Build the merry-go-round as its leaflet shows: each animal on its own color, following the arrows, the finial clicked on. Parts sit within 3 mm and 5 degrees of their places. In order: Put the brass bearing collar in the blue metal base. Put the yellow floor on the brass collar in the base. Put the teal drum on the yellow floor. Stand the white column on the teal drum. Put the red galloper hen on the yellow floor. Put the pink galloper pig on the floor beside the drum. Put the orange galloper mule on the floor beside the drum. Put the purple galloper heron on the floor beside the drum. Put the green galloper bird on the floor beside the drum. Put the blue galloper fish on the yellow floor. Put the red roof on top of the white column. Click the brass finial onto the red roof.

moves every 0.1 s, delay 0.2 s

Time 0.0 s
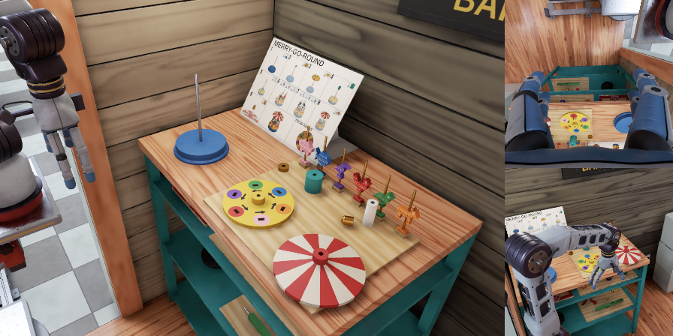C536 R410613412500600500443500582126t518426647i518574647m482574647r482426647e332524460

hold
B500497500
B500489500
B500478500
B501467500
B501456500
B501447500
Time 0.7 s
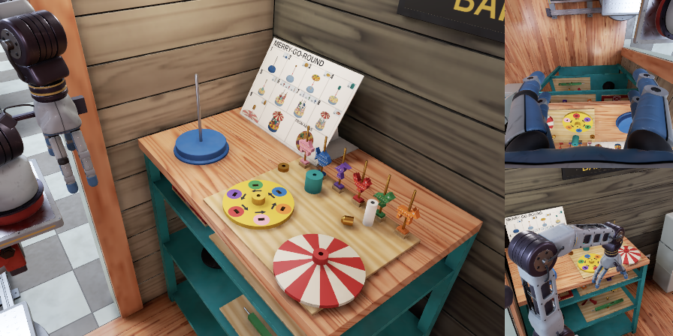C536 R414613406500600500443500582126t518426647i518574647m482574647r482426647e336524454

B501440501
B501435501
B501431500
B501428500
B501428500
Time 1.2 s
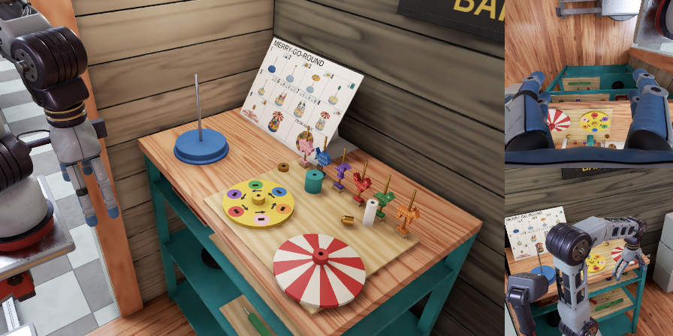C536 R432613381500600500443500582126t518426647i518574647m482574647r482426647e354524429

B501430501
B501434500
B501439500
B501446500
B500455501
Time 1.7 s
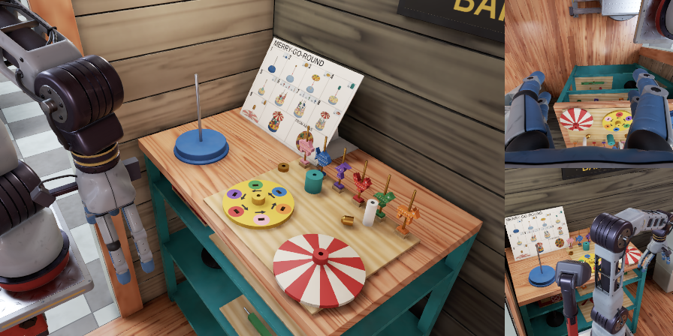C536 R452613353500600500443500582126t518426647i518574647m482574647r482426647e374524401

B500465501
B501475500
B500486500
hold
hold
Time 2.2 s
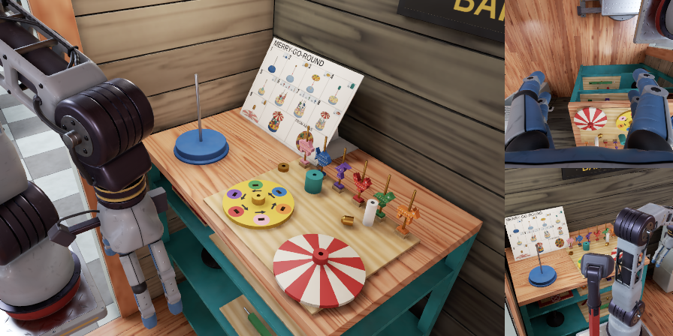C536 R462613339500600501443500582126t518426647i518574647m482574647r482426647e384524387

hold
hold
hold
R502500504499501500500t500503500i500497500m500497500r500503500
R505500510498502500500t500507500i500493500m500493500r500507500
R509500520496504501500t500510500i500491500m500491500r500509500
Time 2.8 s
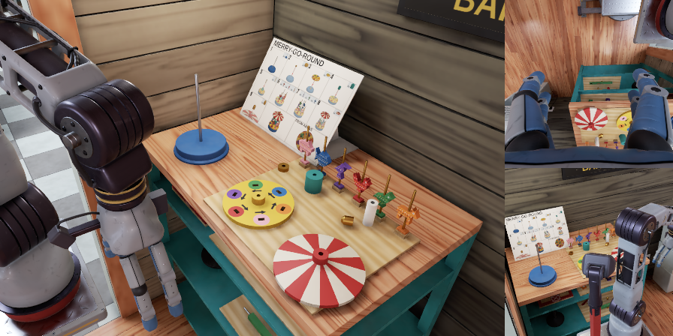C536 R462613340500600500443500582126t518427647i518573647m482573647r482427647e384524388

R513501529495505501500t500510500i500490500m500490500r500510500
R518501539493507500500t500509500i500490500m500490500r500510500
R521501546491508499500t500507500i500489500m500489500r500511500
R523500551490508497500t500505500i500489500m500489500r500511500
R523500552491508496500t500505500i500489500m500489500r500511500
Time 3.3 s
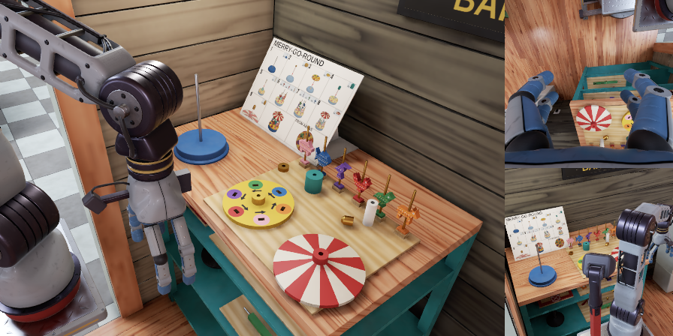C536 R470613356499599489452509587099t518442647i518557647m482557647r482443647e382524387

R523500552492508494500t500506500i500489500m500489500r500511500
R523500552493508493500t500507500i500489500m500489500r500511500
R522499553493507492500t500508500i500489500m500489500r500511500
R522500553494506491500t500509500i500489500m500489500r500511500
R522499552495506490500t500509500i500495500m500495500r500505500
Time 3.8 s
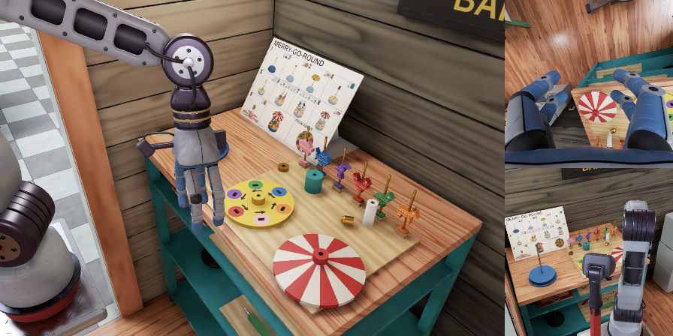C536 R481613383506596473465527590073t518452647i518540647m482540647r482459647e388524386

R522499552497505489500t500508500i500495500m500495500r500505500
R522499552498504489500t500509500i500496500m500496500r500504500
R521499552499504488500t500505500
R522499552500503488500t500505500
R521498552501502487500t500504499i500494499m500494499r500506499
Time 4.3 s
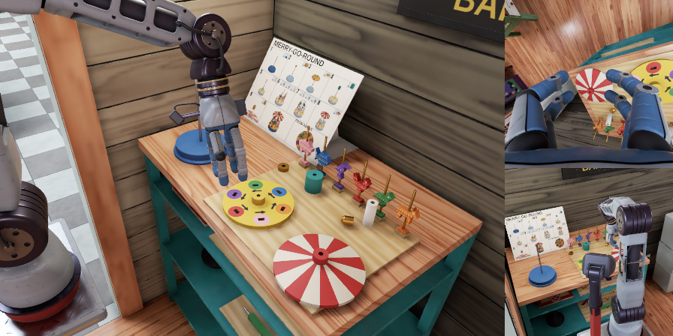C536 R492613407519592466478538590052t518464647i518533647m482533647r482467647e396524390

R521499552502502487500t500510497i500485496m500485496r500515496
R521498552503501487500t500502500i500501500m500501500r500499500
R521498552505500488500i500505501m500505501r500495501
R521499552507500488500
R521505551508500489500
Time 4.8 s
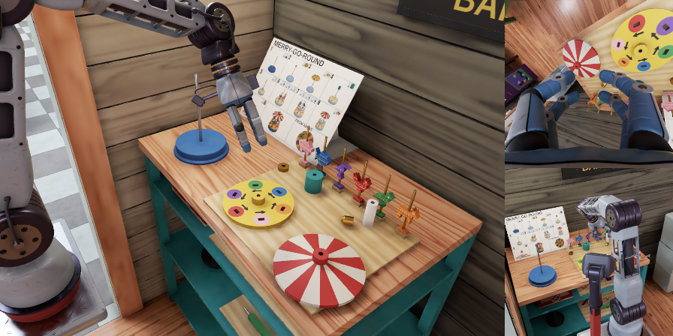C536 R504612436539586467491539592041t518470646i518528646m482528646r482472646e408527402

R521511551509499489500
R521522551510498490500
R521533551511498491500
R522545551512498492500
R522551550513497493500
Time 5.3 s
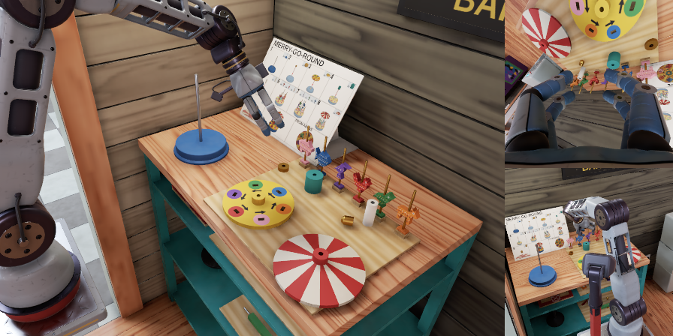C536 R515620463554582481496525597045t518469647i518531647m482531647r482469647e417532414

R522556548513496495500
R520557544513496496500
R517556537511497498500
R513552528508498499500
R508544517505498499500
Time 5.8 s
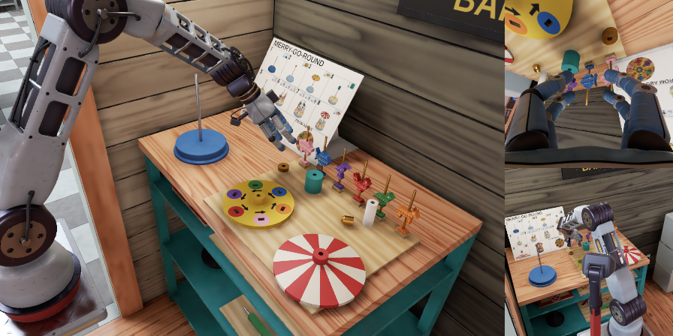C536 R525647487561579500493505600045t518469647i518531647m482531647r482469647e431544430

R504534508503498499500
R501520503502499500500
R501511501501500500500
hold
hold
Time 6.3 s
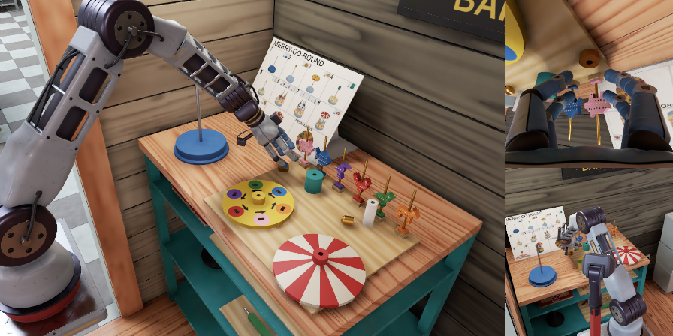C536 R527662492561579505492500600045t518469647i518531647m482531647r482469647e437552437

hold
hold
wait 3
R501508500
R502515501
R502517501
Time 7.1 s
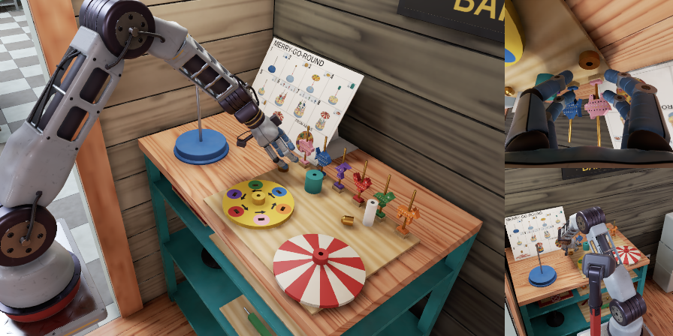C536 R528663492561579505492500600045t518469647i518531647m482531647r482469647e438552437

R502512501
hold
hold
R500501500
Rt500504500i500496500m500496500r500504500
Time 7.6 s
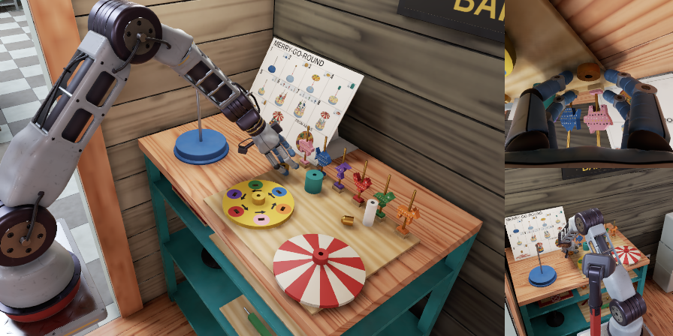C536 R528669492561579505492500600045t518469647i518531647m482531647r482469647e440555439

Rt500505500i500495500m500495500r500505500
Rt500505500i500495500m500495500r500505500
Rt500506500i500495500m500495500r500505500
Rt500506500i500495500m500495500r500505500
Rt500506500i500499500m500495500r500505500
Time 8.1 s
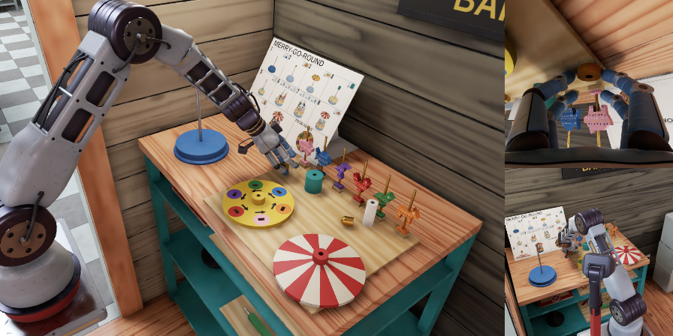C536 R528669492561579505492500600037t518473647i518526647m482526647r482474647e440555439

Rt501506500m500495500r500505500
Rt501501500m500495500r500505500
Rm500495500r500505500
Rm500495500r500505500
Rm500494500r500505500
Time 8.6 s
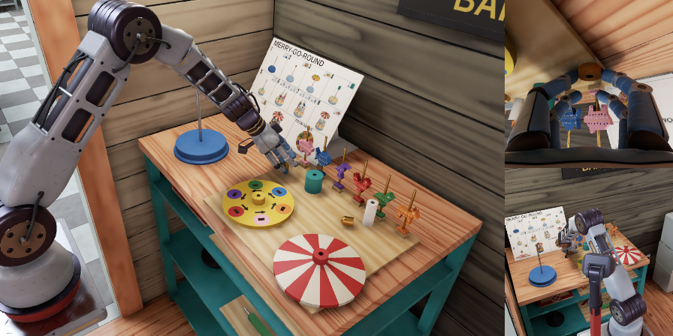C536 R528669492561579505492500600032t518478647i518525647m482518647r482482647e440555439

Rm500494500r500505500
Rm500494500r500506500
Rm500494500r500506500
Rm500494500r500506500
Rm500494500r500506500
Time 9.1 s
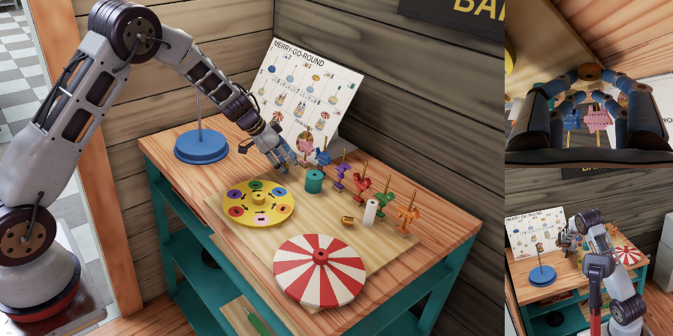C536 R528669492561579505492500600032t518477647i518525647m482510647r482490647e440555439

Rt500508497i500489496m500490495r500510495
Rt500522491i500469487m500473483r500527483
Rt500534482i500454474m500460467r500540467
Rt500532482i500451469m500458463r500542463
Rt500520489i500467480m500458467r500542467
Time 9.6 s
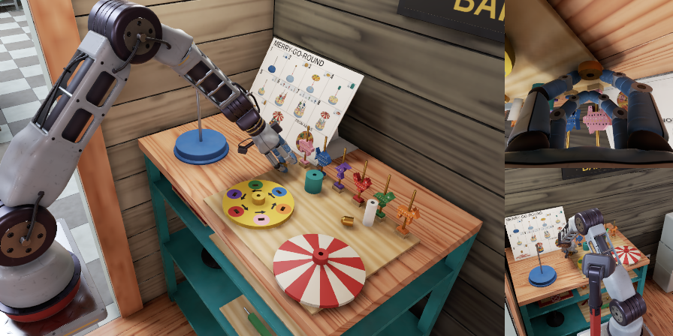C536 R528669493561579505492500600001t518493641i518510642m482504645r482495645e440555439

Rt500518490m500457466r500543466
Rt500489506i500512507m500501501r500498501
Rt500492506i500508506m500500501r500501501
Rt500495505i500505505r500501501
R500500500t500501502i500500502
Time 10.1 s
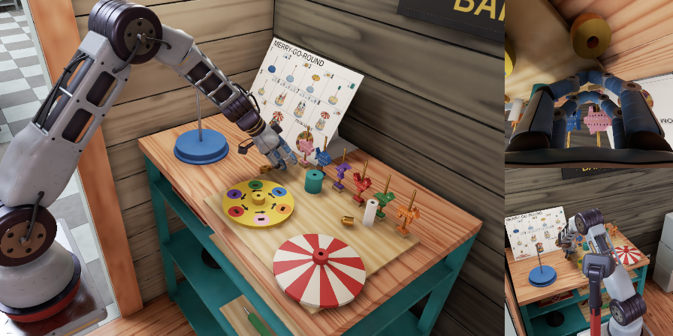C536 R528669492561579505492500600005t518489645i518510644m482506647r482493647e440555439

Rt500504501i500497501
Rt500505500i500496500
Rt501506500i500496500
Ri500495500
Rt500507496i500490495m500488494r500513494
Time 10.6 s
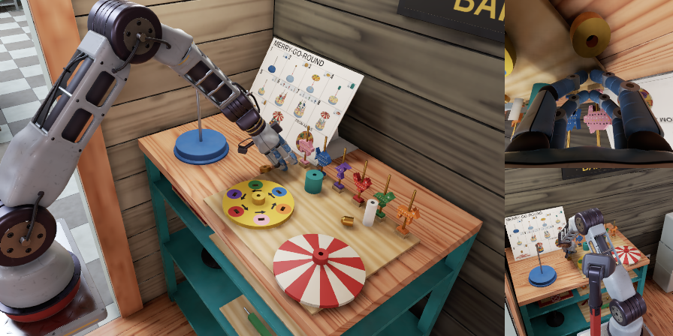C536 R528669492561579505492500600000t518493647i518508646m482507647r482493648e440555439

Rt500521488i500471483m500469481r500531481
R500498500t500531478i500458467m500456465r500544465
R500492500t501533476i500456463m500454460r500546460
R500484500501502500500t500526481i500462471m500460468r500540468
R499476499503505501500t500505494i500486490m500485489r500515489
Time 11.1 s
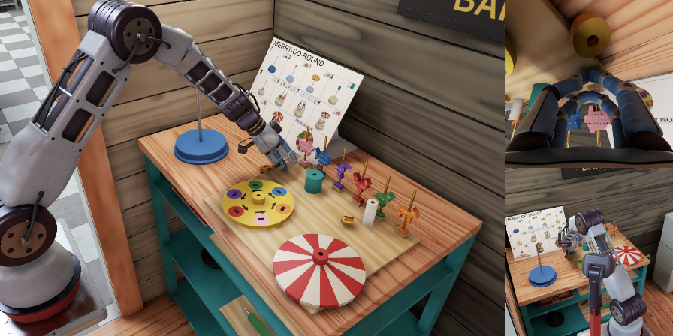C536 R528667492561579505492500600000t518496646i518505645m482505646r482496646e439554439

R498474498507512502500t500480500i500516500m500516499r500483499
R497476497511520503500t500474502i500526502m500526501r500474501
R496485496515528504500r500475502
R495492496518534505500
R494500495520538505500i500506500m500506500
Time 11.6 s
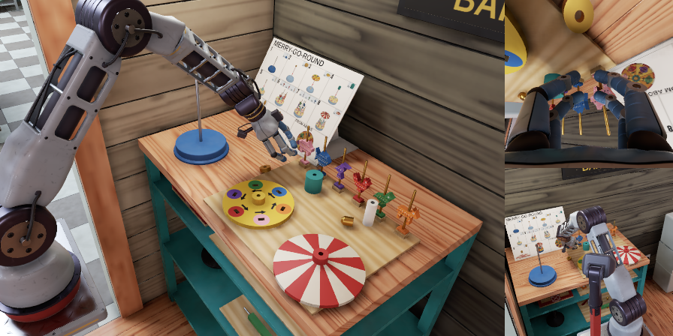C536 R527656491559581501519485597036t518473647i518525647m482525647r482475647e436550435

R492502496520539505500
R491502496519538504500
R491502497519538504500
R492502498518538505500
R491502498518539505500
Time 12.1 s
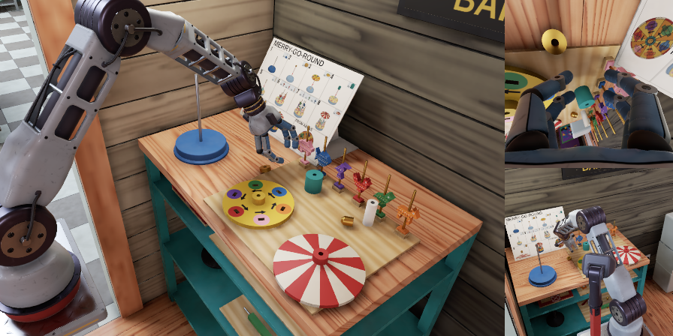C536 R523657489550587492575462554045t518469647i518531647m482531647r482469647e436550436

R490503499517539505500
R490502500516539505500
R490503501515539505500
R490502502515539505500
R490502502514539506500
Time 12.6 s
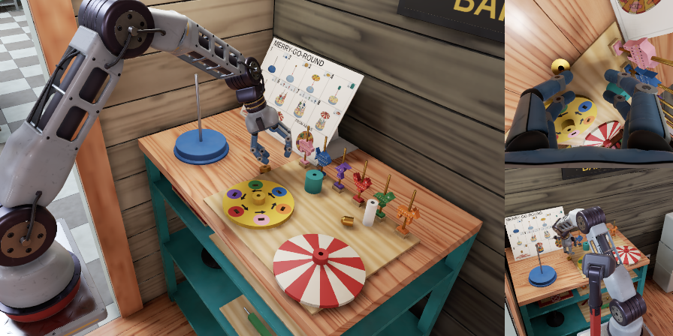C536 R518658488535593489591464482046t518469647i518531647m482531647r482469647e437552437

R492501503513539506500
R492500504513539506500
R492500504512539507500
R492499505511539508500
R494500505510539508500
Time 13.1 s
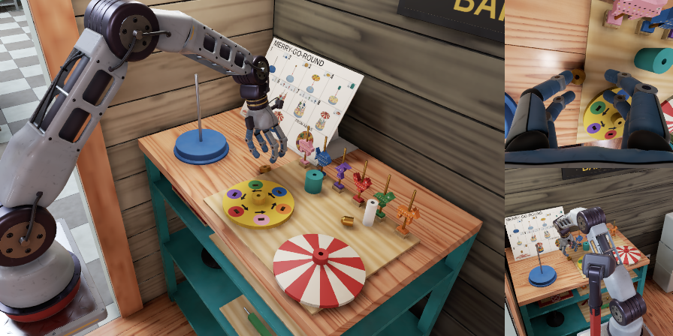C536 R513658490518598493559483421046t518469647i518531647m482531647r482469647e440553436

R494499505510538509500
R495500505509538510500
R496499506509538510500
R497498505508538511500
R498497504507537512500
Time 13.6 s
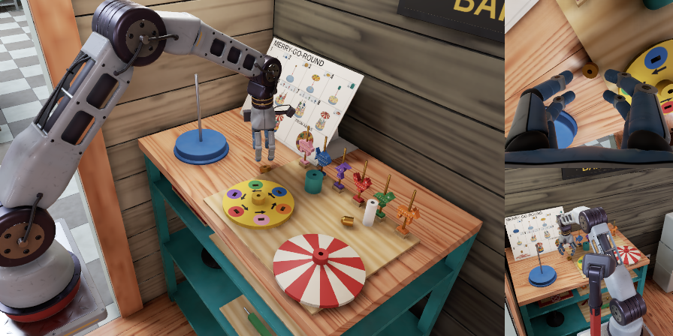C536 R509658493500600503496503400046t518469647i518531647m482531647r482469647e444555435

R498498505506536513500
R499500504506535513500
R499502503505534514500
R500510502504529513500
R500519501503522510500
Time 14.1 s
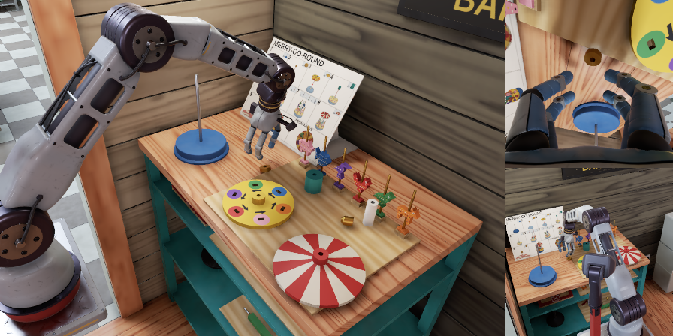C536 R508658496487598517440506420046t518469647i518531647m482531647r482469647e447556433

R500522501502513506500
R500517501501506503500
R501509500501502501500
R500503500
hold
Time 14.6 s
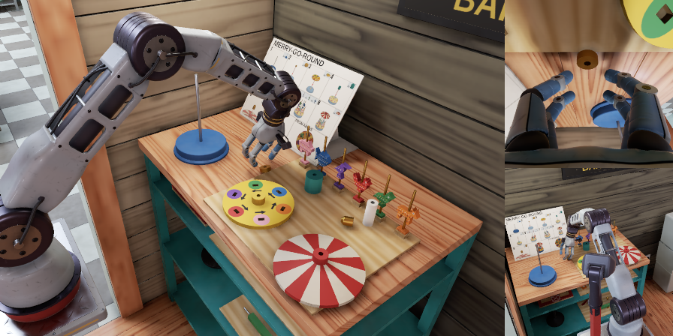C536 R508666497480595526420499440046t518469647i518531647m482531647r482469647e452560432

hold
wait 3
R501503499
R502507498
R503511497
R503513497
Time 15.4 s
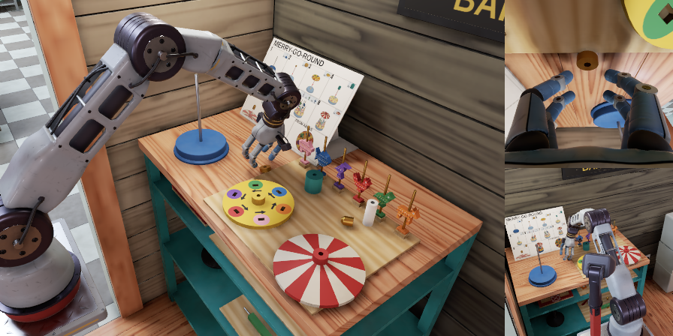C536 R508666496480595526420500440046t518469647i518531647m482531647r482469647e453561432

R503510497
hold
R500501500
hold
R500500500
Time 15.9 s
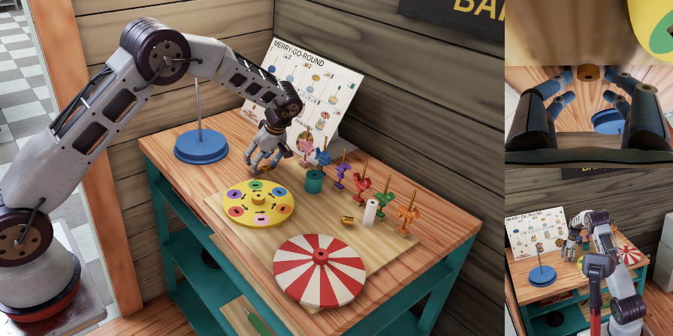C536 R509671495480594526420500440046t518469647i518531647m482531647r482469647e454562432

hold
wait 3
Rt500505500i500497500m500496500r500504500
Rt500506500i500495500m500495500r500505500
Rt500506500i500495500m500495500r500505500
Rt500506500i500495500m500495500r500505500
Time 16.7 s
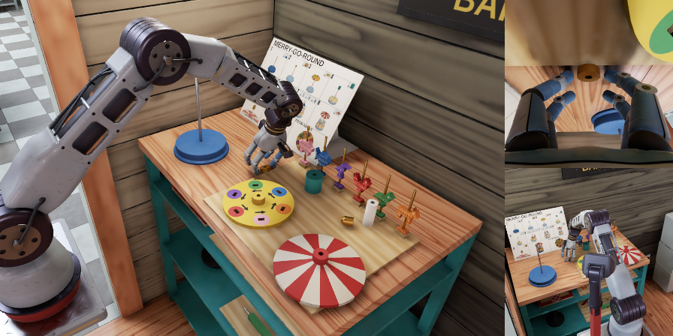C536 R509671495480595526420500440039t518473647i518529647m482528647r482472647e454562432

Rt500506500i500495500m500495500r500505500
Rt500506500i500495500m500495500r500505500
Rt500502499i500495500m500495500r500505500
Ri500500499m500495500r500505500
Rm500495500r500505500
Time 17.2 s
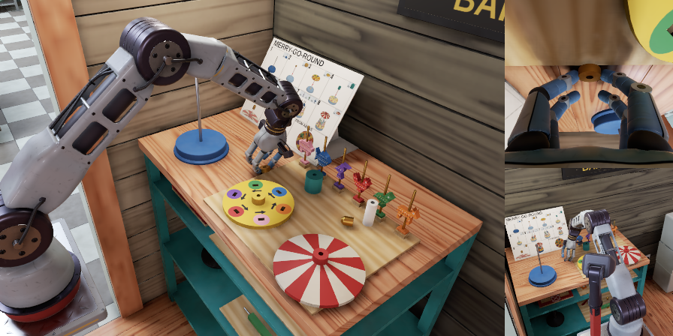C536 R509671495480595526420500440029t518479647i518524647m482521647r482479647e454562432

Rm500495500r500505500
Rm500495500r500505500
Rt501500500i500501500m500495500r500505500
Rm500495500r500505500
Rm500495500r500505500
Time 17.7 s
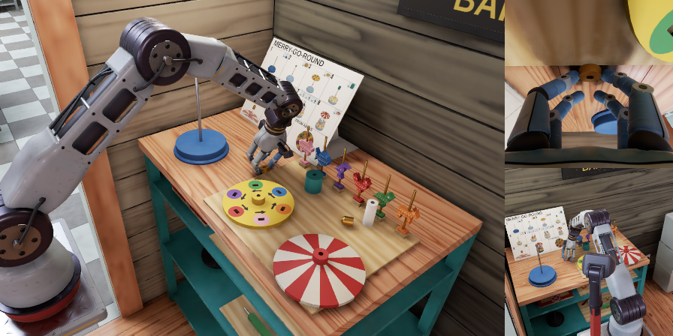C536 R509671495480595526420500440030t518479647i518525646m482514647r482486647e454563432

Rm500495500r500505500
Rm500495500r500506500
Rt499500500m500495500r500506500
Rt499508497i500490497m500490495r500510495
Rt500516494i500478493m500480489r500520489
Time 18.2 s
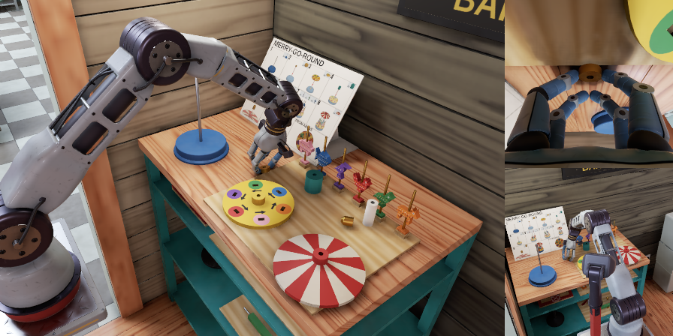C536 R509671495480595526420500440031t519479647i518526646m482508647r482493647e454562432

Rt500522491i500470488m500472482r500527482
Rt500520492
Rm500474484r500526484
R500500500
hold
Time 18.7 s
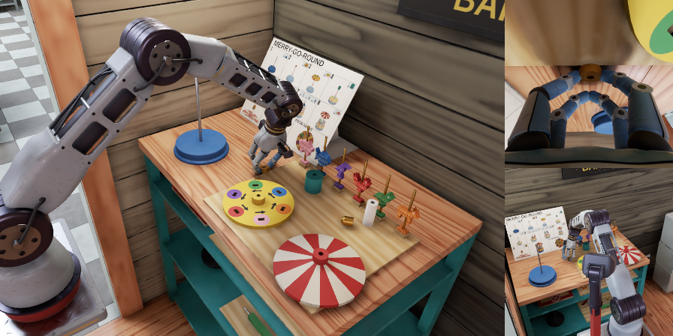C536 R509671495480594526420500440025t518482646i518523646m482505645r482495645e454563432

hold
R500495500
R500489500
R500481500
R499474500500499500500
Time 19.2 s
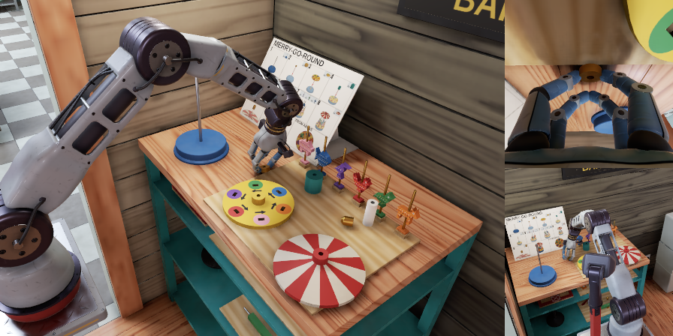C536 R509669495480594526420500440025t518482646i518523646m482505645r482495645e454562432

R497462500500495500500
R494451501500489500500
R489441503500480499500
R485436504500471498500
R482433504500464497500
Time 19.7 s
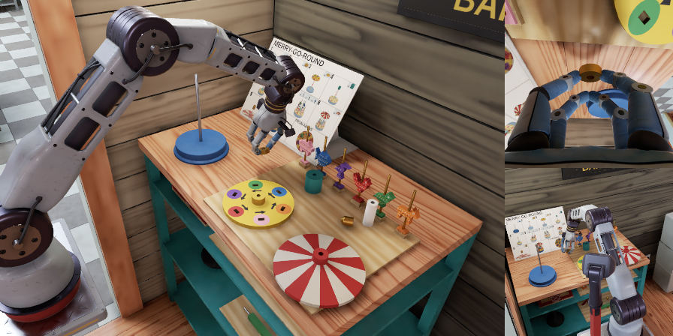C536 R507648496477595523430500429025t518482646i518523646m482505645r482495645e448555430

R481433504499459497500
R480433505498457497500
R481436505498457497500
R481445504498458497500
R482457504497458497500
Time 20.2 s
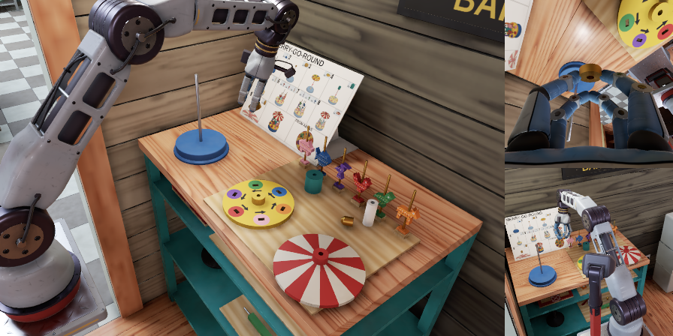C536 R497614498474596504492502400025t518482646i518523646m482505645r482495645e442552433

R483473505497457496500
R484486506497457496500
R485495505496458496500
R486499506495458496500
R486500507495458495500
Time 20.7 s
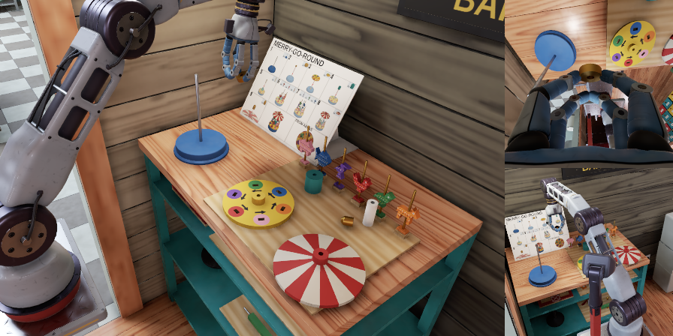C536 R490601499484598485557496418025t518482646i518523646m482505645r482495645e437553439

R486500507495458495500
R487499507495458495500
R487499508494458495500
R487499510494458495500
R487499511493458495500
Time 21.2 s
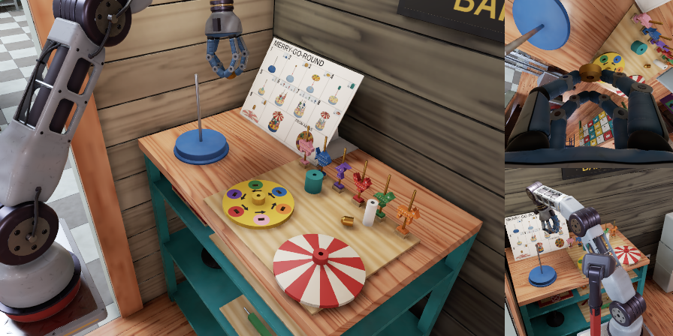C536 R483601503512595473598484486025t518482646i518523646m482505645r482495645e423546440

R488499511493458494500
R487499511493459494500
R486498512492459494500
R486499513491459494500
R486499514491459494500
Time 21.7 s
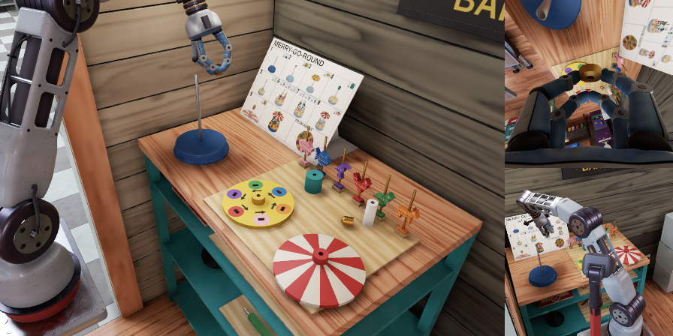C536 R477601509540590480579477557025t518482646i518523646m482505645r482495645e411539435

R485499514491459494500
R484498514491459494500
R483498514490459493500
R484499515490460493500
R484500514490462494500
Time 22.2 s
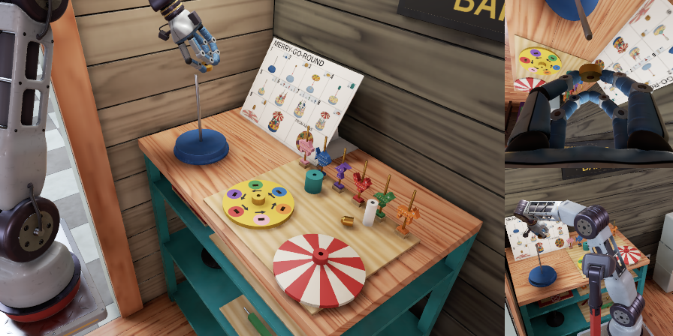C536 R470600517557582502517485597025t518482646i518523646m482505645r482495645e402533427

R486500512491469495500
R488500509493476496500
R493503505496486498500
R497504502498493499500
hold
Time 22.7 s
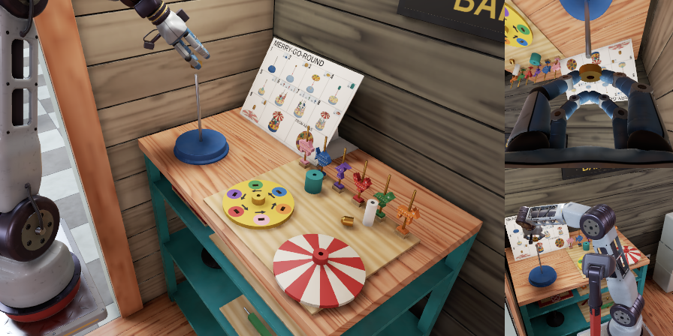C536 R464600522558579520468499595025t518482646i518523646m482505645r482495645e398530421

R500501500
hold
R500500500
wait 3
R500501500
R500503499
R500505499
R500505499500500501500
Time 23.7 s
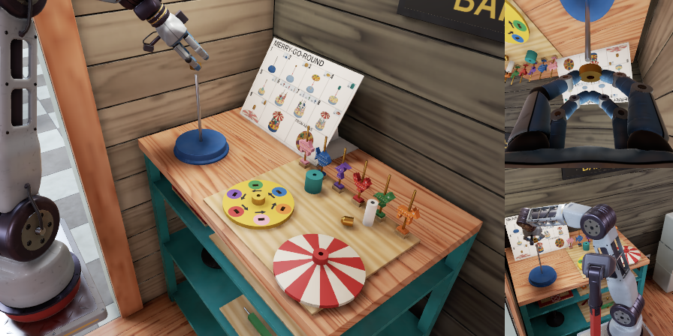C536 R463601523558579521466500594025t518482646i518523646m482505645r482495645e398530421

R500506499
R501506498
R501506499
R500506499
R500506500
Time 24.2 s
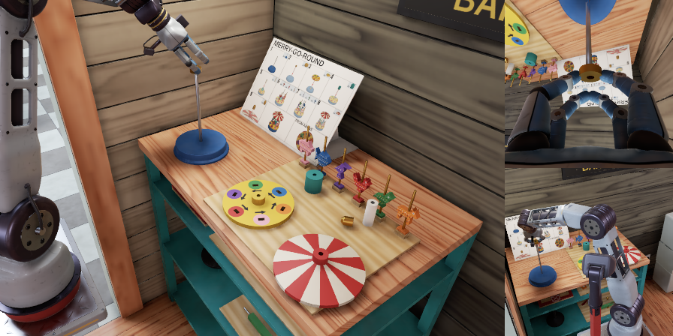C536 R463604522557579521466500594025t518482646i518523646m482505645r482495645e398531421

R500506500
hold
hold
R500500500
hold
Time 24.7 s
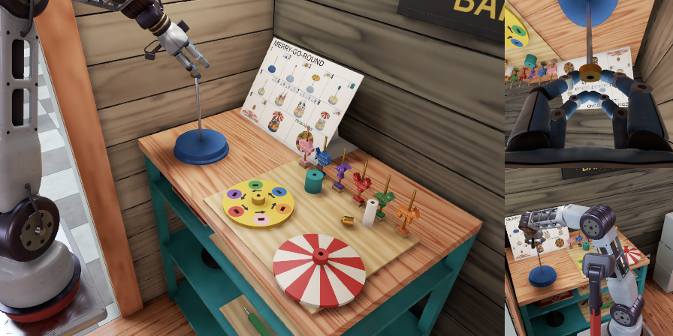C536 R464607522557579521466500594025t518482646i518523645m482505645r482495645e399531422

hold
R500506500
R500513500
R500525500
R500533501
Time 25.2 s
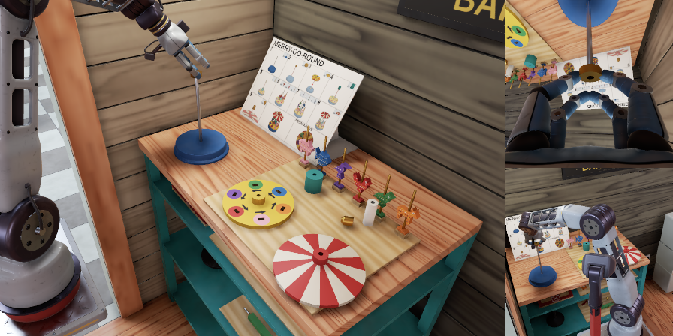C536 R464609522557579521466500594025t518482646i518523645m482505645r482495645e399531423

R500542501
R500544501
R500545501
R500545501
R500545501
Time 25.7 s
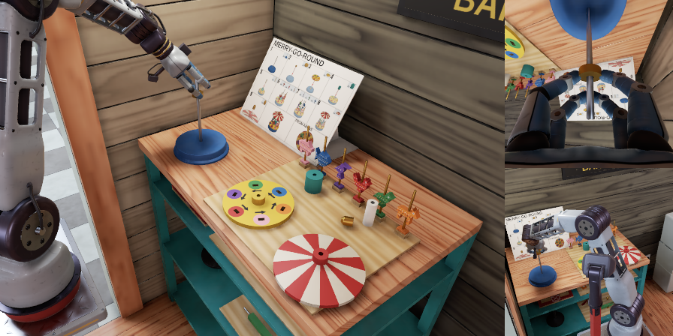C536 R463627522557579520466500594025t518482646i518523645m482505645r482495645e401534429

R501546501
R501546501i499473489
R501545501
R501539502
R501532502
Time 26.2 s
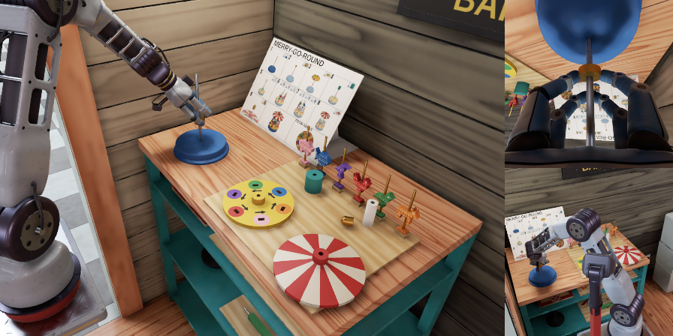C536 R463650522557580520466500594025t518481646i518523645m482505645r482495645e405540440

R501521502
R501513501
Rt500521491i499474490
R501502501
hold
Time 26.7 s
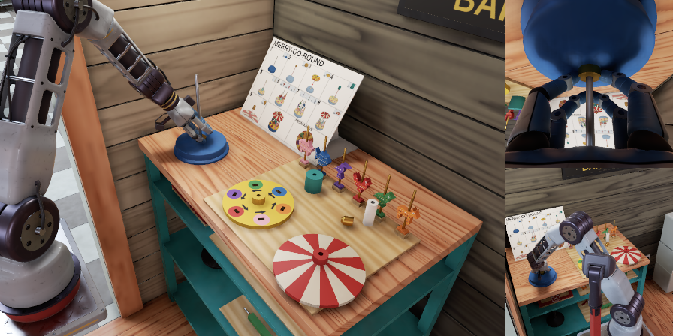C536 R463662522557580520466500594025t518481646i518522645m482505645r482495645e406544445

Ri499473490
R500500500500500500500i499473490
Ri499473490
Ri499473489
Ri499473489
R500500500i499473489
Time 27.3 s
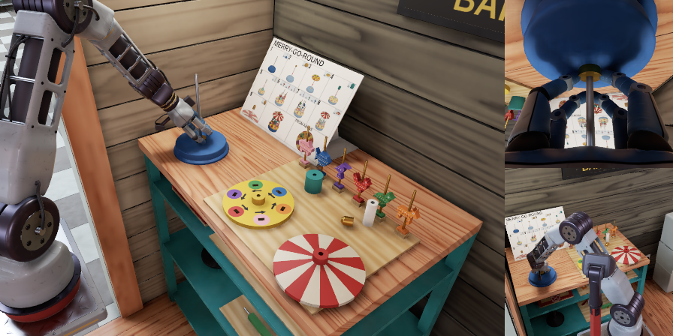C536 R463662522557580520466500594025t518481646i518523646m482505645r482495645e406544445

Ri498473489
Rm500475484r500525484
Rr500524484
Rm500476484
Rm500477484r500523484
Rm500478485r500523485
Rr500522485
Rm500479486r500521486
Rt500512495i500484495m500490493r500510493
Rt500501500i500498500m500504500r500496500
Rt500499500i500501500m500506501r500494501
Rm500506501r500494501
Rt500500499i500501500
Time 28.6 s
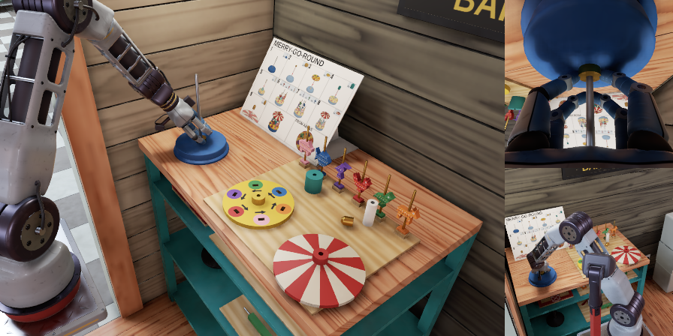C536 R463662522557580520466500594028t518480647i518524646m482508644r482492644e406544445

Rt500499500r500499500
Rt500496500i500504500m500503500r500497500
Rt500491500i500510500m500511501r500489501
Rt500487500i500515501m500517502r500483502
Rt500492500i500514501m500515502r500485502
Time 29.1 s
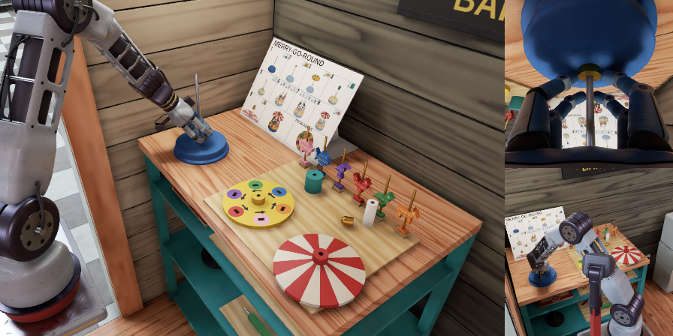C536 R463662522557580520466500594036t518475646i518527646m482515644r482485645e406544445

Rt500499500i500512500
Rt500503500i500509500
Rt500504500
hold
Ri500502501
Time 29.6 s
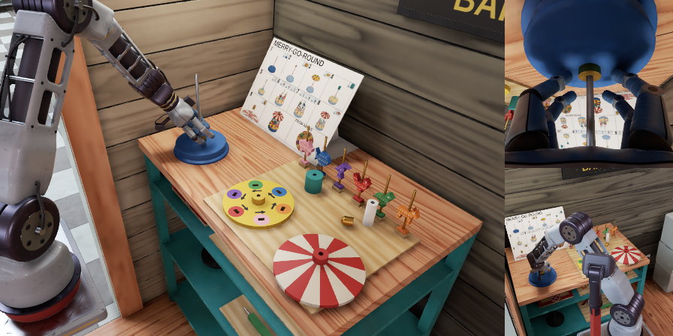C536 R463662521557580520466500594055t518470647i518541646m482530646r482471647e406544445

Ri500500501m500499500
Ri500499501
Ri500498501
hold
Ri500497500
Ri500496500
hold
Ri500495500
Ri500494500
hold
Ri500494499
Ri500494499
Ri500494499
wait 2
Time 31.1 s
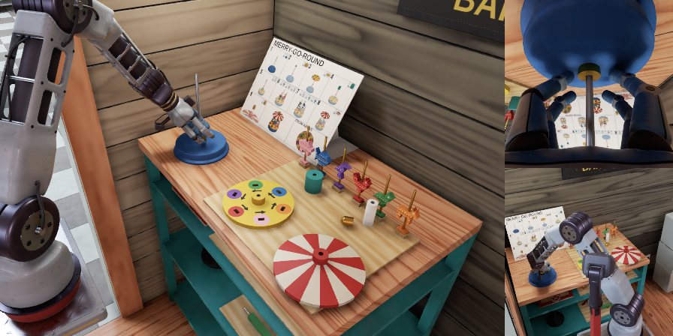C536 R463662522557580520466500594049t518471646i518536646m482529646r482471647e406544445

R495496499
R489490497i500498500
R479479493i500501500
R472471490t500497500i500505501m500503500r500498500
R470461489r500497500
R474459488i500502500
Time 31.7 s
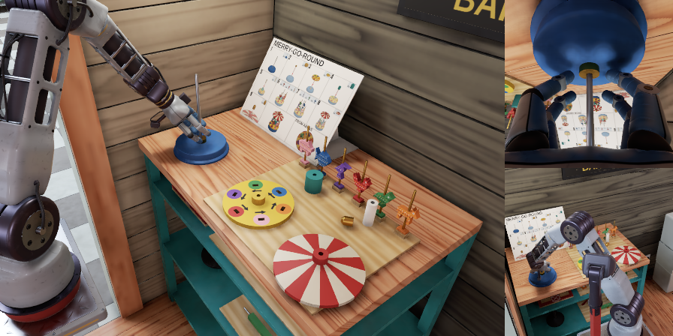C536 R457657520557580520466500594046t518471646i518533646m482529646r482471647e401539439

R481462483500502500500
R490471477500505500500i500498500
R509482470500509500500i500498500
R526493463500512500500i500497500
R541499457500515500500i500497500
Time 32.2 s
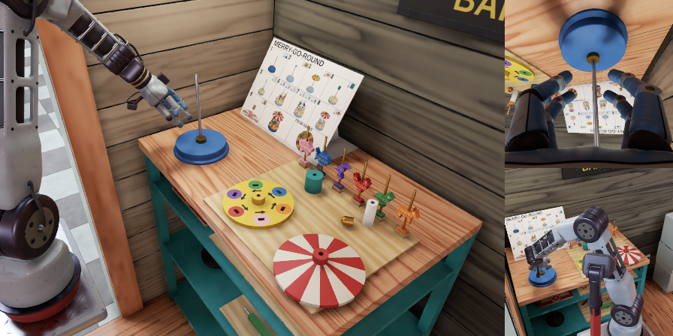C536 R448639511558579518470500595051t518468647i518536647m482532646r482468647e395531424

R547500454500517500500
R550500452500518500500
R549500452499518500500i500499500
R549500452499518500500
R549501452499518499500
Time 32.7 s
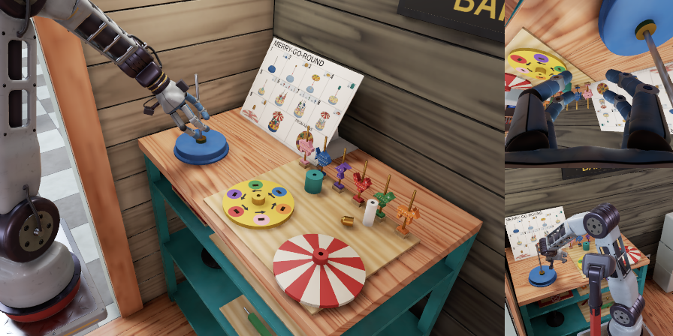C536 R470638488560580502497499600048t518468647i518533647m482532646r482468647e402529417

R549503451500518499500
R549508452500518499500
R547521455500517499500
R542534460499515499500
R532541469499511499500
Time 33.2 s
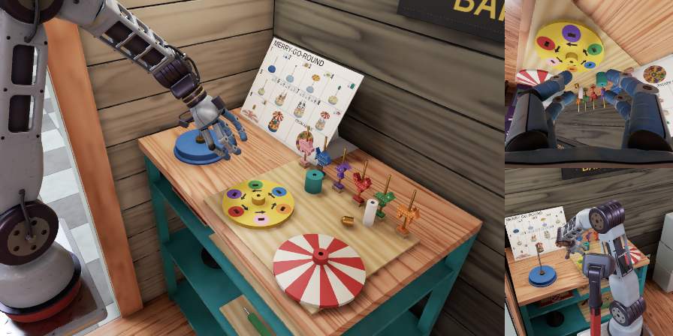C536 R495640463558580483528500596048t518468647i518532647m482532646r482468647e412531416

R522540479499508499500
R512530490
R505517497
R500506500
hold
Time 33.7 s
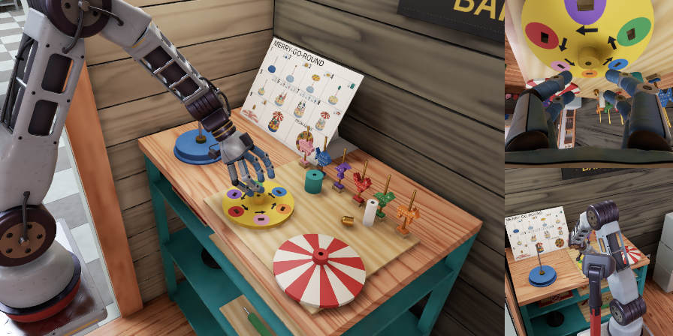C536 R507658450555579473543501590048t518468647i518532647m482532646r482468647e425538422

hold
hold
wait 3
R502507499
R504514498
R505517498
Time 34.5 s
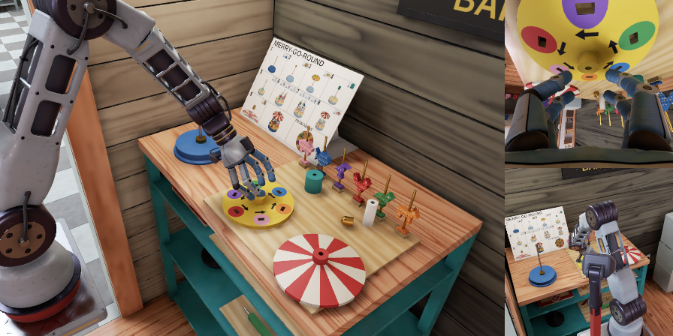C536 R507659450556579474542500591048t518468647i518532647m482532646r482468647e426539423

R503513499
R501508500
hold
hold
Rt500502500i500498500m500499500r500502500
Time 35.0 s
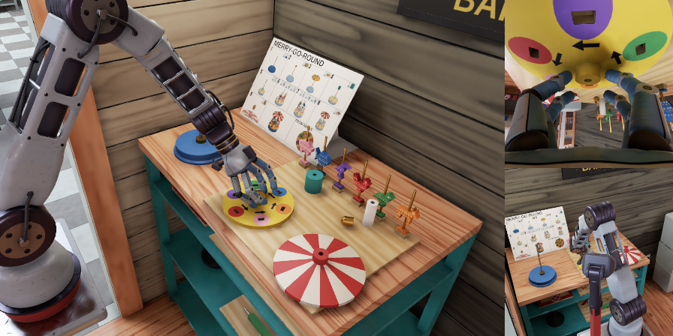C536 R508665450556579474542501591048t518468647i518532647m482532646r482468647e429541425

Rt500505500i500495500m500495500r500505500
hold
Rt500505500i500495500m500495500r500505500
Rt500505500i500495500m500495500r500505500
Rt500505500i500495500m500496500r500505500
Rt500502500i500495500m500496500r500505500
Rt500499500i500495500m500496500r500505500
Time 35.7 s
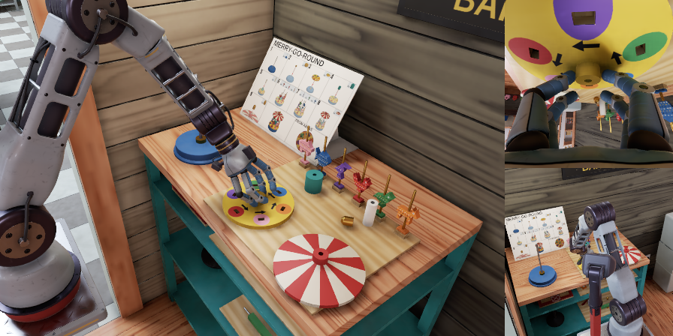C536 R508665450556579474542501591034t518475647i518525647m482525646r482475647e429541425

Ri500500499m500496500r500505500
Rm500496500r500505500
Ri500501500m500496500r500505500
Rm500496500r500505500
Ri500501500m500496500r500505500
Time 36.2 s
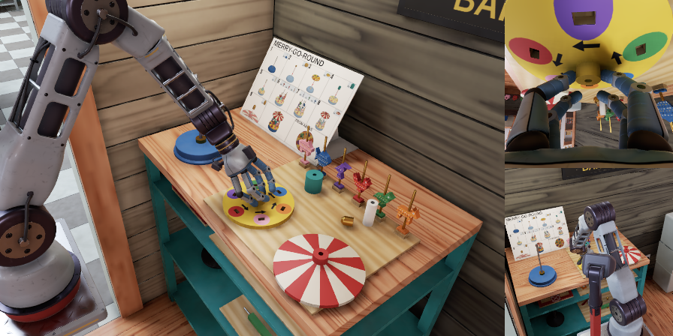C536 R508665450556579474542500591033t518475647i518524646m482519646r482482647e429541425

Rm500496500r500505500
Rm500496500r500505500
Rm500496500r500505500
Rm500496500r500505500
Rm500496500r500505500
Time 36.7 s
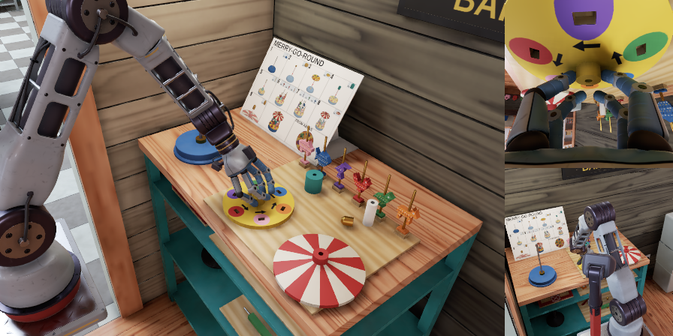C536 R508665450556579474542501591034t518475647i518525646m482513646r482489647e429541425

Rm500495500r500504500
Rm500495500r500503500
Rm500495500
Rt500506498i500493498m500493496r500509496
Rt500518494i500476492m500478487r500524486
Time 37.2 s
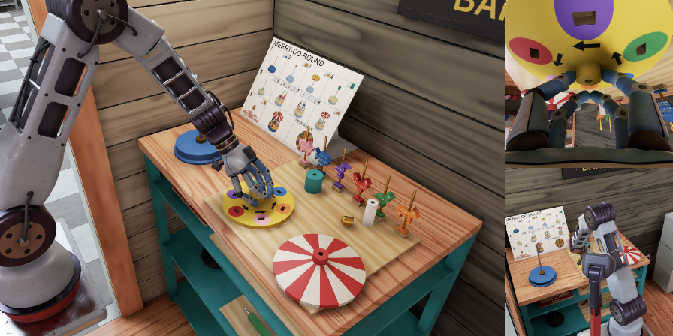C536 R508665450556579474542501591034t518475647i518525646m482508647r482494647e429541425

Rt500500501i500501501m500497500r500502500
Rt500509497i500487496m500484493r500516492
Rt500520492i500472488m500470482r500530481
Rt500529486i500461479m500461471r500539470
Rm500462472
Ri500461480m500462472r500539471
hold
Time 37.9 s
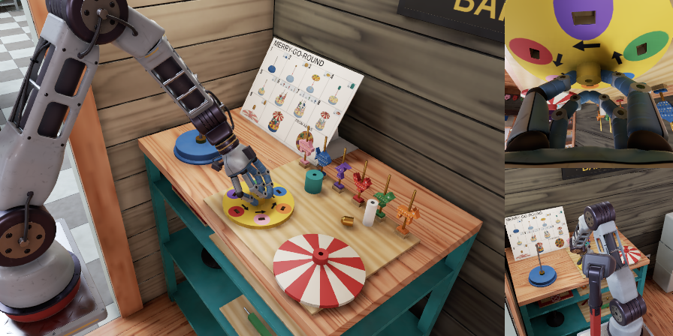C536 R508665450556579473542501591027t518479646i518522645m482505646r482496646e429541425

hold
R500496500
R500492499
R500486499
R500481500
R499474502
R497468504500499500500
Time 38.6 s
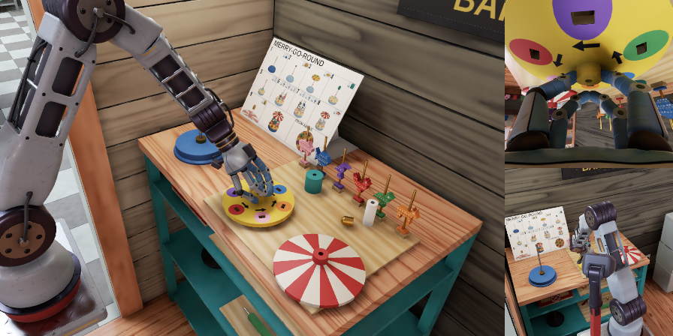C536 R508661449556579474542500591027t518479646i518522646m482505646r482496646e427539423

R492458511501497500500
R487451519500494500500
R481446530500491500500
R477445537500488500500
R472443543500486500500
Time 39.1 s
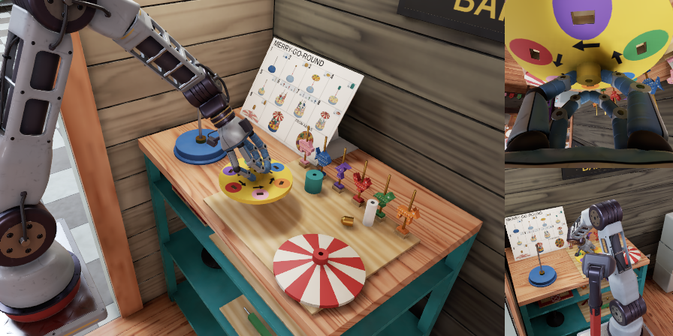C536 R505641455557579477537500593027t518479646i518522646m482505646r482496646e415532415

R471444546500486500500
R470444547500485501500
R470445547500485501500
R470446547500485500500
R470451548500485500500
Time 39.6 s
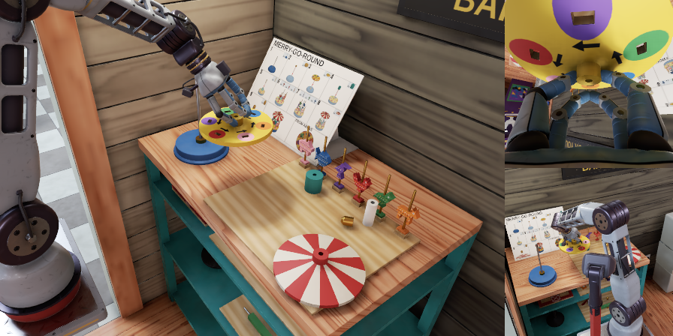C536 R491613478561579492513500599027t518479646i518522646m482505646r482496646e402528409

R471460547500485500500
R471470547500485500500
R471482547500485500500
R471492546500485500500
R474504541501487500500
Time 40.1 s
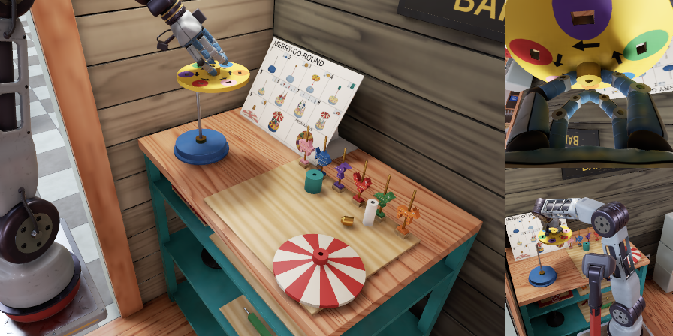C536 R477593501561579506489500599027t518479646i518522646m482505646r482496646e399528411

R478512535501489500500
R485518525500492500500
R490520517500494500500
R495515508
R498508503
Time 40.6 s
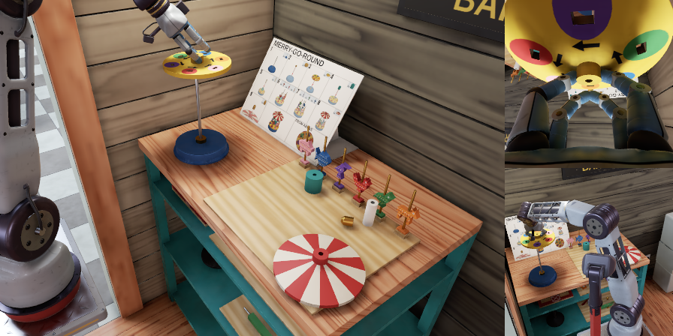C536 R464597521559579519468501595027t518479646i518522646m482505646r482496646e398530420

hold
hold
hold
hold
hold
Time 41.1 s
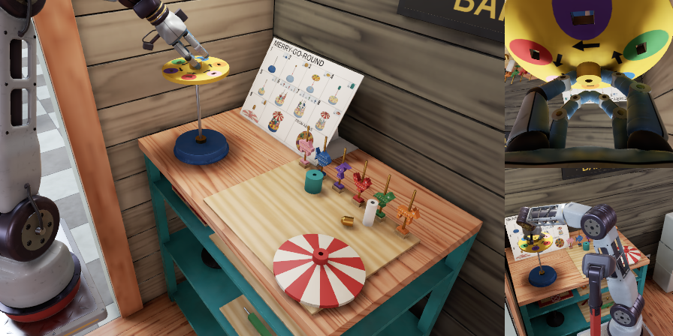C536 R463600523558579521466500594027t518479646i518522646m482505646r482496646e398530421

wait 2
R500501499
R500503499500500501500
R500504499
R500505500
R500506500
R500506500
R500504500
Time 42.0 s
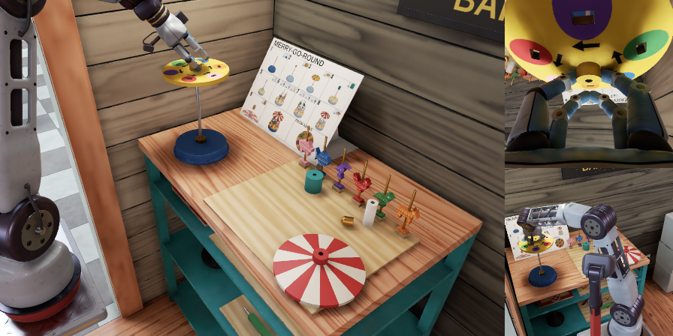C536 R463601522558579521466500594027t518479646i518522646m482505646r482496646e398530421

R500502500
hold
hold
R500506500
R500514500
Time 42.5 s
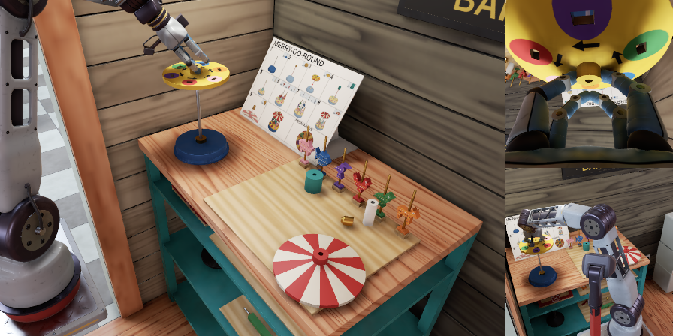C536 R463603523558579521466500594027t518479646i518522646m482505646r482496646e398531421

R500528500
R499538500
R500547501
R500548501
R500549501
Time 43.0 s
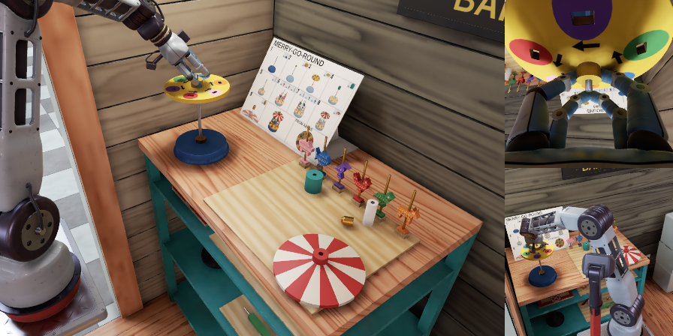C536 R463619522558579521466500594027t518479646i518522645m482505646r482496646e400532426

R500549501
R500550501
R501549501
R501544501
R501537501
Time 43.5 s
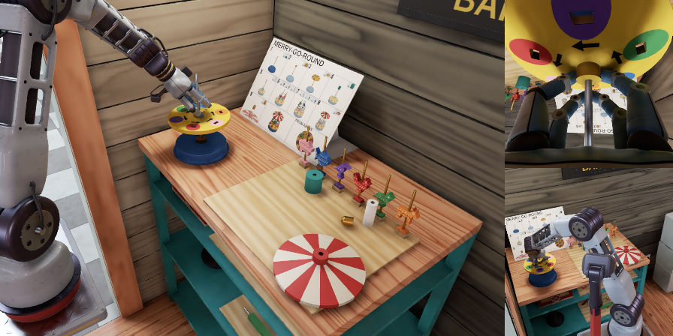C536 R463644522557579520466500594027t518479646i518521645m482505646r482496646e403538436

R500526501
R500516501
R501506501501500499500
hold
hold
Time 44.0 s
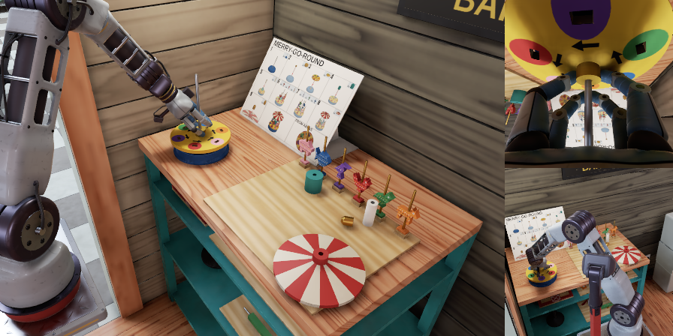C536 R463656522557579521466500594027t518479646i518521645m482505646r482496646e405542442

hold
R500500500500500500500
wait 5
Rm500463472r500538471
Rm500464472r500537471
Rt501527488i500462479
Rr500536471
Rm500466473r500535471
R500500500
Rt500522491i500468485m500473480r500528479
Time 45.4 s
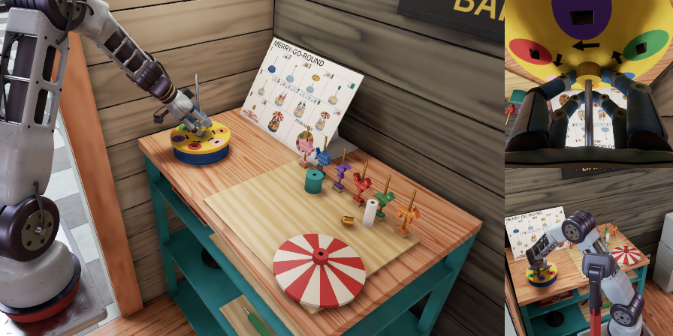C536 R463656522558579521466500594027t519479646i518521645m482505645r482496645e405542442

Rt500509497i500487496m500492494r500508494
Rt500499500i500500501m500506501r500494501
Ri500501500m500507501r500493501
Rr500493502
Rt500500499i500500499r500496501
Rt500498500i500502500m500502501
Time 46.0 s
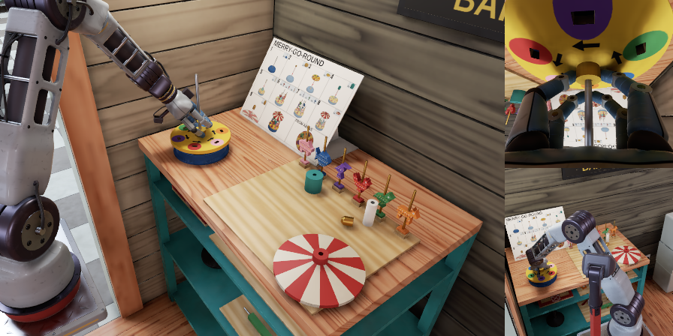C536 R463656522558579521466500594031t519476646i518524646m482511645r482490646e405542442

Rt500493500i500506500m500506501r500495500
Rt500489500i500511500m500513501r500488500
Rt500491501m500516501r500485501
Rt500496500i500505500m500514500r500485500
Rt500500501i500500501m500508500r500490500
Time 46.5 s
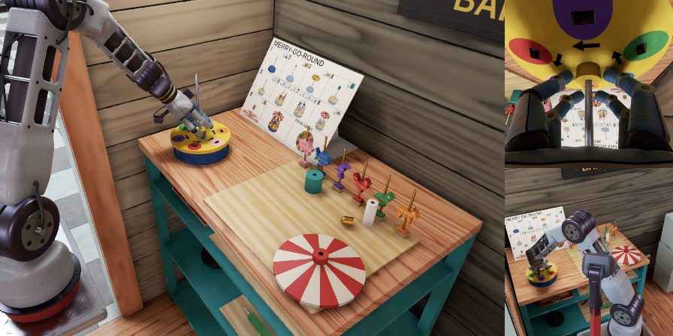C536 R463656522558579521466500594050t519466646i518533646m482523646r482479646e405542442

Rt500502500i500498501
Rt500503500i500497500m500501500
Ri500497500
Rt500503500
Rm500499500r500501500
Ri500499500
R497497499
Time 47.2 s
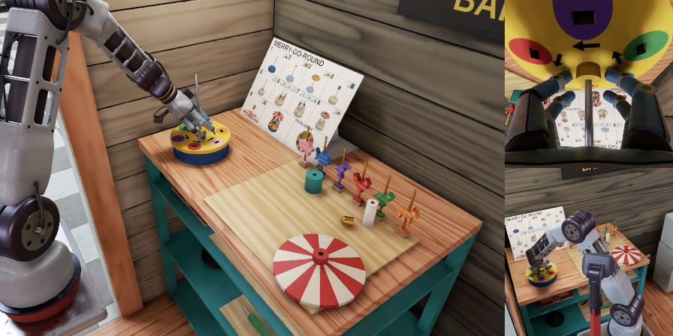C536 R463656522558579521466500594045t519469646i518531647m482531646r482469647e405542442

R493493499
R485486496
R478480492t500498500i500501500m500502500r500498500
R478472491t500495500i500505500m500505500r500495500
R484468494499500501500t500495500m500505500r500495500
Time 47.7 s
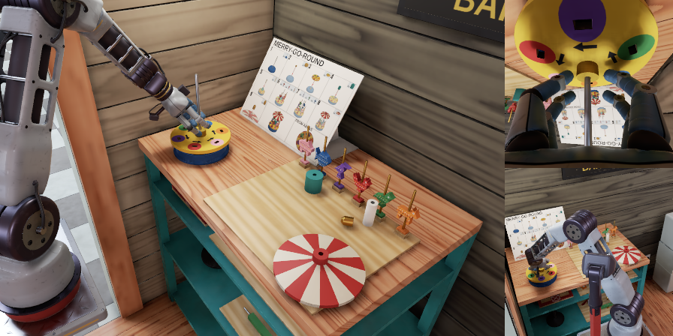C536 R458651520558579521466500594044t519470646i518530647m482530646r482470647e402539438

R500463499498500502500
R516459504496500503500
R534453509494499504500
R545448512492498506500
R554449511492497508500
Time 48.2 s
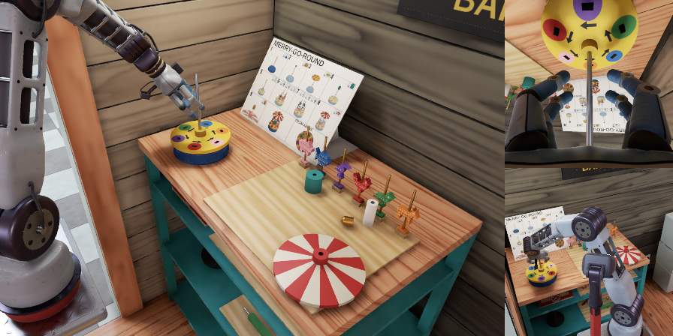C536 R460631521555582518465503594054t519465646i518535647m482535646r482465646e401534430

R558455509493495508500
R559466505495494508500
R557476502496494508500
R554487497497494507500
R552495493499494506500
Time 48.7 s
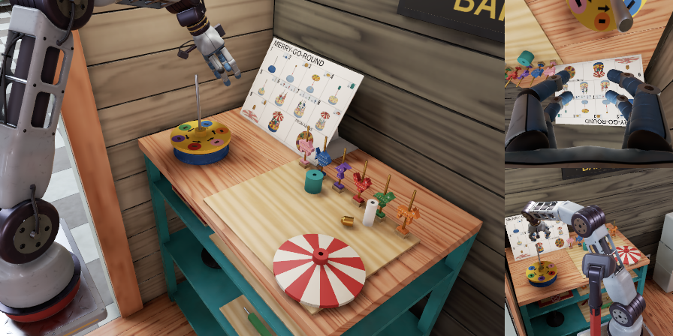C536 R489611525541590512457507590054t519465646i518535647m482535646r482465646e415540435

R549499488501493505500
R547501484502493505500
R544500479503493504500
R543501475503493502500
R540501471504493500500
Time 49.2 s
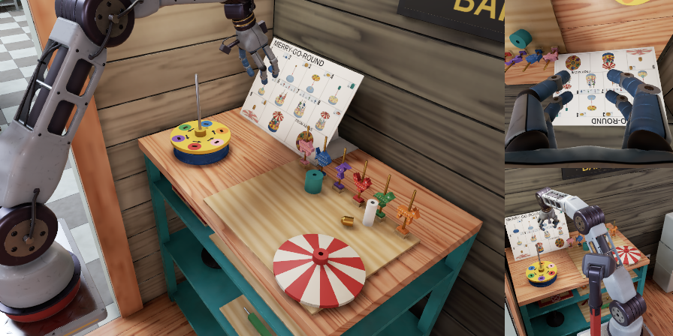C536 R513610518530594517446502584054t519465646i518535647m482535646r482465646e431547436

R537505467505493500500
R534513462506494498500
R532523459506494497500
R529535455505494495500
R528545451505494494500
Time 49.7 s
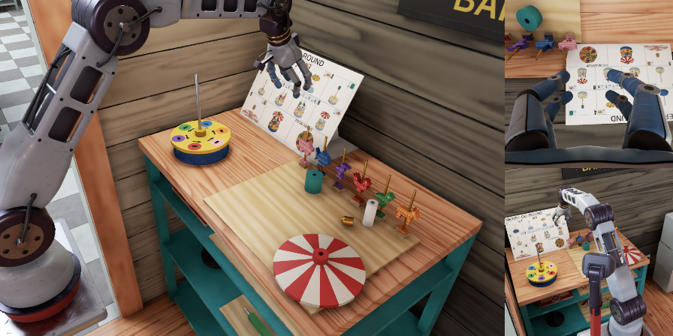C536 R532615501529591529437495577054t519465646i518535647m482535646r482465646e439546425

R524551449505495493500
R521555449504496492500
R515553455503497493500
R511550464502498494500
R507542477501499496500
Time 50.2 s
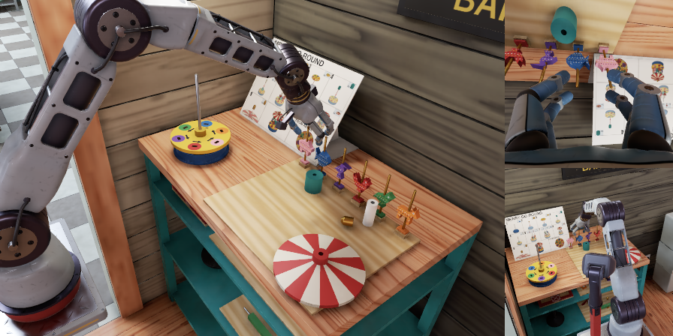C536 R544640476537585538430498572054t519465646i518535647m482535646r482465646e444545414

R504532487
R501519495500500499500
R500510499
hold
R500502501
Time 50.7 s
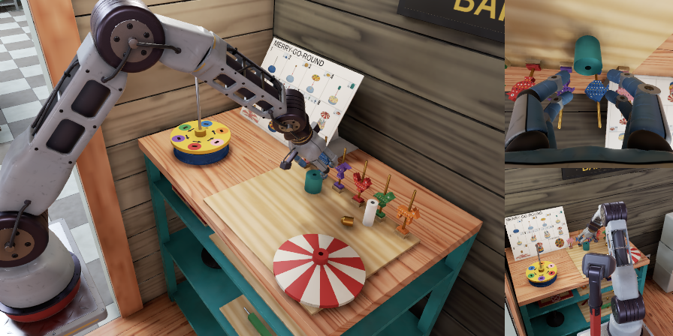C536 R546654469540583539430500571054t519465646i518535647m482535646r482465646e449548413

hold
hold
hold
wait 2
R502507502
R504515504
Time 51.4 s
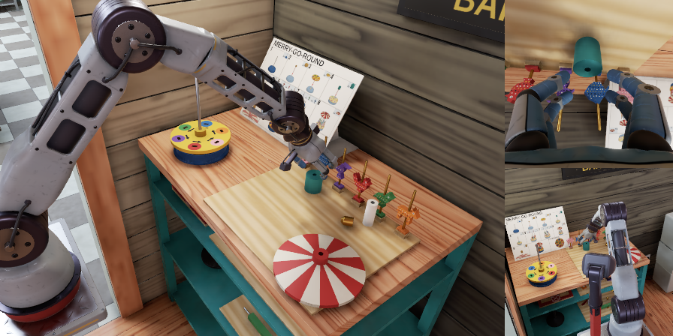C536 R546654469540583539430500571054t519465646i518535647m482535646r482465646e449548413

R505518504
R503514502
R502508501
hold
hold
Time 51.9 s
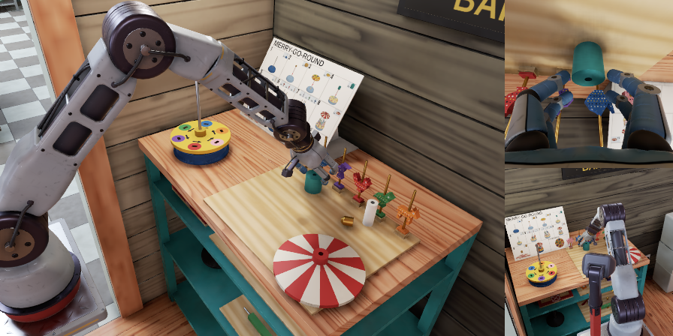C536 R548661470540583539430500571054t519465646i518535647m482535646r482465646e453552415

Rt500501500i500498500m500498500r500502500
Rt500505500i500495500m500495500r500505500
hold
Rt500505500i500495500m500495500r500505500
Rt500505500i500495500m500495500r500505500
Rt500505500i500495500m500495500r500505500
Rt500499500i500499500m500495500r500505500
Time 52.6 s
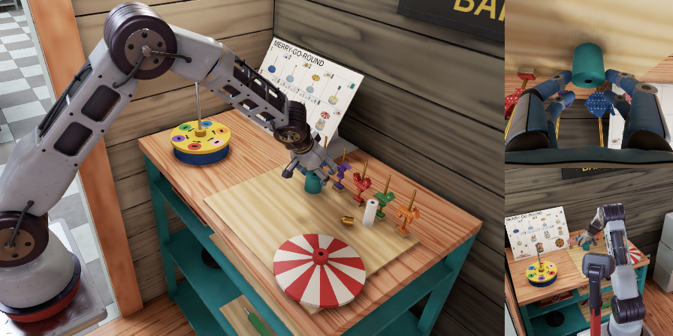C536 R548661470540583539430500571043t519470647i518530647m482530646r482470647e453552415

Rt500499500m500495500r500505500
Rm500495500r500505500
Rm500495500r500505500
Rm500495500r500505500
Rm500495500r500505500
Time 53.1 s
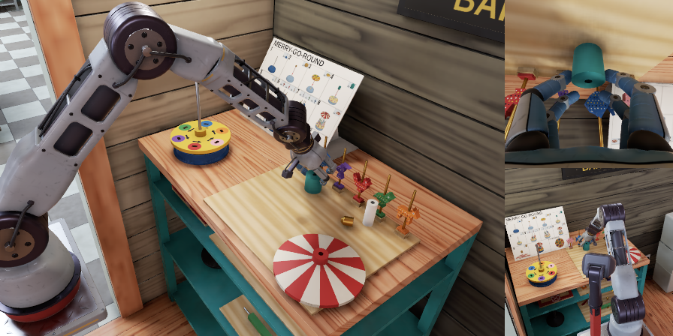C536 R548661470540583539430500571043t519470647i518529647m482522646r482478647e453552415

Rm500495500r500505500
Rm500495500r500505500
Rm500495500r500505500
Rm500495500r500505500
Rm500495500r500505500
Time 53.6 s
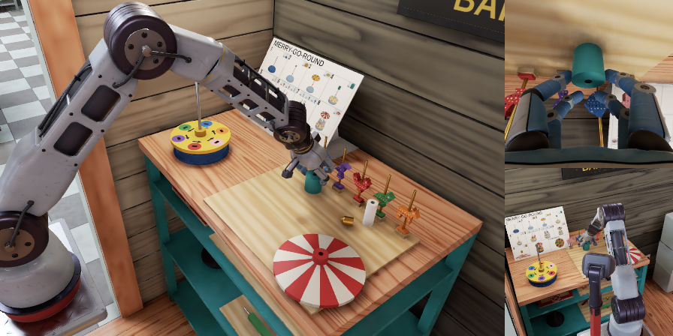C536 R548661470540583539430500571043t519470647i518529647m482515646r482485647e453552415

Rm500495500r500505500
Rm500495500r500505500
Rm500495500r500505500
Rt500501500i500498500m500499500r500501500
Rt500511498i500485496m500488494r500513494
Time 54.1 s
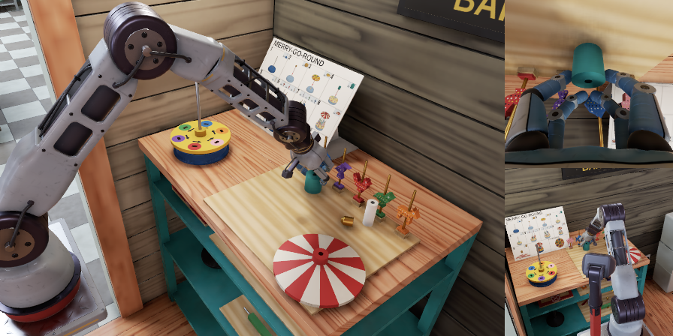C536 R548661470540583539430500571043t519470647i518529647m482508647r482492647e453552415

Rt500520494i500471490m500476485r500525485
Rt500526490i500463484m500468478r500532478
Rm500470479r500530479
Rt500526490i500463484m500469480r500531479
hold
hold
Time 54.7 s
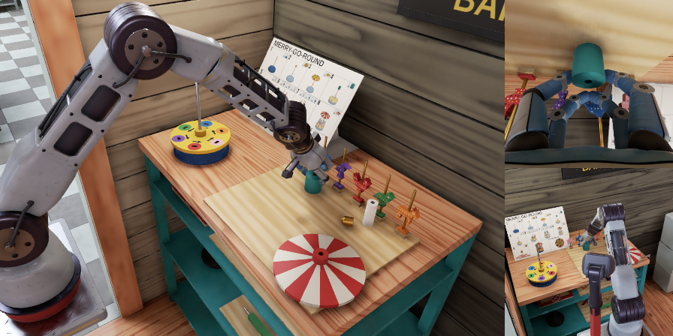C536 R548661470540583539430500571038t519473646i518527646m482505645r482495645e453552415

R500496500
R500492500
R499487500
R499482500
R498474501
R495468503
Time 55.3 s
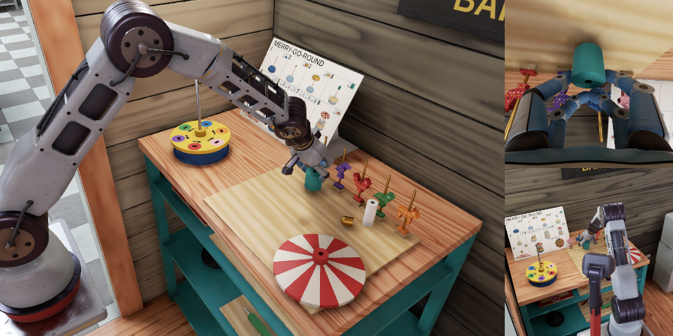C536 R547656470540583539430500571038t519473646i518527646m482505645r482495645e451550414

R487460507499502500500
R479452512499503500500
R469446519500505500500
R461445524500506500500
R455444527500507500500
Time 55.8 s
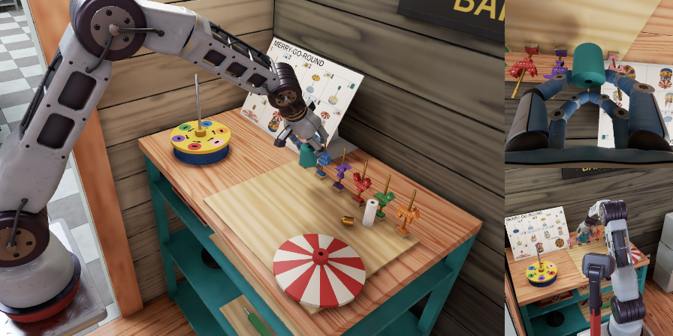C536 R540635475541583538433500574038t519473646i518527646m482505645r482495645e438540412

R454445528500507500500
R453446528500507501500
R453447529500507501500
R453454529500507500500
R453463529500507500500
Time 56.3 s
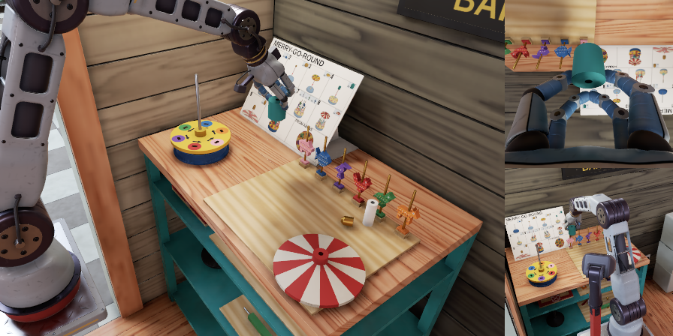C536 R516607490545583533442500581038t519473646i518527646m482505645r482495645e416531410

R454475529500507500500
R454484529500508500500
R453493530500507500500
R453497530501507501500
R454500529501507501500
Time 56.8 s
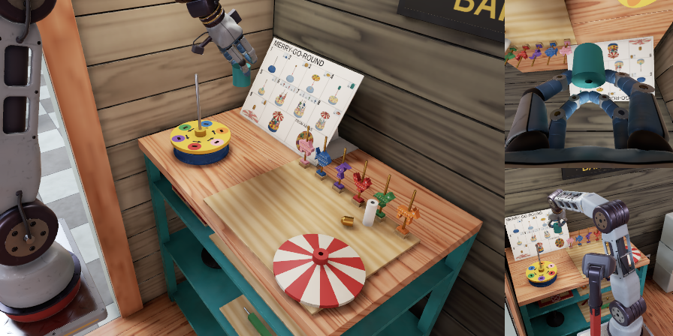C536 R492595505550583526453501588038t519473646i518527646m482505645r482495645e406529412

R454501529500507500500
R457500527500506500500
R462500525500506500500
R470501519500505501500
R478503514
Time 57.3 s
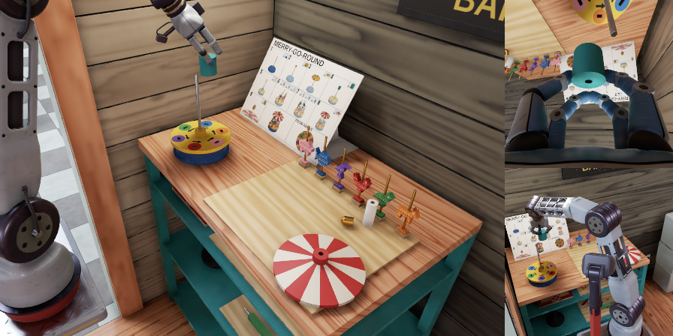C536 R470594519552583520463500593038t519473646i518527646m482505645r482495645e400530419

R488504507500501500500
R495504503
hold
hold
R500500500
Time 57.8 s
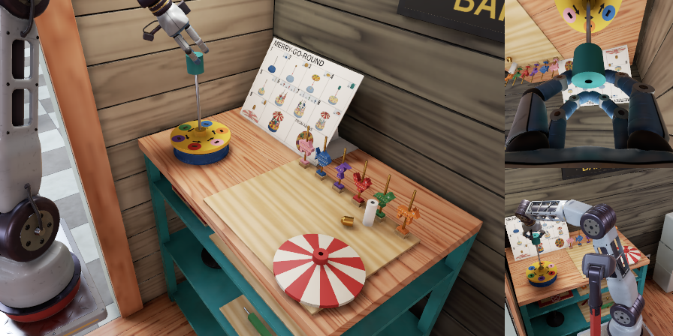C536 R463596523553583519466500594038t519473646i518527646m482505645r482495645e399531421

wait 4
R500501501
R500503501500500501500
R501505501
R501506500
R500506500
R500506500
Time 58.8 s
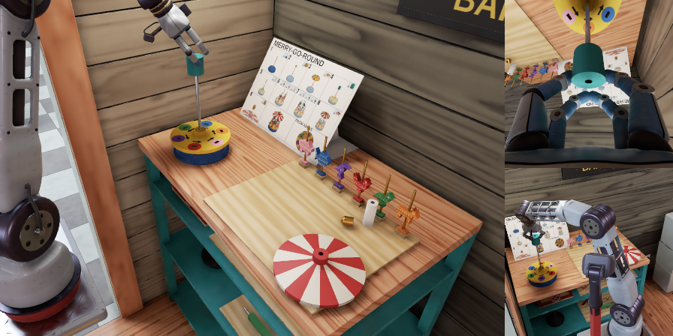C536 R464598523552583519466500594038t519473646i518527646m482505645r482495645e400531422

R500504500
hold
hold
hold
R500507501
R500516501
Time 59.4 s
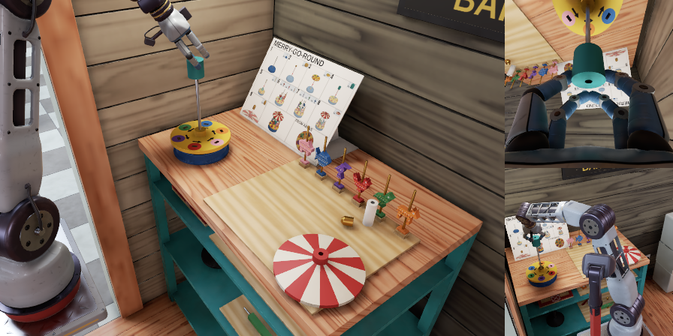C536 R464600523552583519466500594038t519473646i518527646m482505645r482495645e400531422

R500531501
R500541500
R500549501
R500551501
R500552501
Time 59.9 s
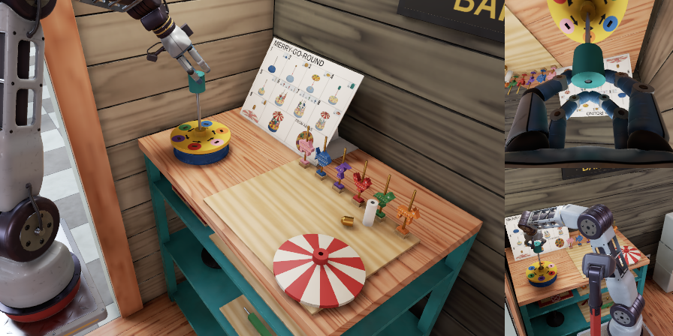C536 R464616523552583519466500594038t519473646i518527646m482505645r482495645e401533426

R500551501
R500546501
R500540501
R500527501
R500517501
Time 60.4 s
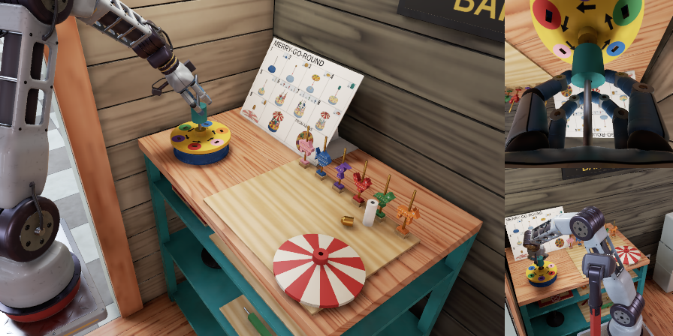C536 R464640523552583519466500594038t519473646i518526646m482505645r482495645e404537434

R500507501
hold
hold
hold
R500500500
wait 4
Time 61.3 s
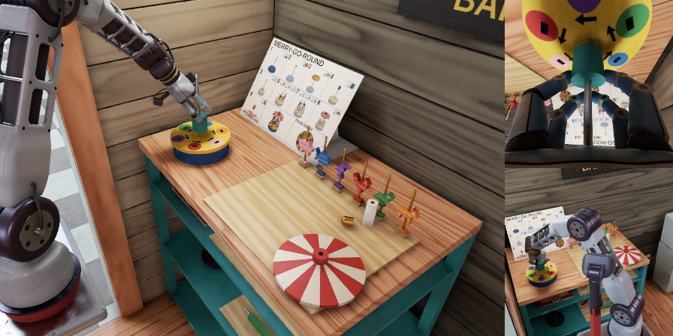C536 R463644523552583519466500594038t519472646i518527646m482505645r482495645e405538436

hold
Rm500470480r500530479
Rm500471480r500529479
Rt500519494i500474491m500479487r500521487
Rt500506499i500492498m500496497r500504497
Rt500499500i500500501m500504500r500497500
Ri500501500m500504500r500496500
Rm500504501
Rt500500499i500501499m500502500
Rt500497500i500503500m500503501r500497501
Rt500493500i500507500m500509501r500491501
Rt500490500i500509500m500516501r500484501
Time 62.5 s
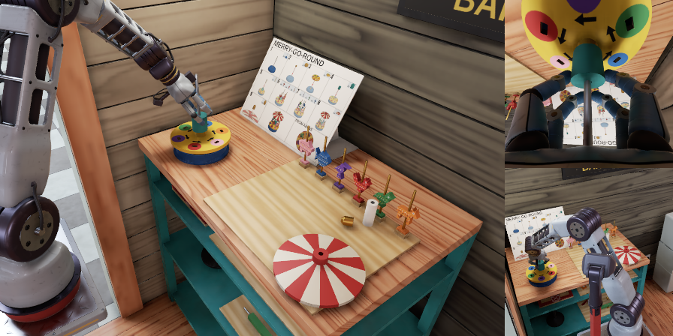C536 R463644523552583519466500594043t519470646i518529646m482510645r482491645e405538436

Rt500490500i500510500m500521501r500479501
Rt500495500i500506500m500519500r500481500
Rt500499500i500502500r500487500
Rt500501500i500499500m500506500r500493500
Rt500502500i500498500
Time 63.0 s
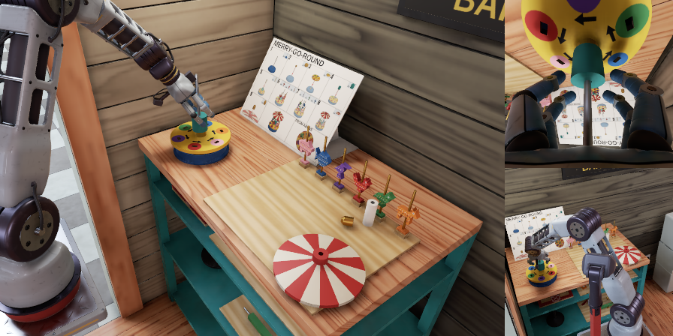C536 R463644523552583519466500594065t519458646i518540647m482534646r482467646e405538436

Rt500503500i500497500r500499500
Rt500503500i500497500
Rt500503500
R499499500t500503500
R496497499
R491492497
R483485494
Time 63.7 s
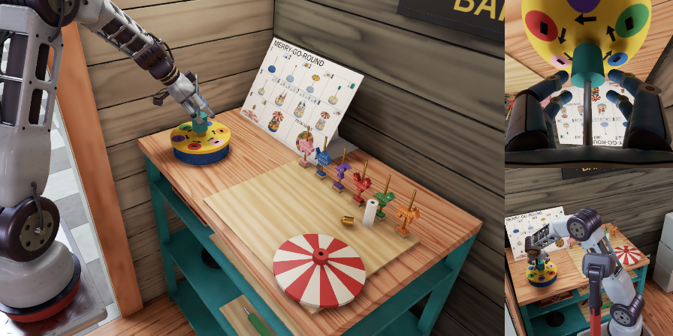C536 R463644523552583519466500594057t519464646i518536647m482536646r482464646e404538436

R478477492
R478471492
R482468493t500502500i500498500m500498500r500502500
R489463496t500505500i500495500m500495500r500505500
R496458498500501500500i500495500
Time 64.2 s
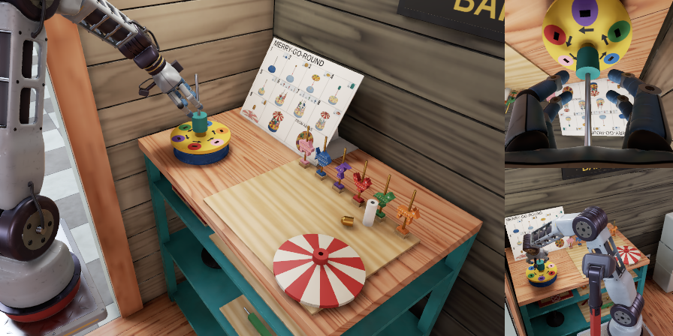C536 R454633520552583519466500594056t519464646i518536647m482536646r482464646e399534429

R504451496501504501500t500505500i500495500m500495500r500505500
R510448492502507501500t500505500i500495500m500495500r500505500
R519449485503513502500t500501500i500498500m500498500r500501500
R528456480505518503500t500508498i500488497m500488497r500511497
R537467473506525504500t500501500i500498500m500498500r500501500
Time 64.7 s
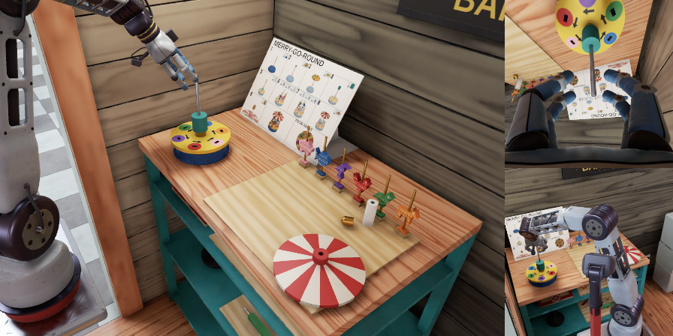C536 R456607516552584516475497597042t519472646i518529647m482529647r482471646e396529418

R543477469507529504500t500505499i500492499m500492499r500508499
R546489466508531504500t500498501i500504501m500503501r500497501
R547496465508531504500i500503501m500503501r500498501
R545500465508532504500
R546500466508532503500
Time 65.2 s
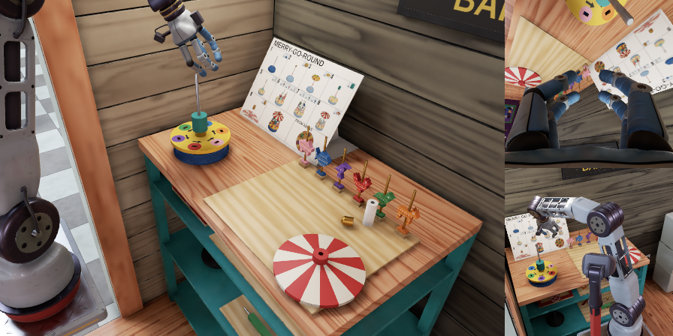C536 R478597500550587502524484596035t519474646i518525646m482525646r482475646e402529415

R545501466508531503500
R545501466508530504500
R544501466508530504500
R544501467508531503500
R544501467508531503500
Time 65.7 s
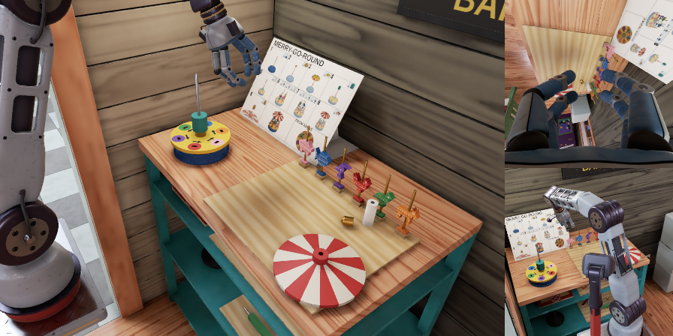C536 R501597482540591489572476566037t519473646i518527647m482527647r482474647e413532416

R544501468508530503500
R544501468508529503500
R543501468508529503500
R543501468508529503500
R544504468507529503500
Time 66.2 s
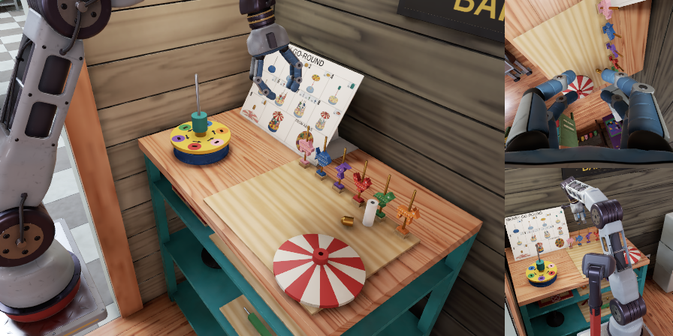C536 R523598465527595484596475516037t519473646i518527647m482527647r482474647e429538418

R544510469507528504500
R544519470508528504500
R544530470508528503500
R545540470507528503500
R545549470507527504500
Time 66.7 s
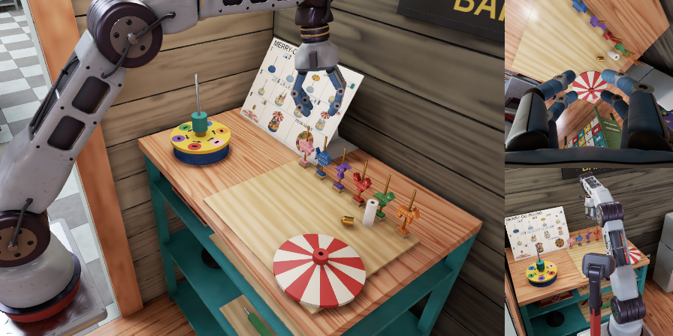C536 R545605449513598487592483464037t519473646i518527647m482527647r482474647e451551416

R544555471507526504500
R542557472507524503500
R539556476507522503500
R531553480505518502500
R523549486504513501500
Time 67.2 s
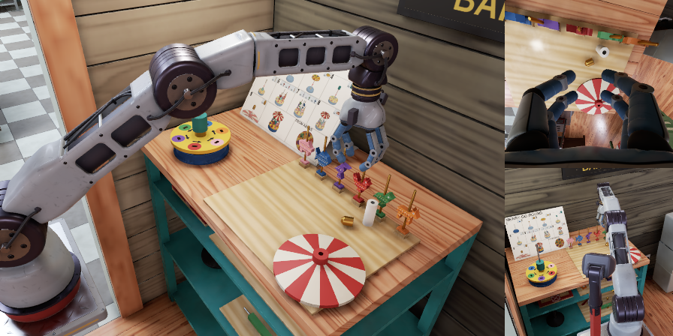C536 R566632435502600496567496426037t519473646i518527647m482527647r482474647e474574411

R513538492502507500500
R507529496501503500500
R502516499
R501509500
hold
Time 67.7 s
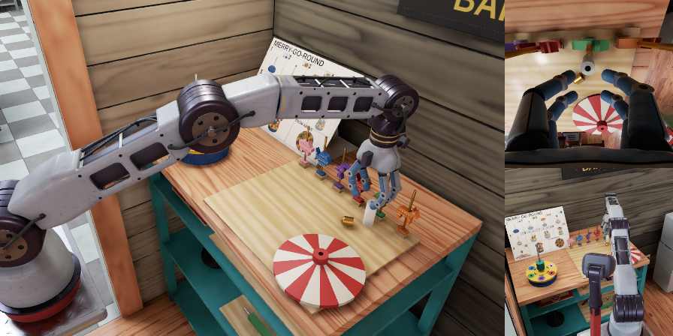C536 R572651431500600500557500418037t519473646i518527647m482527647r482474647e480584408

hold
hold
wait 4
R499508500
R499515501
R500519501
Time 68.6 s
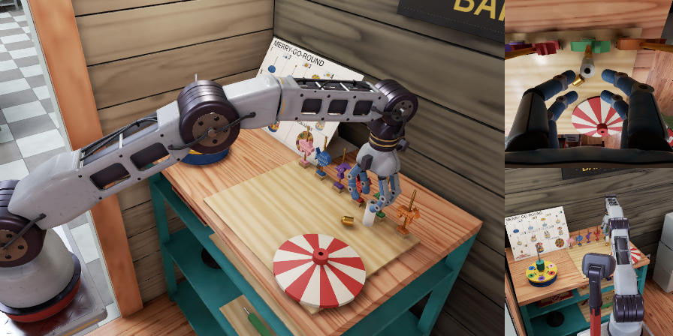C536 R572651431500600500557500418037t519473646i518527647m482527647r482474647e480584408

R500517501
R500511500
hold
hold
hold
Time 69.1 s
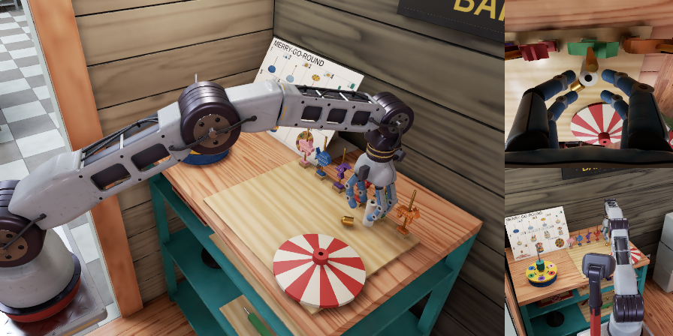C536 R572659431500600500557500418037t519473646i518527647m482527647r482474647e480585409

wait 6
R501500500t500501500i500498500m500498500r500502500
Rt500505500i500495500m500495500r500505500
Ri500495500m500495500
Rt500505500i500495500m500495500r500505500
Rt500505500i500495500m500495500r500505500
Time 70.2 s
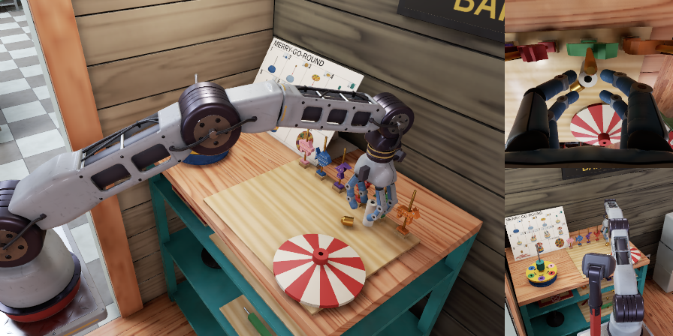C536 R572659431500600500557500418030t519477646i518523647m482523647r482477647e480585409

Rt500505500i500495500m500495500r500505500
Rt500502500i500494500m500495500r500505500
Rt500499500i500499500m500495500r500505500
Ri500500499m500495500r500505500
Rm500495500r500505500
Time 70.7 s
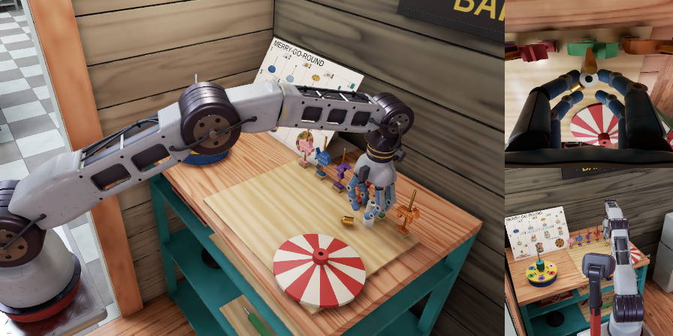C536 R572659431500600500557500418023t519480647i518519648m482516647r482484647e480585409

Rm500495500r500505500
Rm500495500r500505500
Rm500495500r500505500
Rm500494500r500505500
Rt500503499i500497499m500497499r500503499
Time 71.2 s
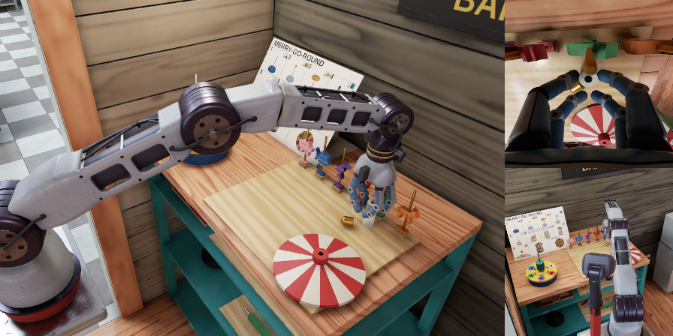C536 R572659431500600500557500418025t519479647i518520647m482509647r482491647e480585409

Rt500509497i500488496m500490495r500510495
Rt500514495i500481493m500484491r500517491
Rt500514495i500480492m500482490r500518490
hold
hold
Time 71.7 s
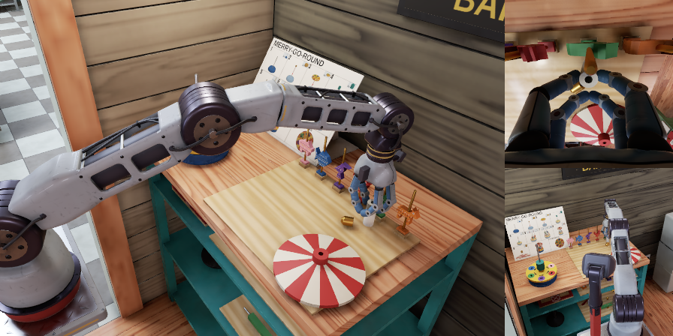C536 R572659431500600500557500418019t519482646i518518646m482505646r482495646e480585409

R500497500
R500492500
R500485500
R499480501
R497472502500499500500
R493465505500497500500
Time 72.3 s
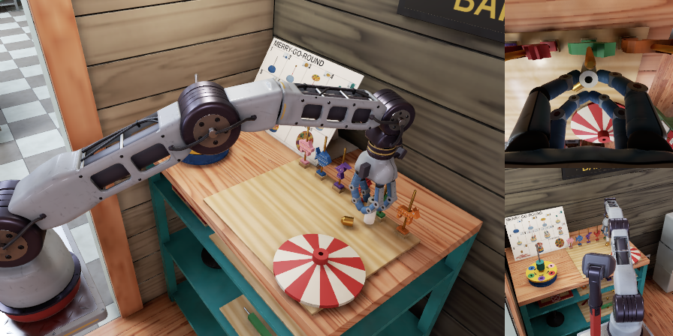C536 R572656431500600500557500418019t519482646i518518646m482505646r482495645e480585409

R485455510500492500500
R476447516500487501500
R466442522500482501500
R460442527500479500500
R456441530500477500500
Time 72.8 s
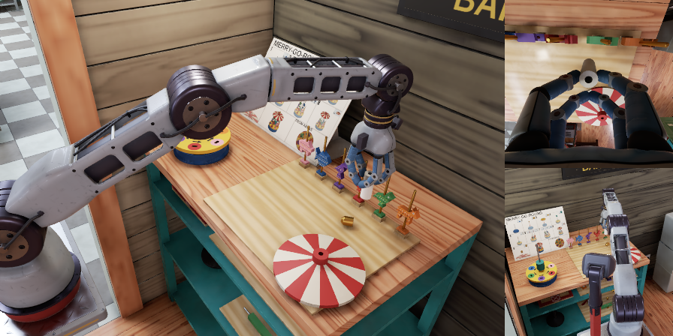C536 R565633436500600500568500427019t519482646i518518646m482505646r482495645e472572411

R455442531500476501500
R455445532500475501500
R455448532500475501500
R455458533500476501500
R456469533500476501500
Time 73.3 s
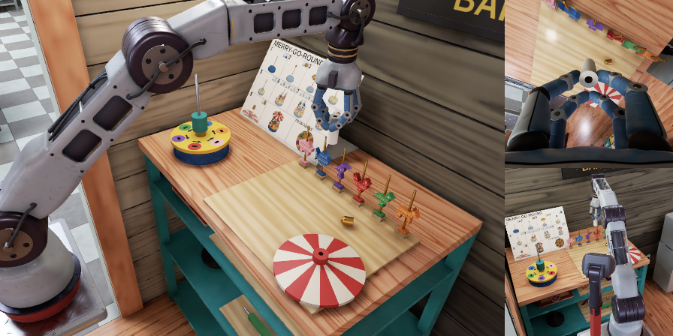C536 R543604452501600500592500461019t519482646i518518646m482505646r482495645e454554416

R456481533500476500500
R456491533500475500500
R456497534500475501500
R456500534500476501500
R456501534500476501500
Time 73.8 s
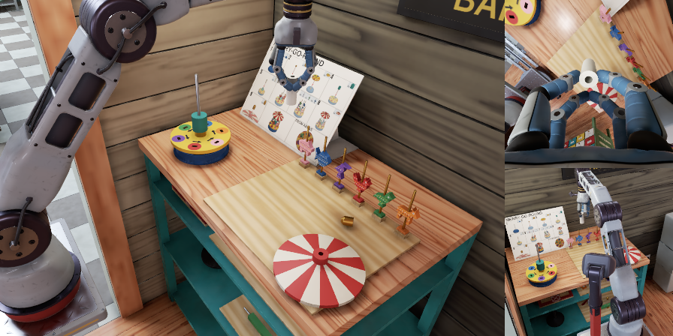C536 R520592469501600500600499503019t519482646i518518646m482505646r482495645e439544420

R456500534500476500500
R456500536500475500500
R455499536500475500500
R456500536500476501500
R456500535500476501500
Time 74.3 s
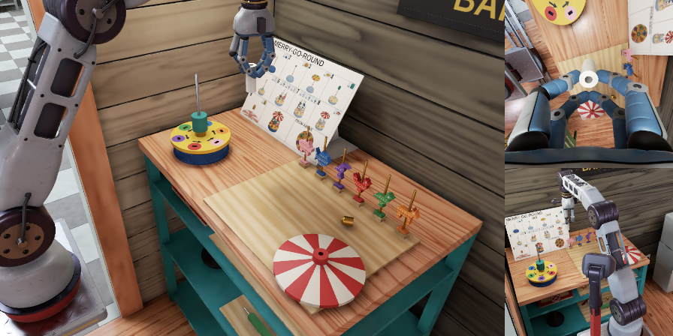C536 R498592487501600500589500545019t519482646i518518646m482505646r482495645e426539423

R456500536501476501500
R455499536501476500500
R458501534500477500500
R461500531500479501500
R470501525500483501500
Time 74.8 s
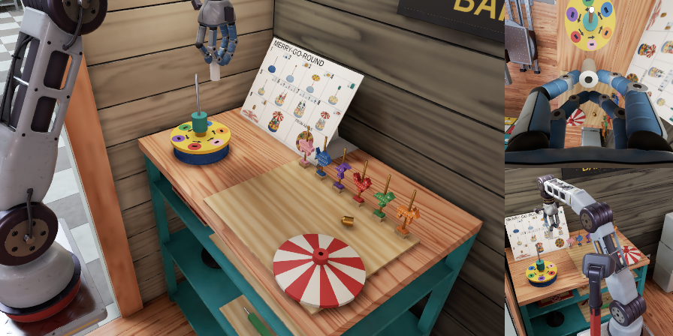C536 R475592505501600500562500578019t519482646i518518646m482505646r482495645e417538429

R478502518500488501500
R487503510501493500500
R495504505
R499502501
hold
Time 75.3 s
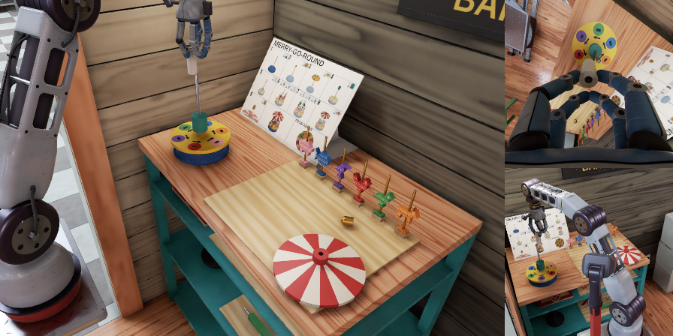C536 R463593515500600500543500590019t519482646i518518646m482505646r482495645e414539433

hold
R500500500
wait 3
R500500501
R501501503
R502501504499500500500
R503502505
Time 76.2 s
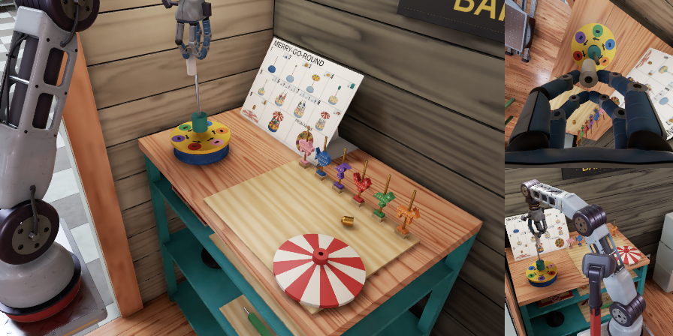C536 R463594516500600500543500590019t519482646i518518646m482505646r482495645e415539433

R503502505
R502501505
R502500505
R503501506
R503502505499500500500
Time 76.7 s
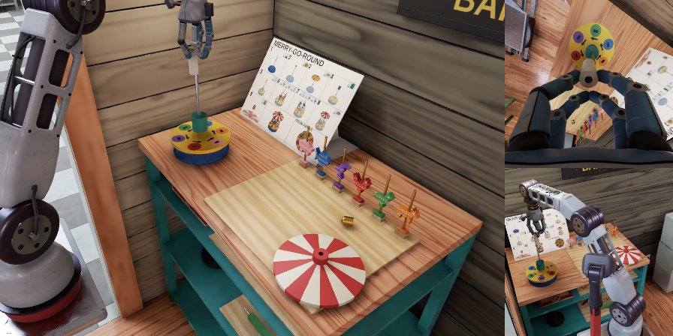C536 R464594518500600500543500590019t519482646i518518646m482505646r482495645e416541436

R502502504
R501503503
R501505501
R500506500
R500505500
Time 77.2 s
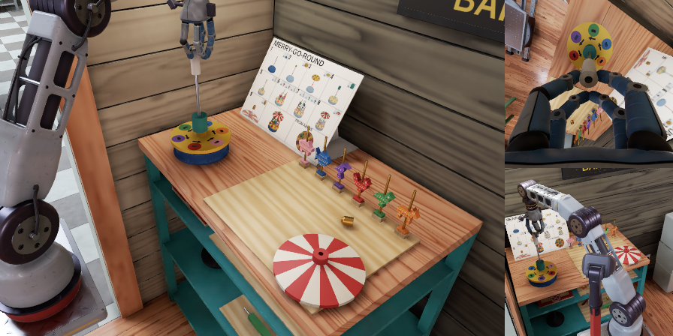C536 R465596520500600499543501590019t519482646i518518646m482505646r482495645e417543439

R500504500
hold
R500500500
hold
hold
R500507500
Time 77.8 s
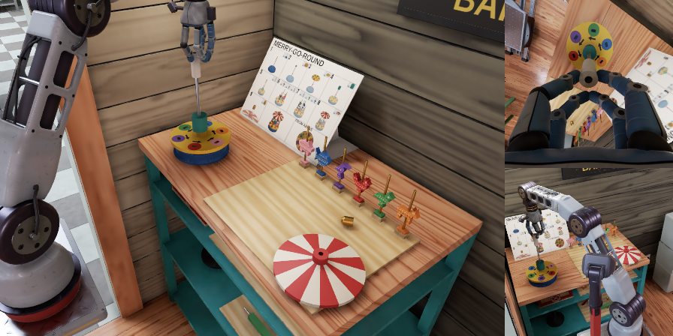C536 R465597520500600499543501590019t519482646i518518646m482505646r482495645e417543438

R500515500
R500528500
R500538500
R500546501
R500547500
R500544501
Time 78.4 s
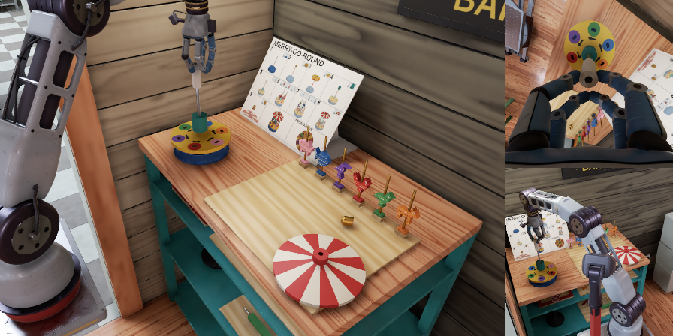C536 R465610520500600498543501590019t519482646i518518646m482505646r482495645e417543438

R500537500
R500525500
R501514500
R501506500
hold
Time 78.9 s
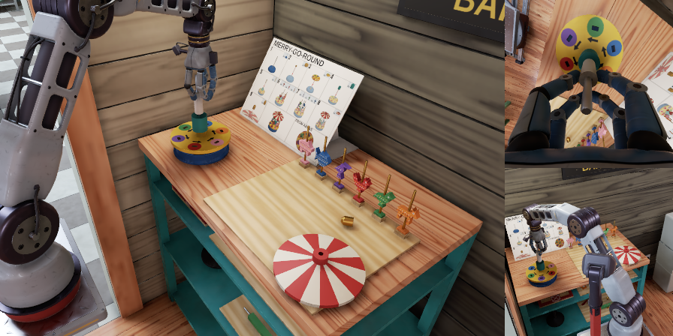C536 R465628520500600499543501590019t519482646i518517646m482505646r482495645e418544440

hold
Rt500511496i501486495m500487493r500513493
Rt500504499i500495499m500495498r500505498
Rt500499500i500501500m500501500r500499500
hold
Rt500499500i500501500
Rm500501500r500499500
Rt500497500i500503500m500503500r500498500
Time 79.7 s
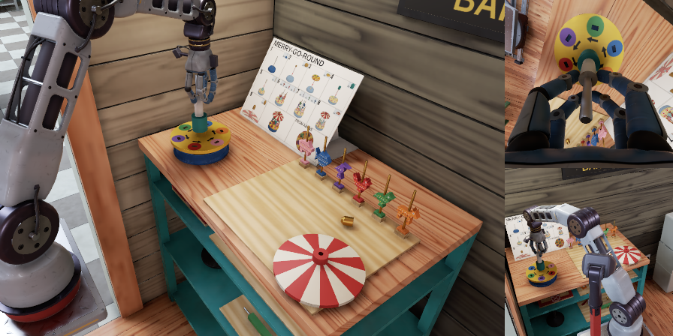C536 R465629520500600499543501590023t519480647i518519646m482507646r482493646e418544440

Rt500493500i500508500m500509500r500491500
Rt500492499i500509500m500514500r500486500
Rt499495500i500506501m500514501r500485501
Rt499500500i500502501
Ri500499500m500505500
Rt500503500i500498500
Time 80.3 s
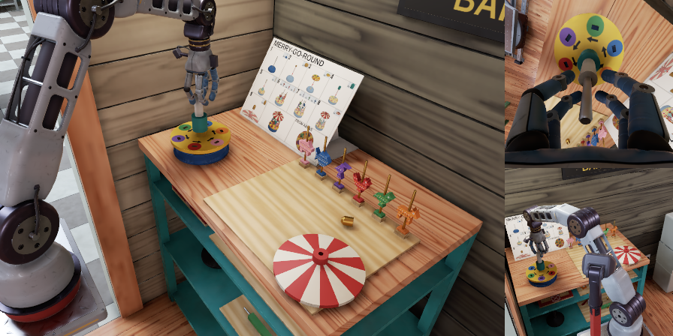C536 R465629520500600499543501590039t519472646i518527646m482521646r482479646e418544440

Ri500498500
Rm500501500
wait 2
R504496498
R509491496
R517483492
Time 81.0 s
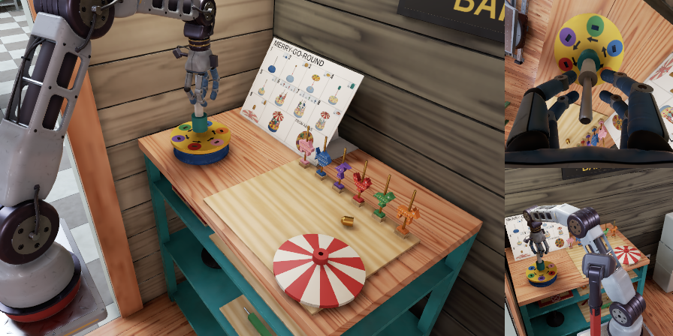C536 R465629520500600499543501590034t518475646i518525647m482525646r482476647e418544440

R523476489t500501500i500498500m500499500r500502500
R526469487
R525465487500501500500t500506499i500491498m500492498r500509498
R527463484500503499500t500502500i500498500m500498500r500501500
R531465481500504499500t500504499i500494498m500494499r500506498
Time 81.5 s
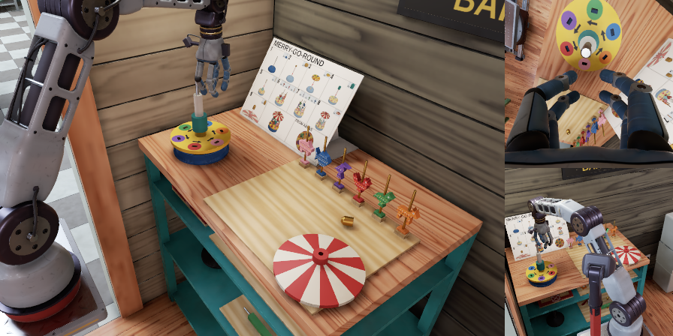C536 R476616514500600499543501590029t518477646i518522646m482523646r482478646e422544437

R538474476500506498500t500499501i500502501m500502501r500497501
R545485472500507498500
R549493468500508497500
R550498468501508497500
R550500468501508497500
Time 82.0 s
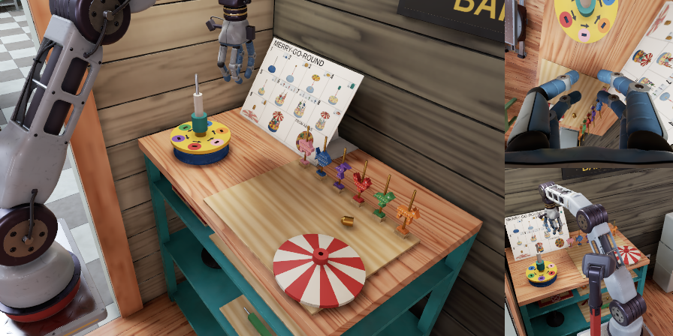C536 R497604502503600499553499585027t518478647i518521647m482521646r482479647e430545432

R550501469500508497500
R550500469500508497500
R550499469500507497500
R551500468500507497500
R551502469500508497500
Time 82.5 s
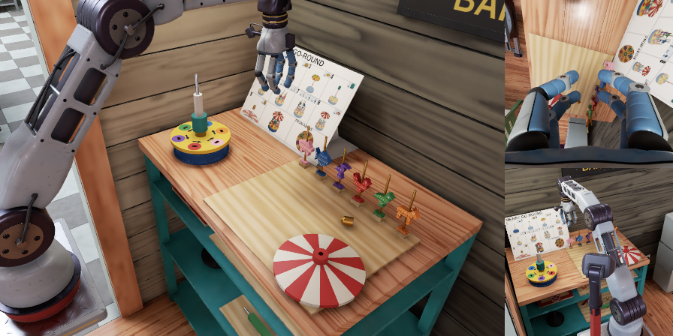C536 R522604485507600500564495577027t518478647i518521647m482522646r482478647e442550428

R550505468501508497500
R550511469501508497500
R551522469501508497500
R551535469500508497500
R550547469500508497500
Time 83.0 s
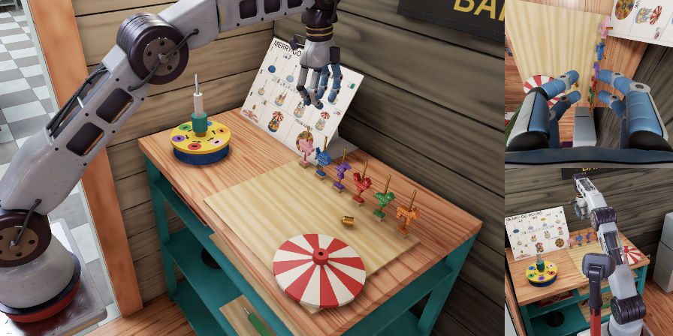C536 R548609469512599500573492567027t518478647i518522647m482522646r482478647e459562425

R547554471500507497500
R540557476500506498500
R531553481500505498500
R520544488
R511533493
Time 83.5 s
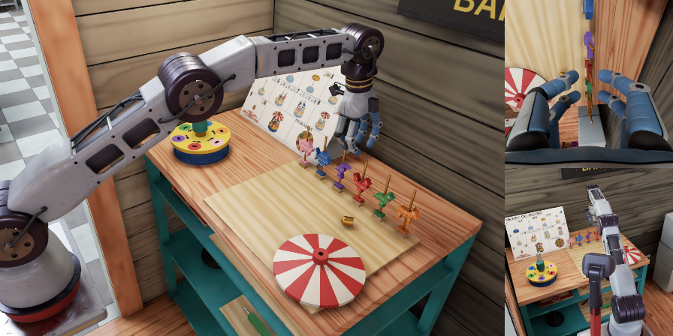C536 R570635455515599498581489558027t518478647i518522647m482522646r482478647e473578421

R505519498501500499500
R502510499
hold
hold
hold
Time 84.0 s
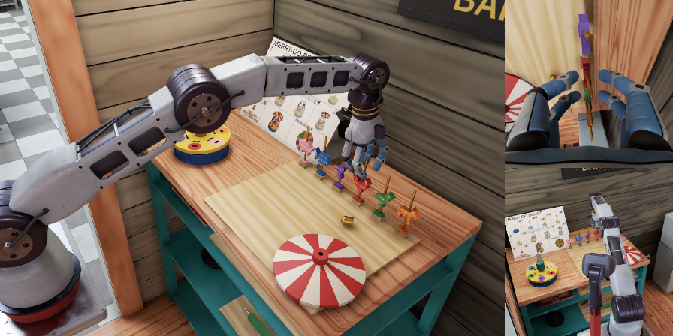C536 R573645453516599499581488557027t518478647i518522647m482522646r482478647e475581420

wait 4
R500503501
R501507501499500500500
R501511501
R501513501
R501515501
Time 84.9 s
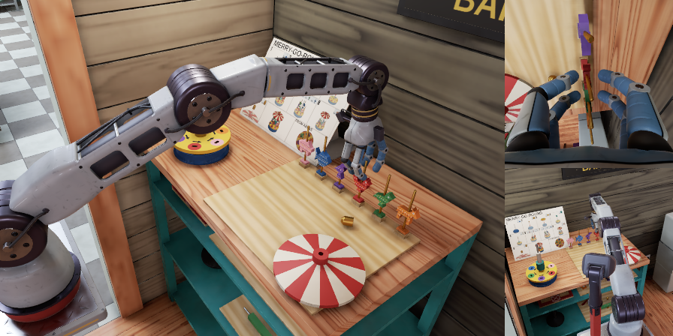C536 R573647454516599498581488557027t518478647i518522647m482522646r482478647e475582420

R501517501
R500513500
R500509500
hold
R500502500
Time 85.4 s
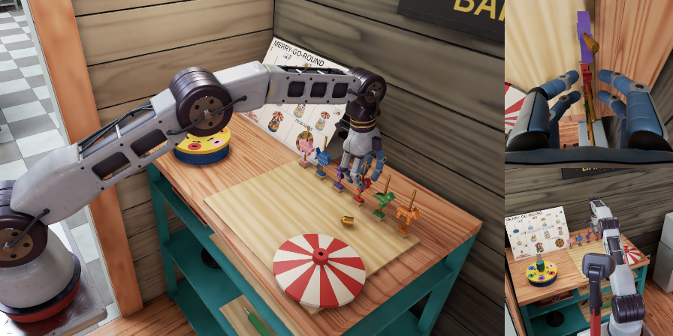C536 R573654454516599498581488557027t518478647i518522647m482522646r482478647e475583421

hold
Rt500504500i500496500m500497500r500504500
Rt500506500i500495500m500496500r500505500
Rt500506500i500495500m500496500r500505500
Rt500506500i500495500m500496500r500506500
Rt500506500i500495500m500496500r500505500
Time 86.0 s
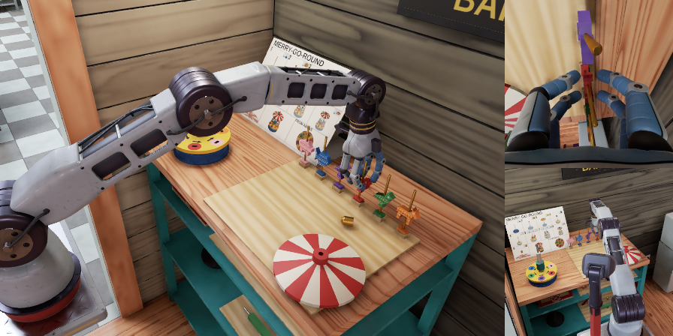C536 R573654454516599498581488557019t518483647i518518647m482519646r482482647e475583421

Rt500506500i500495500m500496501r500506500
Rt500501500i500497500m500496501r500506500
Ri500499499m500495500r500506500
Rt500509497i500489496m500490496r500509496
Rt500523489i500470485m500472485r500528484
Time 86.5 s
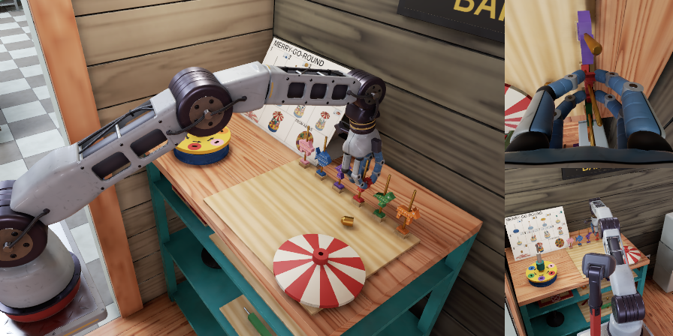C536 R573654454516599498581488557011t518488647i518515648m482515648r482488647e475583421

Rt500533479i500456469m500457469r500542468
Rt500535476i500452463m500454464r500545464
Rr500544465
Rt500533477r500543466
hold
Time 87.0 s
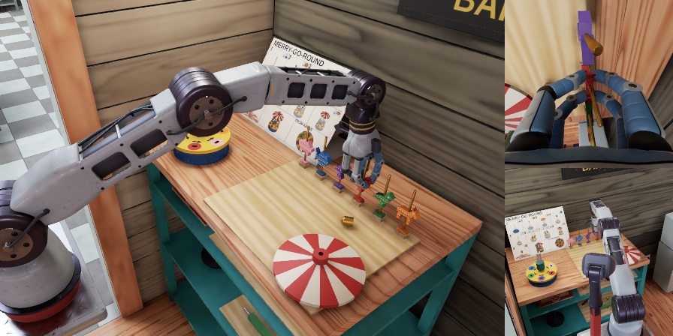C536 R573655454516599498581488557006t518491646i518513647m482513646r482491645e475583421

hold
R500495500
R500489500
R498479500
R494473500500499500500
R481465501500497500500
R467464502500494500500
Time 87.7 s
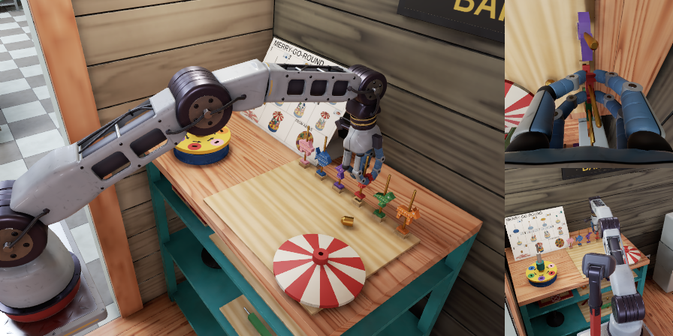C536 R573649454516599498581488558006t518491646i518513646m482513646r482491645e474580420

R451470505499491500500
R440483507499489501500
R433493510499488501500
R432497512499488501500
R433501515499488501500
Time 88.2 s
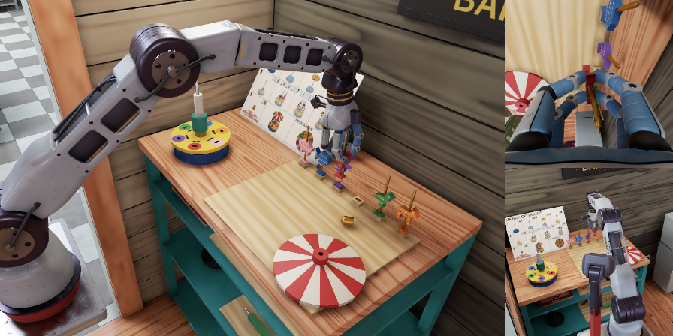C536 R551635456516599500572489568006t518491646i518513646m482513646r482491645e453553417

R434500517499488502500
R435500520499487502500
R437500523499487501500
R438501526500488501500
R440500529500488501500
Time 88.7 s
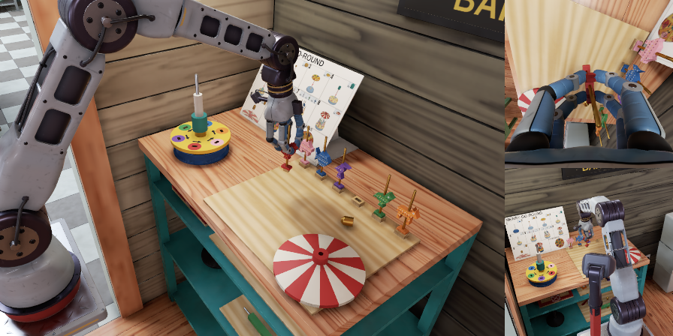C536 R517635465515599501555491583006t518491646i518513646m482513646r482491645e431538416

R441500532499487502500
R442500534499487502500
R443501537499488501500
R444499539500488501500
R446500542500488501500t500533478r500543467
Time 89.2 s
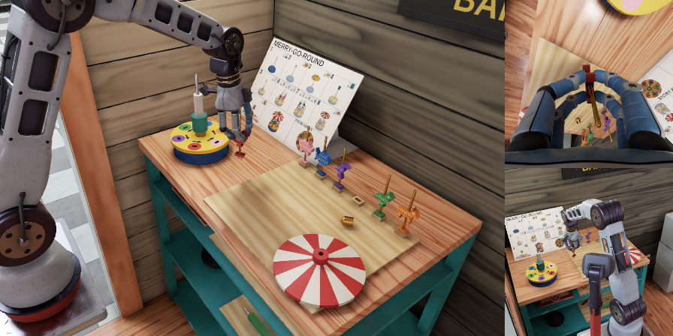C536 R487635481514599503536492593006t518491646i518513646m482513646r482491645e416533417

R450500541500488501500
R458502537499490501500
R468504529500492501500
R481507519500495501500
R491508509
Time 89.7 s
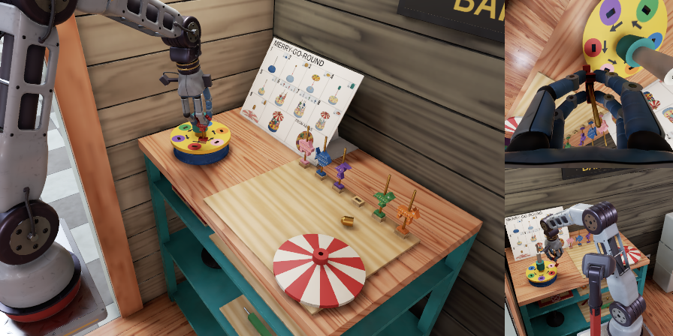C536 R462635501512599504517494598006t518491646i518513646m482513646r482491645e409533424

R498506503
hold
R500500500
hold
hold
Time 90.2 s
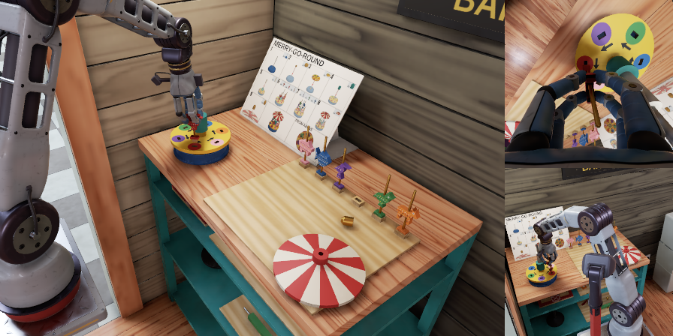C536 R458638504512599505514494599006t518491646i518513646m482513646r482491645e409534426

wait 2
R500501500501499500500
R500503499502499501500
R500505498502499501500
R500506498502499501500
R500506499503499501500
R500506499
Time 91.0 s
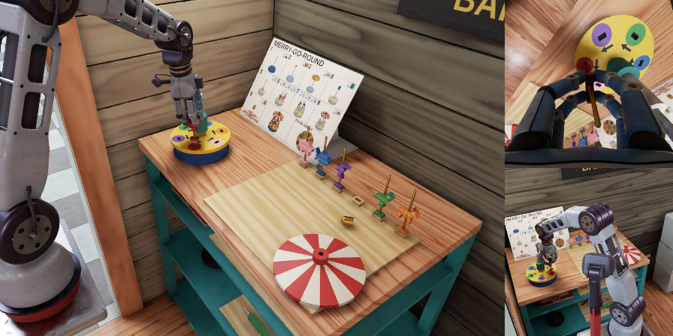C536 R458640504510599507513491599006t518491646i518513646m482513646r482491645e409534425

R499506499502500500500
R499506500501500500500
R500505500
R500506500
R500506500
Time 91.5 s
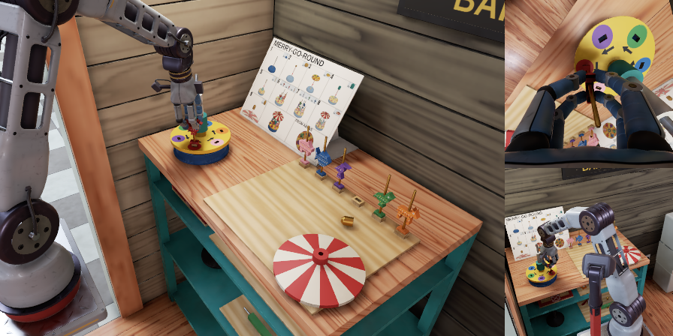C536 R458643504510599510513489599006t518491646i518513646m482513646r482491645e410534425

R500506500
R500505500
hold
Rt500532478i500452462m500454464r500542468
hold
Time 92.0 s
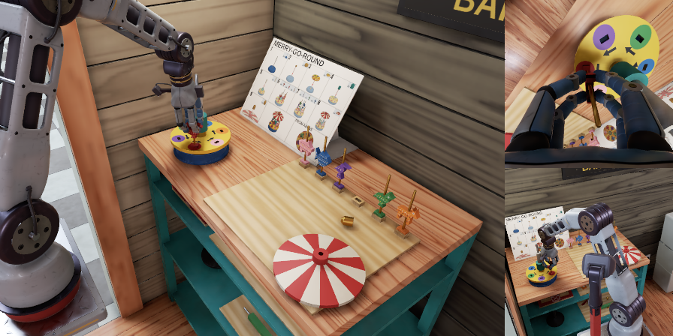C536 R458645504510599510513489599006t518491646i518513646m482513646r482491645e410535426

hold
Rt500521489i500467481m500469482r500529484
Rt500504498i500494498m500494498r500506498
Rt500499500i500500501m500500501r500500501
Ri500501500m500501500r500500499
Rt500500499r500500499
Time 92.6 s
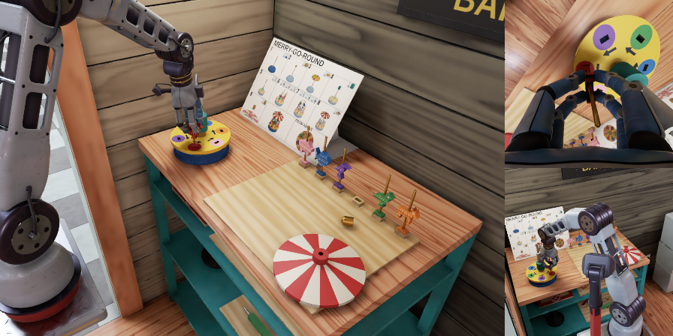C536 R458645504510599510513489599009t518489647i518514647m482514647r482489647e410534426

Ri500500499m500500499r500500499
Rt500497499i500503499m500503499r500497499
Rt500491500i500507499m500507499r500491500
Rt500489501i500508500m500509500r500489501
Rt500493501i500504500m500505501r500493501
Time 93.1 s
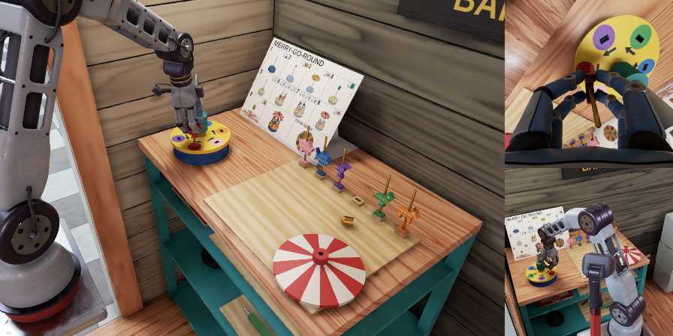C536 R458645504510599510513489599017t518485646i518518646m482518646r482486645e410535426

Rt500498501m500501501
hold
Rt500501500m500498500
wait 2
R500495500
R500489500
R500480500
R500474500t500499500m500501500r500499500
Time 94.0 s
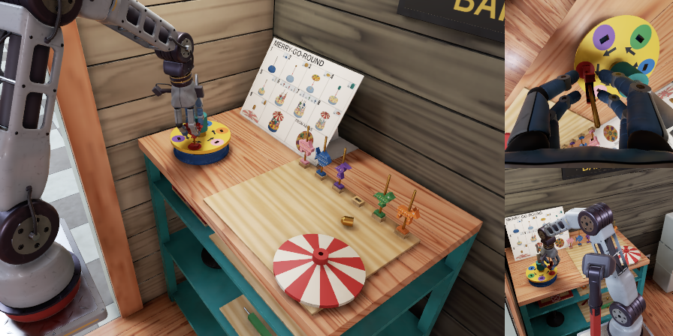C536 R458644504510599510513489599027t518479647i518522646m482521647r482479646e410534425

R501469499
R505468499500501500500
R513462499500504500500
R521456499500506501500
R533450498500509501500
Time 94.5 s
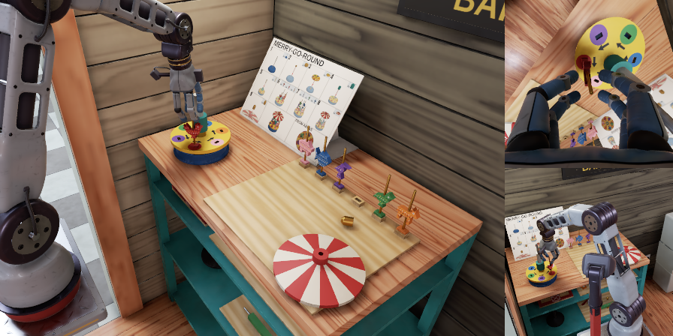C536 R459630504510599510514488598028t518478647i518522646m482522647r482478646e408532420

R542447497501512501500
R549446496501514501500
R552449496501515501500
R555459496501516501500
R555473496501516501500
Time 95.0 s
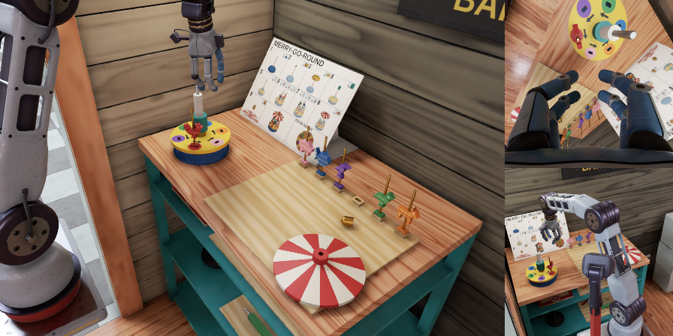C536 R478603502510599510532488594028t518478647i518522646m482522647r482478646e415534422

R556494496500515501500
R556513497500515501500
R556533497501516501500
R555546497501516500500
R555554497501515500500
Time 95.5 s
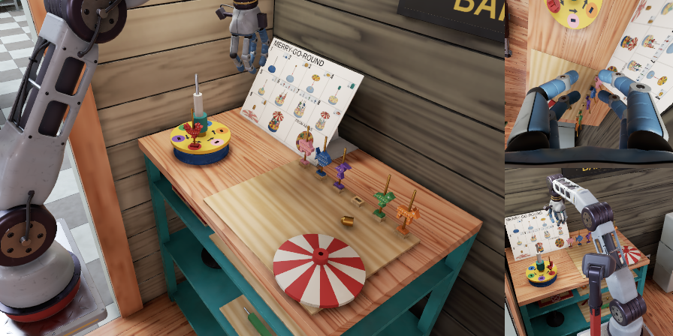C536 R504596500510599508554488583028t518478647i518522646m482522647r482478646e430543429

R554555497501515500500
R550555497501514501500
R544554498501512501500
R535552498501509500500
R525546498501507499500
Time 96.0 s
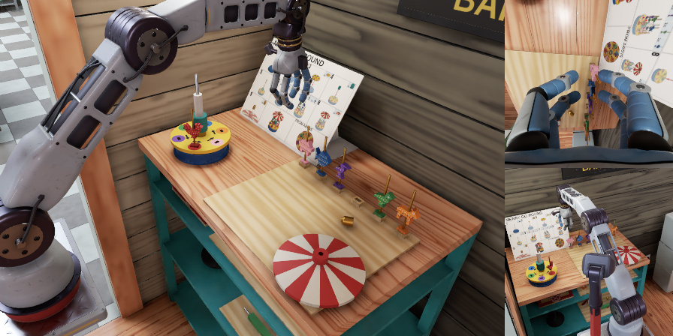C536 R533625498509599507576488564028t518478647i518522646m482522647r482478646e454565437

R513537499
R505528500
R501516500
R501509500500500500500
R500503500
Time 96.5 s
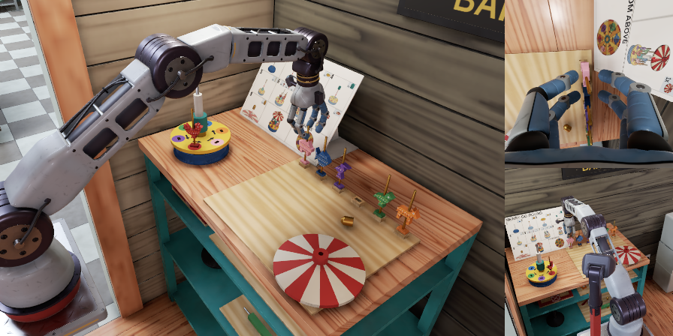C536 R542645498510599507581488557028t518478647i518522646m482522647r482478646e459572438

hold
hold
hold
hold
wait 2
R500503499
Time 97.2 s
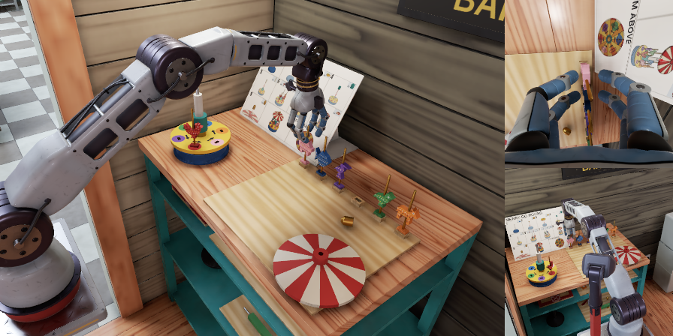C536 R542646498510599507581488557028t518478647i518522646m482522647r482478646e459572438

R501506499
R501511499
R501514499500499500500
R501517499
R501517499
R500515500
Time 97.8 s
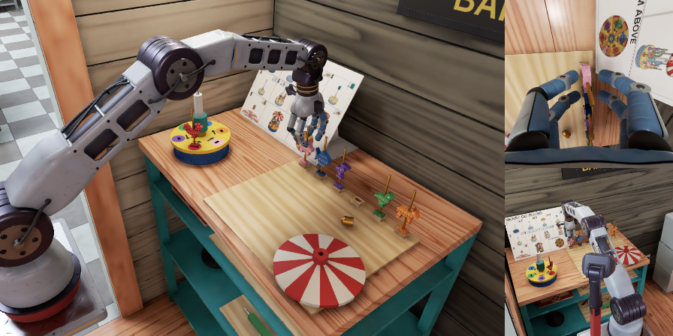C536 R542651497510599507581488558028t518478647i518522646m482522647r482478646e460573438

R500510500
hold
hold
hold
Rt500504500i500497500m500496500r500503500
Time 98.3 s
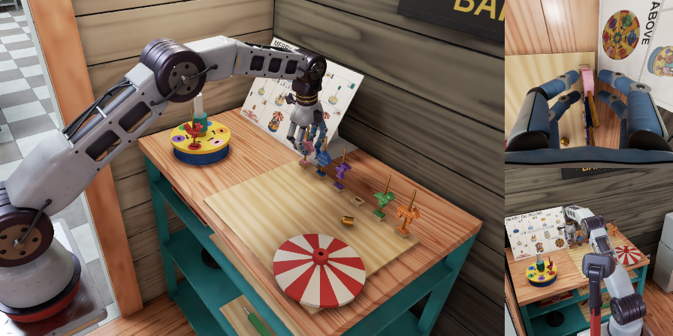C536 R543656497510599507581488558028t518478647i518522646m482522647r482478646e460574438

Rt500506500i500496500m500495500r500505500
Ri500496500m500495500
Rt500506500i500496500m500495500r500505500
Rt500506500i500496500m500495500r500505500
Rt500506500i500496500m500495500r500505500
Rt500506500i500496500m500494500r500505500
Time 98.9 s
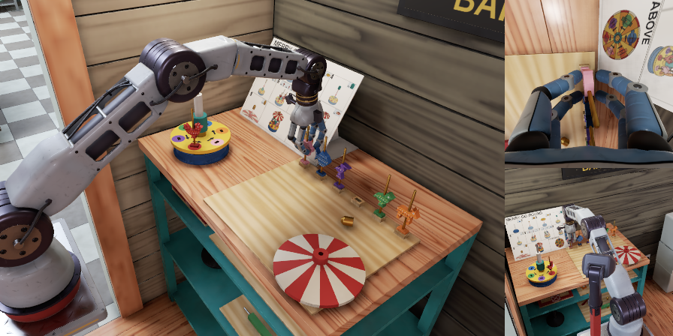C536 R543656497510599507581488558016t518485647i518517646m482516647r482483646e460574438

Rt500501499i500501500m500494499r500505500
R500501500t500507497i500491497m500490496r500509497
Rt500521489i500472485m500471484r500527485
Rt500532480i500457471m500457469r500541470
R500500500t500534476i500455466m500454463r500545465
Rt500533477m500454464r500543467
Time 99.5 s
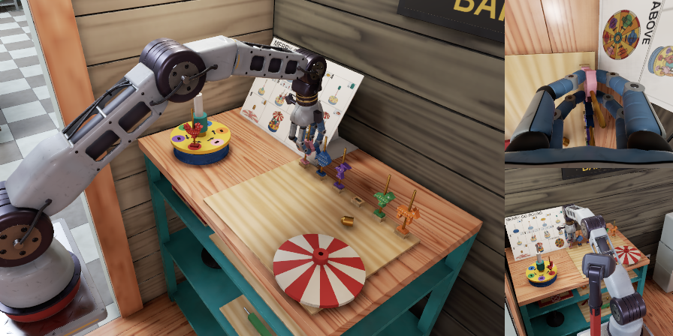C536 R542656497510599507581488558007t518490646i518514646m482512647r482489646e460574438

Rt500532478
Rr500542468
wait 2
R500495500
R500489500
R499480501500499500500
R496473501500497500500
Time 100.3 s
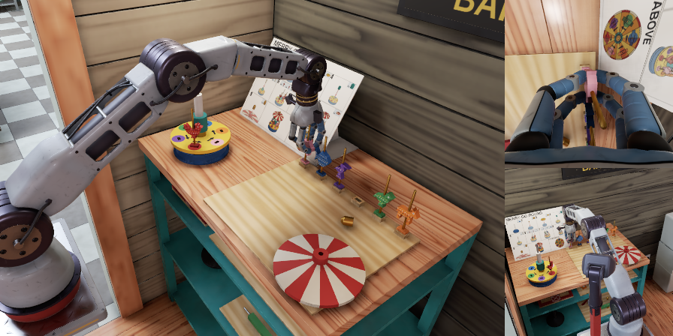C536 R542655497510599507581488558006t518492645i518514646m482512646r482490645e460574438

R486466502500490500500
R476464504500481500500
R463472507499471500500
R454483509498464500500
R447493510498459500500
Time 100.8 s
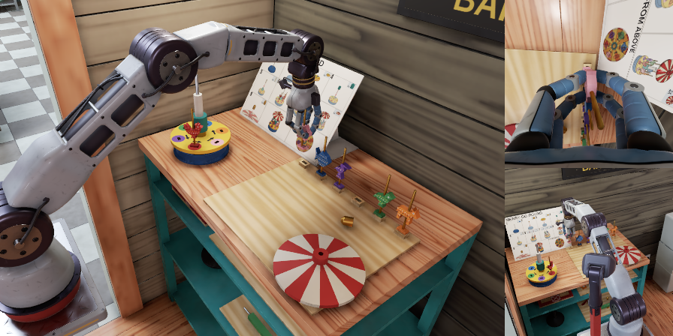C536 R536640498509599509568488572006t518492646i518514645m482512646r482490645e453564436

R446498511498457501500
R445500511498457501500
R446500512498457501500
R445499511499457501500
R446500511499457501500
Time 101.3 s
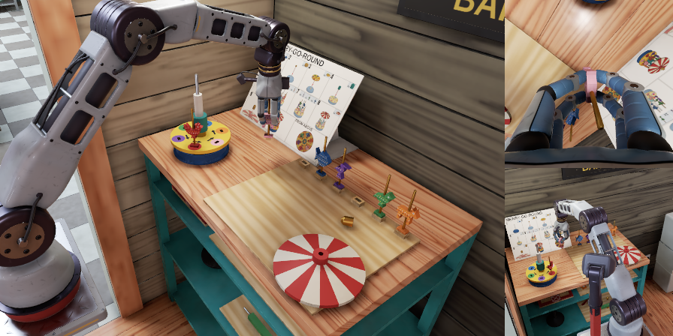C536 R509638504502600509503490600006t518492646i518514645m482512646r482490645e438551435

R446500511498458500500
R449501511498460500500
R458503509498467501500
R469505506499475501500
R481507504499485501500
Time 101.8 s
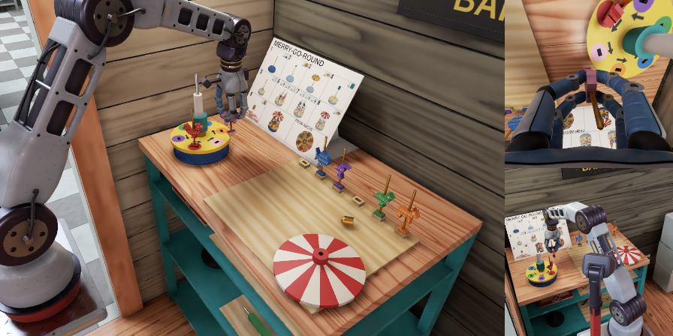C536 R481637509496600506435493576006t518492646i518513645m482512646r482490645e426545435

R491506502500493500500
R498505501
hold
R500500500500500501500
hold
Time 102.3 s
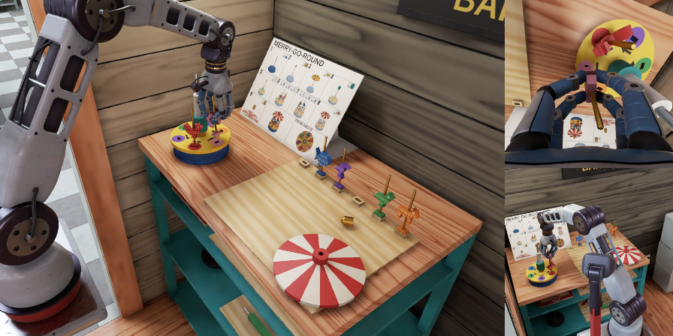C536 R474640511495600504422493563006t518492646i518513645m482512646r482490645e424544436

hold
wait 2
R500502500
R501504500501498501500
R502505500502497502500
R502505499502497503500
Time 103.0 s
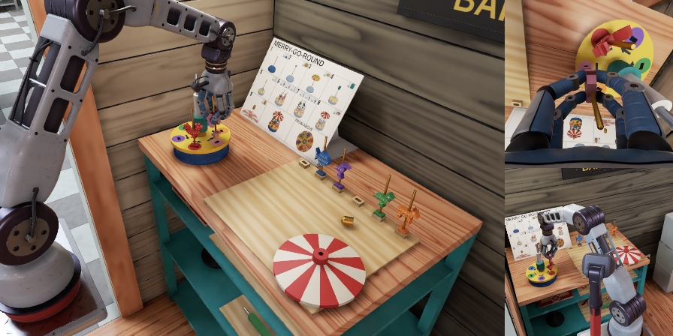C536 R474641511494600505422493562006t518492646i518513645m482512646r482490645e425545436

R501506500501497502500
R501506500501497502500
R501506500
R501506500
R500506500t500531479m500454463
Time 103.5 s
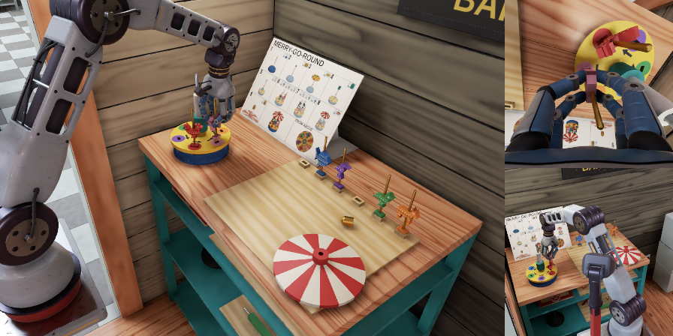C536 R475644511490599507419488558006t518492646i518513645m482512646r482490645e427546437

R500506500
R500506500
R501506500
R500504500
hold
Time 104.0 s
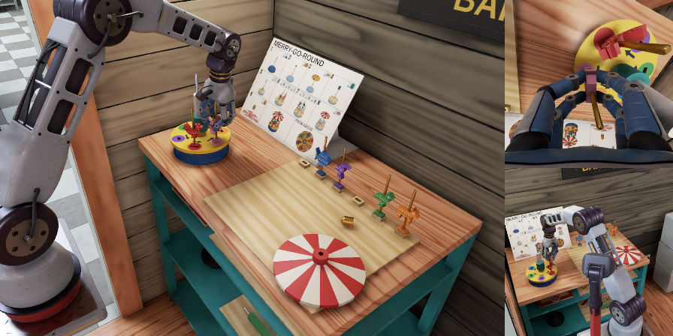C536 R475647511490599507419488558006t518491646i518513645m482511646r482490645e427547438

hold
hold
Rt500519490i500472485m500471483r500526486
Rt500502499i500497499m500497499r500503499
Rt500499500i500500501m500500501r500500501
Ri500501500m500501500r500500499
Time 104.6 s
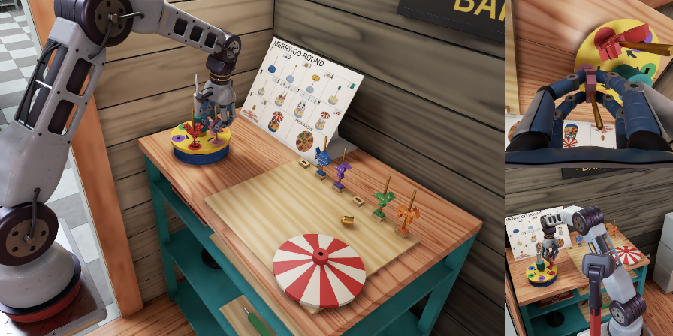C536 R475647511490599507419488558007t518491646i518514645m482512646r482489645e427547438

Rt500500499r500500499
Ri500500499m500500499
Rt500496499i500503499m500503499r500497499
Rt500490500i500509500m500508499r500491500
Rt500490501i500509501m500508500r500490501
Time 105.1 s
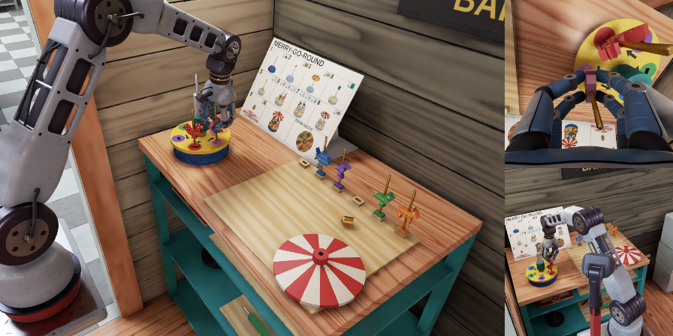C536 R475647511490599507419488558012t518488646i518516646m482514646r482487645e427547438

Rt500494501i500505501m500505501r500494502
Ri500500501
Ri500498500
Rr500501500
hold
Ri500499500
R500497500
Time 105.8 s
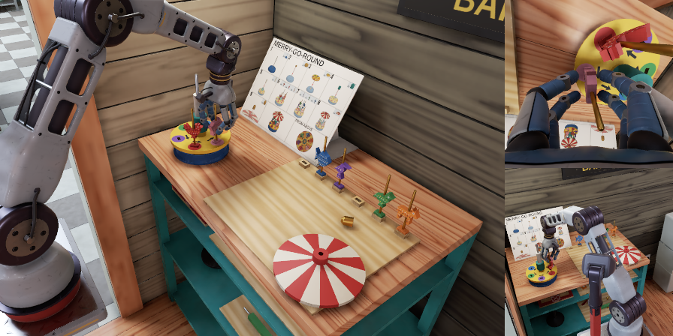C536 R475647511490599507419488558028t518478646i518522646m482522647r482478647e427547438

R500490500
R500480500
R500470500
R501462499
R502457498500501500500
R508457493500504500500
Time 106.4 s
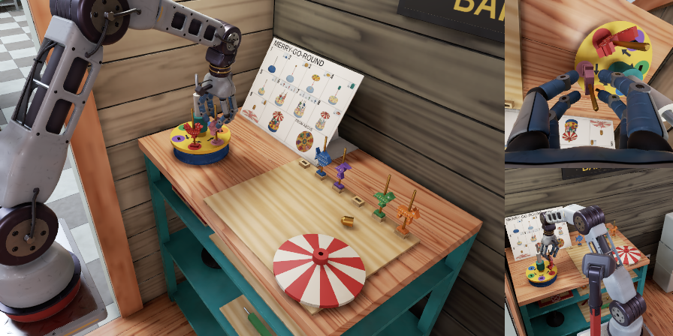C536 R475638511490599507419488558027t518478646i518522646m482522647r482478647e425544435

R517461486500508499500
R530471478501514497500
R540482470501519496500
R548493464501523496500
R552499461502524495500
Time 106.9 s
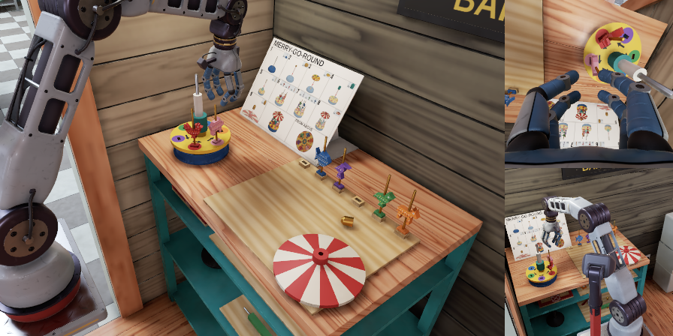C536 R484619504494599509428489569027t518478646i518522646m482522647r482478647e426540428

R553500460502525495500
R554500460502525495500
R554500460501525495500
R553500460501525494500
R553500461501525494500
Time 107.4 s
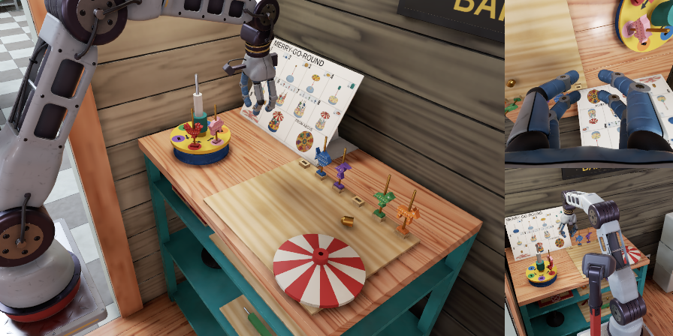C536 R511619484506599512463491592027t518478646i518522646m482522647r482478647e433540419

R554500461501525494500
R554500461502526495500
R553500461502526495500
R553500461501525494500
R554500461501525494500
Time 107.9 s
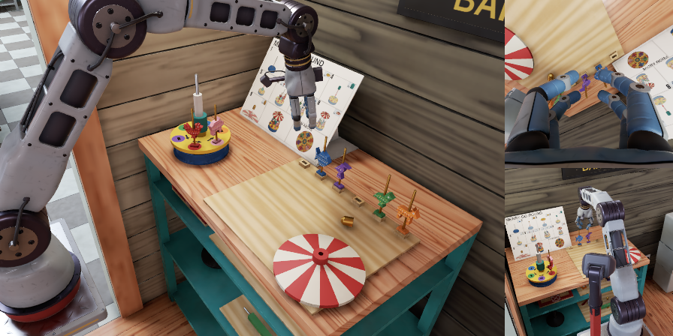C536 R539618464519598509506489599027t518478646i518522646m482522647r482478647e444545414

R554500461501525494500
R554501462502525495500
R554505462502525494500
R554515461501525494500
R552527463501524495500
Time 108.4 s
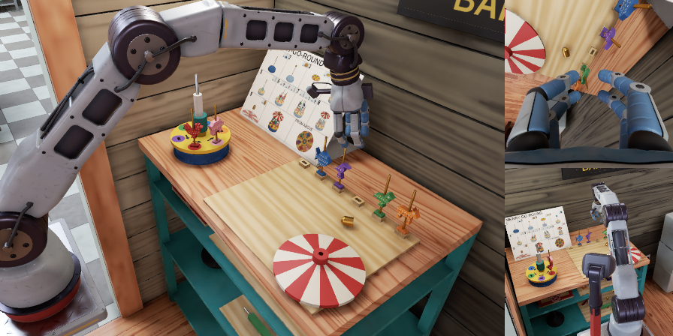C536 R567619443530595501547485587027t518478646i518522646m482522647r482478647e460558411

R548542467501522495500
R540549472501519496500
R528547480500513496500
R517536489500508497500
R507521496
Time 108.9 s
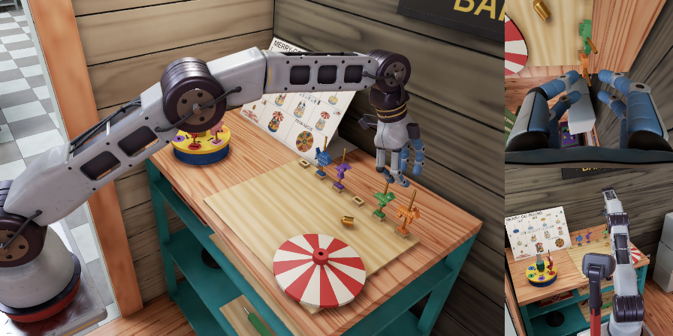C536 R591637426535593490575479563027t518478646i518522646m482522647r482478647e478580409

R503511499
R500503500
hold
hold
hold
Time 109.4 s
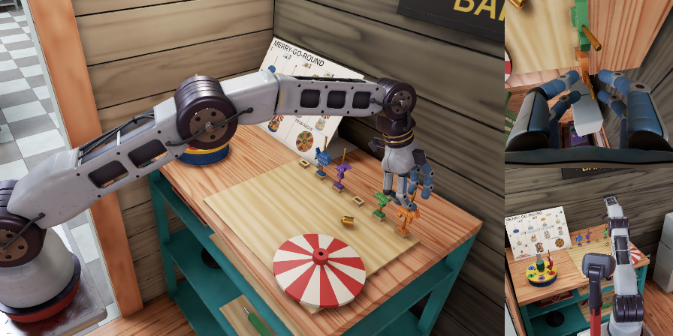C536 R594645424536593488577477559027t518478646i518522646m482522647r482478647e479582409

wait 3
R500502501
R500506501
R501510502
R501513502500500501500
R501516501
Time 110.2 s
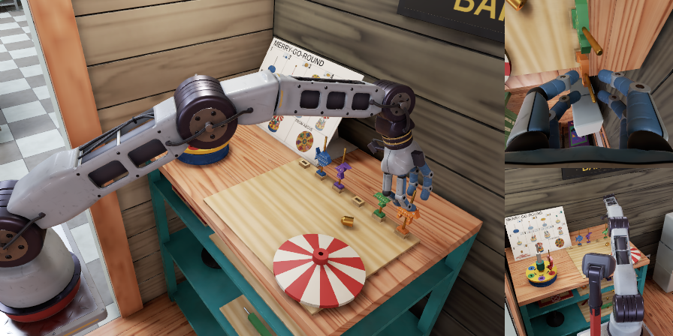C536 R594647424536593488577477559027t518478646i518522646m482522647r482478647e479582409

R500517500
R500513500
R500509500
hold
hold
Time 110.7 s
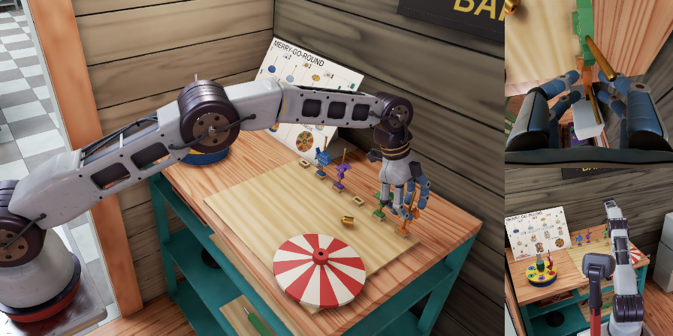C536 R594654425535593488578478559027t518478646i518522646m482522647r482478647e480585409

hold
Rt500503500i500497500m500496500r500504500
Rt500504500i500495500m500495500r500505500
Rt500504500m500494500r500505500
Rt500504500i500495500m500494500r500505500
Rt500504500i500495500m500494500r500505500
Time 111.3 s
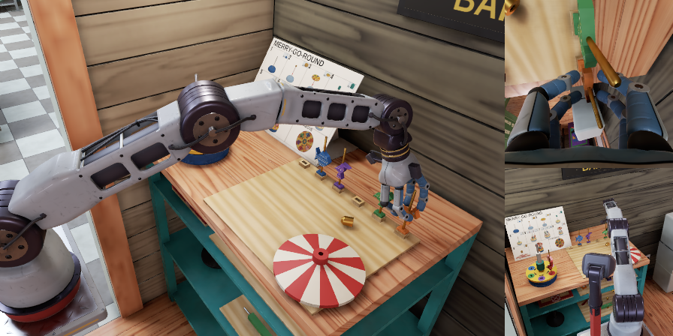C536 R594654425535593488578478559021t518482646i518519646m482518647r482482647e480585409

Rt500504500i500495500m500494500r500505500
Rt500504500i500495500m500494500r500506500
Rt500499500i500498500m500499499r500501499
Rt500512494i500481491m500479489r500520490
Rt500525486i500465478m500463476r500537477
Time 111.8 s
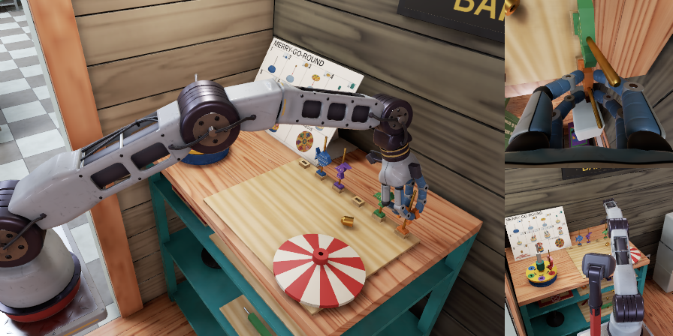C536 R594654425535593488578478559011t518486647i518513647m482513648r482486648e480585409

Rt500534478i500456466m500453463r500546464
Rt500533479m500454464r500545466
hold
Rr500543468
Rt500531481
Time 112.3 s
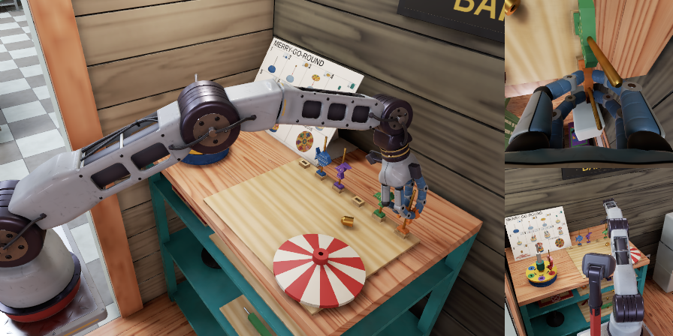C536 R594654425535593488578478559006t518488645i518511645m482511646r482489645e480585409

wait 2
R500495501
R500489501
R500480500
R500473500
R500462499
R499453501
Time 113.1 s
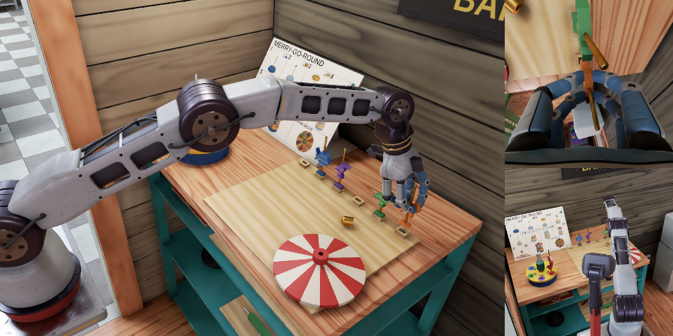C536 R594647425535593488577478559006t518489645i518511645m482511646r482489645e480583409

R494444504500496500500
R487439510500491500500
R475441519500483499500
R464452529499476499500
R454467536498470500500
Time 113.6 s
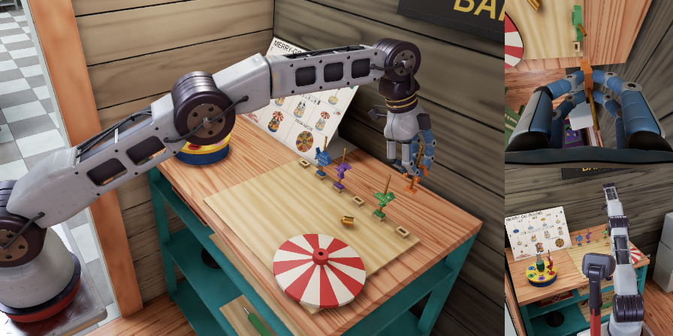C536 R589620429537593493569477568006t518489645i518511645m482511646r482489645e475575409

R451483540498466500500
R449494541499464500500
R448498541499464500500
R449501542498464500500
R450500543499463499500
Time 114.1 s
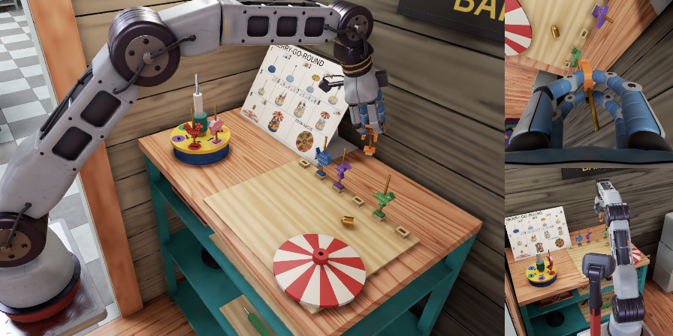C536 R564610449537592512520479596006t518489645i518511645m482511646r482489645e452549409

R451500543499463500500
R451500543499464500500
R451500543498464500500
R451500543498464500500
R451500544498463500500
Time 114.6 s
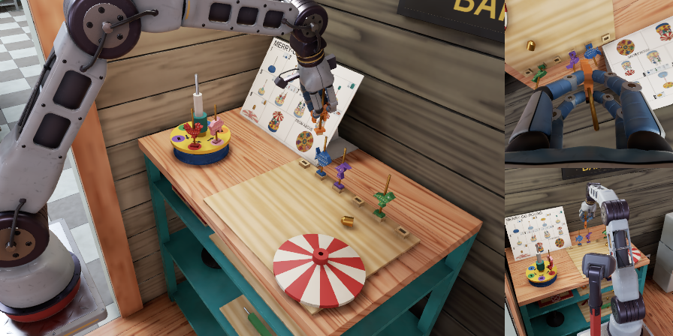C536 R539610472525592530458483589006t518489645i518511645m482511646r482489645e438540411

R451499545499463500500
R451500545499464500500
R451500545499464500500
R451500545499464499500
R452502546499464499500
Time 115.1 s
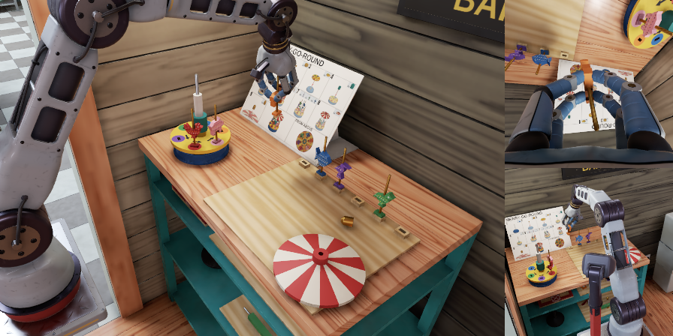C536 R513610495504593537413485547006t518489645i518511645m482511646r482489645e433540418

R451511547498464500500
R452522546498464500500
R454539543499466500500
R459549539499470500500
R469552530499478500500
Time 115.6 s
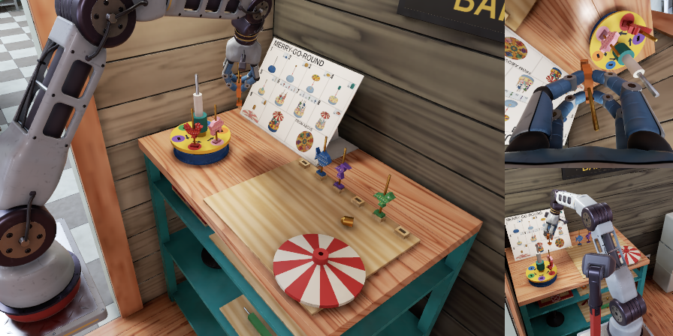C536 R487618518484594530402488487006t518489645i518511645m482511646r482489645e432545432

R480544520500485500500
R490529509
R497516503500498500500
hold
R500502500
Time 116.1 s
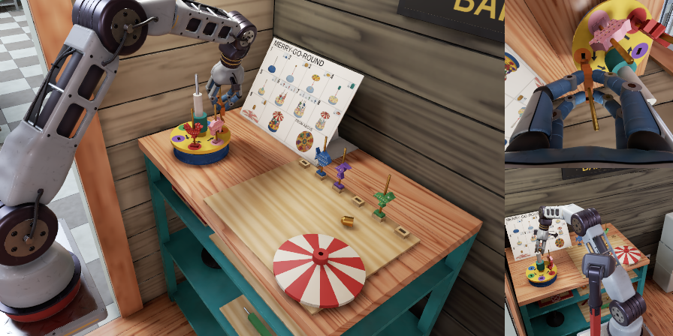C536 R477637527478594524408487464006t518489645i518511645m482511646r482489645e433552441

R500500500
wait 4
R500501500500499500500
R500503500
R500505500500498500500i500457466m500454463r500543469
R501505500
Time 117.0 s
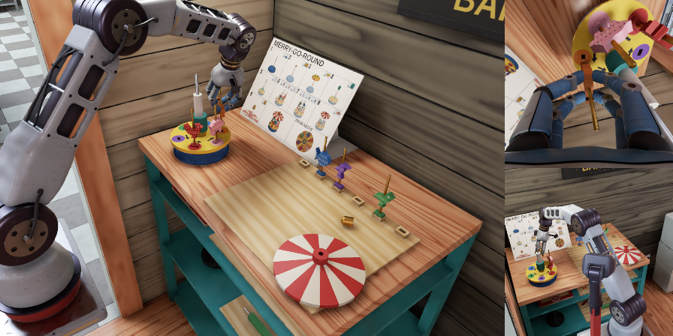C536 R477638527478594524408487463006t518489645i518511645m482511646r482489645e433552442

R501506500500498501500
R500506500
R500507500
R500506500
R500507500
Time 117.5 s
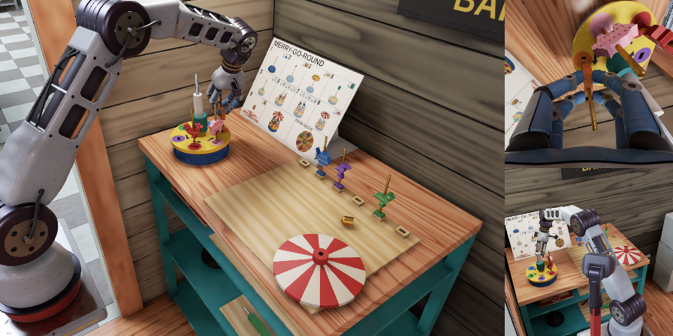C536 R478641527476594523409487461006t518488645i518510645m482511646r482489645e434554443

R500506500
R500506500
R500505500
R500504500
hold
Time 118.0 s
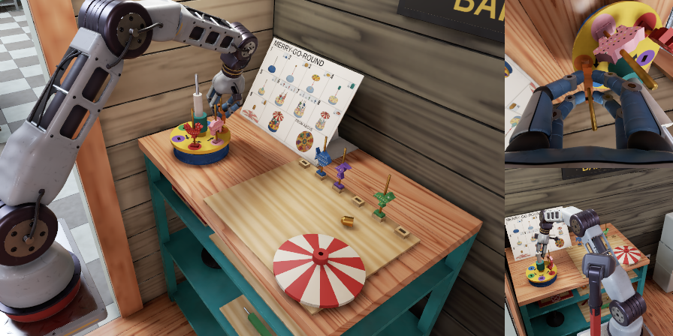C536 R478644527476594523409487461006t518488645i518510645m482511646r482489646e435554443

hold
hold
Rt500517492i500475487m500473486r500525488
Rt500501500i500499500m500499500r500501500
Rt500499500i500501500m500501500r500500499
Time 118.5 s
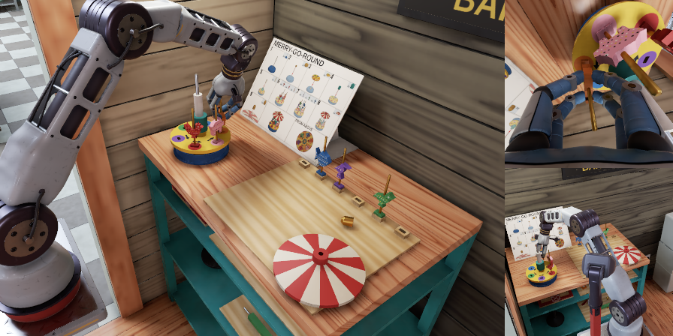C536 R478645527476594523409487461006t518488645i518510645m482511646r482488646e435555443

Rr500500499
Rt500500499m500500499
Ri500500499r500500499
Rt500496500i500504500m500504500r500496500
Rt500492500i500509500m500509500r500492500
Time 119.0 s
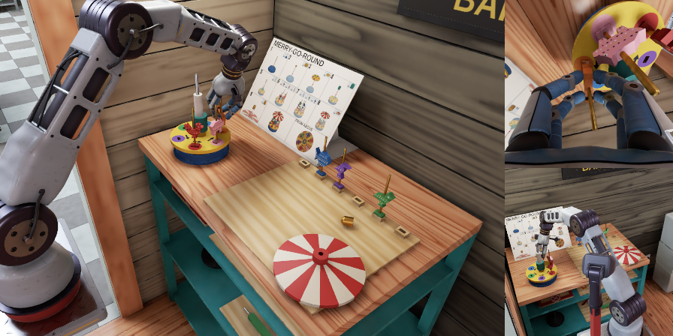C536 R478645527476594523409487461011t518485645i518513645m482514646r482486646e435555443

Rt500492501i500509501r500492501
Rt500496501i500505501m500505500r500495501
Rt500500501r500499501
hold
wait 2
R500493500
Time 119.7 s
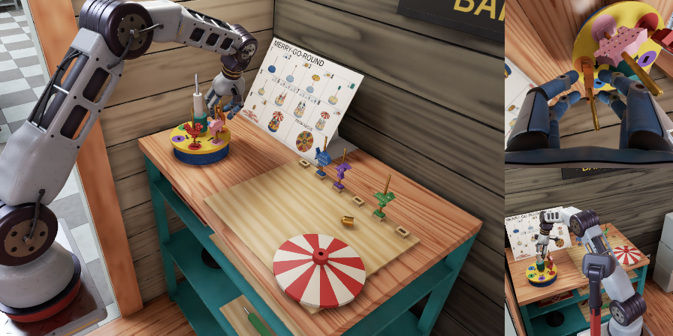C536 R478645527476594523409487461027t518479647i518521646m482522646r482479647e435555443

R500484500
R500473499
R500467499i500501501r500499500
R501461498500501500500
R505460496499505501500
R513465491499512502500
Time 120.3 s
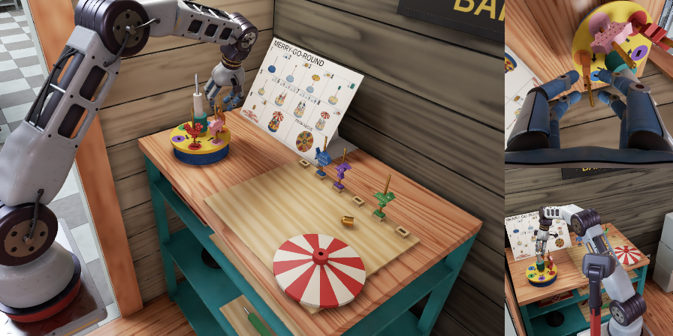C536 R478636527476594524409487461027t518479647i518522647m482522646r482479647e433552441

R521474485498520503500
R530484477498529504500
R538494472497536505500
R542500469497540505500
R542500469496541505500
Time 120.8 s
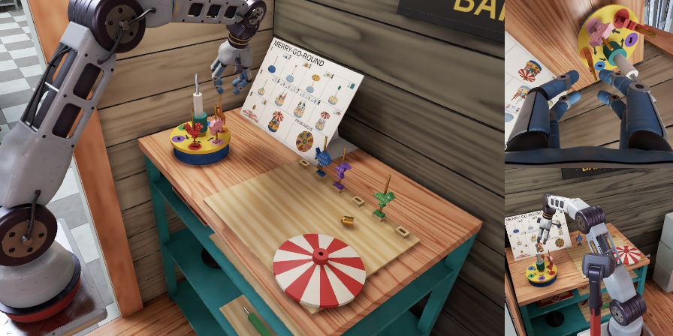C536 R488620520480594528402481494028t518479647i518522647m482522646r482478647e435548433

R543499469497542505500
R543501469497542506500
R543501469496542505500
R543500469496542505500
R543500470496542505500
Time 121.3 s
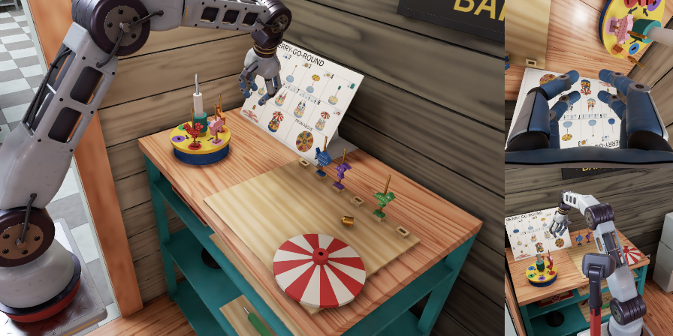C536 R508620505492594533421474556028t518479647i518522647m482522646r482478647e439547427

R543500469497542505500
R543500470496542505500
R543499469497542505500
R544501471497542505500
R543503470497542505500
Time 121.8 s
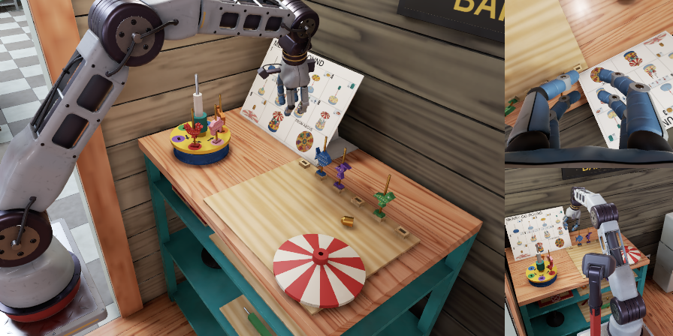C536 R533620488506596526489475596028t518479647i518522647m482522646r482478647e449552422

R544512471496542506500
R544523471496541506500
R541538474497538505500
R535547477497533503500
R525548483498524502500
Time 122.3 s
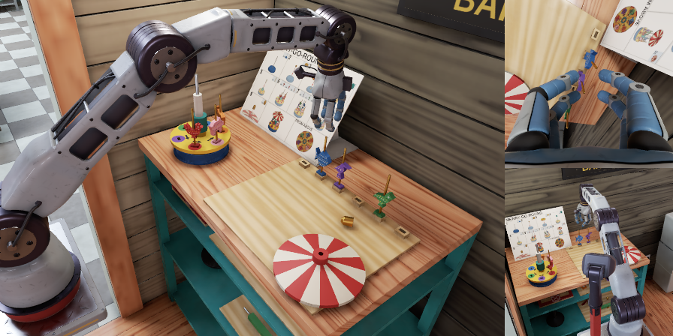C536 R555626472510599513559483579028t518479647i518522647m482522646r482478647e465568423

R516540489498515501500
R507524495499507500500
R503514499
R500504500
hold
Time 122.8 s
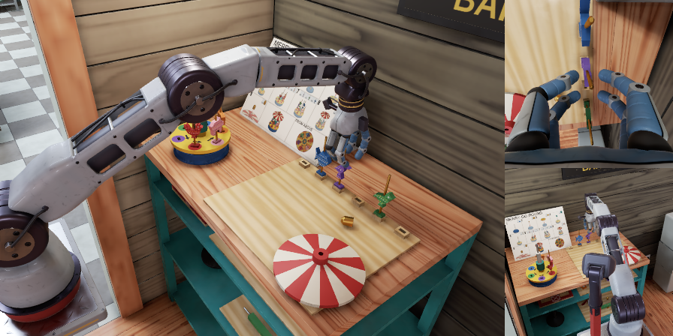C536 R564645466510599507581488557028t518479647i518522647m482522646r482478647e471577423

hold
hold
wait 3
R500503500
R501506500500500501500
R501511501
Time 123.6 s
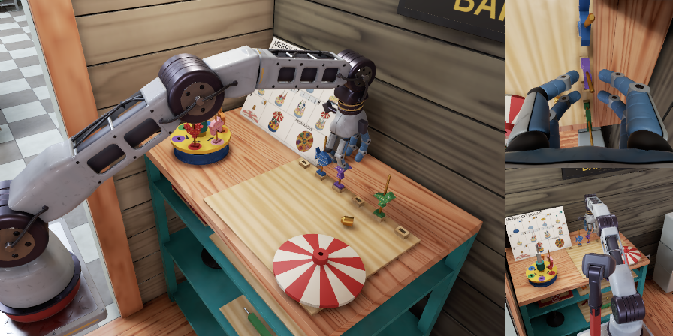C536 R564646466511599507581487558028t518479647i518522647m482522646r482478647e471577423

R501514501
R500516501
R500516500
R500514500
R500509500
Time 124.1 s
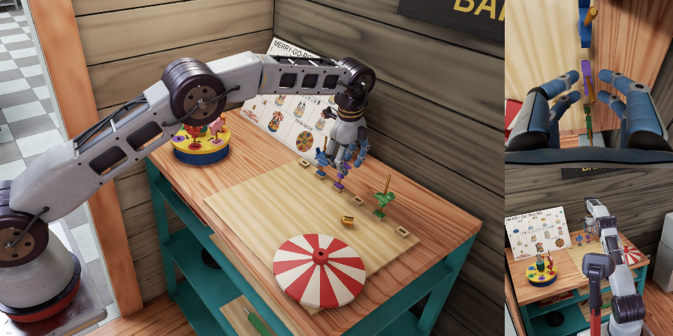C536 R565653466510599507581488558028t518479647i518522647m482522646r482478647e472579424

R500505500
R500502500
hold
Rt500502500i500497500m500499501r500503500
Rt500505500i500493500m500496501r500506500
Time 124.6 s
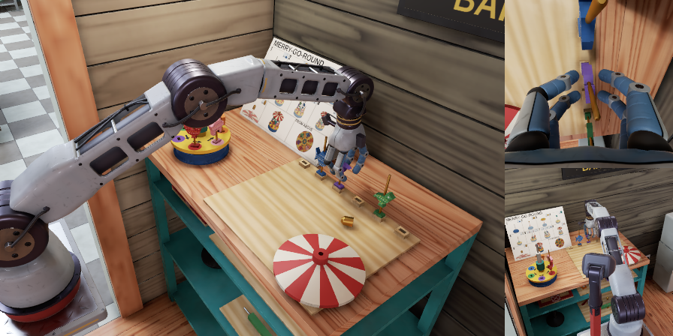C536 R565656466510599507581488558028t518479647i518522647m482522646r482478647e472580424

Rt500505500i500493499
Rt500505500i500493499m500494500r500506500
Rt500505500i500494500m500494500r500506500
Rt500505500i500495500m500494500r500506500
Rt500505500i500495500m500494500r500506500
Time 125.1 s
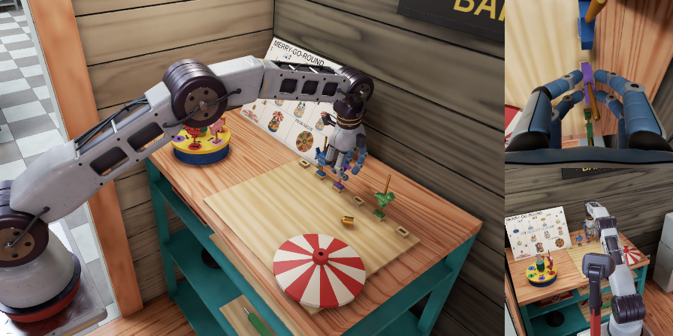C536 R565656466510599507581488558012t518485647i518514647m482516647r482485647e473580424

Rt500500499i500499499m500494499r500506499
Rt500499499m500494499r500506499
Rm500494500r500505500
Rt500501500m500497500r500501500
Rt500514494i500480491m500482490r500518490
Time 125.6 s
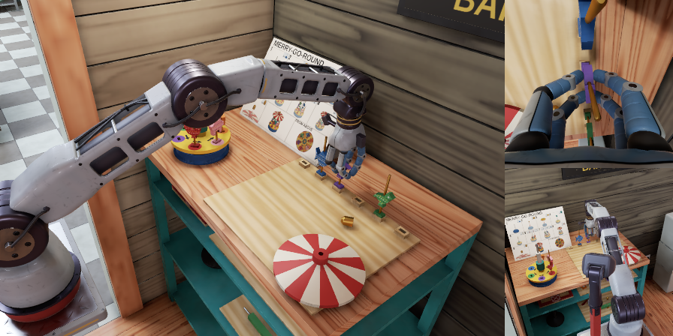C536 R565656466510599507581488558012t518486647i518513647m482508646r482493647e473580424

Rt500527486i500463478m500466476r500534475
Rt500534478i500454465m500457463r500543462
Rm500459464
Rm500459465r500542465
hold
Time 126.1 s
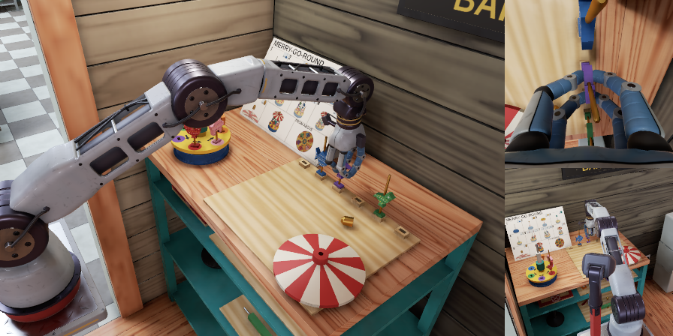C536 R565656466510599507581488558006t518489645i518511646m482505645r482496645e473580424

hold
R500496500
R500491500
R500484500
R500479500
R497472500
R492467500
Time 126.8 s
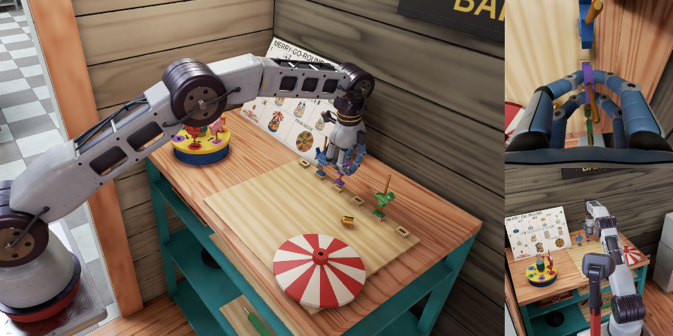C536 R565652466510599507581488558006t518489645i518511646m482505645r482496645e472579423

R481457500
R470450501500501501500
R457443502500503501500
R449443504500503501500
R442442505500503501500
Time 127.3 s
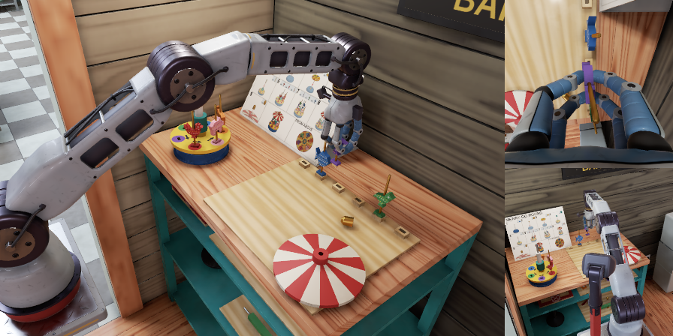C536 R556631466509599507581488557006t518489645i518511646m482505645r482496645e461563421

R441446507499503501500
R442454509499504501500
R443464512499504501500
R444477514500503501500
R444487515500503501500
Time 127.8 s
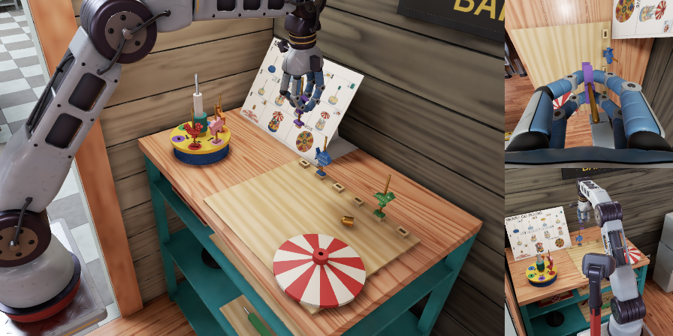C536 R527604470509599506585489552006t518489645i518511646m482505645r482496645e437542417

R445495517500503502500
R446499519499503502500
R448500521499503501500
R448500523500503501500
R448500525500503501500
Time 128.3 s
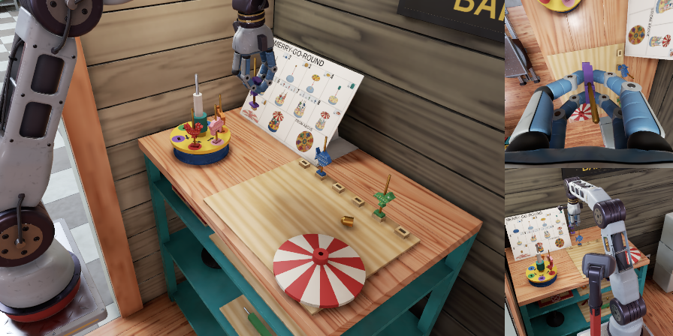C536 R499599479508600504588491547006t518489645i518511646m482505645r482496645e419533414

R449500527500503501500
R451500529500504501500
R451500530500504501500
R452504533500503501500
R453510534500503501500
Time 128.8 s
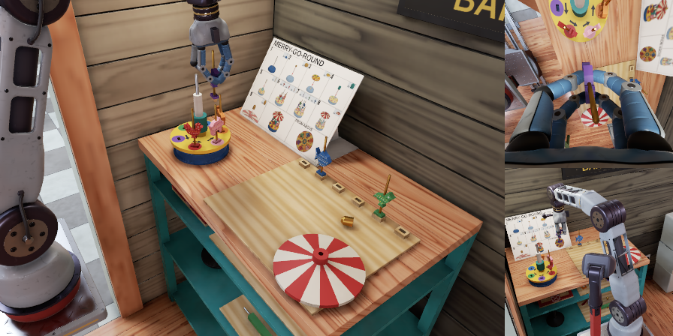C536 R473599492508600503591491542006t518489645i518511646m482505645r482496645e408530415

R457522534500503502500
R461533532500503501500
R469545527500502501500
R477551520
R488555512
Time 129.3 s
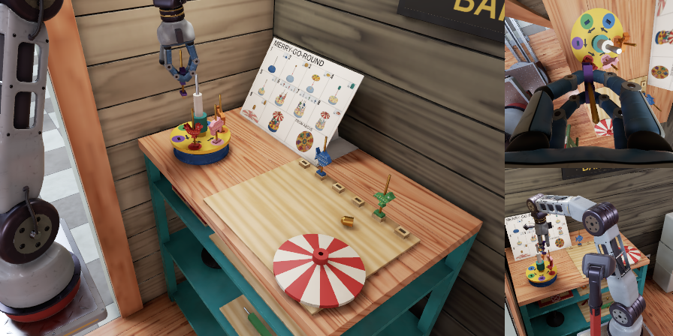C536 R450610509507600502593493537006t518489645i518511646m482505645r482496645e405532424

R495553505
R499545501
R500535500
R500521500
R500512500
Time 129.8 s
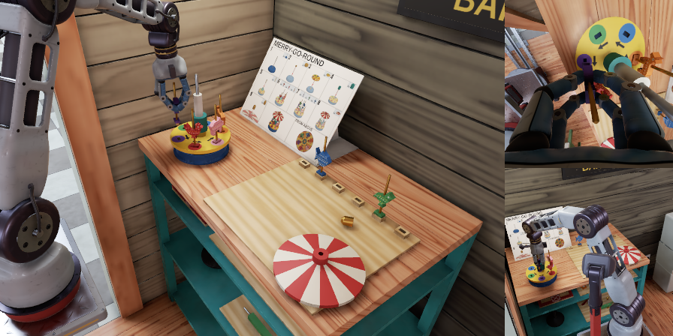C536 R445635513506600502593493536006t518489645i518511646m482505645r482496645e406536431

R500504500
hold
hold
hold
hold
hold
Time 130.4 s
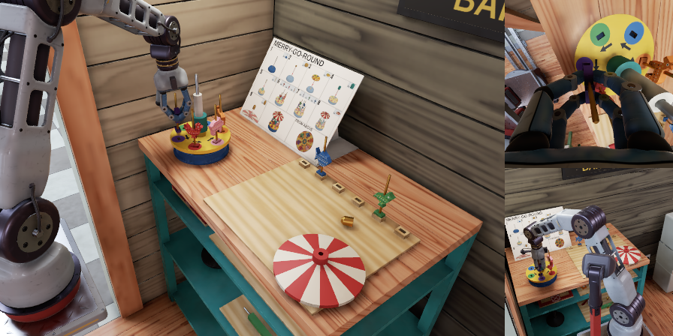C536 R445640513506600502593493536006t518489645i518511646m482505645r482496645e407537432

hold
R500501500
R500503499
R500505499500500499500
R500505499
R499506499500499499500
R500506498500499499500
R500506499
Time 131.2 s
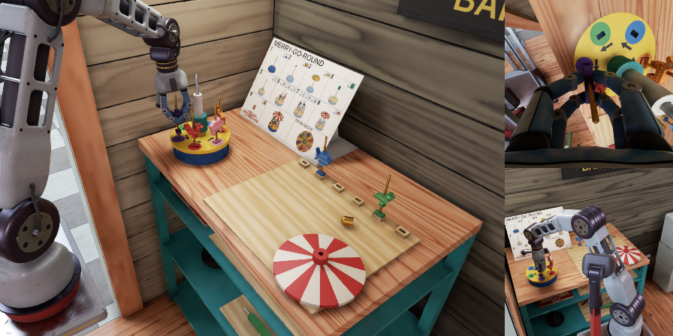C536 R445642513507600502593492537006t518489645i518511646m482505645r482496645e407537433

R500506500
R499506500
R500506500
R500506500
R500506500
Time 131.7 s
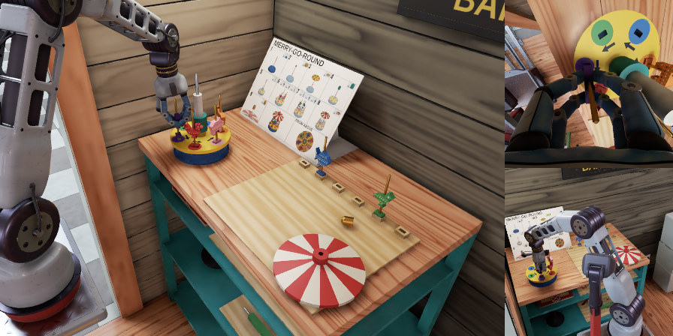C536 R445645512508600502592492537006t518489645i518511646m482505645r482496645e407537433

R500504500
hold
hold
Rt500525486i500463477m500467477r500534476
Rt500509496i500486494m500487494r500513494
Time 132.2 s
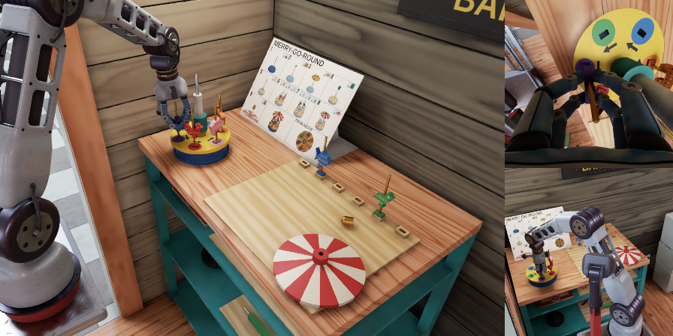C536 R445647512508600503592492537006t518489645i518511646m482505645r482496645e407538434

Rt500499500i500500501m500499500r500501500
Ri500501500m500500499r500500499
Rm500500499r500500499
Rt500500499i500500499m500500499r500500499
Rt500498500i500502500m500502500r500498500
Rt500493500i500506499m500508500r500492500
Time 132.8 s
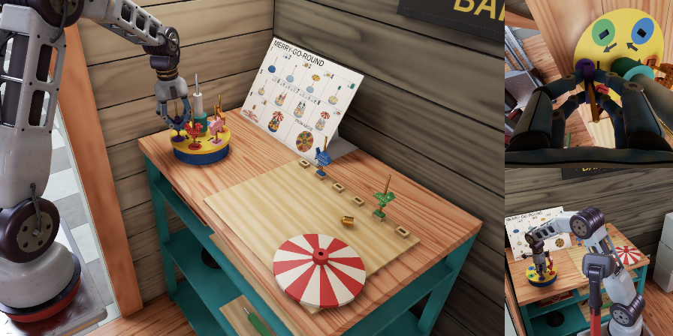C536 R445647512508600503592492537011t518486645i518513646m482507645r482493645e407538434

Rt500489501i500509500m500512501r500487501
Rt500493501i500507500m500511501r500488501
Rt500498501m500508501
hold
Rt500502500
Rr500499500
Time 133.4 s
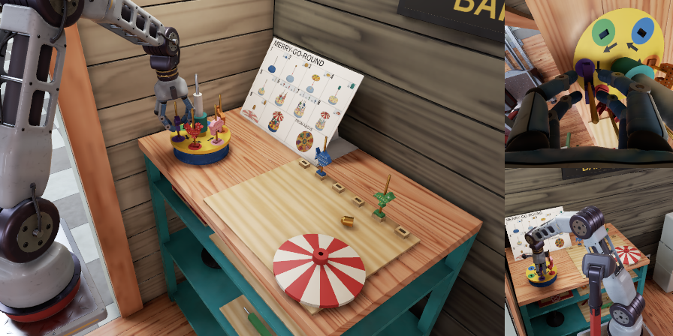C536 R445647512508600503592492537029t518477647i518522646m482520646r482480646e407538434

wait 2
R500495500
R500489500
R500479500
R500472500
R500468499
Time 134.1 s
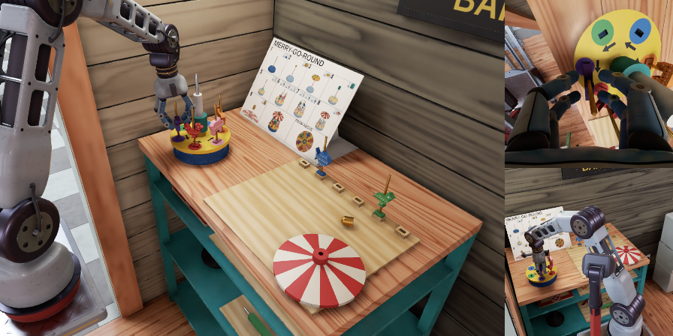C536 R445643512508600503592492537027t518479647i518522646m482521647r482479646e407537432

R500467500t500499500
R500461500
R502453499
R507448495499499499500
R514446491
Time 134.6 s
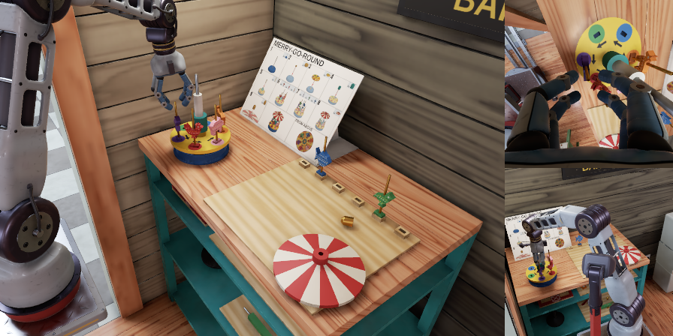C536 R446623512508600503592492537028t518478647i518522646m482521647r482479646e404533426

R524451486499499499500
R534458482500498498500
R542469478499497498500
R546479475499497497500
R549489474499497497500
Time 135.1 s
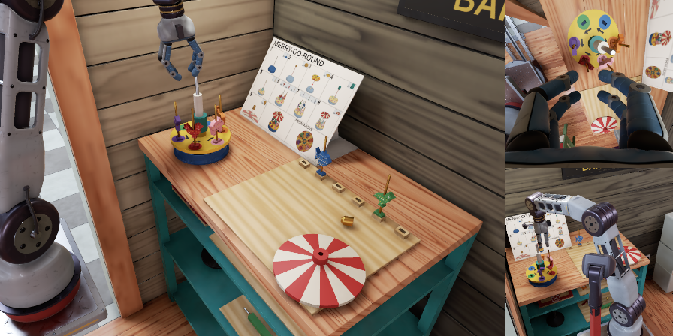C536 R459600505511599502591489541028t518478647i518522646m482521647r482479646e406531420

R549495474499497497500
R549500474498497497500
R549501474498498497500
R549500474498498497500
R549500474498498497500
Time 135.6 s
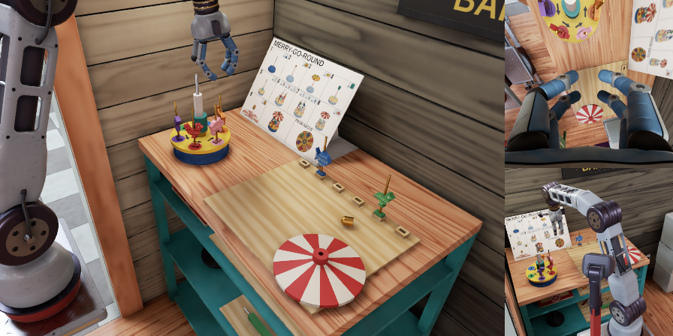C536 R482597493515599501588486545028t518478647i518522646m482521647r482479646e412532418

R549499474498497497500
R549501474497497497500
R549500474497498497500
R549500474497498497500
R549500474497498497500
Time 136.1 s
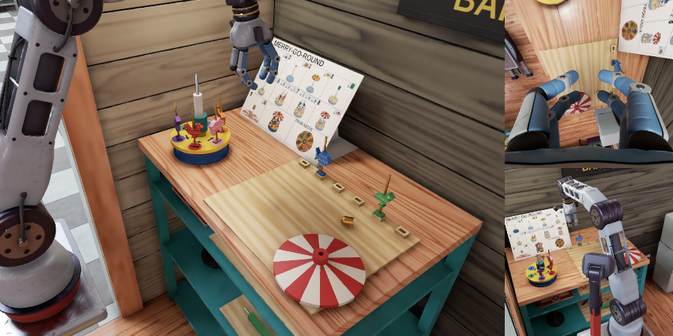C536 R510597478519598498585484550028t518478647i518522646m482521647r482479646e425536418

R549500475497498497500
R549500475497498497500
R549501474497498497500
R549505474496498498500
R550510474496498498500
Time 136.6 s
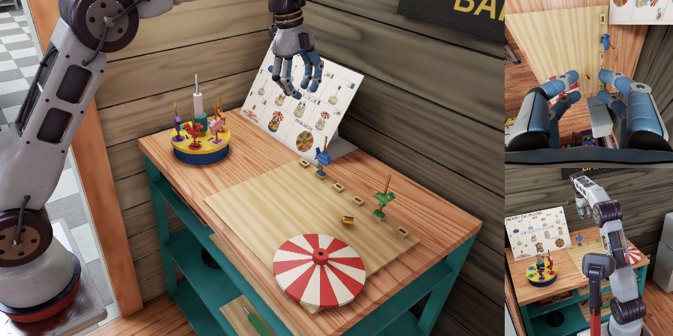C536 R533597466523597494583483553028t518478647i518522646m482521647r482479646e436542418

R550521475496498498500
R549530475496498498500
R550543475496498498500
R550550475496499498500
R548554476496499498500
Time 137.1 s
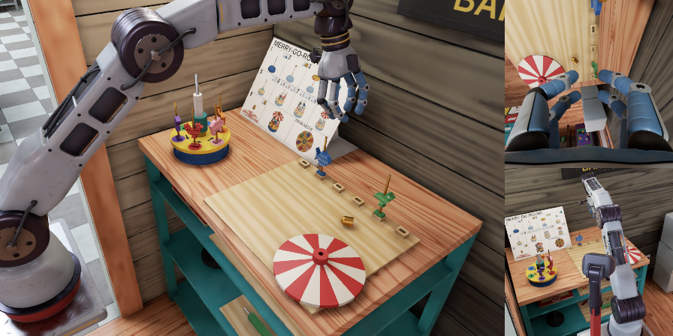C536 R561610451526596488580485558028t518478647i518522646m482521647r482479646e458559419

R544555478496499499500
R536553481497499499500
R528550486498499499500
R517540492
R509531496499500499500
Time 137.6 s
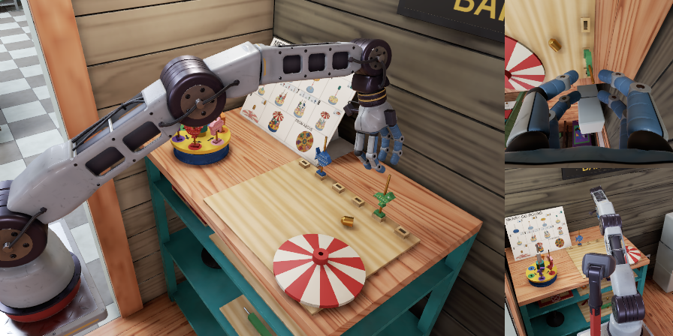C536 R581637440527595483579488560028t518478647i518522646m482521647r482479646e474579418

R503518499
R501509500
hold
R500501500
R500500500
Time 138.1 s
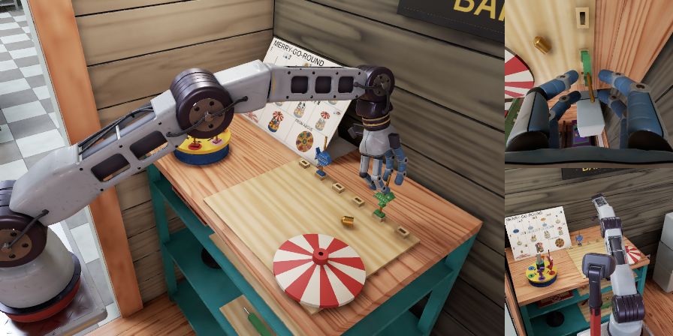C536 R583646439528594483579488560028t518478647i518522646m482521647r482479646e476582418

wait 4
R500503501
R501506501500501500500
R501511502
R501514502500502500500
R500517501
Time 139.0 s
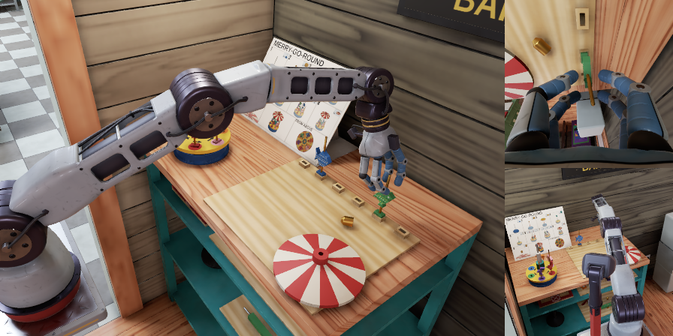C536 R583648439528594482579487559028t518478647i518522646m482521647r482479646e477583418

R501518500
R501514500
R500510500
R499504500
hold
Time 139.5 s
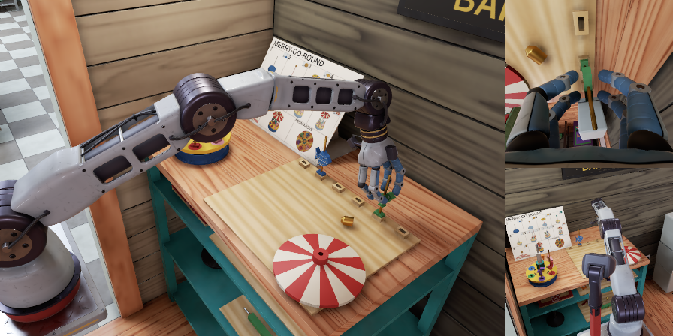C536 R583656440528594482580488558028t518478647i518522646m482521647r482479646e477585419

hold
Rt500502500i500499500m500498500r500501500
Rt500505500i500496500m500495500r500505500
Rt500505500
Rt500505500i500496500m500495500r500505500
Rt500505500i500496500m500495500r500505500
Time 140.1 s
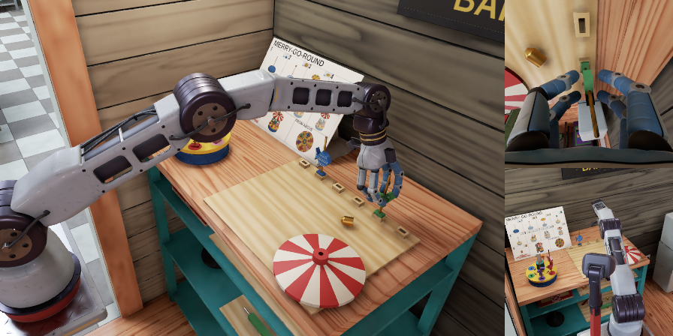C536 R583656440528594482580488558025t518480647i518521646m482520647r482480646e477585419

Rt500505500i500496500m500495500r500505500
Rt500505500i500496500m500495500r500505500
Rt500505500i500496500m500498500r500505500
Rt500500499i500496501m500500499r500499500
Rt500508496i500490496m500488495r500511495
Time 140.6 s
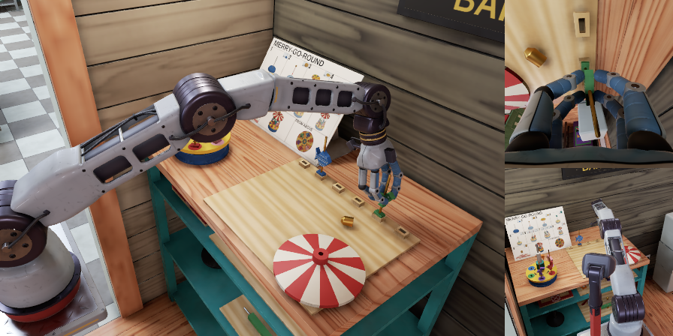C536 R583656440528594482580488558011t518488647i518515646m482514647r482487647e477585419

Rt500521489i500471484m500468483r500529484
Rt500532480i500458470m500456469r500543469
Rt500534477i500456466m500454465r500545465
Rt500533478
R501500501500500500500r500544466
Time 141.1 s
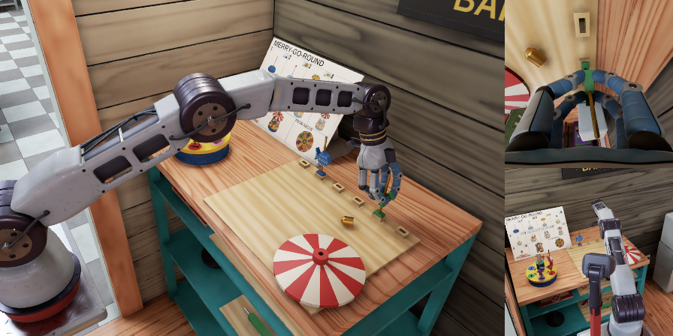C536 R583656440528594482580488558007t518489646i518512646m482511646r482489646e477585419

hold
Rr500544467
R500499500
R500497500
R500493500
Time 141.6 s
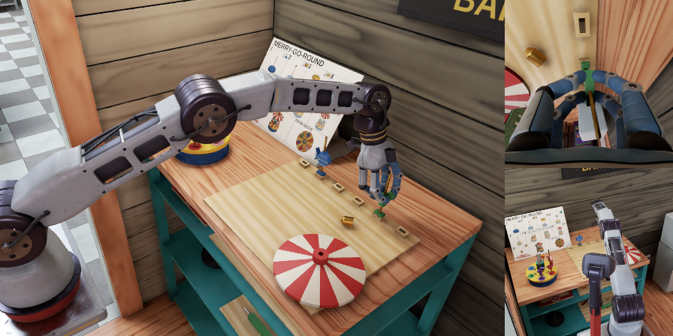C536 R583656440527594482580488558006t518490645i518512646m482512646r482489645e478586419

R500486500
R500480500
R498474500
R494470500500501500500
R484462501500503500500
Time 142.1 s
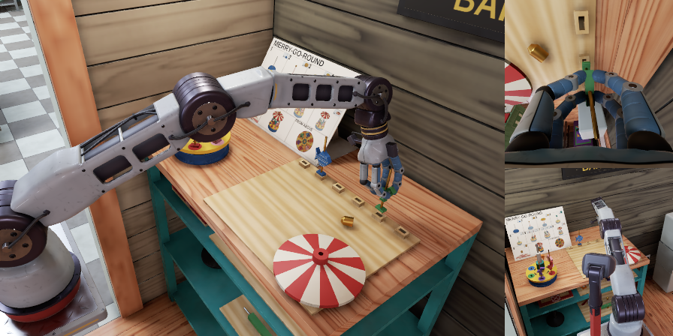C536 R583650440528594482580488558006t518490645i518512646m482511646r482489645e477584419

R474455501500505500500
R461447502500508500500
R452445503500510501500
R445444506500511501500
R443446508500511501500
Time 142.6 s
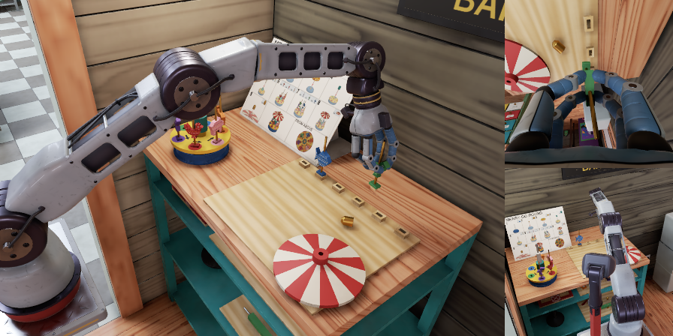C536 R571628440526594480585488551006t518490645i518512646m482511646r482489645e464564418

R443451510500512501500
R445459511500512502500
R447470513500512502500
R448480515500512501500
R449490518500512501500
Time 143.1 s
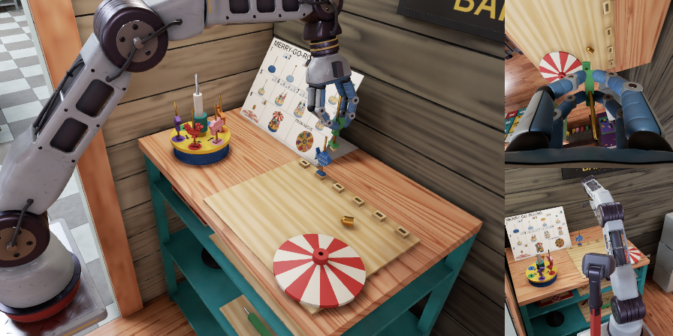C536 R543603445521595475594488533006t518490645i518512646m482511646r482489645e443545416

R450497519500512501500
R452500521500512501500
R453500522500512501500t500531480i500456465
R454500524500511502500
R455500526500511501500
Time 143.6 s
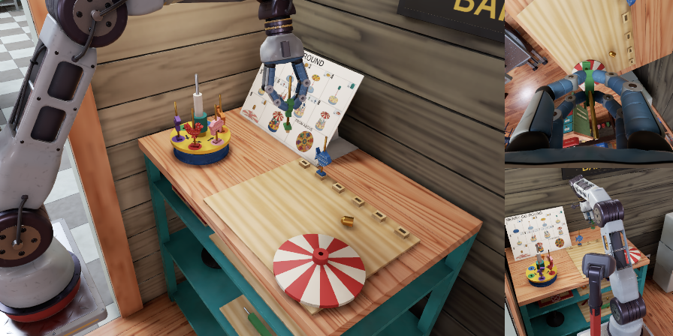C536 R517599455514595472599489513006t518490645i518512646m482511646r482489645e429538417

R457500528500512501500
R458500530500512501500
R460500531500512501500
R460500533500512501500
R462500535501512501500
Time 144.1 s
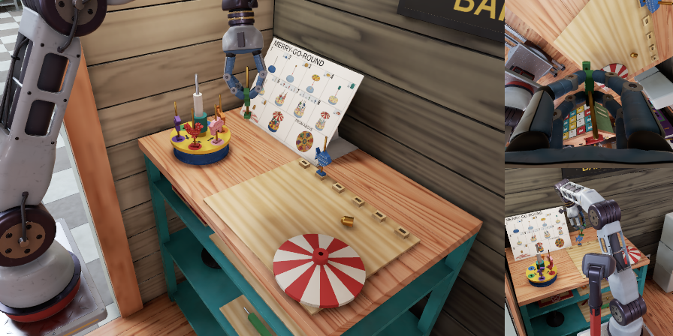C536 R496599467508595469599490495006t519490645i518512645m482511646r482489645e422536420

R464501537501511501500
R465500538500511501500
R466500541500512501500
R467500543500512501500
R468500544501512501500
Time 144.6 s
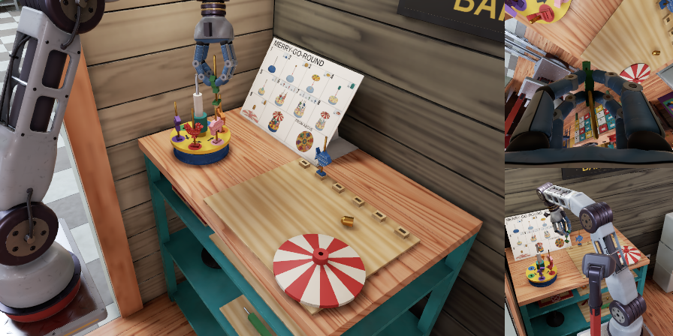C536 R475599487500595468596491473006t519490645i518512645m482511646r482489645e419539431

R469501546501511501500
R470502547501511501500
R472509549500512501500
R474516549500512501500
R477528547500510501500
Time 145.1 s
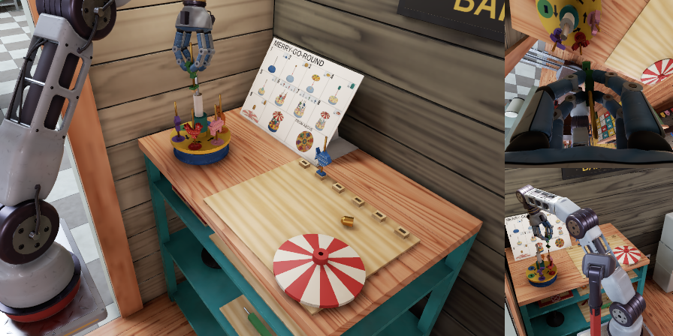C536 R458600510493595470588492454006t519490645i518512645m482511646r482489645e419550448

R481537542500509501500
R487547532500507501500
R491552522501505500500
R495552512
R498549506
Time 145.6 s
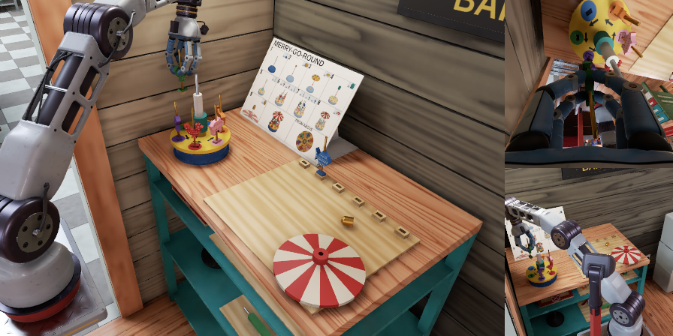C536 R448618531487595470580493440006t519490645i518512645m482511646r482489645e419564463

R500540501
R500530500
R500518500
R501510500
hold
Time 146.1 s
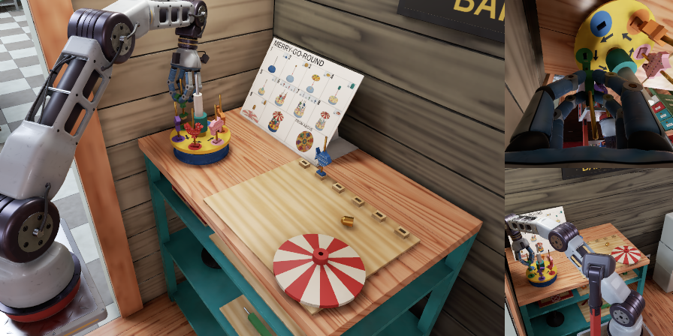C536 R447637533487595471579493439006t519490645i518512645m482511646r482489645e419566464

R500501500
hold
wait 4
R500501500
R500503500500499500500
R500505500499498500500
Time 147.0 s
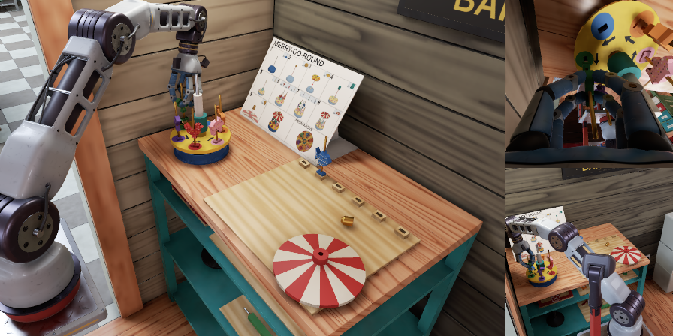C536 R447640533487595472579493439006t519490645i518512645m482511646r482489645e419566464

R499506500499497500500
R499506500500497500500
R499506500500498500500
R500506500
R500506500500499500500
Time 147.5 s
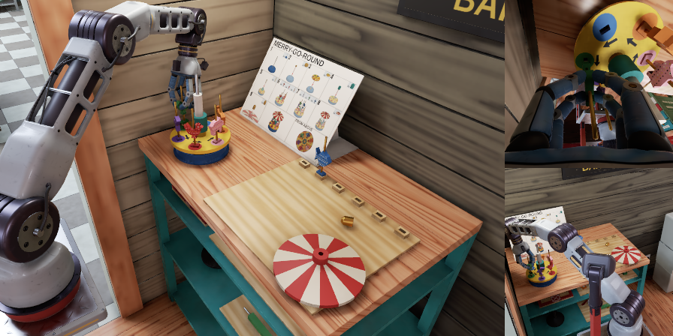C536 R447642533488595471581493442006t519490645i518512645m482511646r482489645e419567465

R500505500
R500506500i500456464
R500506500
R500506500
R500505500
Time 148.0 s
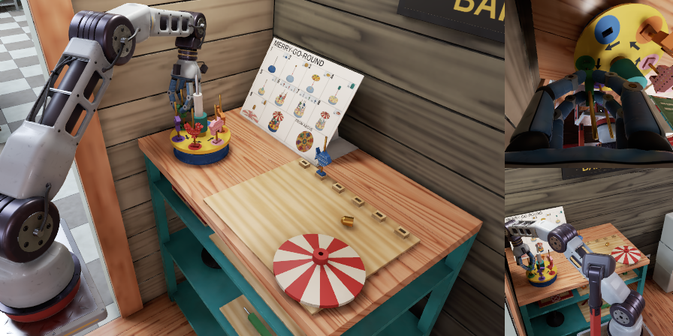C536 R447646533488595470582492443006t519490645i518512645m482511646r482489645e419567465

hold
hold
hold
Rt500530482i500457467m500457468r500542470
Rt500515493i500476488m500476488r500523489
Rt500499500i500499500m500499500r500501500
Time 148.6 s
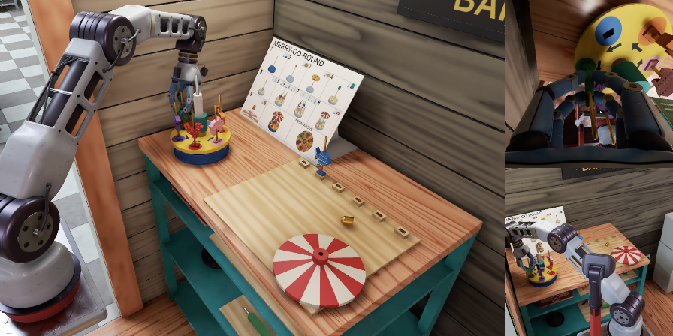C536 R447647533488595470582493443006t519490645i518512645m482511646r482489645e419568465

Ri500501500m500501500r500500499
Rr500500499
Rt500501499i500500499
Rt500499500i500500499m500500499r500499500
Rt500495500i500504500m500505500r500495500
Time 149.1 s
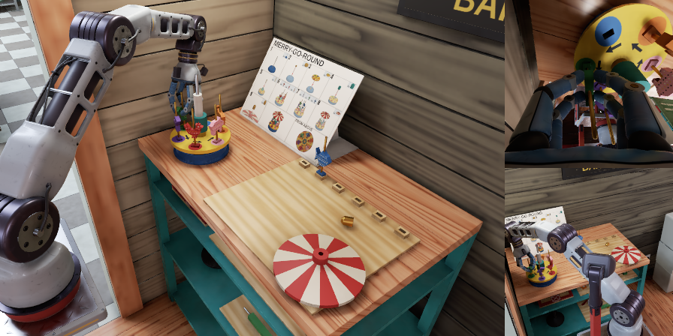C536 R447647533488595470582493443011t519487646i518514646m482514646r482487646e419568465

Rt500491500i500508500m500509500r500491500
Ri500508501
Ri500504501m500504501r500496501
Rt500499501
hold
hold
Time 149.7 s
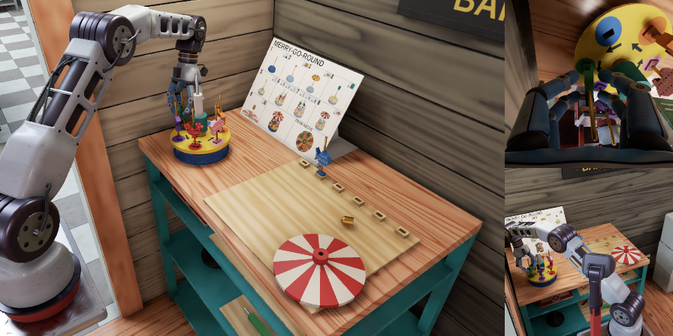C536 R447647533488595470582493443027t519478647i518522647m482522647r482478647e419567465

hold
R500499500
R500495500
R500488500
R500478500
R500471500
R500467499
R500464499
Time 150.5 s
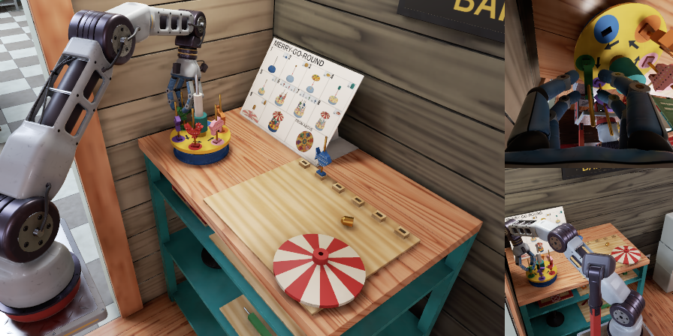C536 R447641533488595471582493443027t519478647i518522647m482522647r482478647e419566464

R501457499
R502449497500499500500
R508445490500497500500
R515445483500494499500
R525452474500490499500
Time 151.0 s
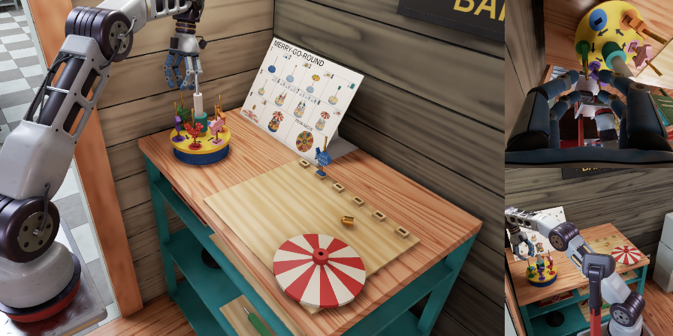C536 R448619532489595471583493444027t519478647i518522647m482522647r482478647e419563462

R531460467500487500500
R538473462500485500500
R542484463501484499500
R545492464501483499500
R546497465501483499500
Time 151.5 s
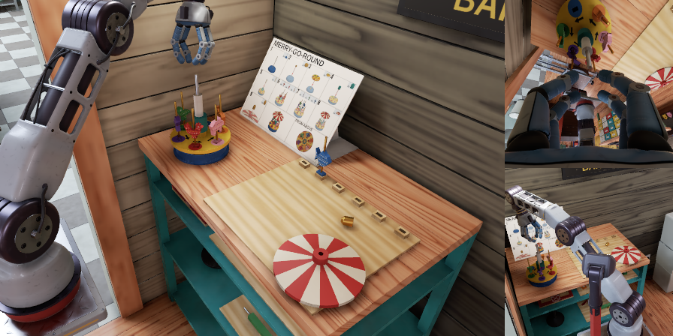C536 R461599519495595470591493459027t519478647i518522647m482522647r482478647e422557454

R547500467501483499500
R547500469502483499500
R549501472501483499500
R550500474501483499500
R551502477501482499500
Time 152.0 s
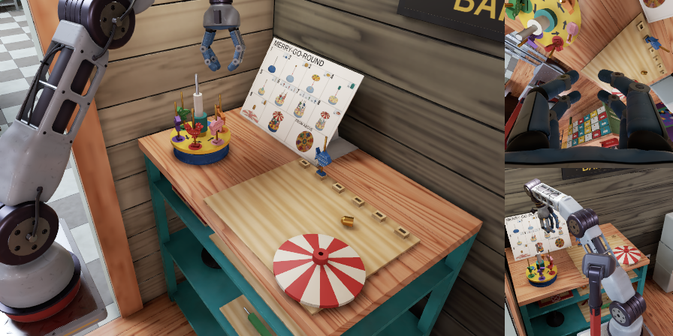C536 R487597500505596474599492491027t519478647i518522647m482522647r482478647e429549440

R552505478502482499500
R554514481502483499500
R555524483502483499500
R556537486501483499500
R556547487501483498500
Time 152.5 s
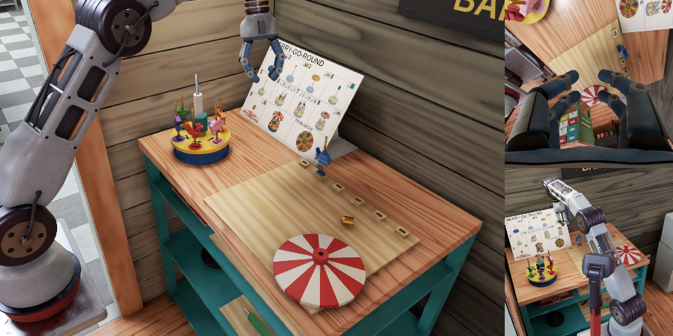C536 R512600490513597479598491518027t519478647i518522647m482522647r482478647e437551436

R557555490501483499500
R554557492502484499500
R548558496502486499500
R538554497502489498500
R525546499501493499500
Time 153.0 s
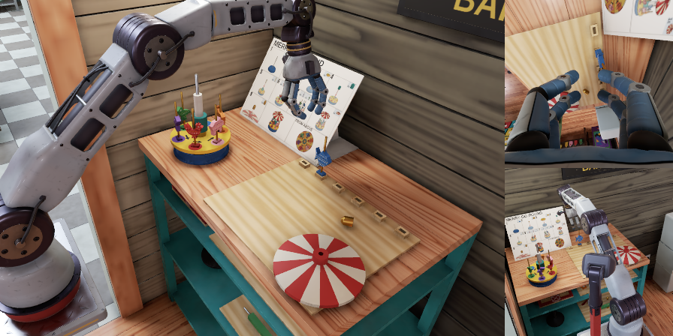C536 R543627484519597486587489548027t519478647i518522647m482522647r482479647e456566436

R514536499
R505522501500498499500
R501513501
hold
R500501500
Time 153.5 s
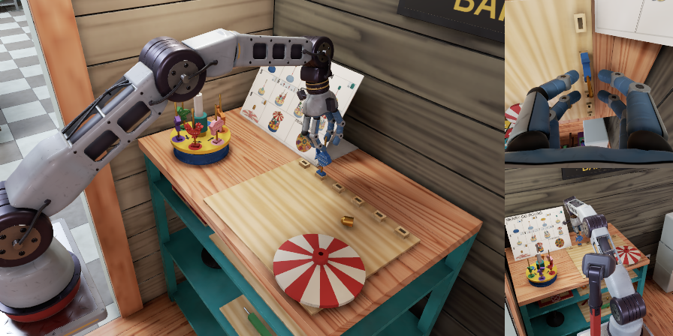C536 R552646483521597489582488556027t519478647i518522647m482522647r482479647e461573436

hold
hold
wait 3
R500503501
R500506501
R500511501
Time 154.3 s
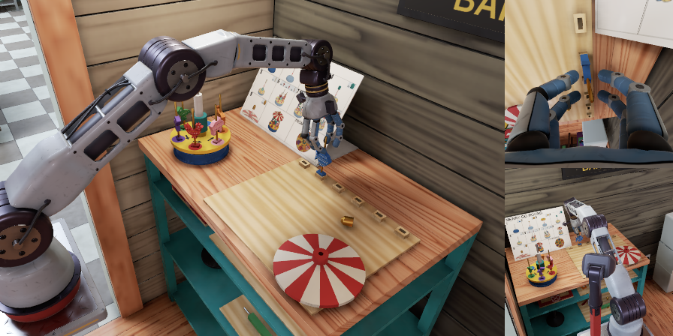C536 R552646483522597489582488556027t519478647i518522647m482522647r482479647e461573436

R500513500501501501500
R500516501
R500516500500500500500
R500513501
R500509500
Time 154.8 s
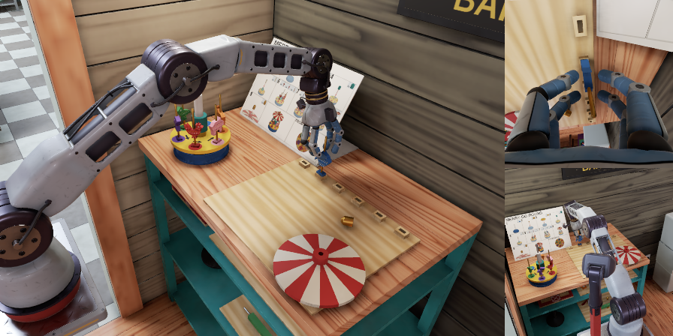C536 R552652483521597490583488555027t519478647i518522647m482522647r482479647e462574437

hold
hold
R500500500
Rt500504500i500497500m500495500r500504500
Rt500506500i500495500m500494500r500505500
Rt500506500i500495500m500494500r500506500
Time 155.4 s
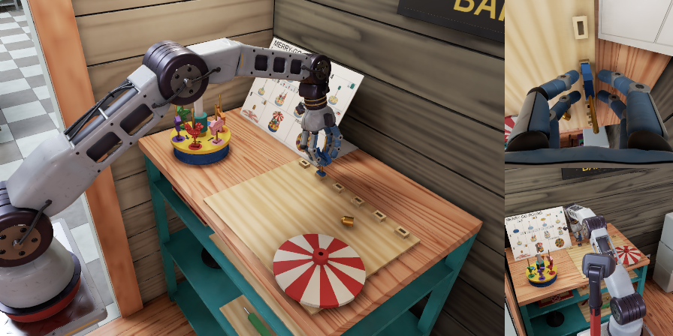C536 R552656483521597489583488555027t519479647i518522647m482522647r482479647e462575437

Rt500506500i500495500m500494500r500506500
Rt500506500i500495500m500494500r500506500
Rt500506500i500495500m500494500r500506500
Rt500500499i500495500m500498499r500506500
Rt500508497i500491497m500488495r500510496
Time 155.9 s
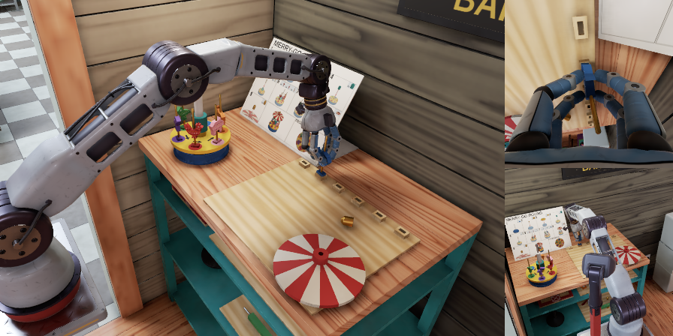C536 R552656483521597489583488555011t519487647i518514647m482514648r482487647e462575437

Rt500521489i500473485m500469483r500528484
Rt500533480i500459471m500455468r500542469
Rt500535476i500455464m500452461r500545463
Rt500534477i500455465m500452462r500545464
Rt500533478r500544465
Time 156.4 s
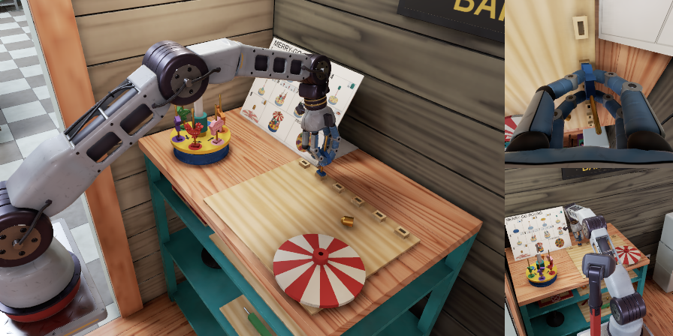C536 R552656483521597489583488555006t519490646i518512646m482512647r482490646e462575437

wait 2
R500495500
R500490500
R500482500
R499477500500501500500
R493470501500504500500
R486463502500508500500
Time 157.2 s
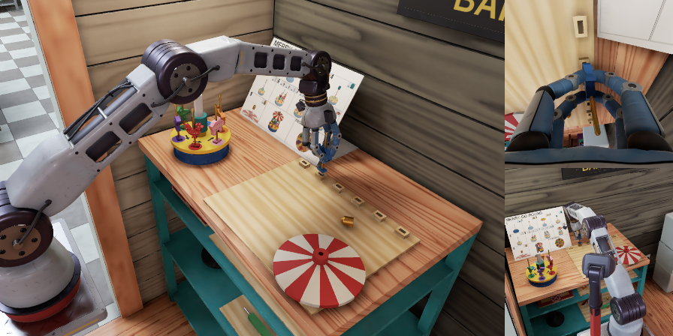C536 R552651483521597489583488555006t519490646i518512646m482512647r482490646e461574437

R473453505500516500500
R462446507501523501500
R450443511501530501500
R445447514500535501500
R442458519500537501500
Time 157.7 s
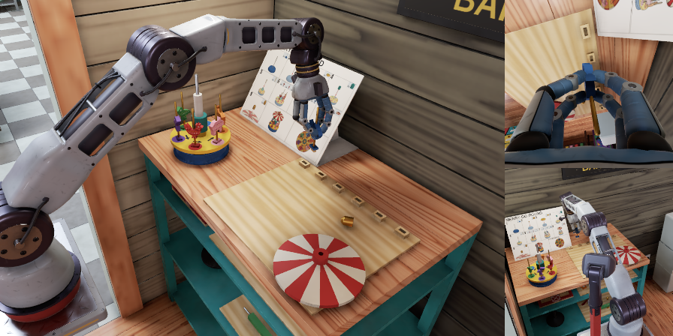C536 R540628486518597486594488532006t519490646i518512646m482512647r482490646e452563437

R444470521501537501500
R445483523501538502500
R447493525500538502500
R449499528500538502500
R451501531501537502500
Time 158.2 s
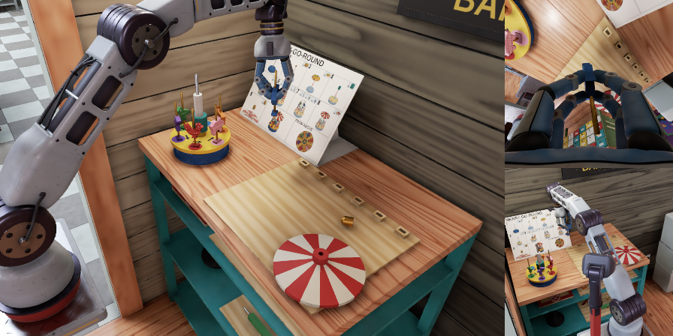C536 R511611496504598479594489469006t519490646i518512646m482512647r482490646e441558442

R453501533501537502500
R454501536501537501500
R456500538501538501500
R458501540501538501500
R460504542501537502500
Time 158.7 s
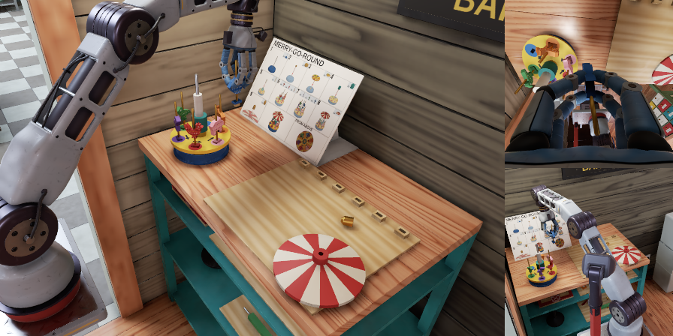C536 R486611513490598483556491418006t519490646i518512646m482512647r482490646e434559449

R462508543501535502500
R468520540501531501500
R475532533501525501500
R484544523501517501500
R492549513500510500500
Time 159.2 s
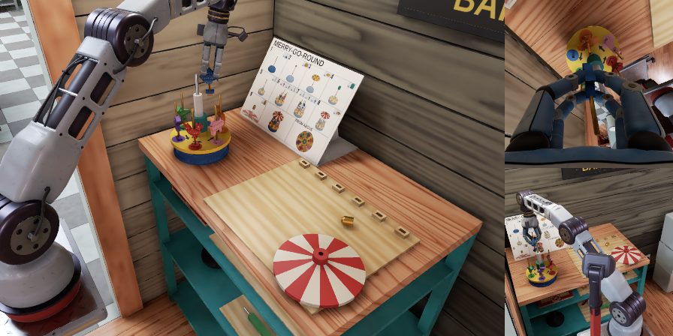C536 R467617533480598493500493400006t519490646i518512646m482512647r482490646e430564458

R496544506
R498535502501501500500t500532479i500455464m500453463
R500521500
R501510499
R500503500
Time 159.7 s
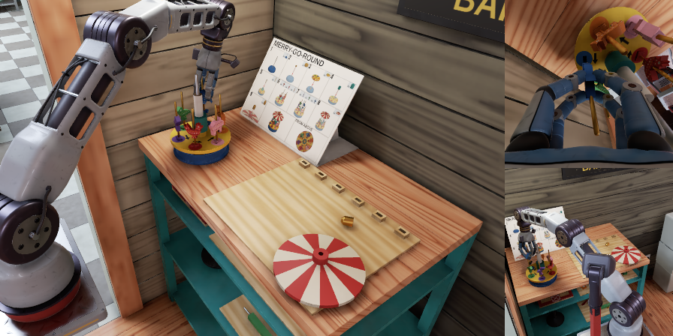C536 R463637539479598496487493401006t519490646i518512646m482512646r482490646e429566459

R500501500
hold
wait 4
R500501500
R500503501499499500500
R500505501498498500500
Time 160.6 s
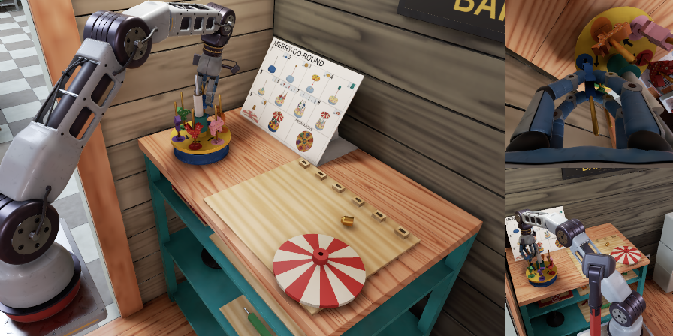C536 R463640538479598496487493401006t519490646i518512646m482512646r482490646e429566459

R500506502498498501500
R500506501499498501500
R501506501499498500500
R500506500499499500500
R500507501
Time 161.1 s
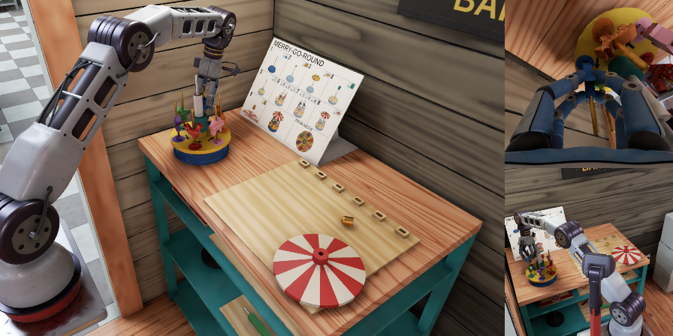C536 R463642539478597493490491401006t519490646i518512646m482512646r482490646e430569461

R500506500
R500506500
R500505500
R501506500
R500505500
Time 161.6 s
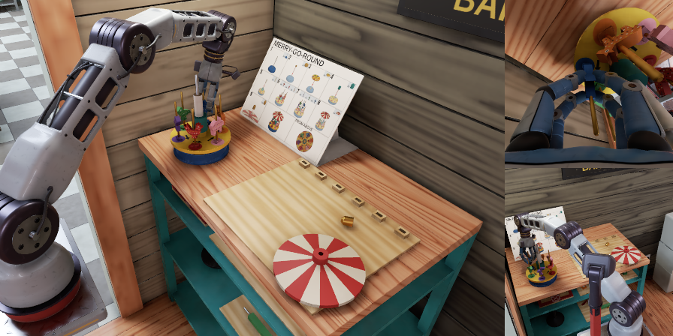C536 R463646539478597493490490401006t519490646i518512646m482512646r482490646e430570462

hold
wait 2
Rt500521489i500469481m500468481r500530482
Rt500504499i500494498m500494498r500506498
Rt500499500i500500501m500500501r500500501
Ri500501500m500501500r500500499
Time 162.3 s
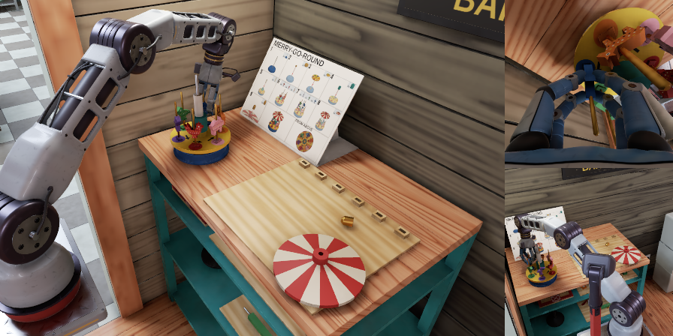C536 R463647539478597493490490401006t519490646i518512646m482512647r482489646e430570462

Rt500500499r500500499
Rt500500499i500500499m500500499r500500499
Rt500497499i500503499m500503499r500497499
Rt500491500i500508500m500508499r500491500
Rt500491500i500509500m500509499r500490500
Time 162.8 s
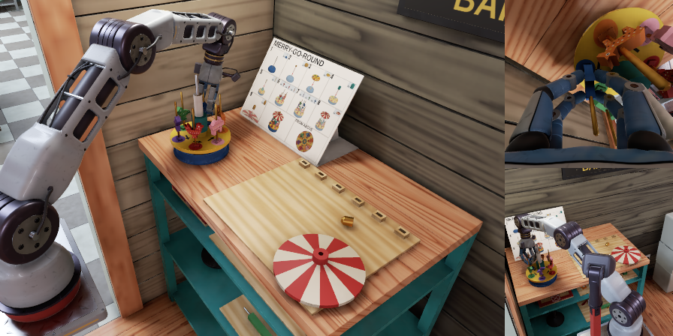C536 R463647539478597493490490401012t519487646i518515646m482515647r482487646e430570462

Rt500495501i500505501m500505500r500494501
Ri500501500
hold
Ri500499500
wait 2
R500495500
R500488500
R500478500
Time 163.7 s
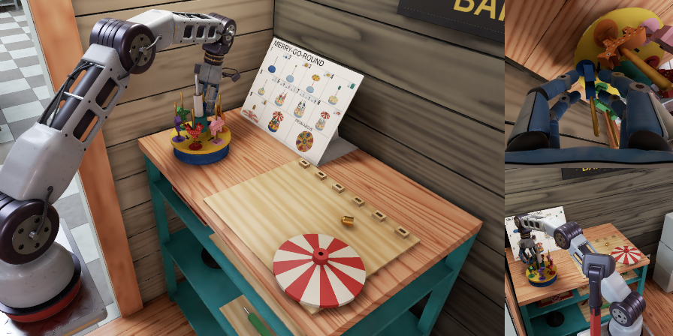C536 R463647539478597493490490401027t519479647i518522647m482522646r482478647e430570462

R500471500
R500467499
R500466499t500498500i500502500m500501500r500498500
R501460498t500494500i500505500m500505500r500495500
R501452496t500491500i500509500m500508500r500492500
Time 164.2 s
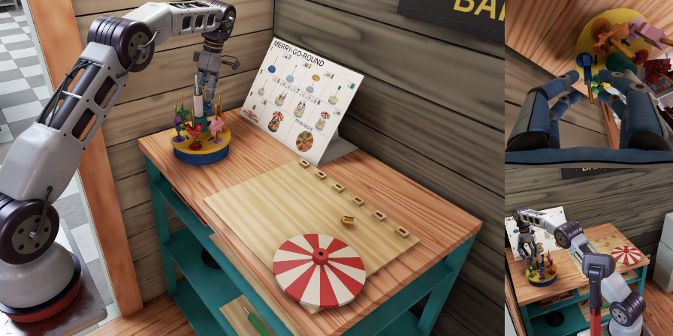C536 R463634539478597493491491401027t519479647i518521647m482522646r482478647e430568461

R502447488499499500500m500508500r500493500
R503448478499498501500r500495500
R506455465498496501500
R509465455498496502500
R512478449497495502500
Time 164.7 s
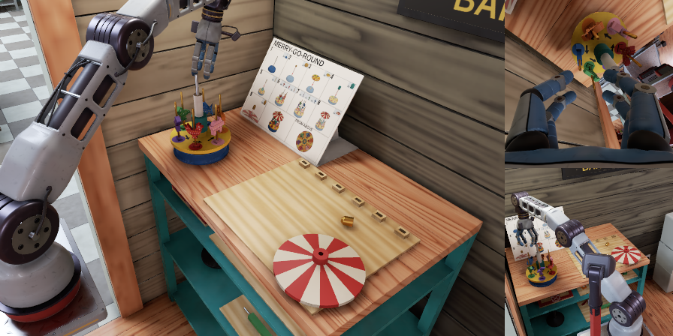C536 R465609533478597492492490401045t519470647i518530647m482531646r482470647e430563456

R514487445497495502500
R516495445497495503500
R517498444498495503500
R519501446498495503500
R519499445498495503500
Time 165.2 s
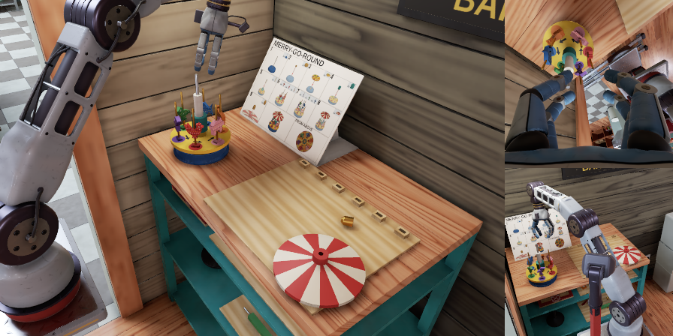C536 R471600506475596486501486401045t519469647i518531647m482531646r482469647e429547438

R521500447497495504500
R521499447497495504500
R523500448498495504500
R524499448499496505500
R526499449499496505500
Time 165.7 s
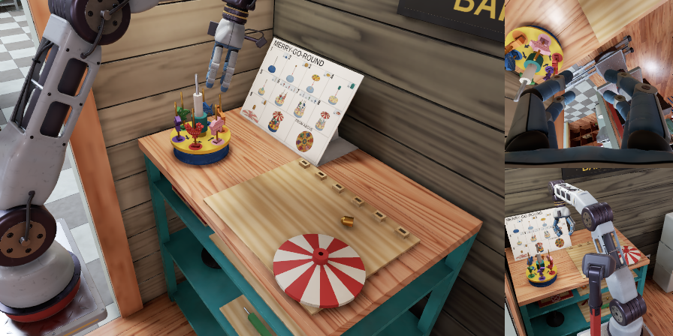C536 R482600478470593481511483402045t519469647i518531647m482531646r482469647e430541424

R526500450499496505500
R527499451499496505500
R529500451499496506500
R530500451499496506500
R531502452500496506500
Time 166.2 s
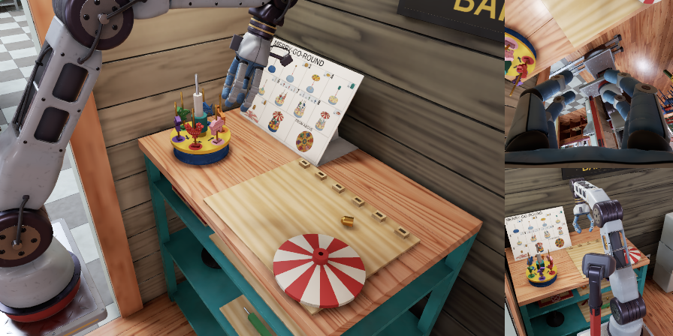C536 R495600452463590478519484403045t519469647i518531647m482531646r482469647e438541415

R533508453501496506500
R534518453501497506500
R535530453501497507500
R536540454501497507500
R538549455501497507500
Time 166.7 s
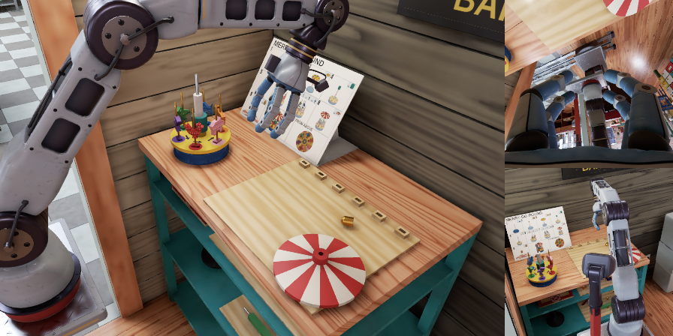C536 R511605427455586477527488404045t519469647i518531647m482531646r482469647e452549408

R538554456502497506500
R539557458503497506500
R537557461503498506500
R531555469502498505500
R523552476502499503500
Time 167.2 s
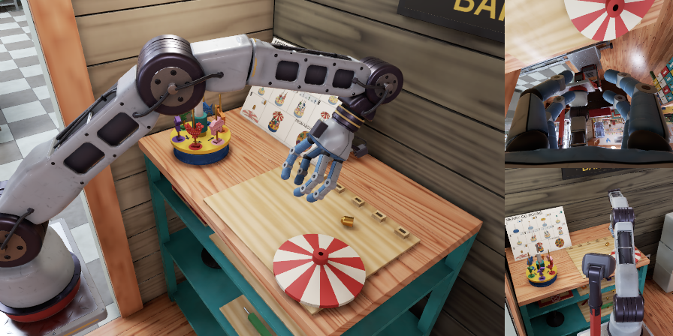C536 R530630405446581478532496405045t519469647i518531647m482531646r482469647e473570401

R514542486501499502500
R507533493
R503520499
R501510499
R500503500
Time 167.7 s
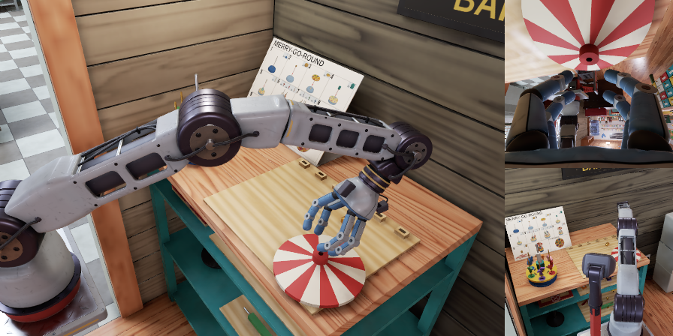C536 R538653396442578479534500406045t519469647i518531647m482531646r482469647e482585398

hold
hold
R500500500
hold
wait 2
R497507499
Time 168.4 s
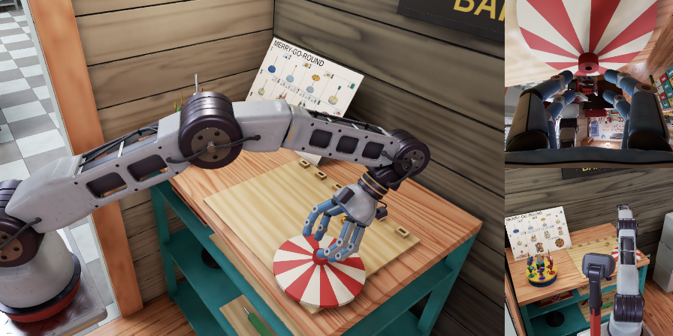C536 R538654396442579479534500406045t519469647i518531647m482531646r482469647e482585398

R495515498
R495517498
R497514498
R499508499
hold
R500501500
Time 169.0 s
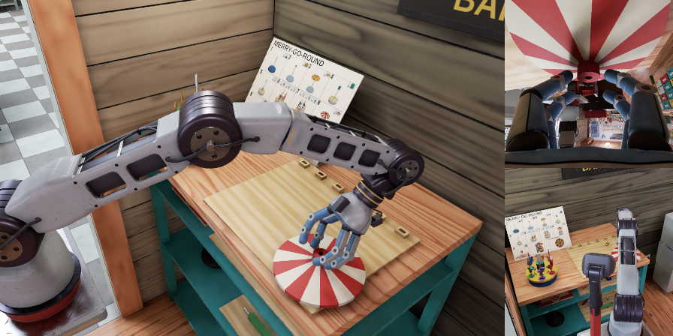C536 R537661395442579479534500406045t519469647i518531647m482531646r482469647e482584397

Rt500502500i500498500m500499500r500502500
Rt500505500i500495500m500495500r500505500
Rr500505500
Rt500505500i500495500m500495500r500505500
Rt500505500i500495500m500495500r500505500
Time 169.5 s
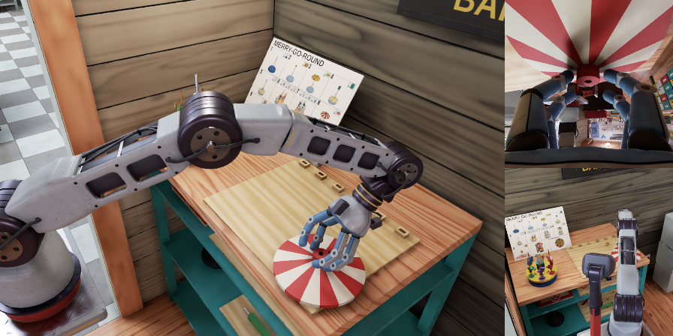C536 R537661395442579479534500406039t519473647i518528647m482529646r482472647e482585397

Rt500505500i500495500m500495500r500505500
Rt499500500i500495500m500495500r500505500
Rt500499500i500500499m500495500r500505500
Rm500495500r500505500
Rm500495500r500505500
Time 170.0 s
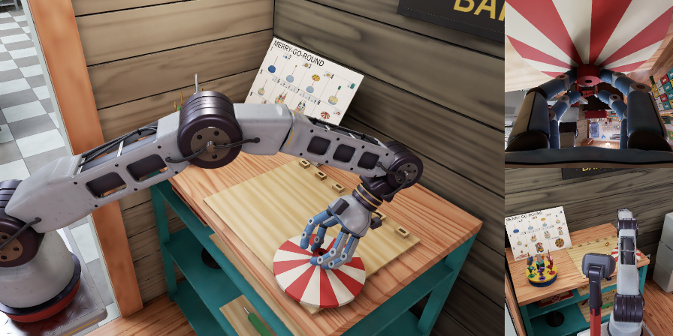C536 R537661395442579479534500406031t518476647i518523647m482521646r482479647e482584397

Rm500495500r500505500
Ri500501501m500495500r500505500
Rm500495500r500505500
Rm500495500r500505500
Rm500495500r500506500
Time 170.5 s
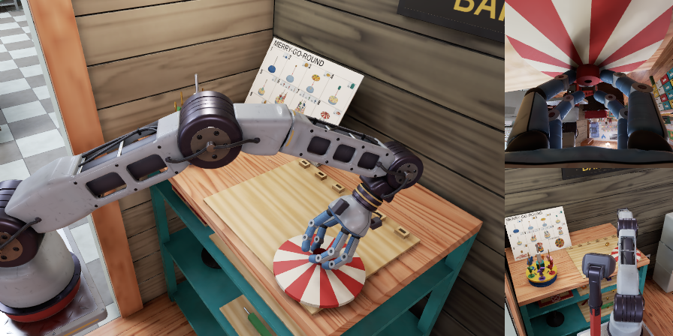C536 R537661395442579479534500406033t519475647i518525646m482514646r482486647e482584397

Rm500495500r500506500
Rm500495500r500506500
Rm500495500
Rt500508498i500490497m500492496r500509496
Rt500519493i500474490m500477487r500524486
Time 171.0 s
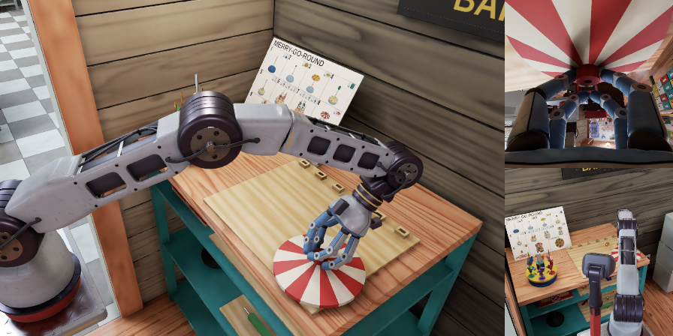C536 R537661395442579479534500406034t519475647i518525647m482508647r482494647e482584397

Rt500529487i500462481m500466475r500536474
Rt500530485i500460478m500464473r500537471
Rt500529486m500464474r500537472
hold
hold
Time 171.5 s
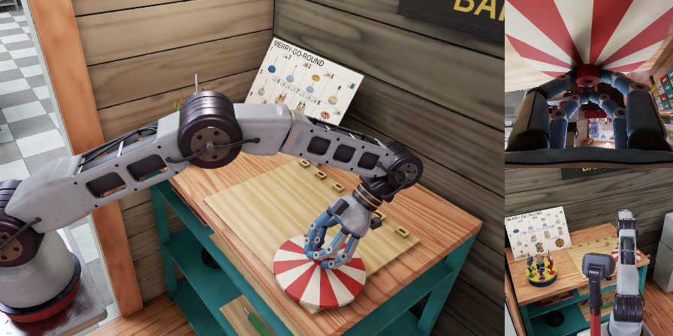C536 R537661395442579479534500406027t519479646i518522646m482505645r482496646e482585397

R500496500
R500491500
R500484500
R499479501
R498470504500498500500
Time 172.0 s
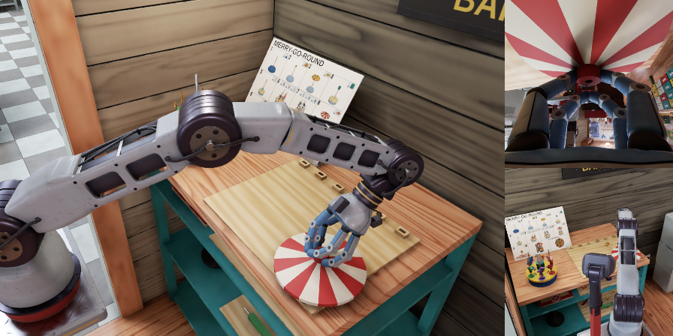C536 R536658395442579479534500406027t519479646i518522646m482505645r482496646e482583397

R495462508500494500500
R490452517500488500500
R483446526500481500500
R477441537500473500500
R472440544500468500500
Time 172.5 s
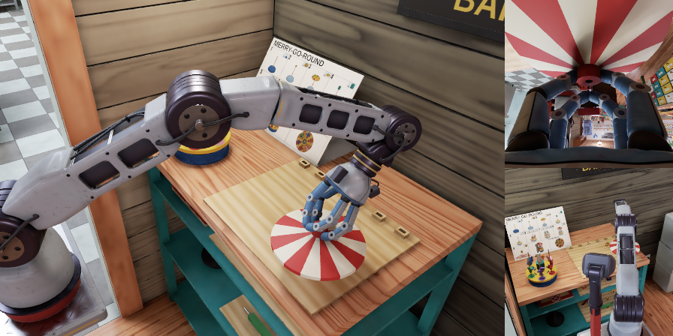C536 R533638401446579470548500413027t519479646i518522646m482505645r482496646e474572402

R469440549500465500500
R469440550500464500500
R469444550500464501500
R469449550500464501500
R469459550500464500500
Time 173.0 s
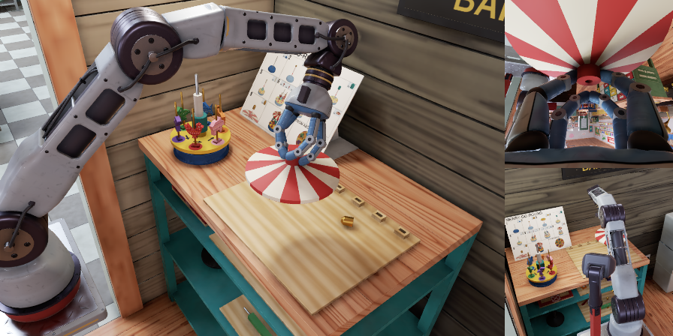C536 R519608424473579445590500456027t519479646i518522646m482505645r482496646e450551417

R469470550500464500500
R469484550500464500500
R469492550500465500500
R470497550500465500500
R470499550500464501500
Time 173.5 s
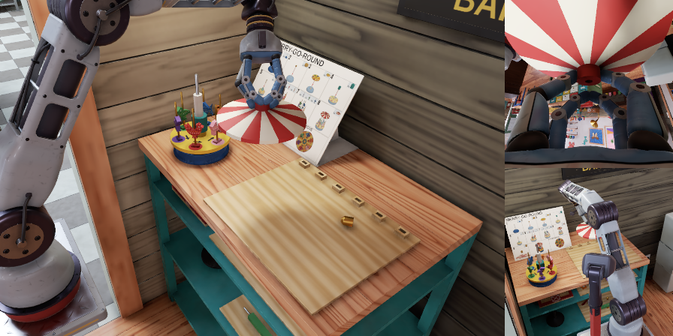C536 R504594450512579439598500519026t519479646i518522646m482505645r482496646e427539423

R469499551500464500500
R469499551501464500500
R469500551501464500500
R470500550500464501500
R470500551500464501500
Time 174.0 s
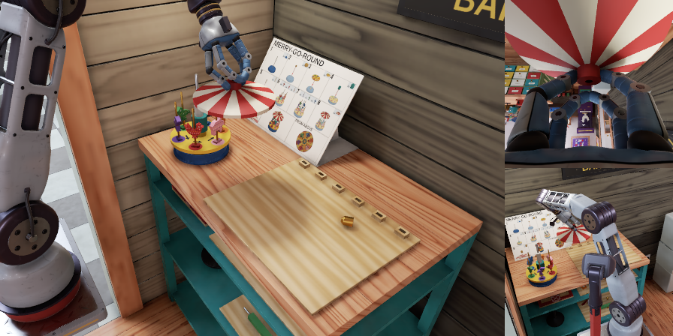C536 R489594477546578458567500574026t519479646i518522646m482505645r482496646e410533423

R470499551501463500500
R469499551501463500500
R469500550500464501500
R470500549500466501500
R473499545501468500500
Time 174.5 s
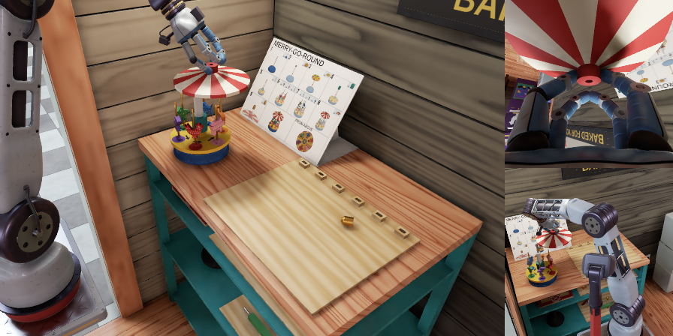C536 R474594504562579494509501600026t519479646i518522646m482505645r482496646e400530420

R478499537501473500500
R484500527501480501500
R491503517500488501500
R496504508500494501500
R498503503
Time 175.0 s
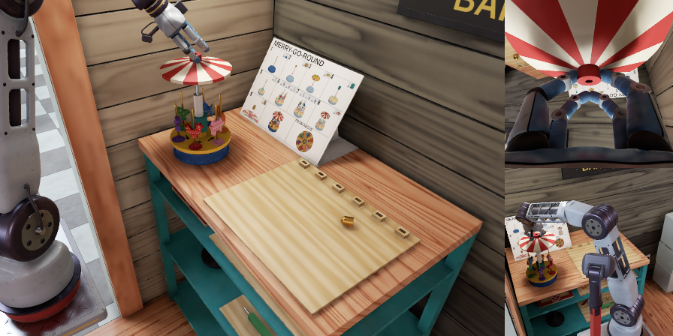C536 R463595522559579519468500595026t519479646i518522646m482505645r482496646e398530420

R500500500501499500500
hold
hold
hold
hold
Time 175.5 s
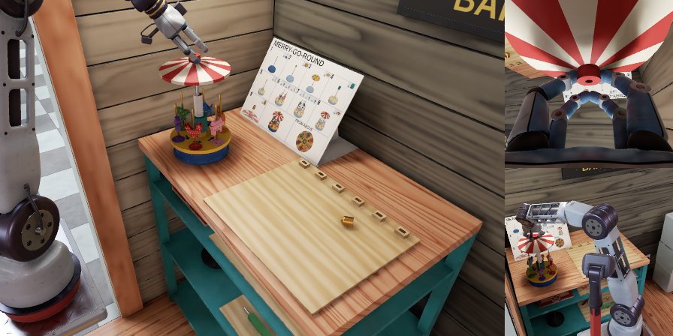C536 R463596522558579521466500594026t519479646i518522646m482505645r482496646e398530420

hold
R500501500
R500503500
R501504500501500500500
R501505500
R500505500
R500506500
R500504500t499527487i501460477
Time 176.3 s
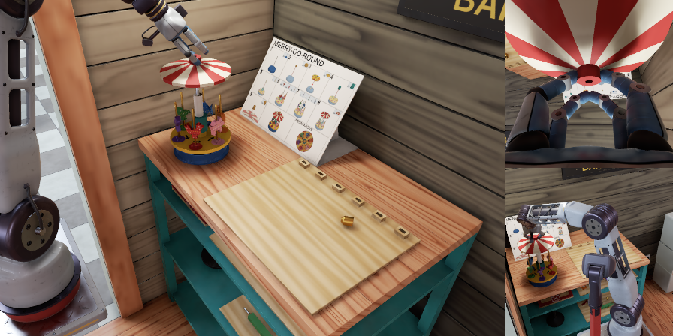C536 R463597523558578522466499594026t519479646i518522646m482505645r482496646e398530420

R500502500i501460477
Ri501460478
hold
hold
R500507500
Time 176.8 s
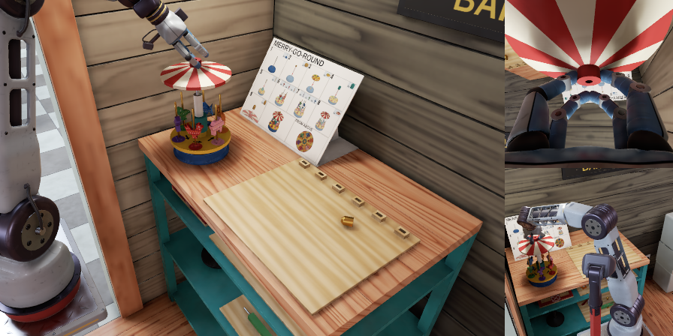C536 R463599523558578522466499594026t518479646i518522646m482505645r482496646e398530420

R500516500
R500527500
R500532500
R500528500
R500517500
R500508500
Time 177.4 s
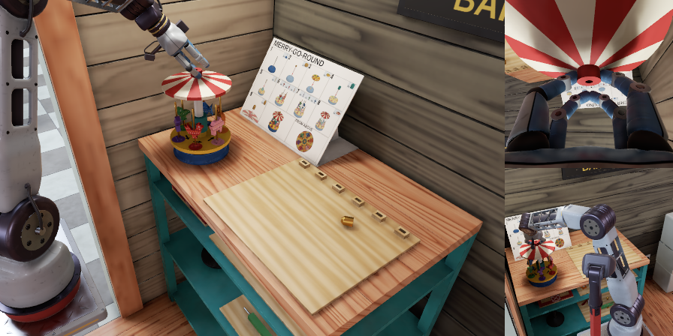C536 R463610523558578522466499594026t518479646i518522646m482505645r482496646e399531423

hold
hold
hold
R500500501t500515495i500478492m500480490r500521489
Rt500501500i500499500m500499500r500501500
Rt500499500i500501500m500501500r500499500
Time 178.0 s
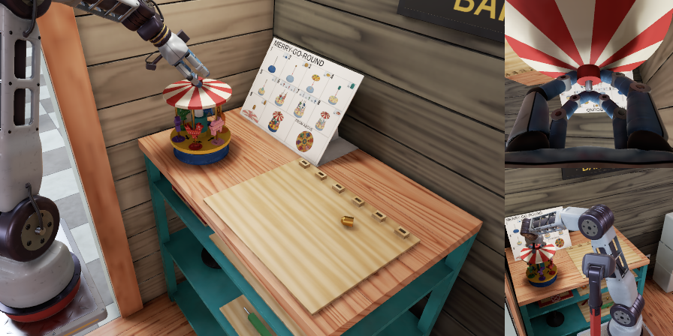C536 R463614522558578522466499594027t518479646i518522646m482505645r482496646e399531423

hold
Rt500500499m500500499r500500499
Ri500501500m500500499r500500499
Rt500496500i500505500m500504500r500496500
Rt500491500i500510500m500512500r500489500
Rt500489500m500517501r500484500
Rt500494500i500505500m500517501r500483500
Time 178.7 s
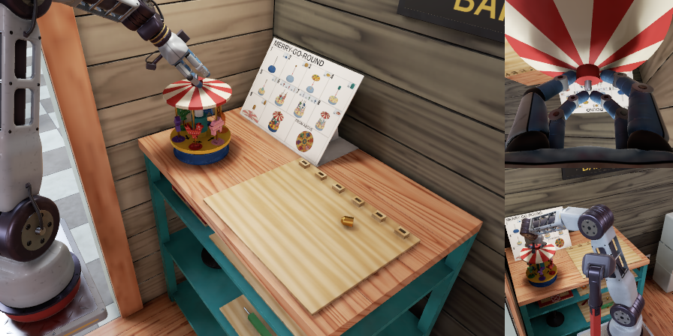C536 R463614523558578522466499594040t518472646i518528646m482512646r482490646e399531424

Rt500499500i500501500r500487500
Rt500502500i500498500
Rt500503500
Rt500503500i500497500
Rt500503500
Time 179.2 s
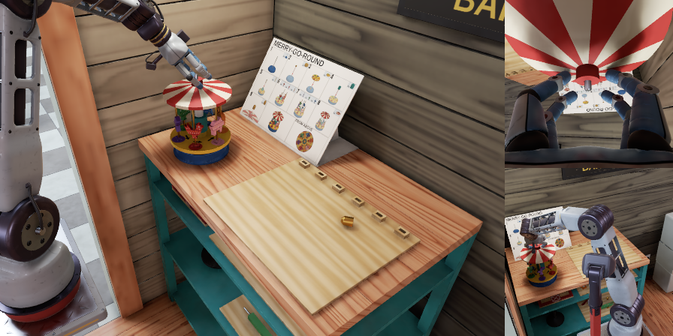C536 R463614523558578522466499594048t518467646i518532646m482528647r482472646e399531424

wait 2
R496497498
R491492496
R483484493
R478478492i500499500m500498500r500501500
R479471490500501500500t501504500i500496500r500502500
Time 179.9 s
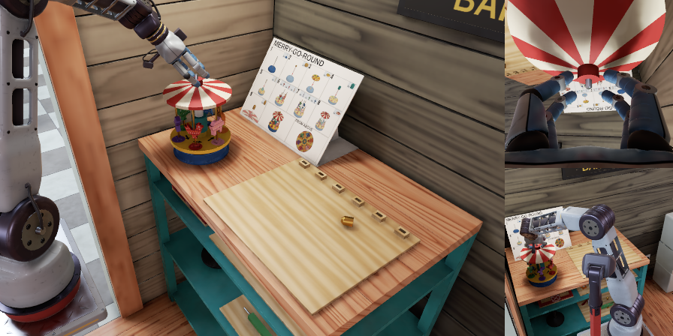C536 R461611522558578522466499594043t518470646i518530646m482528647r482472646e398531422

R487468489500502499500t500507499i500490498m500489497r500510498
R502465485500503498500t500500501i500500501m500499500r500501500
R517465482500505498500t500499500i500500501m500499500r500500501
R530471476500508497500t500499501m500504501r500497501
R537480471500509496500
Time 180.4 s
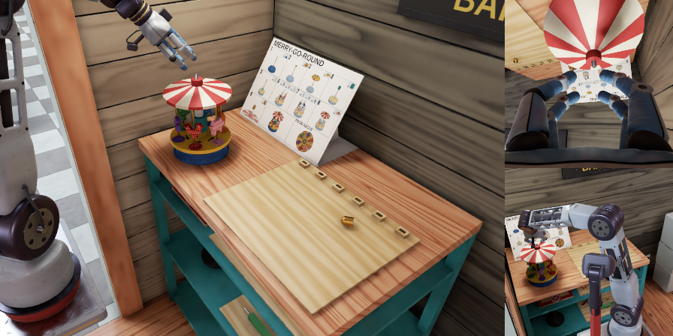C536 R456596516560577520469499595035t518474646i518525646m482523646r482476646e394528413

R542489466500510495500
R543496465500510495500
R544500465499510495500
R544500465499510496500
R544500466500510496500
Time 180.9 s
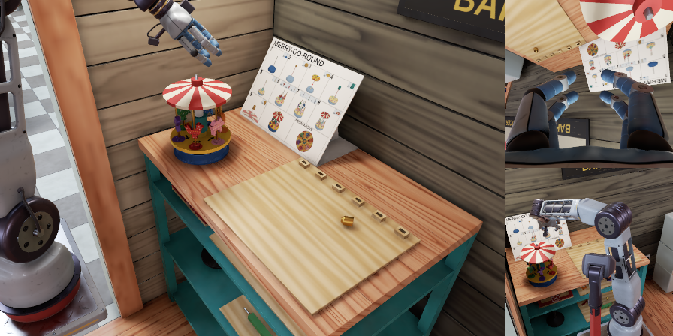C536 R478588498568572509486501599036t518474647i518526647m482526646r482474646e396526406

R544500466500509496500
R544500465500508496500
R545500465499508496500
R544502466499508496500
R544506466500508496500
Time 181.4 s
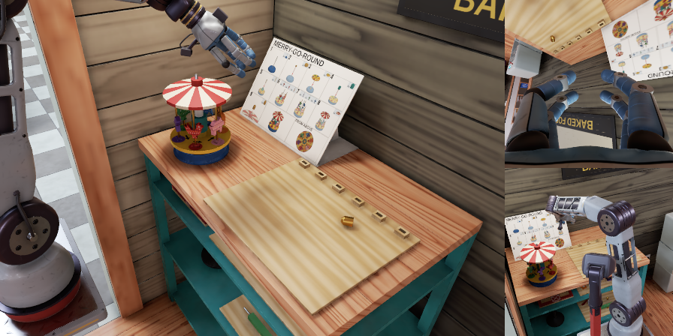C536 R501588480573568498501502600036t518474647i518526647m482526646r482474646e401526405

R544516466500508497500
R545526466500508497500
R545538466500508497500
R545547466500507497500
R545554466499506498500
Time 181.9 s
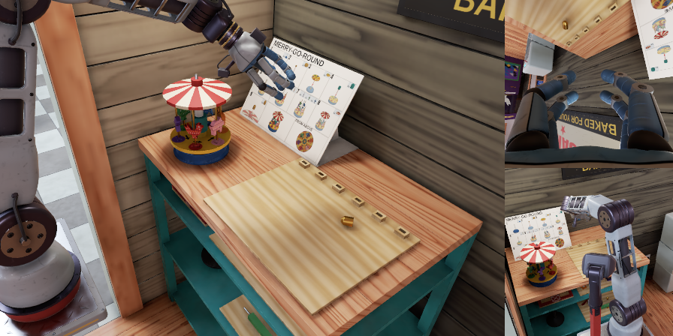C536 R524598462576564487516501599036t518474647i518526647m482526646r482474646e410529408

R545556466500506498500
R545558466500507498500
R545558467500507498500
R542558469500506498500
R538557472500505499500
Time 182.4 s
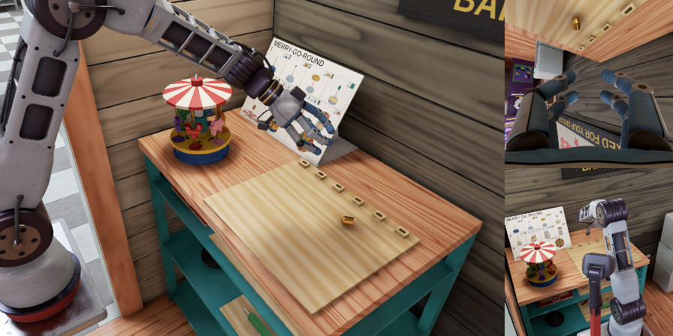C536 R545624445575562479526501597036t518474647i518526647m482526646r482474646e426535413

R530555478500503499500
R522552485501502499500
R512543491
R506534497
R501520499
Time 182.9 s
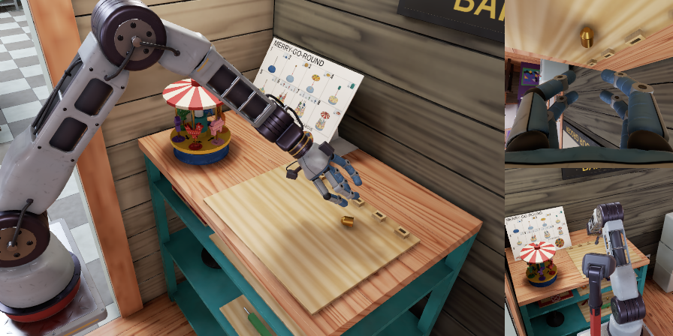C536 R561654433574562474533500594036t518474647i518526647m482526646r482474646e450551417

R500512500
hold
hold
R500500500
hold
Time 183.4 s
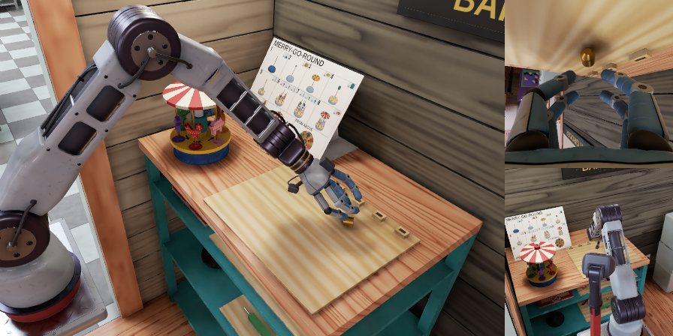C536 R561659433575562474533500594036t518474647i518526647m482526646r482474646e453554419

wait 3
R503510499
R506520499
R506524499
R502517500
R501509500
hold
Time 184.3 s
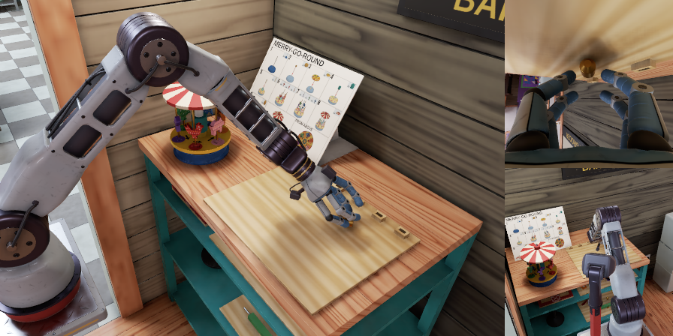C536 R563666432574562474533500594036t518474647i518526647m482526646r482474646e458558420

R500500500
Rt500502500i500498500m500499500r500501500
Rt500505500i500494500m500496500r500505500
Rt500505500
Rt500505500i500494500m500496500r500505500
Rt500505500i500494500m500496500r500505500
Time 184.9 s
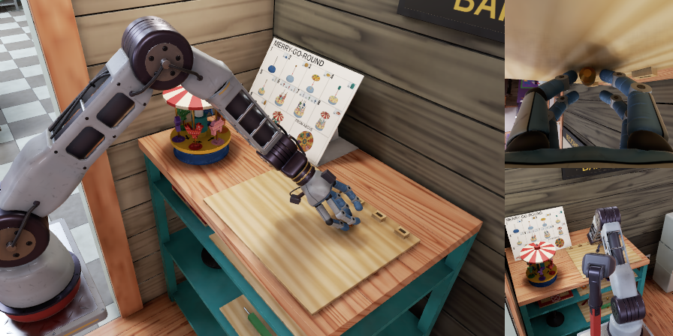C536 R563668432574562474533500594027t518478647i518522647m482523646r482478646e458559420

Rt500505500i500494500m500496500r500505500
Rt500501500i500494500m500496501r500505501
Ri500499499m500496500r500505500
Rm500495500r500505500
Rm500495500r500506500
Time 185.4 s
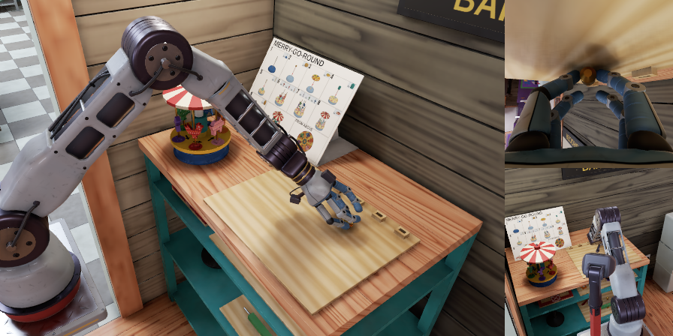C536 R563668432574562474533500594021t518480647i518517648m482518647r482484647e458559420

Rm500495500r500505500
Rm500495500r500506500
Rm500495500r500506500
Rm500495500r500505500
Rm500495500
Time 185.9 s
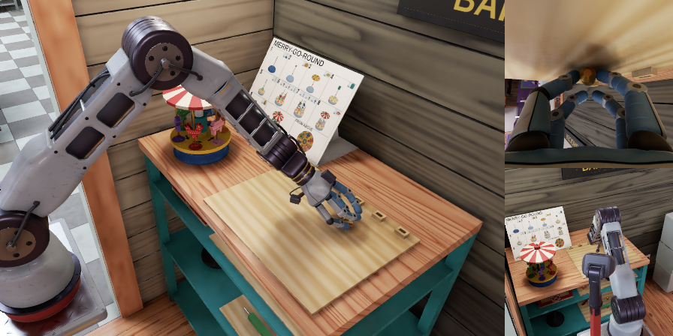C536 R563668432574562474533500594022t518481647i518518647m482510647r482492647e458559420

Rt500502499m500499499r500502499
Rt500516494i500480492m500481490r500520489
Rt500528486i500463479m500465476r500536474
Rt500535479i500453466m500456463r500544461
Rm500457464
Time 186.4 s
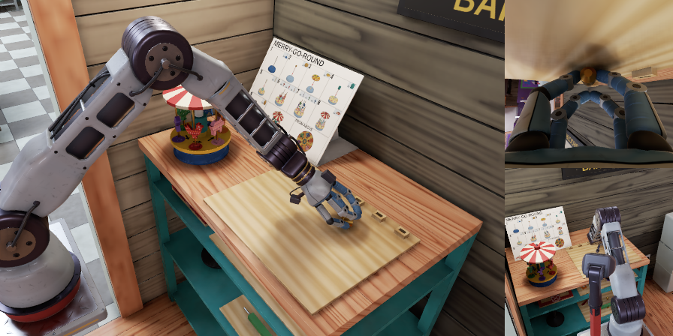C536 R563668432574562474533500594017t518483646i518517646m482506646r482497646e458559420

hold
Ri500453467
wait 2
R500497500
R500492500
R498485501500501500500
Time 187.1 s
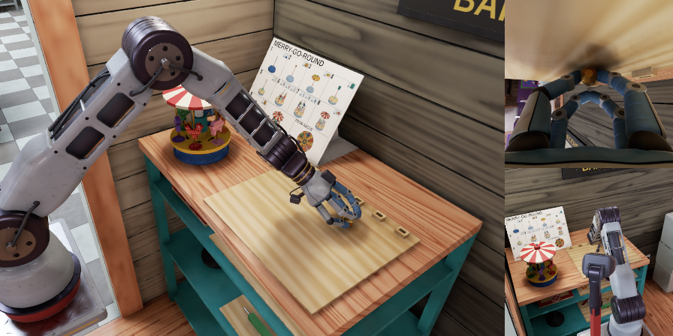C536 R563668432574562474533500594016t518485645i518517646m482506645r482497645e458559420

R495479504500503500500
R488472510501505501500
R481467517502509501500
R472458525503513502500
R465452532504516503500
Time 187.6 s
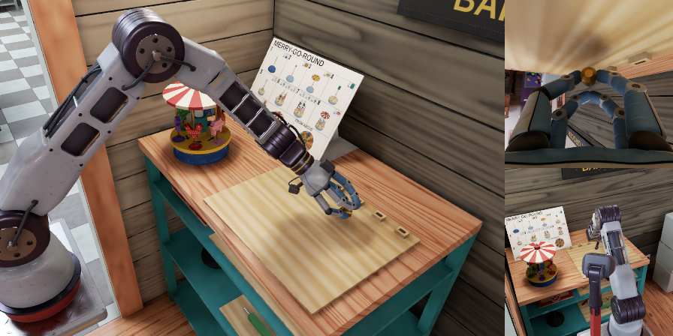C536 R560658435573562471537499593016t518484645i518517646m482506645r482497645e451553421

R460445536506517505500
R459443538507518507500
R458440538508517510500
R458441537509516512500
R458443536510515513500
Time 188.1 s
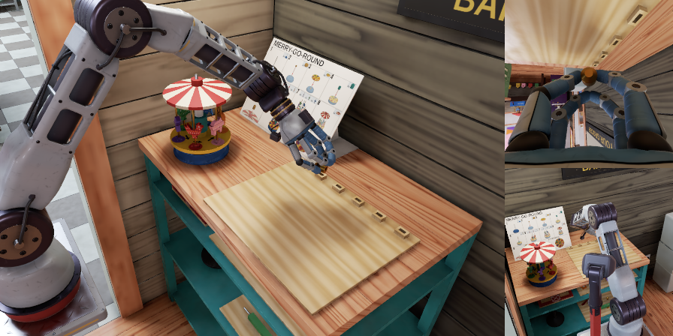C536 R541632451558570459562495579016t518485645i518517646m482506645r482497645e436544425

R459449536512514515500
R460459535513512516500
R461470534514510517500t500532481i500453466
R461483534515507518500
R461492533517506519500
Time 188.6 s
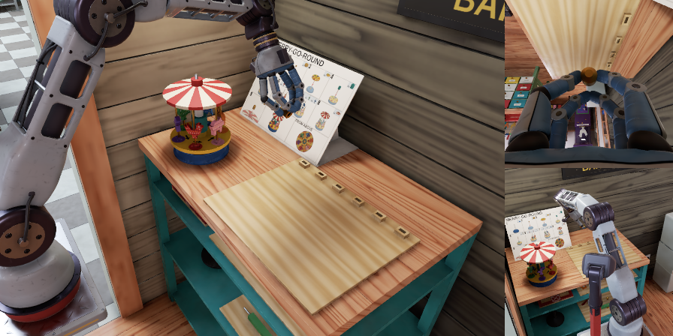C536 R520607470530589465579498562016t518485645i518517646m482506645r482497645e432543428

R461498533518504520500
R461501532520502520500
R461503532521500520500
R461503532523499519500
R461504532525497519500
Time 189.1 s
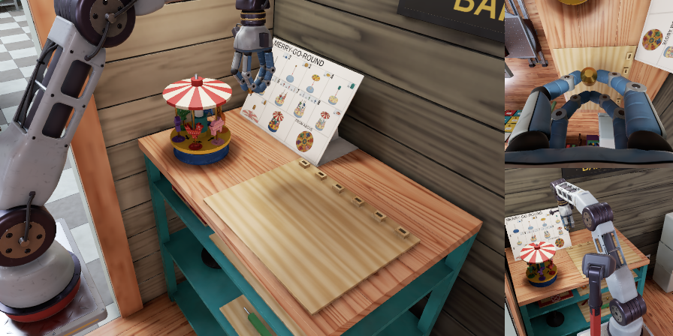C536 R501604486500599489582506557016t518484645i518517646m482506645r482497645e431543428

R461504531526495519500
R463506530526494518500
R466506529524494515500
R473505523521495512500
R480506517516495509500
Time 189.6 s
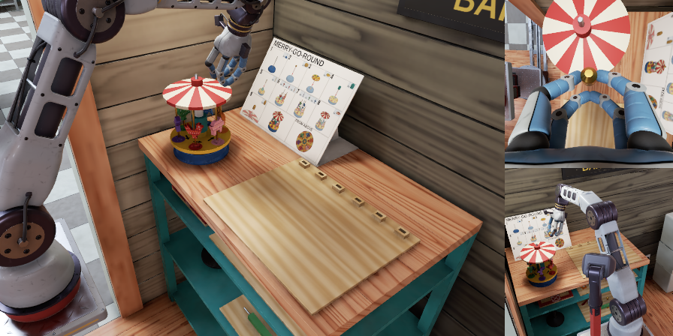C536 R478606505465588532575506566016t518484645i518517646m482506645r482497645e428539422

R489506510510497506500
R495507505505499503500
hold
hold
R500500500
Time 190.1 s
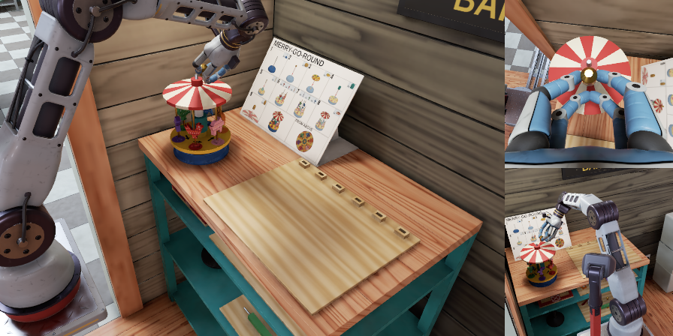C536 R470608512454576546571500570016t518484645i518517646m482506645r482497645e429539422

hold
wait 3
R497500503
R494500506t501532482i500452465
R489500511
R487500514
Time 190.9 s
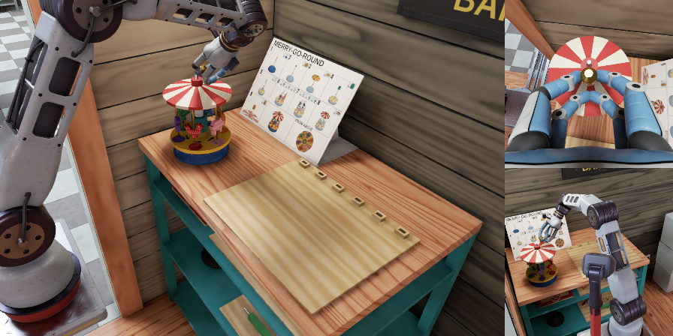C536 R469608513454576546571500570016t518484646i518517646m482506645r482497645e428539422

R488501513
R492501509
R495500505
hold
hold
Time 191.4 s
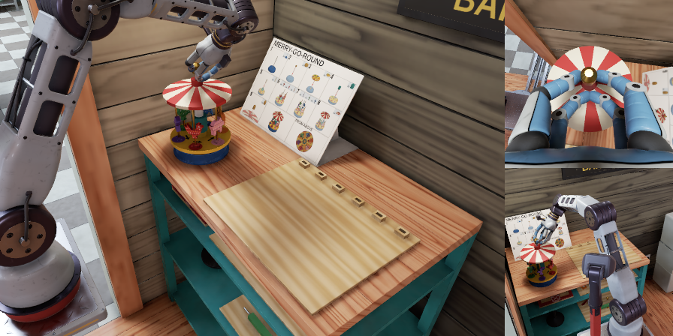C536 R464608519454576546571500570016t519484646i518517646m482506645r482497645e426539424

hold
R500501499
R500503499
R500505499
R500506499
R500506499
R500506500
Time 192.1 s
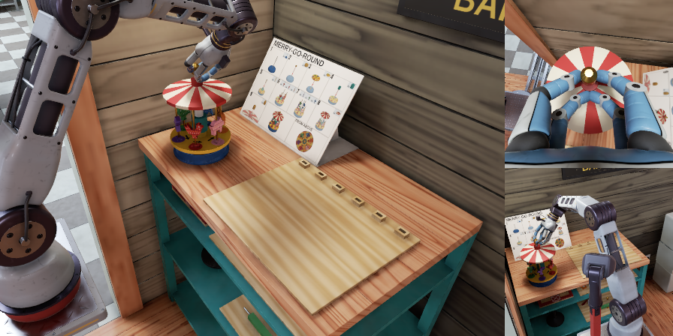C536 R464610518454576546571500570016t519484646i518517646m482506645r482497645e426539424

R500507500
R500509500
R499507500
R500506500
R500508500
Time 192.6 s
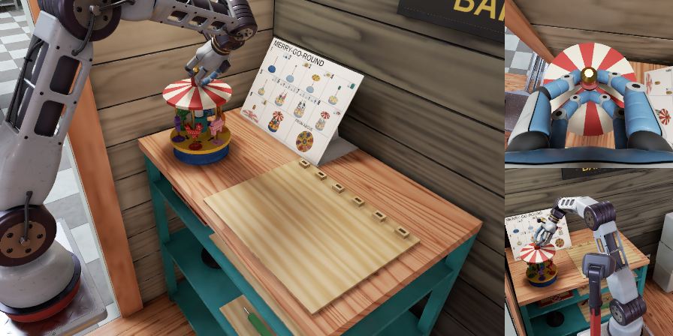C536 R464613518454576547571500570016t519484646i518517646m482506645r482497645e427540425

R500510500
R499510500
Rt499533480i500454468
hold
hold
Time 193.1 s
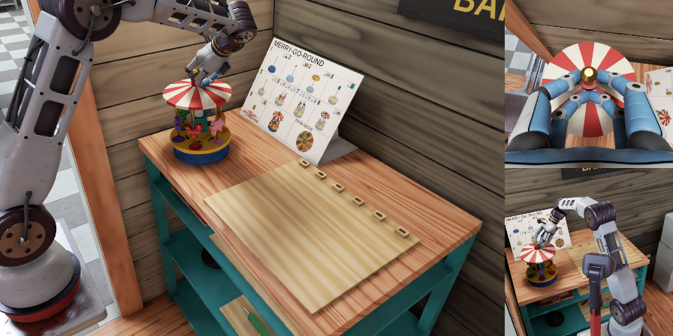C536 R464613518454575548571499570016t520485645i518517645m482506645r482497645e427540425

R500507500
R500504500
R499501500
R499499500
hold
R500499499
hold
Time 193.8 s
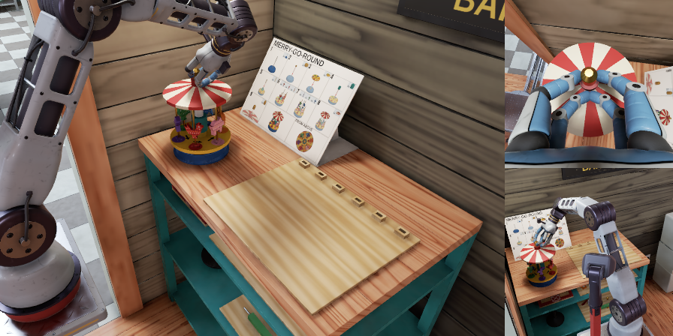C536 R464613518454576547571500570016t519485645i518517646m482506645r482497645e427540425

hold
Rt500518492i500473488m500475486r500525485
Rt501500500i500499500m500499500r500501500
Rt500499500i500500501m500501500r500499500
Ri500500499
Rt500500499i500499499m500500499r500500499
Rt500499499i500499499
Rt500495500i500503500m500504500r500496500
Rt499490501i500508500m500512501r500489500
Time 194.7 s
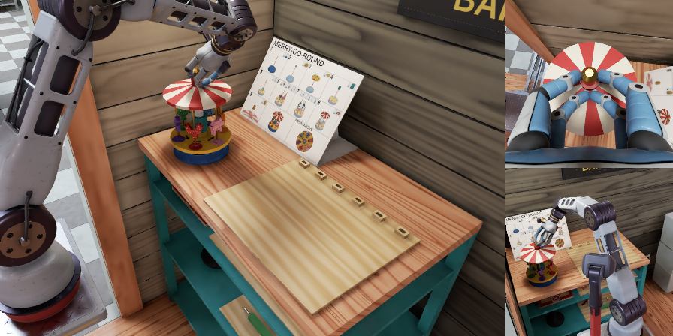C536 R464613518454576546571500570022t519482645i518520646m482508646r482494646e427540425

Ri500510500m500515501r500484500
Ri500506500r500485501
Rt500499500i500501500m500507500
Rt500501500i500498500
R501498499t500502500i500497500r500498500
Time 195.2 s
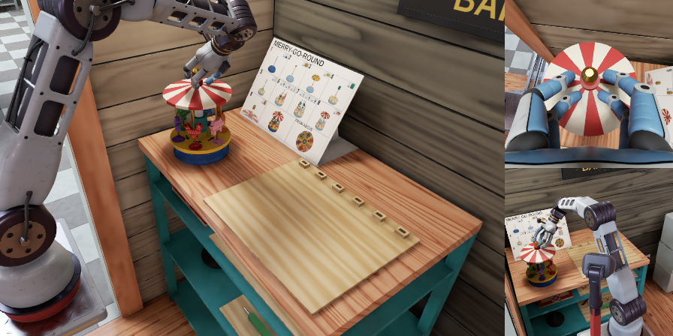C536 R464613518454576546571500570040t518473646i518529646m482523647r482477647e427540425

R503495497i500497500
R506488494
R510481490
R515473485
R519467481
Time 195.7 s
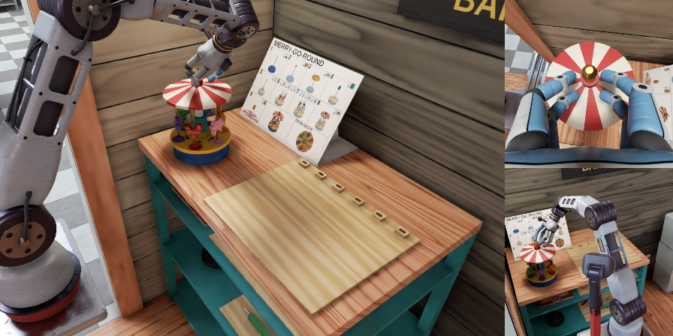C536 R466608516454576546571500570034t518475646i518525646m482525646r482476647e427539423

R519465480
R517468482
R513476487
R509484491
R504491496
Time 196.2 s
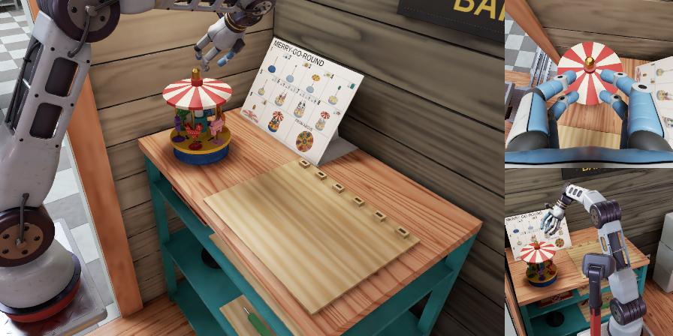C536 R475593507454576547571500570034t518475646i518525646m482525646r482475647e428538419

hold
hold
hold
hold
hold
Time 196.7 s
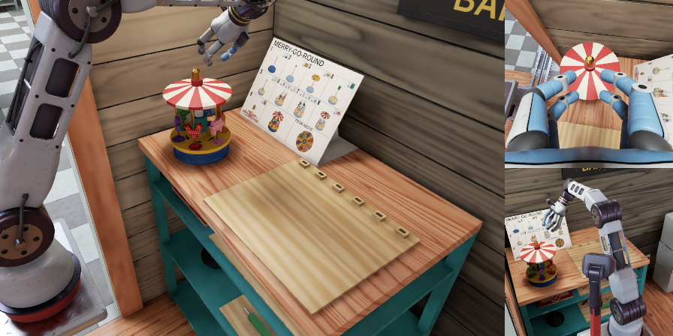C536 R476590506454576546571500570034t518475646i518525646m482525646r482475647e429538419

hold
hold
hold
hold
hold
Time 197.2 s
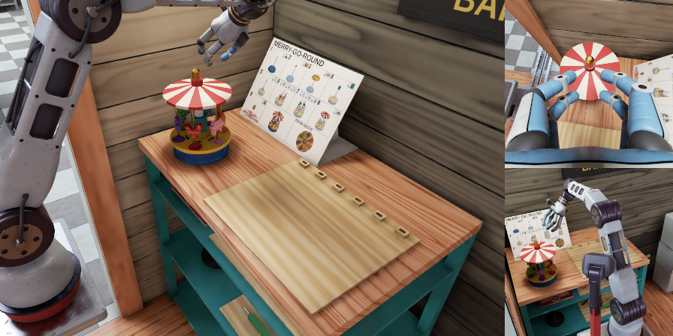C536 R476590506454576547571500570034t518475646i518525646m482525646r482475647e429538419

done
